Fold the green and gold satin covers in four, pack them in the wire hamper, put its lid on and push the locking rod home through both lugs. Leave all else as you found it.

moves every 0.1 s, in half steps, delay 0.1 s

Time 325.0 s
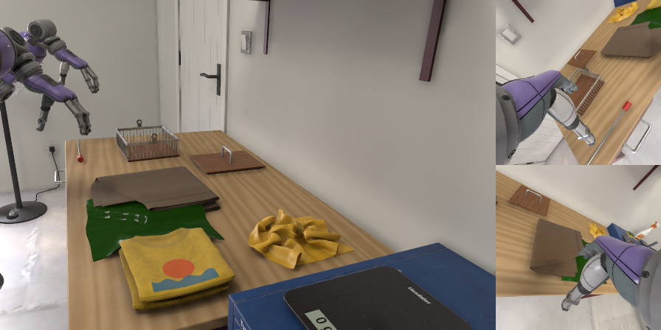C519 R384562486500600500600500501096t515488623i521606624m504606625r487607622e358521410 L348554592500600500400500499096t515512623i521394624m504394625r487393622e271557599

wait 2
R497504503503500503500
R492508506506502508500
R484514510511504515500e501504498
R477516515515506520500e501504496
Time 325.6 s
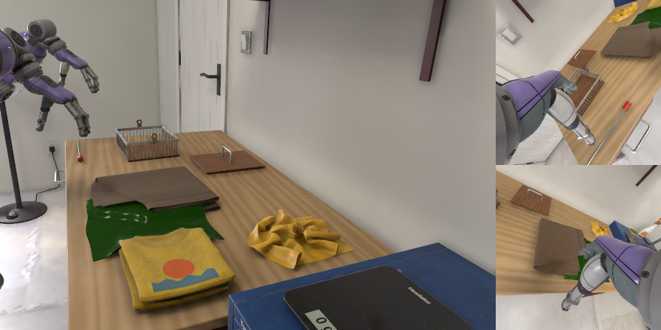C519 R382563488494600505600506499096t515488623i521606624m504606625r487607622e358522410 L348554592500600500400500499096t515512623i521394624m504394625r487393622e271557599

R471520520520508527500e501506496
R466522526524512533500e502510494
R457520530528516539500e504514493
R452516533531518544500e505518491
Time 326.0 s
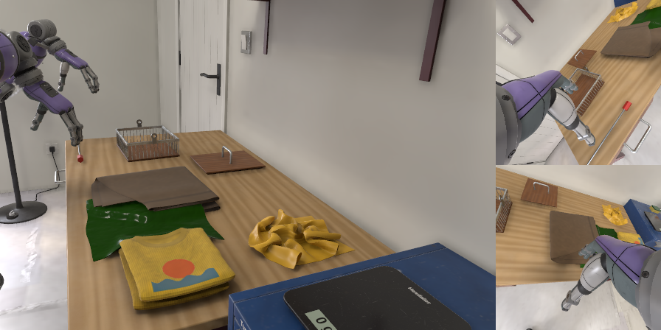C519 R374567493473594522596529494096t515488623i521606624m504606625r487607622e359524409 L348554592500600500400500499096t515512623i521394624m504394625r487393622e271557599

R447510536533522551500e506524489
R444502539534528556500e505522488
R441492542535532565500e503520487
R443480544534536572500e505524491
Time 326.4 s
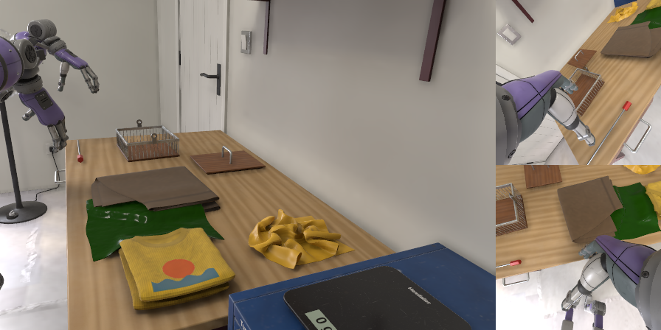C519 R361567503446568551574567489096t515488623i521606624m504606625r487607622e360528407 L348554592500600500400500499096t515512623i521394624m504394625r487393622e271557599

R446466546535544581500e504528485
R457452545531548588500e504532485
R471440544529550597500e506534484
R488430539525552601500e503532484
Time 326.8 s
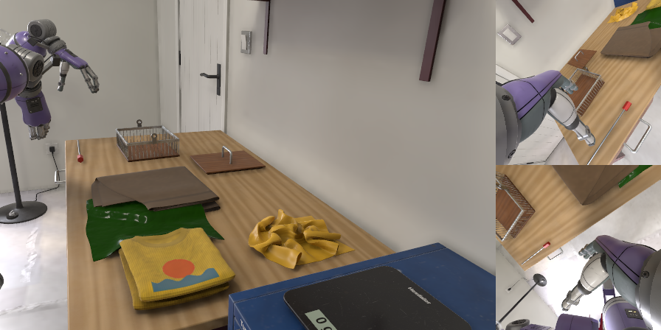C519 R351556514442516580516598492096t515488623i521606624m504606625r487607622e361534404 L348554592500600500400500499096t515512623i521394624m504394625r487393622e271557599

R508422535522554612500e501532483
R531424526516552615500e501538483
R554426519513552622500e500536482
R575432510512550627500e498538480
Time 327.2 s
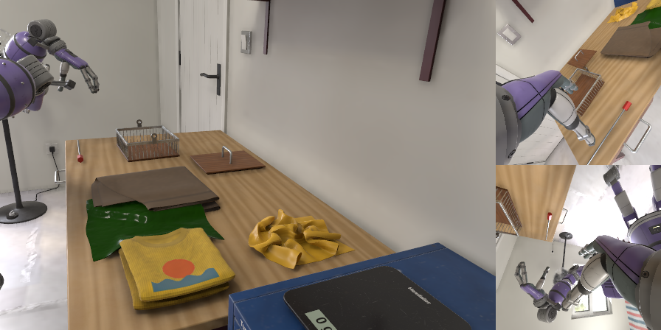C519 R358537520487472595437576513096t515488623i521606624m504606625r487607622e361541401 L348554592500600500400500499096t515512623i521394624m504394625r487393622e271557599

R598436501515552629500e497534482
R614438491518558619500e494524476
R614450478518558601500e490512474
R611468467516556594500
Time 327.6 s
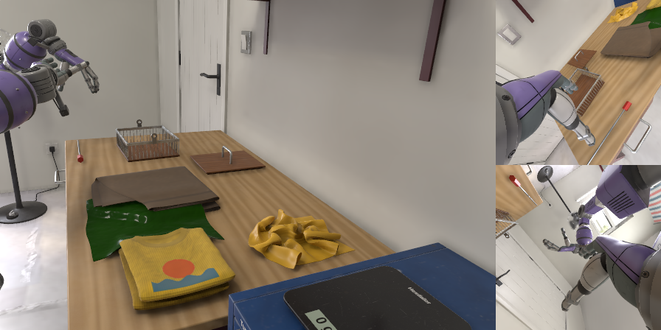C519 R383525519549478584414502551096t515488623i521606624m504606625r487607622e360545396 L348554592500600500400500499096t515512623i521394624m504394625r487393622e271557599

R607488456516554591500
R600510445514554590500
R586528436511552590500
R572546432510550589500
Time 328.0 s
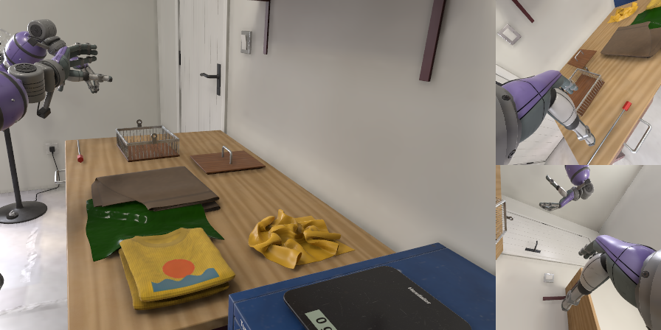C519 R405528507580517558457450575096t515488623i521606624m504606625r487607622e358547391 L348554592500600500400500499096t515512623i521394624m504394625r487393622e271557599

R557558428508550587500e489508478
R541564425508548582500
R528564419509548577500
R518560416508550572500
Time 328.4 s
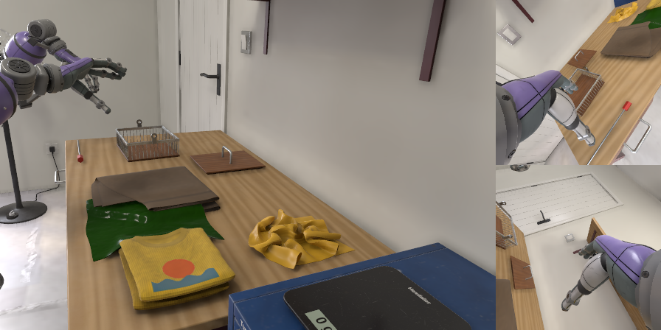C519 R415543490571563532521438575096t515488623i521606624m504606625r487607622e355548387 L348554592500600500400500499096t515512623i521394624m504394625r487393622e271557599

R507556420506548562500
R494552422504546558500e490500484
R486550423504546555500e490502484
R479546428500542550500e492500488
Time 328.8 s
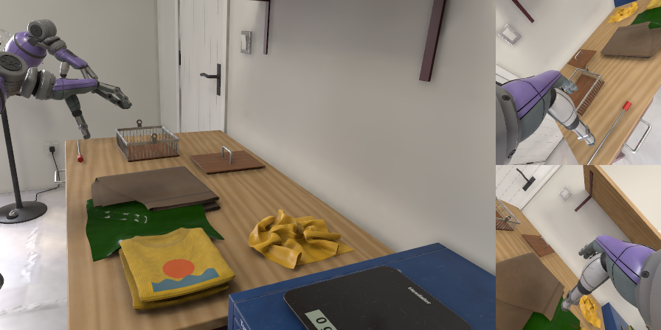C519 R413555472545588515569455557096t515488623i521606624m504606625r487607622e353548383 L348554592500600500400500499096t515512623i521394624m504394625r487393622e271557599

R475540433500540544500e492502488
R471534437498536540500e492500488
R469530443498534534500e492498488
R470524449496530530500e495500493
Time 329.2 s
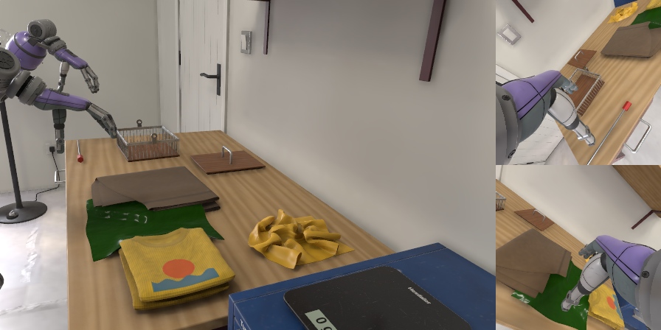C519 R406563458520598506591479535096t515488623i521606624m504606625r487607622e351548380 L348554592500600500400500499096t515512623i521394624m504394625r487393622e271557599

R472518459495526525500e497502495
R475514464496522520500
R479512469496518517500
R482510475497514513500
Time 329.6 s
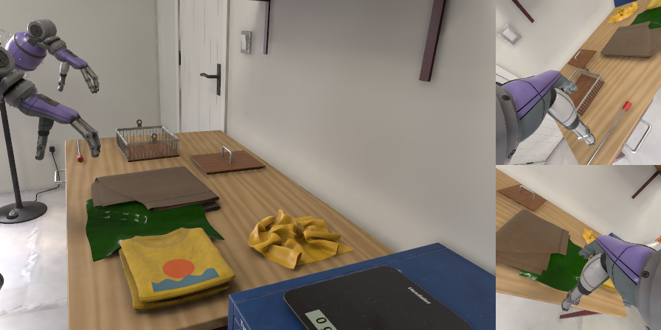C519 R400567450505600501598495519096t515488623i521606624m504606625r487607622e350548379 L348554592500600500400500499096t515512623i521394624m504394625r487393622e271557599

R487506484498508509500
R492504491498504506500
hold
R500500500
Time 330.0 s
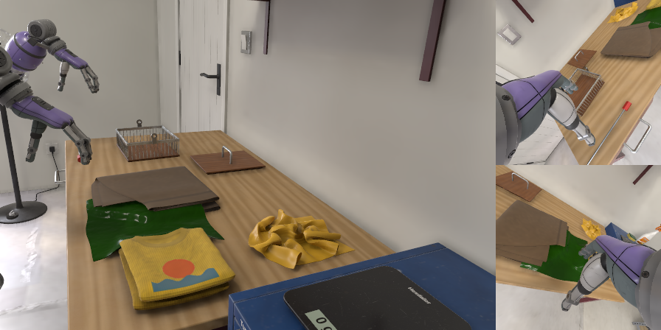C519 R398568447500600500599500515096t515488623i521606624m504606625r487607622e349548378 L348554592500600500400500499096t515512623i521394624m504394625r487393622e271557599

hold
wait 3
L500502500
L503504500
L503508500497500500500e506508499
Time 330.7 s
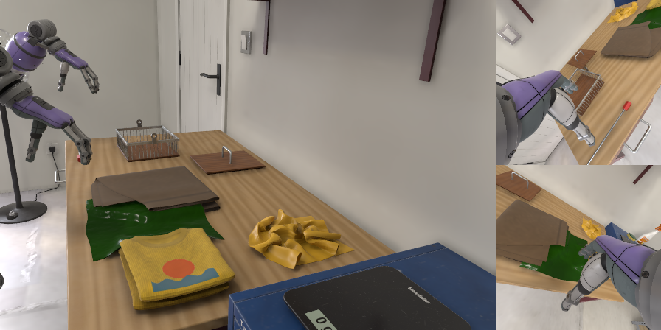C519 R398568448500600500599500515096t515488623i521606624m504606625r487607622e349548378 L348554592500600500400500499096t515512623i521394624m504394625r487393622e271557599

L503510500494500501500e503512500
L506512499e506514499
L507516498496502499500e508514499
L508518496494502501500e508518499
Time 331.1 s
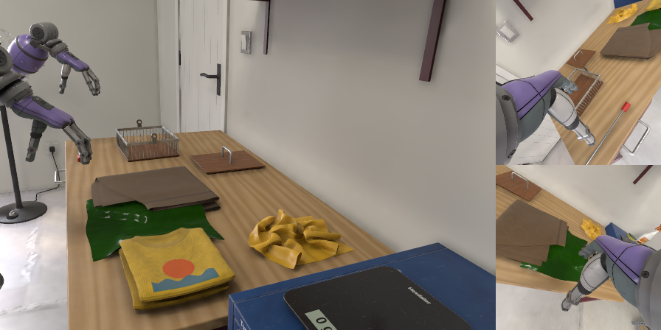C519 R398568448500600500599500515096t515488623i521606624m504606625r487607622e349548378 L349557592500600497400500500096t515512623i521394624m504394625r487393622e272560599

L511520496493502502500e506518499
L514520493493502499500e511518499
L515524492493504499500e514524499
L517524488492504501500e514524499
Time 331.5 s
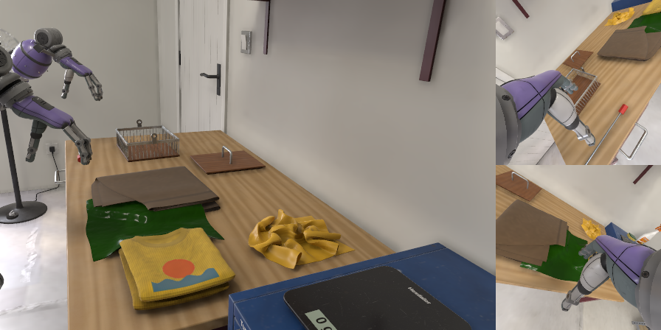C519 R398568448500600500599500515096t515488623i521606624m504606625r487607622e349548378 L352562590500600491400500502096t515512623i521394624m504394625r487393622e275564599

L520524485492504501500e520524498
L522526482492506501500e525526498
L527526480492508501500e528526497
L530524476493510499500e531522497
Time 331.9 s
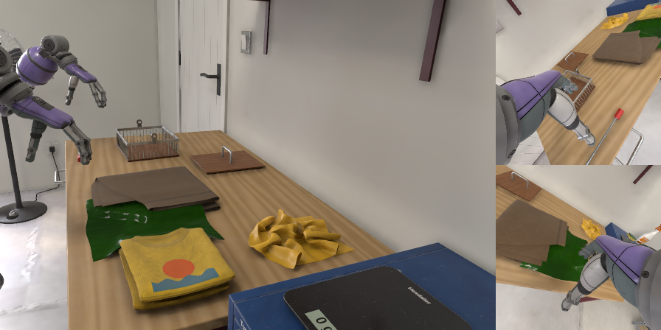C519 R398568448500600500599500515096t515488623i521606624m504606625r487607622e349548378 L357567586498599485400499506096t515512623i521394624m504394625r487393622e280569598

L533522470493510499500e532524496
L534520466493510499500e535520495
L535518461494512501500e541520495
L537516458496514499500e544516494
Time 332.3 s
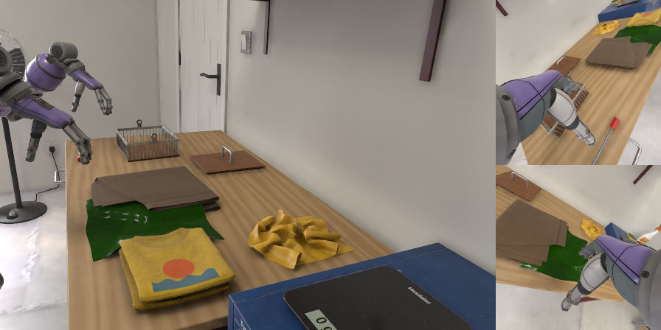C519 R398568448500600500599500515096t515488623i521606624m504606625r487607622e349548378 L364571579497598481401500515096t515512623i521394624m504394625r487393622e287573598

L537512455496514499500e544510494
L537510453497514500500e548510493
L538506451500514500500e552510491
L539506447500512500500e553506489
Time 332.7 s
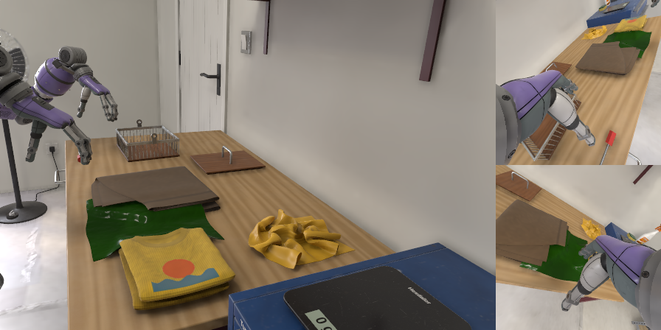C519 R398568448500600500599500515096t515488623i521606624m504606625r487607622e349548378 L372573569494598480403500525096t515512623i521394624m504394625r487393622e298575596

L538506441496506502500e551504488
L540502437496502502500e554504485
L541498432496500502500e559502482
L539496428497500503500e559496482
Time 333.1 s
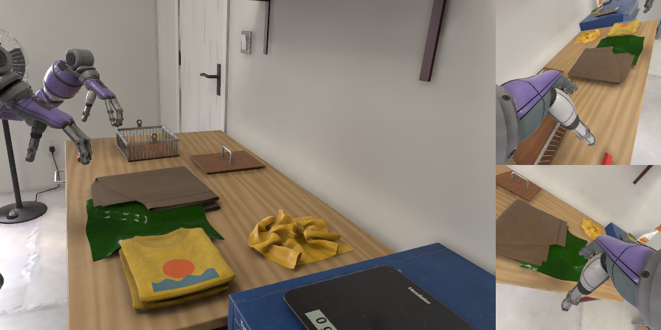C519 R398568448500600500599500515096t515488623i521606624m504606625r487607622e349548378 L380574556492597478404498528096t515512623i521394624m504394625r487393622e309575593

L536492426500498503500e559490482
L532488430503498500500e554484482
L529486431504500498500e552478481
L525484435507500498500e549472481
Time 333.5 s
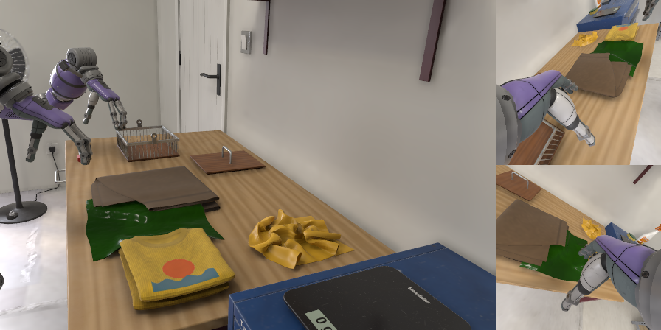C519 R398568448500600500599500515096t515488623i521606624m504606625r487607622e349548378 L387572541491598480404496527096t515512623i521394624m504394625r487393622e322572589

L521482437507498498500e547468481
L519482443508498496500e544466482
L516484449509498495500e537464484
L513484456509496495500e531464484
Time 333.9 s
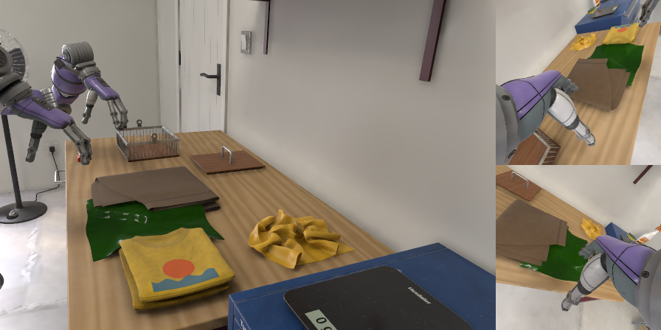C519 R398568448500600500599500515096t515488623i521606624m504606625r487607622e349548378 L392568529493599487403496526096t515512623i521394624m504394625r487393622e331565585

L511484462509496495500e528464485
L508486465509496495500e524466486
L507488470509496495500e520466488
L506488474508498496500e516470490
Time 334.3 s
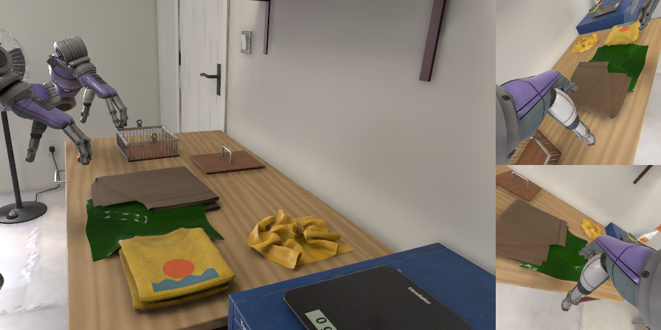C519 R398568448500600500599500515096t515488623i521606624m504606625r487607622e350548378 L394565522496600494403498523096t515512623i521394624m504394625r487393622e337557582

L507490479507498495500e513474490
L504490485507498495500e508476494
L502492488505498497500e505482497
L502494491503498497500e505484494
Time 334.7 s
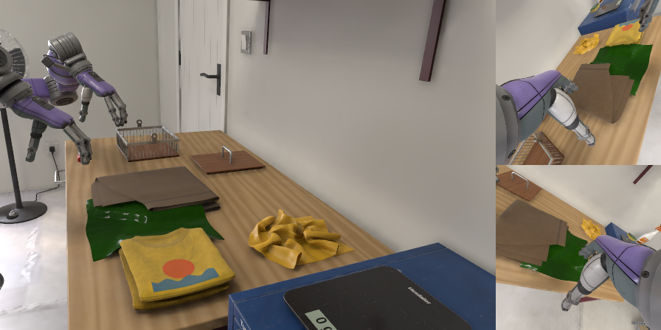C519 R398568448500600500599500515096t515488623i521606624m504606625r487607622e349548378 L395563518499600499402499521096t515512623i521394624m504394625r487393622e339552581

L502498494501498498500
hold
hold
hold
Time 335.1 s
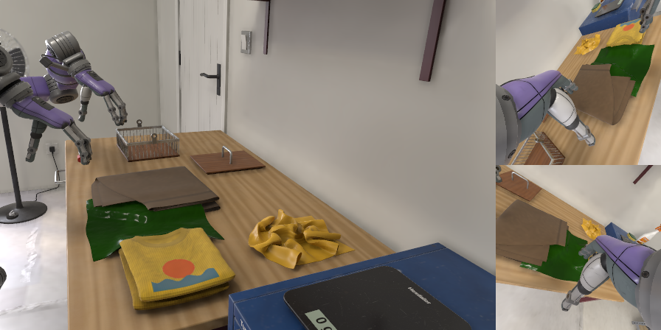C519 R398568448500600500599500515096t515488623i521606624m504606625r487607622e349548378 L395563517500600500402500520096t515512623i521394624m504394625r487393622e340551580

hold
B501498501
B502495503
B504492505
B506489507
B507486508
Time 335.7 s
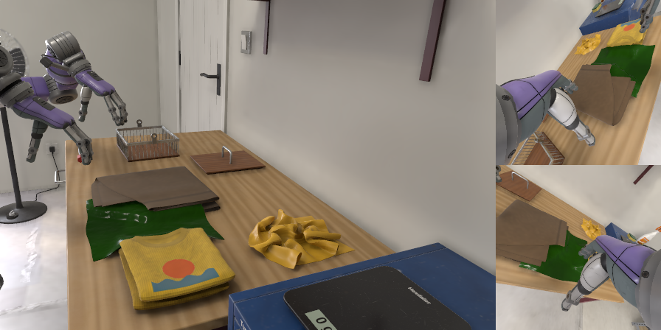C519 R400568447500600500599500516096t515488623i521606624m504606625r487607622e352548376 L396563516500600500402500519096t515512623i521394624m504394625r487393622e340551578

B509482510
B510479512
B511477514
B513475515
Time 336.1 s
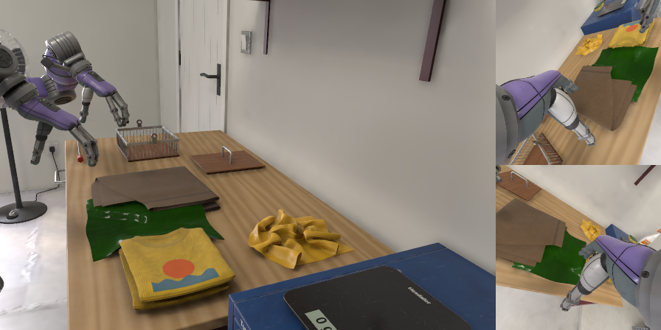C519 R405568443500600500598500519096t515488623i521606624m504606625r487607622e360548371 L399563513500600500401500516096t515512623i521394624m504394625r487393622e340551572

B514472516
B515470518
B516468519
B518466520
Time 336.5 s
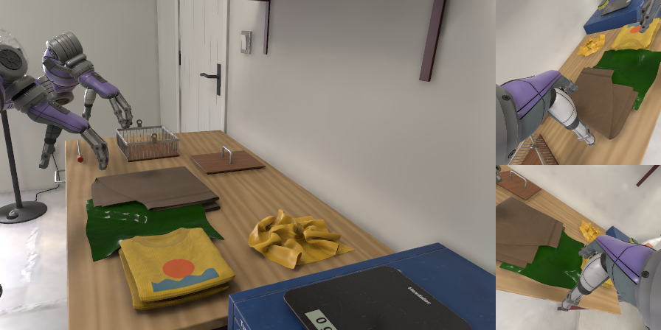C519 R412568438500600500597500524096t515488623i521606624m504606625r487607622e372548364 L403563508500600500401500511096t515512623i521394624m504394625r487393622e342551564

B518464521
B519462522
B520462523
B520462523
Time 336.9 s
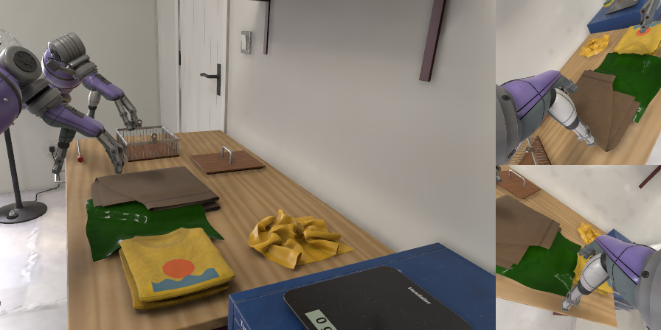C519 R422568432500600500595500530096t515488623i521606624m504606625r487607622e387548355 L409563501500600500400500505096t515512623i521394624m504394625r487393622e344551553

B520460524
B520460524
B521460524
B521461523
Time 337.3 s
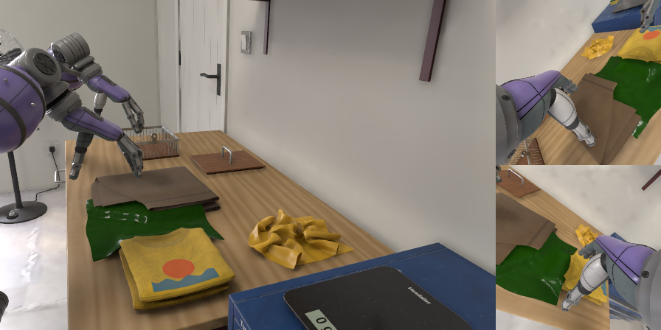C519 R434568427500600500593500537096t515488623i521606624m504606625r487607622e404548348 L415563494500600500400500498096t515512623i521394624m504394625r487393622e347551542

B520461523
B519462522
B519463522
B519463522
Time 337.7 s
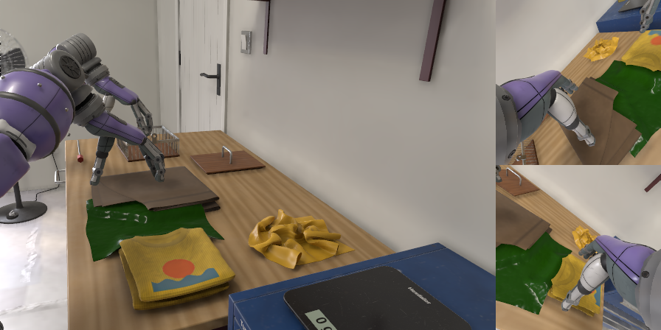C519 R446568422500600500590500543096t515488623i521606624m504606625r487607622e421548341 L423563488500600500400500491096t515512623i521394624m504394625r487393622e351551531

B518464521
B517466520
B516469518
B515471518
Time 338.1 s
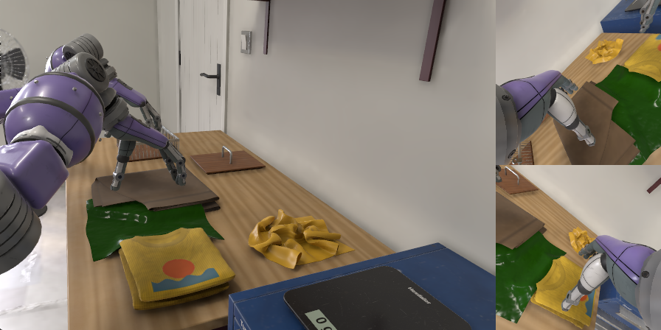C519 R456568419500600500588500548096t515488623i521606624m504606625r487607622e437548336 L429563483500600500401500485096t515512623i521394624m504394625r487393622e356551522

B513474516
B512475515
B511478512
B510481511
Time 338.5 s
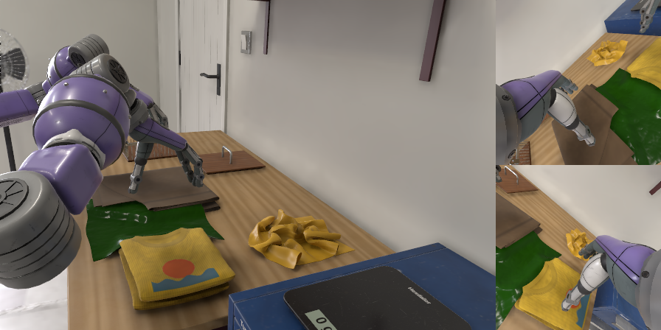C519 R464568417500600500585500552096t515488623i521606624m504606625r487607622e448548334 L434563480500600500402500480096t515512623i521394624m504394625r487393622e359551515

B508484510
B506487508
B505490506
B503493504
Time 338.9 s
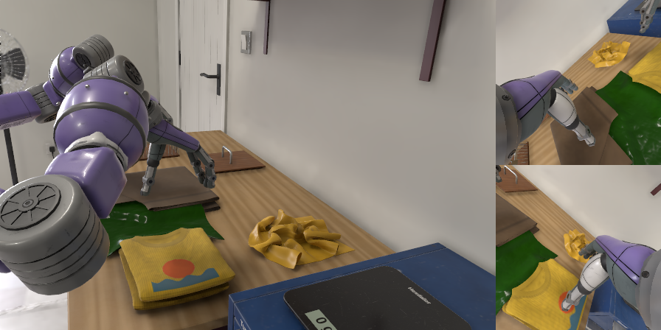C519 R469568416500600500584500555096t515488623i521606624m504606625r487607622e454548332 L438563478500600500403500478096t515512623i521394624m504394625r487393622e361551512

B502496502
hold
hold
hold
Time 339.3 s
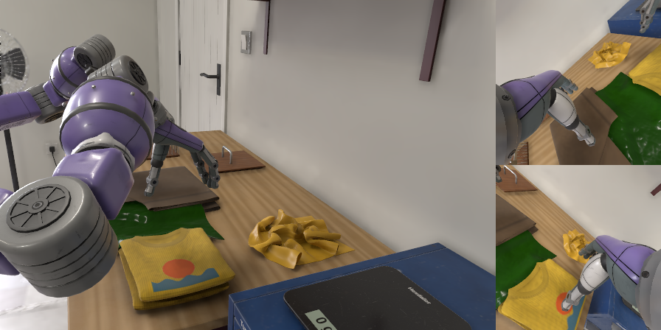C519 R470568416500600500584500555096t515488623i521606624m504606625r487607622e455548332 L438563478500600500403500477096t515512623i521394624m504394625r487393622e361551511

R506502505500502500500t500505501i500495501m500494500r500494500 L500506497500496500500t500495501i500505501m500506500r500506500
R515506510500504500500t500511501i500489501m500489500r500489500 L502516494500492500500t500489501i500511501m500511500r500511500
R529512519500506500500t500511501i500488501m500488500r500488500 L503528490500484500500t500489501i500512501m500512500r500512500
R539516525500508500500t500513500i500488500m500488500r500488500 L504536485500478500500t500487500i500512500m500512500r500512500
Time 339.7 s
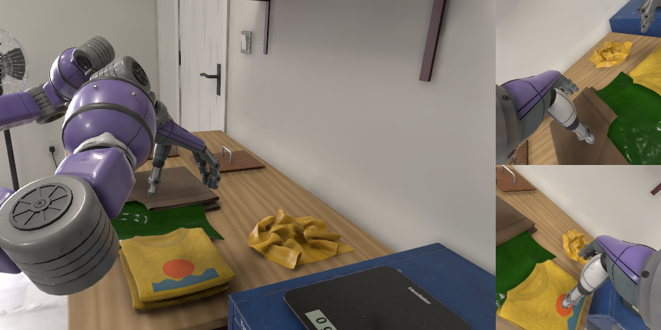C519 R473569417500600500585500553086t515496624i521597626m504598625r488598622e456549334 L439565477500600500404500473087t515504624i521403626m504402625r488402622e362552511

R544516529500510500500t500512500i500489500m500488500r500488500 L504542483500476500500t500488500i500511500m500512500r500512500
R542516527500510500500t500512500i500489500m500488500r500488500 L504542483500478500500t500488500i500511500m500512500r500512500
R532514521500508500500t500513500i500489500m500488500r500488500 L503532487500482500500t500488500i500511500m500512500r500512500
R520508514t500511500i500489500m500488500r500488500 L502520491500488500500t500489500i500511500m500512500r500512500
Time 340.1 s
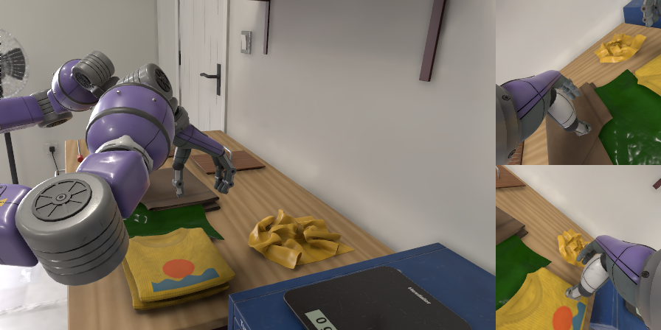C519 R481572423499600499588501548057t515510624i521583626m504583625r488583622e457550341 L439573474500600500410500457057t515490624i521417626m504417625r488417622e365555510

R511504509501502498500t500510500i500489500m500489500r500489500 L501510496t500490500i500511500m500511500r500511500
R503500503t500507500i500494500m500495500r500495500 Lt500492500i500506500m500505500r500505500
Rt500502500i500496500m500496500r500497500 L500500500t500498500i500504500m500504500r500503500
Rt500499500i500499500m500499500 Lm500501500
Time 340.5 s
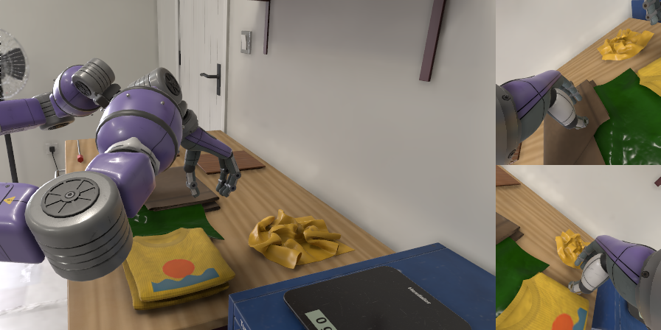C519 R483573424500600500589500546034t515522624i521571626m504572625r488572622e457550342 L440575473500600500411500454034t515478625i521429626m504428625r488428622e366556509

Rt500505499i500495499m500497499 Lt500496499i500505499m500503499 B501500499
Rt500502500i500498500m500499500 Lt500498500i500501500m500501500r500501500 B508503494
Rt500508498i500496499m500498499 Lt500493499i500504499m500502500 B521507485
Rt500499500i500502500m500501500 Lt500501500i500498500m500499500 B535512475
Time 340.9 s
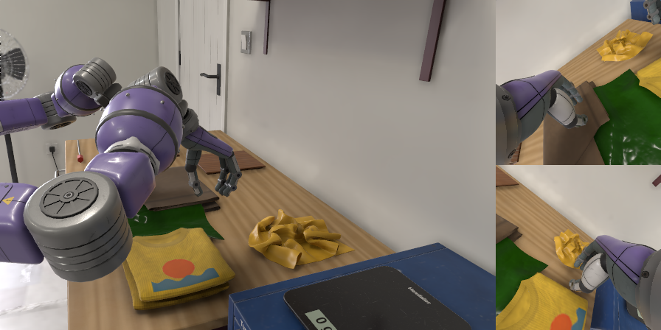C519 R486572423500600500590499545028t515525624i521568625m504569625r488571622e459550342 L443575473501600500410501456029t515475624i521432625m504431625r488430622e372556512

R506506505 Lt500501500m500499500 B547515467
Rm500501501 B555517461
B557518459
B553517462
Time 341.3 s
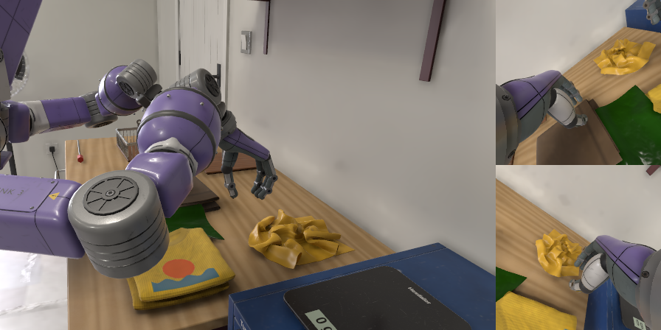C519 R508573423500600500594500535031t515524624i521569625m504570625r488571622e471550344 L471575477500600500406500466031t515476624i521430625m504430625r488430622e403556522

B545514467
B534511474
B520507484
hold
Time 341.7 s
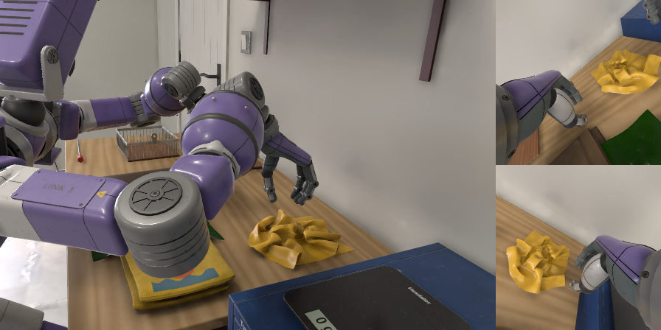C519 R523573421500600500596500527031t515524624i521570625m504570626r488571622e479550345 L490576477500600500404500473031t515476624i521430625m504430625r488430622e425556528

hold
hold
hold
hold
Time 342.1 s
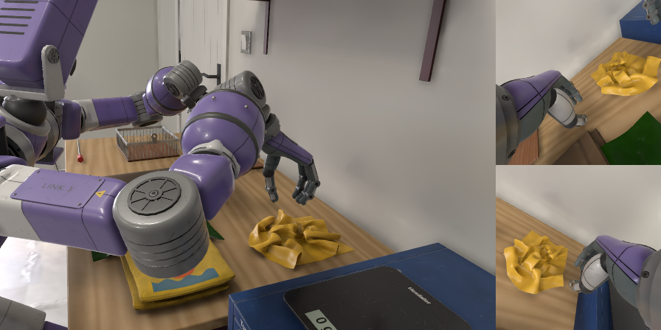C519 R522573420500600500596500527031t515524624i521570625m504570626r488571622e479550345 L489575477500600500404500473031t515476624i521430625m504430625r488430622e425556528

hold
hold
R503508500501500498500 L521508499501500498500
R508518499501500496500 L545516499501500496500
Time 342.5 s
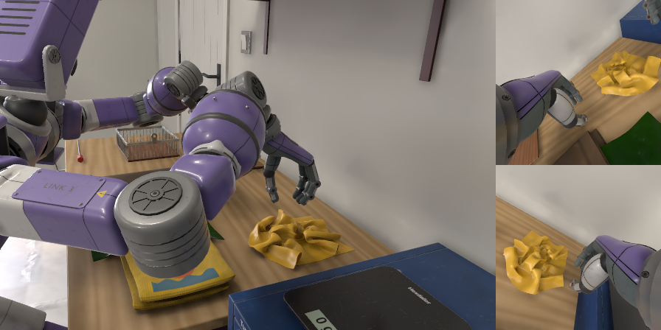C519 R522573420500600500596499527031t515524624i521570625m504570626r488571622e479551345 L491576477501600500404501473031t515476624i521430625m504430625r488430622e426556527

R516530500501500493500 L573526496501500493500
R518538500502500491500 L593534497502500491500
R520542498503502490500 L601538498503502490500
R520542498503502490500 L602536496505502488500e538514464
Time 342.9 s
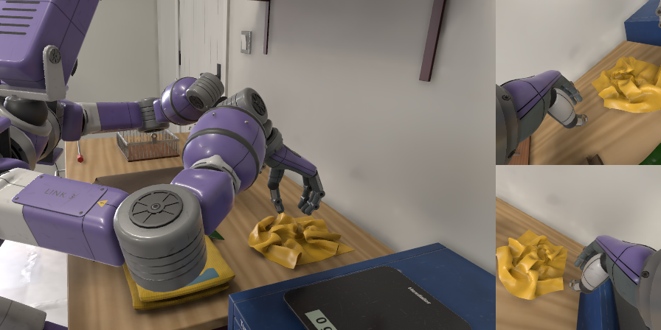C519 R526581420507600502596493526031t515524624i521570625m504570626r488571622e478555343 L509582476506600501404506474031t515476624i521430625m504430625r488430622e433560521

R518540500503500490500 L602536496503500487500e536514463
R518540500503500490500 L602536496503500487500e537516458
R520542498503500490500 L603540495502500488500e541516451
R520540498503500490500 L602538496503500490500e543510445
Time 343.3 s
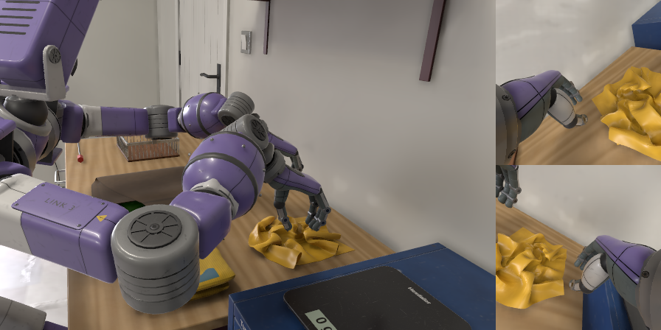C519 R530589420514599504595485526031t515524624i521570625m504570626r488571622e477561341 L531590476513599503404513474031t515476624i521430625m504430625r488430622e442563512

R517544498502502491500 L596538497505500488500
R516546500502502491500 L585542498502500488500
R512554502 L559554497502500491500
R506560499e493524496 L530558499
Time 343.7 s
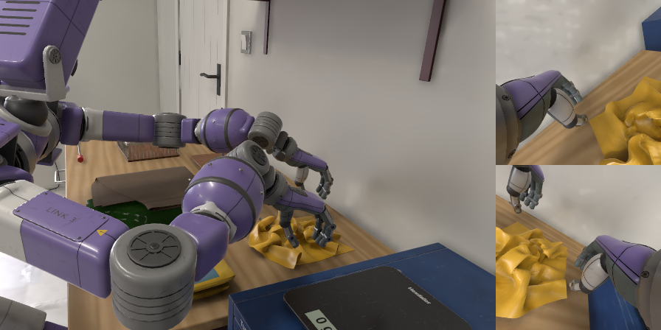C519 R534599420520598505595480525031t515524624i521570625m504570626r488571622e476567340 L549599476519598505405519475031t515476624i521430625m504430625r488430622e449566501

R500554500e494520498 L508554499
R500540500e496516499 L502540501
R500524500 L500524500
R500512500 L501510498
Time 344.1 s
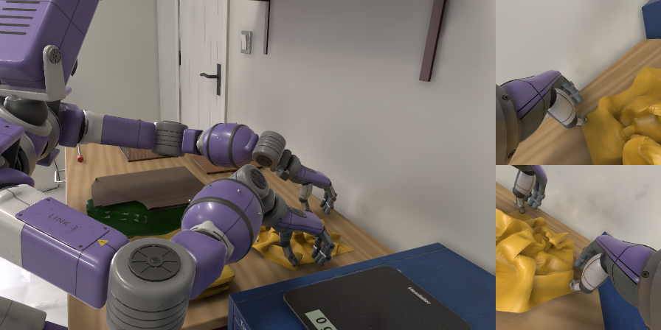C519 R534608420520598505595480525031t515524624i521570625m504570626r488571622e475570340 L550608476520598506406521475031t515476624i521430625m504430625r488430622e449570499

hold
L500506500
Rt500499501
Lt501502501
hold
L502504501
R501504498
Lt501503501
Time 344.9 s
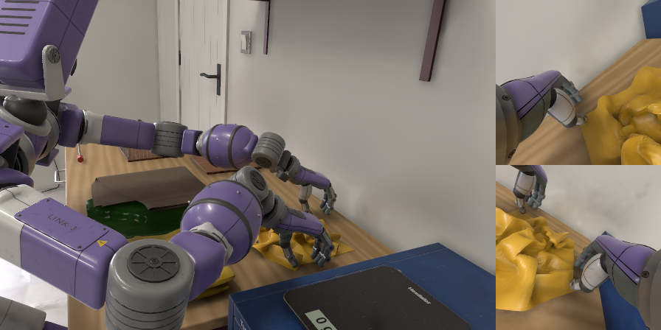C519 R534608420520598505595480525030t515524624i521570625m504570626r488571622e475570340 L550608476520598506406521475030t515476624i521430625m504430625r488430622e449570499

Rt500498501 L501504498
hold
L500504500
Rt500498500 Lt501503500
R500504500
L500502500
R500502500
hold
Rt499498500
hold
R498502499
R489502494 L498502512
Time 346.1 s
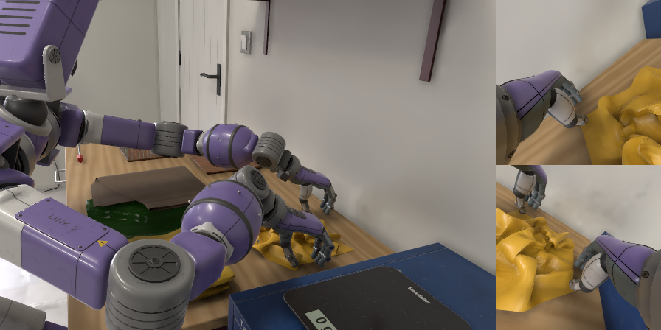C519 R534608420520598505595480525031t515524624i521570625m504570626r488571622e475570340 L550608475520598506406521475031t515477624i521430625m504430625r488430622e449570499

R477502486t500497500 L495502525
R461502478 L492502540
R449502474 L492502550
R443502471 L491502555t499501500
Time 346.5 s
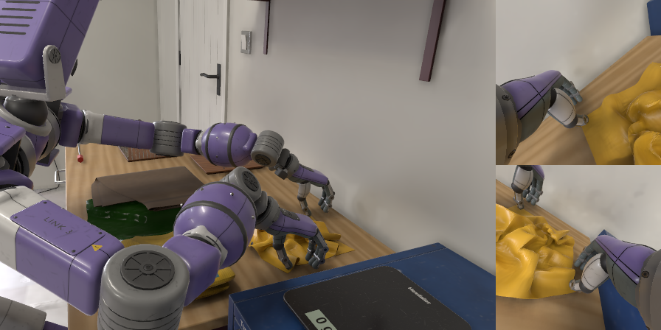C519 R528608417520598505595479525031t515524624i521570625m504570626r488571622e472571334 L549608481520598506406521475032t516477625i521430625m504430625r488430622e446570503

R445502470500500500500e479494459 L490502556e480494533
R450502472 L491502552t498501500
R458498478 L493498543
R476480488 L494480523t498501500
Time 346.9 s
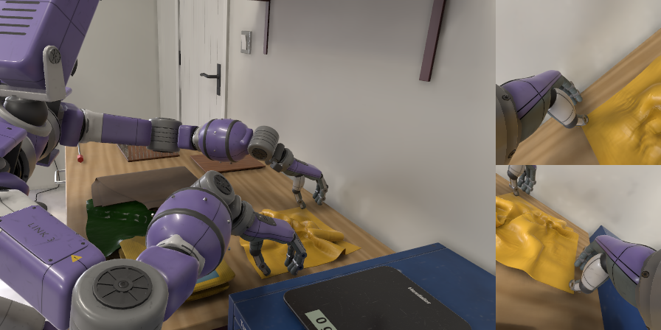C519 R517608411520598505595479525031t515524624i521570625m504570626r488571622e468570327 L547608492520598506406521475032t516477624i521430625m504430625r488430622e442570509

R493460496 L491460508t499500500
R514450509499500504500t500501500 L471450491497502503500t500499500
R530454517498500509500t500502500 L446454481496500507500
R545464524497500510500 L423464470497500510500
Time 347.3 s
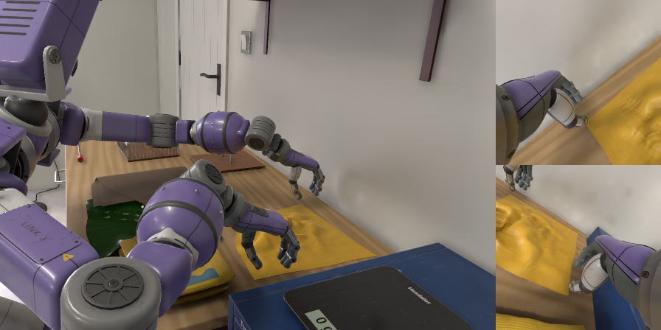C519 R517600411518598505595481525033t515522624i521570625m504570626r488571622e471566329 L542600493519598505405519475032t514477624i521430625m504430625r488430622e439567514

R552472528497500510500e530476545 L408472463497500513500e467484537
R554476529497500513500 L403478464496500515500e468484536
R554476529497500513500 L401478462496500515500e470486530
R555476530497500513500 L401478462497500516500e474488525
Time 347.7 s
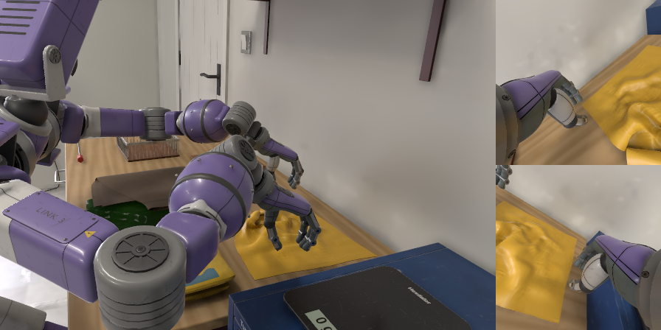C519 R527594417509600502596491525031t515523624i521570625m504570626r488571622e477561340 L523594486510599502404511474032t515477624i521430625m504430625r488430622e432564521

R551478529497500510500 L406478463497500516500e478486521
R542482524498500509500 L421482471497500513500
R530488517498500506500 L444486480498500509500
R516494508 L471494489
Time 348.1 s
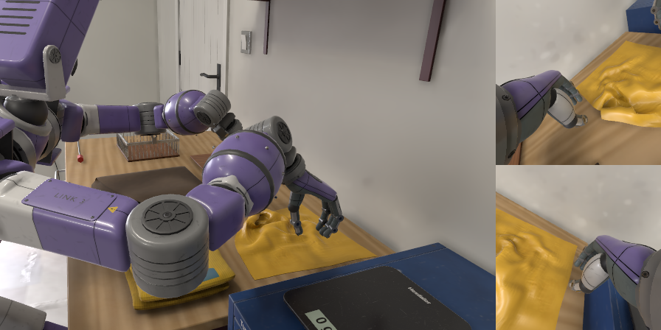C519 R537590422501600500597499525031t515523624i521570625m504570626r488571622e480558350 L504590479502600501403502474032t515477624i521430625m504430625r488430622e428562525

R506498502
L498500499
hold
hold
hold
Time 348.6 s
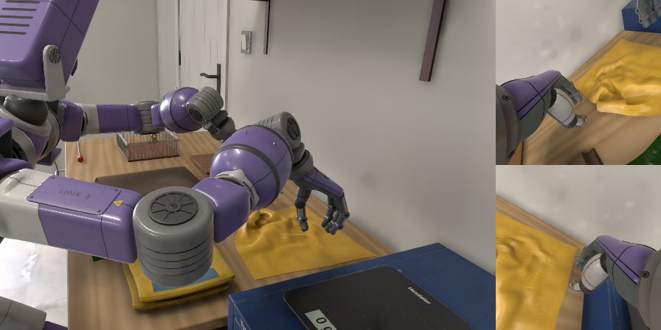C519 R538589423500600500597500526031t515523624i521570625m504570626r488571622e481557351 L502589478500600500403500474032t515477624i521430625m504430625r488430622e428562525

R521504507503500497500 L505504497500500497500
R545508514504500493500 L514508493501500493500
R572514526502500488500 L522514489503500490500
R591518534503500484500 L526518488504500485500
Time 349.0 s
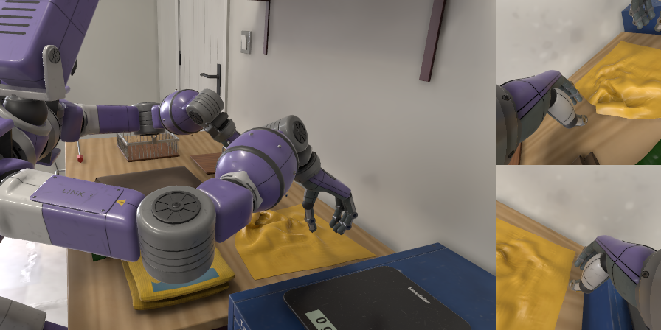C519 R547591426505600501597495525031t515523624i521570625m504570626r488571622e482558356 L504591477505600501403505474032t515477624i521430625m504430625r488430622e429563524

R598520535504500483500 L527520486504500483500
R598520535504500483500e505498582 L527520486504500483500
R591524531504500483500 L526524488504500485500
R576532527504500485500 L520534491503500487500
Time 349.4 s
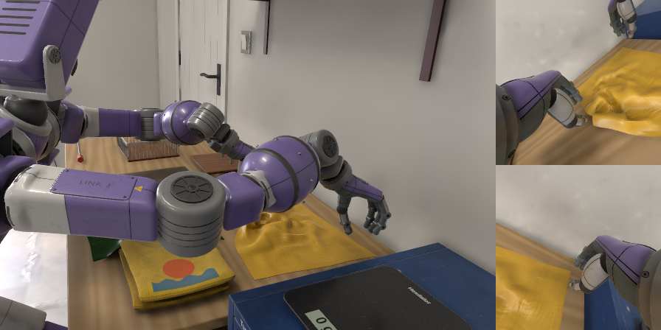C519 R568595433516599504595484525031t515523624i521570625m504570626r488571622e482559374 L511595474516599505405517475032t515477624i521430625m504430625r488430622e430567522

R547546515503500490500 L512546495
R519554508 L504554498
R506550502 L500548497e493518499
R502532501 L494532498e493508502
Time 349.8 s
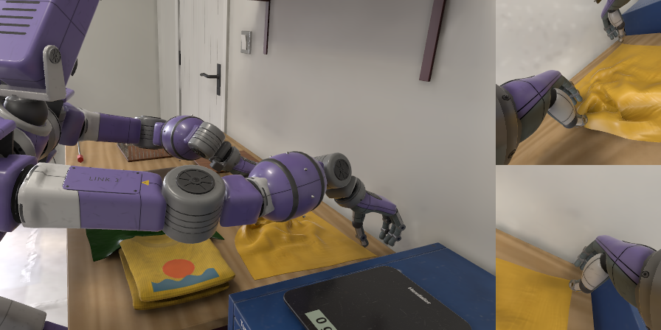C519 R574605436520598505595480525031t515523624i521570625m504570626r488571622e481562383 L512606473520598505405520475032t515477624i521430625m504430625r488430622e429573521

R501518498 L480518496
R501510498 L465510492
L451504488
L442504486500500500500
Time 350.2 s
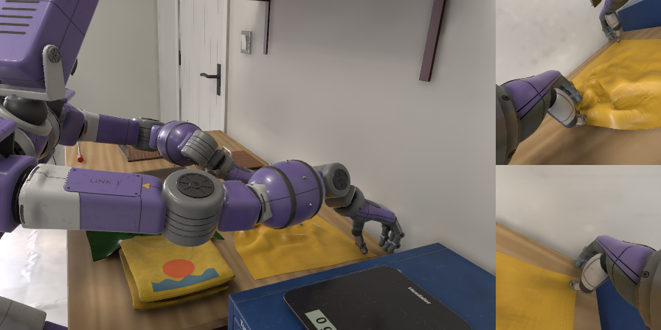C519 R574608436520598505595479525031t515524624i521570625m504570626r488571622e480563383 L506608471520598505406521475029t515475624i521430625m504430625r488430622e426574523

R501502498 L437504485
L435504485e480500515
L439502486t500504501
R503500500 L445500488t500505501
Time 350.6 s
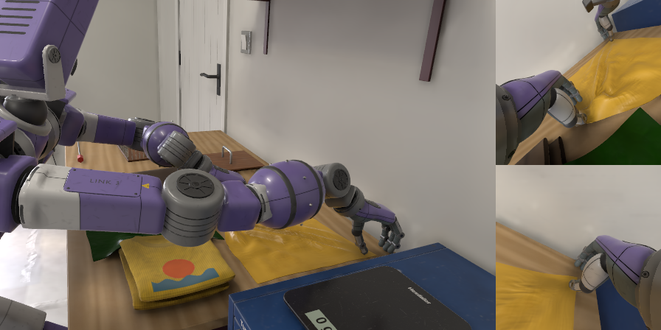C519 R574608435520598505595480525031t515524624i521570625m504570626r488571622e481564383 L493608468521598505406521475029t515474624i521430625m504430625r488430622e422574525

R503486500 L464488491
R498470499 L483470496
R479454493499498502500 L502454501500498503500t501500500
R456448484498496506500 L516448506499496507500t500499499
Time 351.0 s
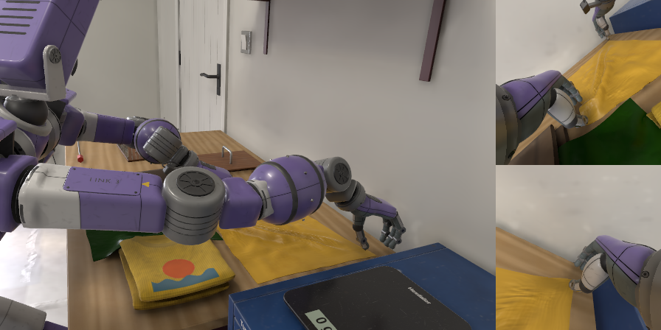C519 R573602435519598505595480526031t515524624i521570625m504570626r488571622e481562379 L488602467520598505406520474033t515478625i521430625m504430625r488430622e422573526

R431454474497492510500e507488404 L529452509497494510500
R409462466497490513500e501490395 L538462513495492512500t500499500e527470489
R398470463496490515500e495492405 L540470515495490512500
R399470465496490515500e490490419 L540470515497490513500
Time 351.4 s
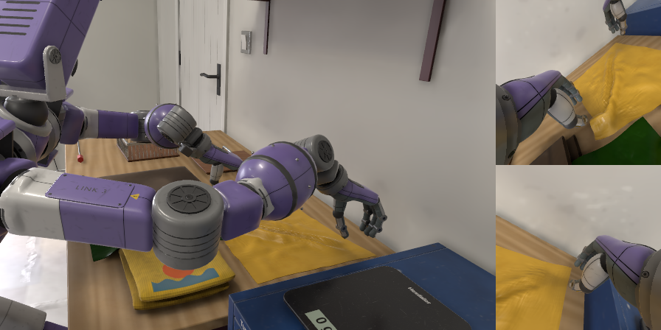C519 R555594428512599504594487532031t515524624i521570625m504570626r488571622e482560359 L495594470511599503406512468032t515477624i521430625m504430625r488430622e428567524

R399472465494490516500e486488426 L538470516496490515500
R403472466494490516500 L540470515495492512500
R422478472497492513500 L532476511497494510500
R441482480497494510500 L524482509498494506500
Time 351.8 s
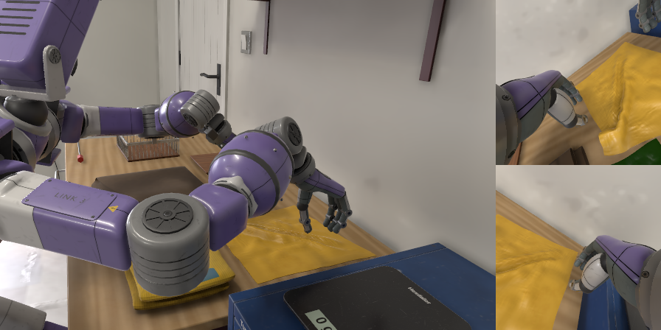C519 R536588421503600501593497538031t515524624i521570625m504570626r488571622e479558345 L502588473501600500407502463031t515477625i521430625m504430625r488430622e434563520

R468492489
L503498503
L500500500500500500500
R500500500 L500500500
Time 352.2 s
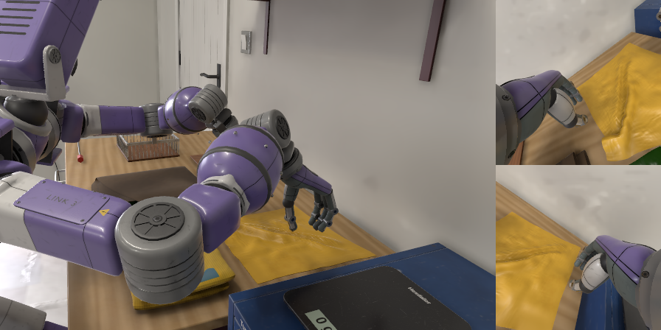C519 R532587420500600500592500539031t515524624i521570625m504570626r488571622e478558343 L504587473500600500408500461031t515477625i521430625m504430625r488430622e435562519

R502500501t500497500i500503500m500503500r500502500 L500502500t500502500i500497500m500497500r500497500
R506512505500498500500 L504512498500498500500
R514526511500496500500t500498500m500502500 L511528493500496500500t500502500m500498500
R524548518500494500500 L517548488500494500500
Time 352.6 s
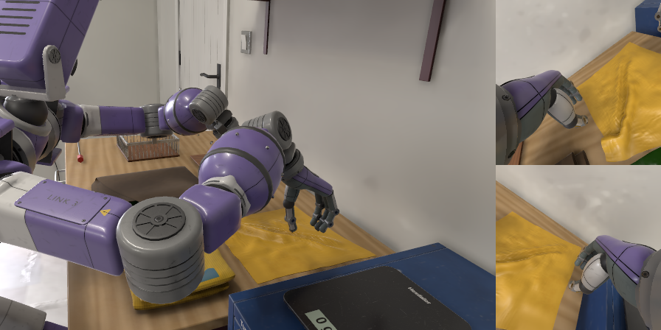C519 R533590421500600500591500540036t515521624i521572625m504573626r488573622e479559345 L505590473500600500408500460036t515478625i521428625m504427625r488427622e435564519

R531564523501492498500 L520564485501492498500
R526570519501492498500e502528517 L517570488501492498500
R517564511501494498500e500524510 L512566492501494498500
R508550506e497520503 L505552497
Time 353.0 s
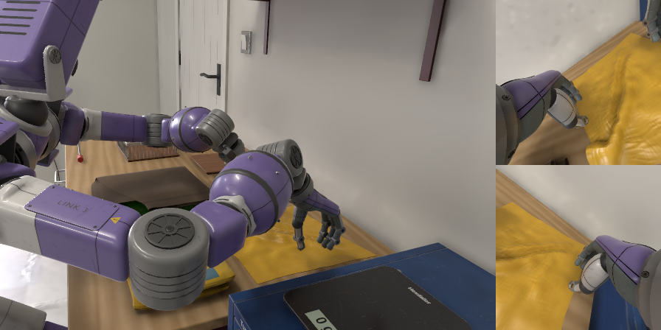C519 R538603425501600500589499545036t515521624i521573625m504573626r488573622e479564348 L508603470501600501411501455036t515479625i521427625m504427625r488427622e437570515

R503540503 L501538498
R500524500 L500524500
R500512500 L499512502
hold
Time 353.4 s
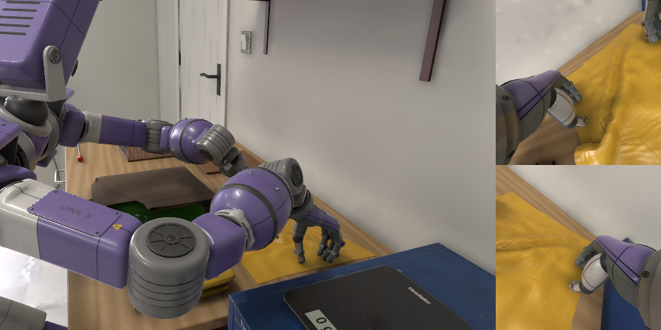C519 R538609425501600501589499545036t515521624i521573625m504573626r488573622e479567348 L509609470501600501411501455036t515479624i521427625m504427625r488427622e436573515

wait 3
Rt500503500i500498500m500497500r500497500 Lt500497500i500502500m500503500r500503500
Rt500505500i500496500m500495500r500495500 Lt500495500i500504500m500505500r500505500
Rt500505500m500495500r500495500 Lt500495500r500505500
Rt500505500i500496500m500494500r500495500 Lt500495500i500504500m500505500r500505500
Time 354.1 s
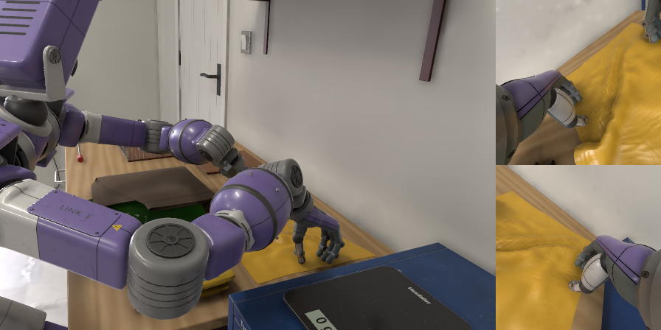C519 R538609425501600501589499545030t515524624i521570625m504569626r488569622e479567348 L508609470501600501411501455030t515475624i521430625m504431625r488430622e436573515

Rt500504500i500496500m500494500r500495500 Lt500496500i500504500m500505500r500505500
Rt500504500i500496500m500494500r500495500 Lt500495500i500504500m500505500r500505500
Rt500504500i500496500m500494500r500495500 Lt500495500i500504500m500505500r500505500
Rt500505500i500496500m500494500r500495500 Lt500495500i500504500m500505500r500505500
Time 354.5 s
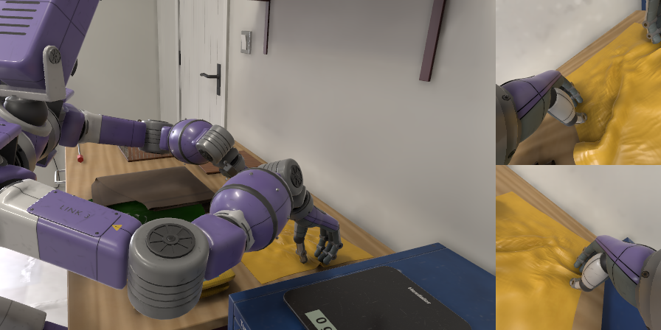C519 R538609425501600501589499545020t515528624i521565625m504562626r488563622e479567348 L508609470501600501411501455020t515471625i521435625m504437625r488436622e436573515

Ri500496500m500494500r500495500 Lt500495500i500504500m500505500r500505500
Rt500505500i500496500m500494500r500495500 Lt500495500i500504500m500505500r500505500
Rt500505500i500496500m500494500r500494500 Lt500495500i500504500m500505500r500505500
Rt500505500i500496500m500494500r500494500 Lt500494500i500504500m500505500r500505500
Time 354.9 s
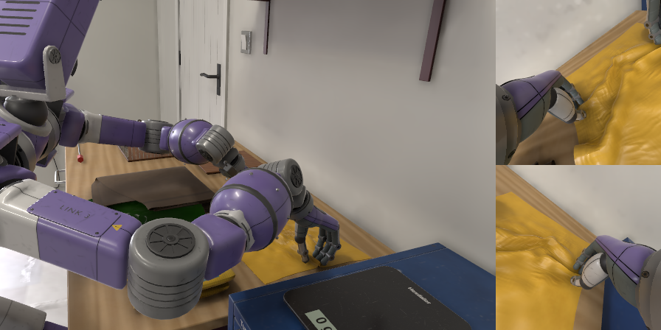C519 R538609425501600501589499545009t515533625i521560625m504555626r488557622e479567348 L508609470501600501411501455009t515465625i521440625m504442626r488443622e436573515

Rt500505500i500495500m500494500r500494500 Lt500494500i500505500m500506500r500505500
Rt500506499i500495500m500494499r500494500 Lt500494500i500505500m500506500r500506500
Rt500506499i500495500r500495500 Lt500493499i500505500m500506499r500506500
Rt500507499i500495500m500497499 Lt500493499i500506500m500506499
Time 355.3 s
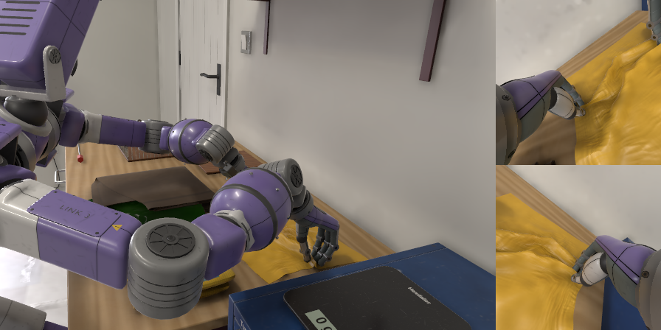C519 R538609425501600501589499545000t515537625i521555625m504549626r487549622e479567348 L509609470501600501411502455000t515461626i521444626m504448626r487449622e436573515

Rt500502499i500495499m500498499 Lt500495499i500507499
Ri500494499 Lt499498499i500508498
Rt500507498i500498499m500497498 Lt500491497r500501500
Rt501513497i499496498m501496498 Lt500485495i499509496m501505497
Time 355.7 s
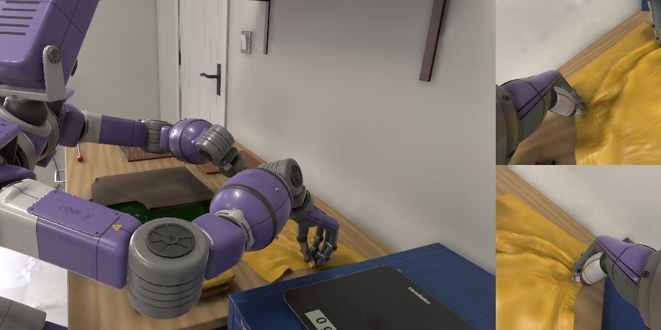C519 R538609425501600501589499545000t515536625i521551626m504549626r487547622e479567348 L509609470501600501411502455000t516461626i522447626m504451626r488452622e436573515

Rt502518495i499493497m501495498 Lt501480493i498511496m501506497
Rt502519494i499493497m501494498 Lt501480493
Ri499492497m500493497
Rt502519494
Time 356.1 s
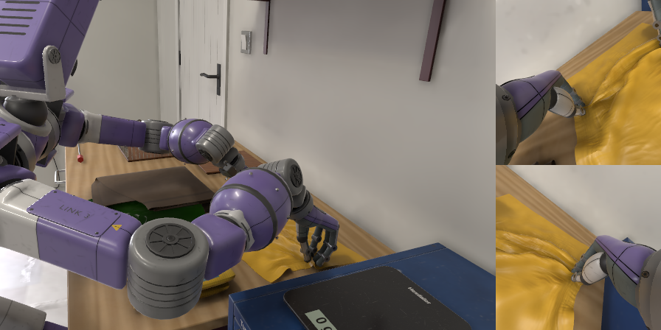C519 R538609425501600501589499545000t515537625i521550625m504549626r487547622e479567348 L509609470501600501411502455000t516460626i521448626m504451626r487453622e436573515

hold
Rt502520493i500491496
hold
Rm502494497
R501496498 L500498500
R500488500 L500490500e503486503
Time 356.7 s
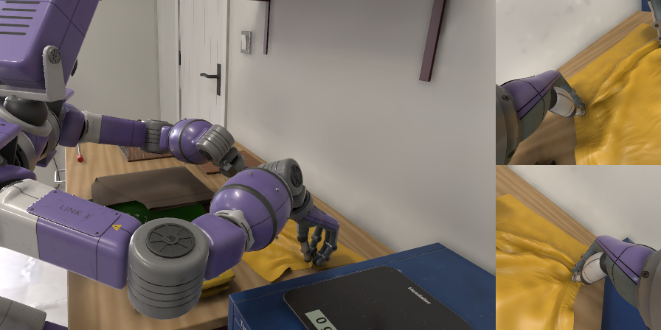C519 R538609425501600501589499545000t515538625i521550625m504548626r487547622e479567348 L508609470501600501411501455000t516460626i521448626m504451626r487453622e436573515

R500472500 L500472500
R500458500 L502456501
R500446500 L500446500
R500442500 L500444500
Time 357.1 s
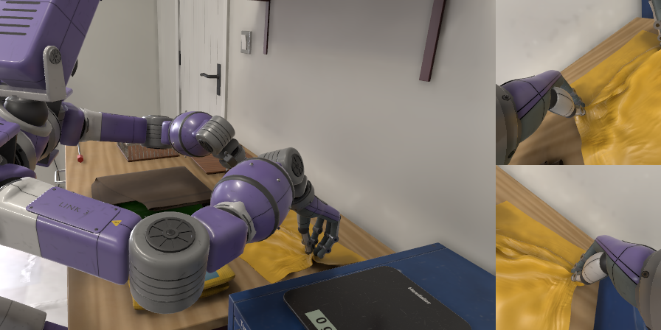C519 R538601425501600501589499545000t515538625i521550625m504548626r487547622e479564348 L509601470501600501411501455000t516460626i521447626m504451626r487453622e437569515

R500450500 L500452500
R500468500 L500468500
R502484501 L500484500
hold
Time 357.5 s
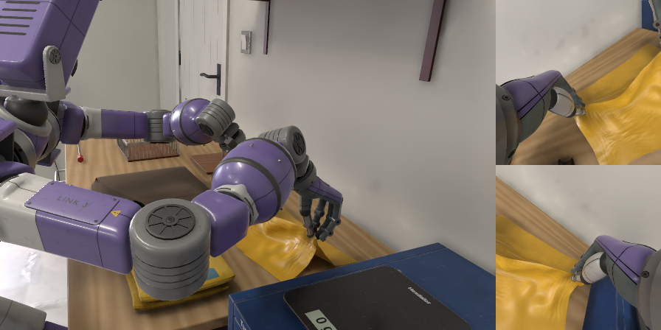C519 R538593425501600501589499545000t515538625i521550625m504548626r487547622e480560349 L508593470501600501411501455000t516460626i521447626m504451626r487453622e439565515

R500500500
hold
R498498499 L500498500
R498488499 L502488501
R497474497 L504474501
R494452498e501472498 L507454504499500502500
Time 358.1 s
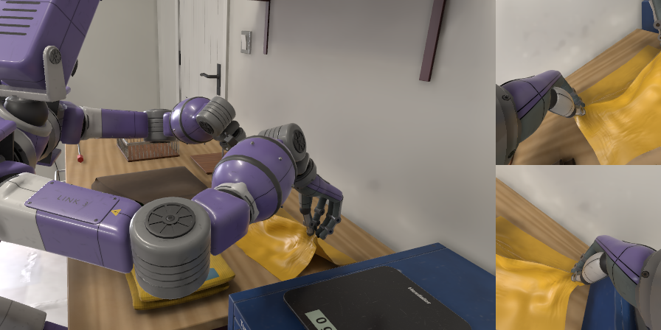C519 R538591425501600501589499545000t515538625i521550625m504548626r487547622e480559349 L509591470501600501411501455000t516460626i521447626m504451626r487453622e439564515

R492436494499500502500e503462500 L508436506
R486428491e501462498 L504426508
R478430492499502502500e500466497 L498430506500502500500e506456499
R464436493500504500500e498468493 L483438504500504500500e495452509
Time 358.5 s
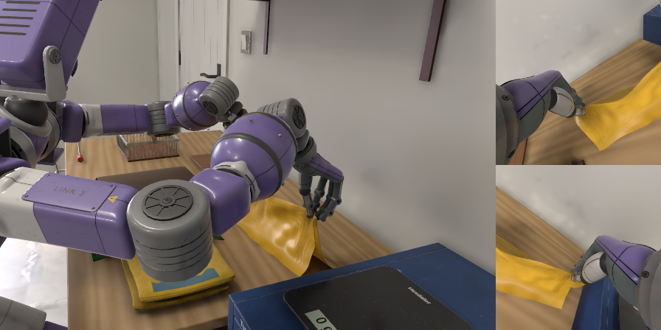C519 R536578423500600500589500545000t515538625i521550625m504548626r487547622e480552348 L510578472500600500411500455000t516460626i521447626m504451626r487453622e441556514

R451452493499506502500 L469452503500506500500e485456518
R441466493499508502500 L457466501500508500500e475464526
R433480494500510500500 L449478502499510502500e469470531
R427492494500510500500 L445492501499510502500e466482532
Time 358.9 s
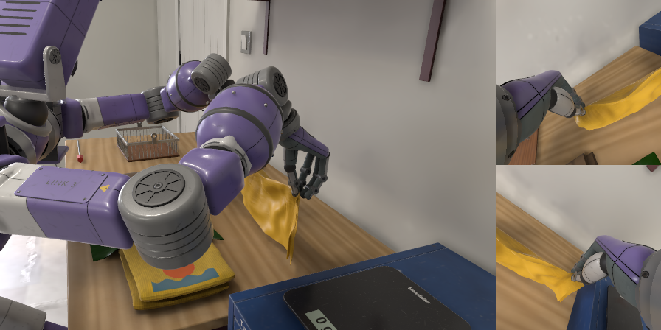C519 R525569422500600500591500541000t515538625i521550625m504548626r487547622e479548345 L503569472501600500409501460000t515460626i521447626m504451626r488453622e436548519

R424500494499510502500 L443500500500510500500
R423504493500512503500 L442506501502510501500
R427510494502512501500 L445510501500510503500
R449518496500508500500 L463516503499510502500
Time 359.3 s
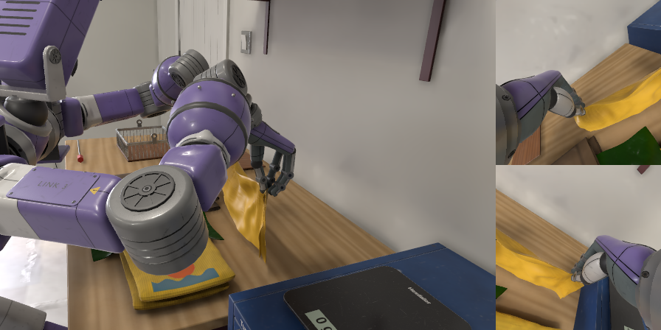C519 R509569420500600500594500533000t515538625i521550625m504548626r487547622e478548341 L491569472500600500406501467000t515460626i521447626m504451626r488453622e429548525

R472528500499506502500 L483528504499508502500
R502542507 L511542509
R529552511e502520507 L534550512
R547554515e502522507 L550554515
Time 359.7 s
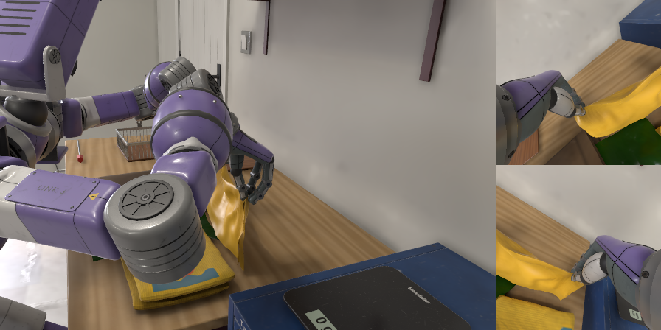C519 R505576421500600500596500529000t515538625i521550625m504548626r487547622e478552342 L489576473500600500404500471000t515460626i521447626m504451626r488453622e427553527

R554552516e504524514 L554552516
R558552517e506526518 L558552517
R560552519e506524521 L560550519
R560550519 L560550519
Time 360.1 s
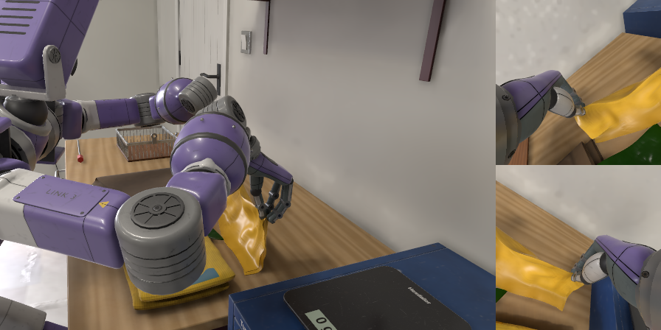C519 R517587425499600500596501529000t515538625i521550625m504548626r487547622e479557345 L501587477499600500404499471000t515460626i521447626m504451626r488453622e429558525

R558546517 L558546517
R561548517 L560548519
R561548517 L561546517
R558544517 L558546517
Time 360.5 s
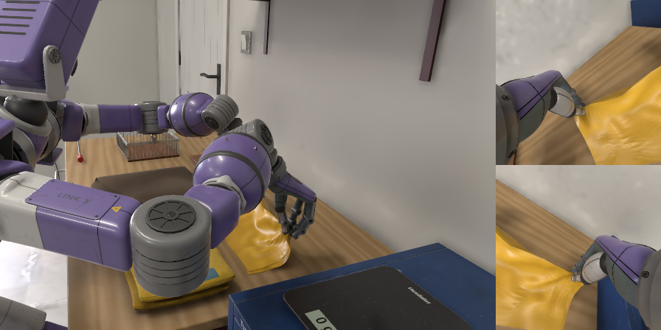C519 R529597428499600500596501529000t515538625i521550625m504548626r487547622e480561352 L513597481499600500404499471000t515460626i521447626m504451626r488453622e433563521

R556542518 L556542518
R550538515 L550538515
R539530512 L541530510
R526520509e502500517 L528520507
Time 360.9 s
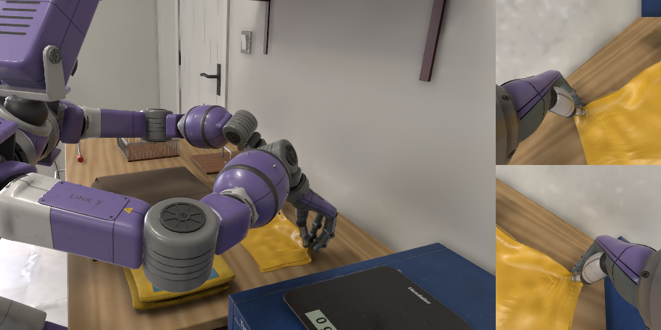C519 R540606432499600500596501529000t515538625i521550625m504548626r487547622e481565359 L524606484499600500404499471000t515460626i521447626m504451626r488453622e437566516

R515512504 L515514504
R506504502
L501502498501500498500
hold
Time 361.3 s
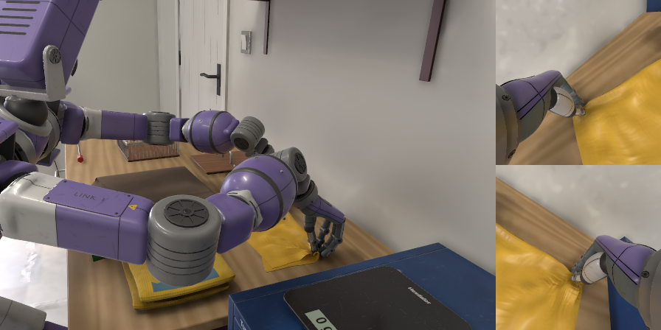C519 R543608433500600500596500530000t515538625i521550625m504548626r487547622e481564360 L527608485500600500404500471000t515460626i521447626m504451626r488453622e438567515

hold
Rm500494497
Rt501511496i499500500m500501498r499506500 Lt501489496i500503498m500499498r499494500
Rt500496499i500511501m500513500r500513501 Lt500505499i500491500m500489499r499484501
Rt500486499i500517500m500519500r499521500 Lt500516499i500484499m500484500r500478500
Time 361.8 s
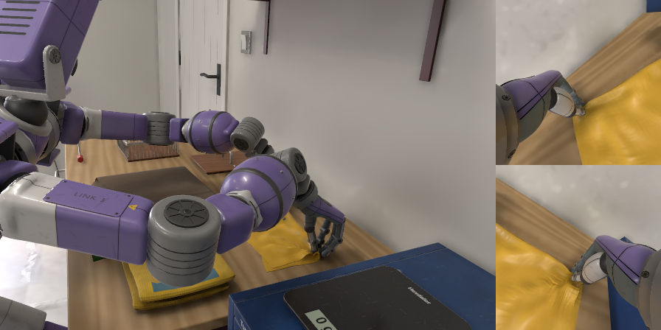C519 R543608433500600500596500529000t515538625i521551626m504550626r487550622e481564360 L527608485500600500404500471000t516459625i521446627m504449626r487450622e438567515

Rt500483500i500519500m500521501r500515500 Lt500520499i500485499m500481500r500482500
Ri500513499m500512499r501508499 Lt499514500i500489499r501490499
Rt500495500r501506499 Lm500494500
Lt500501500
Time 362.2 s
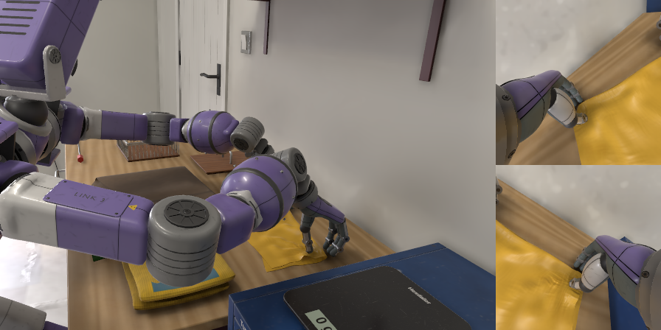C519 R543608433500600500596500529032t515523625i521570626m504571625r487567622e481564360 L527608485500600500404500471032t515477624i521430625m504429625r487430622e438567515

Rr500503500 Lr500499500
hold
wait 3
R500496500 L500496500
R500492500 L500492500
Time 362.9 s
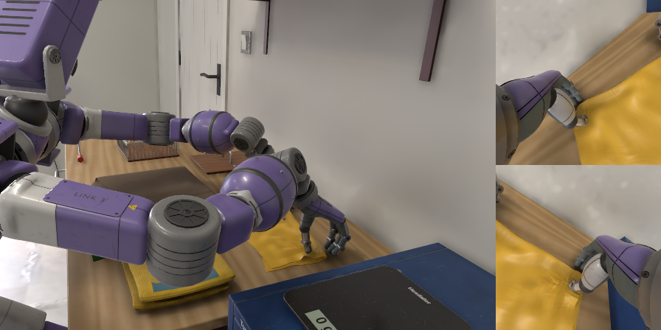C519 R543608433500600500596500529033t515522625i521571625m504571625r488571622e481564360 L527608485500600500404500471033t515477624i521429625m504429626r487428622e438567515

R500482500 L500482500
R500470500 L500470500
R497450497500498500500 L496450499500504500500
R489438494500492500500 L491438495500510500500
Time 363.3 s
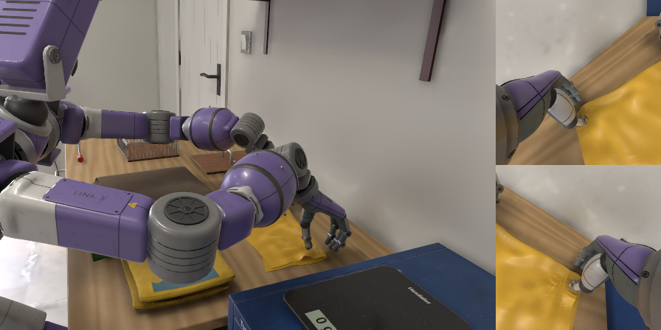C519 R543603433500600500596500530033t515522625i521571625m504571625r488571622e482561360 L527603485500600500404500471033t515477624i521429625m504429626r487428622e438564515

R473434485500478500500 L476434488500522500500
R458438476500462500500 L463438479500536500500
R444448467500450500500 L449448474500546500500e472478531
R438460465500448500500 L445462473499550502500e469482531
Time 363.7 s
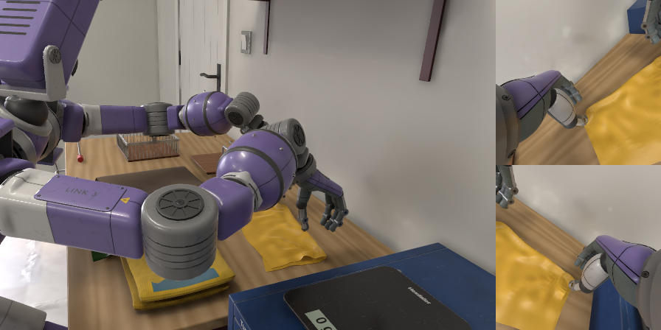C519 R537590429500600500588500548033t515522625i521571625m504571625r488571622e480557350 L521590482501600500400501490033t515477624i521429625m504429626r487428622e434559520

R449474471500458500500 L455474479499542502500
R466484482499470502500 L470484486499528502500
R484492492500484503500e494492485 L486492491500514500500
hold
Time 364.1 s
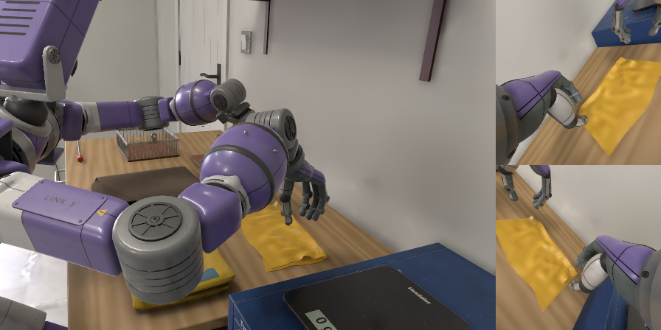C519 R527584424501600500571500570033t515522625i521571625m504571625r488571622e478557342 L513584478500600500401500517033t515477624i521429625m504429626r487428622e430558524

hold
L502502501499500502500
hold
L500500500
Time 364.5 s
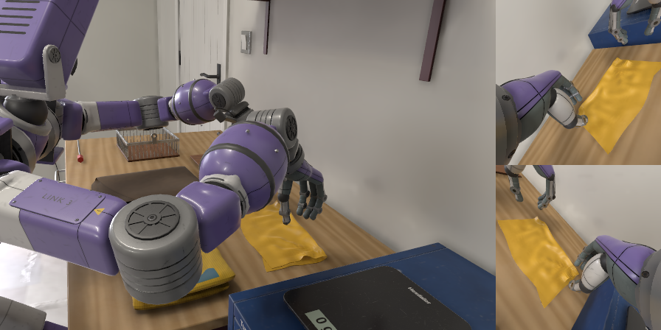C519 R527584423500600500571500571033t515522625i521571625m504571625r488571622e478556341 L513584478500600500402500518033t515477624i521429625m504429626r487428622e430558524

hold
hold
R496504505500490500500t500495500i500505500m500505500r500506500 L504504498500510500500t500506500i500494500m500494499r500494500
R492508509500478500500t500489500i500511500m500511500r500511500 L508508496500522500500t500512500i500489500m500488499r500488500
R484512516500462500500t500487500i500512500m500512500r500512500 L515512492500536500500t500513500i500488500m500488500r500488500
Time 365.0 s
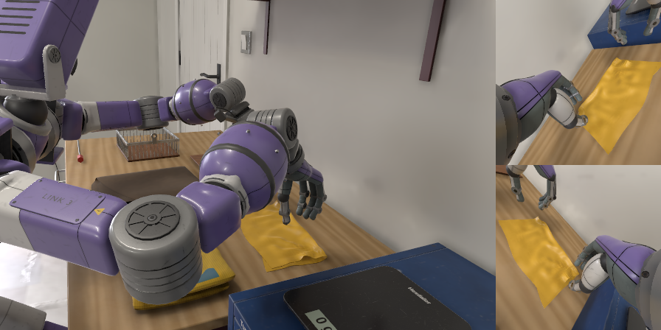C519 R526585424500600500567500574039t515520625i521574625m504574625r488575622e478557342 L514585477500600500403500522039t515480624i521426625m504426625r487425622e431559523

R479516522500448500500t500491500r500508500 L520516488500550500500
R475520526500440500500 L523520488500558500500
R474520528501436498500 L526520488498564499500t500501500m500499500
R474522528501436498500 L526520488498564499500
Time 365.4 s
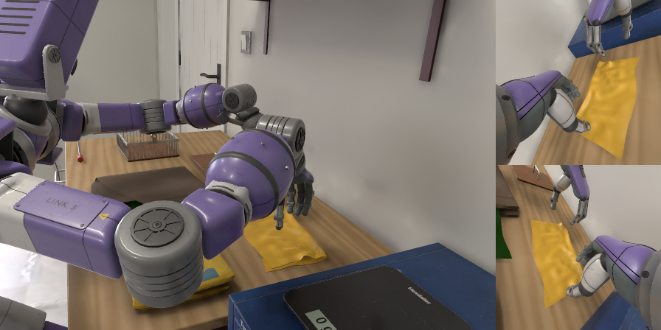C519 R522588429500600500534500594059t515509625i521584625m504584625r488585622e479561345 L518588475500600500418500557060t515491624i521416625m504416625r487415622e436561519

R474520531500436500500 L526522485501564498500
R473522532500436500500 L525522482501564498500
R473524535500442500500e510506550 L526522478501558498500
R473530548500454500500e508506556 L528530460501544498500
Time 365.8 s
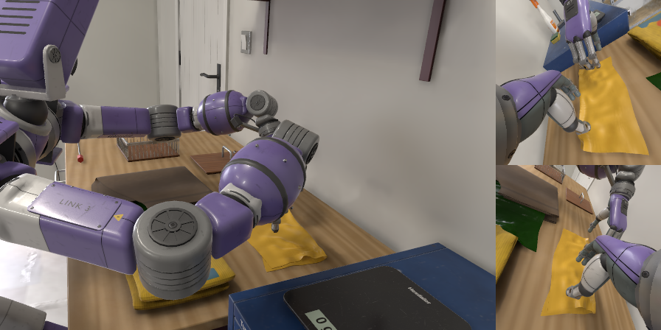C519 R516593435500600501488499599060t515509625i521584625m504584625r488585622e481563355 L523593471500600499452501588060t515491624i521416625m504416625r487415622e446561506

R473536561500470500500e506512559 L526538446500528500500
R475546565500484500500e501520552 L523544441500514500500
R481552557 L519552446501506498500
R489546538 L514548465
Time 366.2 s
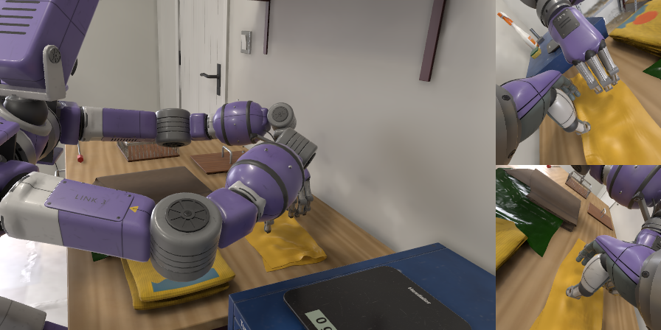C519 R511602448500600501469499595060t515509625i521584625m504584625r488585622e481567367 L529602460500600499469501595060t515491624i521416625m504416625r487415622e453563493

R494538516 L506540484
R499526504 L501524496
R499516502 L501514498
hold
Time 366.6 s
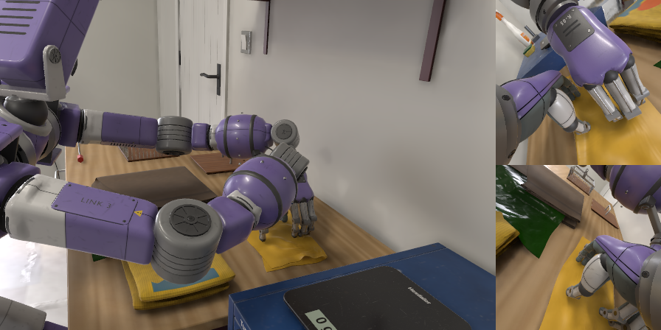C519 R510609451500600501469499595060t515509625i521584625m504584625r488585622e481570368 L530609456501600499470501595060t515491624i521416625m504416625r487415622e454566491

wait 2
L500502500
Rt500503499i500497500m500497500r500497500 Lt500496500i500503500m500503500r500503500
Rt500505500i500495500m500495500r500495500 Lt500494500i500506500m500505500r500505500
Rt500506500i500495500r500495500 Lr500505500
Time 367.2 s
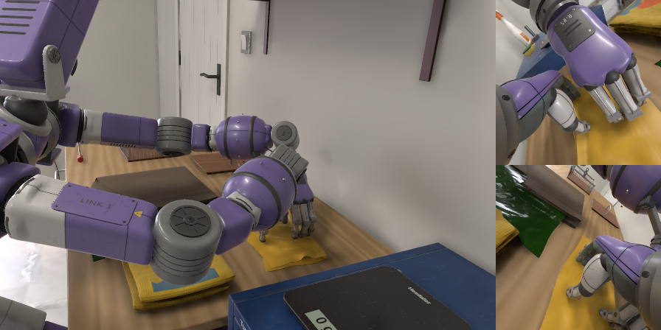C519 R509609451500600501469499595056t515510624i521582625m504582625r488582622e481570368 L530609456501600499470501595056t515489624i521418625m504418625r487418622e454566491

Rt500506500i500495500m500495500r500495500 Lt500495500i500505500m500505500r500505500
Ri500495500m500495500r500495500 Lt500496500i500505500m500505500r500505500
Rt500504500i500495500m500495500r500495500 Lt500496500i500505500m500505500r500505500
Rt500504500i500495500m500495500r500495500 Lt500496500i500504500m500505500r500505500
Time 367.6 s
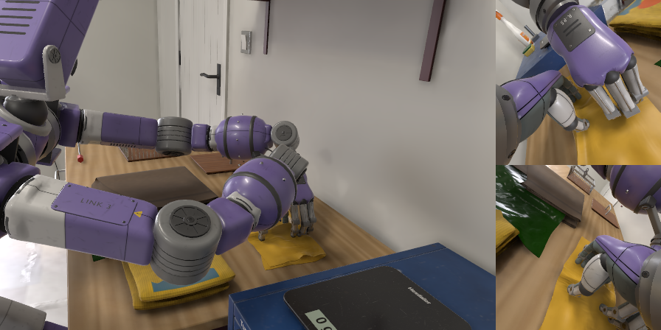C519 R509609451500600501469499595046t515515624i521576625m504576625r488576622e481570368 L530609456501600499470501595046t515485624i521425625m504424625r487424622e454566491

Rt500504500i500495500m500496500r500495500 Lt500496500i500504500m500505500r500505500
Rt500505500i500495500m500495500r500495500 Lt500496500i500504500m500505500r500505500
Ri500495500m500496500r500495500 Lt500495500i500504500m500505500r500505500
Rt500505500i500495500m500496500r500495500 L500502500t500495500i500504500m500505500r500505500
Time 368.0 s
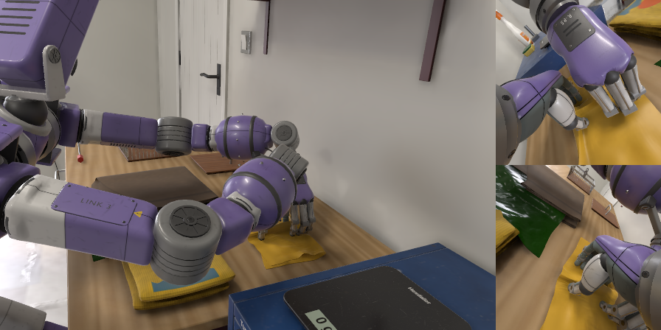C519 R509609451500600501469499595037t514518624i521570625m504570625r488570622e481570368 L530609456501600499470501595037t515482624i521430625m504430625r487430622e454566491

Rt501505500i500495500m500496500r500495500 Lt500495500i500504500m500505500r500505500
Rt501505500i500495500m500496500r500495500 Lt500495500i500504500m500505500r500505500
Rt500506500i500495500m500496500r500495500 Lt500495500i500504500m500505500r500505500
Rt500506500i500495500m500495500r500495500 Lt500494500i500504500m500505500r500505500
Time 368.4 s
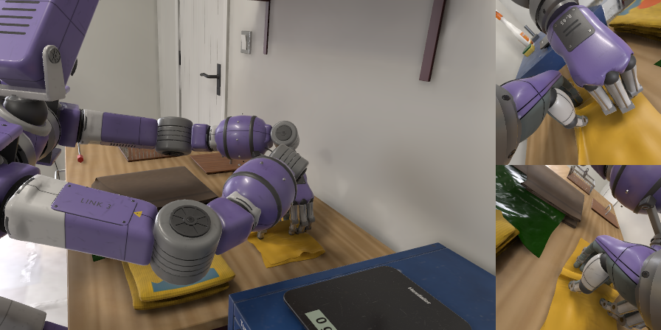C519 R509609451500600501469499595027t515522625i521564626m504565625r488563622e481570368 L530609456501600499470501595027t515477625i521435625m504436625r487436622e454566491

Rt500506500i500494500m500495500r500495500 Lt500494500i500504500m500505500r500505500
Rt500506500i500494500m500495500r500495500 Lt500494500i500504500m500505500r500505500
Rt500506500i500494500m500495500r500495500 Lt500494500i500504500m500505500r500505500
Rt500506500i500494500m500495500r500495500 Lt500493500i500504500m500505500r500505500
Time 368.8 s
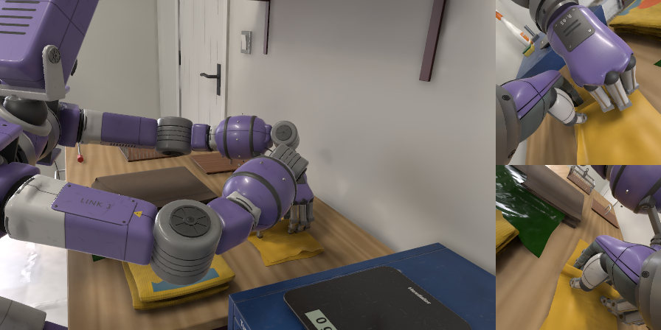C519 R509609451500600501469499595015t515528625i521558626m504559625r488557622e481570368 L530609456501600499470501595016t515472625i521440625m504442625r487442622e454566491

Rt500507499i500493499m500495500r500495500 Lt500493499i500504500m500505500r500506500
Rt500507499i500493499m500495500r500495500 Lt500493499i500504500m500505500r500506500
Rt500507500i500494499m500495500r500494500 Lt500493499i500504500m500505499r500506500
Rt500506500i500495499m500495500r500494500 Li500505500m500505500r500506500
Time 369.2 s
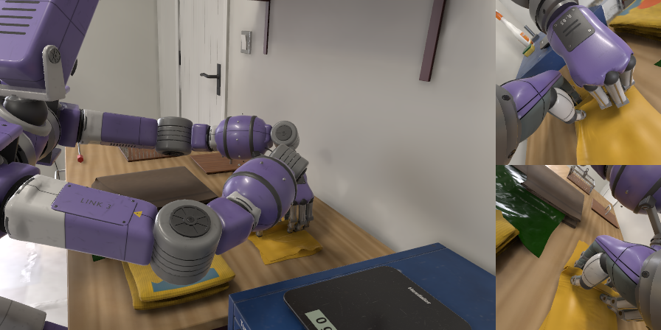C519 R509609451500600501469499595005t515532625i521552626m504553626r488551622e481570368 L530609456501600499470501595005t515465625i521445625m504447625r487449622e454566491

Rt500502500i500495499m500494500 Lt500494500i500505500m500505500
Rt501506498i499498499m500498499 Lt500499500i500506500m500506500
Rt501513496i499494498m500498498 Lt500498499i500507498
Rt502521494i499491497m501496498 Lt500491498i500504498m500503498
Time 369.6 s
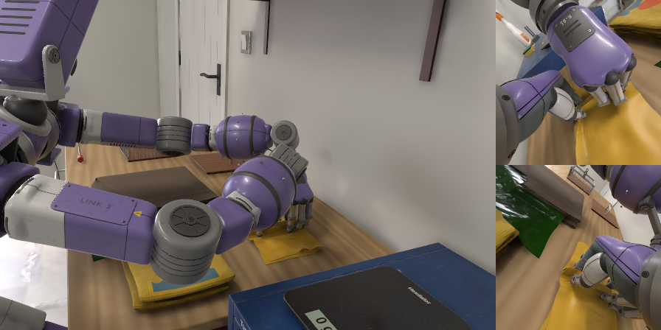C519 R509609452500600501469499595002t514533625i521549625m504550625r487547622e481570368 L530609456501600499470501595003t515468626i521449626m504451627r487453622e454566491

Rt503524492i499489495m501495497 Lt501483495i500506497m501504497
Lt502476493i499508497m501505497
Lt502475492i499509496m501506497
Rm500495498
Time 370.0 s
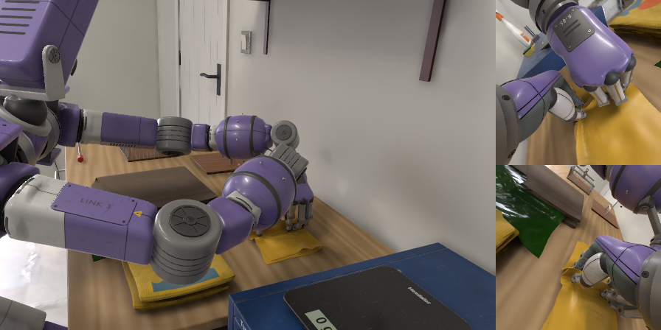C519 R509609451500600501469499595000t514535625i523550625m504550625r487548622e481570368 L530609456501600499470501595001t516465626i521449626m504451626r487453622e454566491

Ri497489496
hold
hold
hold
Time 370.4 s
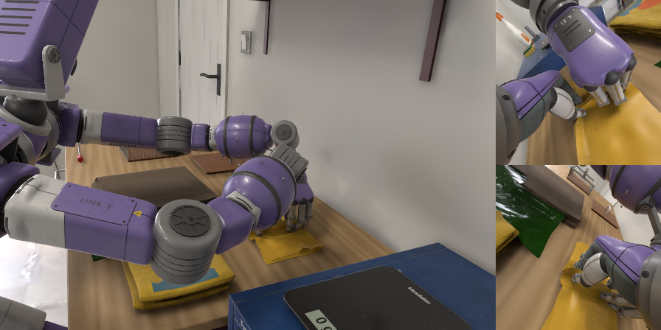C519 R509608451500600501469499595000t514535625i522550625m504549625r487547622e481570368 L530608456501600499470501595000t516464625i521448626m505450626r487452622e454566491

R501500498t503522492 L502500501
R501494498 L502494501
R502482501 L500482500m500508496
R502468501 L500470500
R500460500 L499460502
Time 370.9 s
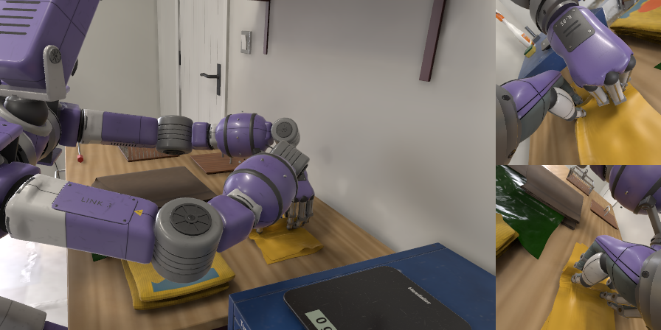C519 R510605451500600501469499595000t514535625i522550626m504550625r487547622e481568369 L530605456501600499470501595000t516464625i521448626m504450626r487452623e454564491

R498458499 L500456500
R500464500 L500462500
R500474500 L500474500
R500486500 L500488500
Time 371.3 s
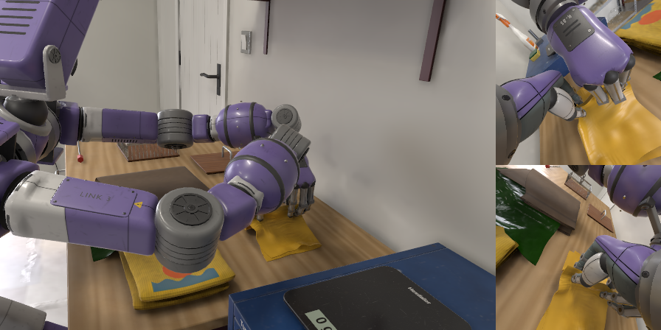C519 R510598451500600501469499595000t514535625i522550626m504550625r487547622e482565369 L530597457501600499470501595000t516464625i521447626m504450626r487452623e454560491

L500496500
R500500500
hold
R500500500 L500500500
R500492500 L500492500
R500480500 L500480500e500482503
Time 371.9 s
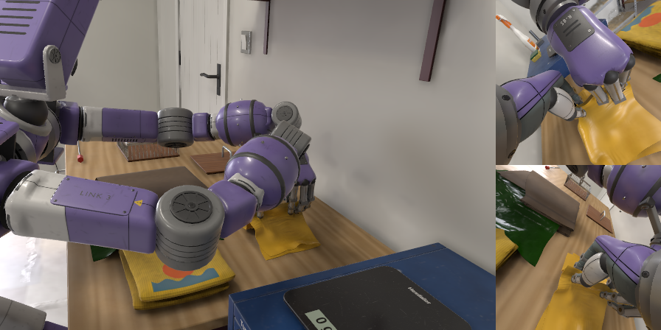C519 R510597451500600501469499595000t514535625i522550626m504550625r487547622e482564369 L530597457501600499470501595000t516464625i521447626m504450626r487452623e454560491

R500464500 L500464500
R500450500e503468500 L500450500
R499436502 L498438499
R497428500 L497428500
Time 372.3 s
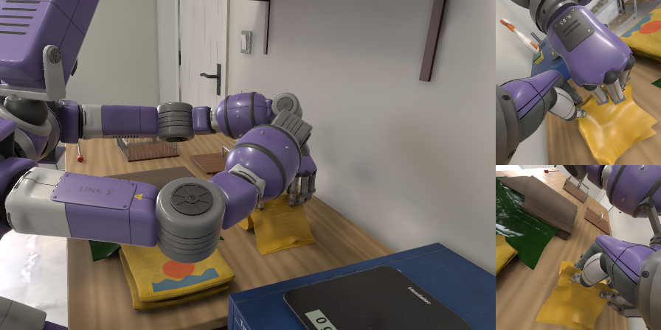C519 R510588451500600501469499595000t514535625i522550626m504550625r487547622e483558370 L530588456501600499470501595000t516464625i521448626m504450626r487452623e455554491

R494424501 L494422501
R491422498 L490422500
R486424499 L487424500
R482424500e499456507 L483424499
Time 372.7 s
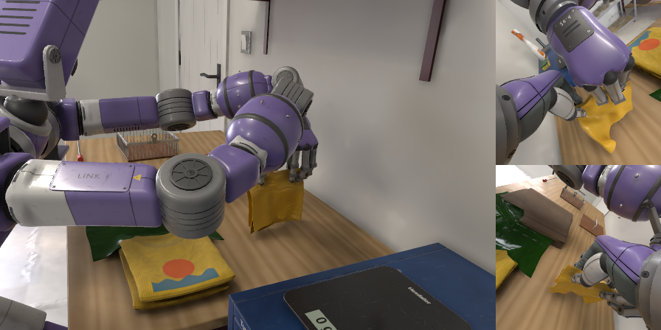C519 R508572451500600501469499595000t514535625i522550626m504550625r487547622e483550372 L528572456501600499470501595000t516464625i521448626m504450626r487452623e455545490

R474430500500502500500e498456499 L474430500
R466438500 L464438499500502500500
R455452501500504500500 L454452499500504500500
R446466502500506500500 L449466496499506502500e480494543
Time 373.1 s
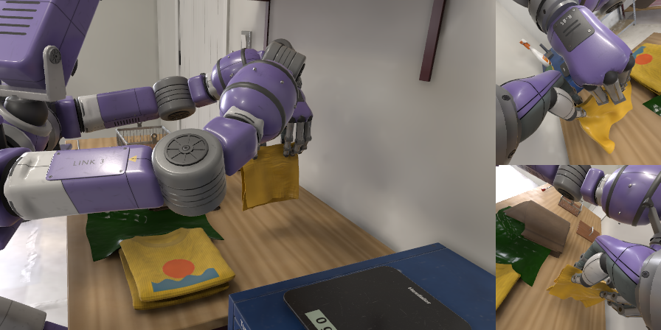C519 R502558451500600501470499595000t514535625i522550626m504550625r487547622e482543371 L522558456501600499471501596000t516464625i521448626m504450626r487452623e453541495

R445478501500508500500 L446480497499508502500e480504543
R448488501500508503500 L449488496500508500500
R459494502500506503500 L460494498500506500500
R474498500 L474496500500504503500
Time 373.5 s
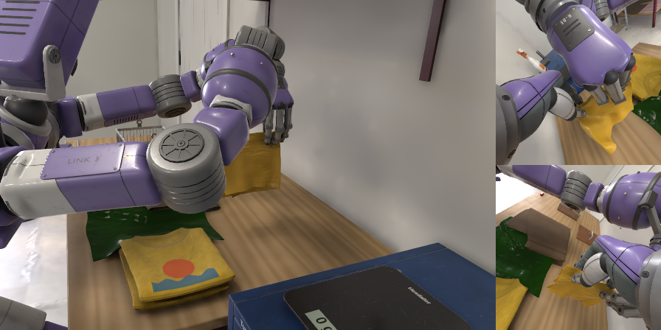C519 R490553452500600501476499597000t514535625i522550626m504550625r487547622e482542367 L511553455501600499475501597000t516464625i521448626m504450626r487452623e449542503

R487498500500502500500 L488498498
L497500497
hold
hold
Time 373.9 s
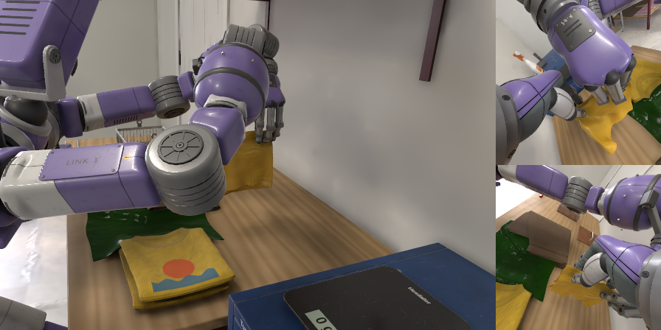C519 R488553452500600501477499597000t514535625i522550626m504550625r487547622e482542366 L509553455500600499477501597000t516464625i521448626m504450626r487452623e448542503

hold
hold
B499501501
B499504501
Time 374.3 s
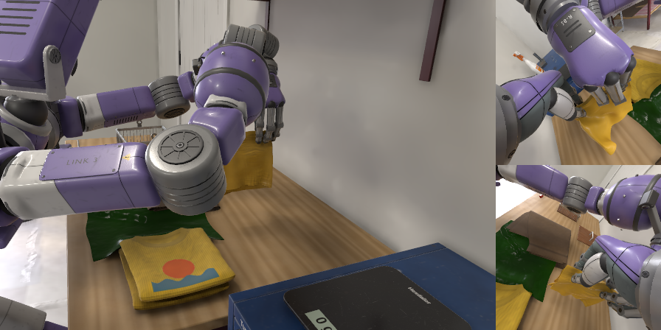C519 R488553452500600501477499597000t514535625i522550626m504550625r487547622e482542367 L509553455500600499477501597000t516464625i521448626m504450626r487452623e448542503

L499500502 B498507502
B498509503
B497512504
B496515504
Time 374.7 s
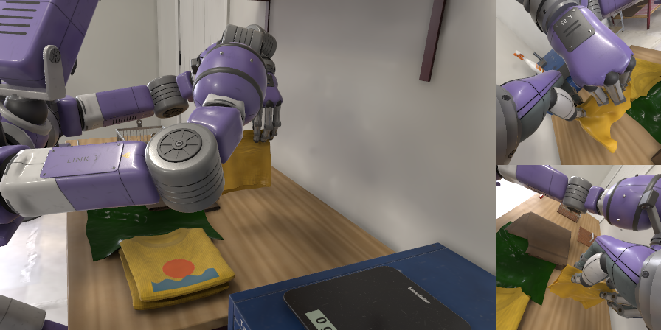C519 R486553455500600501476499597000t514535625i522550626m504550625r487547622e481542371 L507553459500600499476501597000t516464625i521448626m504450626r487452623e446542507

B495518505
B495520506
B494523507
B494525507
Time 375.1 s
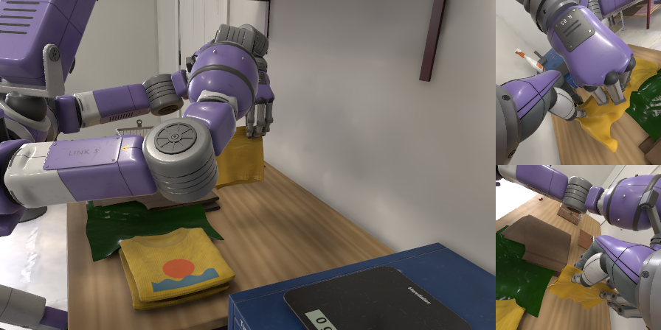C519 R482553464500600501474499597000t514535625i522550626m504550625r487547622e477542381 L502553468500600499474501597000t516464625i521448626m504450626r487452623e440542516

B493527508
B493529508
B492531509
B492533509
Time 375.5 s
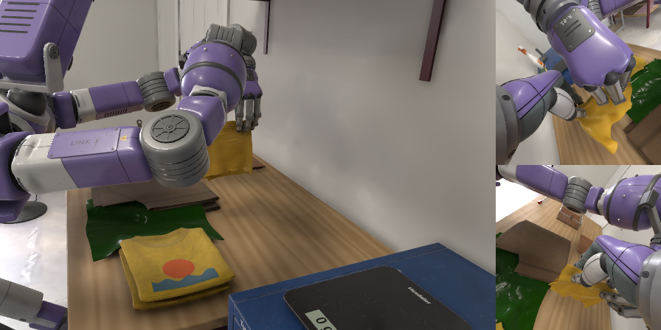C519 R475553478500600501472499596000t514535625i522550626m504550625r487547622e472542394 L495553482500600499472501596000t516464625i521448626m504450626r487452623e431542529

B491535510
B491536511
B490537511
B490537511
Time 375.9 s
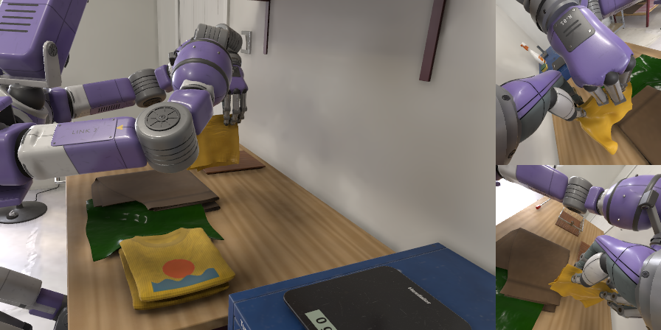C519 R465553495500600501469499595000t514535625i522550626m504550625r487547622e465542411 L486553500500600499469501595000t516464625i521448626m504450626r487452623e420542545

B490539511
B490540512
B490541512
B490541512
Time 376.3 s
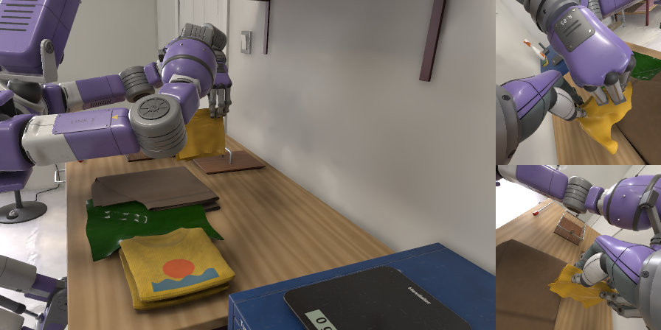C519 R454553513500600501466499594000t514535625i522550626m504550625r487547622e457542430 L474553518500600499466501594000t516464625i521448626m504450626r487452623e407542562

B490540512
B489541512
B489540512
B489541512
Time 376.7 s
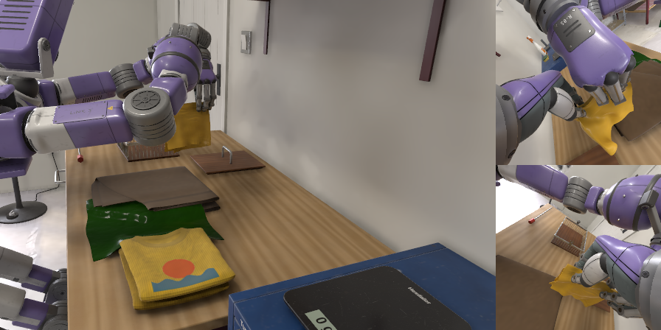C519 R442553531500600501463499593000t514535625i522550626m504550625r487547622e447542449 L462553538500600499463501593000t516464625i521448626m504450626r487452623e393542579

B490539511
B491538511
B491537511
B491536511
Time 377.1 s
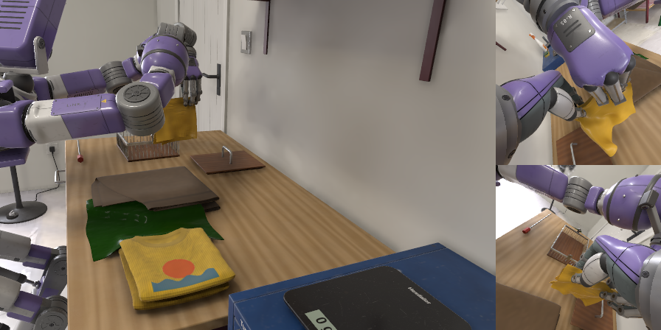C519 R430553549500600501460499591000t514535625i522550626m504550625r487547622e438542466 L449553556500600499460501591000t516464625i521448626m504450626r487452623e380542594

B491536510
B491533510
B492531509
B492529509
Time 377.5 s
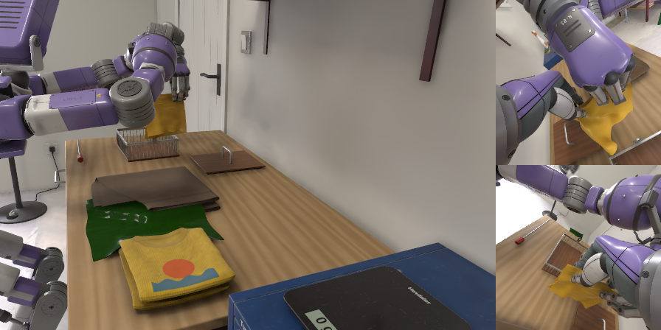C519 R418553565500600501457499590000t514535625i522550626m504550625r487547622e429542482 L437553572500600499457501590000t516464625i521448626m504450626r487452623e367542608

B493528508
B493526508
B494524507
B495521506
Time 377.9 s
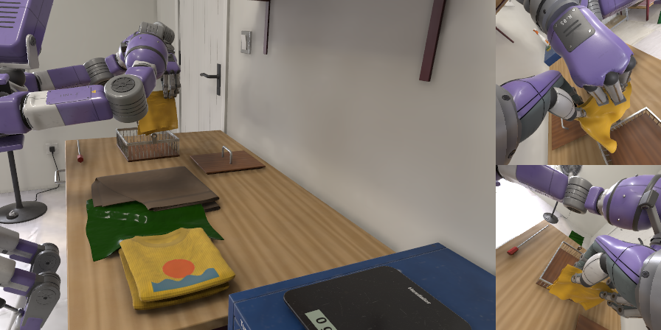C519 R409553576500600501455499589000t514535625i522550626m504550625r487547622e422542493 L428553584500600499455501589000t516464625i521448626m504450626r487452623e357542618

B496518505
B496516505
B497513504
B497510503
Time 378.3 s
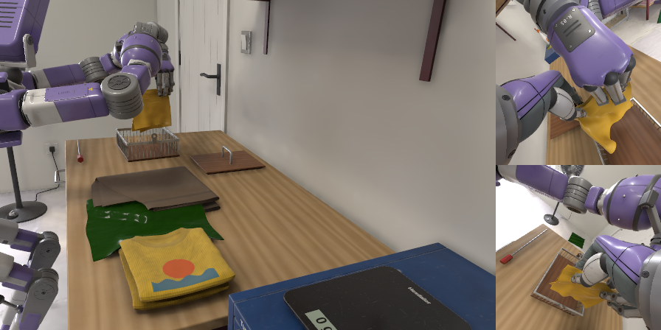C519 R403553584500600501453499588000t514535625i522550626m504550625r487547622e418542500 L422553592500600499453501588000t516464625i521448626m504450626r487452623e351542624

B498508502
B499505501
hold
hold
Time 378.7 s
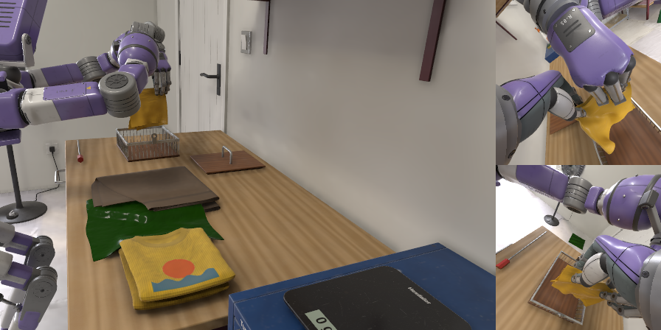C519 R400553586500600501453499588000t514535625i522550626m504550625r487547622e416542502 L419553595500600499453501588000t516464625i521448626m504450626r487452623e349542626

hold
hold
hold
hold
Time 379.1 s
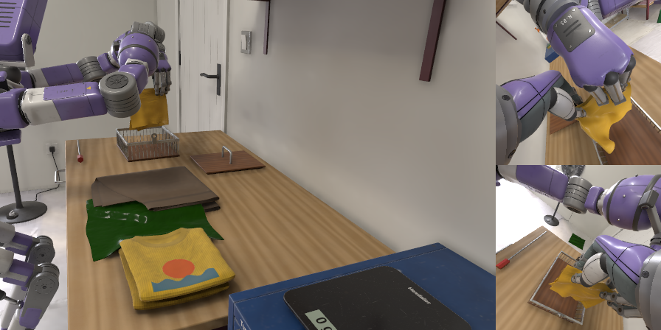C519 R400553586500600501453499588000t514535625i522550626m504550625r487547622e416542502 L420553595500600499453501588000t516464625i521448626m504450626r487452623e349542626

hold
hold
hold
hold
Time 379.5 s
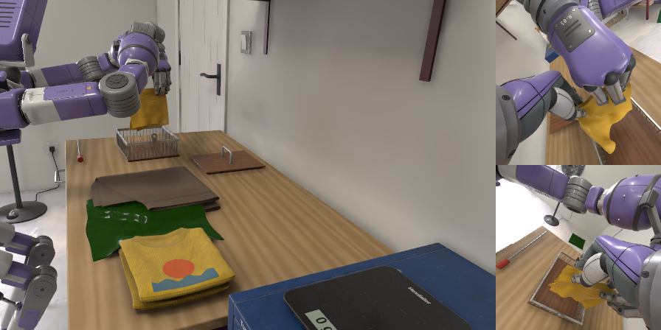C519 R400553586500600501453499588000t514535625i522550626m504550625r487547622e416542502 L420553595500600499453501588000t516464625i521448626m504450626r487452623e349542626

hold
hold
hold
hold
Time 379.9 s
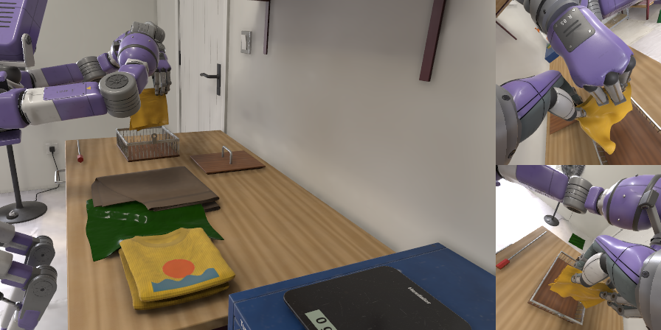C519 R400553586500600501453499588000t514535625i522550626m504550625r487547622e416542502 L420553595500600499453501588000t516464625i521448626m504450626r487452623e349542626

hold
hold
hold
hold
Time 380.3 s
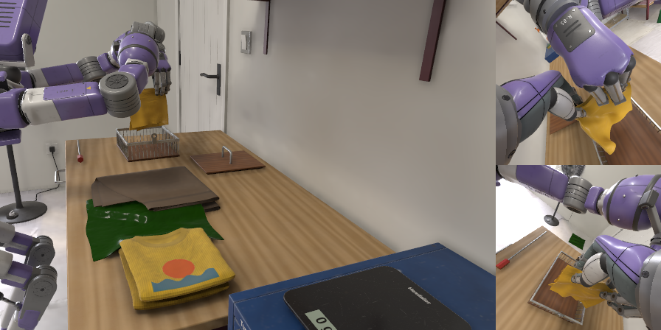C519 R400553586500600501453499588000t514535625i522550626m504550625r487547622e416542502 L420553595500600499453501588000t516464625i521448626m504450626r487452623e349542626

hold
hold
hold
hold
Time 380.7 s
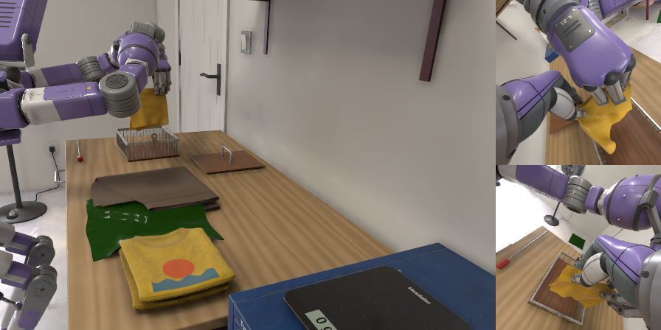C519 R400553586500600501453499588000t514535625i522550626m504550625r487547622e416542502 L420553595500600499453501588000t516464625i521448626m504450626r487452623e349542626

R500510503 L500510503
R501522506 L501522506
R500540510 L500540510
R500554513500498500500 L499556514
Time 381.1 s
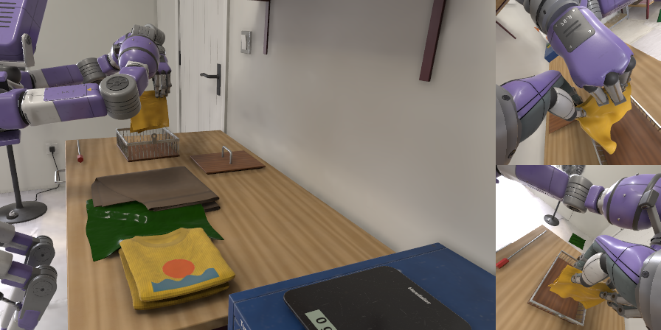C519 R400558587500600501453499588000t514535625i522550626m504550625r487547622e417544502 L420558596500600499453501588000t516464625i521448626m504450626r487452623e348545627

R500564513 L500564516500498500500
R501568511 L503566513
R504564501 L504564501
R507564495502500501500e504534480 L507562495
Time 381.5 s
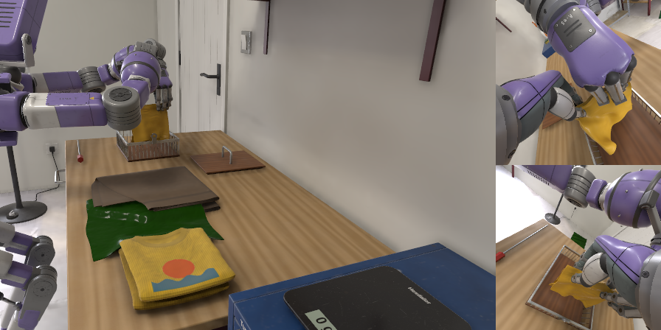C519 R401572589499600501452499588000t514535625i522550626m504550625r487547622e417553502 L420572598500600499452501588000t516464625i521448626m504450626r487452623e345554630

R504560495504500501500 L505560497502500501500
R500556503506500502500 L499558504506500502500e486522507
R490552518507500504500 L489554519507500504500
R483552533509500505500 L480550533509500505500
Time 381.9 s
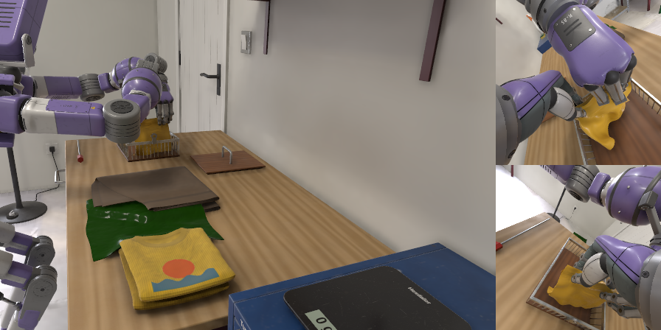C519 R401584590498600505452495588000t514535625i522550626m504550625r487547622e417561499 L420584599499600503452497588000t516464625i521448626m504450626r487452623e343559631

R476548542509500505500 L477548541509500505500
R475548546509500505500 L476548545509500505500
R476546545509500505500 L476546545509500505500
R476548545509500505500 L475548546509500505500
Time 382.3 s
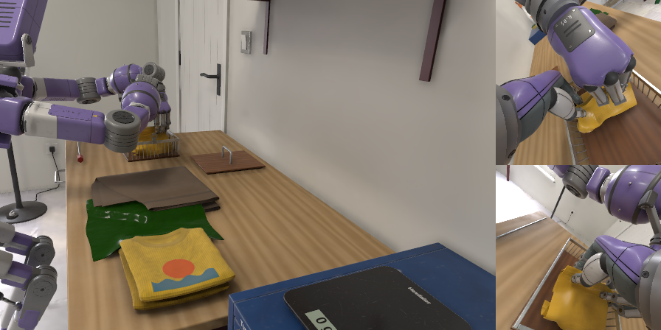C519 R395594600494599511452487587000t514535625i522550626m504550625r487547622e415568504 L414594608495599509452490587000t516464625i521448626m504450626r487452623e338563634

R477546543509500505500 L476546545509500505500
R477542541509500505500 L478542542509500505500
R482538534507500504500 L482536534507500504500
R485532527506500502500e490516515 L485532527505500504500
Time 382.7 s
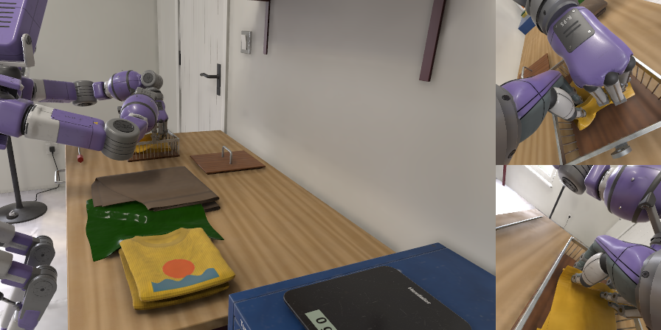C519 R390603609490598517453481586000t514535625i522550626m504550625r487547622e411575509 L409603617492599515452483586000t516464625i521448626m504450626r487452623e333566636

R490522518504500501500 L490522518503500503500
R495512509 L494514511503500503500
R497508503502500501500
R499506502 L499506502
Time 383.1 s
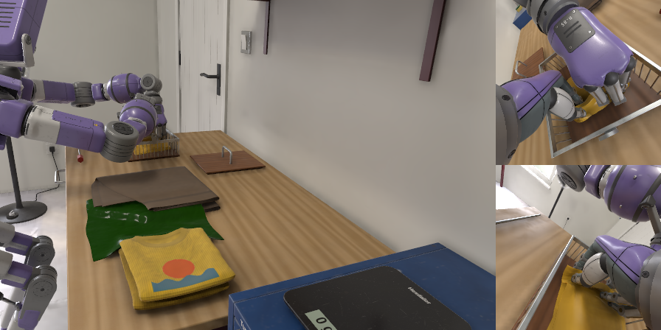C519 R389606611490598519453478585000t514536625i522550626m504550625r487547622e410577510 L408606620491598517453481586000t516464625i521448626m504450626r487453622e333567637

hold
hold
Rt502519494i498491497m500497498r500502500 Lt501481493i499509496m500505497r500498500
Rt502506498i499506501m500507500r500508500 Lt500494497i499498499m500494499r500492500
Rt501491499i499516501m500515500r499518500 Lt499509499i500485500m500485500r499482500
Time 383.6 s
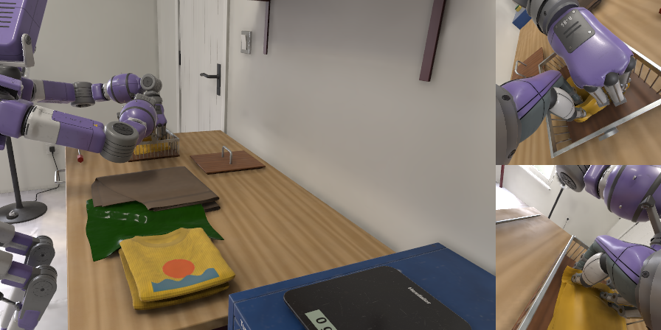C519 R389606611489598519453478585000t514536625i521551626m504551625r487550622e410577510 L408606620491598517453481586001t516463625i521447626m504449626r487450622e332567637

Rt501486500i500520501m501517501r500519500 Lt499515500i500482500m501482500r500481500
Rt501483500i500519499m500514500r501513500 L500504500t499518500i500481499m501484499r501485499
Rt501484500i500510498m500509500r501510499 Lt500511500i500484500m500484500r501490499
Rt502486501m500506500 Lt500503500i499487500m500487500
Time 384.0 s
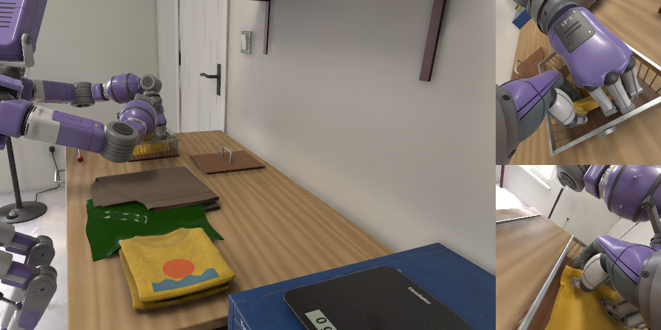C519 R389606611489598519453478585028t514526623i521572626m504567625r488569622e410577510 L408606620491598517453481586034t515479624i521431624m504431624r488430621e332567637

Rt502487501m500506500 Li499489501m500490501
Rt502488501m500506500 Lm500493501
Rt502489501m500506500 Lt500499500
Rm500506500 Li500495501
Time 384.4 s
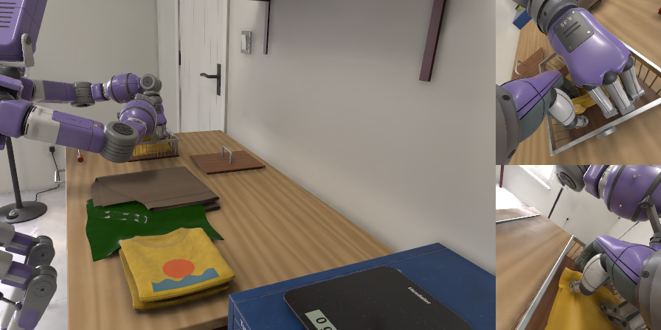C519 R389606611489598519453478586035t514521623i521572625m504570625r488573621e410577510 L408605620491598517453481586039t515479625i521425624m504424624r488427621e332567637

Rt502491502m500506501 Lm500497502
Rm500506501 L503506500i500496502m500498502
R499502502t503492502m500506501 L503502500i500497502m500499502
R500494500 L501494498m500500502
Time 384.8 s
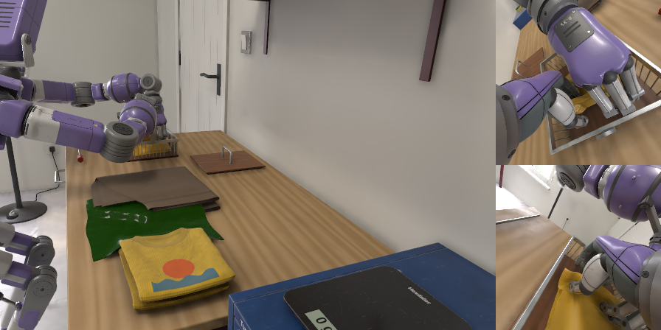C519 R389605611489598519453478586038t515520624i521572625m504572625r488573621e410577510 L408605620491598517453481586039t515479625i521425626m504424625r488427621e332567637

R500482500498500499500 L501482498500500500500i500498501e500484503
R500462497495500496500t502497501 L504462495497500497500m499501501
R502436491491500495500t500502500m500501500 L505438491491500495500i500503500m500503500
R508420484487500494500t498507500m500497500 L505422491488500493500i500504499m500503499
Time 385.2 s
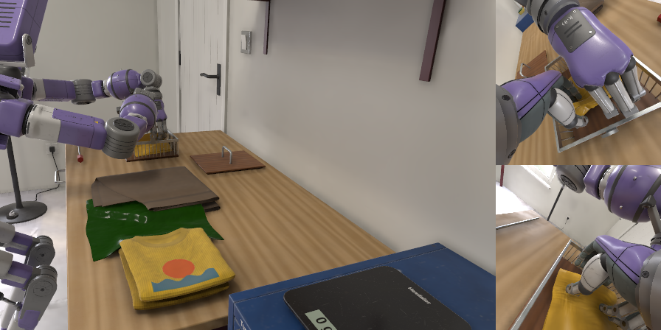C519 R389598610492598516453482586045t517514625i521572625m504577626r488573621e412571512 L409598619492599514453484587039t515479625i521424627m504425627r488427621e333563637

R516414472485500493500t498507499m500496499 L502414494485500493500i500504499
R524424455485500493500 L498422506485500493500m500501499
R535438436487500494500m500498500e519448464 L488438521487500494500
R543454424489502494500t500501500 L482454532489496494500
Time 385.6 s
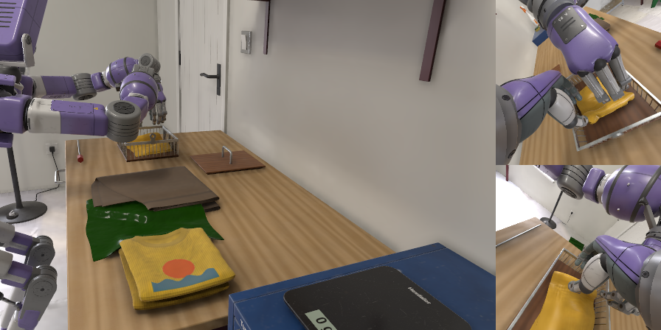C519 R395582601497600506452493588036t515521624i521572625m504573625r488573621e415559509 L408581620498600504452496588036t515479625i521428626m504428625r488427621e333558638

R544466422491508495500 L479468535491492495500
R540476429494520498500 L480476527495482496500
R536484441496536499500 L483484517498466499500e454494521
R527492455497550500500 L485490506500454500500
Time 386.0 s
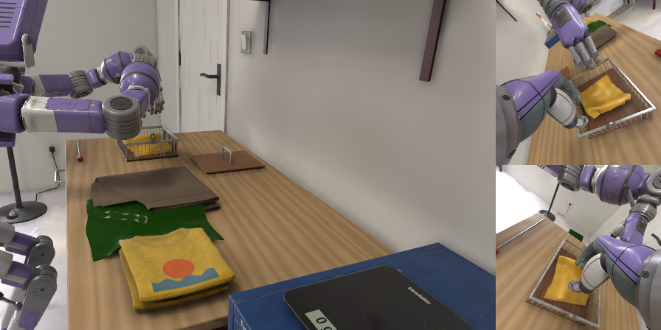C519 R403576586500600502466498594036t515521625i521572625m504572625r488573621e418555495 L404576625501600500440501580036t515479625i521428626m504428625r488427621e325557642

R524496465497558500500 L483492499499446502500
R523498469497562500500e503480453 L485494496498442499500
R521498471499564502500e501478462 L487494494500440500500
R520498470500564500500e500480466 L487494494500438500500
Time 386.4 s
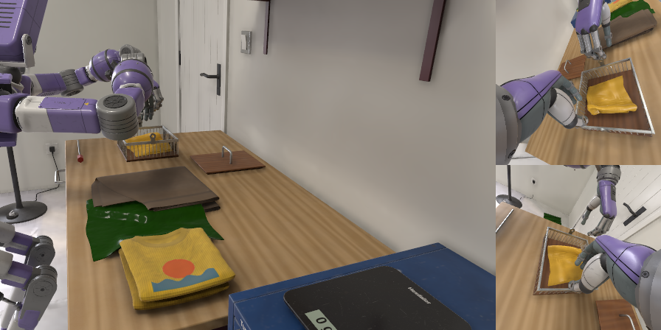C519 R408575579500600501510499599036t515521625i521572625m504572625r488573621e419552485 L401574625500600500413500548036t515479625i521428626m504428625r488427621e314557645

R521500468500564500500 L487494494500440500500
R523500469499566502500 L487496494499440502500
R523498469499566502500 L485494493499438502500
R521498471500562500500 L487494494498442499500
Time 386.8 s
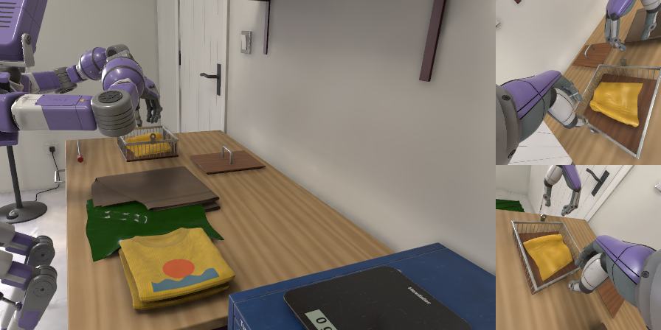C519 R413575572500600500554500584036t515521625i521572625m504572625r488573621e419549481 L398573624500600500400500506036t515479625i521428626m504428625r488427621e309555647

R521498471498562499500 L487494494498444499500
R516498477498552499500 L488496495500452500500
R511500483500536500500 L493498496502466501500
R506500489500520500500e499490504 L496498499499480502500
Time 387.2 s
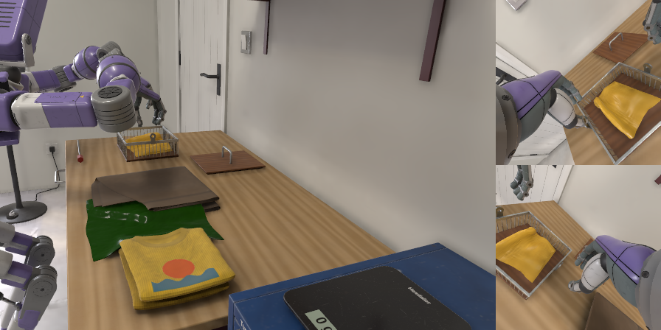C519 R417575567500600501581499558036t515521625i521572625m504572625r488573621e419547482 L395572623500600500404500472036t515479625i521428626m504428625r488427621e309553647

Re499488502
L500500500500498500500
R500500500499500502500
hold
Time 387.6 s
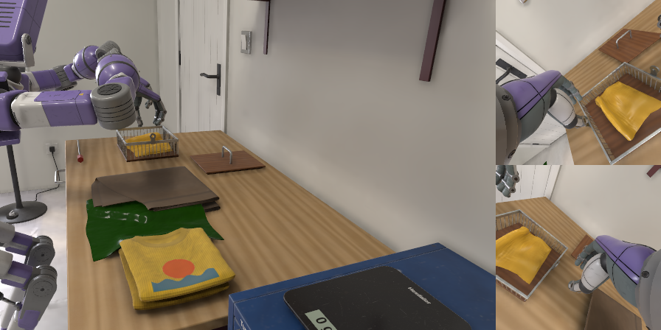C519 R417575566500600500583500555036t515521625i521572625m504572625r488573621e419545482 L395572623500600500405500468036t515479625i521428626m504428625r488427621e310553647

hold
L504504493500502500500t500505500i500495500m500495500r500495500
L510510482t500511500i500489500m500489500r500489500
L516520472500504500500t500515500i500485500m500485500r500485500
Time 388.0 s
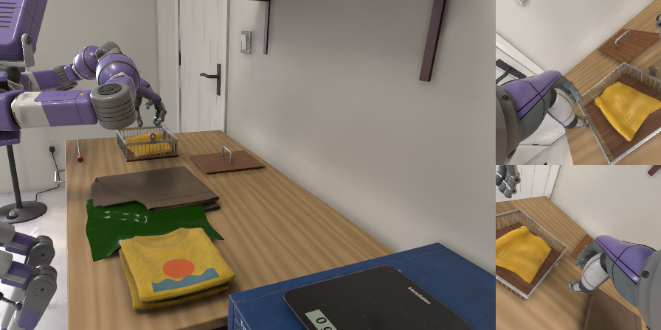C519 R417574566500600500583500555036t515521625i521572625m504572625r488573621e419545482 L396573621500600500405500469046t515483625i521423626m504423625r488422621e311554646

L519526464500504500500e522506495
L523530457500506500500e530506491
L522528458e530510491
L521534463500504500500e529514490
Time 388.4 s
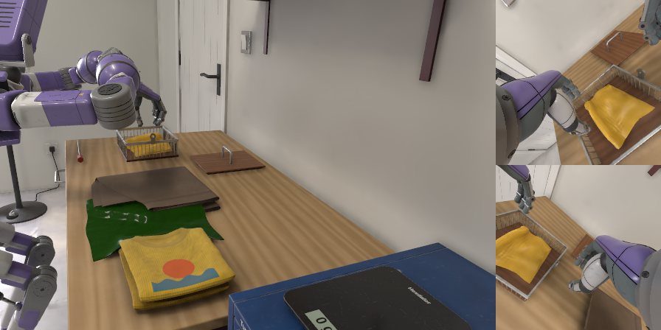C519 R417574566500600500583500555036t515521625i521572625m504572625r488573621e419545482 L401579613500600500404500472067t515494625i521412626m504412625r488412621e317555645

L517538470500504500500
L510544482
L504552493
L501558498
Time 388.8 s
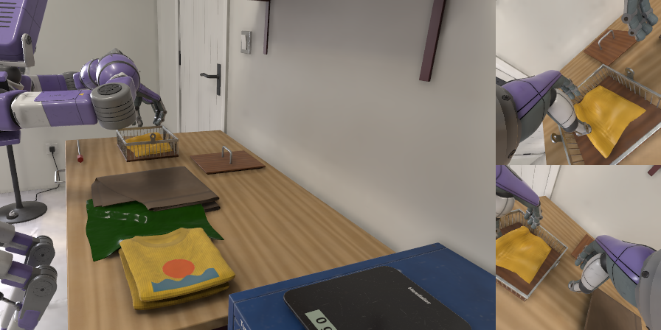C519 R417574566500600500583500555036t515521625i521572625m504572625r488573621e419545482 L403588608500600500403500474068t515495625i521412626m504412625r488411621e319560644

L499556502
L496548507
L494536513
L490526518
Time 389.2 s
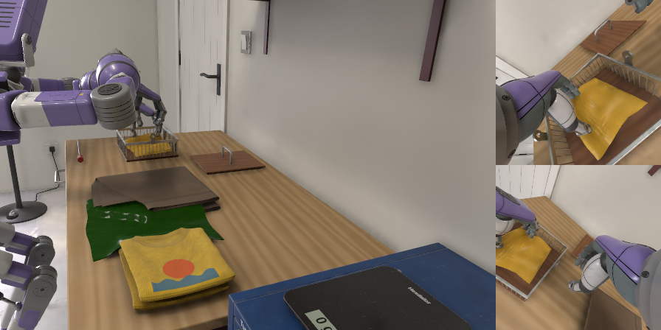C519 R417574566500600500583500555036t515521625i521572625m504572625r488573621e419545482 L402598610500600500403500474068t515495625i521412626m504412625r488411621e316565644

L489520522
L489518522
L491518521
L492518516
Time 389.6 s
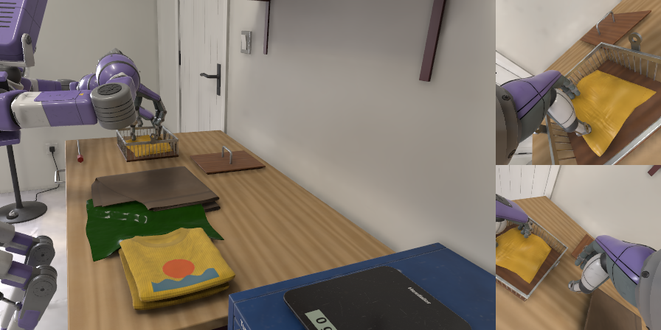C519 R417574566500600500583500555036t515521625i521572625m504572625r488573621e419545482 L400603614500600500403500474068t515495625i521412626m504412625r488411621e311566645

L493518515
L497514510
L498510509e493494502
L499500504
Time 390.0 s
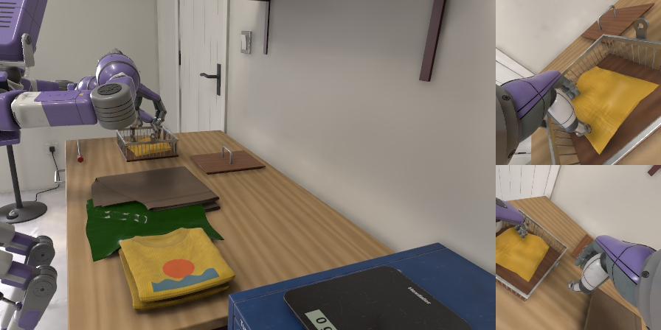C519 R417574566500600500583500555036t515521625i521572625m504572625r488573621e419545482 L399605616500600500403500474068t515494625i521412626m504412625r488411621e309566645

L499486502
L499468502
L499446502
L499426502
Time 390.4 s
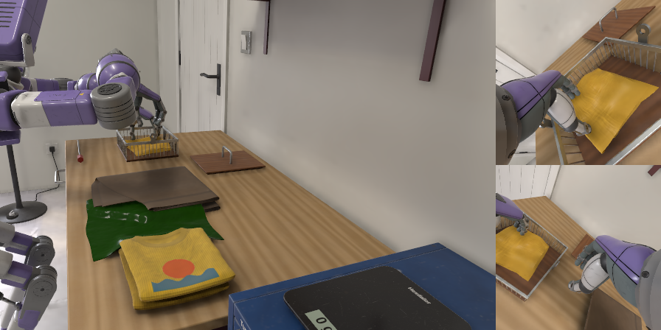C519 R417575566500600500583500555036t515521625i521572625m504572625r488573621e419545482 L399599617500600500403500474068t515494625i521412626m504412625r488411621e309563646

L497412500
L495402503500498500500
L495404506500494500500e516456500
L495422506500492500500e514460499
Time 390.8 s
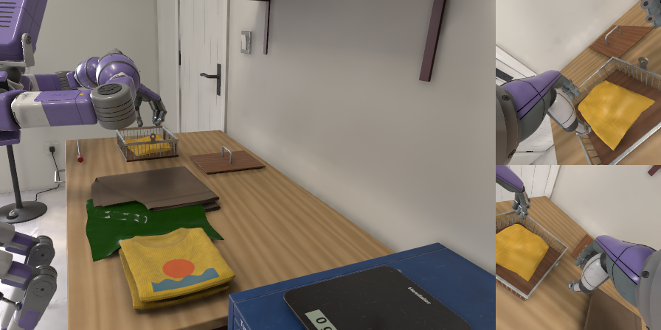C519 R417575566500600500583500555036t515521625i521572625m504572625r488573621e419545482 L398579618500600500404500472068t515494625i521412626m504412625r488411621e312555646

L496446505499492502500
L497472503
hold
L500500500
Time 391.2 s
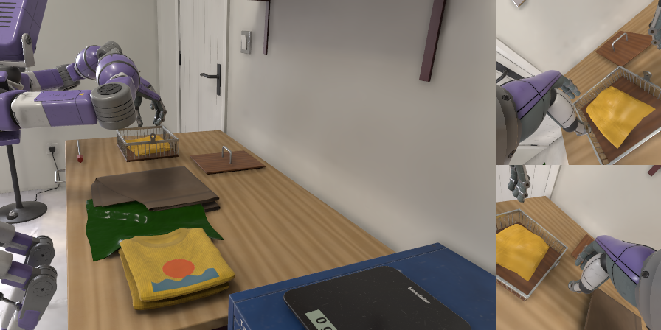C519 R417574566500600500583500555036t515521625i521572625m504572625r488573621e419545482 L397572618500600499405500469068t515494625i521412626m504412625r488411621e313552646

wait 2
B500498500
B499496500
B499494499
B498491499
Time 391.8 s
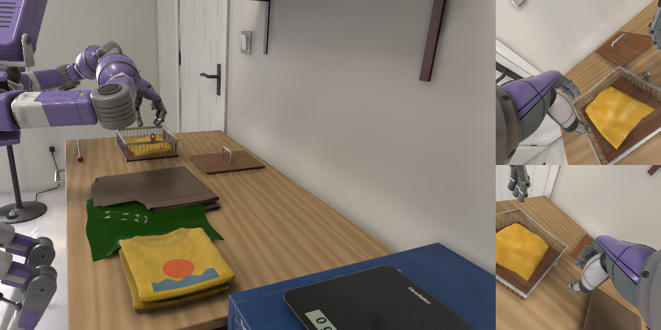C519 R418574565500600500584500555036t515521625i521572625m504572625r488573621e419545481 L398572617500600500405500469068t515494625i521412626m504412625r488411621e314552644

B498488499
B497485499
B497483499
B496481499
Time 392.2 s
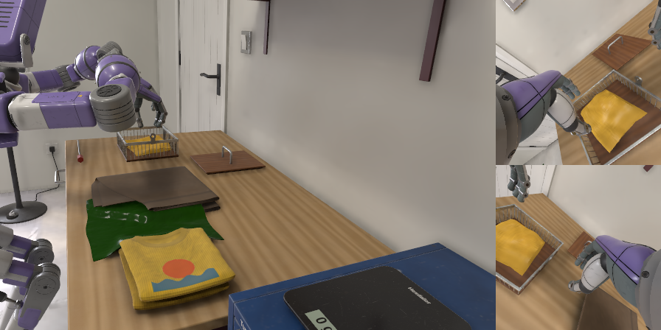C519 R420574558500600500584500555036t515521625i521572625m504572625r488573621e421545475 L400572611500600500405500469068t515494625i521412626m504412625r488411621e316552639

B496478498
B496476498
B495473498
B495471498
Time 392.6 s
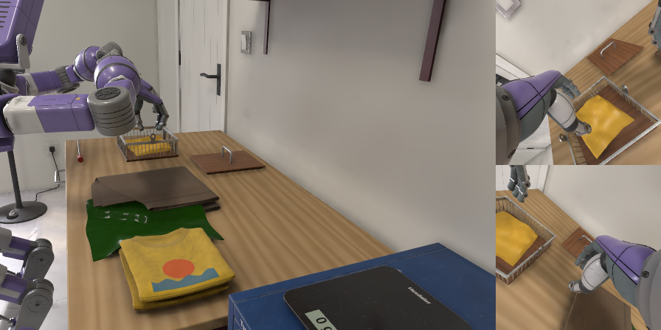C519 R423575548500600500584500554036t515521625i521572625m504572625r488573621e424545464 L404572600500600499405500470068t515494625i521412626m504412625r488411621e320552629

B494470498
B494468498
B494467497
B494465497
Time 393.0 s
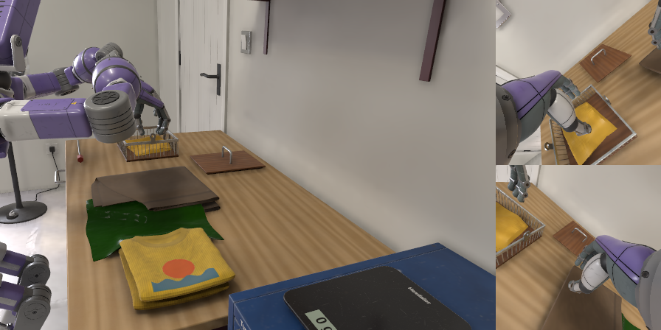C519 R427574534500600500584500554036t515521625i521572625m504572625r488573621e428545450 L408572586500600500405500470068t515494625i521412626m504412625r488411621e325552615

B493464497
B493463498
B493461497
B492460497
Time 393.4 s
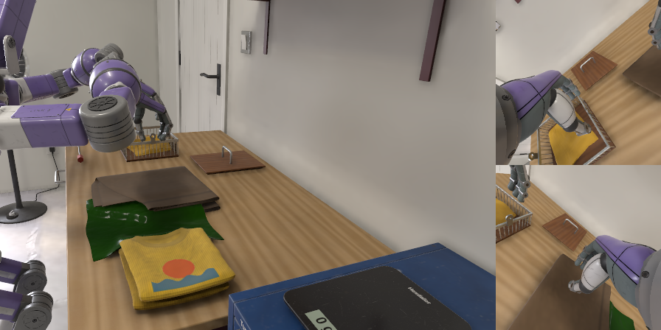C519 R432574518500600500585500553036t515521625i521572625m504572625r488573621e432545434 L414572570500600499404500471068t515494625i521412626m504412625r488411621e330552600

B492460497
B493460497
B493459497
B492459497
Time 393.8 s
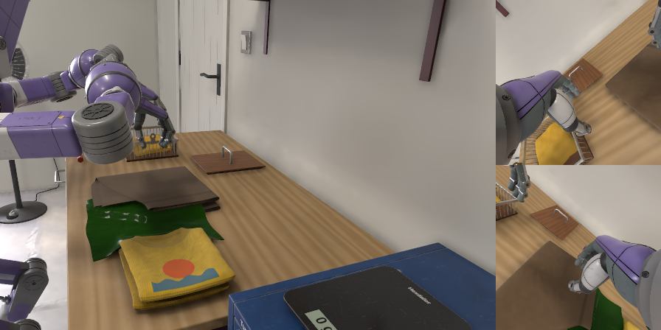C519 R438575500500600500585500552036t515521625i521572625m504572625r488573621e436545416 L420572552500600499404500472068t515494625i521412626m504412625r488411621e337552583

B492460497
B492459497
B493460497
B493461497
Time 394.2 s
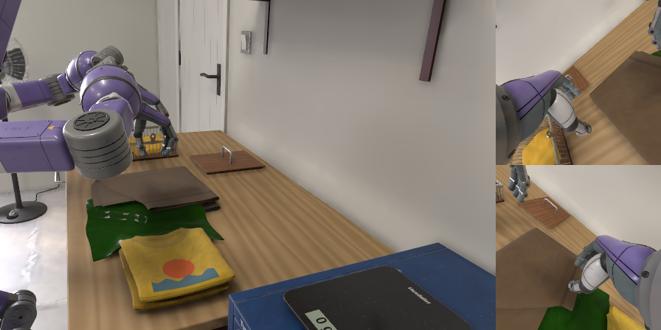C519 R443574481500600500586500552036t515521625i521572625m504572625r488573621e441545398 L425572534500600500404500473068t515494625i521412626m504412625r488411621e342552565

B493461497
B493463497
B493464497
B493465497
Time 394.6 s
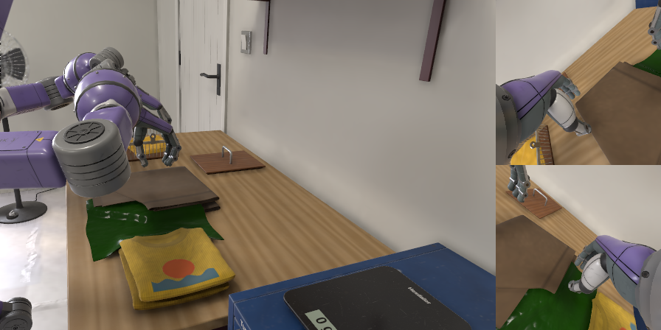C519 R447574465500600500586500551036t515521625i521572625m504572625r488573621e445545381 L430572518500600500404500474068t515494625i521412626m504412625r488411621e348552549

B494466498
R500500500 B494468498
B494470498
B495472498
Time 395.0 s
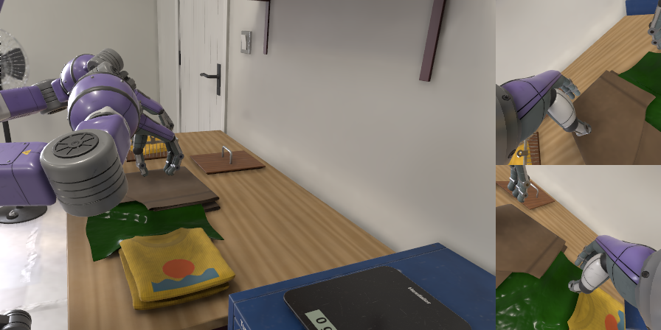C519 R451575450500600500587500550036t515521625i521572625m504572625r488573621e448545366 L435572503500600500403500474068t515494625i521412626m504412625r488411621e352552536

B495474498
B496476498
B496478498
B496481499
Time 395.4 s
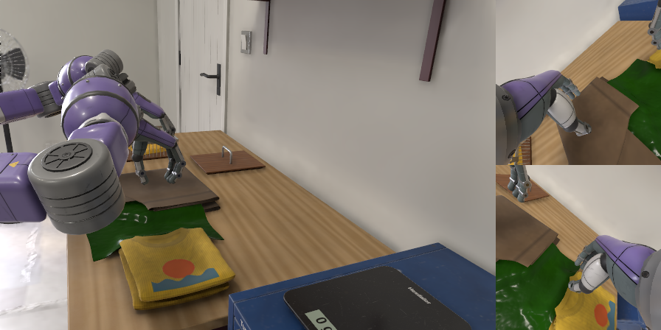C519 R454575439500600500587500550036t515521625i521572625m504572625r488573621e450545355 L438572492500600500403500475068t515494625i521412626m504412625r488411621e356552525

B497483499
B498486499
B498488499
B498491499
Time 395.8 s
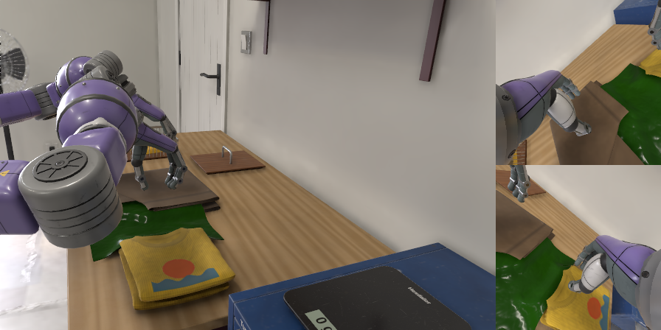C519 R456575432500600500587500549036t515521625i521572625m504572625r488573621e452545349 L440572486500600500403500475068t515494625i521412626m504412625r488411621e357552519

B499494499
B499496500
hold
hold
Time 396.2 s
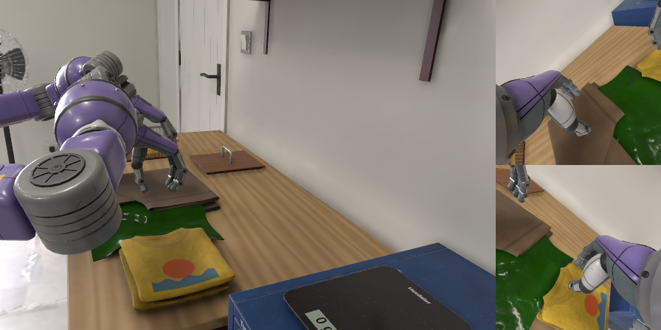C519 R456575430500600500587500549036t515521625i521572625m504572625r488573621e452545347 L440572484500600500403500475068t515494625i521412626m504412625r488411621e358552517

hold
hold
hold
R499508504 L498506509t500499500i500501500m500502500r500502500
R497518510 L496516520t500494500i500506500m500507500r500508500
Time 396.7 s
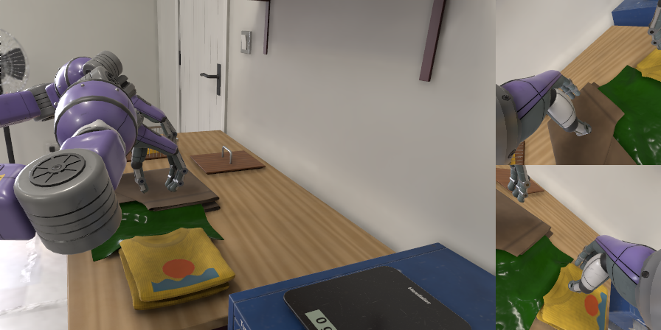C519 R456575431500600500587500549036t515521625i521572625m504572625r488573621e452545347 L440572484500600500403500475068t515494625i521412626m504412625r488411621e357552517

R494532516500498500500 L492528538t500489500i500511500m500512500r500513500
R492542522 L490538549t500489500i500511500m500512500r500512500
R491548526501496498500 L488544558t500490500i500510500m500505500r500505500
R490552528 L487546562t500497500m500505500r500504500
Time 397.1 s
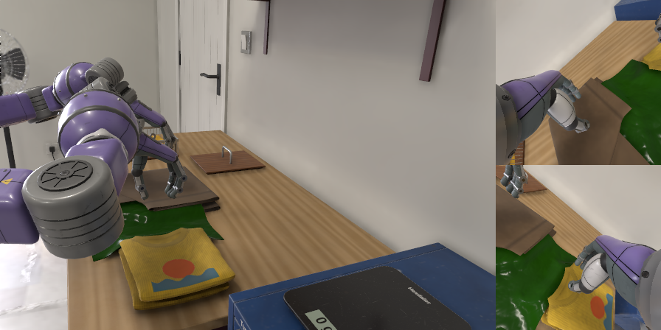C519 R455582434500600500586500550036t515521625i521572625m504572625r488573621e453550350 L438579492500600500403500475045t515484625i521423626m504424625r488424621e350556519

R490554528501498498500 L487546562500498500500t500497500
R492554525501498498500 L488546558i500502500m500502500
R493558521e500524513 L489550551t501492498i500505499m500503499
R496560515500498500500 L492552538501500498500t500499500i500499500m500501500
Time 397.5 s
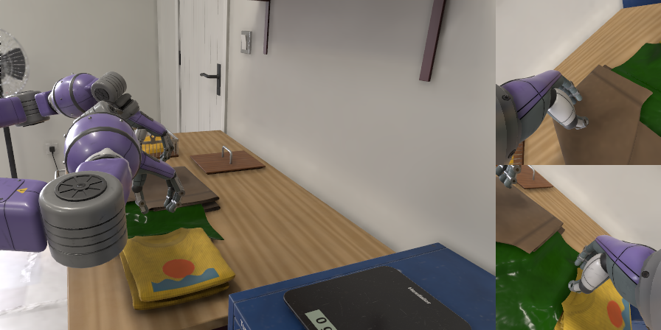C519 R453593440501600501585499552036t515521625i521572625m504572625r488573621e453556355 L436589505500600499403499474037t515480625i521428626m504427625r488427621e341559520

R498560506 L495552525i500498500
R500556500 L497548513m500499500
R499554494 L499540504m500499500e493506499
R498556493r499502504 L500532503e496504499
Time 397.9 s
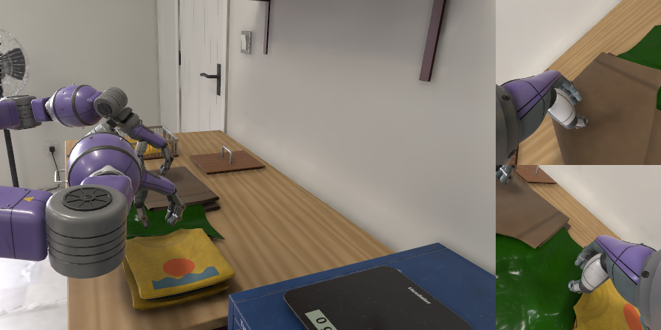C519 R453602442504600502585496553036t515521625i521572625m504572625r488571618e452560355 L434599510500600500403500474037t515479625i521427625m504428625r488427621e338561520

R496554492 L502520501e497500500
R495550491r499504506 L502516501
R496548489r499504507
R496548489 L503514500
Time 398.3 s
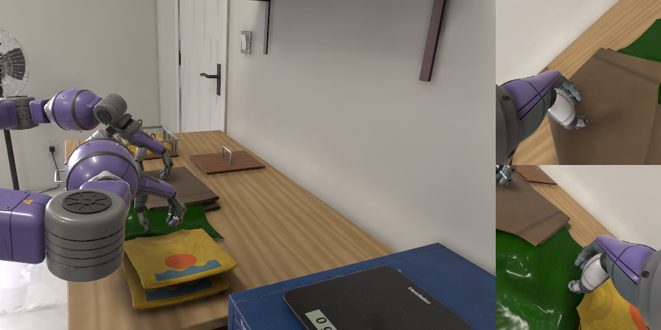C519 R453603442507600502584493553036t515521625i521572625m504572625r488571617e452561356 L434601510501600500403501474037t515479624i521427625m504427625r488427621e337561520

Rr499504508
hold
Rr498504508 Li500501500
Rr498505508 Lt501500500
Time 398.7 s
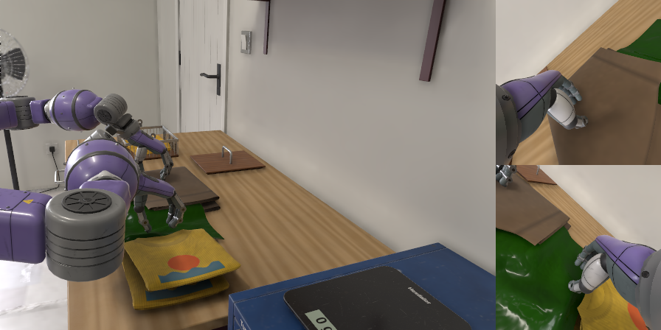C519 R454603442508600501584493553036t515521625i521572625m504572625r488571618e452561356 L434601510501600500403501474037t514479624i521427625m504427625r488427621e337561520

hold
Rr499505506
Rr499505505
Rr499506505
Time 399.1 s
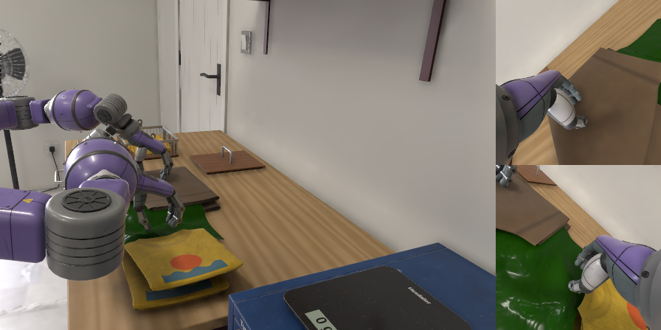C519 R453603442509600501584492553036t515521625i521572625m504572625r487571621e452561356 L434601510501600500403501474036t514479624i521427625m504427625r488427621e337561520

Lt502501500
hold
Rr499506505
Li501501500
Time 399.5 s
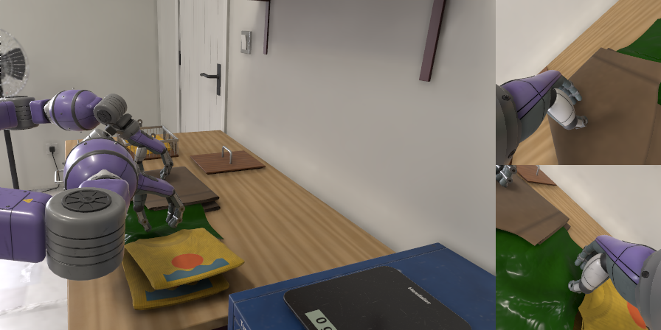C519 R453603442509600501584492553036t515521625i521572625m504572625r487571621e452561356 L434601510501600500403501474037t514479624i521427625m504427625r488427621e337561520

Rr500506505 Lt503501501
Rr500507505
hold
Li500502500
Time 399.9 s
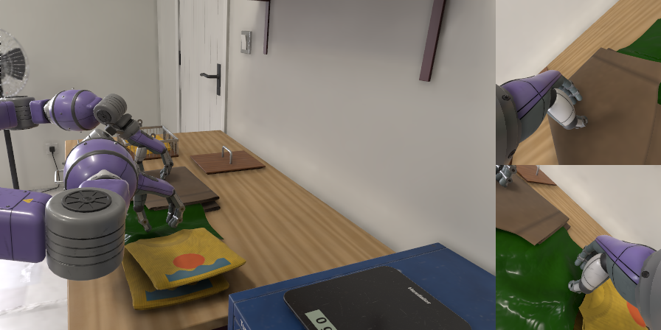C519 R453603442509600501584492553036t515521625i521572625m504572625r488572621e452561356 L434601510501600500403501474036t514478624i522427625m504427625r488427621e337561520

hold
Lt503502501
hold
Lt504502501
R496552492r499506505 Lt504503501i499500500
R495540493497504519500 L504512498
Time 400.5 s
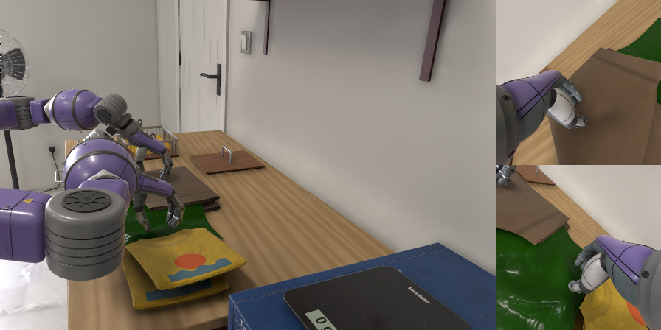C519 R453603442509600501584492553036t515521625i521572625m504572625r488573621e452561356 L434601510501600500403501474034t514477625i521429625m504427625r488427621e337561520

R495524496499506517500 L504510498t504504500
R496510502499508517500 L503508500i500499500
R494500508500508516500 L501506498
R490502515 Li501498500
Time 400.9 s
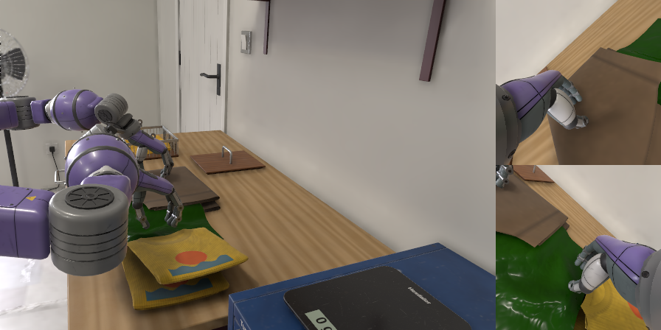C519 R452601443505600500587496549036t515521625i521572625m504572625r487578625e452560358 L434601510500600500403500474037t516480624i521429625m504427625r488427621e337561520

R488508521r500501500e499500517 L500504497
R494516516r500497498e498502512
R498522509r501495497 Li500498500
R499524502r501496497 Lt501500500
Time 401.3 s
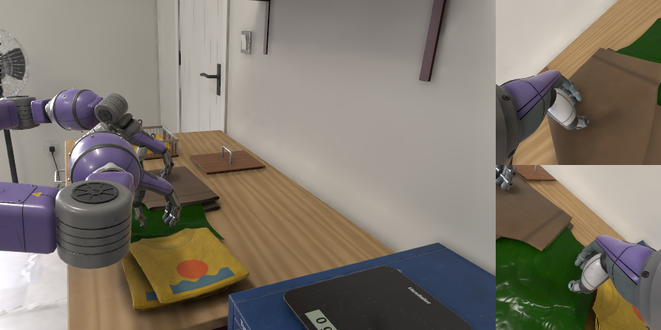C519 R450604446501600500587499549036t515521625i521572625m504572625r487575624e452561361 L434601510500600500403500474038t517481624i521427625m504427625r488427621e337561520

R500522500 Lt500500501
Rr500499499 Lt499496500i500501500m500501500
R502504501 Lt499492499i500504500m500502500
Lt498498499i500501500m500500501
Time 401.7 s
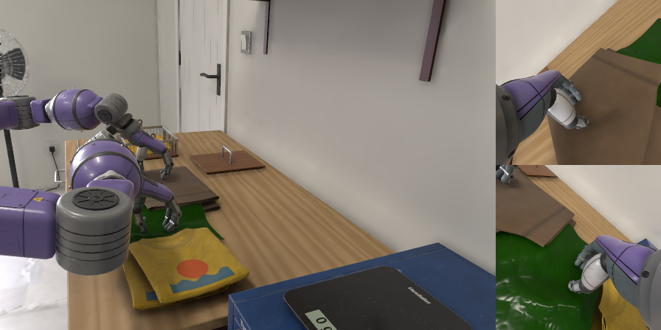C519 R450607446501600500587499549036t515521625i521572625m504572625r488573622e452562361 L434601510500600500403500474036t516479625i521428625m504428625r488427621e337561520

R500502500 Lm500499500
Lt499502500
hold
Lt499502501i500498501
R500504500
R500508500
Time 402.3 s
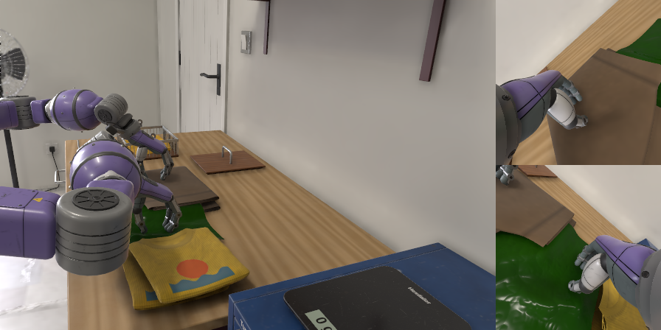C519 R450607446501600500587499549036t515521625i521572625m504572625r488573622e452562361 L434601510501600500403501474035t515478624i521428626m504427625r488427621e337561520

R499512504 L500506500t499503500i500498500
R498512509
R493510515
R489504522
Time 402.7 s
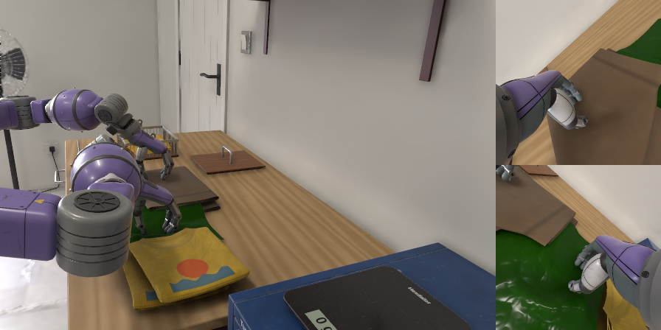C519 R450609447501600500587499548036t515521625i521572625m504572625r488573622e451564363 L435601510501600500403501474036t515479624i521428625m504427625r488427621e337561520

R486502530 Li499498500
R487502531
R487502528
R489500522t501499500
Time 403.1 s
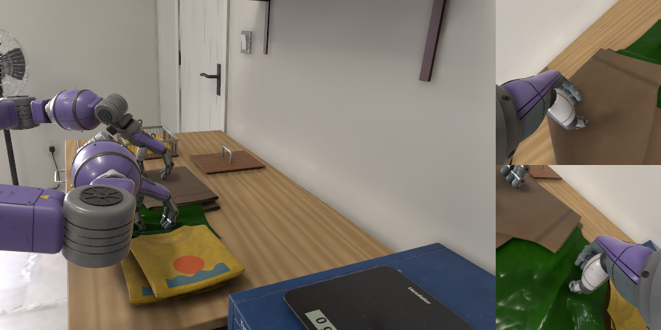C519 R447609453501600500587499549036t514522624i521572625m504572625r488573622e450564369 L435601510501600500403500474037t514479624i520427625m504427625r488427621e337561520

R494488513e500488513
R502474501t501499500 Li501499501
R506460489
R509456479 Lt501502501
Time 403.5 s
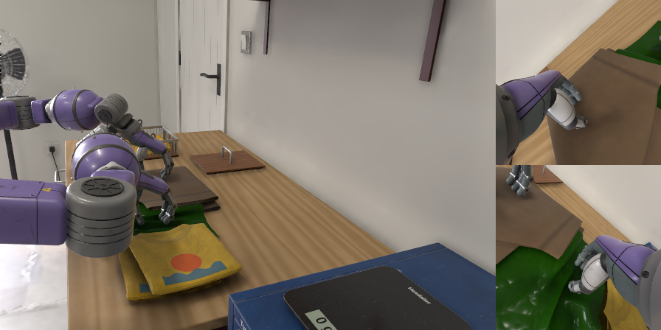C519 R447604454501600500587499548037t515521625i521572625m504572625r488573622e450561370 L435601510501600500403501474038t514480624i521427626m504427625r488427621e337561520

R511462478t500501500 Lt501501501
R511474481
hold
Li500500499
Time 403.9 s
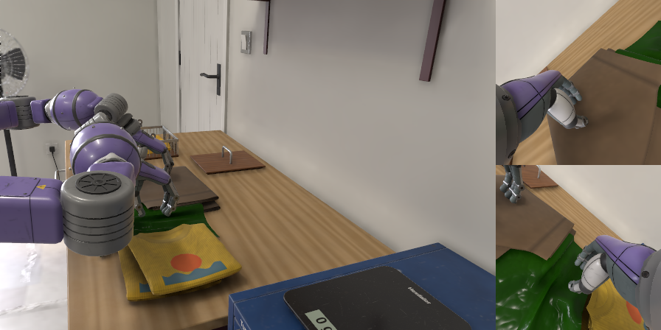C519 R448598450501600500587499549036t515521625i521572625m504572625r488573622e451559367 L435601510501600500403501474038t514480625i521427626m504427625r488427621e337561520

R500500500 Lt501500500
hold
R501502498
R505512491 Li500501500
R507524482 Lt502500499
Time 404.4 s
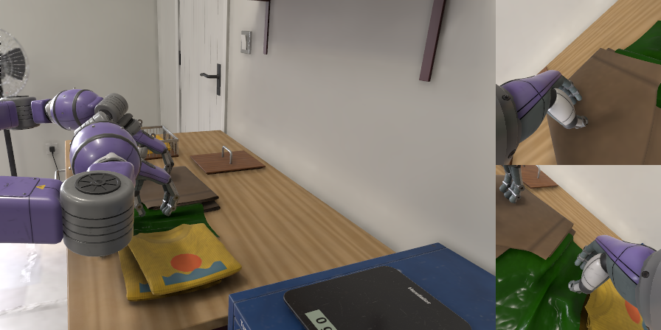C519 R449599449501600500587499549036t515521625i521572625m504572625r488573622e451559366 L434601510500600500403500474037t514479625i521427625m504427625r488427621e337561520

R508532478
R509534479e500512474
R508534484e501510477
R506528487
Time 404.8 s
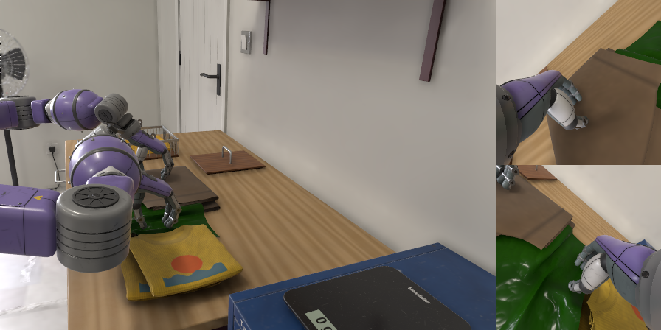C519 R451605445501600501587498549035t515521625i521572625m504572625r488572621e452562361 L434601510501600500403500474037t515479624i521428625m504427625r488427621e337561520

R503528490m500501500 Lt501500501
R502530491r499501501 Li500500501
R502530491m499503501
Rm499503502r499502502
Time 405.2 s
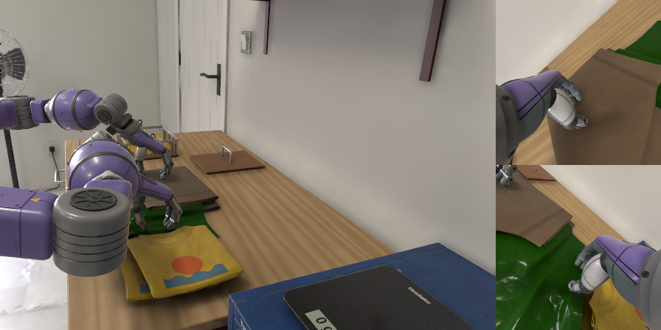C519 R451606445504600502587496549035t515521625i521572625m505570624r488572620e452562360 L434601510501600500403501474036t515478624i521427626m504427625r488427621e337561520

Rm499504502
Rt499499500m499504503r498503503
R501526493
R499514494m499505503r498504503
R498502499499500507500r498504503 Li501500499
R496500507m499504502 Lt501502500
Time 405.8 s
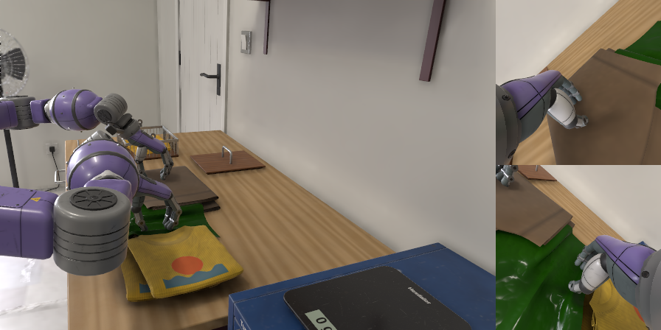C519 R450605445503600501587497549036t515521624i521572625m504572625r487573622e452562360 L434601510501600500403501474036t515479625i521428626m504427625r488427621e337561520

R494504516
R493512515499500504500m500499499r500503501
R495520509m501498499r501503501 Li499500500
R496528505m501497499
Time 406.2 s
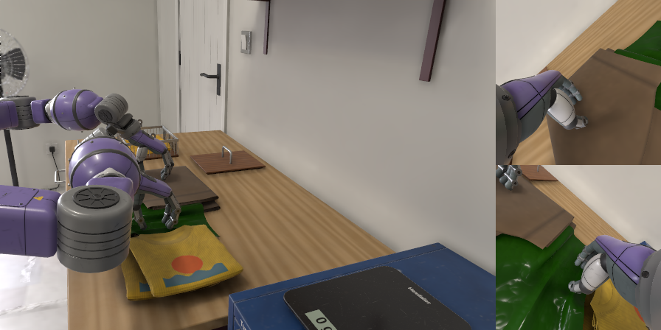C519 R450605447503600501587497549038t515521625i521572625m503575626r486573622e451562363 L434601510500600500403500474037t514479624i522428625m504427625r488427621e337561520

R496532502
Rt500501500m500499499r501505502
Rr501507503
R497528500r501509504
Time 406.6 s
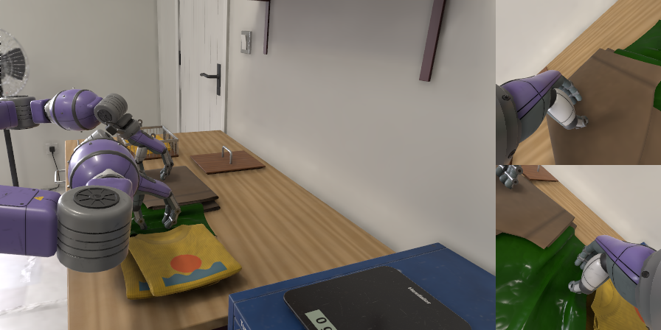C519 R450606448504600501587496549036t515521625i521572625m504572625r487569620e451563363 L434601510500600500403500474037t515479624i521428625m504427625r488427621e337561520

Rr501509504
Rr501510504
Rr501511504
Rr501512505 Lt502501501
Rr501513505
Rr501514505
Rm500501501r501515505
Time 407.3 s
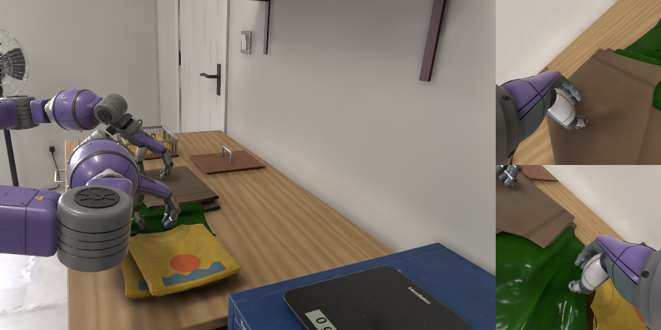C519 R450606448505600500587496549036t515521625i521572625m504573625r488569620e451563364 L434601510500600500403500474036t515478625i521428625m504427625r488427621e337561520

Rr501516505
Rr501517505
Rr501518505 Lt502502500
hold
Rm499500500r500519505
hold
Rr500519504
R499526502m500499499r500520504
R500518503
R502504501r500520504e502496491
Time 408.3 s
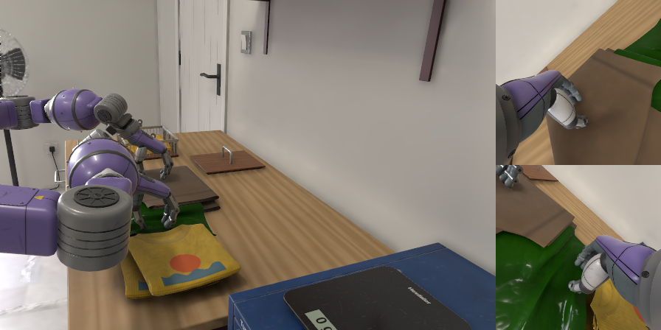C519 R449606447505600500587496549036t515521625i521572625m504574625r488570621e451563364 L434601510500600500403500474037t515479624i521428625m504427625r488427621e337561520

R502484501m500499500r500520503e504486493
R504468498m500499500e504480493 Lt501501500
R506454492r500502500e504474485
R508450481r500489499
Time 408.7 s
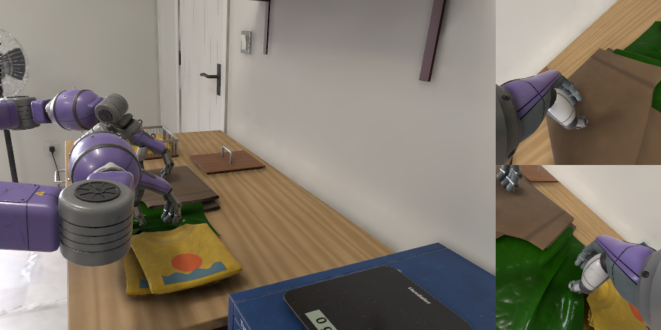C519 R450601447502600500587499550036t515521625i521572625m504572625r488590624e452558362 L435601510500600500403500474038t515480624i521428625m504427625r488427621e337561520

R514454470r500487499 Lt501500500
R518460463r500489498
R520464460r500493498
R518468463 Lt501500500
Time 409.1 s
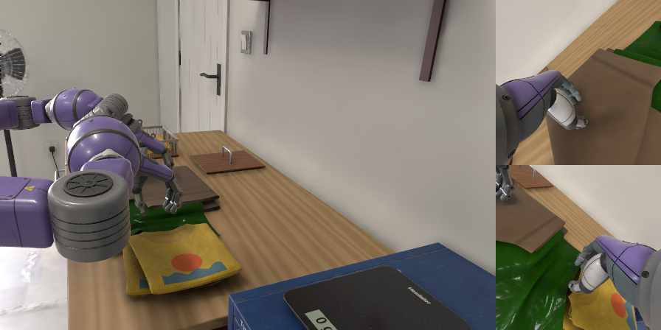C519 R453591441501600501587499550036t515521625i521572625m504572625r488576623e453554355 L435601510500600500403500474037t515480624i521428625m504427625r488427621e337561520

R513478472
R508488484 Li500500501
hold
hold
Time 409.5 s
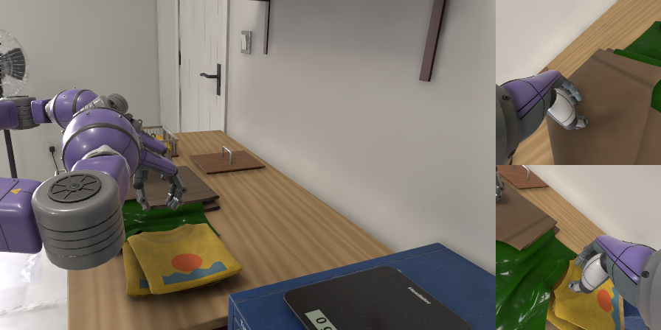C519 R455587435501600500587499550036t515521625i521572625m504572625r488573622e453553350 L435601510500600500403500474037t515479624i521428625m504427625r488427621e337561520

Li501500500
R500500500 Lt501499500
R498502506 Li501499500
R494508516
R489518529
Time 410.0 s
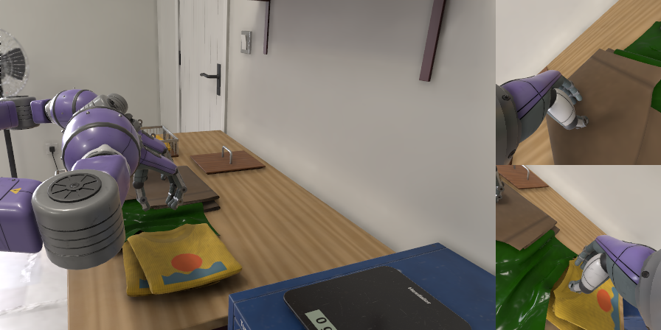C519 R455588437501600500587499550036t515521625i521572625m504572625r488573622e453553352 L434601510501600500403501474037t516479624i521428625m504427625r488427621e337561520

R481528542500498500500 Lt500499501
R478532549e499510548
R477532553e498510550
R480532549e495514547
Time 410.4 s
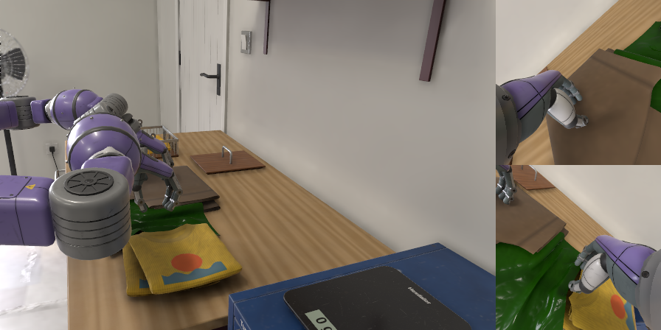C519 R450594446501600500586499551036t515521625i521572625m504572625r488573622e452555362 L434601510500600500403500474036t515478625i522427626m504427625r488427621e337561520

R482536540500498500500e494518539 Li499500500
R487542528e495522525 Lt500501500
R493544515e497524510
R496540507e497522503 Lt501501499
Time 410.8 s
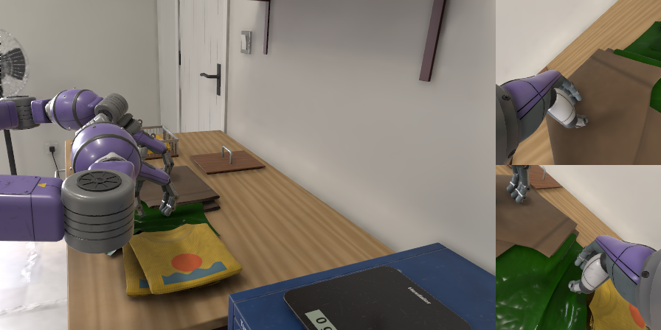C519 R447602453501600500586499552036t515521625i521572625m504572625r488573622e451560368 L435601510500600500403500474036t515478625i521427626m504427625r488427621e337561520

R499532504e498518499
R499524502e498514499
R500516500e500508497
R500510500 Li501500500
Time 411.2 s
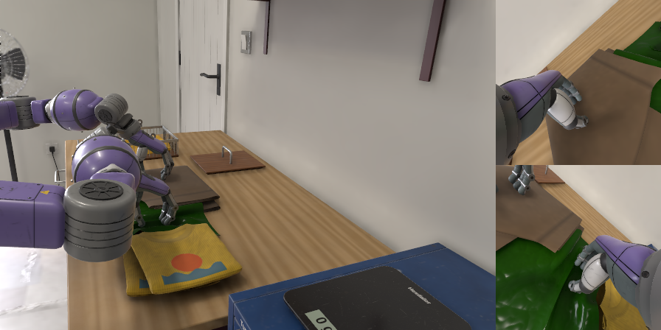C519 R447607453501600500586499552036t515521625i521572625m504572625r488573622e451563368 L435601510501600500403501474036t515479624i521428625m504427625r488427621e337561520

hold
Lt500500501
hold
Lt499501501
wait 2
R504502495 Lt500502500
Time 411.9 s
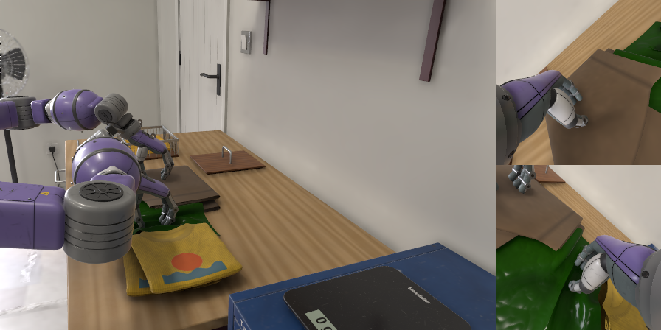C519 R447608453501600500586499551036t515521625i521572625m504572625r488573622e451563368 L435601510500600500403500474035t515478625i522428625m504427625r488427621e337561520

R506504489
R510504482 Lt500503500i499500500
R509502479
R510500475
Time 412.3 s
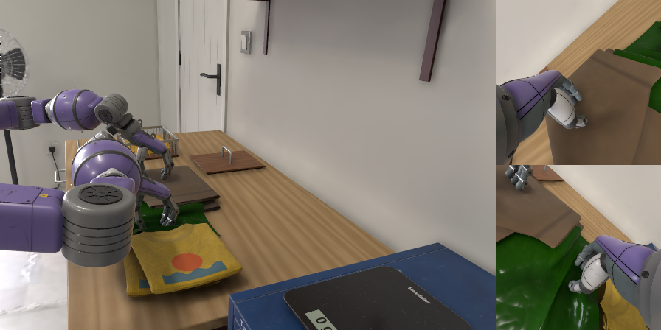C519 R448608450501600500586499551036t515521625i521572625m504572625r488573622e451563365 L435601510501600500403500474036t515478624i521428625m504427625r488427621e337561520

R510500475
R511502478
R510502482
R506502489
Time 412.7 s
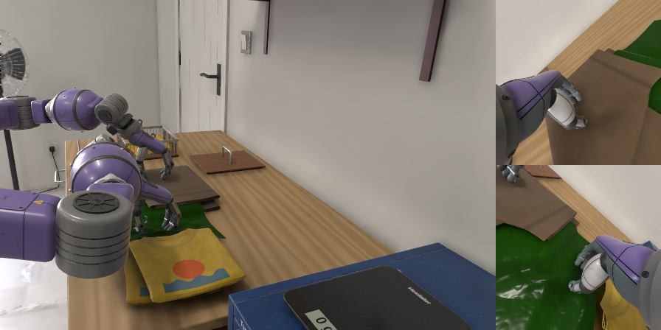C519 R450609445501600500586499551036t515521625i521572625m504572625r488573622e452564359 L435601510501600500403501474036t514479624i521428625m504427625r488427621e337561520

R501504498 Lt501502500
R497504510
R492504519
R488502527e498496527 Lt502502500i501500500
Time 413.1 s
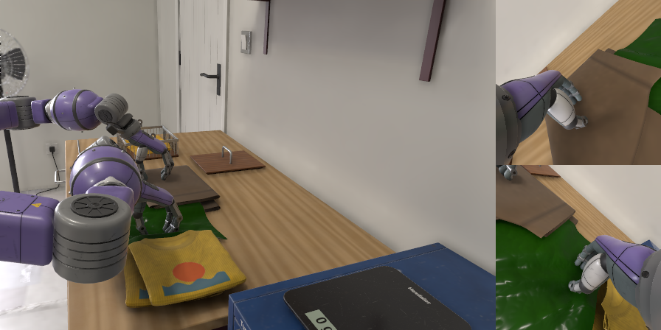C519 R450609446501600500586499551035t514522624i521572625m504572625r488573622e451564361 L435601510501600500403501474037t514479624i521428625m504427625r488427621e337561520

R486502530
R485502534t502499500 Lt502502501
R486502533t502499500 Lt501501501
R489500522
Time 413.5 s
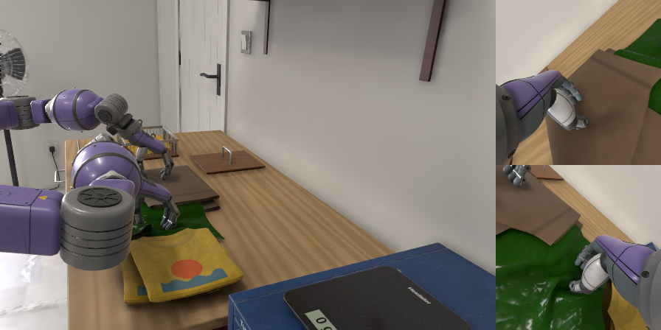C519 R447609452501600500586499552036t514521624i521572625m504572625r488573622e450564368 L435601510501600500403501474037t515480624i521428625m504427625r488427621e337561520

R495496512t502499500
R500482500t502499500 Lt501501500
R505468491t501500500
R511466478t499501500 Li499500500
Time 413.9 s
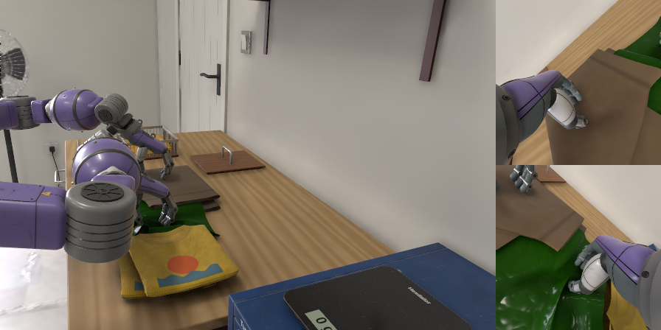C519 R447607454501600500586499551037t516520624i521572625m504572625r488573622e450562369 L435601510500600500403500474037t515479624i521428625m504427625r488427621e337561520

R517474464e508480462
R518482463
R514486470
R507492485
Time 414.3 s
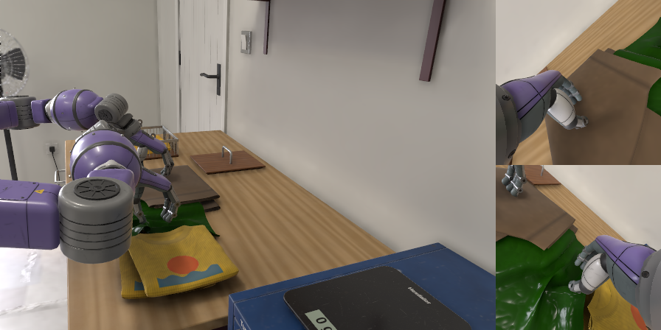C519 R450601447501600500586499551036t515521624i521572625m504572625r488573622e452559362 L435601510500600500403500474037t515479624i520428625m504427625r488427621e337561520

hold
hold
Li501500500
R502502501
R504510508 Lt502500500
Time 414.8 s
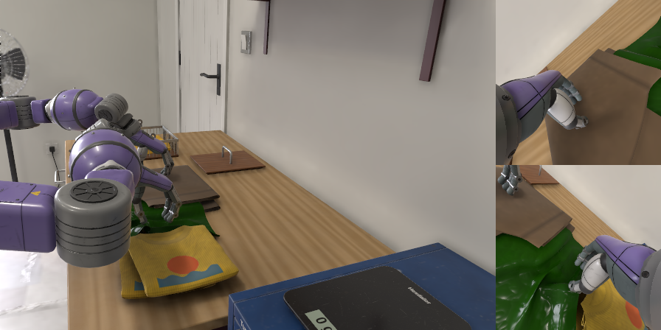C519 R450601446501600500586499551036t515521624i521572625m504572625r488573622e452559361 L435601510500600500403500474037t515479624i521428625m504427625r488427621e337561520

R504518517
R504522517
R503524513
R501526506
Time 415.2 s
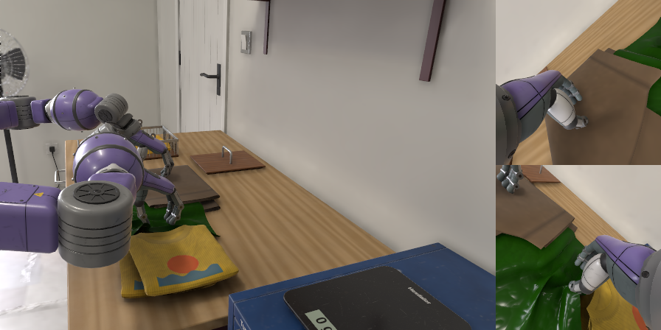C519 R451605449501600500586499551036t515521624i521572625m504572625r488573622e451562363 L434601510501600500403500474037t515479624i521427625m504427625r488427621e337561520

R498522499 Lt502500501
R491522492 Li500500501
R483524489
R485526490r500500502
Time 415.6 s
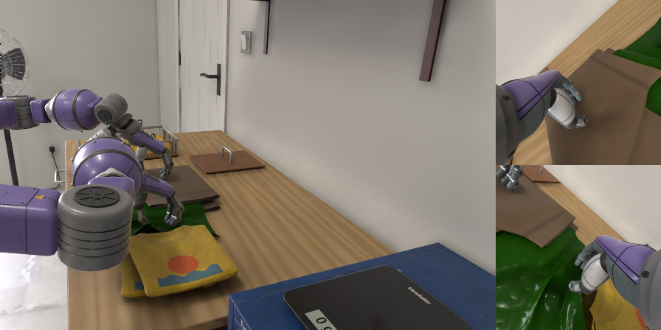C519 R450606449504600501586496552036t515521624i521572625m504572625r487576620e451563363 L434601510501600500403501474036t515478625i521428626m504427625r488427621e337561520

R489528491r500497502
Rr500494502 Li500500499
Rr500493502 Lt501501500
Rr500491501
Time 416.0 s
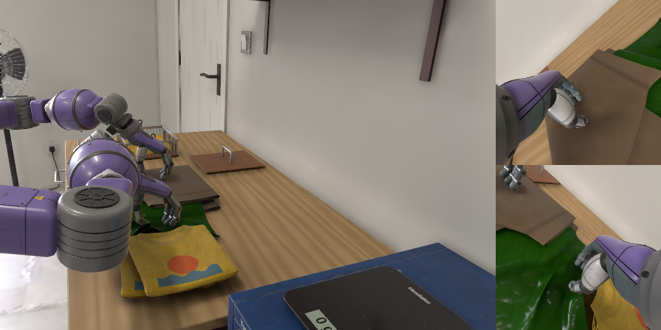C519 R450606448505600501585495552036t515521624i521572625m504572625r487579621e451563363 L434601510500600500403500474036t515478625i521428625m504427625r488427621e337561520

Rr500490501
Rr501489501
R495526493r501488501
R494512495r501488501
R494498498500500510500r500487500e501492498 Lt502502499
R492494509500494510500r500486499
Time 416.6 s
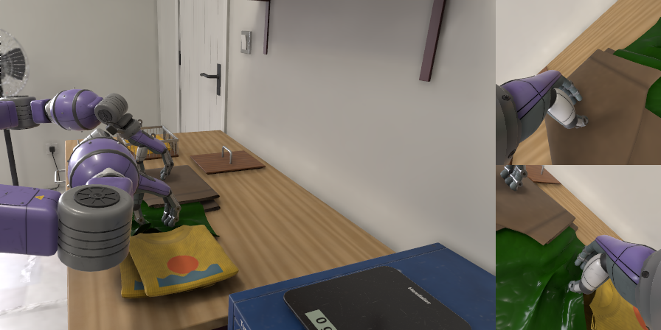C519 R449605448504600500585497552036t515521624i521572625m504572625r488573623e451562363 L435601510500600500403500474036t515479624i521428625m504427625r488427621e337561520

R492494519501488506500r500491498
R493500521500486503500r500499499 Lt501501500
R493508515500488503500r500507500
R496518507r500508500 Lt500500501i500499501
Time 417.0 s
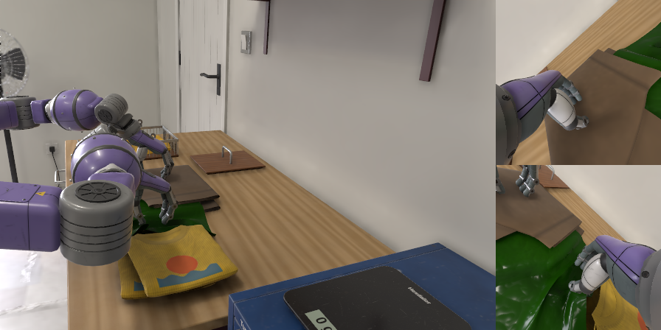C519 R447605452501600500580499560036t515521624i521572625m504572625r488567622e451562365 L435601510501600500403501474037t516480624i521428625m504427625r488427621e337561520

R497520503r500506500
R498518499r500503500
R498516499
R498510499 Lt499500500
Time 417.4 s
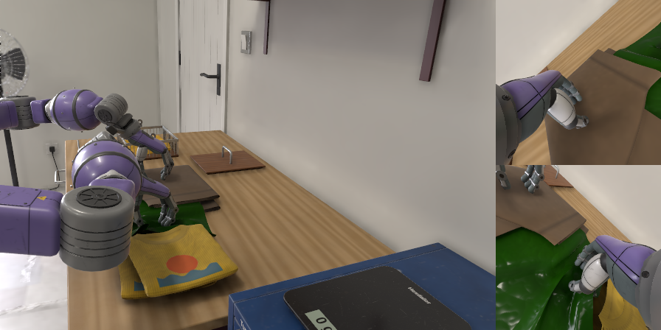C519 R447609452501600500580499560036t515522624i521572625m504572625r488573622e451564365 L434601510501600500403501474037t516479624i521428626m504427625r488427621e337561520

hold
R500502500
Rt500499500
hold
Rt501500500i500501500r500499500 Li501499500
Rt500504500i500496500m500495500r500495500
hold
Rt500504500m500495500r500495500 Lt499500500i500499500
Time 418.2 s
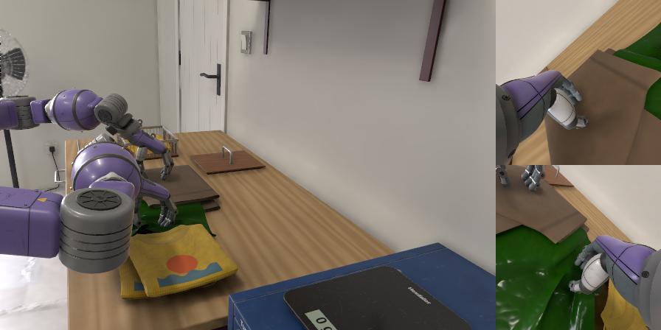C519 R447609452501600500580499560032t515523624i521571625m504570625r488570622e451564364 L434601510501600500403501474037t515479624i521427626m504427625r488427621e337561520

Rt500504500i500496500m500495500r500495500
Rt500504500m500495500r500495500
Rt500504500i500496500m500495500r500495500
Rt500504500i500496500m500495500r500495500
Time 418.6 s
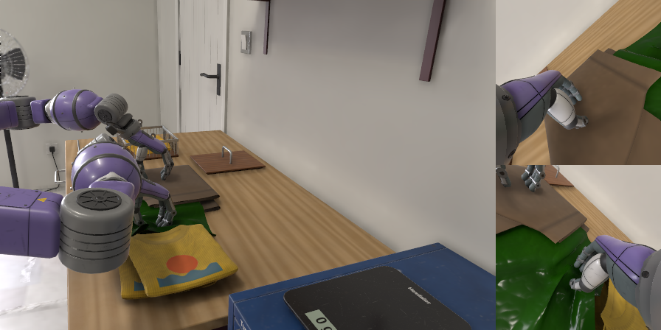C519 R447609452501600500580499560022t515527624i521566625m504563625r488564622e451564364 L434601510501600500403501474037t515479624i521427625m504427625r488427621e337561520

Rt500505500i500496500m500495500r500495500
Ri500496500m500495500r500495500
Rt500505500i500496500m500495500r500495500
Rt500505500i500496500m500495500r500495500
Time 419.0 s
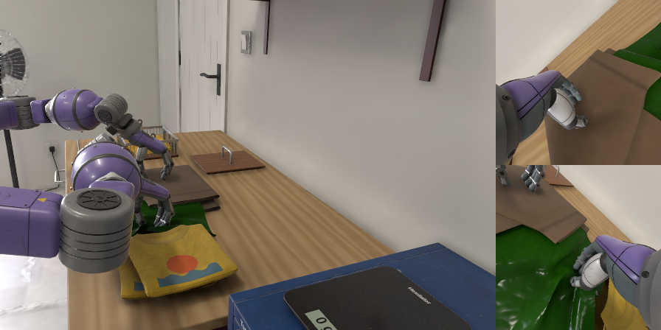C519 R447609452501600500580499560013t515531624i521561625m504557625r488558622e451564365 L434601510501600500403501474037t515479624i521427625m504427625r488427621e337561520

Rt500505500i500496500m500495500r500495500
Rt500506500i500496500m500495500r500495500
Rt500506500i500496500m500495500r500494500
Rt500506500i500496500m500494500r500494500 Lt501501501
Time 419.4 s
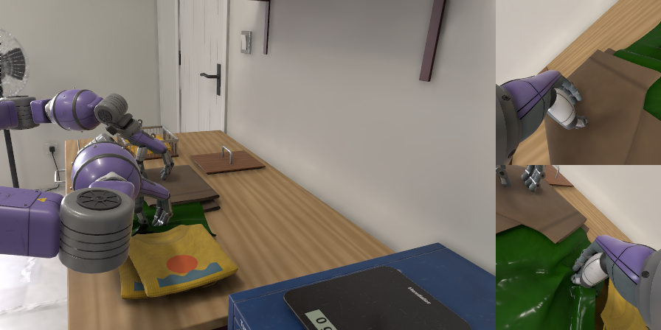C519 R447609452501600501580499560002t515536625i521556625m504552626r487552622e451564365 L434601510501600500403501474037t514479624i521427625m504427625r488427621e337561520

Rt500507499i500495500
Rt500509499i500495500m500497499
Rt500504498i500494499 Li500501500
Rt500504498i500493498
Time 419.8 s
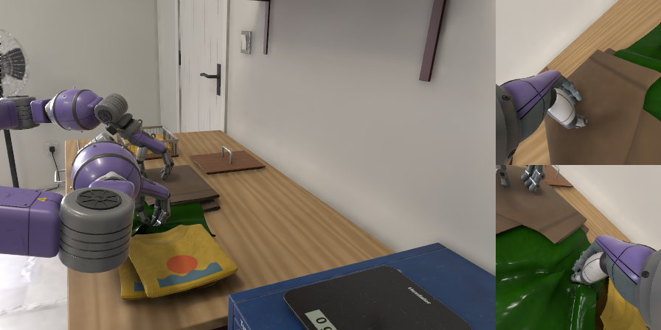C519 R447609452501600501580499560000t515537626i521554626m503550627r487547622e451564365 L434601510500600500403500474036t514478625i521427626m504427625r488427621e337561520

Rt501511497i500494498m501495498
Rt501518495i499493497m501494497 Lt502502500
Rt502522493i499491496m501493497
hold
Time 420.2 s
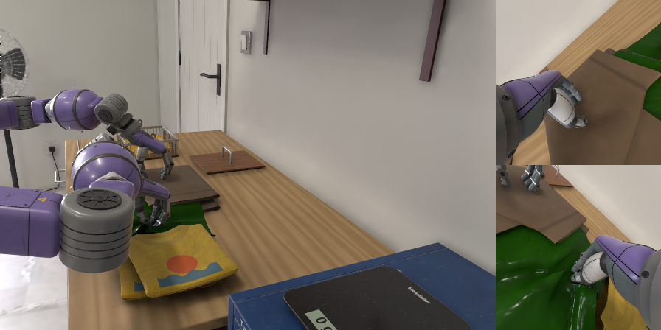C519 R447609452501600501580499560000t515538626i521552626m504550627r487547622e451564365 L435601510500600500403500474036t514478625i521428625m504427625r488427621e337561520

Lt502502500
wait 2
R500498500
R499490502
R500474503m501492496 Lt502501500
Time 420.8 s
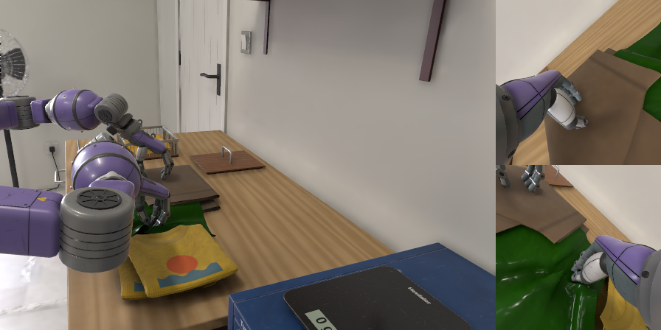C519 R447608452501600500580499560000t515538626i522552626m504550627r487547622e451564365 L435601510501600500403501474037t515479624i521428625m504427625r488427621e337561520

R500460500 Li500499500
R501450498e504468498
R504450495e504466498
R504458495e503474497
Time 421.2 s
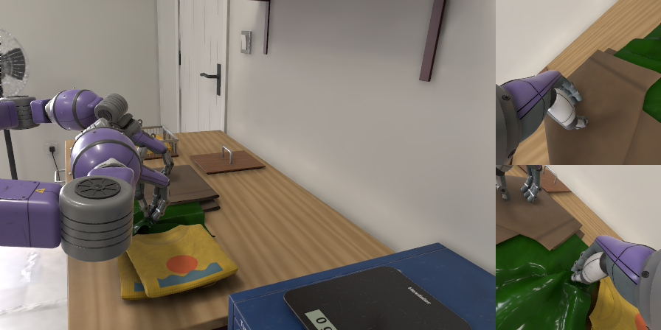C519 R447598452501600501580499560000t515538626i522552626m504550627r487547622e452558365 L434601510501600500403501474037t515480624i521428625m504427625r488427621e337561520

R501472496e501484498 Lt502500500
R501484498
hold
hold
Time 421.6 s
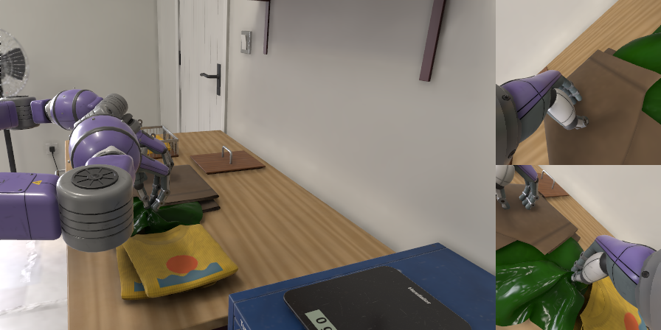C519 R447594451501600501580499560000t515538626i522552626m504550627r487547622e452556364 L434601510501600500403501474038t516480624i521428625m504427625r488427621e337561520

Lt501499500
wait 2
R503496497
R505492491500502500500
R508484484500504500500 Lt501498500
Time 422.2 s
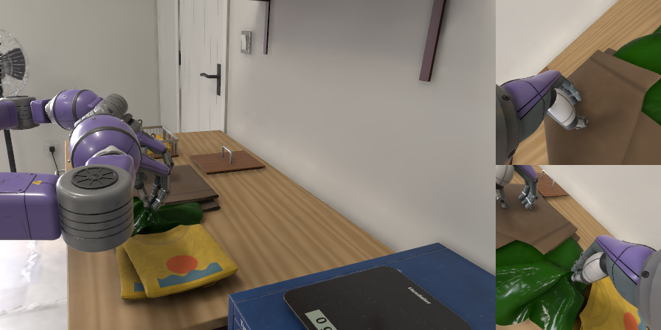C519 R448594450501600501580499560000t515538626i522552626m504550627r487547622e452555364 L434601510501600500403501474037t516480624i521427625m504427625r488427621e337561520

R512480479499504502500
R513480475499504502500 Lt500498500
R516486472500504500500
R518492466500504500500
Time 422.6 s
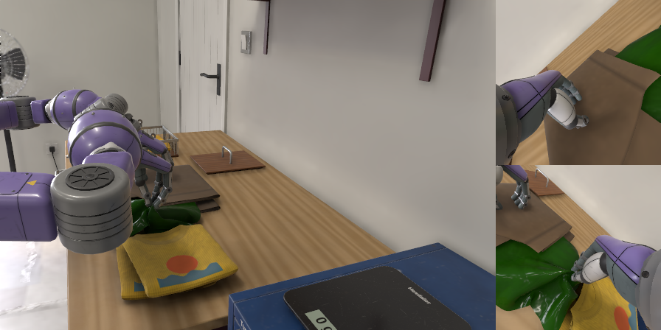C519 R450590445500600500582500557000t515538626i522552626m504550627r487547622e452554359 L435601510501600500403501474036t516478624i521426625m504427625r488427621e337561520

R519496464 Li500501500
R519498464500502500500 Lt498501501i500502500
R518500466500504500500
R518500466e498494465
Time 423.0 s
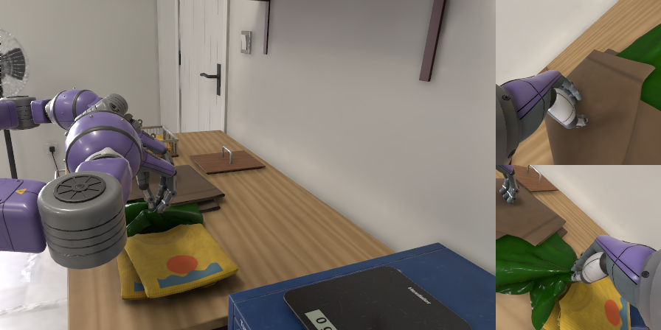C519 R454590438500600501583500555000t515538626i522552626m504550627r487547622e453554351 L435601510501600500403501474034t516476625i521427625m504427625r488427621e337561520

R517500467 Lt498503500
R512500476 Lt497504500
R508500484500502500500
Lt497504500
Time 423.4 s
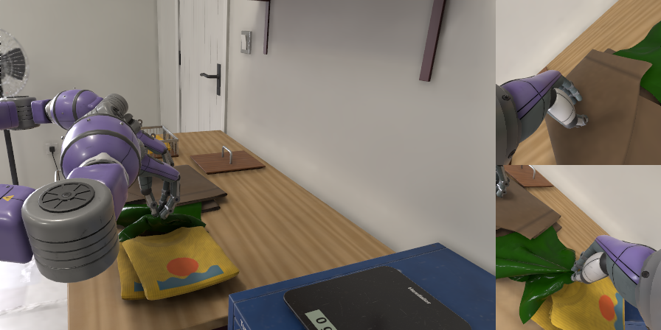C519 R456590432500600500584500555000t515538626i522552626m504550627r487547622e452554345 L435601510501600500403500474035t515478624i521428625m504427625r488427621e337561520

R503498497
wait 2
Lt499502500
R501500498 Li500499500
R502502494
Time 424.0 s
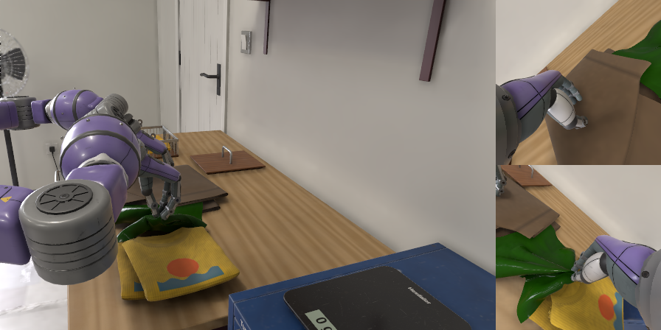C519 R457589432500600500584500554000t515538626i522552626m504550627r487547622e452554345 L435601510501600500403501474037t514479624i521428625m504427625r488427621e337561520

R504504485 Lt500502500
R509506474500502500500
R512506463500504500500 Lt500501500i499500500
R513508456500504500500 Li499501500
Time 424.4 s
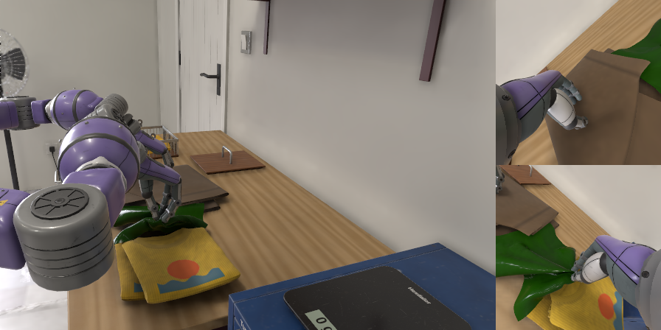C519 R458590428500600500584500553000t515538626i522552626m504550627r487547622e451555340 L435601510501600500403501474038t514480624i521426625m504427625r488427621e337561520

R513512453499504502500
R513516456
R512516461500502500500 Lt500500501
R511518462500502500500e486502457 Li500501500
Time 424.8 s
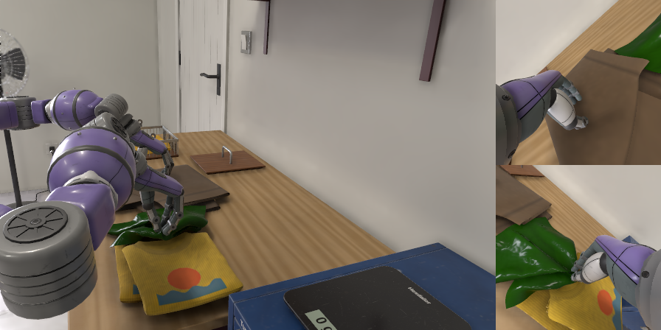C519 R461593419500600500586500552000t515538626i522552626m504550627r487547622e449557330 L435601510501600500403501474038t515480624i521427625m504427625r488427621e337561520

R510520466500504500500
R506516477 Lt500499500
R504512485
R502506491
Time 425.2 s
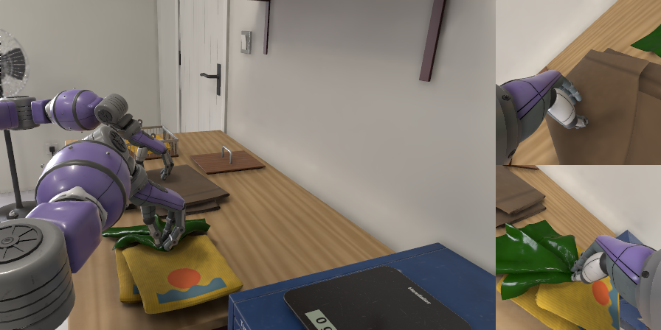C519 R462596413500600500587500550000t515538626i522552626m504550627r487547622e447557325 L434601510500600500403500474037t515480625i520428625m504427625r488427621e337561520

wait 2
Lt500499499
L500502500t500497499i501502500m500502500r500502500
L500494500t500495499m500501500
L501484498t501489498i500505499m500502499
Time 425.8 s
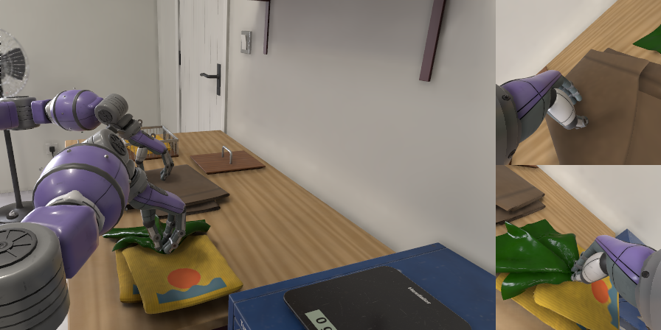C519 R463597412500600500587500550000t515538626i522552626m504549627r487547622e446557324 L434601510500600500403500474035t515478624i521428625m504428625r488428621e337561520

L502468494t501484497i499508498m500503499
L506460487500502500500t501485497i499508498m500504499
L517458467500506500500t499507502i500497501m500500501
L528464448500508500500
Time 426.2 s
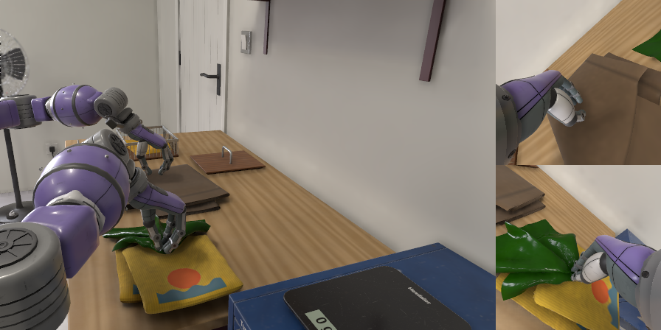C519 R463597412500600500587500550000t515538626i522552626m504549627r487547622e446557324 L435595508500600500403500475013t516462621i520437624m504432624r488429621e341560520

L539468431500510500500
L544472419500512500500
L547472412500514500500e577492483
L545474415500514500500e575490479
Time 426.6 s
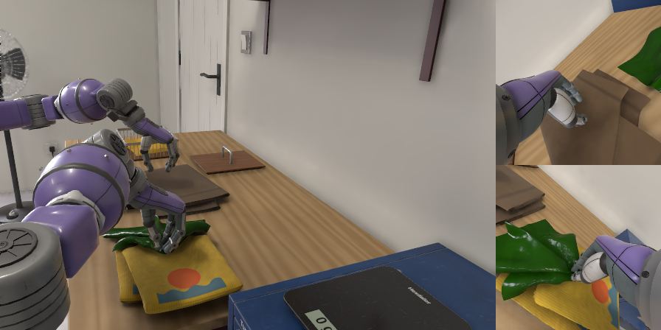C519 R463597412500600500587500550000t515538626i522552626m504549627r487547622e446557324 L444588492500600500401500483030t514475625i521430625m504430625r488429621e355559517

L544476419500514500500e572490476
L541480425500512500500
L531482440500510500500
L520488460500506500500
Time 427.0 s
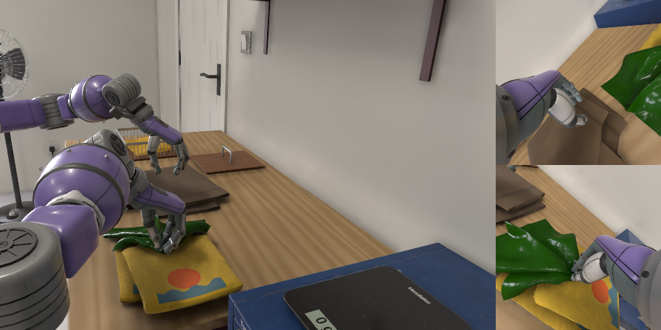C519 R463597412500600500587500550000t515538626i522552626m504549627r487547622e446557324 L453583476500600500400500493031t514476625i521430625m504430625r488429621e369557512

L508494484
L504498495
hold
L500500500
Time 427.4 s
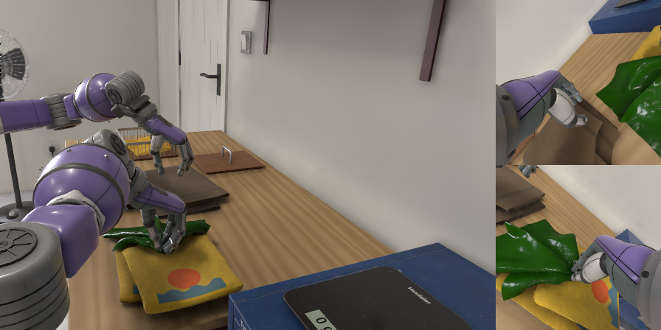C519 R463597412500600500587500550000t515538626i522552626m504549627r487547622e446557324 L455582472500600500400500494031t514476625i521430625m504430625r488429621e371557511

Ri498491496r500501500 L503502500
R502502501t501511496i499498499m500500498r499507500 L516512493499502494500
Rt500496498i499511500m499512500r499515501 L537524484500502490500
R502504501t500485499i500517500m500523501r500523500 L560536474500500484500
R502504501t500481499i500518499m500519499 L578548466501500480500
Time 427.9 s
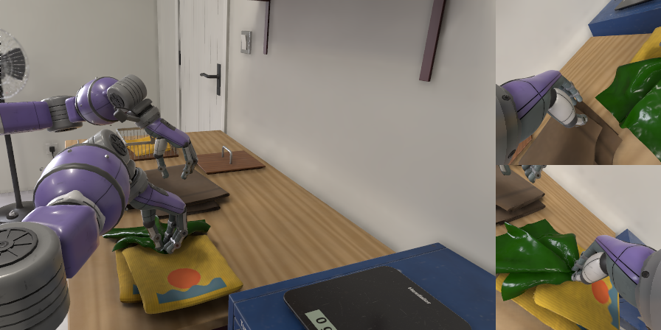C519 R463597412500600500587500550003t515538624i521557626m504556626r487557622e446557324 L460585470505600500400505495031t514476625i521430625m504430625r488429621e375561509

R500504503t500486500i500511500r501511499 L582554464502500478500
R500504503t500494500m500505498 L574556468501500480500e535534467
R502498501m500502500r500502500 L551562480501500486500
R500492500i500501500 L526564490
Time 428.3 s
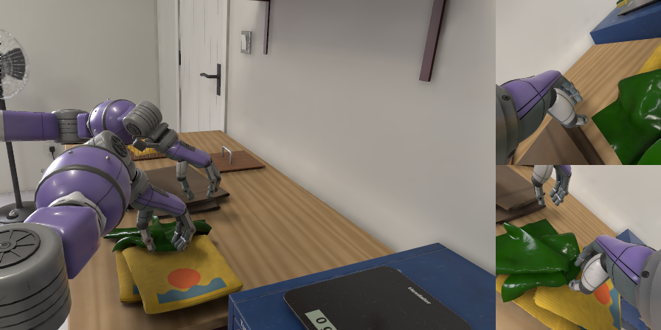C519 R463598413500600500587500550035t515522624i521571625m504572625r488572622e447558325 L477597463518598501402518495031t514476625i521430625m504430625r488429621e382568502

R501482498 L508556496
R504474495m500499500 L503542500500500497500
R509466489500494500500 L508524499
R514462486500488500500 L520514498
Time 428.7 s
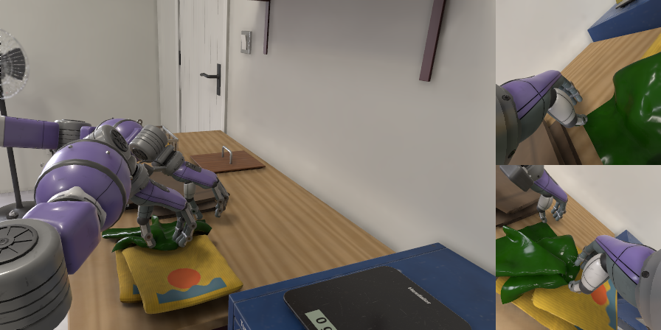C519 R463594412500600500586500550036t515521624i521572625m504572625r487572622e446555324 L479607463521598501402521495031t514476625i521430625m504430625r488429621e382573501

R521458484500482500500 L532506496
R527458480500476500500 L542504496
R529458480500474500500 L546504494t501501500
R530462483500474500500 L544502494
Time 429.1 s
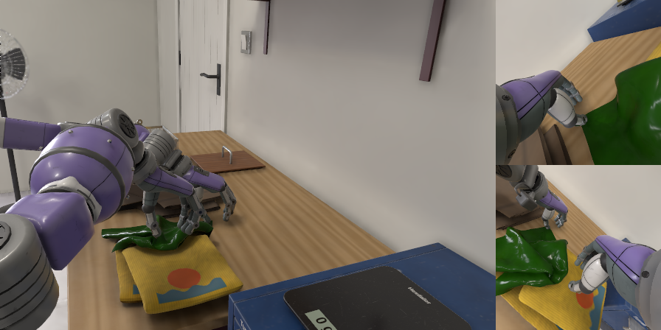C519 R468585408500600500578500562036t515521624i521572625m504572625r487572622e444552318 L487608462521598501402521495031t514476624i521430625m504430625r488429621e388573496

R532472493500470500500 L531494497
R536484504500466500500 L520480498e515482492
R541494516500466500500 L506454499500498500500e507470504
R543500523500466500500e512498523 L487434500499496502500
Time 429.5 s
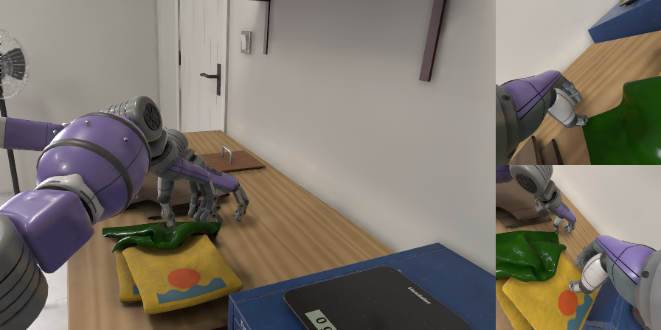C519 R475580408500600500562500578036t515521624i521572625m504572625r487572622e444552319 L492605461520598501402521495031t515476624i521430625m504430625r488429621e391569493

R541504529501468498500 L454440499499492504500
R533506535501472498500 L424456497498488506500
R528508539500476500500 L403472495498484509500
R525508539498478499500 L393478494497482510500
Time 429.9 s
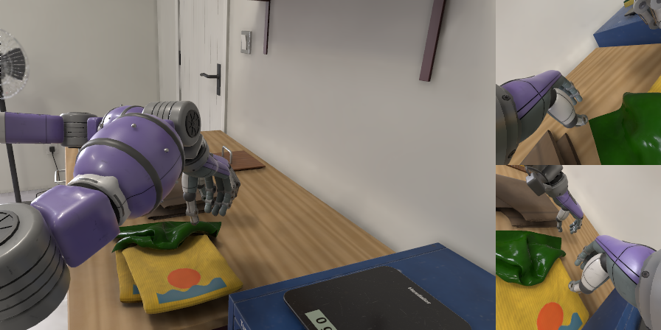C519 R483581414500600500543500590036t515521624i521572625m504572625r487572622e448552327 L481594461518598502402518488031t515476624i521430625m504430625r488429621e386566500

R524508540498478499500 L389480493497480513500e461486535
R524510540501478498500 L387482495497480513500e463482532
R525508539501480498500 L392482496498480512500
R525510539500480500500 L389482493497480513500
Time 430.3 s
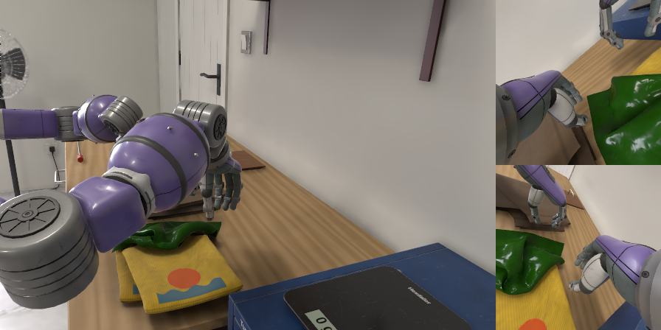C519 R489582423500600500528500596036t515521624i521572625m504572625r487572622e451553337 L458590459510599501404510474031t515476624i521430625m504430625r488429621e378563507

R524508540500478500500 L390480495497482513500
R523510538500478500500 L391482493497482513500e475480518
R519506531500484500500 L413484495498484512500e482470516
R515504523501488498500 L436488496499488507500e484464513
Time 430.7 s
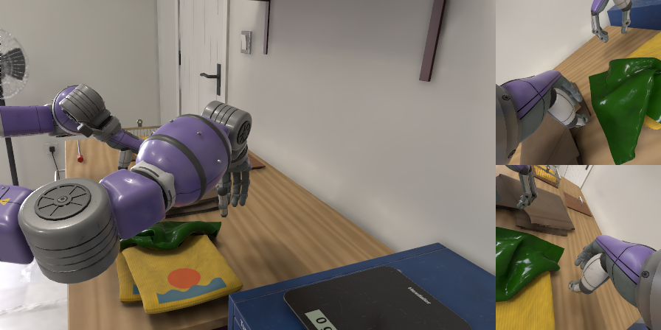C519 R493584431499600500513500599036t515521624i521572625m504572625r487572622e452554350 L435586458503600500408503461032t515476624i521430625m504430625r488429621e372559510

R508502512 L466496498
L487498500499498504500
hold
hold
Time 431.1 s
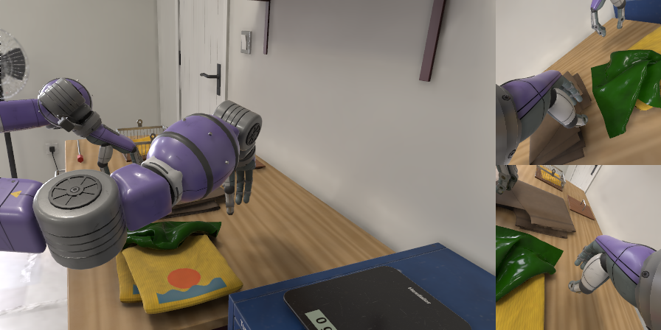C519 R495584433500600501509500600036t515521624i521572625m504572625r487572622e453554352 L428585458500600500409500458032t515476624i521430625m504430625r488429621e371556511

R494508511500498500500m500501500 L499508494t500502500i500497500m500498500r500498500e502498501
R484518526500496500500 L499518489e505494497
R472534547500494500500 L498532480501498498500t500502500m500498500e511498496
R462544565500492500500 L497544472501496498500e519508490
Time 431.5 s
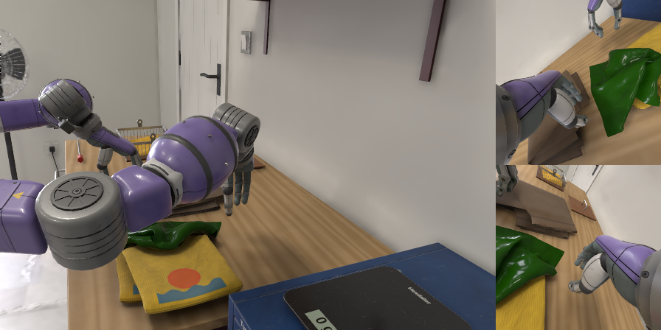C519 R493587437500600501507499600036t515521624i521572625m504573625r487572622e453556355 L428587456500600500409500457035t515478624i521428625m504428625r488427621e372556511

R458554572500490500500 L497554469
R460556571501490498500 L496556471500498500500
R468560554501492498500 L496560476500498500500
R479558537 L498558483
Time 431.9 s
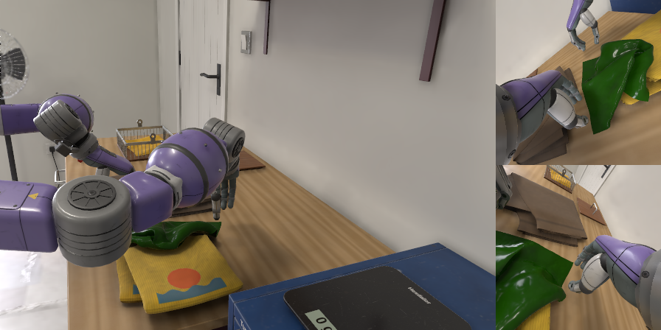C519 R484598451500600501500499600036t515521624i521572625m504573625r487572622e451561364 L428598450500600500410500456036t515479624i521427625m504427625r488427621e377562507

R489552519502498501500 L499552492
R496540507e497514503 L500540497
R500524500 L500526500
R501512498 L500514500
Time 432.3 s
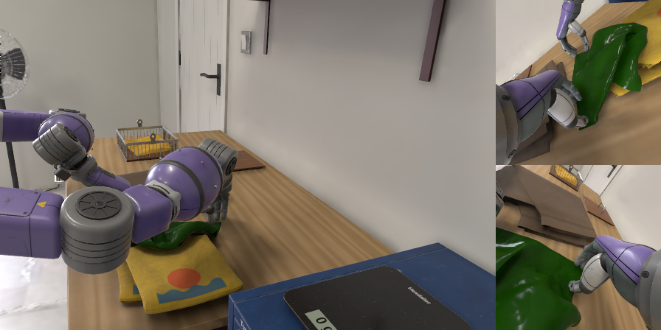C519 R482608455500600501499499600036t515521624i521572625m504573625r487572622e451565366 L428608448500600501411501455036t515479624i521427625m504427625r488427621e376567507

Le499496502
L499502502500498500500
R500502500
L500502500
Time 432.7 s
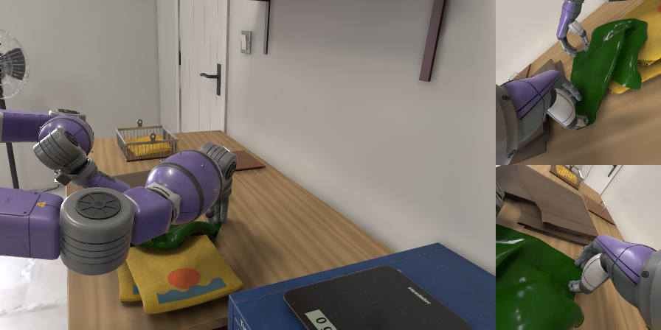C519 R482609455500600501499499600036t515521624i521572625m504573625r487572622e451565365 L427609448501600500411501455036t515479624i521427625m504428625r488427621e376567507

Rt500503500i500497500m500497500r500497500 Lt500497500i500503500m500503500r500502500
Rt500505500i500495500m500495500r500495500 Lt500495500i500505500m500505500r500504500
Ri500495500m500495500r500495500 Li500505500m500505500
Rt500505500i500495500m500495500r500494500 Lt500495500i500505500m500505500r500504500
Rt500504500i500495500m500495500r500494500 Lt500495500i500505500m500505500r500504500
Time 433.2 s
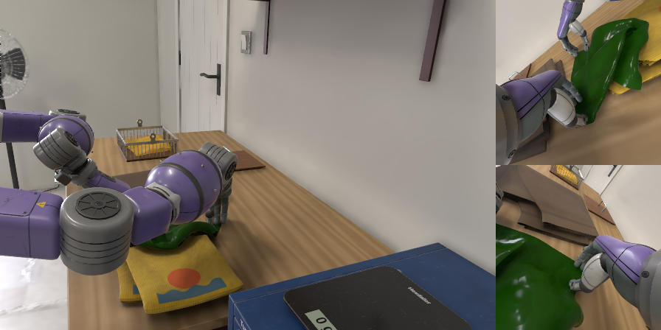C519 R482609455500600501499499600028t515525624i521567625m504568625r487567622e451565365 L428609448500600500411501454028t515475624i521432625m504432625r488431621e376567507

Rt500504500i500495500m500495500r500494500 Li500505500m500505500r500504500
Rt500505500i500494500m500495500r500494500 Lt500495500i500505500m500505500r500504500
Rt500505500i500494500m500495500r500494500 Lt500495500i500506500m500505500r500504500
Rt500505500i500494500m500495500r500494500 Li500506500m500505500r500504500
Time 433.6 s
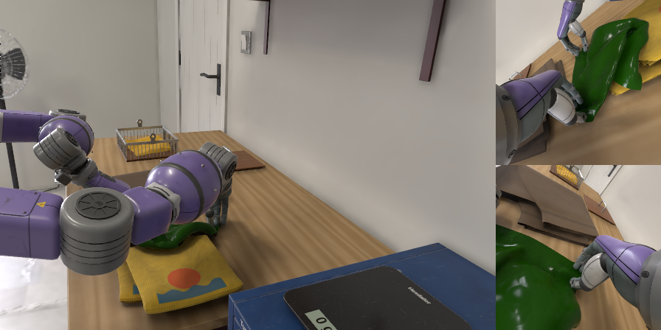C519 R482609455500600501499499600017t515529625i521561626m504562625r487560622e451565365 L428609448501600500411501454017t515470625i521438626m504438625r488436621e376567507

Rt500505500i500494500m500495500r500494500 Lt500495500i500506500m500505500r500504500
Rt500505500i500494500m500495500r500494500 Lt500495500i500506500m500506500r500504500
Rt500506500i500494500m500495500r500494500 Lt500495500i500506500m500506500r500504500
Rt500506500i500493499m500495500r500494500 Lt500495500i500507500m500506500r500504500
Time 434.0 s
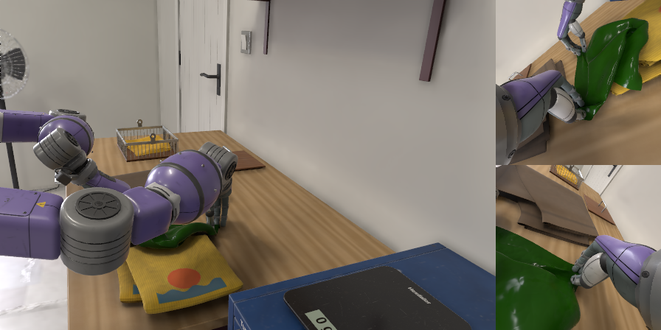C519 R482609455500600501499499600005t515535625i521554626m504556625r487552622e451565365 L428609448501600500411501454005t515465625i521444626m504444626r488441621e376567507

Rt500506500i500493498m500495500 Lt500494499i500508498m500506499r500504500
Rt500507500m500494500 Lt500493499m500507499r500504500
Rt500504499i499497499m500497500 Lm500503499r500506500
Rt500510497i499493498m500498499 Lt501487496i500506498m500503498r500508500
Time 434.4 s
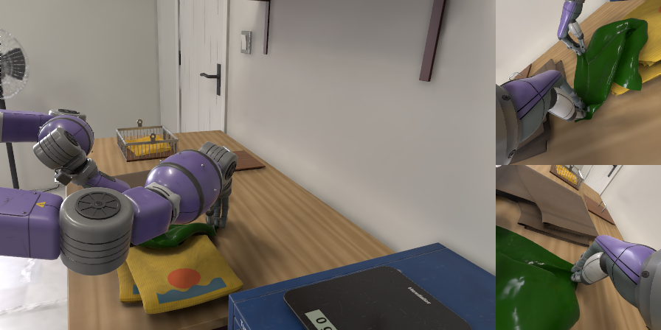C519 R482609455500600501499499600000t515538626i522552626m504550626r487547622e451565365 L428609448501600500411501454000t515465626i521451625m504449626r488446621e376567507

Rt501516494i498489496m501496497 Lt502481494i499509496m500504497
Rt502520493i499488495m501496497 Lt502480493i499511496m500505497
hold
Lm501504498
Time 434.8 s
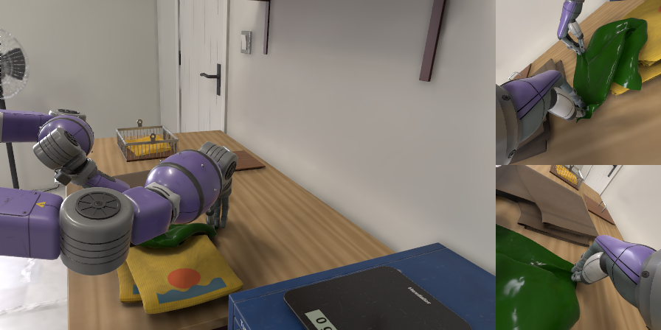C519 R482609455500600501499499600000t515539625i522551626m504550625r487547622e451565365 L427609448501600500411501454000t515463625i522449626m503450625r488453621e376567507

hold
hold
R500496500 L500496500
R500488500 L500488500
R500472500 L500472500
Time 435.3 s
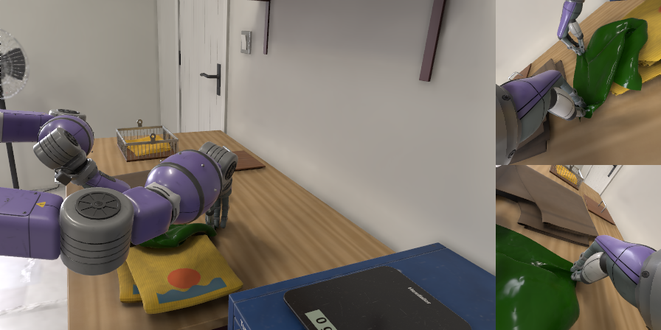C519 R482608455500600501499499600000t516539625i523551626m505550625r487547622e451565365 L427608448500600500411501454000t515462625i523450626m504451625r488453621e376566507

R500458500 L500458500
R500446500 L500448500e509460502
R500442500 L500442500e508440506
R500454500 L500452500e505442504
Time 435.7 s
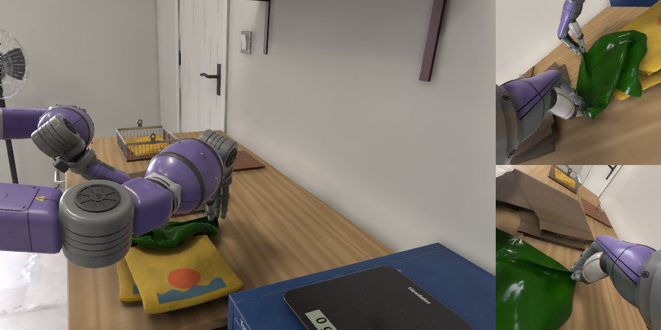C519 R482599455500600502499498600000t516539625i523551626m505550625r487547622e451560365 L428599448501600500411501455000t515462625i523450626m504451625r488453621e378558507

R500468500 L500466500e501458506
R500484500 L500484500500500500500e499480504
hold
hold
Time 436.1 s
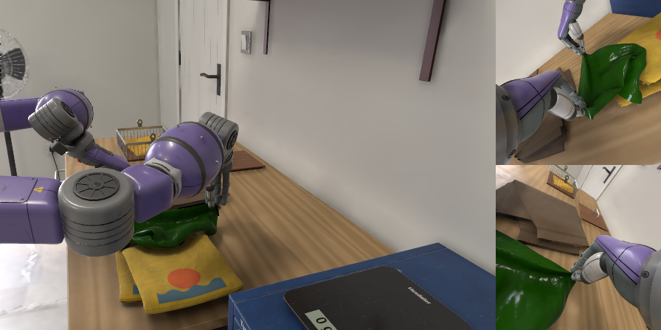C519 R482593455500600501499499600000t516539625i523551626m505550625r487547622e452558366 L427593448501600500411501455000t515462625i523450626m504451625r488453621e378553507

hold
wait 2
R498492499 L500492503500502500500
R498480496500504500500 L500480503
R499464492498506499500 L497464503500506500500
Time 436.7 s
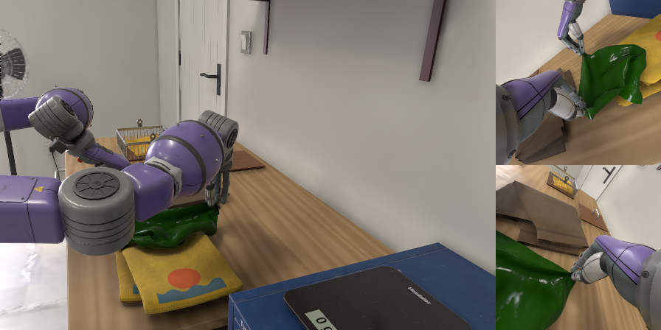C519 R482591454500600501500499600000t516539625i523551626m505550625r487547622e452557365 L428591449501600500411501455000t515462625i523450626m504451625r488453621e378552508

R500454487498508499500 L496452505500508500500
R500438484500512500500 L496440507499510502500
R498430480499514502500e501456480 L497432510499512502500
R496428476499516502500 L497428510500514500500
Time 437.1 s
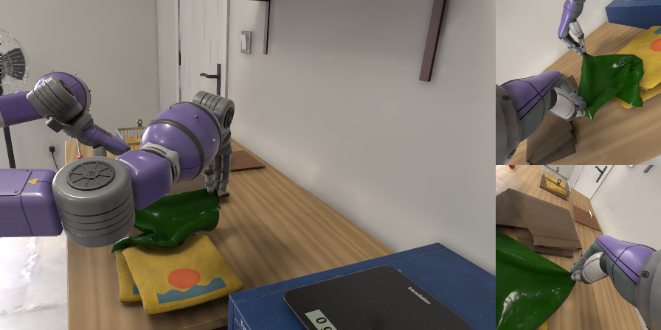C519 R482579451500600501508499600000t516539625i523551626m505550625r487547622e452550362 L427579450500600500407500462000t515462625i523450626m504451625r488453621e375546509

R496428473499520502500 L497428513500516500500
R494432469500522500500 L499432514500518500500e473466511
R491432467498524499500 L500432516500520500500
R489432463498526499500 L500432516500522500500
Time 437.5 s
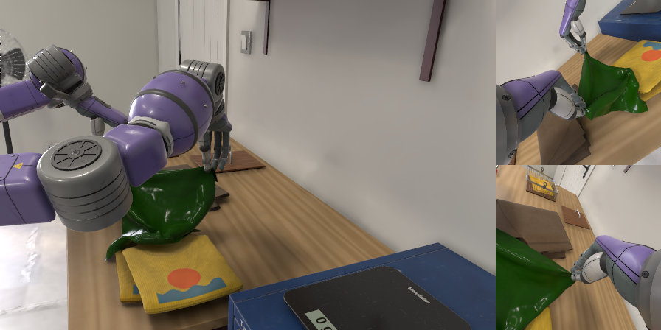C519 R481564445500600500524500597000t516539625i523551626m505550625r487547622e452542356 L426564453500600500403500475000t515462625i523450626m504451625r488453621e369539511

R488434464500526500500 L500434516500524500500
R488436464500526500500 L502436517500524500500
R485436462499528502500e490458474 L503436518500524500500
R482438462499530502500e487454471 L506438518500526500500
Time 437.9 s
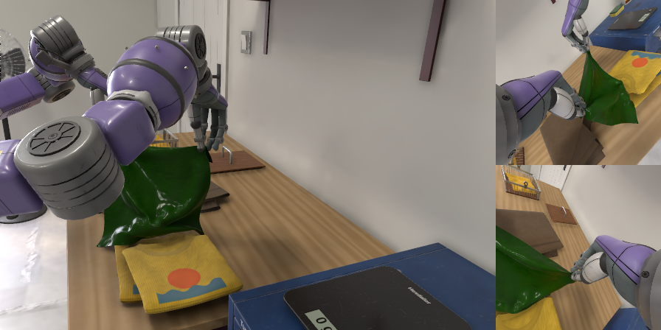C519 R478550437500600500542500591000t516539625i523551626m505550625r487547622e451535350 L427550456500600500400500492000t515462625i523450626m504451625r488453621e366535512

R482440459500530500500 L509440518500526500500
R479442459500532500500 L510442516500526500500
R476444460500534500500 L513444516502528501500
R471448460500534500500 L516450516502530501500
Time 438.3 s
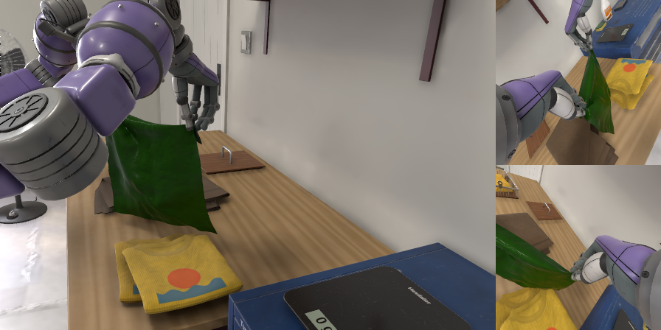C519 R473538428500600500563500578000t516539625i523551626m505550625r487547622e448526344 L429538460500600500401500512000t515462625i523450626m504451625r488453621e366532511

R469456459500534500500 L517458514500530500500
R472468464499532502500 L517470511500526500500
R477478471499526502500 L514478509500522500500
R481486479500520500500 L512486507501518498500
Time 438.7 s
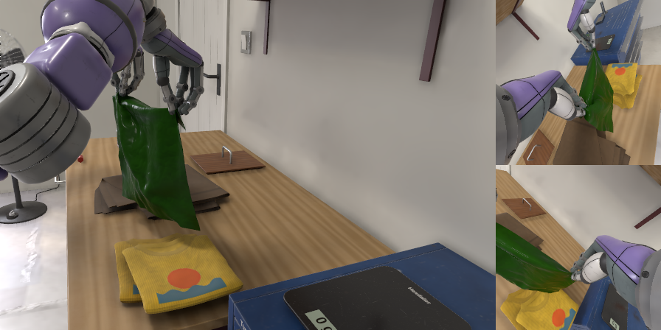C519 R468530420500600500579500561000t516539625i523551626m505550625r487547622e445521340 L432530463500600500405500531000t515462625i523450626m504451625r488453621e369531509

R486492486500514500500 L507494504501512498500
L503498503
R498500499
hold
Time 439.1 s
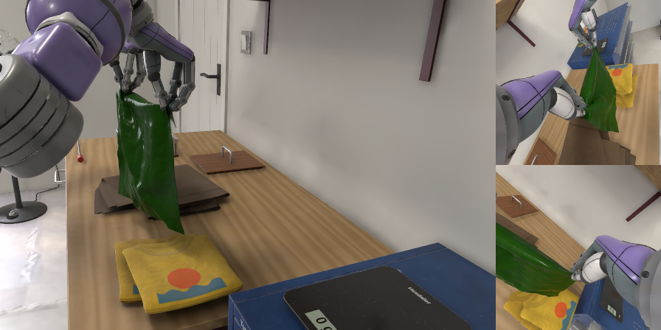C519 R466529418500600500583500556000t516540625i523551626m505550625r487547622e445520340 L433530463500600500407500537000t515462625i523450626m504451625r488453621e370531509

hold
hold
hold
hold
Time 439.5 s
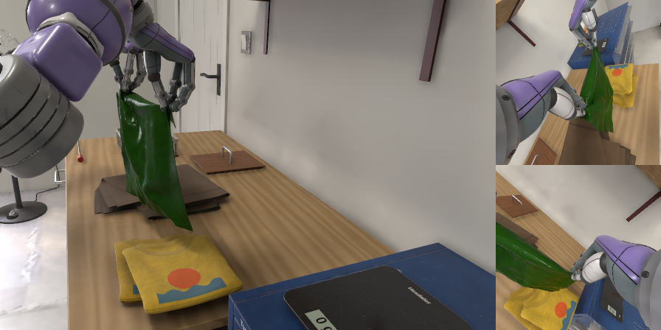C519 R466530418500600500583500556000t516540625i523551626m505550625r487547622e445520340 L433530463500600500407500536000t515462625i523450626m504451625r488453621e370531509

hold
hold
hold
hold
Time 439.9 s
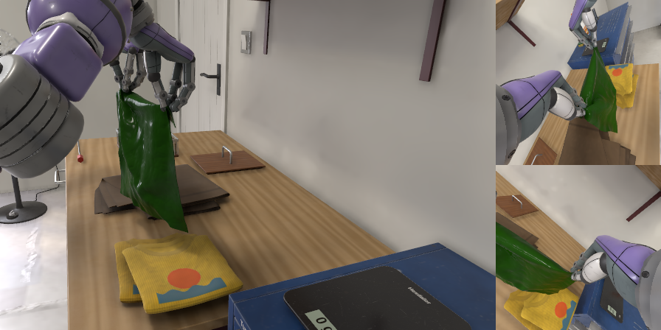C519 R466530418500600500583500557000t516540625i523551626m505550625r487547622e445520340 L433530463500600500407500536000t515462625i523450626m504451625r488453621e370531509

hold
hold
hold
hold
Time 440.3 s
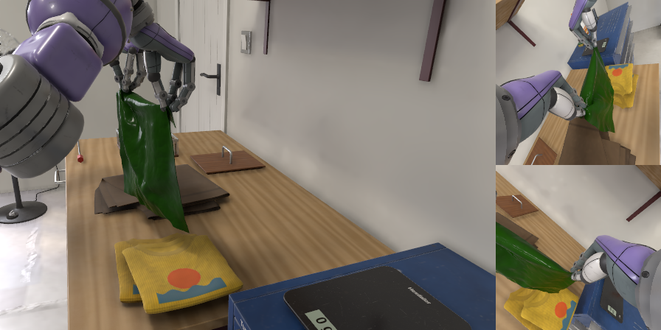C519 R466530418500600500582500557000t516540625i523551626m505550625r487547622e445520340 L433530463500600500407500536000t515462625i523450626m504451625r488453621e370531509

hold
hold
hold
hold
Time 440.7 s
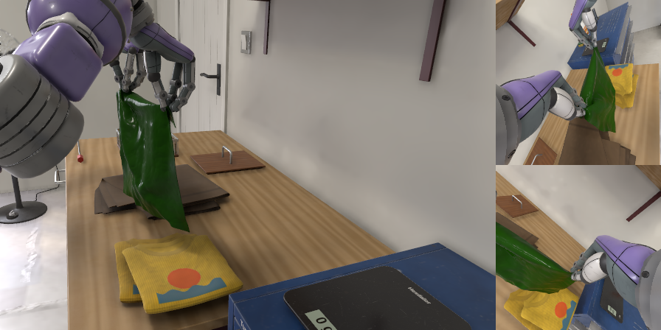C519 R466530418500600500582500557000t516540625i523551626m505550625r487547622e445520340 L433530463500600500407500536000t515462625i523450626m504451625r488453621e370531509

hold
hold
hold
hold
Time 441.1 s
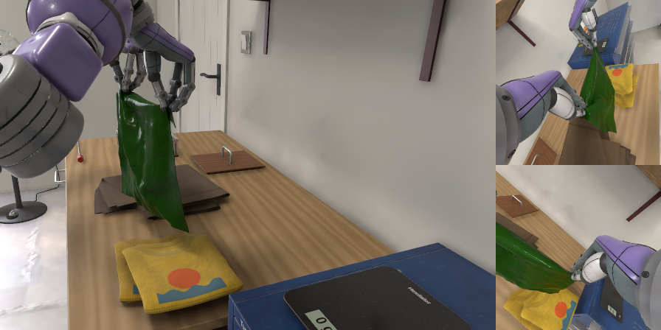C519 R466530418500600500582500557000t516540625i523551626m505550625r487547622e445520340 L433530463500600500407500536000t515462625i523450626m504451625r488453621e370531509

hold
hold
hold
hold
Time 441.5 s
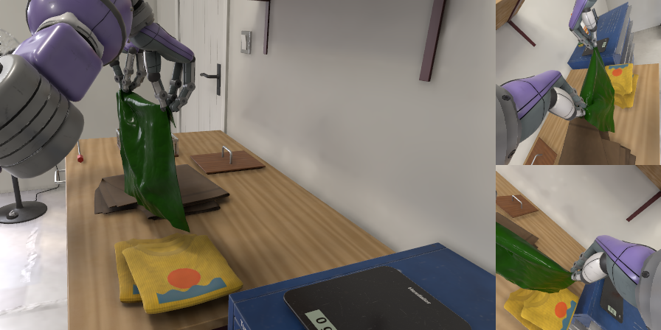C519 R466530418500600500582500557000t516540625i523551626m505550625r487547622e445520340 L433530463500600500407500536000t515462625i523450626m504451625r488453621e370531509

hold
hold
hold
hold
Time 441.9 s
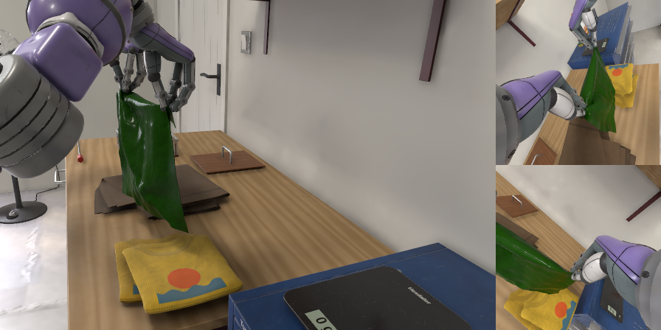C519 R466530418500600500582500557000t516540625i523551626m505550625r487547622e445520340 L433530463500600500407500536000t515462625i523450626m504451625r488453621e370531509

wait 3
B507501495
B520504486
L506502502499502502500 B535506476
B548507467
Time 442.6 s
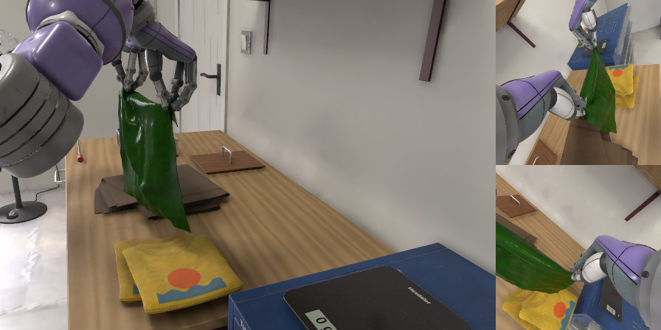C519 R470529417501600500584499554000t516540625i523551626m505550625r487547622e449520340 L438529463501600501408500539000t515462625i523450626m504451625r488453621e381531512

B556508462
B560508460
B557508461
B549507466
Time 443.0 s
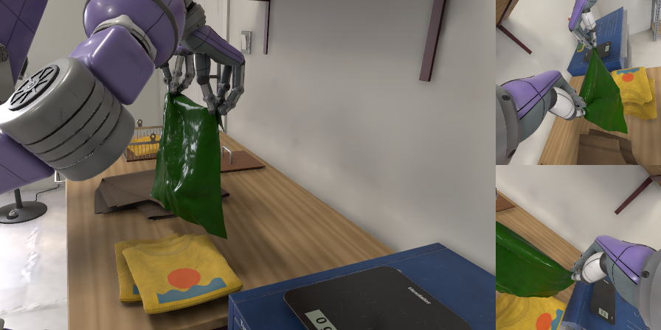C519 R494530415500600500589500545000t516540625i523551626m505550625r487547622e464520339 L467530464500600500413500549000t515461625i523450626m504451625r488453621e415531518

B538506473
B523504484
hold
hold
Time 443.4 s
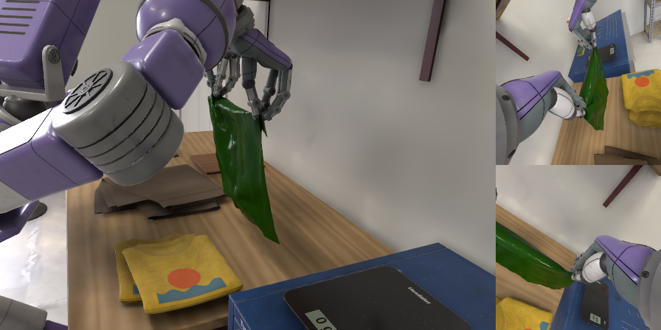C519 R508530412500600500592500538000t516540625i523551626m505550625r487547622e470520339 L485530462499600500417499555000t515461625i523450626m504451625r488453621e432531520

hold
hold
hold
hold
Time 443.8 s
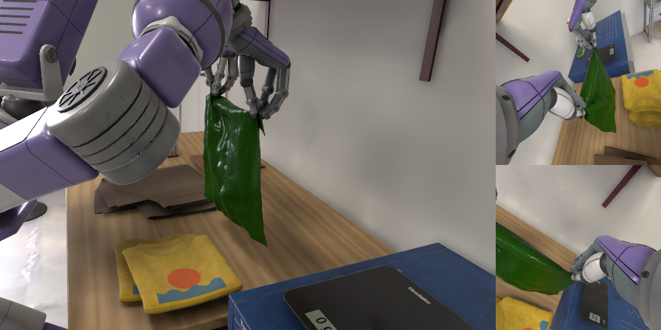C519 R507530411500600500592500539000t516540625i523551626m505550625r487547622e470520339 L484529462500600500417500555000t515461625i523450626m504451625r488453621e431531520

hold
hold
hold
hold
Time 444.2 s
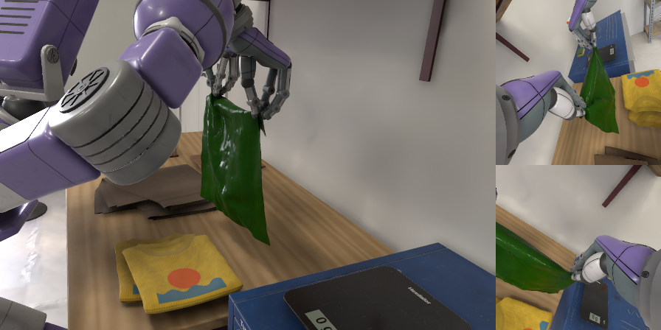C519 R507530411500600500592500539000t516540625i523551626m505550625r487547622e470520339 L484529462500600500417500555000t515461625i523450626m504451625r488453621e431531520

hold
hold
hold
R500502500 L500502500
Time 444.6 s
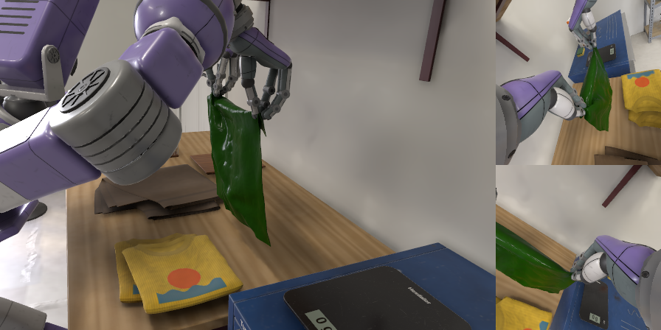C519 R507530412500600500592500539000t516540625i523551626m505550625r487547622e470520339 L484529462500600500417500555000t515461625i523450626m504451625r488453621e431531520

R500510500 L500510500
R499520502500502500500 L502520501
R499538502 L502538504
R499552502500504500500 L503552505
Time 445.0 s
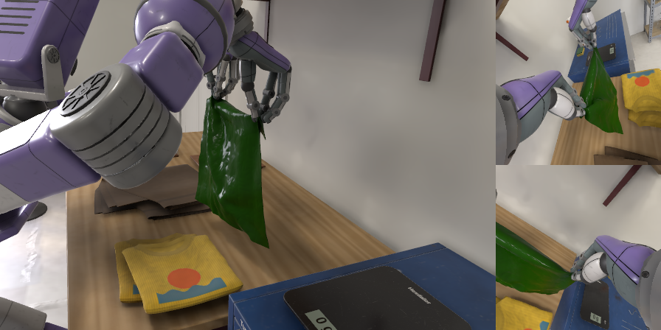C519 R507533412500600500593500538000t516540625i523551626m505550625r487547622e471522337 L484533462500600500417500555000t515461625i523450626m504451625r488453621e431534521

R503560503 L509560508500498500500
R508562506500502500500 L514562509
R519558511500502500500 L521560512
R528556513e509520505 L530558514
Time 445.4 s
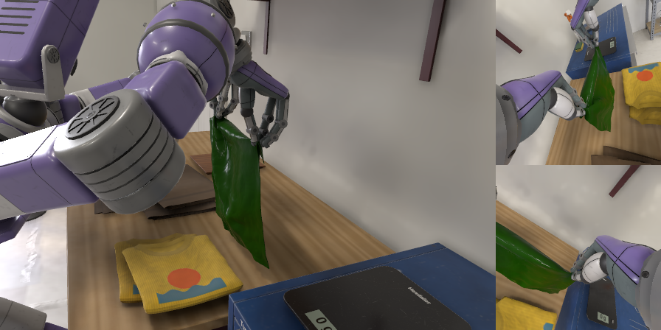C519 R508545413500600500593500536000t516540625i523551626m505550625r487547622e472529336 L486545464500600500416500554000t515461625i523450626m504451625r488453621e429542524

R536556517 L537556518
R540554518500502500500 L542552519
R546552520 L545552521500498500500
R549552522500502500500 L549552522
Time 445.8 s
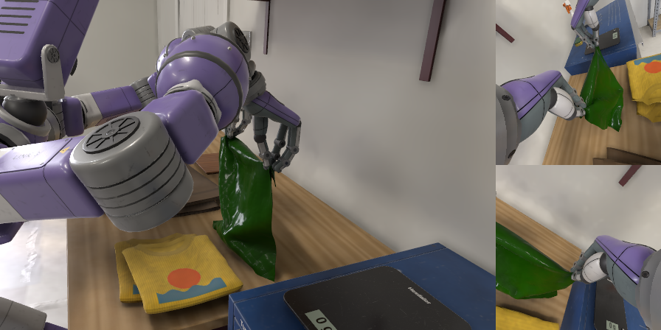C519 R516557416500600500594500535000t516540625i523551626m505550625r487547622e475534339 L494557468500600500416500554000t515461625i523450626m504451625r488453621e429548525

R549552522 L549552522500498500500e505520497
R549552522501502498500 L549552522e507520495
R549550522 L549552522501498498500e508520494
R551552524500502500500 L549552522501496498500
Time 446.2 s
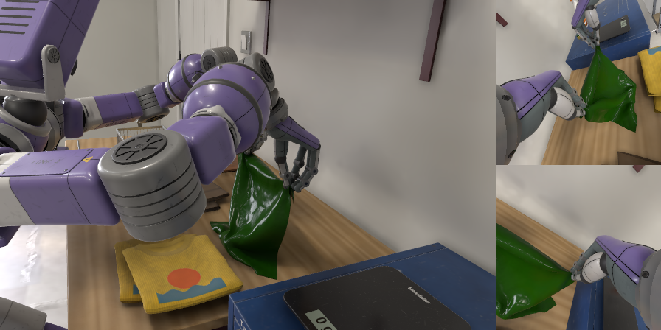C519 R526568421500600500594500534000t516540625i523551626m505550625r487547622e478539345 L505568473499600500415499553000t515461625i523450626m504450625r488453621e431553524

R549552522500502500500 L549550522
R547552521 L549552522498498499500
R549552522501502498500 L551552524498496499500
R551552524501504498500e509518539 L549552522
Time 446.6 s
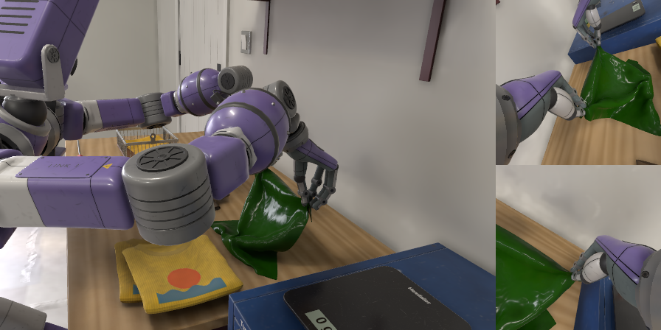C519 R537579426499600500594501533000t516540625i523551626m505550625r487547622e481545352 L515579477500600500414500552000t515461625i523450626m504450625r488453621e434558521

R551552524 L549552522501496498500
R550550521500502497500 L549552522501494498500
R547552521 L549550522
R549550522500502500500 L549550522500496500500
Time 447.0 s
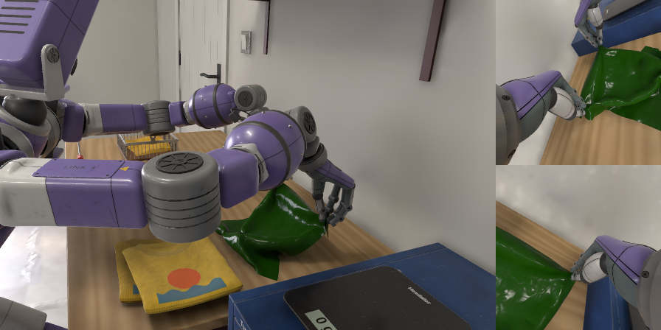C519 R547590431500600500595500531000t516540625i523551626m505550625r487547622e482549362 L526590482500600500413500549000t515461625i523450626m504450625r488453621e438562516

R549552522500504500500 L549550522500496500500
R546546520 L545548521501494498500
R540542518 L540544518501494498500
R533536517 L533536514501496498500
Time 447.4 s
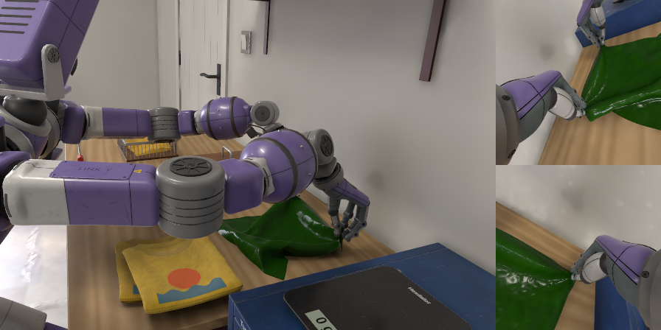C519 R557601436499600500596501529000t516540625i523551626m505550625r487547622e482554375 L536601487500600500411500546000t515461625i523450626m504450625r488453621e444564509

R525530513 L525530510501496498500
R519524508 L519524508501496498500
R513518506 L513518506500496500500
R509512505 L509512505
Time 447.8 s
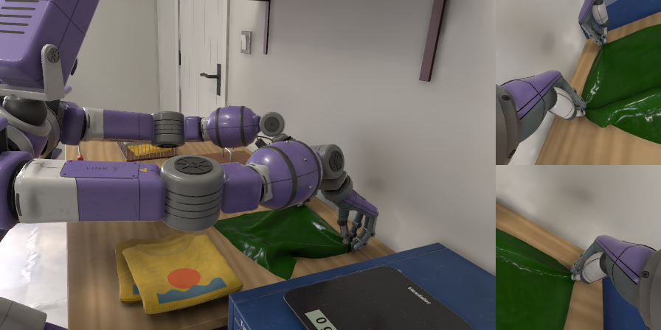C519 R562607438499600500596501529000t516540625i523551626m505550625r487547622e480557384 L541607489500600500410500543000t515461625i523450626m504450625r488453621e447565504

R506506502
hold
hold
hold
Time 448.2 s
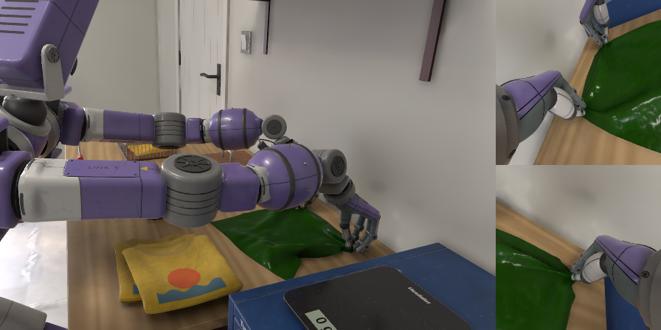C519 R563608438500600500596500529000t516540625i523551626m505550625r487547622e480557386 L541608490500600500409500542000t515461625i523450626m504450625r488453621e447565504

Rt501515495i497491497m500498499r500502500 Lt501485495i497508497m500501499r500498501
Rt500502498i498503500m499508500r499511501 Lt501498498i499494501m500492501r499488501
Rt499487499i499518501m499519501r500521500 Lt500512499i500484501m500481501r499479501
Rt500482499i499520499m500516500r500522500 Lt501517500i499480501m500484500r500478500
Rt500482500i499518500m500514500r501514499 Lt500517501i499482500m500486500r501486499
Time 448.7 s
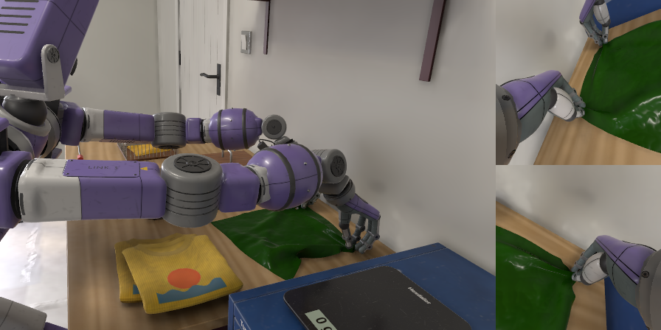C519 R563608438500600500596500529012t515535624i522561627m504562626r487562622e480557386 L541608490500600500409500542011t515466624i522441627m504438626r487438622e447565504

Rt500491500i499508499r501507499 Lt500509500i499490498r501493499
Ri500502499 Lt500503500
Rr500501500
hold
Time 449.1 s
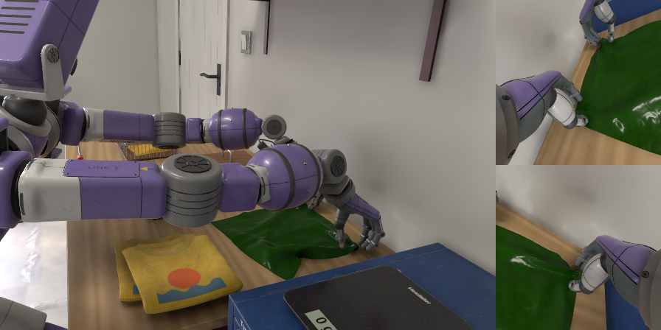C519 R563608438500600500596500529035t515521624i521572625m504572625r488573621e480557386 L541608490500600500409500542036t515479624i521428625m504428625r488427621e447565504

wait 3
R500498500 L500498500
R500494500 L500494500
R500484500 L500484500
R500472500 L500472500
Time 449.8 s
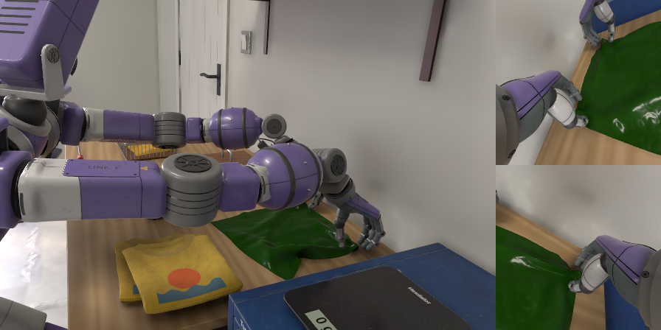C519 R563607438500600500596500529035t515521624i521572625m504572625r488573622e480556386 L541607490500600500409500542036t515479625i521428625m504428625r488427621e447565504

R496456499 L497456497500496500500e495476512
R487442494 L487442494500492500500
R472440484500498500500e513468438 L469440487500480500500
R448448475500496500500e511472405 L444448477500464500500
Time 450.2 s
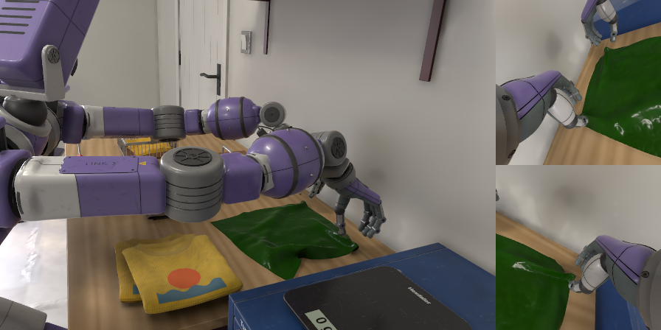C519 R560596437500600500595500530035t515521624i521572625m504572625r488573622e482551379 L539596488500600500407500536036t515479625i521428625m504428625r488427621e445560509

R428464464500494500500e505482387 L423464467500450500500
R414476457500492500500e498490387 L408474460499440502500
R408482455500490503500e488492392 L402482455499436502500
R409484456500490503500 L404484456500436500500
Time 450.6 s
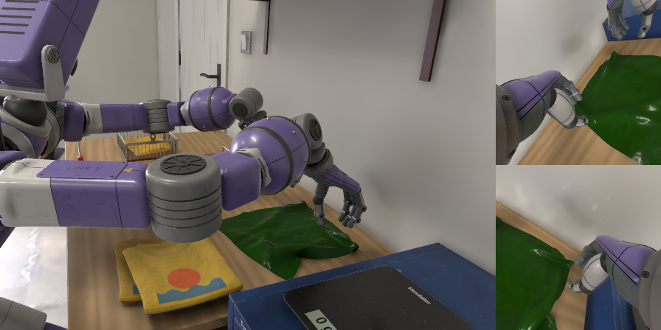C519 R543589429501600500594499535035t515521624i521572625m504572625r488573622e481548355 L520589480500600500400500495036t515479625i521428625m504428625r488427621e434559520

R423488462500492503500 L417488465500446500500
R443490471 L438488475499460502500
R467496483499498502500 L466494485499476502500
R485498496499498502500 L486498491
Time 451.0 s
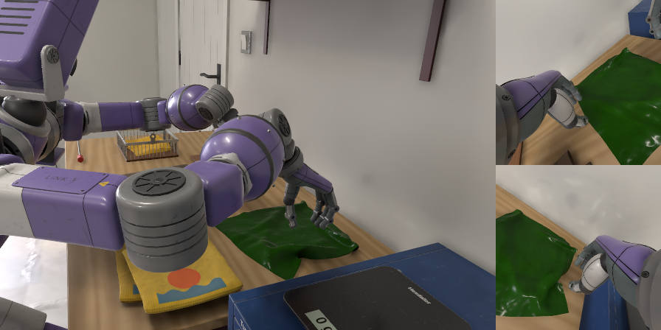C519 R531587422501600500592499538035t515521624i521572625m504572625r488573622e479548343 L507587475501600500406501465036t515479625i521428625m504428625r488427621e433558521

R496500499
L500500500500500503500
hold
hold
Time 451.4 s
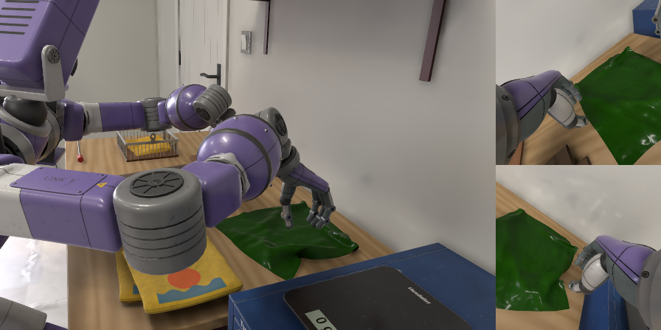C519 R530587422500600500592500539035t515521624i521572625m504572625r488573622e479548343 L506587474500600500407500464036t515479625i521428625m504428625r488427621e434558520

R500504497501498498500t500502500i500498501m500498500r500498500 L519504487500508497500t500498500r500502500
R499506494503498497500t500505499i500499500 L539506472499516494500t501493499i500502500m500502499
R499510489502496494500t500502500 L561512457499524494500t500498500i500501500m500502500
R497514485505494491500t500502500i500498500 L579514446499530492500t500497500m500501500e539504459
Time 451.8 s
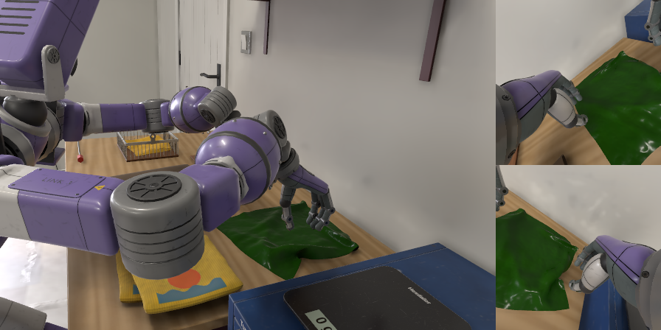C519 R530588421502600501591497540031t515525624i521571625m504570625r488571622e478549341 L514588469503600500403502474030t515475624i521429625m504430625r488429621e438559517

R497518482505494491500t501506499i500496499m500498499 L588516441500532490500t500493499i500503500m500502500
R496516483505494491500t500501500i500501500m500499500 L588514441500532487500t500501500i500501500m500501500
R497514485505494491500t500498500i500501500m500501500 L585516441500534487500m500500501
R497514485505494491500 L588516441499536489500m500499500
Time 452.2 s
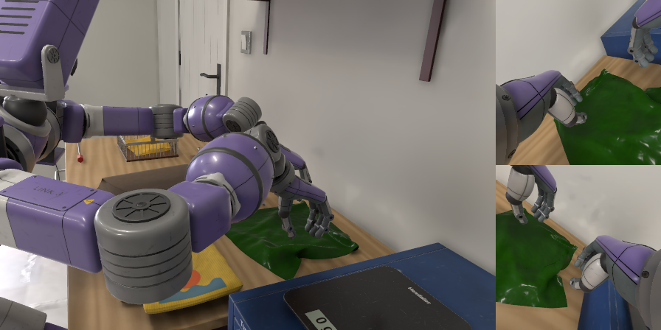C519 R530592418509599505589489544028t515526624i521570625m504569625r488571622e475552334 L533591457510600498400510498029t515474624i521430625m504431625r488429621e447561506

R497514485504494493500 L588514441499534489500
R496516483504494493500 L589514439500534487500
R497516485505496491500 L584516442500532487500
R497520485505496491500 L580520447499530489500
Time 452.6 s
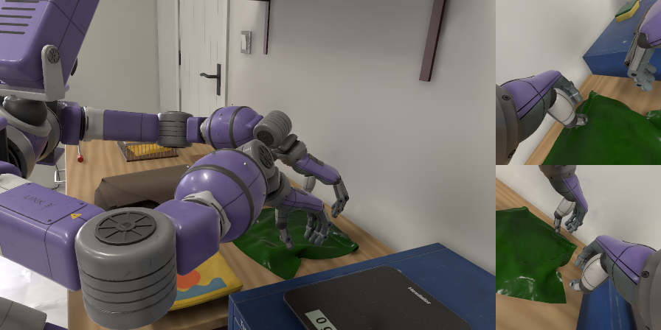C519 R530595414515598508586483547031t515524624i521570625m504570625r488571622e472555329 L551595444516599495404516522031t515476624i521430625m504430625r488429621e456562489

R496534489502496494500e488512483 L562534460499522492500
R498548493 L539548475499514494500
R498550499501498498500 L518550491
R500546500 L507546498500502497500
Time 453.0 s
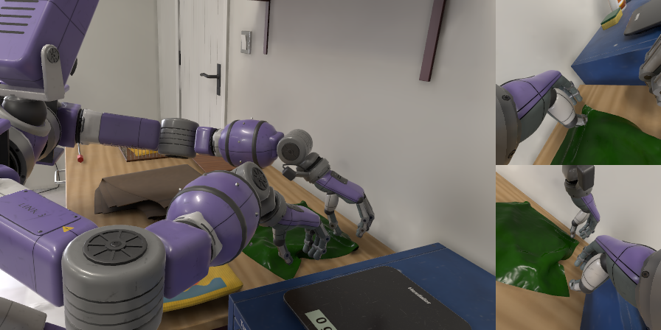C519 R529603413518598510585479549031t515524624i521570625m504570625r488571622e470559326 L561603438519598493408520533031t515476624i521430625m504430625r488429621e459564474

R497532497 L503532500
R490520497 L503520500
R478508492 L508508496
R466504488 L512504495
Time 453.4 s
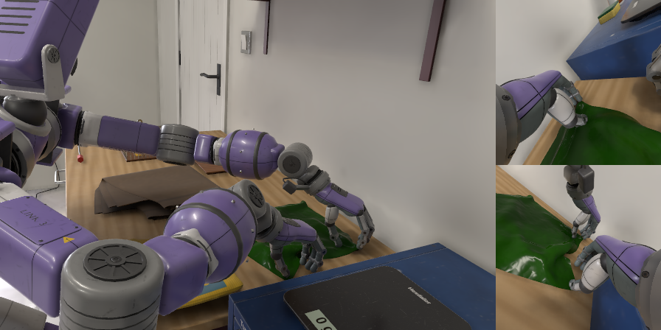C519 R527608412518598510585479549030t515525624i521570625m504570625r488571622e469562325 L562608438519598493408521534031t515476624i521430625m504430625r488429621e459565472

R460502485 L515504494
R460502485t500498501 L515502494
R463502488e487494481 L514504496
R469498490t500497501 L511500496e504468436
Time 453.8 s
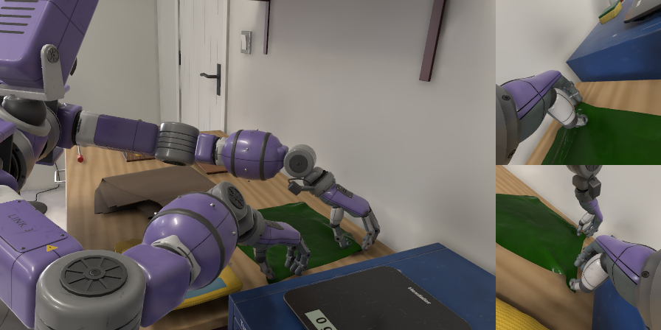C519 R519608409519598511585479549029t515527624i521570625m504570625r488571622e466562320 L564608437519598492408521534032t515477624i521430625m504430625r488429621e461562462

R481480492t499496501 L507480501e503474471
R494462498 L503460503500498500500e500488528
R502460504499502502500t500499500 L490456512500494500500e498500587
R508470506497502503500t500501499 L473474517500490503500
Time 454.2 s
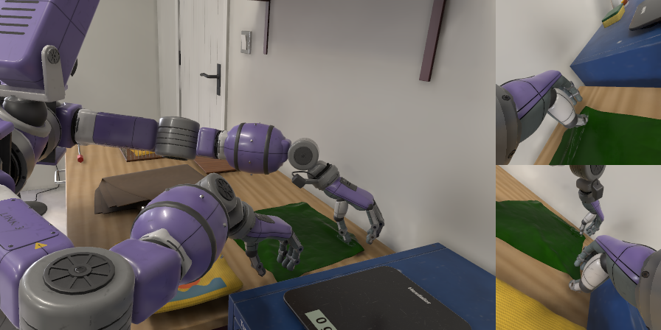C519 R516602408518598510585479548032t515523625i521570625m504570625r488571622e465558319 L565601438519598493407521532031t515476624i521430625m504430625r488429621e461558466

R511476509499502504500 L465482520499488504500
R512478510499502504500t500501500 L458480525499486504500
R518478512498504506500 L437478539499478507500
R523480516496504507500 L418478552500470510500
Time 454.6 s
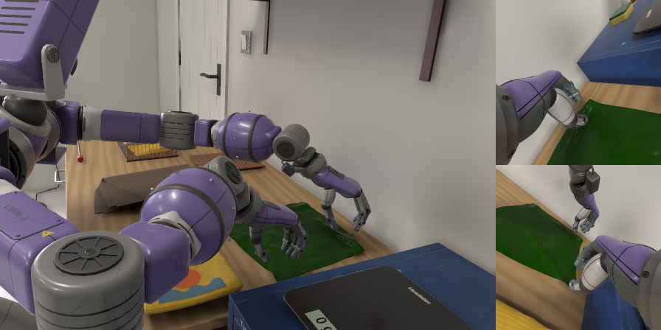C519 R519597410515599509587483547031t515524624i521570625m504570625r488571622e468556322 L555598444517599496404517521031t515476624i521430625m504430625r488429621e457558486

R523480519495504509500 L410480558500468510500
R524480518496506507500 L413480555500468510500e459484581
R527480517495506506500 L411480554498468512500e460482571
R524482518495506506500 L411480554498468512500e460492561
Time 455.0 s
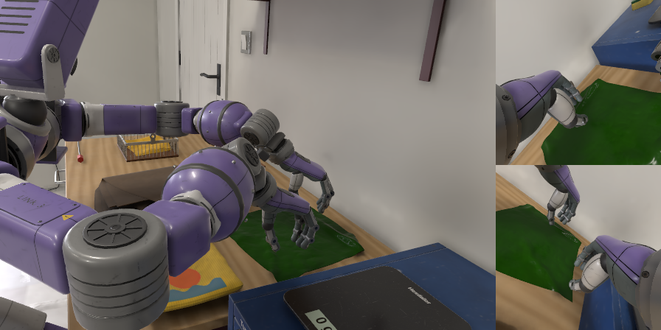C519 R524593414509599505589490544031t515524624i521570625m504570625r488571622e473553329 L536593456511599498401511497031t515476624i521430625m504430625r488429621e448555505

R525480520496506507500 L412480557498468512500
R524480518496506507500 L412480557500468513500
R524480518496504507500 L413480555501468511500
R523484516496504507500 L419482550500470510500
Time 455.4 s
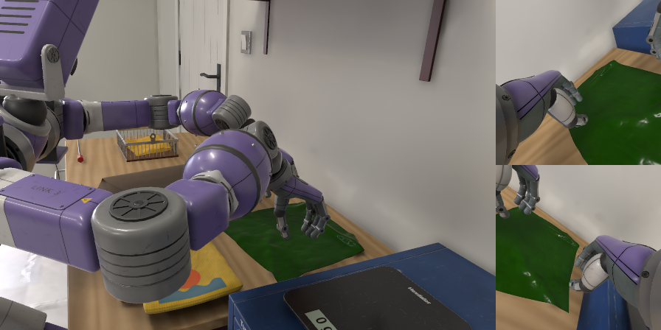C519 R529589418503600502591496541031t515524624i521570625m504570625r488571622e476550337 L516589468505600500404504473031t515476624i521430625m504430625r488429621e439554517

R517488514498504506500 L438484540500476510500
R512490507497504503500 L457488527499484507500
R507494504499502502500 L479494513
L495498503500498503500
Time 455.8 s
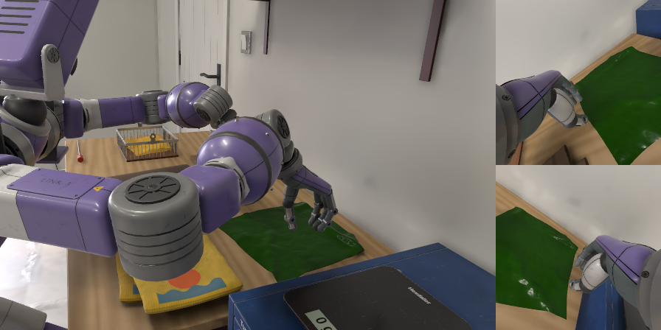C519 R531587420500600500592500539031t515524624i521570625m504570625r488571622e478548342 L506587474501600500408501461031t515476624i521430625m504430625r488429621e433553521

hold
hold
hold
R509510505500498500500t500498500i500502500m500502500r500502500 L507508501500498500500t500502500i500498500m500498500r500498500
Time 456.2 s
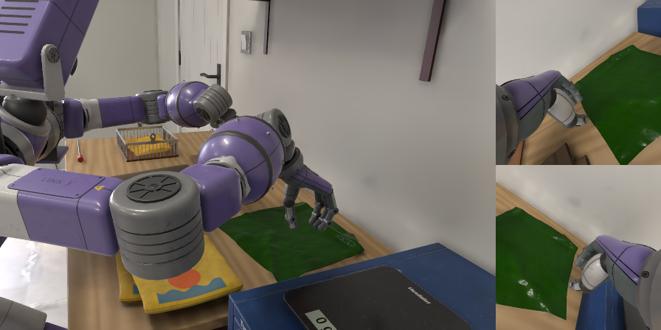C519 R532587420500600500592500539031t515524624i521570625m504570625r488571622e478548342 L506587474500600500408500461031t515476624i521430625m504430625r488429621e434553521

R521518512500494500500t500497500 L513518503500496500500t500503500e507500495
R539532525500490500500r500502500e508510528 L523532506500492500500m500498500
R551542532501488498500 L531542510501488498500
R554550535501488498500 L532550511501488498500
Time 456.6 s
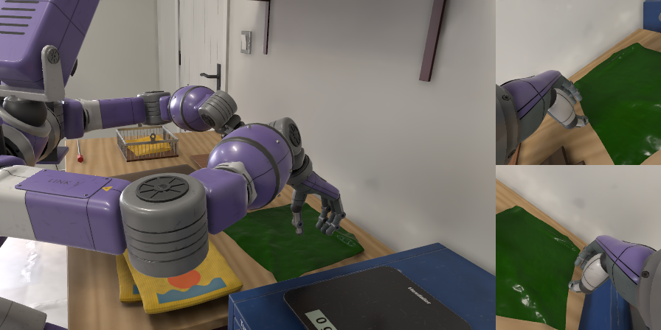C519 R539593424500600500590500544036t515521624i521572625m504572625r488573622e480551348 L511593476500600500410500456036t515479624i521428625m504428625r488427621e436554519

R548556532500490497500 L529556511501490498500
R535554524500492497500 L522554508501492498500
R521552512 L512552505
R509544505501498498500 L504544501500498500500
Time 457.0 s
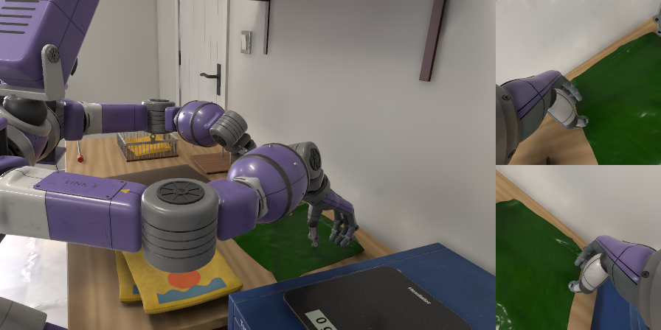C519 R547604429500600500587500549036t515521624i521572625m504572625r488573622e481557356 L515604478500600501413501450036t515479624i521428625m504428625r488427621e438560517

R503532503 L501532498
R500520500 L500520500
R500510500 L500510500
hold
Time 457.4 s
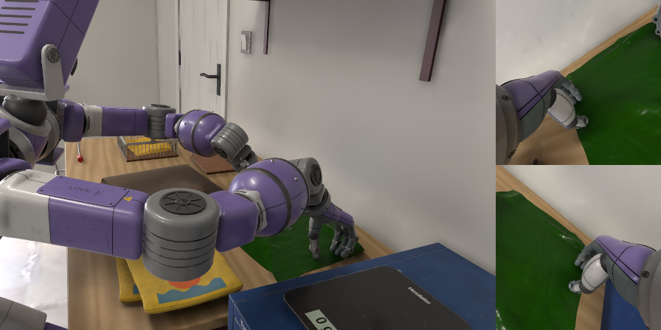C519 R547609430501600501587499550036t515521624i521572625m504572625r488573622e481560356 L516609478501600501413501450036t515479624i521428625m504428625r488427621e438562516

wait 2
Rt500505500i500496500m500495500r500495500 Lt500495500i500504500m500505500r500505500
hold
Rt500505500m500495500r500495500 Li500504500m500505500r500505500
Rt500505500i500496500m500495500r500495500 Lt500496500i500504500m500505500r500505500
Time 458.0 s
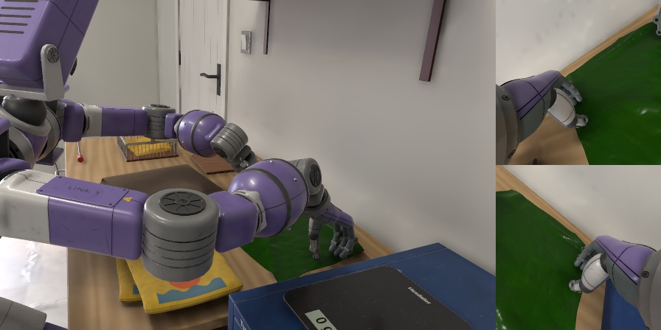C519 R547609430501600500587499550029t515524624i521569625m504568625r488569622e481560356 L515609477500600501413501450029t515475624i521431625m504432625r488432621e438562516

Rt500505500m500495500r500495500 Lt500496500i500504500m500505500r500505500
Rt500505500i500496500m500495500r500495500 Lt500496500i500504500m500505500r500505500
Rt500505500i500496500m500495500r500495500 Lt500496500i500504500m500505500r500505500
Rt500505500i500496500m500495500r500495500 Lt500495500i500504500m500505500r500505500
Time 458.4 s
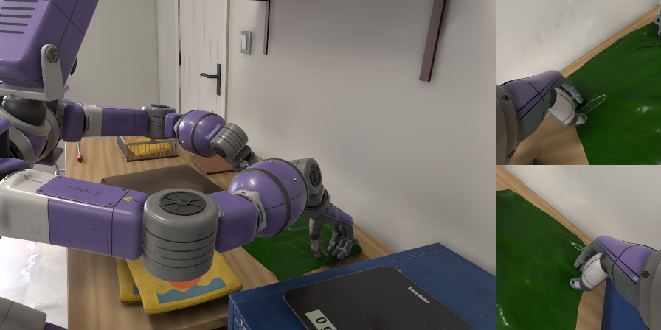C519 R547609430501600500587499550019t515529625i521565625m504562625r488563622e481560356 L515609477500600501413501450020t515472624i521436625m504437625r488438621e438562516

Rt500505500i500496500m500495500r500495500 Li500504500m500505500r500505500
Rt501506500i500496500m500495500r500495500 Lt500495500i500504500m500505500r500505500
Rt501506500i500496500m500495500r500495500 Lt500495500i500504500m500505500r500505500
Rt500506500i500496500m500495500r500495500 Lt500495500i500504500m500505500r500505500
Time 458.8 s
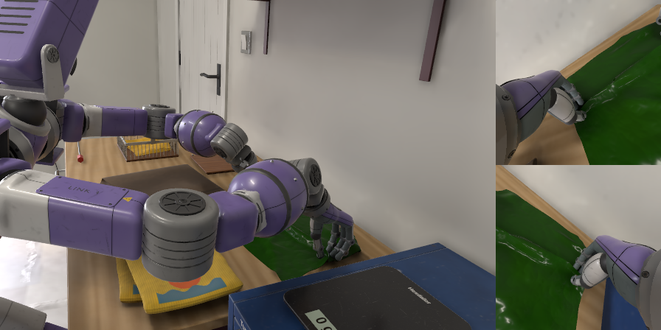C519 R547609430501600500587499550008t515534625i521560625m504556625r488556622e481560356 L515609477500600501413501450010t515467625i521441625m504444625r488444622e438562516

Rt500507499i500496500m500495500r500495500 Lt500495500i500505500m500505500r500505500
Rt500508499i500495500m500495500r500495500 Lt500494500i500505500m500506500r500505500
Rt500508499i500495500m500494500r500494500 Lt500494500i500505500m500506500r500505500
Ri500494500 Lt500493500i500505500m500505500
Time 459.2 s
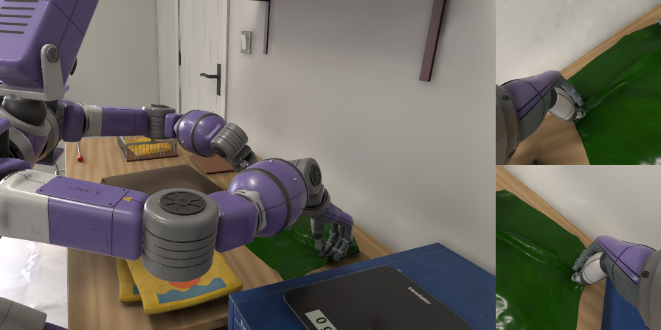C519 R547609430501600501587499550001t514538625i521556626m504552626r487550622e481560356 L516609477501600501413501450000t515463625i521446626m504449626r488450622e438562516

Rt500503499i500493499m500498499 Lt500492499i500506499m500502499
Ri500492498 Lt500494498i500504499m500503498
Rt501510497i499495498m501495498 Lt501488496i499506498m501505498
Rt501516495i499493497m501494498 Lt501483494i499509497m501507497
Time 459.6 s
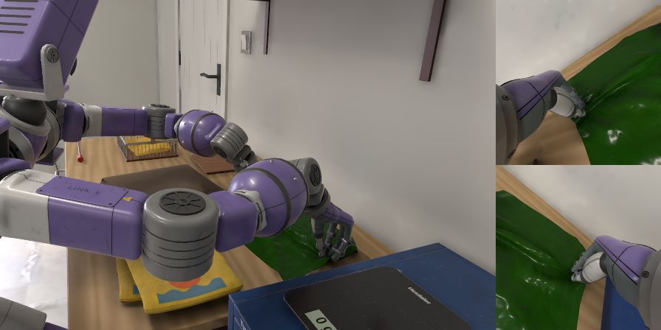C519 R547609430501600501587498550000t515538626i522552626m503550626r488547622e481560356 L515609477501600501413501450000t515462626i521448626m504450626r488453622e438562516

Rt502521493i498491496m501493497 Lt502479493i499510496m501507497
hold
Rt502519493i499490496
hold
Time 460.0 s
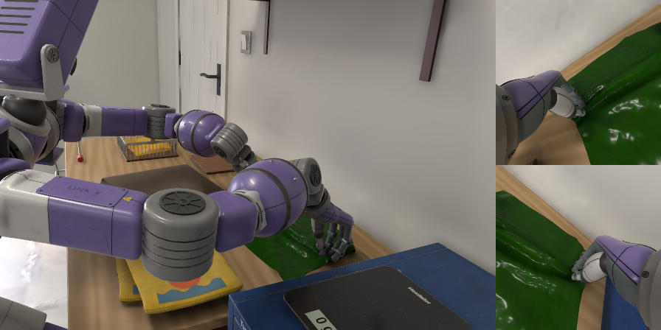C519 R547609430501600501587499550000t515540625i521553626m504550626r488547622e481560356 L515609477501600501413501450000t515461626i522448626m504451626r488453622e438562516

hold
R500498500 L500498500
R500490500 L500490500
R500474500 L502472501
R501456498e501474498 L500456500e502474504
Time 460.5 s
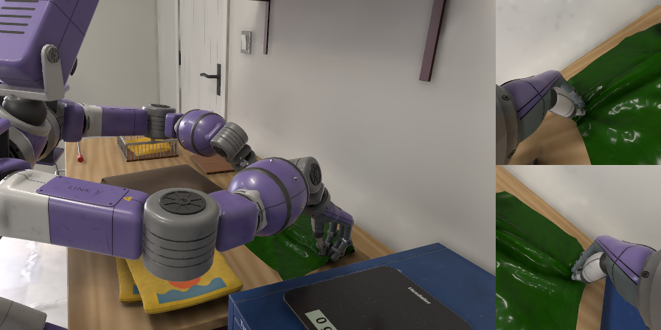C519 R547608430501600500587499550000t515540625i522553626m504550627r488547622e481559356 L515608477500600501413501450000t515461626i522448626m504451626r488453622e438561517

R500444500e503466500 L500446500
R500444500 L500444500
R500454500 L500452500
R500468500 L500468500
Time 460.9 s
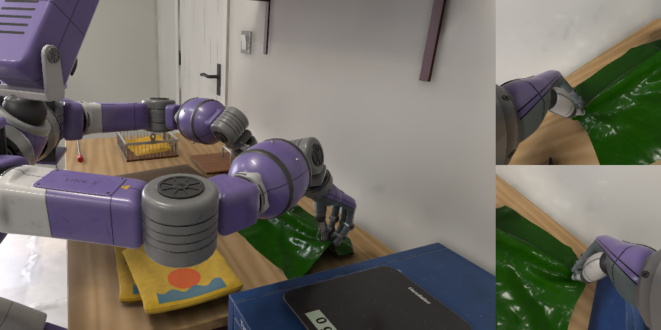C519 R547596430501600501587499550000t515540625i522553626m504550627r488547622e482553356 L516596478501600501413501450000t515461626i522448626m504451626r488453622e438555517

R500484500 L500484500
hold
hold
R500500500
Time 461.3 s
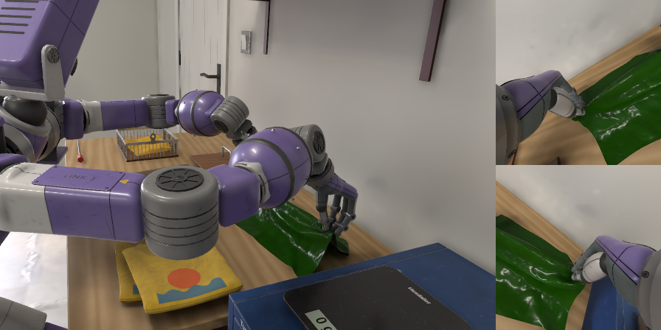C519 R547593430501600500587499550000t515540625i522553626m504550627r488547622e482552356 L515593477500600501413501450000t515461626i522448626m504451626r488453622e438555517

R500498500 L500498500
R500488500 L502488501
R498474499 L502474501
R496452499 L503452503
R494434498499500502500 L503434503
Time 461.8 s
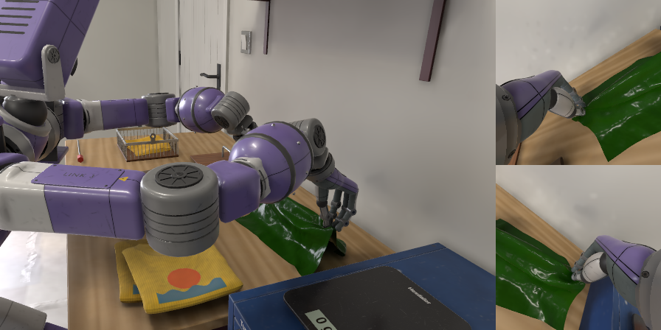C519 R546588429501600500587499550000t515540625i522553626m504550627r488547622e482549356 L516588478500600501413501450000t515461626i522448626m504451626r488453622e439552516

R488424495 L500426503499500502500e505460494
R479428493499502502500 L493430502499502502500e497458500
R466440490499506502500 L480440499500504500500e493472505
R452454489500506500500e491470470 L467454496500506500500e484480513
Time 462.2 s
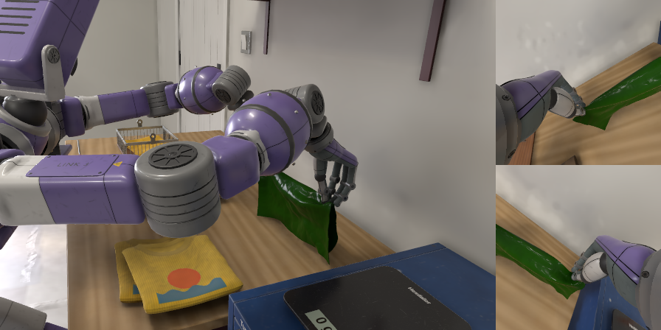C519 R542573428500600500588500548000t515540625i522553626m504550627r488547622e481542355 L514573478500600500413500451000t515461626i522448626m504451626r488453622e439545516

R439470486500508500500e488476459 L457468496500508500500
R433478484500510500500 L451478493500510500500
R429490483500510503500 L447490492499512502500
R426498483500510503500 L445498491499512502500
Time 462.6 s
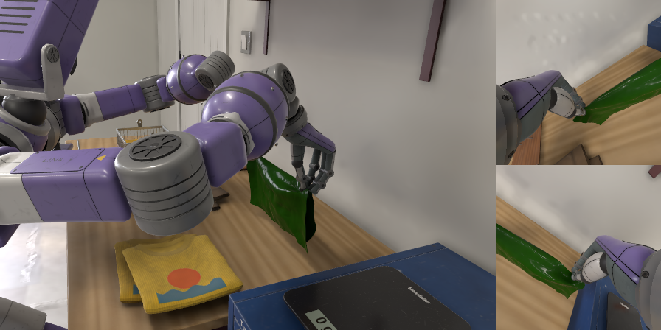C519 R528568425501600500591499542000t515540625i522553626m504550627r488547622e478538346 L504568476500600500409500458000t515461626i522448626m504451626r488453622e434543520

R423502483499512502500 L442502491499510502500
R420504483499512502500e489490470 L442504491500510500500
R422504485499510502500 L445506491502512501500
R426508483499510502500 L447506492502512501500
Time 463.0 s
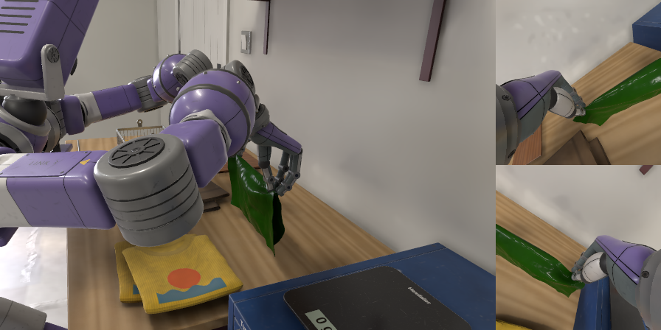C519 R512569421501600500594500535000t515540625i522553626m504550627r488547622e476537339 L492569474500600500406501466000t515461626i522448626m504451626r488453622e427544525

R445514488500510500500 L463514495499508502500
R468524494502508501500 L480524499499506502500
R500540503500504503500 L509538505
R526550509 L531550510500502500500
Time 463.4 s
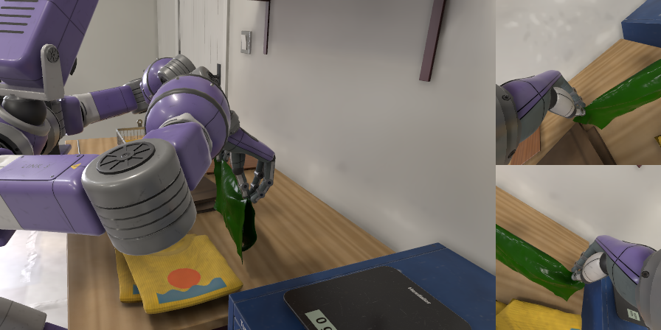C519 R504574419500600500596500529000t515540625i522553626m504550627r488547622e476539337 L488574474500600500405500470000t515461626i522448626m504451626r488453622e424547528

R545554514e510524516 L547554515500502500500
R554554516e510522519 L556554518e511522493
R558552517e511524522 L558552517e512516492
R561550517e511526525 L558550517500500500500
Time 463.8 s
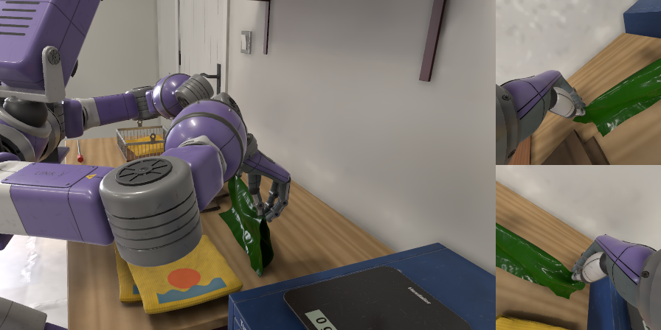C519 R515585423500600500596500529000t515540625i522553626m504550627r488547622e478544341 L498585478500600500404500471000t515461626i522448626m504451626r488453622e426552527

R560552519e511526527 L560550519
R561550517 L560550519
R563548518 L562548520
R563548518 L563550518
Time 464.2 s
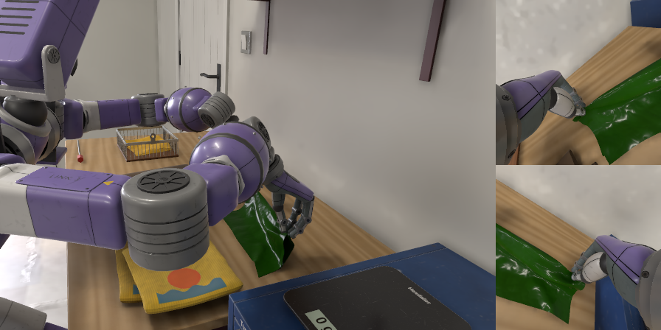C519 R528596427499600500596501529000t515540625i522553626m504550627r488547622e480550348 L511596481499600500404499471000t515461626i522448626m504451626r488453622e430557523

R560548519 L563546518
R557544516 L557544516
R550536515 L548536514
R539532512 L539530512
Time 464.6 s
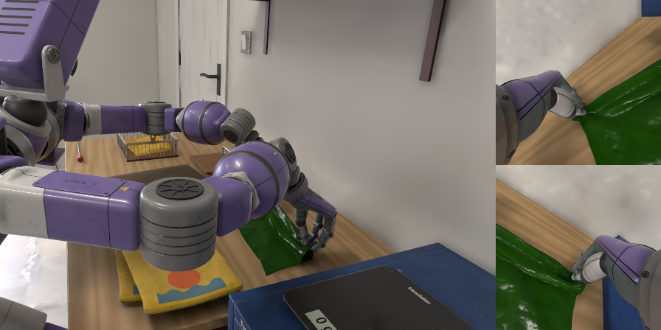C519 R540605430499600500596501529000t515540625i522553626m504550627r488547622e482555356 L523605485499600500404499471000t515461626i522448626m504451626r488453622e436561518

R526520509 L526520509e512502489
R515512504e501500511 L515512504
R507504501 L506504502
hold
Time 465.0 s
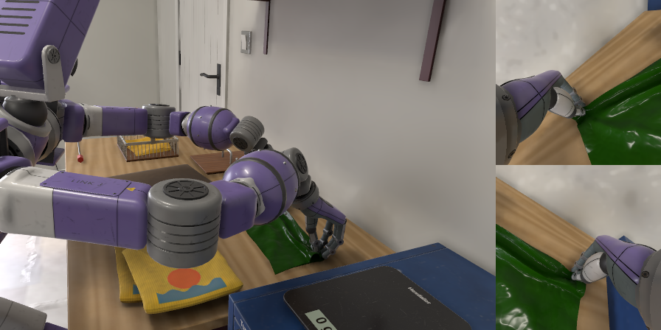C519 R544608432500600500596500529000t515540625i522553626m504550627r488547622e482556359 L527608486499600500404499471000t515461626i522448626m504451626r488453622e437562517

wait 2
Rt502518493r500501500 Lt501481493
Rt501510496i499497498m500500498r499506501 Lt501489496i499503498m500500498r499494501
Rt500494499i499509500m500511499r499516501 Lt500505498i499491500m499488500r499486501
Rt500484499i500517499m500519499r499522500 Lt500516499i499483500m500484500r499478500
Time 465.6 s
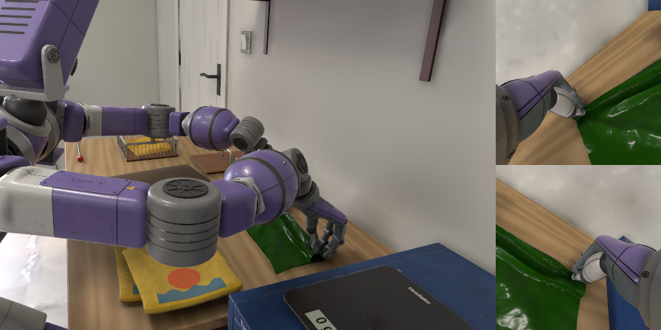C519 R544608432500600500596500529000t515540625i521554626m504551626r487550622e482556359 L527608486500600500404500471000t515460625i522447626m504450626r487449622e437562517

Rt500481500i500518500r500517499 Lt500519499i499482500m500480500r500483499
Rt500487500i500511500m500511500r501510499 Lt500513500i500488499m500487499r501489499
Li500496499m500494499
hold
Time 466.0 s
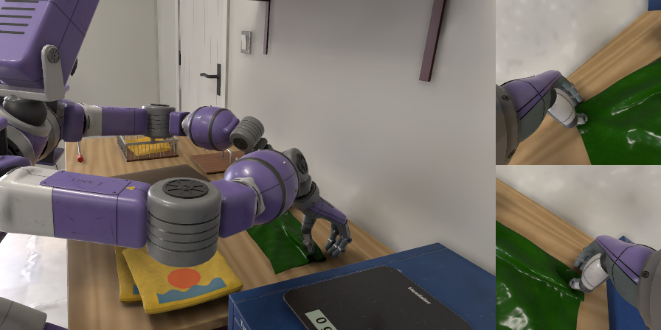C519 R544608431500600500596500529032t515523624i521571626m504570625r487570622e482556359 L527608486500600500404500471033t515477624i521429625m504429625r487429621e437562517

hold
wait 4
R500498500 L501498498
R500494500 L501492498
R500482500 L500482500
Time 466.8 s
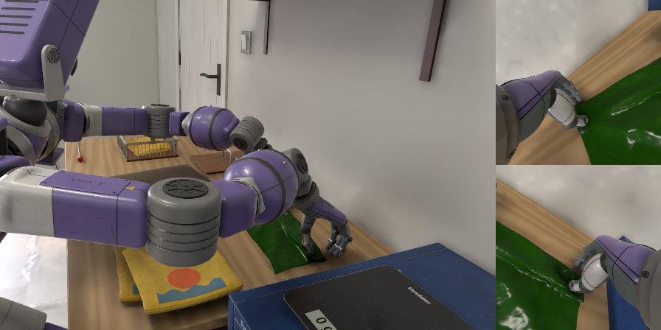C519 R544608432500600500596500529033t515522624i521571626m504571625r487571622e482556359 L527608486500600500404500471034t515478624i521429625m504429625r488428621e438561517

R500468500 L498470499
R496450499500498500500 L496450499500504500500
R488438495500492500500 L491438495500508500500
R472434487500476500500 L477434486500522500500
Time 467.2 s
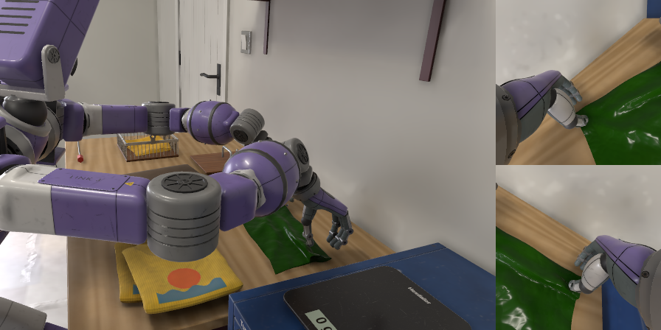C519 R543600431500600500595500530033t515522624i521571626m504571625r487571622e482552357 L527600486500600500404500473034t515478624i521429625m504429625r488428621e437558517

R457438477500462500500e491472445 L462440477500536500500
R443450471500452500500e485478433 L452448470500546500500
R437460469500448500500 L446460468500550500500
R448474475500456500500 L456474474500542500500
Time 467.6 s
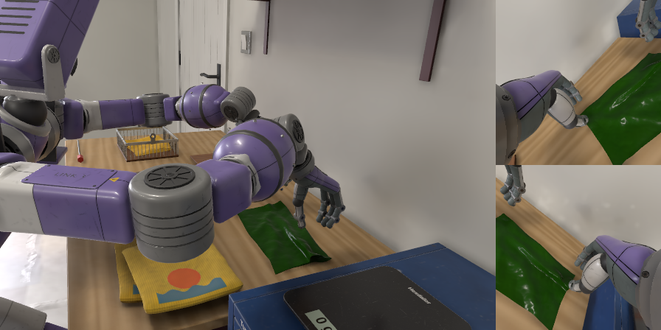C519 R533588427500600500583500556033t515522624i521571626m504571625r487571622e479548344 L518588481500600500400500500034t515478624i521429625m504429625r488428621e431554523

R466482485500470500500 L473484483499528502500
R482494493500484503500 L486492491499516502500
R494498498
hold
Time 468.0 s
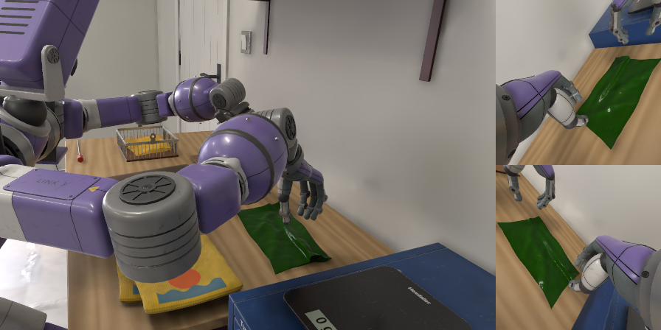C519 R527585423500600500571500571033t515522624i521571626m504571625r487571622e477548339 L513584478500600500402500518034t515478624i521429625m504429625r488428621e429554525

hold
R497504503500490500500t500497500i500502500m500503500r500503500 L505504497500508500500t500503500i500496500m500496500r500496500e500494500
R495508509500478500500t500492500i500508500m500509500r500509500 L511508493500520500500t500509500i500491500m500491500r500491500
R490514515500464500500t500487500i500513500m500513500r500513500 L518512491500536500500t500513500i500487500m500487500r500487500
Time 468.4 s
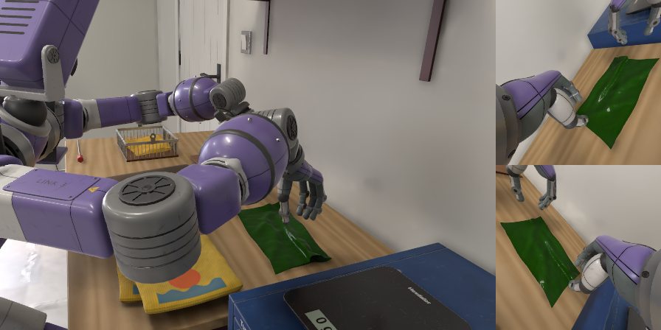C519 R527585424500600500567500574036t515521624i521573626m504572625r487573622e477549340 L514585477500600500402500522037t515479624i521427625m504427625r488426622e430553524

R482518522500450500500 L523518488500550500500
R481518526500438500500 L529520487500560500500r500495500
R480520527500436500500 L530520486500562500500
R480522527501434498500e510518535 L531522484498564499500
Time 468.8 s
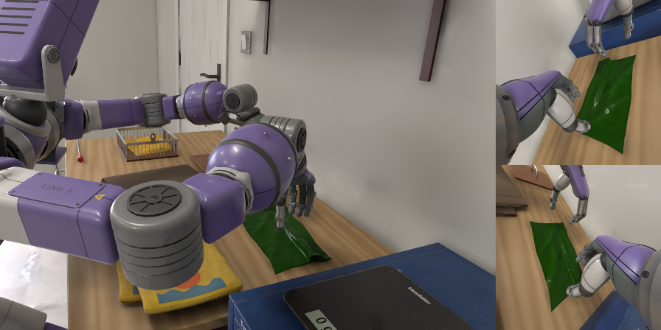C519 R523588429500600500534500594059t515510624i521584626m504584625r487584622e479554344 L519589475500600500417500556060t515491624i521416625m504416625r488415622e436557519

R480522527501434498500 L531520484498564499500
R479522529500434500500 L531522481500562497500
R479524535502440501500 L530524476501558498500
R476530548500454500500 L530530460501544498500
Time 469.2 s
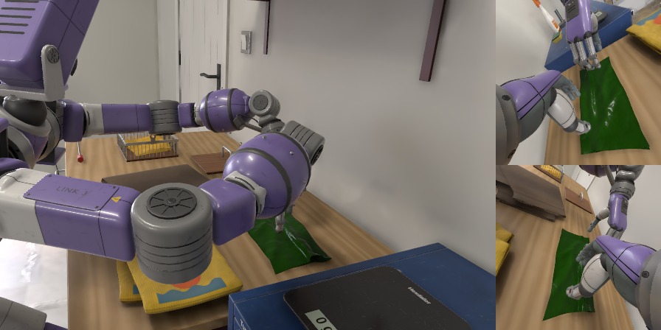C519 R519593435500600501488499599060t515509624i521585626m504584625r487585622e481557355 L525593471500600498451501587060t515491624i521416625m504416625r488415622e447558506

R474538559500470500500 L529536446501530498500
R476546563500484500500 L526548441501516498500
R481550557e500518544 L522552445
R488546537 L514548465
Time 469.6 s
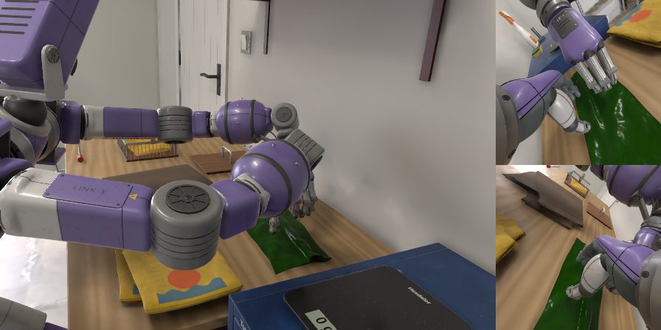C519 R513602447499600501468499595060t515509624i521585626m504584625r487585622e482562367 L531602459500600498469501595060t515491624i521416625m504416625r488415622e455560491

R493538518 L506538484
R498528506 L502526494
R500514503 L501514498500500500500
R500506500
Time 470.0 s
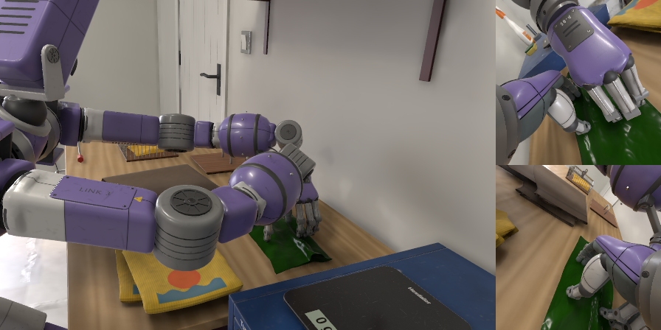C519 R512609451499600501469499595060t515509624i521585626m504584625r487585622e481564369 L533609456501600499468501595060t515491624i521416625m504415625r488415622e456563489

hold
hold
Rt500505500i500498500m500497500r500497500 Lt500495500i500503500m500503500r500503500
Rt500507500i500495500m500495500r500495500 Lt500493500i500506500m500505500r500505500
Rm500495500r500495500 Lr500505500
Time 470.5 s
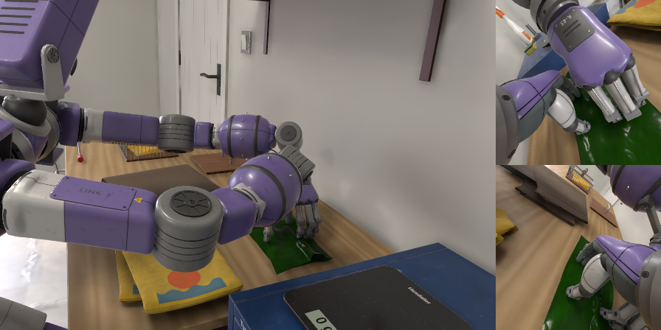C519 R512609451499600501469499595056t515511624i521583626m504582625r487582622e481565368 L532609456500600499468501595055t515488624i521418625m504418625r488418622e456563489

Rt500505500i500495500m500495500r500495500 Lt500495500i500505500m500505500r500505500
Rt500505500i500495500m500495500r500495500 Lt500496500i500505500m500505500r500505500
Ri500495500m500495500r500495500 Lt500496500m500505500r500505500
Rt500504500i500495500m500495500r500495500 Lt500496500i500504500m500505500r500505500
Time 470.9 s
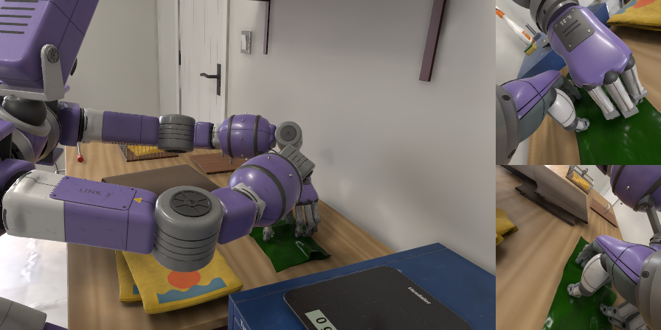C519 R512609451499600501469499595046t515515624i521577626m504576625r487576622e481564368 L532609456500600499468501595045t515484624i521424625m504424625r488424622e456563489

Rt500504500i500494500m500495500r500495500 Lt500496500i500504500m500505500r500505500
Rt500504500i500494500m500495500r500495500 Lt500496500i500504500m500505500r500505500
Rt500504500i500494500m500495500r500495500 Lt500496500i500504500m500505500r500505500
Rt500505500i500494500m500495500r500495500 Lt500496500i500504500m500505500r500505500
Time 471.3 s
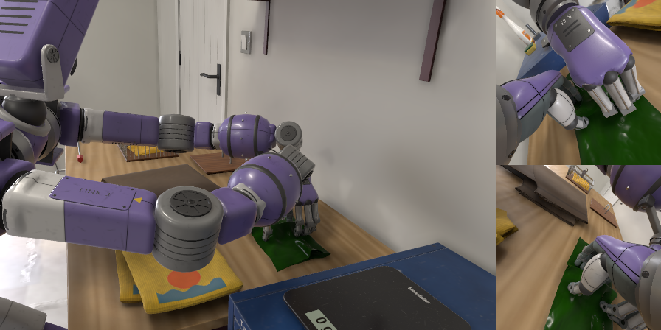C519 R512609451499600501469499595037t515518624i521571626m504569625r487569622e481564368 L532609456500600499468501595036t515481624i521429625m504430625r488430622e456563489

Rt500505500i500494500m500495500r500495500 Lt500496500i500504500m500505500r500505500
Rt500505500i500494500m500495500r500495500 Lt500495500i500504500m500505500r500505500
Rt500505500i500493500m500495500r500495500 Lt500495500i500504500m500505500r500505500
Rt500505500i500493500m500494500r500495500 Lt500495500i500504500m500505500r500505500
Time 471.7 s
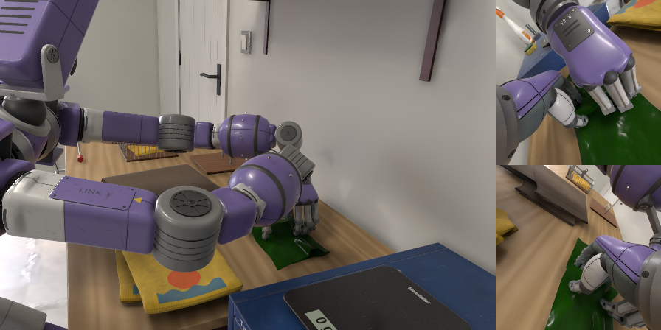C519 R512609451499600501469499595026t515523624i521564626m504563626r487563622e481564368 L532609456500600499468501595027t515477624i521434625m504436625r488436622e456563489

Rt500505500i500493500m500494500r500495500 Lt500495500i500504500m500505500r500505500
Rt500506500i500493500m500494500r500495500 Lt500495500i500504500m500505500r500505500
Rt500506500i500492499m500494500r500494500 Lt500494500i500504500m500505500r500505500
Rt500506500i500492499m500494500r500494500 Lt500494500i500504500m500505500r500505500
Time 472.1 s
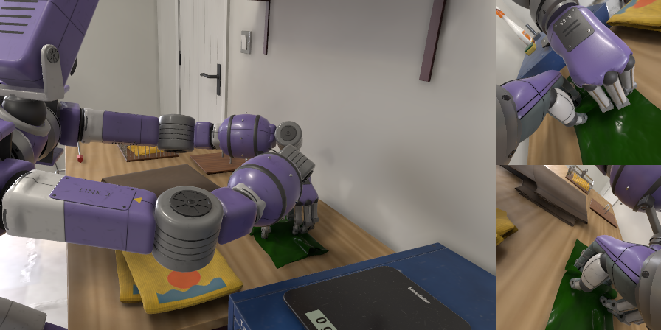C519 R512609451499600501469499595012t515529625i521556626m504556626r487557622e481565368 L532609456500600499468501595017t515472625i521439625m504441626r488443622e456563489

Rt500506500i500492499m500494500r500494500 Lt500494500i500504500m500505500r500505500
Rt501507500i500494499m500494500r500494500 Lt500493499i500504500m500506499r500505500
Rt501508499i500494498m500494499r500494500 Lt500492499i500505500m500506499r500506500
Rm500497498 Lt499492499i500505500m500507499r500506500
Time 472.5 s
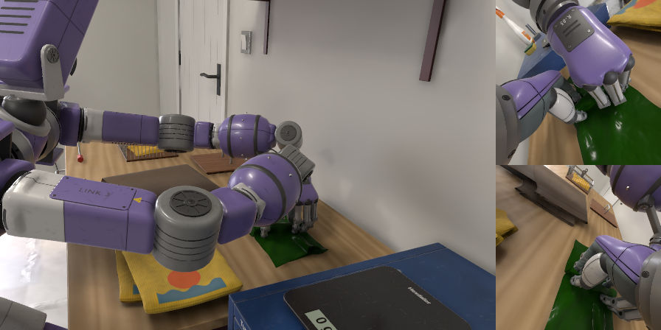C519 R512609451499600501469499595004t514531625i521551626m504550627r487549622e481564368 L532609456500600499468501595009t516468625i521443626m504445626r487449622e456563488

Rt501514496i499492497m501495497 Lt499498499i500505500m500502499
Rt502521493i498489495m501494496 Li500506500
Rt502522493i498488495m501493497 Li500506499
Ri499488495 Li500507498
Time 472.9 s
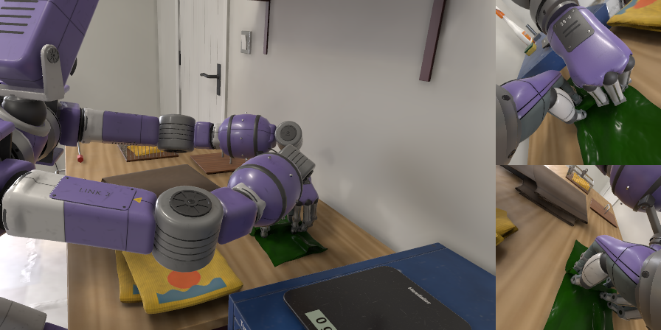C519 R512609451499600501469499595002t514533625i520550625m504550626r487547622e481564368 L532609456500600499469501595005t516467624i521448626m504447625r487453622e456563488

Rt503521493 Lt500492498i500504498m500502499
Lt500485496i499507497m500504499
Lt501480494i499509496m501505498
hold
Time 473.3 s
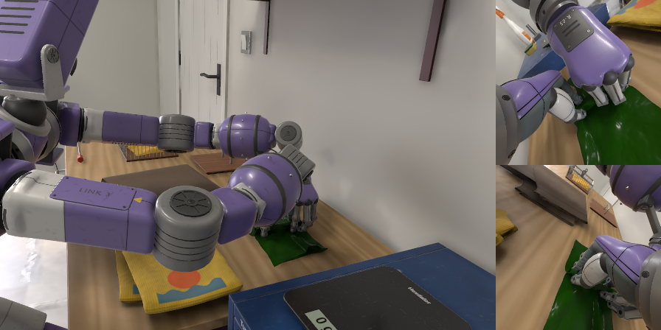C519 R512609451500600501469499595002t514533625i522550625m504550626r487547622e481564368 L532609456500600499468501595002t516465624i521449626m504448625r487452622e456563489

Li499511496
L502506501m500505498
hold
Lt501482494m500506498
hold
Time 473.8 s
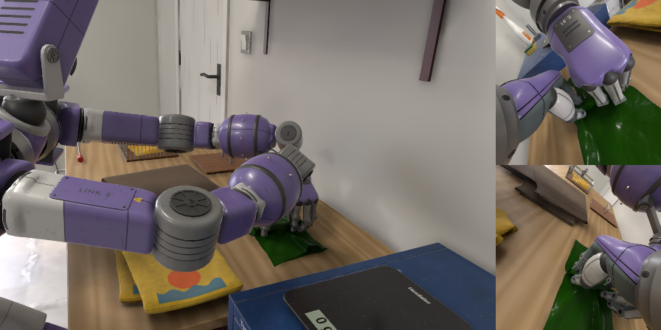C519 R512609451500600501469499595002t514533625i522550625m504550626r487547622e481564368 L532609456500600499468501595001t516465624i520449626m504448626r487453622e456563488

R500504500
R500500500 L502500501t501481493i500511495
R500494500 L502494501
R500482500 L500484503
R500470500 L499470502
R500460500 L500458500
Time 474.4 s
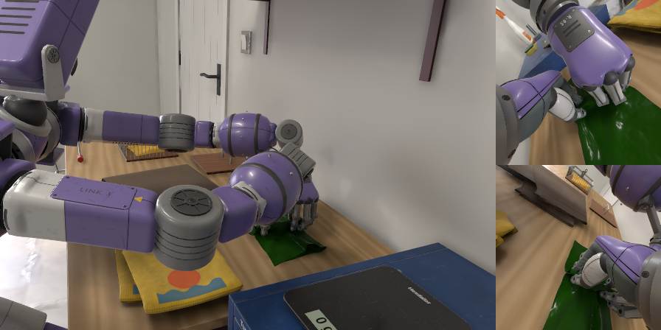C519 R512606451499600501469499595001t514533625i522549625m504550626r487547622e482563368 L532606456500600499469501595001t516464624i522449626m504448626r487453622e456562489

R500456500 L500454500
R500462500 L500464500e503474503
R498474499 L502474501
R500488500 L502488501
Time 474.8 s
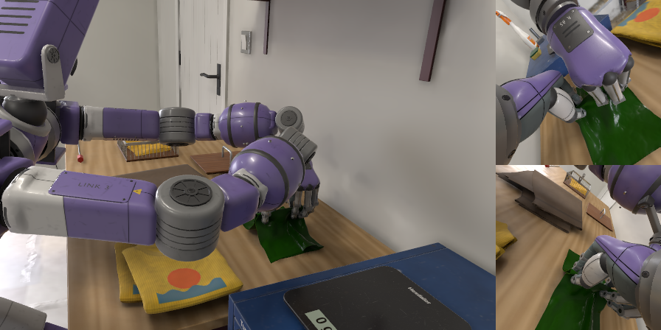C519 R512598451499600501469499595001t514533625i522549625m504550626r487547622e482559369 L532598456500600499469501595001t516464624i522449626m504448626r487453622e456557489

hold
R500500500 L500500500
hold
L500498500
R500492500 L500492500
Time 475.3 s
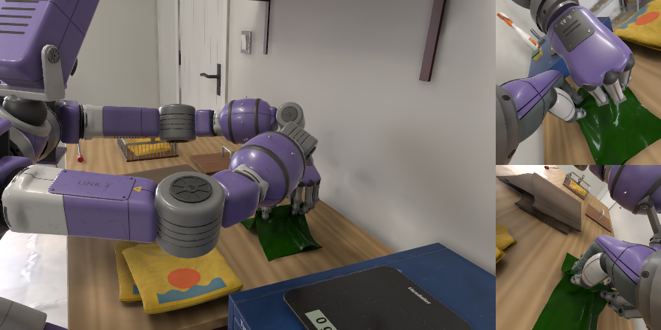C519 R512597451499600501469499595001t514533625i522549625m504550626r487547622e482559369 L533597456500600499468501595001t516464624i522449626m504448626r487453622e456556489

R500480500 L500480500
R500464500e502474501 L500464500
R500450500 L500450500
R498438499 L498436499
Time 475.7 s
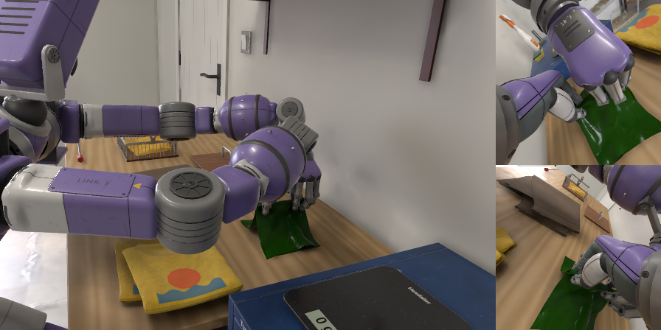C519 R512591451499600501469499595001t514533625i522549625m504550626r487547622e482555369 L533591456500600499468501595001t516464624i522449626m504448626r487453622e456553489

R496428502 L496428499
R490424502 L492426501
R486424504 L486424504
R482424503e496456502 L481422505
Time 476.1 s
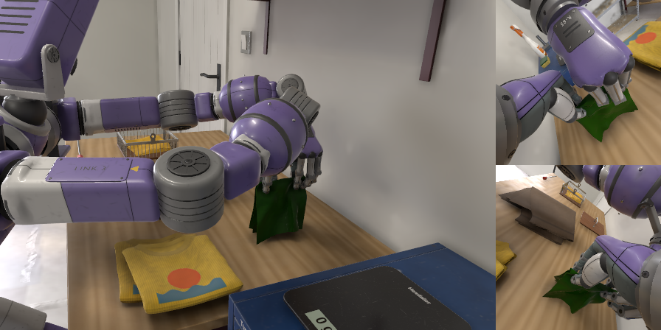C519 R511576451499600501469499595001t514533625i522549625m504550626r487547622e482547371 L531577456500600499469501595001t516464624i522449626m504448626r487453622e456545488

R475424505e496452502 L475424505
R468432504 L469432506
R462442508500502500500 L462442508500502500500
R451452512500504500500 L452454507500504500500e477484546
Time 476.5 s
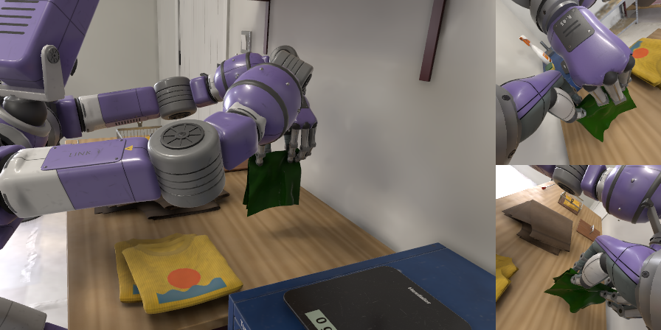C519 R505561452500600501469499595001t514533625i522549625m504550626r487547622e481539370 L526561457501600499469501595001t516464624i522449626m504448626r487453622e454539493

R442466514500506500500 L443466510499506502500
R435480516500508500500 L436478512499508502500
R433490518500508500500 L433490512499510502500
R436492517500508500500 L437494510499510502500
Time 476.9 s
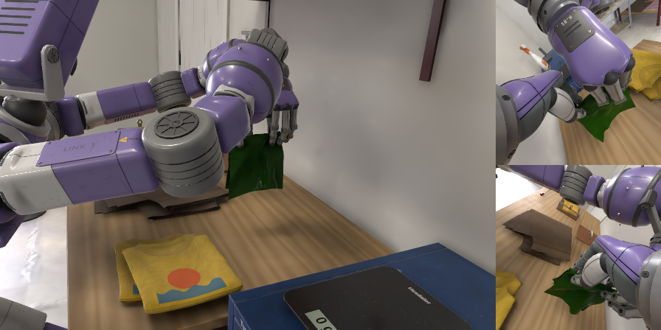C519 R493555455500600501474499596001t514533625i522549625m504550626r487547622e481536368 L513554459501600499473501596001t516464624i522449626m504448626r487453622e447540505

R443494515500506500500 L445496509499508502500
R458496510499506502500e497488495 L459496505
R475498505500504503500e498492496 L475500505502504501500
R487498503e498494496 L487500503
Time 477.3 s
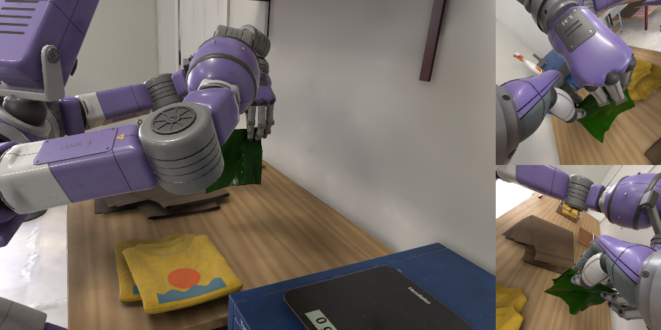C519 R482554458500600500478500598001t514533625i522549625m504550626r487547622e480534367 L503553461501600499478501597001t516464624i522449626m504448626r487453622e443542511

Re500500500
hold
hold
hold
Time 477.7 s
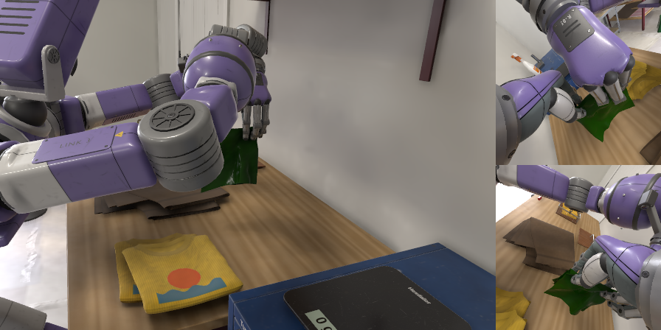C519 R481553458499600501479499598001t514533625i522549625m504550626r487547622e480534367 L502553461500600499479501598001t516464624i522449626m504448626r487453622e442542512

hold
B499501500
B499503501
B499506502
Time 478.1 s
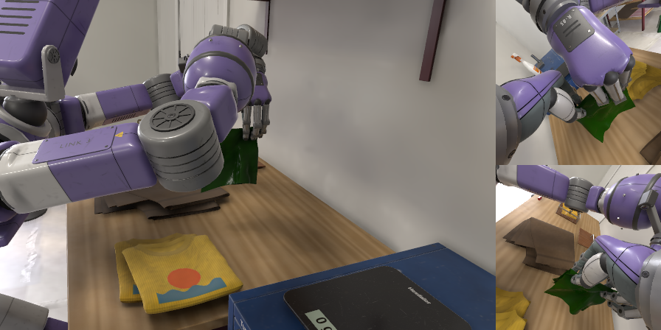C519 R481553458499600501479499598001t514533625i522549625m504550626r487547622e480534368 L502553461500600499479501598001t516464624i522449626m504448626r487453622e442542512

B498509502
B498512503
B497514504
B496516504
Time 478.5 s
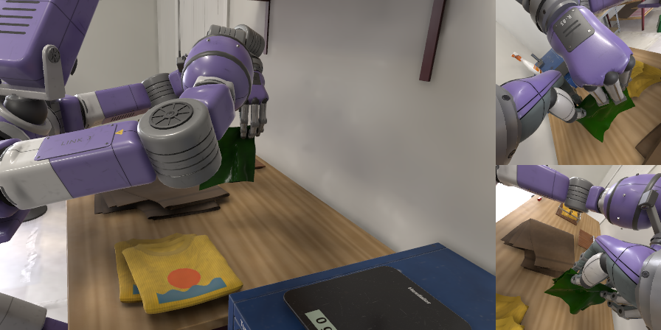C519 R479553463499600501478499597001t514533625i522549625m504550626r487547622e479534373 L499553466500600499478501598001t516464624i522449626m504448626r487453622e439542517

B496518504
B496521505
B495523506
B495525507
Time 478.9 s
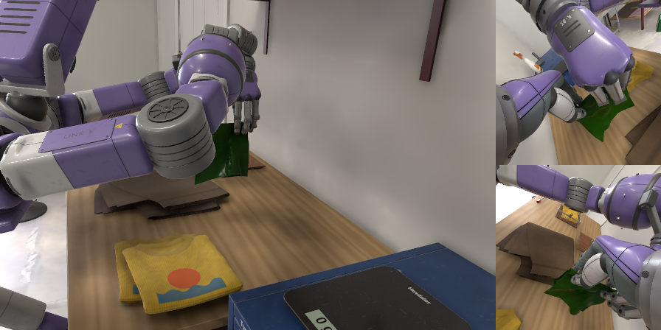C519 R474553472499600501476499597001t514533625i522549625m504550626r487547622e475534383 L495553475500600499477501597001t516464624i522449626m504448626r487453622e434542526

B494527507
B494528507
B493530507
B493532508
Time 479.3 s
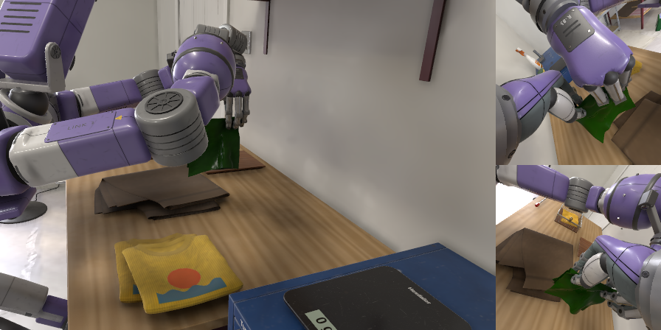C519 R468553485499600501474499597001t514533625i522549625m504550626r487547622e471534396 L489553489500600499474501597001t516464624i522449626m504448626r487453622e426542538

B492535509
B492536510
B492536509
B492537509
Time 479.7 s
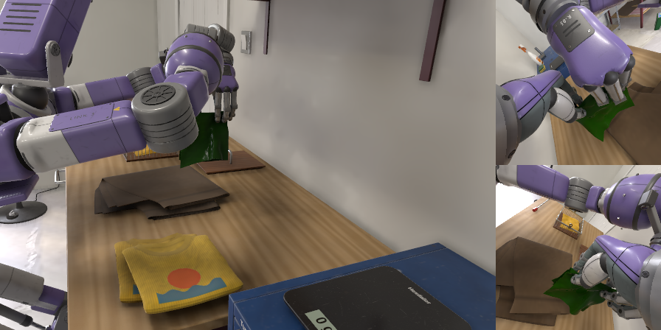C519 R459553501499600501472499596001t514533625i522549625m504550626r487547622e464534413 L480553506500600499472501596001t516464624i522449626m504448626r487453622e416542554

B492538510
B492539510
B491540510
B491540510
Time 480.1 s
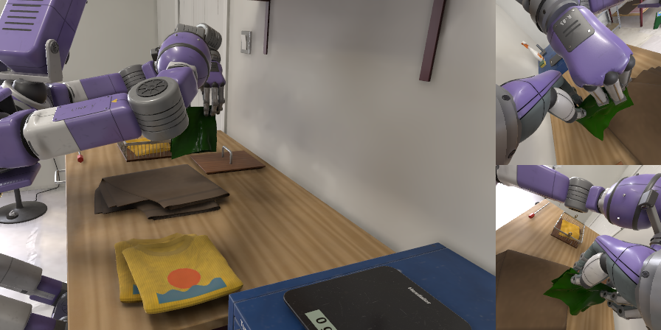C519 R450553519499600501469499595001t514533625i522549625m504550626r487547622e457534431 L470553524500600499469501595001t516464624i522449626m504448626r487453622e404542571

B491541511
B491541511
B491541510
B491541510
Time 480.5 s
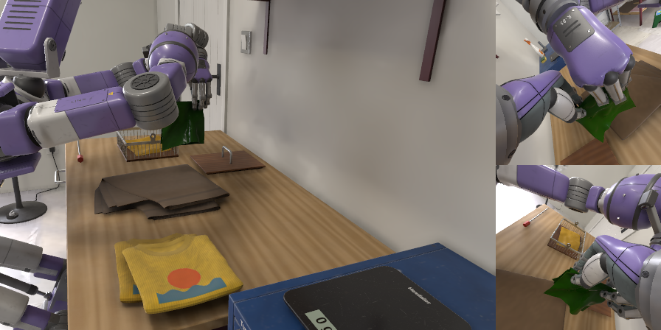C519 R438553538499600501466499594001t514533625i522549625m504550626r487547622e449534450 L459553544500600499466501594001t516464624i522449626m504448626r487453622e392542588

B491540510
B491540511
B491539510
B492538510
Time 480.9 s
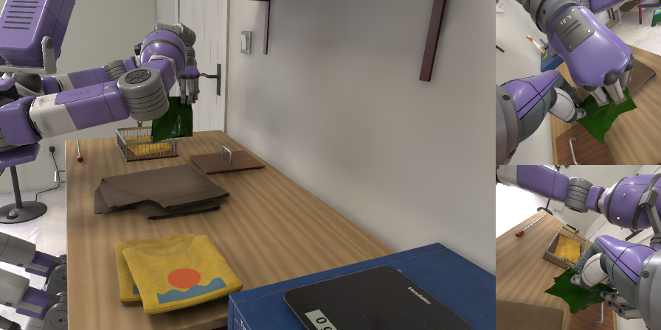C519 R427553556499600501463499593001t514533625i522549625m504550626r487547622e440534468 L447553562500600499463501593001t516464624i522449626m504448626r487453622e379542604

B492538510
B492537509
B492536509
B493534509
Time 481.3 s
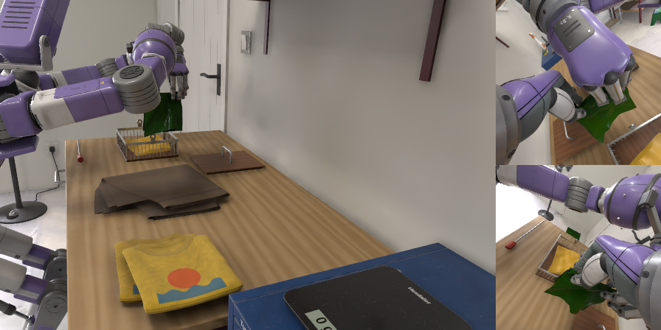C519 R416553572499600501461499592001t514533625i522549625m504550626r487547622e431534485 L435553579500600499461501592001t516464624i522449626m504448626r487453622e366542619

B493532508
B493530507
B494528507
B494527507
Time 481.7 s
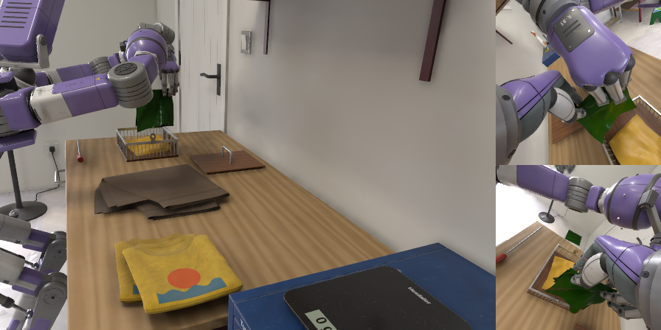C519 R406553586499600501458499591001t514533625i522549625m504550626r487547622e424534498 L425553593500600499458501591001t516464624i522449626m504448626r487453622e356542631

B495525507
B495523506
B496521505
B496519505
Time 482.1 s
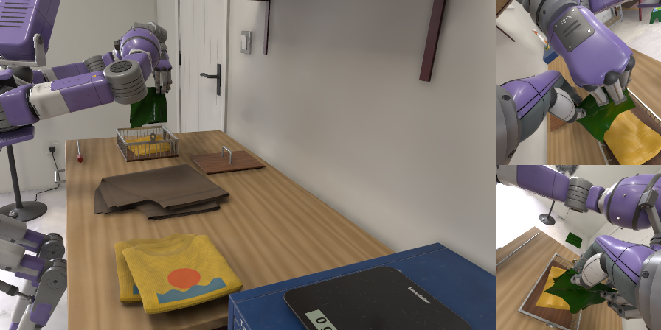C519 R398553596499600501457499590001t514533625i522549625m504550626r487547622e418534509 L418553604500600499457501590001t516464624i522449626m504448626r487453622e347542640

B496517505
B497514504
B498511503
B498509502
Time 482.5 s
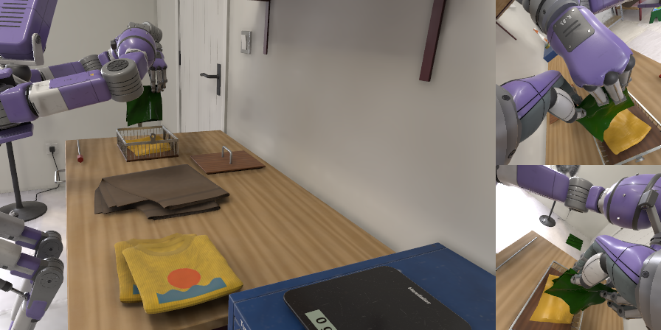C519 R393553603499600501455499590001t514533625i522549625m504550626r487547622e414534515 L412553611500600499456501590001t516464624i522449626m504448626r487453622e342542646

B498507501
hold
B500501501
hold
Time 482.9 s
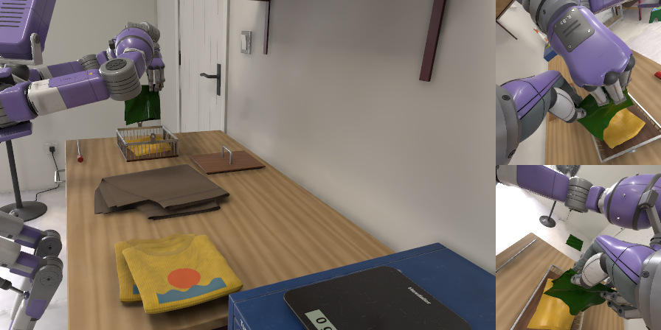C519 R391553605499600501455499589001t514533625i522549625m504550626r487547622e413534517 L410553613500600499455501589001t516464624i522449626m504448626r487453622e340542647

hold
hold
hold
hold
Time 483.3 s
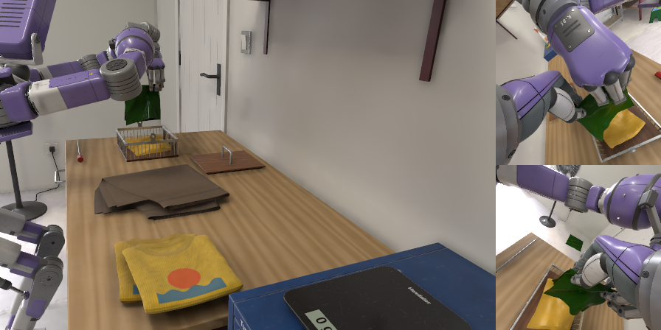C519 R391553605499600501455499589001t514533625i522549625m504550626r487547622e413534517 L410553613500600499455501589001t516464624i522449626m504448626r487453622e340542647

hold
hold
hold
hold
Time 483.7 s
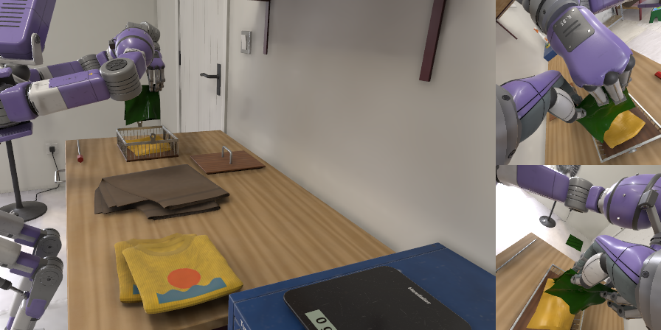C519 R391553605499600501455499589001t514533625i522549625m504550626r487547622e413534517 L410553613500600499455501589001t516464624i522449626m504448626r487453622e340542647

hold
hold
hold
R500510503 L500510503
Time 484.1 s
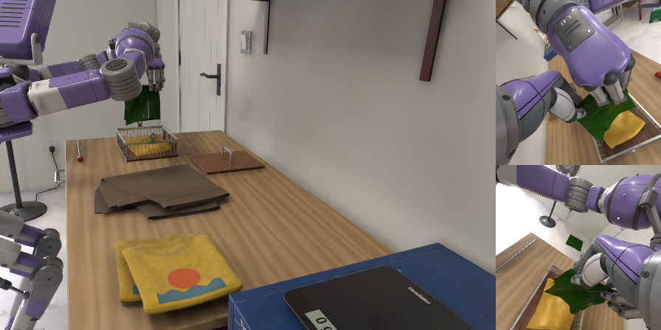C519 R391553605499600501455499589001t514533625i522549625m504550626r487547622e413534517 L410553613500600499455501589001t516464624i522449626m504448626r487453622e340542647

R499520507 L499520507
R498538512 L498536512
R497550516500502500500 L499550514
R496560517 L497560519500502500500
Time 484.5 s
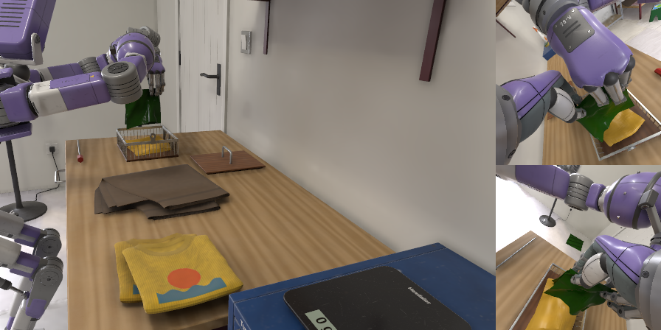C519 R391560607499600501456499590001t514533625i522549625m504550626r487547622e413537518 L410560615500600499455501589001t516464624i522449626m504448626r487453622e338546649

R495562519 L496560520
R493558518e501524511 L496558517
R495556512498500499500e501518506 L495556512498500499500
R504548495497500497500 L503548497496500499500
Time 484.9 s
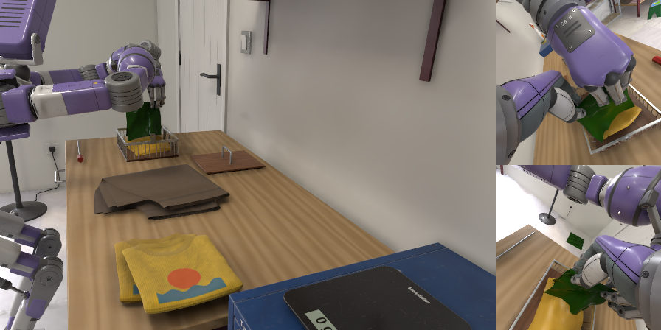C519 R390573611500600500456500590001t514533625i522549625m504550626r487547622e414543519 L409573619501600499456501590001t516464624i522449626m504448626r487453622e335554652

R509546479495500496500 L509544479494500498500
R517542464493500496500 L518544463493500496500
R523540457491500495500 L521542455491500495500
R523542454491500495500 L521542455491500495500e509524492
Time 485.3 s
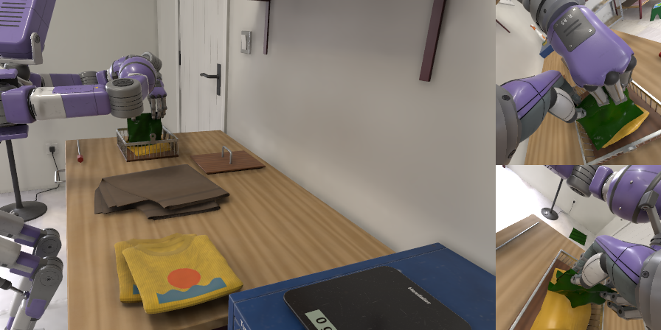C519 R393582604503600496456505590001t514533625i522549625m504550626r487547622e415547514 L412582612503600494456507590001t516464624i522449626m504448626r487453622e335560651

R521544455490500497500 L523542457491500495500
R519546458490500497500 L522544458491500495500
R519548461491500495500 L519548461491500495500
R517550464493500496500e503512474 L515552466491500495500
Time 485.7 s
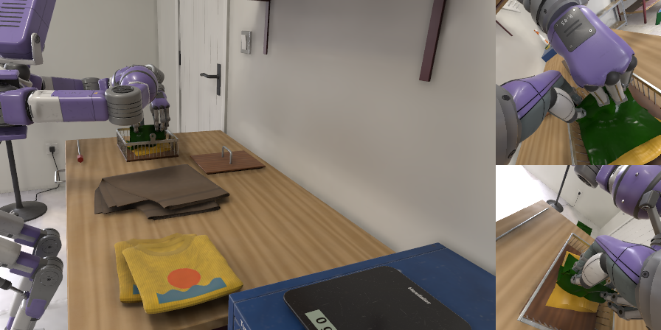C519 R398592595506599489456512589001t514533625i522549625m504550626r487547622e417551507 L417592603506599487456514589001t516464624i522449626m504448626r487453622e338566648

R514550467493500496500 L514550467491500495500
R513546475493500496500 L512548473493500496500
R510540482493500496500 L510542482494500498500
R506528489494500498500 L505528491495500496500
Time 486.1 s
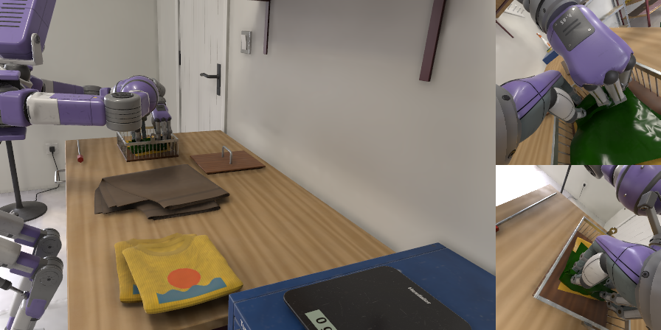C519 R400602589508598484457518588001t514533625i522549625m504550626r487547622e417554504 L420602597509598482457520588001t516464624i522449626m504448626r487453622e338573646

R502518494 L502516494497500497500
L501508498
hold
R500502500
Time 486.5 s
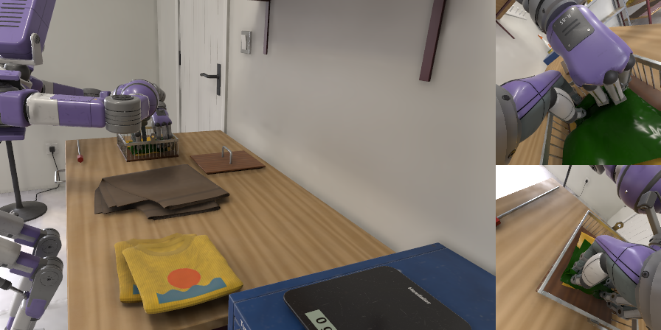C519 R401604588509598483457519588001t514533625i522549625m504550626r487547622e417555504 L420604596510598480457522588001t516464624i522449626m504448626r487453622e338575645

hold
Lt500482494i498511496
Rt502513495i498497498m500500498r499506500 Lt500490496i499504498m500500498r499494500
Rt501500498i499512501m500512500r499516501 Lt499504500i500489501m500488500r499484501
Rt501490499i500521500m500517500r499523500 Lt499513500i500483501m500483500r500477500
Rt501486500i500520500m500520500r500518500 Lt499516501i500481500m500486500r500481500
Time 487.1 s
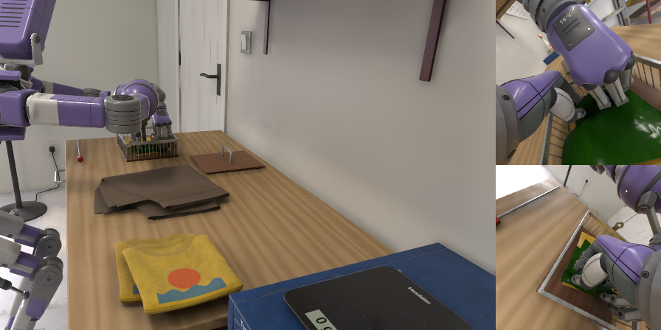C519 R401604588509598483457519588012t515532623i521560626m504560625r486562623e417555503 L420604596510598481457522588013t516467624i521440626m504438625r487438623e338575645

Rr501511499 Lt499515500m500490500r501489499
Rt500495501i500507500m500506500 Lt499511500
Rt500499500i500504500 Lt499508500
Rt500501500
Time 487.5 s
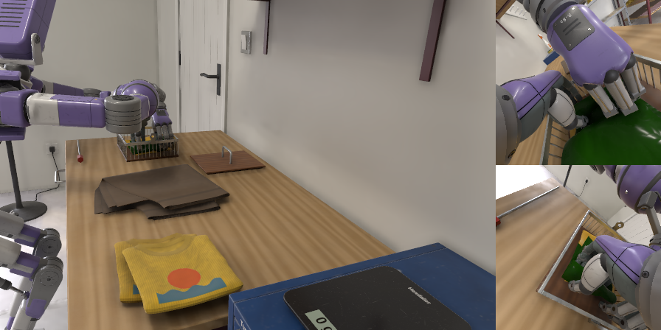C519 R401604588509598483457519588036t515521624i521573625m504572625r487572622e417555503 L420604596510598481457522588038t515481624i521428626m504428625r487428622e338575645

hold
Lt500502500i500501500
hold
Lt500500501
R500498500i499500500 L500498500
R500492500 L500492500t500499501
R500480500 L499480502t500499500
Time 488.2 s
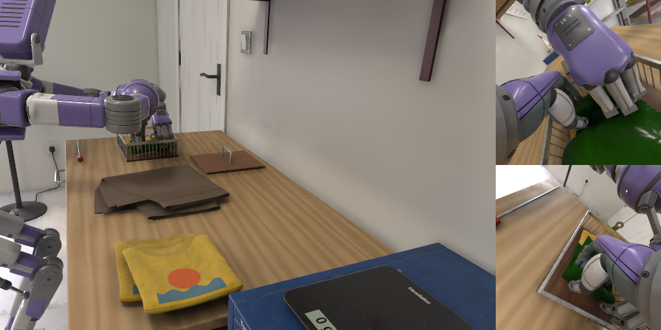C519 R401604588509598483457519588036t515522624i521573625m504572625r487572622e417555503 L420604596510598481457522588038t515481625i521428626m504428625r488427622e338574645

R500464503502500501500i501499500 L500466503502500501500e506474505
R496444507507500504500 L496444507507500504500t500498500
R495428509513500506500 L494426513513500506500t500498500
R496420505515500507500e500472487 L485418527516500508500
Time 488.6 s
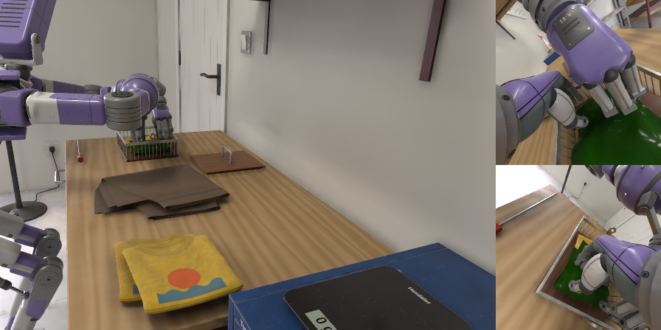C519 R400594590507599486456515589035t515522624i521573625m504572625r487572622e417551503 L419594598508598484457518588036t515480625i521428626m504428625r488427622e340567647

R501424496516500508500e500474474 L479424545516500508500
R511438481515500507500 L468438567515500507500
R518456466511502506500 L461456579511498506500
R519470464507510504500 L461470579506490505500e459474528
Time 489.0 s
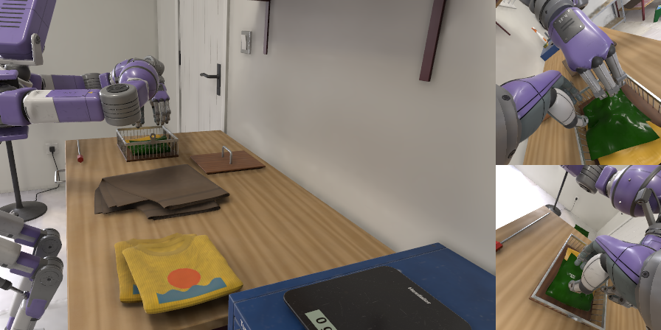C519 R401580588502600497456503590035t515522624i521572625m504572625r487572622e417547496 L414580609503600495456505590035t515479625i521428626m504428625r488427622e337557650

R518480468506522502500 L465476570505480504500
R519488477503538503500 L472484547505464504500
R519494487502552501500 L480490527503452503500
R516496493500560500500 L482492519502442501500
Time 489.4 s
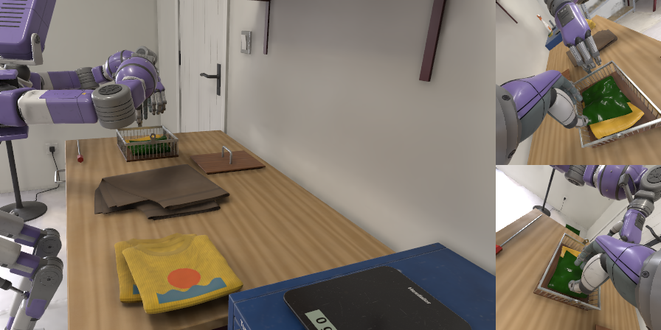C519 R405576582500600501476499597035t515522624i521572625m504572625r487572622e416546486 L407575622500600499439501579035t515479625i521428626m504428625r488427622e326554656

R515498497500564500500 L483492514500438500500
R515498497499566502500 L484494513500436500500
R515498497499566502500e496470505 L485494511500438500500
R515498497500568500500e497468510 L485494511500436500500
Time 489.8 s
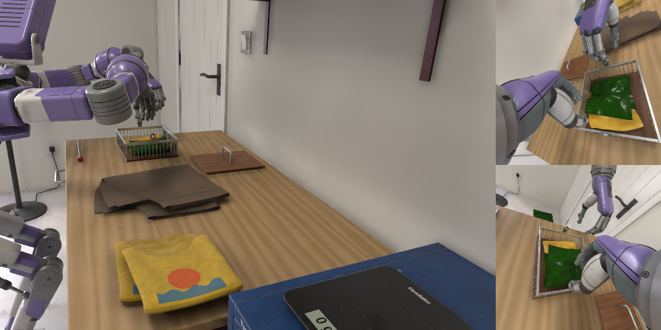C519 R409575581500600501522500597035t515522624i521572625m504572625r487572622e415541484 L403574625500600500410500544035t515479625i521428626m504428625r488427622e316553659

R514496496500566500500 L485494511500438500500
R514498496500564500500 L485494511500440500500e483484504
R514498499500558500500 L487494510500444500500e490482502
R511498499500546500500 L488494508500456500500e497488500
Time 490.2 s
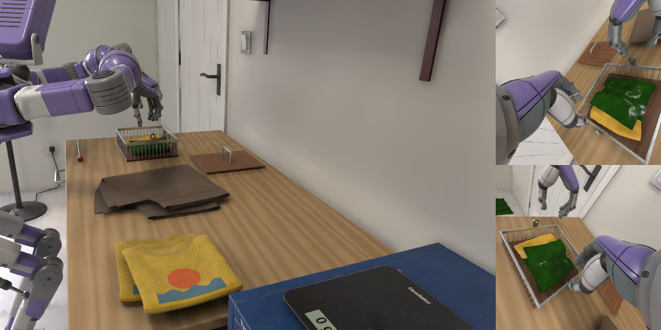C519 R412575580500600501564499577035t515522624i521572625m504572625r487572622e415536489 L400573627500600500400500501035t515479625i521428626m504428625r488427622e313549660

R507498498498530499500 L493496505499470502500e500490500
R503500500497514500500 L497500503499486502500e504494498
L500500500
hold
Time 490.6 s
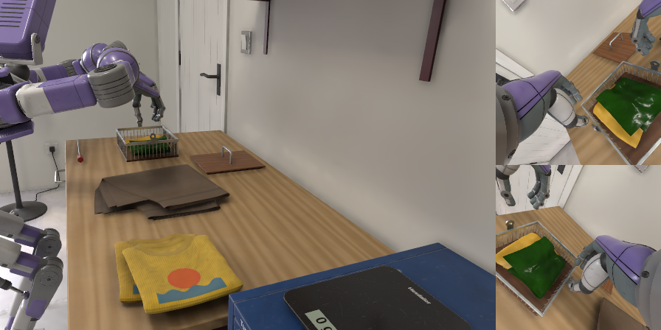C519 R413574580500600500578500563035t515522624i521572625m504572625r487572622e415534492 L399572629500600500402500483035t515479625i521428626m504428625r488427622e313548660

hold
R516502500500502500500
R537504499500504500500
R565508497500508500500
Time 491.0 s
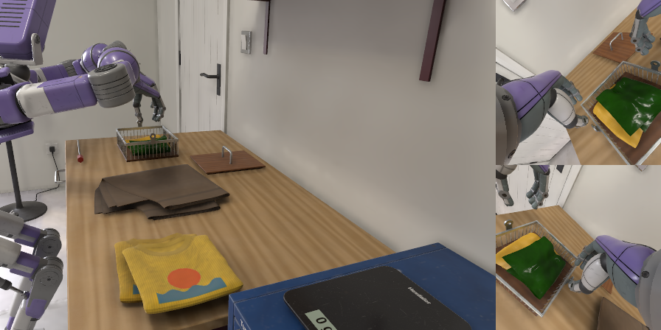C519 R415575580500600500578500562035t515522624i521572625m504572625r487572622e415535491 L399572628500600500401500483035t515479625i521428626m504428625r488427622e313548660

R589512496502512501500
R605514496501514498500e502512494
R608512496501514498500e502508501
R612512497501514498500e502508510
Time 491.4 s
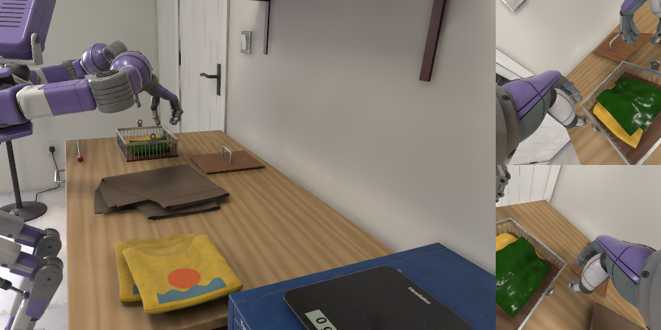C519 R434577579500600500583500555035t515522624i521572625m504572625r487572622e416538490 L399572628500600500401500483035t515479625i521428626m504428625r488427622e313548660

R612514497500514500500
R609512497500514500500
R612512497501514498500
R608512498500512497500
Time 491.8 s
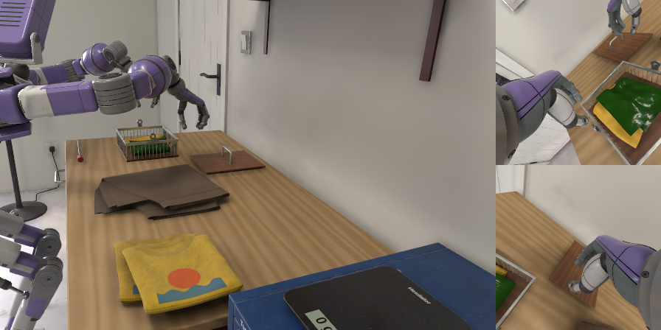C519 R458580579499600500589501546035t515522624i521572625m504572625r487572622e416541496 L399572628500600500401500483035t515479625i521428626m504428625r488427622e313548660

R598512498500512497500
R572508500501510498500
R547504500501506498500
R523502501
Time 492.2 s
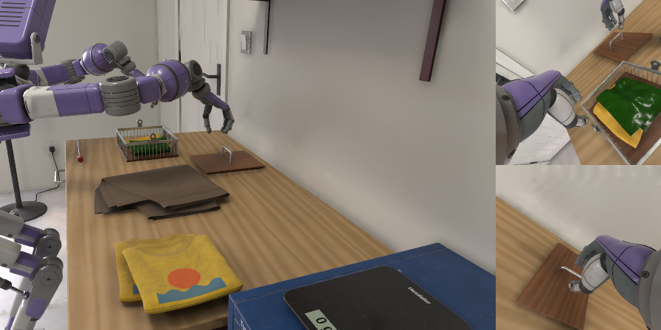C519 R476582578499600500592501539035t515522624i521572625m504572625r487573622e416543504 L399572628500600500401500483035t515479625i521428626m504428625r488427622e313548660

hold
hold
hold
R507510504
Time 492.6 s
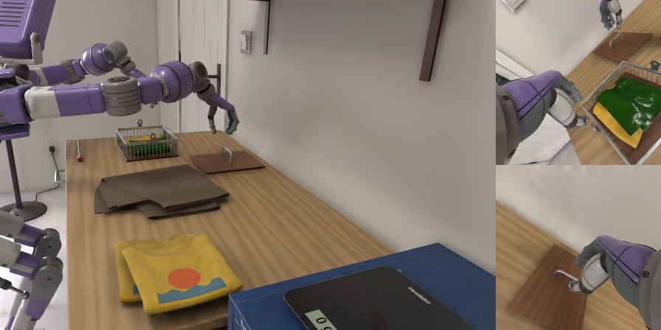C519 R478582578500600500592500539035t515522624i521572625m504572625r487573622e416543504 L399572628500600500401500483035t515479625i521428626m504428625r488427622e313548660

R516522508
R519540511e499514520
R518552510e499516517
R511558506e501526511
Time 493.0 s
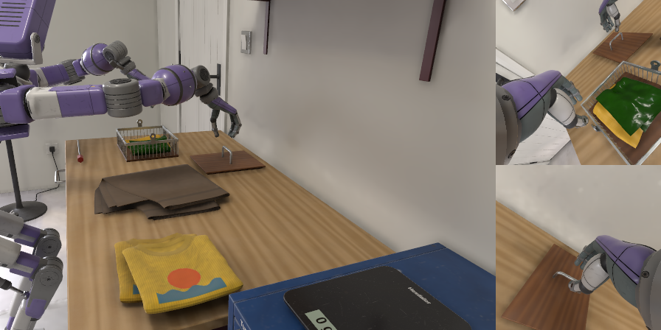C519 R481588580500600500592500539035t515522624i521572625m504572625r487573622e416546508 L399572628500600500401500483035t515479625i521428626m504428625r488427622e313548660

R503556503e502528501
R501548498
R501538498
R502524501
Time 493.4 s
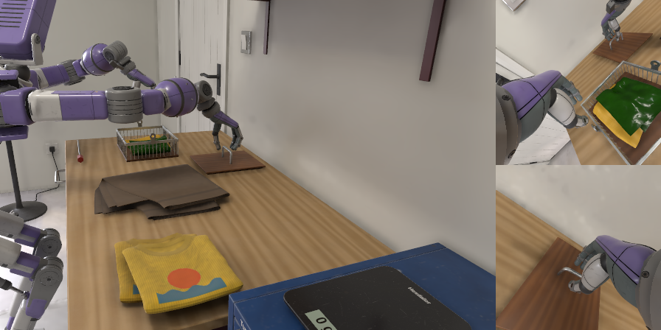C519 R482599580500600500592500539035t515522624i521572625m504572625r487573622e417551509 L399572628500600500401500483035t515479625i521428626m504428625r488427622e313548660

R500514500
R500506500
hold
hold
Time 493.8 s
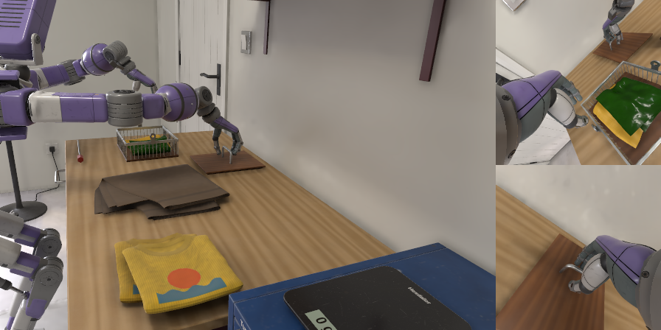C519 R482602580500600500592500539035t515522624i521572625m504572625r487573622e417552509 L399572628500600500401500483035t515479625i521428626m504428625r488427622e313548660

hold
Rt500504500i500495500m500495500r500495500
hold
Rt500504500m500495500r500495500
Rt500504500i500495500m500495500r500495500
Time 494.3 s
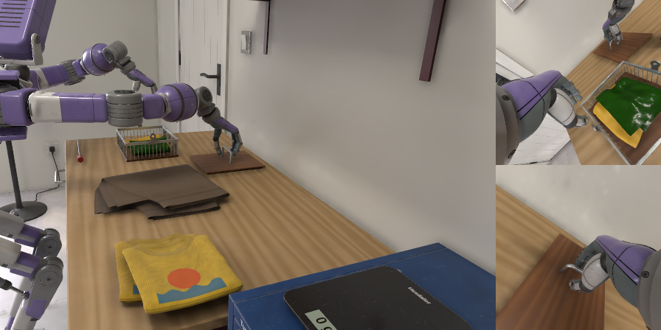C519 R482602580500600500592500539027t515525624i521568625m504567625r487568622e417552509 L399572628500600500401500483035t515479625i521428626m504428625r488427622e313548660

Rm500495500r500495500
Rt500503500i500495500m500495500r500495500
Rt499504500i500495500m500495500r500495500
Ri500495500m500495500r500495500
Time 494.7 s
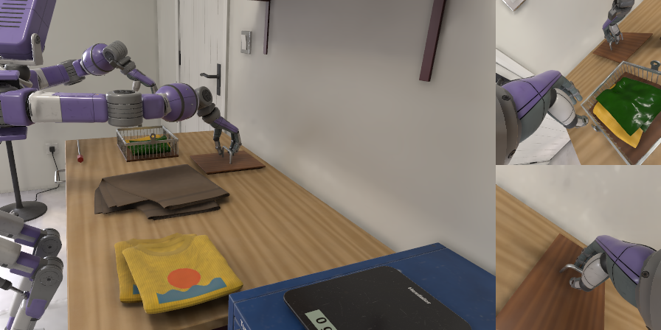C519 R482602580500600500592500539017t515529624i521562625m504561626r487561622e417552509 L399572628500600500401500483035t515479625i521428626m504428625r488427622e313548660

Rt500504500i500495500m500495500r500495500
Rt500504500i500495500m500494500r500495500
Rt500504500i500495500m500494500r500495500
Rt500504500i500495500m500494500r500495500
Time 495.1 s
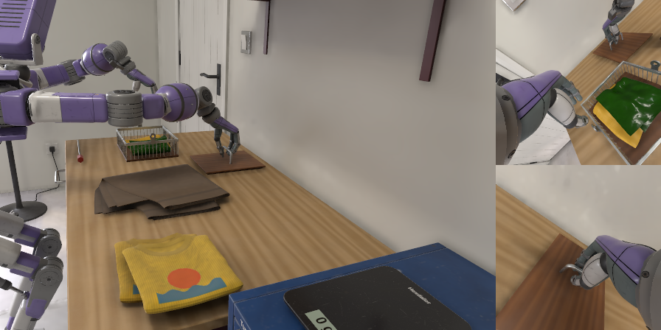C519 R482602580500600500592500539006t515534624i521556626m504554626r487555622e417552509 L399572628500600500401500483035t515479625i521428626m504428625r488427622e313548660

Rt500504500i500494500r500496500
Rt500504500
Rt500504500
Rt500505500
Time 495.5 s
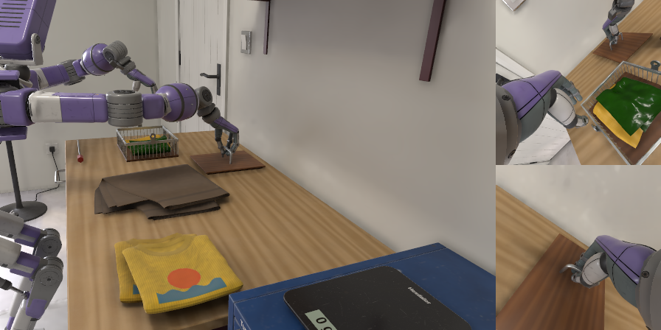C519 R482602580500600500592500539000t515539624i521552626m504550626r487551622e417552509 L399572628500600500401500483035t515479625i521428626m504428625r488427622e313548660

Ri500498499r500499500
Rt501510496i499491497m500496498r500496500
Rt503523489i498483493m500492496
R500496500t505534481i497477489m501489494
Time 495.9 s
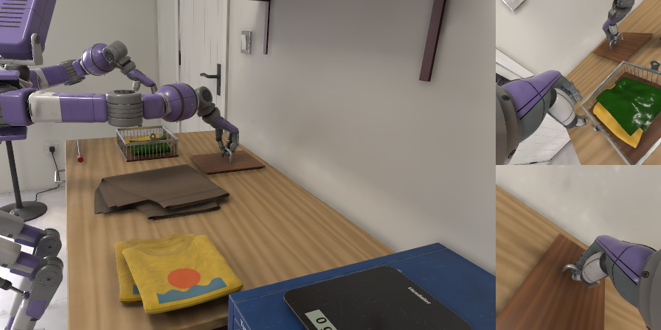C519 R482602580500600500592500539000t515542624i521550626m504548625r487548622e417552509 L399572628500600500401500483035t515479625i521428626m504428625r488427622e313548660

R500490500t505533481i498477488
R500476500t506533481i498476488
R500458500m501492495r502494497
R500434500i497477488
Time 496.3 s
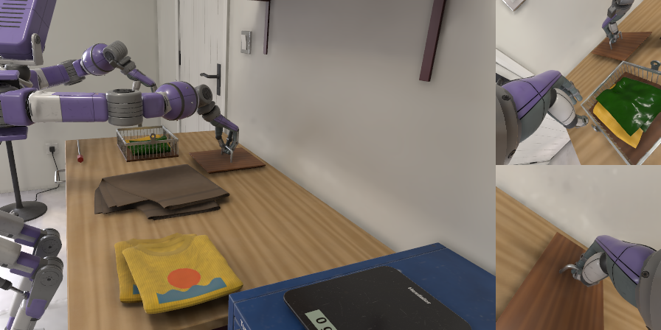C519 R482598580500600500592500539000t515544623i522550625m504546624r487548622e417550509 L399572628500600500401500483035t515479625i521428626m504428625r488427622e313548660

R500418500
R497410500r500497498
R496410502500502500500r500498499e494452513 L499500502
R489420504500508500500e493456512 L496500505
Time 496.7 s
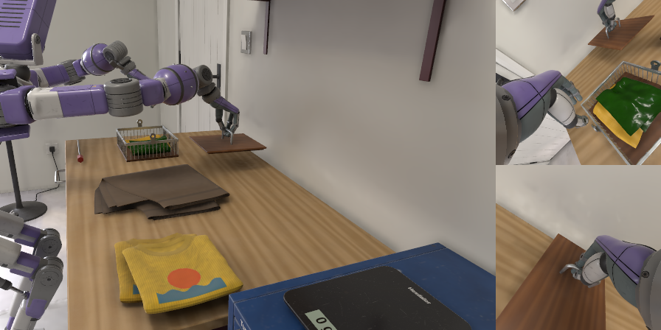C519 R482580580500600500592500538000t515544623i522550625m503544623r488546621e416542510 L399572628500600500401500483035t515479625i521428626m504428625r488427622e313548660

R474436510498514499500i496476488e492464506 L492502506
R457464514497524500500e492472504 L488502508
R446482518499532502500e494478508 L485502511
R438492521500536500500t506532482e494484513 L484500516
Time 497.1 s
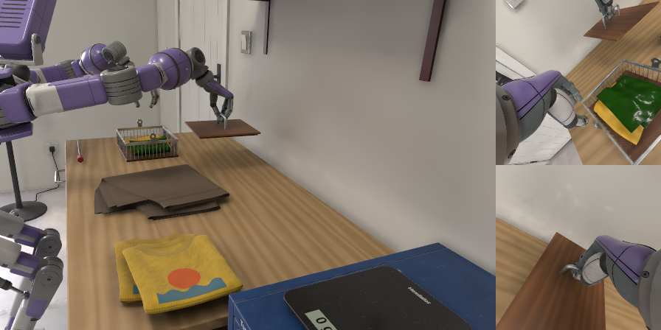C519 R474571583500600500597500523000t514544623i522550625m503544623r488546621e414535511 L397572630500600500401500483035t515479625i521428626m504428625r488427622e310548661

R435500522500538500500e493486521 L483504517
R435500522500538500500e493488530 L482502516
R435498522500540500500e489488535 L482502516
R434498523499538502500e486486543 L483502514
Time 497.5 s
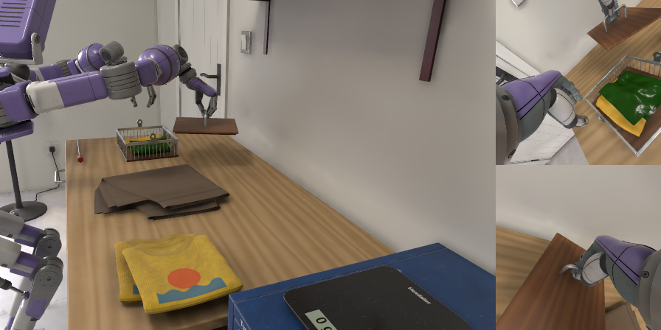C519 R460571587500600501600500495000t514544623i522549625m503544623r488546621e413533516 L393573634500600500401500483035t515479625i521428626m504428625r488427622e305549662

R434498523499538502500 L483502517
R435498522499538502500 L483502517
R435498522500540500500 L483502514
R435498522500540500500e476490551 L483502514
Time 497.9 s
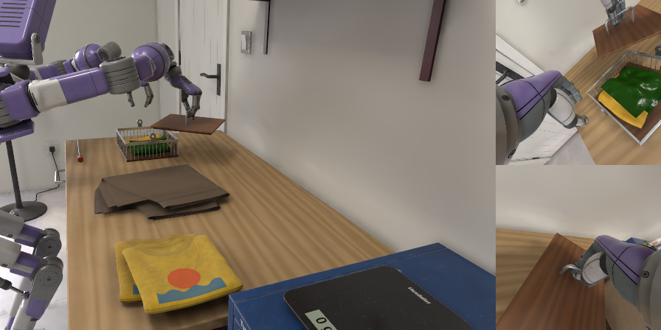C519 R446571592500600501594500466000t514544623i522549625m503544623r488546621e409531526 L389573637500600500401500483035t515479625i521428626m504428625r488427622e300549662

R435498522499538502500e469478553 L483502517
R437496523499538502500e462468552 L483502517
R435498522499538502500e460470555 L482502516
R435498522500538500500e462484552 L483502514
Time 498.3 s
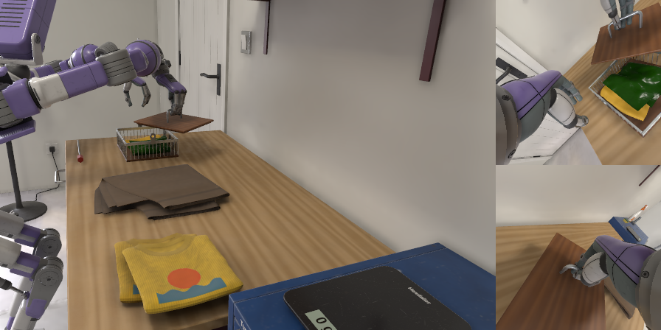C519 R433571597500600500581500441000t514544623i522549625m503544623r488546621e402526537 L386574641500600500401500483035t515479625i521428626m504428625r488427622e295550662

R435498522500538500500e461490551 L483502514
R437498520499538502500e454482553 L484502516
R437498520499538502500e445474551 L483502517
R435498522500538500500e441476550 L483502517
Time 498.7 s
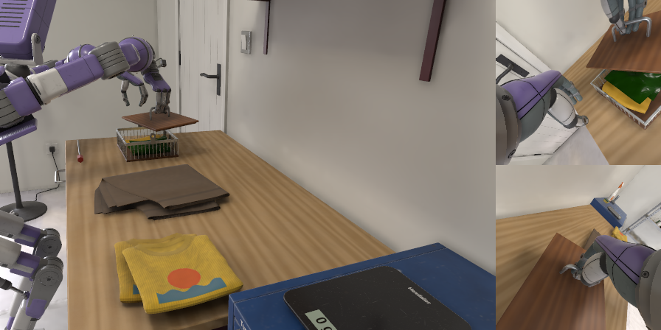C519 R419571601500600500561500421000t514544623i522549625m503544623r488546621e392522548 L382574644500600500401500483035t515479625i521428626m504428625r488427622e290550662

R441500521500536500500e443486547 L483502514
R452506517500530500500t507532482e454494537 L488500511
R465514510499520502500e472504524 L491500508
R481516505499510502500r500498499e490508512
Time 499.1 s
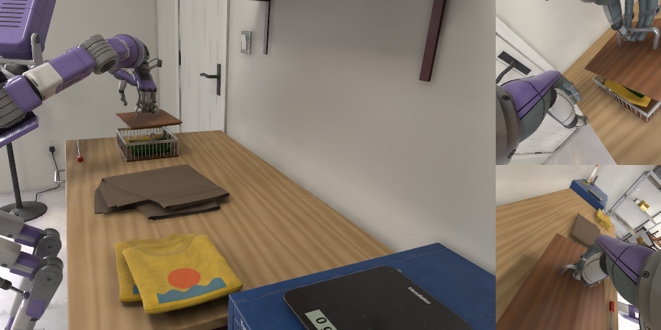C519 R408573605501600500542500409000t515544623i522549625m503544623r488546621e383521555 L379575647500600500401500483035t515479625i521428626m504428625r488427622e287550662

R493514502m502494497 L499500502
R500510500
R500504500502500501500
R500500500
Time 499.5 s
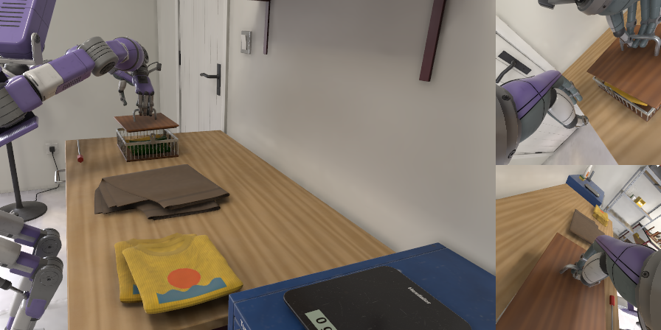C519 R407576605500600500541500409000t515544623i522549625m503544623r487546621e383522556 L379575647500600500401500483035t515479625i521428626m504428625r488427622e286550662

hold
hold
R500498500500502500500
R501500498
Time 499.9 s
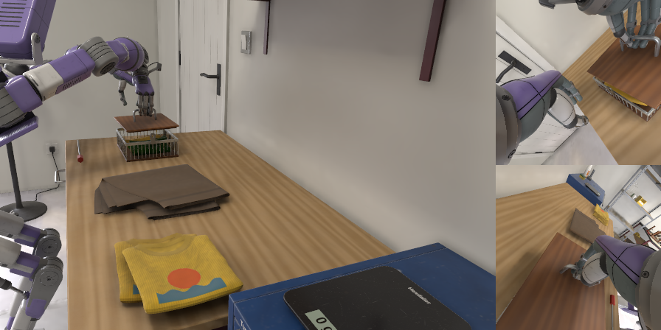C519 R407576605500600500540500408000t515544623i522549625m503544623r487546621e383522556 L379575647500600500401500483035t515479625i521428626m504428625r488427622e286550662

R501502498500504500500
R501504498500506500500
R501508498500506500500
R501512498500506500500t507533481
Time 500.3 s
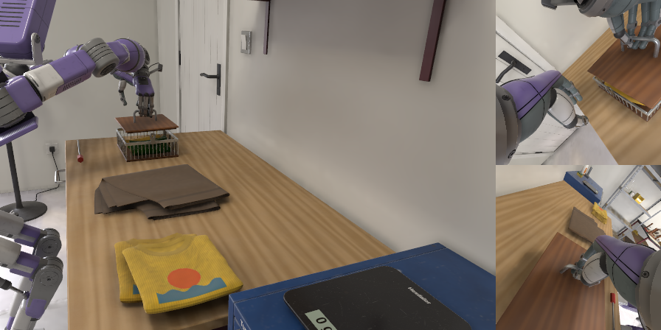C519 R408577605500600500537500407000t515544623i522549625m503544623r487546621e383524556 L379575647500600500401500483035t515479625i521428626m504428625r488427622e286550662

R500518500
R500522500
R500522500
R500522500e510518500
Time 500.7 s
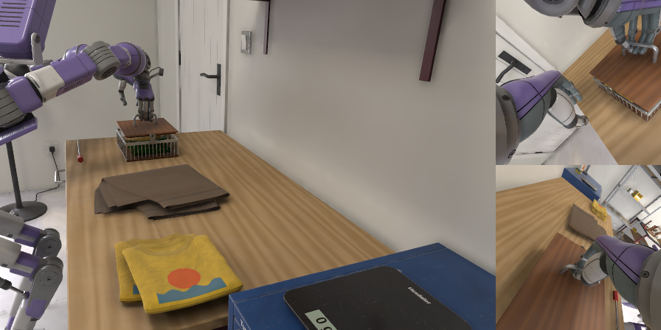C519 R408582605500600500535500406000t515544623i522549625m503544623r487546621e384526557 L379575647500600500401500483035t515479625i521428626m504428625r488427622e286550662

R500522500e511520499
R500522500e511520499
R500516500e507514501
R498508499e507510498
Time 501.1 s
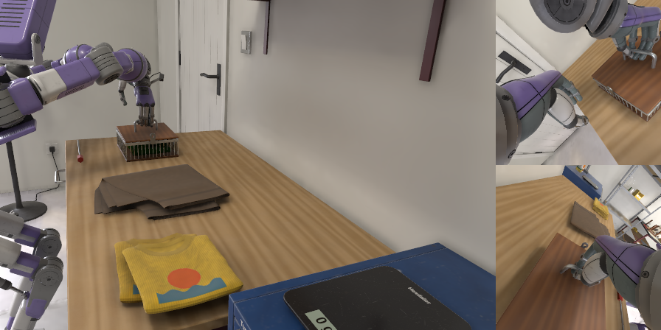C519 R408586605500600500535500407000t515544623i522549625m503544623r487546621e387530556 L379574647500600500401500483035t515479625i521428626m504428625r488427622e286550662

R498504499
Rt505532482
hold
hold
R500502500t503517493i498488495m501497498r500499500
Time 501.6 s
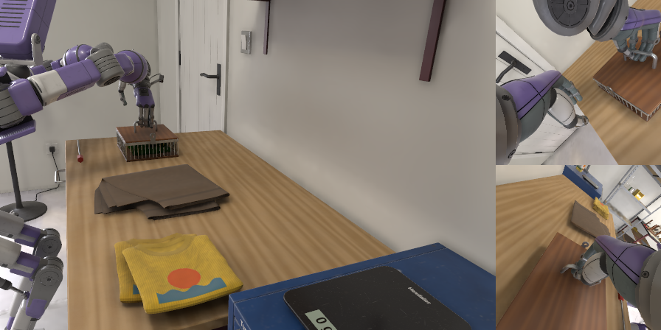C519 R408587605500600500535500407000t514545623i522550625m503544623r487546621e387531556 L379575647500600500401500483035t515479625i521428626m504428625r488427622e286550662

Rt500499500i500499500m500499500r500499500
Ri500501500m500501500r500501500
Rt500499500i499501501m500502500r500502500
Rt500499499i500502500m500503499r500503500
Rt500498500i500503500m499504500r500504500
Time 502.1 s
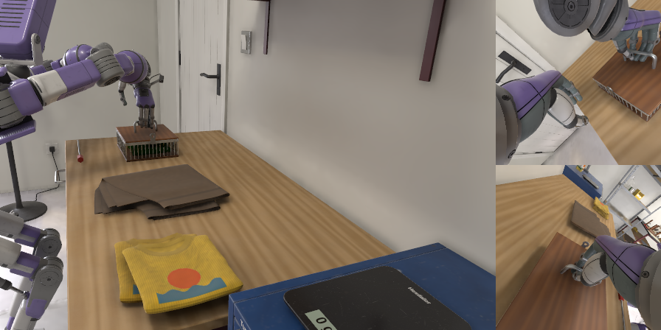C519 R408587605500600500536500407000t515543623i522552626m503546623r487548621e387531556 L379575647500600500401500483035t515479625i521428626m504428625r488427622e286550662

Rt500489501i500509500m499511501r500514501
Rt500483502i500515501m499517503r500517500
Rt500479501i499519500m499520502r499519501
Rt500483500i499514499m500513500r499515500
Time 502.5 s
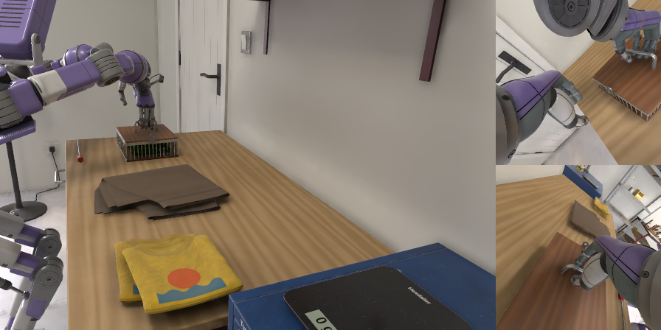C519 R408587605500600500536500407022t515527624i522567627m502563625r487565622e387531556 L379575647500600500401500483035t515479625i521428626m504428625r488427622e286550662

Rt500491500m502511500r500510500
Rt500498500m502507500
hold
Rr501500500
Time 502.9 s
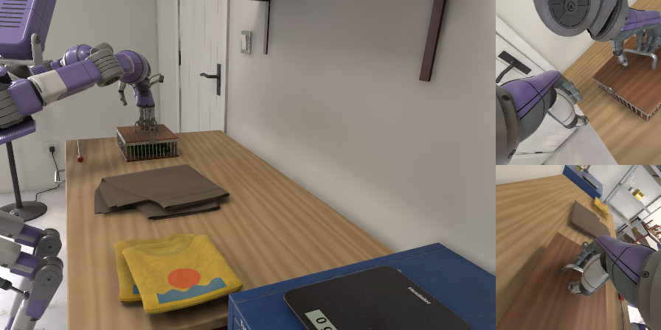C519 R408587605500600500536500407040t515519624i521574625m504574625r487575622e387531556 L379575647500600500401500483035t515479625i521428626m504428625r488427622e286550662

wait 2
R500498500
R500496500
R500484500
R500468500e486474504
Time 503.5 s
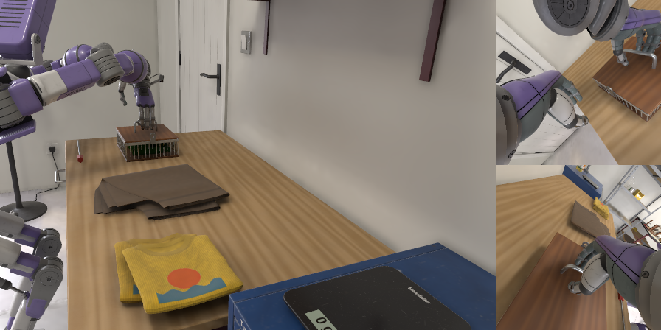C519 R408586605500600500536500407040t515519624i521574625m504574625r488575622e387530556 L379575647500600500401500483035t515479625i521428626m504428625r488427622e286550662

R500454500e478462505
R500444500e472456503
R500448500e472464505
R500460500e478474505
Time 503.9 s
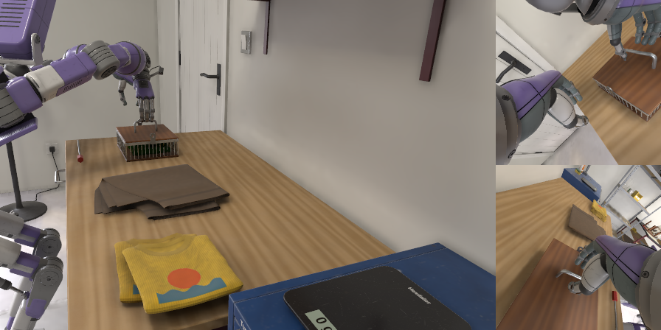C519 R408576605500600501536500407040t515519624i521574625m504574625r488575622e382522557 L379575647500600500401500483035t515479625i521428626m504428625r488427622e286550662

R499478502e486488504
R500490500
hold
hold
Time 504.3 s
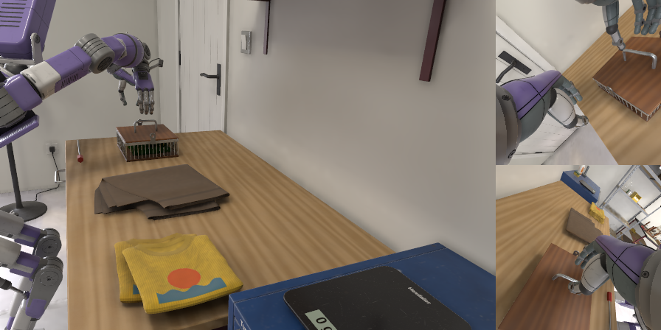C519 R408572605500600500535500407040t515519624i521574625m504574625r488575622e380520557 L379575647500600500401500483035t515479625i521428626m504428625r488427622e286550662

hold
Lt500501500i500498500
Lt500508501i499490501m500509495r500505498
Lt500520501i497478501m501524477r501519486
Lt500528499i495473499m502525462r502530467
Lt500525497i495478497m502515462r502526454
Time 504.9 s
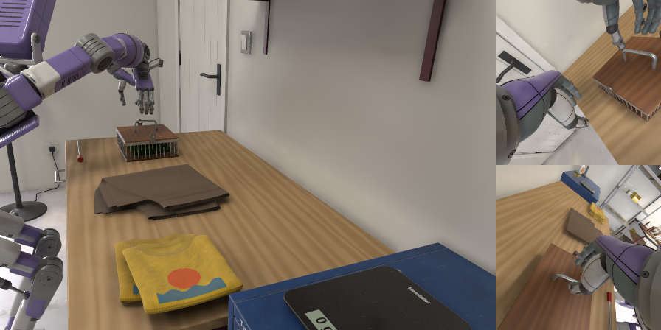C519 R408572605500600500536500407040t515519624i521574625m504574625r488575622e380520557 L379575647500600500401500483048t515492626i519412627m505447610r488442613e286550662

Li497488497m501505476r502511462
Lm500503490r501502479
Lm500501494r500500492
Lm500500495r500500497
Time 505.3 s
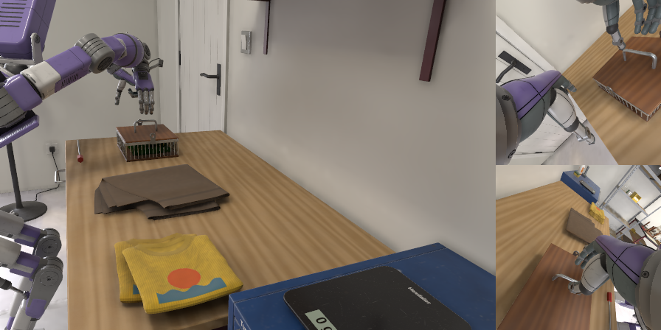C519 R408572605500600500536500407040t515519624i521574625m504574625r488575622e380520557 L379575647500600500401500483071t515511623i515395624m506457578r490460568e286550662

hold
Lm500500499
R499500502500496500500t500501500r500498500 L498500499500498500500t500490501i499505501
R494500501500488500500t501510499i499495500m500498500e508494491 L497500500t500485501i499510501
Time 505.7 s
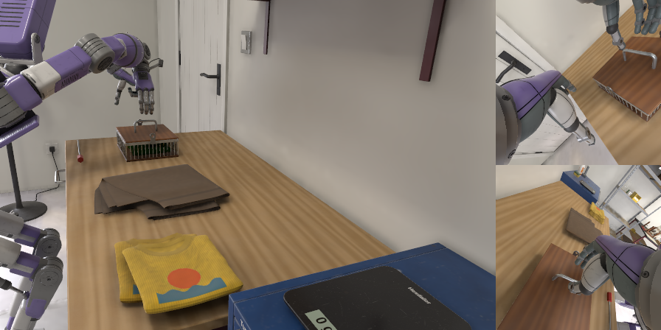C519 R408572605500600500536500407040t515519624i521574625m504574625r488575622e380520557 L379575647500600500401500483071t515511623i515395624m506456574r490460566e286550662

R490500500500476500500t500501500i499499500m501500500e517490483 L494498501500496500500t500484497i500512501
R483500499500462500500t500510498i500494499m500497499e525484474 L490496500500494500500t500487491i500513495
R476500501500450500500t499497501i500501500m500499500e531486466 L487496500500492500500t501487484i500512489
R473500501500442500500e539498465 L484496500500490500500t501490486i501513483
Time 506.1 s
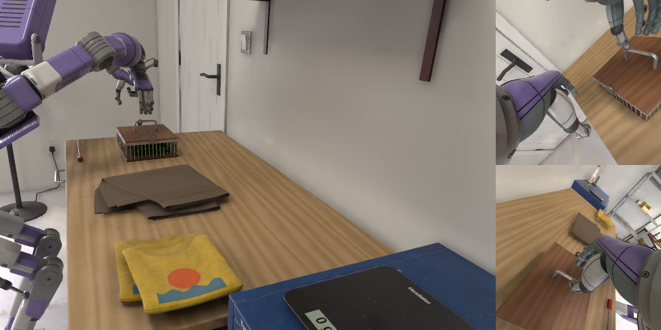C519 R405572605500600500555500416030t515526623i521570625m504572624r488573622e385517552 L378574647500600500402500479042t515491618i515413623m506456574r490460566e285550662

R472502503500440500500m500500501e542512468 L484498500500490500500t501489491i501510487
R475500502500442500500e541518469 L486498499500490500500t501489497i502510494
R475500502500442500500e534510468 L484498500500490500500t501489499i501510499
R473500501500442500500 L484496500500492500500t501491500i501511500
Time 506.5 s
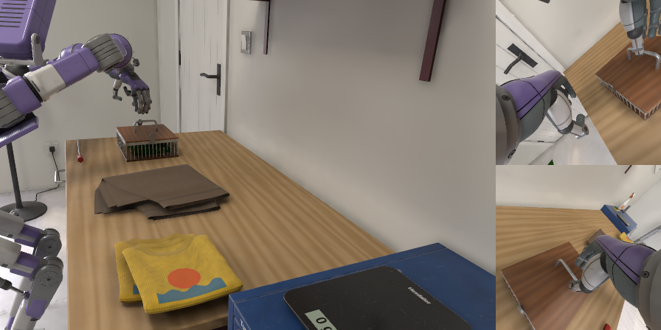C519 R399572605500600500585500448035t515522625i521572625m504572625r488573622e393519545 L374574647500600500404500472021t517477607i517427608m506456574r490460566e282549661

R473500501500442500500 L484496500500492500500i501505500
R473500501499440502500 L486496499500490500500t500502500i500501499
R473500501499442502500 L486498499500490500500t500504499i501504498m500500499r500500499
R473500501500442500500 L486498499500490500500t500502500i500502500m501500500r499500500
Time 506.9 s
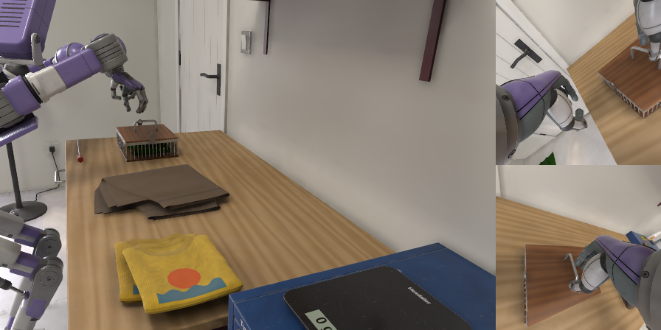C519 R393572606500600500599500489035t515522625i521572625m504572625r488573622e397518538 L371573647501600500406501465012t517472607i517434608m506456574r490460566e280549661

R473500501500442500500e518494466 L486498501500492500500t500498500i500500501m500500501r500500501
R476500501499446502500e517496467 L486498501499492502500t500496499i500502499m500500499r500500499
R479500501500454503500e516500472 L487498500499492502500t500499500i500501500m499500500r501500500
R483500502502466501500 L491498498500494500500t500499499i500502499
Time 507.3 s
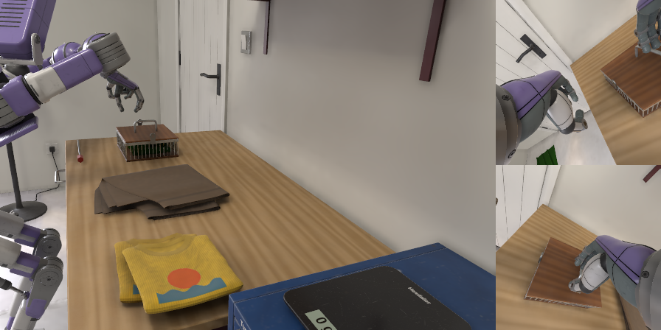C519 R388572606500600499595500530035t515522625i521572625m504572625r488573622e401517532 L368572647500600500409500460010t518471606i518436607m506457574r490460566e278549660

R489500501500478500500 L496498499t500496499i500504499m500500498r500500498
Lt500499500i500499500m500500501r499500500
Lt500500501i500498501
hold
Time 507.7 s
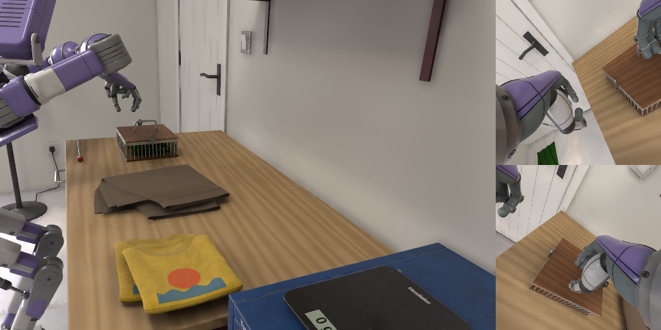C519 R386572606500600500590500543035t515522625i521572625m504572625r488573622e402518530 L367572646500600500409500458007t518469606i518437607m506457573r490460565e277549660

Lr500500501
B498499500
B489494500
B476488500
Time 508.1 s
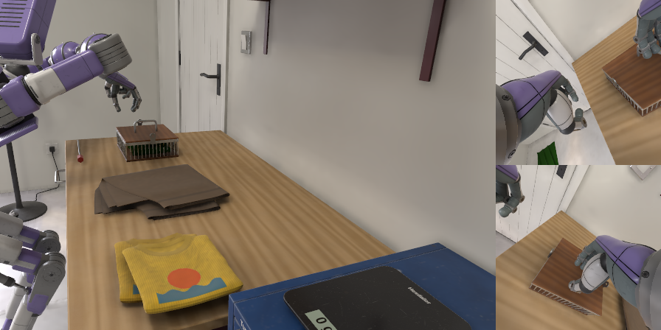C519 R386572606500600500591500542035t515522625i521572625m504572625r488573622e401518529 L367572646500600500409500458009t517470606i518436608m506457575r490460566e276549659

B463482500
B454477499
B447473499
B446473499
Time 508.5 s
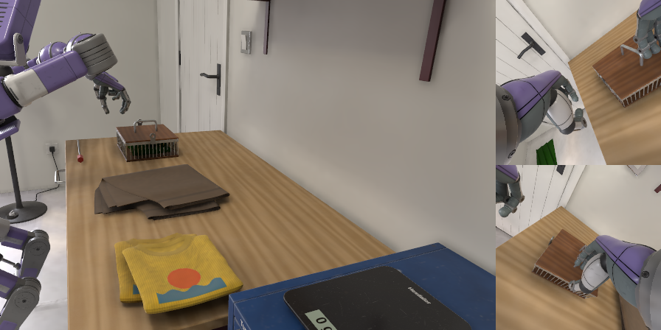C519 R375572591500600500591500542035t515522625i521572625m504572625r488573622e389518512 L356572631500600500409500458009t517470606i518436608m506457575r490460566e264549642

B447474500
L499500502 B452476500
R502500501 B461480499
B472485499
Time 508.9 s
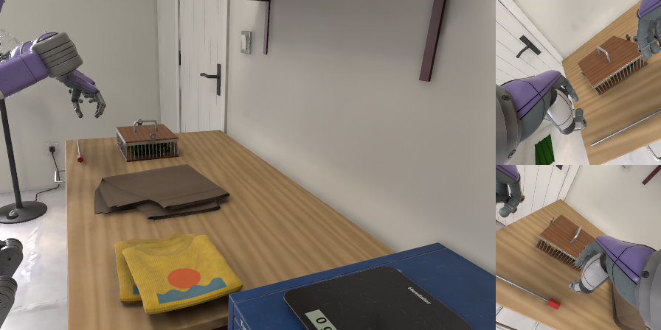C519 R360572571500600500591500542035t515522625i521572625m504572625r488573622e375518494 L341572611500600500409500458009t517470606i518436608m506457575r490460566e251549624

B485492500
hold
hold
hold
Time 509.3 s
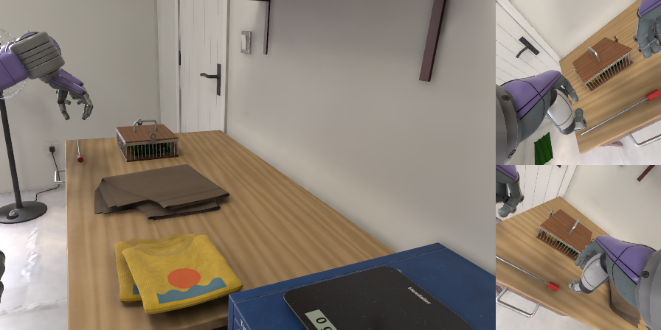C519 R357572566500600500591500542035t515522625i521572625m504572625r488573622e373518490 L338572606500600500409500458009t517470606i518436608m506457575r490460566e248549620

hold
hold
hold
hold
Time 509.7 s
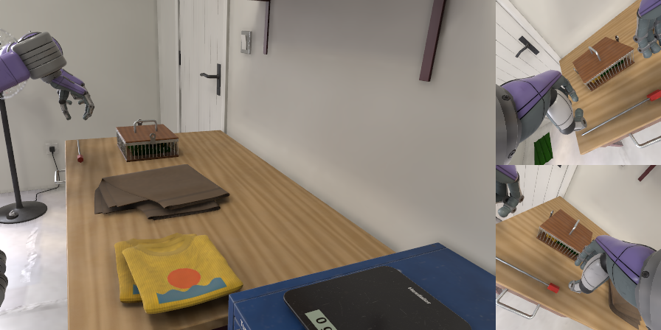C519 R357572566500600500591500542035t515522625i521572625m504572625r488573622e373518490 L338572607500600500409500458009t517470606i518436608m506457575r490460566e248549620

R500512500 L500514500
R500526500 L498532499
R499546502 L497558500
R497562500 L497576500500498500500
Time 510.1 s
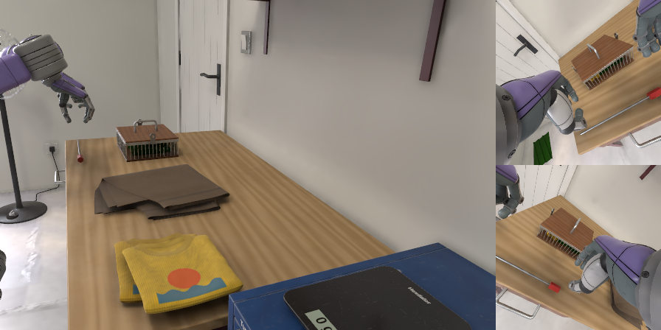C519 R357577566500600500591500542035t515522625i521572625m504572625r488573622e373520491 L338578606500600500409500458009t517470606i518436608m506457575r490460566e246550620

R497574500500498500500 L497590500
R500578500e510536510 L497594500
R500576500e507532511 L497590500
R497572500e504532514 L497582500
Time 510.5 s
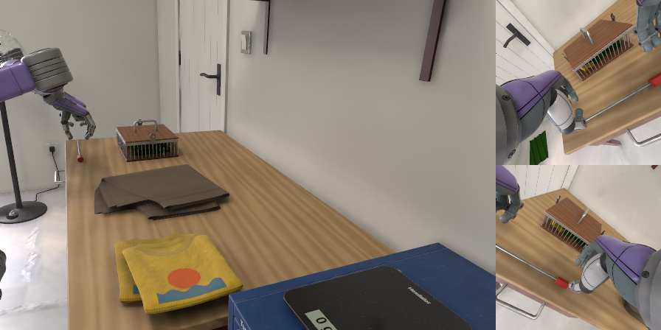C519 R357593566500600500590500543035t515522625i521572625m504572625r488573622e375528494 L337598606500600500409500458009t517470606i518436608m506457575r490460566e243553619

R497564500 L499570502
R500556500 L500560500
R502546501 L500548500
R502534501 L500534500
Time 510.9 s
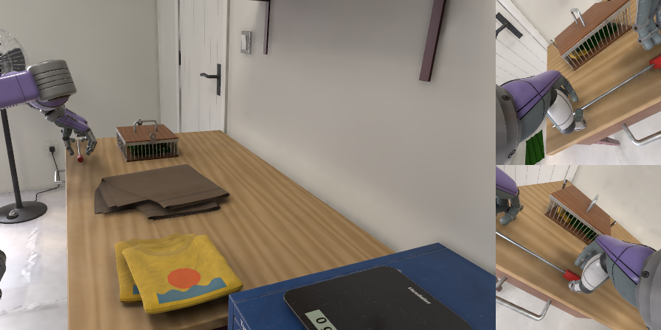C519 R356605566500600500590500543035t515522625i521572625m504572625r488573622e376535497 L337611607500600500410500457009t517470606i518436608m506457575r490460566e243555619

R500522500 L500522500
R500510500 L500512500
R498504499 L500504500
hold
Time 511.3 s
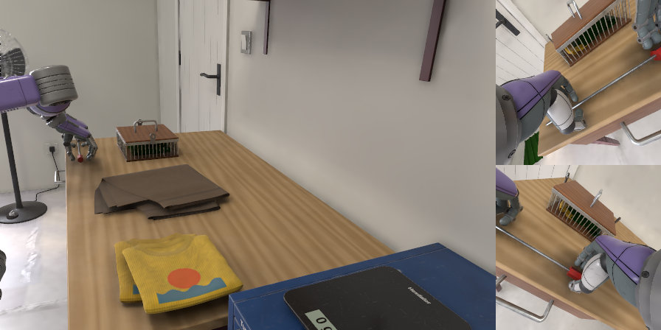C519 R356608566500600500590500543035t515522625i521572625m504572625r488573622e376537497 L337614607500600500410500457009t517470606i518436608m506457575r490460566e243555619

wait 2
Rt500506500i500496500m500495500r500495500 Lt500495500i500505500
hold
Rt500506500i500496500m500495500r500495500 Li500505500
Rt500505500i500496500m500495500r500495500 Li501505500
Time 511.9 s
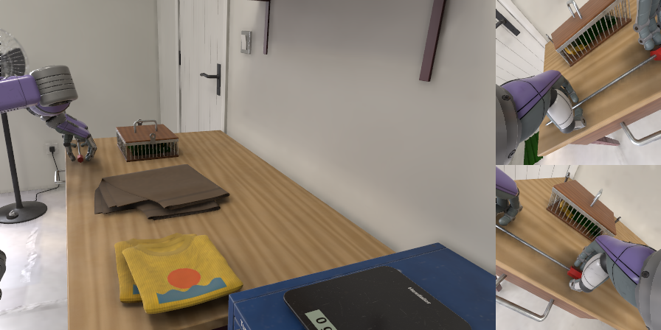C519 R356608566500600500590500543026t515527625i521569625m504568625r488568622e376537497 L337614607500600500410500457003t517466606i518440608m506457574r490460566e243555619

Rt500505500i500496500m500495500r500495500 Lt500499500i501505500
Rt500505500i500495500m500495500r500495500 Lt500499500i500505500
Rt500501500i500495500m500497500r500495500 Lt500498500i500505500
Ri500495500m500500499r500495500 Lt500497500i500505500
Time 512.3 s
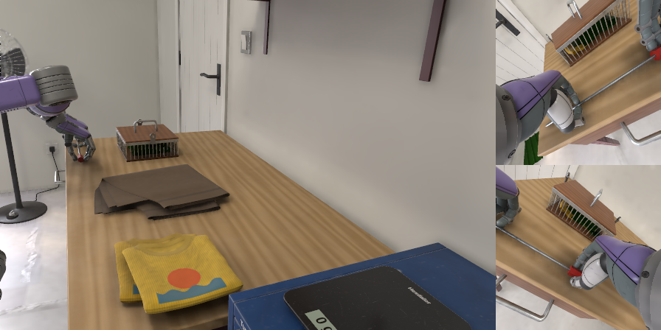C519 R356608566500600500590500543018t515530625i521564625m504563626r488562622e376537497 L337614607500600500410500457000t517464607i519445608m506457574r490460566e243555619

Rt501505499i500499500m500498499r500496500 Lt500501500i500501500
Rt501512497i500498499m500497499 Lt500498498i500502498m500500499r500500499
Rt502517495i500495498m500495499 Lt501495496i501505496m500500497r500500497
Rt502516495i500492497m500494498 Lt501493496i501507496
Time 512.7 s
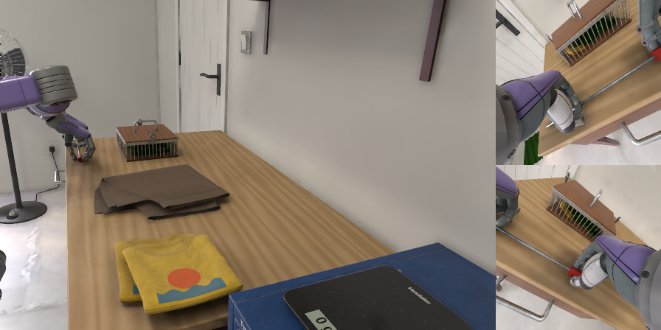C519 R356608566500600500590500543016t515532625i521563626m504563626r488558622e376537497 L337614607500600500410500457000t517464606i519446608m506457574r490460566e243555619

Rm500493497 Li501506497m500500497r500500497
Lt501493497i501506497m500500497r500500497
Lm500500497
Rm501493498 Li501506497m500500497r500500497
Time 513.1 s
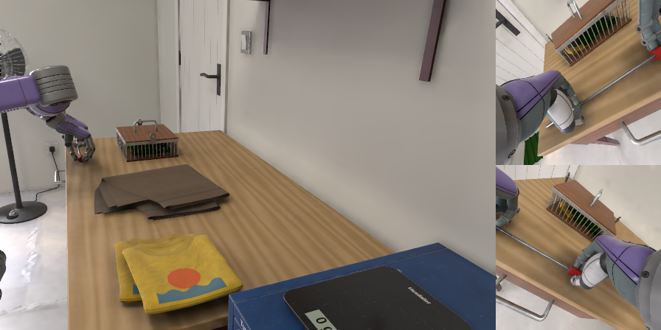C519 R356608566500600500590500543015t515532624i521563625m503563626r488558622e376537497 L337614607500600500410500457000t518463605i519447607m506457570r490460562e243555619

Lm500500497r500499497
R502498501 L500498500
R502494501 L500494500m500500497r500499497
R500486500 L500486500
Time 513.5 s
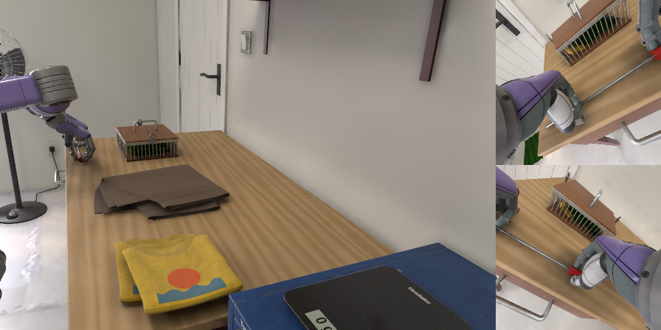C519 R356608566500600500590500543015t515532624i521563625m504563626r488558622e376537497 L337614607500600500410500457000t518462605i519447608m506457566r490459558e243555619

R500474500 L500474500
R500458500e496472492 L500458500i502507496m500499498r500498499
R500442500e496464489 L500442500
R504434495e500464482 L504436495
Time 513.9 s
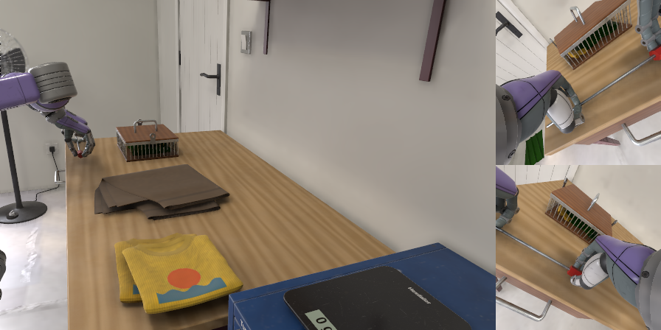C519 R357601566500600500590500543015t515532624i521563625m504563626r488558622e376532495 L337607607500600500410500457000t518462606i521448608m506456564r490457556e242553619

R513434490e502462473 L513436487
R529446480502500501500 L529446477502500501500
R544468466 L547468466
R561482454 L564480454e594508515
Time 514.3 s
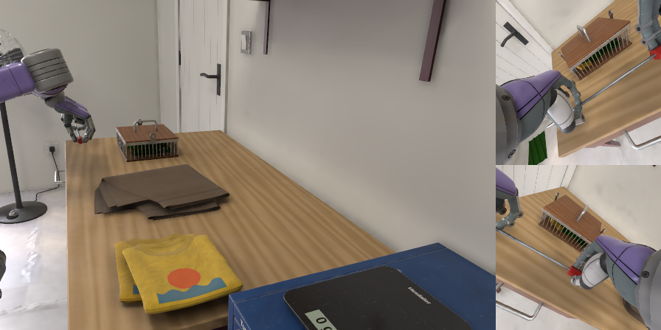C519 R361589563500600500590500543015t515532624i521563625m504563626r488558622e378526487 L341595604500600500410500457000t518462606i522448608m506456563r490457556e251554621

R572492448 L572490445e606506510
R572496445502500501500 L572494445502500501500
R573498443 L574496442
R574496445 L576494443503500500500
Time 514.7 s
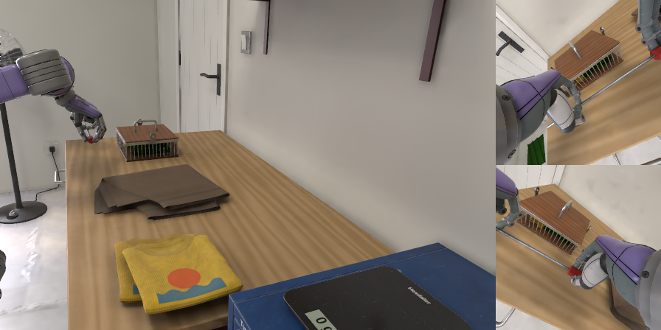C519 R375587552499600501590500543015t515532624i521563625m504563626r488558622e383527469 L356592593499600501410500457000t518462606i522448608m506456563r490457556e274556622

R573496446503500500500e507504420 L574494445
R572496445 L572494445e596498475
R570496447 L572494445e595494467
R573494446 L574494445502500501500e592494462
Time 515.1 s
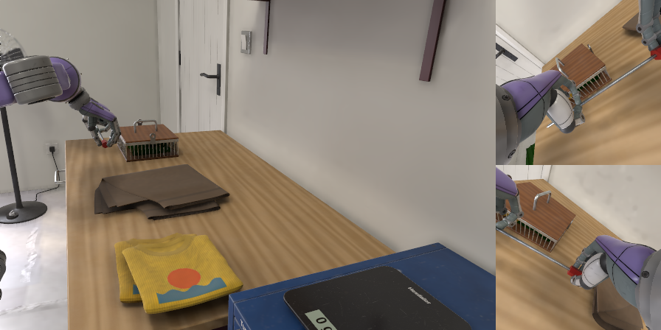C519 R391587540499600502590500543015t515532624i521563625m504563626r488558622e384529453 L372591581499600502410500457000t518462606i522448608m506456563r490457556e295556617

R574496445502500501500 L576494443e588496456
R574496445 L574494442t502493497i499507496m500499500e581494453
R570496447 L572496445503500500500
R573494446 L573492443
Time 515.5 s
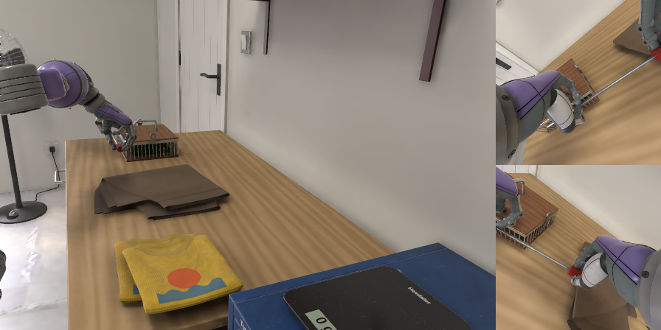C519 R407586529498600503590500543015t515532624i521563625m504563626r488558622e383532439 L387590569498600502410499457000t519463606i523448608m506455563r490457556e313555607

R573496446502500501500m500492497 L574494442i497508495
R570496447 L573494443
R572496448503500500500 L573494446501502498500e560486433
R572498453e492508478 L574496452i496508493e553486432
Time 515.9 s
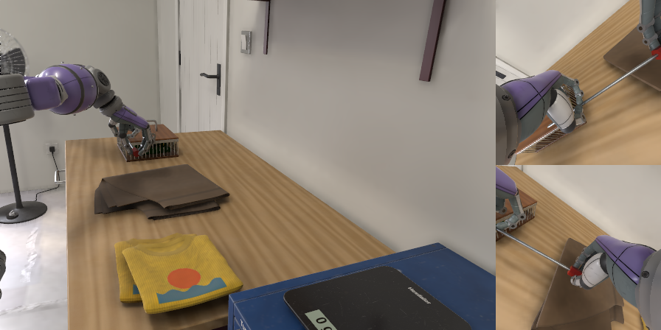C519 R423585517498600503590501543015t514532624i521563625m504563626r488558622e381536430 L403588558497600503410499456000t520463606i525449608m506455563r490457556e327553593

R573502465 L576502462e550490430
R577506483 L578508481
R578518503 L578516503501500498500i501506496
R570518516 L571518517
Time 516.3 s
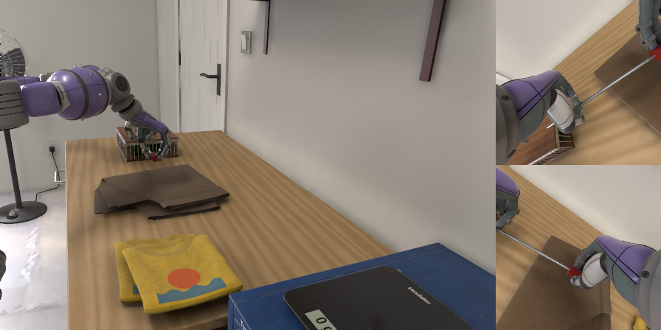C519 R439586511498600504590500543015t515532624i521563625m504563626r488558622e382538433 L419589551497600504410499457000t518463606i519448608m506455563r490457556e337552579

R551516524 L554518526
R529510524 L531512526
R510504519 L512506520t502492496i499507495
R500500513 L503502513
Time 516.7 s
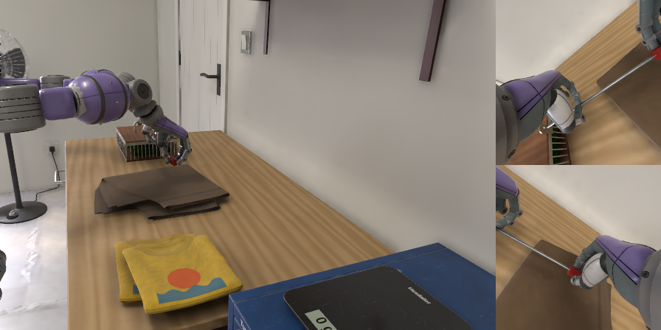C519 R449589515498600504590500543015t515532624i521563625m504563626r488558622e385540440 L429592555497600504410500457000t519463606i521448608m506455563r490457556e339552574

hold
hold
hold
R499500502 L500502503
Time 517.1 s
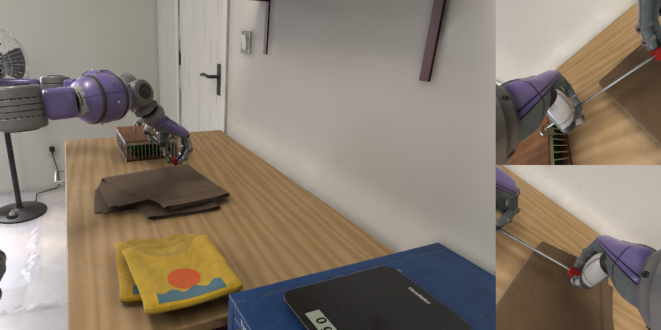C519 R448589516498600504590500543015t515532624i521563625m504563626r488558622e385540441 L429592556498600505410500457000t519463606i519448608m506455563r490457556e339553574

R498500506 L498502506
R495500509 L495504509497500500500
R494498511498500499500e502490507 L493504512
R494498513 L494502513
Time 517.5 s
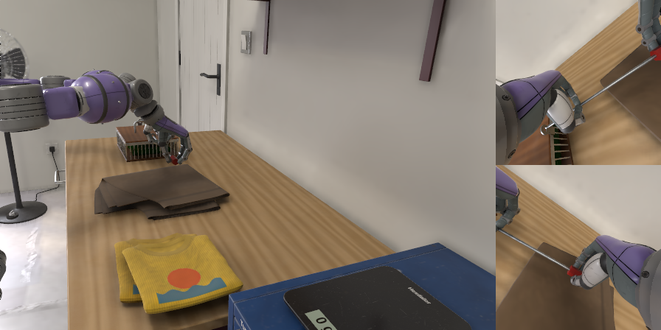C519 R448589517498600504590500543015t515532624i521563625m504563626r488558622e385539442 L428593558498600503410500457000t519463606i519448608m506455563r490457556e338553576

R494498513 L494500513
R494502511 L495500512
R494500511 L495500509
R495500509 L495500509
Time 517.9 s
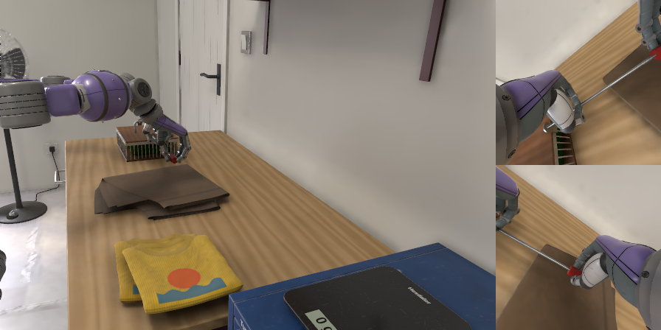C519 R446589520499600503590500543015t515532624i521563625m504563626r488558622e385538443 L427593560498600503410500457000t519463606i519448608m506455563r490457556e337554579

R496500507 L496500507
Rt502514496m501491496
hold
R499498502
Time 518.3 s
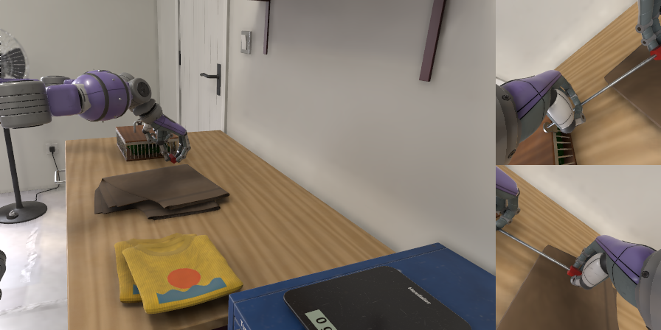C519 R446589520499600503590500543015t515532625i521563625m504563626r488558622e385538444 L427593561498600503410500457000t519463606i519448608m506455563r490457556e336554579

hold
hold
hold
L500500503t501493497
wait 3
Lt501496499i501504498
Lt501500500i500501500
Lt500501500i500499500
Lt500502500i500498500
Lt500502500i500497500
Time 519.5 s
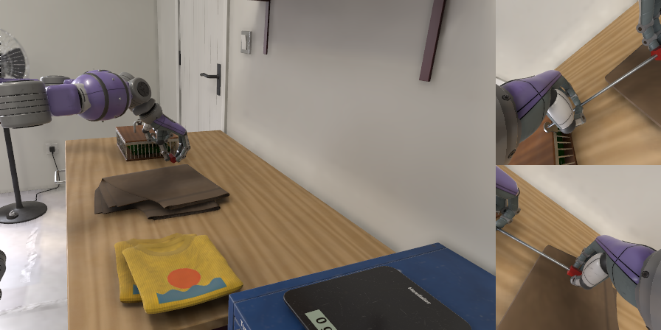C519 R446589521499600503590500543015t515532625i521563625m505563625r488558622e385538444 L427593561498600503410500457000t519464607i519447608m506455563r490457556e336554579

Lt500503501i499497500
Lt499509501i498490500m500501504r500502504
Lt498514500i498485500m500500506r500503506
Li498485499m500500506r500503507
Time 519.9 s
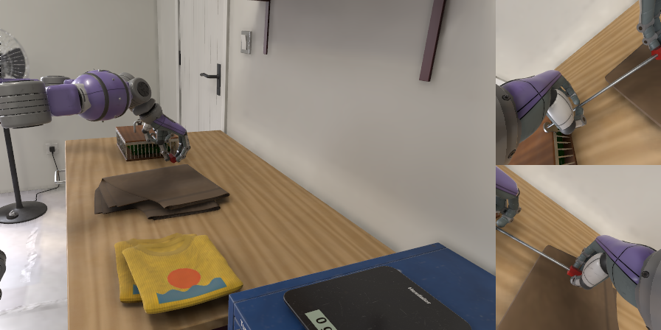C519 R446589521499600503590500543015t515532625i521563625m505563625r488558622e385538444 L427593561498600503410500457008t518471607i518440608m506455565r490458558e336554579

Lt499505499m500500506r500501506
Lm500501505
Lm500501504
Li500500501r500500501
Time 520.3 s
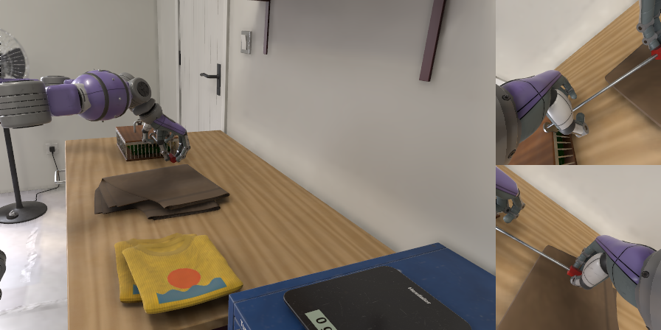C519 R446589521499600503590500543015t515532625i521563625m505563625r488558622e385538444 L427593561498600503410500457022t517478606i517428607m506456573r490460565e336554579

hold
L500492503
L496480507
L489466519498500499500
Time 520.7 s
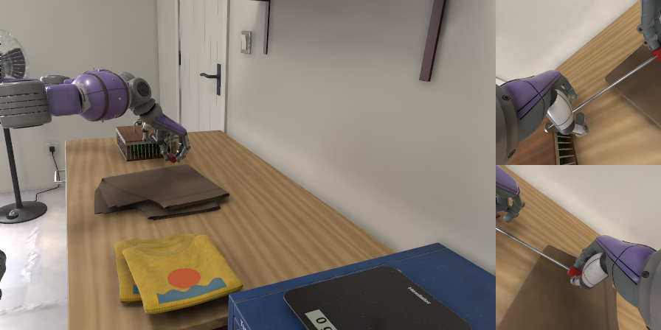C519 R446589521499600503590500543015t515532625i521563625m505563625r488558622e385538444 L427591562498600503410500457021t517478606i517428608m506456574r490460566e336553580

L481454536e482476534
L471452557498498499500e470476548
L460458573498498499500e459484562
L453468588496498499500e450492570
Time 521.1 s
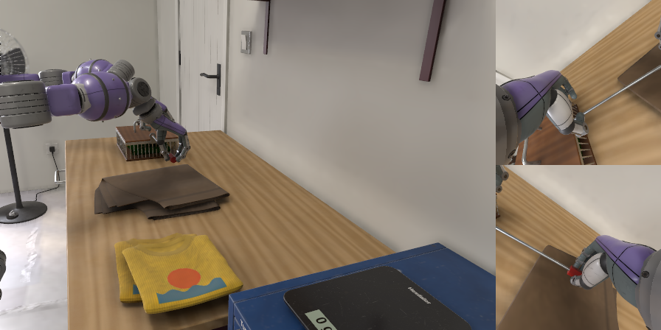C519 R446589521499600504590500543015t515532625i521563625m505562625r488558622e385538444 L421582573499600502410500456021t517478606i517428608m506456574r490460566e330549589

L452478595e444500568
L454484597497500500500e445498561
L455492595
L456496596
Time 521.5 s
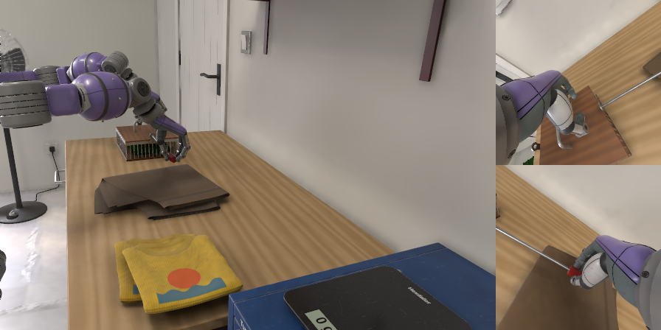C519 R446589521499600503590500543015t515532625i521562625m505562625r488558622e385539444 L411578593500600500410500456021t517478606i517428608m506456574r490460566e318549603

L460502592
L466512581
L474524559
L485538534500498500500
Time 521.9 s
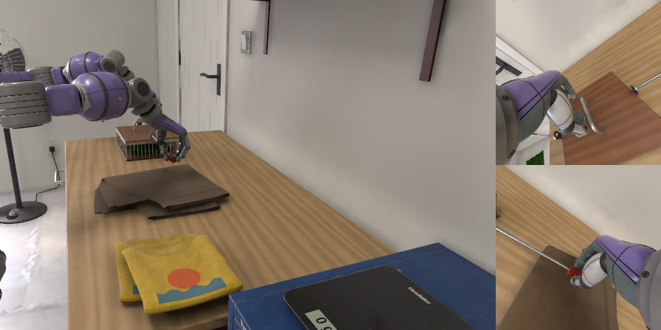C519 R446589521499600503590500543015t515532625i521562625m505562625r488558622e385539444 L403580610500600500410500456021t517478606i517428608m506456574r490460566e309551610

L495548512
L499556502500500500500e491520505
Rt503514496i499493498 L503556497
L501546498
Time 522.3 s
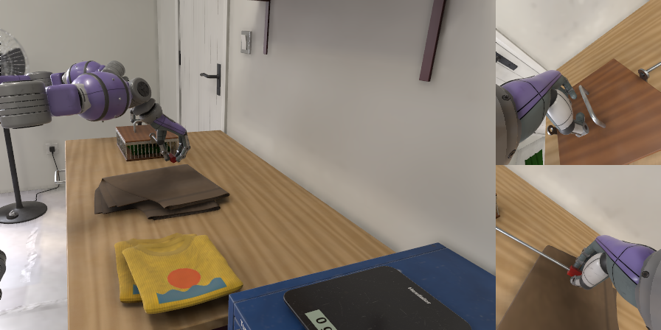C519 R446589521499600503590500543015t515532625i521563625m505562625r488558622e385538444 L403591611500600500410500455021t517478606i517428608m506456574r490460566e307556611

L501538498
L500526500
L498524499
L498530499
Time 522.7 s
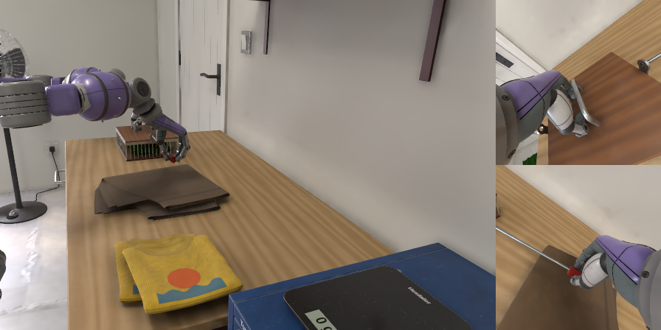C519 R446589520499600503590500543015t515532625i520563625m505562625r488558622e385538444 L403595611501600500411501455021t517478605i517428607m506456574r490460566e306558611

L500532500
L500534500t500501502
hold
Lt500500501i500501501
Lt500497501i500503500m500500498r500500498
Lt500496501i500504500m500500497r500500497
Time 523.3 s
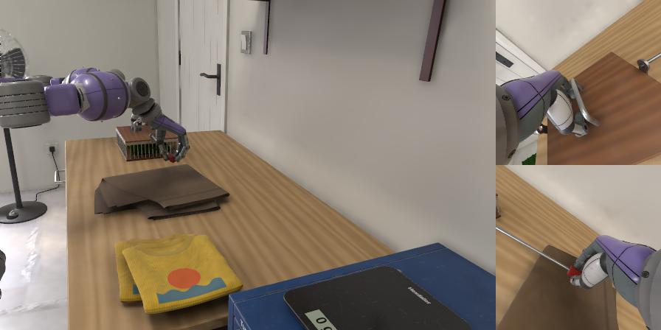C519 R446589520499600504590500543015t515532625i520563625m505562625r488558622e385538444 L403596611501600500411501455020t516477605i517428606m506456574r490460565e307559611

R502502504t503524491i500488496m500489495 L499532502t501496501m500500497
R502502507t505535484i500481493m500486493 Lm500500497r500500497
R500502513t505536483m500485493 Lt501498502m500500497r500500497
R495502519i499481492 Lt501500502i500499502m500500497
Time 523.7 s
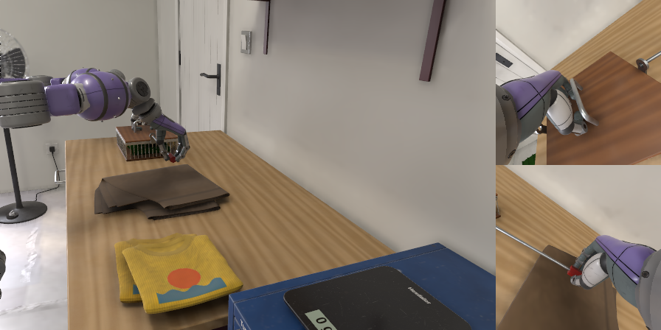C519 R446589521499600503590500543014t515533624i522562625m504562625r488558622e385538444 L403596611501600500410501455016t516475603i517431605m506456569r490460561e307559611

R489502529 Lm500500497r500499498
R481502544 Lt501502502m500500499r500499500
R476500558 Li499498502m500500501r500499501
R472500565e506488544 Lt501502503m500500503r500500502
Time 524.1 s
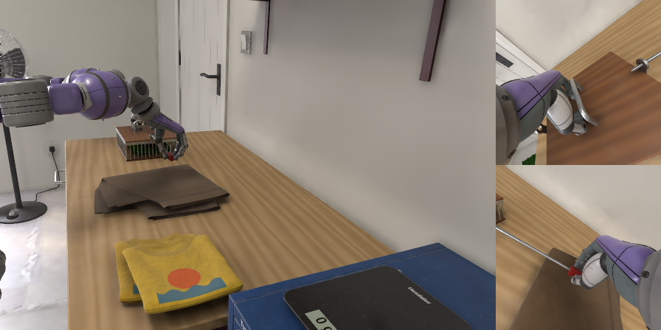C519 R442589527499600503590500543014t514533624i521562625m503562625r488558622e386538448 L403596611501600500411501455016t516475603i517431605m506456568r490459560e307559611

R468502570 Lt501502503m500500503r500500503
R467502574 Lm500500503
R468504573 Lr500501502
R468502573 Lt501503503
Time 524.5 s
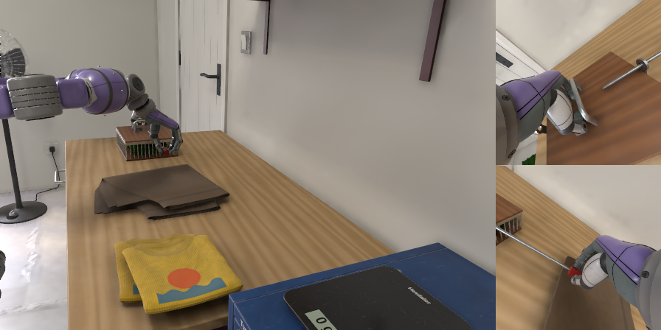C519 R436589539499600503590500543014t514533624i521562625m503562625r488558622e386537458 L403596611501600500410501455016t516475603i517431605m506456571r490459563e306558611

R466502573e498492556 Li499497503m500500501
R466502573e497492560 Lr500500501
R466500573e493494559 Lm500500501
R466502576
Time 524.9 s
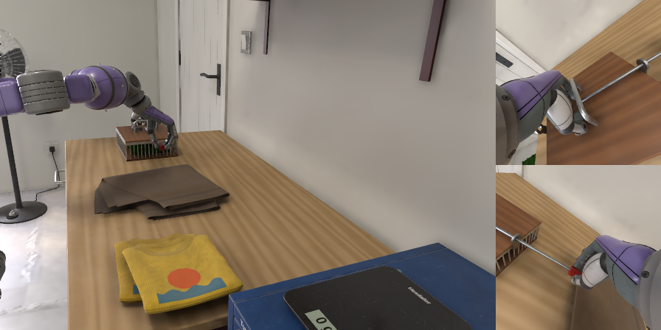C519 R430589552499600503590500543014t514533624i521562625m503562625r488558622e386536469 L403596611501600500410501455017t516475604i517431605m506456572r490460564e307559611

R470502571
R468504567
R471502559
R478502549
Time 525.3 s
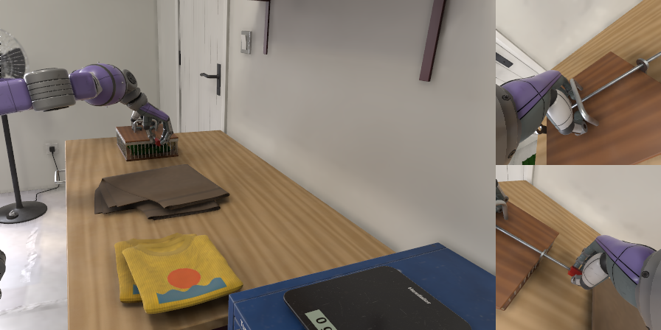C519 R424589564499600503590500543014t514533624i521562625m503562625r488558622e383536479 L403596611501600500410501455017t516475604i517431605m506456572r490460565e307559611

R485502537
R488502527
R492504519
hold
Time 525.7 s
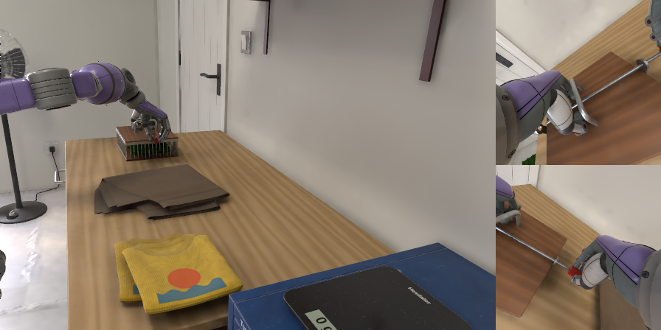C519 R422589568499600503590500543014t514533624i521562625m503562625r488558622e382537483 L403596611501600500410501455017t516475604i517431605m506456572r490460565e307559611

hold
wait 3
R498504509502498501500
R498504512503496503500t507535483i499480492m502484492
R496504515
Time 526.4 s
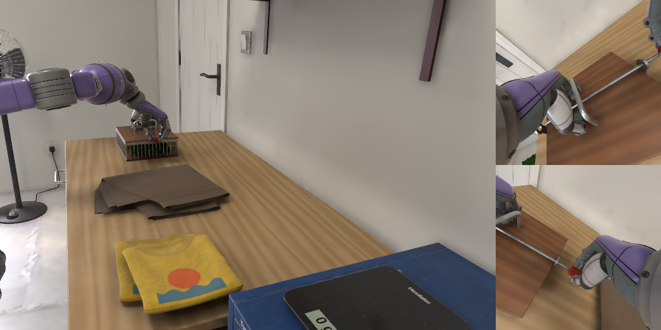C519 R422589569499600504590499544014t514533624i521562625m504562625r488558622e382537483 L403596611501600500410501455017t516475604i517431605m506456572r490460565e307559611

R493504518503496503500
R490504525
R487504528e492494522
R486502530
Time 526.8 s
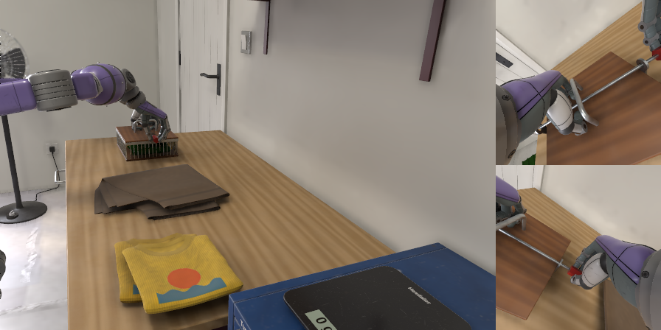C519 R421589572498600505589500545014t515533624i521562625m505562625r488558622e382537485 L403596611501600500410501455017t516475604i517431605m506456573r490460565e307559611

R487502528
R488504527
R488504527
R491504524
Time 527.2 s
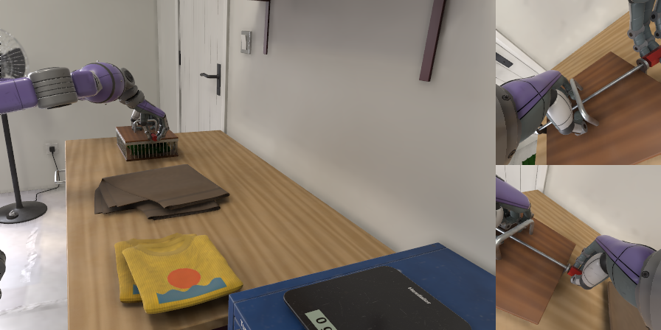C519 R419589575498600505589500545014t515533624i521562625m505562625r488558622e380537488 L403596611501600500410501455017t516475604i517431605m506456573r490460565e307559611

R492504519
hold
hold
Rt504519494i499490497m500492497 L499528502m500500501
R494504513t501500500i501500500m500499500 L499526502t500505503i499494502r500500501
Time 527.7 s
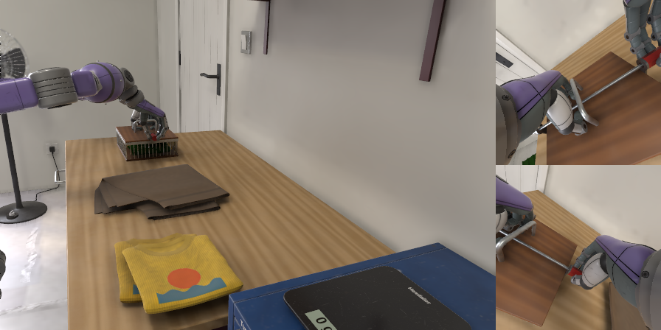C519 R419589576498600505590500544014t514533624i521562625m505562625r488558622e380537489 L403596611501600500410501455017t516475604i517431605m506456573r490460565e307559611

R497504510t500499500i500501500m500501500r500501500 L499522502t500508503i499492502m500500501
R498504506t502499500i500501500m500501500r500502500 L500518503i499491502m500500501r500500501
R500502500t501499500i500502500m500502500r500503500 L499512502t500510503i499492502
R503498497t501498500i500503500m500503500r500504500 L497506500t501511502i499494502
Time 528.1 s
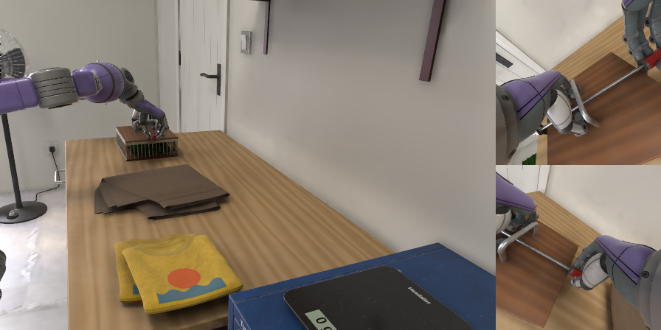C519 R418589577498600505589500545019t514530625i521565625m505565625r488559621e380537489 L403595611500600500410500455023t515478606i517424606m506456574r490460566e307558611

R504492495t501490500i500509500m500509500r500513500 L499494502t501510502i499495502
R502484494t501486500i500513500m500513500r500518500 L497478503t501508501
R502474494m499510500r500512500 L499456502t500504500i499500500
R502464494i500505500r500508500 L497440503t500498499i500502499
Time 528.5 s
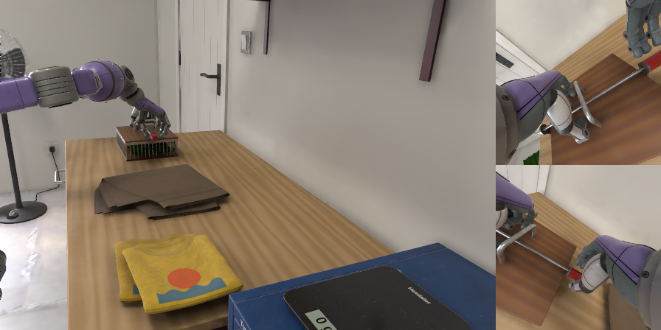C519 R419586576497600506589500545044t515518625i521577625m505577626r488575621e380536488 L403591611500600500410500455035t516488608i516420608m506456574r490460566e307556611

R500458487 L491436505t500496499e497464503
R495456481 L484436507i500502500
R488446467 L467428512
R482440456e503458453 L452428514
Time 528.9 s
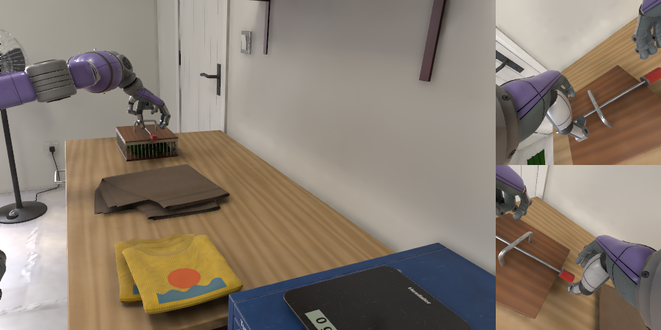C519 R418576571498600506589500545047t515516625i521578625m504578625r488578621e381531483 L399576613500600500410500455030t516484607i516422608m506456574r490460566e305549612

R479436447 L443430518
R478440448 L443436518
R485454459 L456452513
R490472474 L471468510
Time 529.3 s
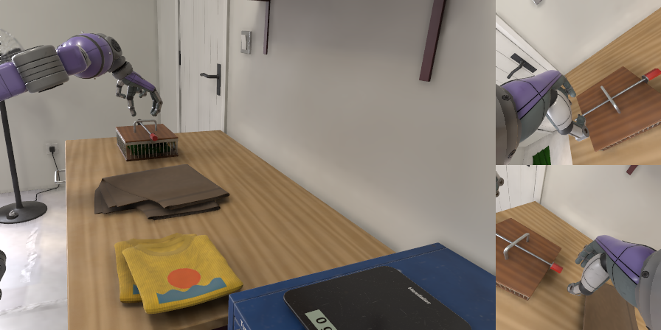C519 R414563561498600506589499545047t515516625i521578625m504578625r488578621e381523472 L388563616500600500410500456030t516484607i516422608m506456574r490460566e297545616

R495486488 L486484507
R498496496
hold
hold
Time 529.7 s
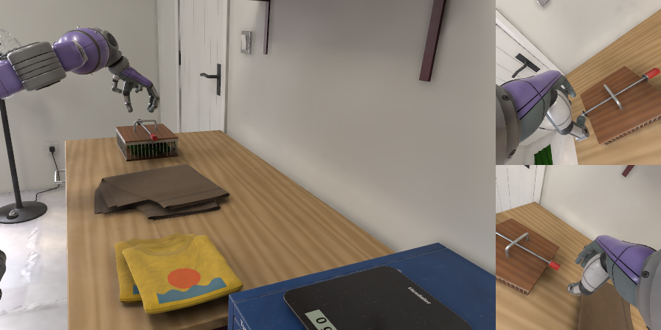C519 R413562559497600505589500545047t515516625i521578625m504578625r488578621e381522471 L386561617500600500410500455030t516484607i516422608m506456574r490460566e296544616

hold
hold
hold
hold
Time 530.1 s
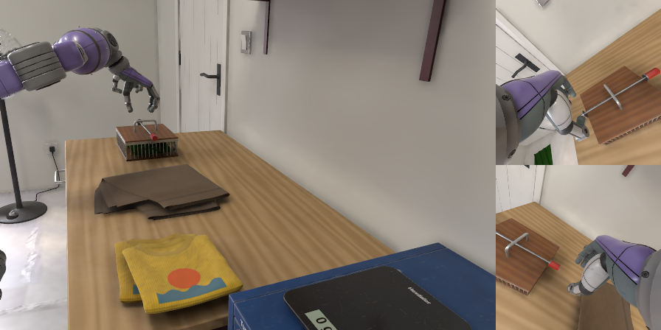C519 R413562559497600505589500545047t515516625i521578625m504578625r488578621e381522471 L386561617500600500410500455030t516484607i516422608m506456574r490460566e296544616

hold
hold
hold
hold
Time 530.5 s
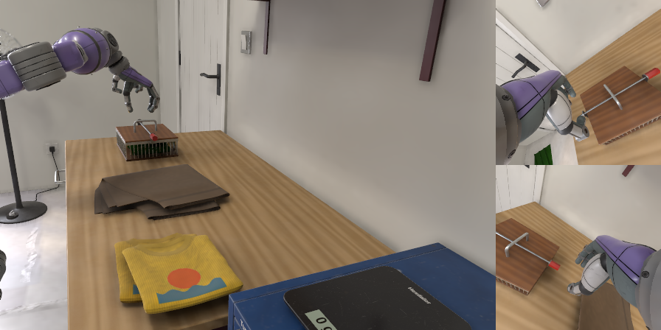C519 R413562559497600505589500545047t515516625i521578625m504578625r488578621e381522471 L386561617500600500410500455030t516484607i516422608m506456574r490460566e296544616

done
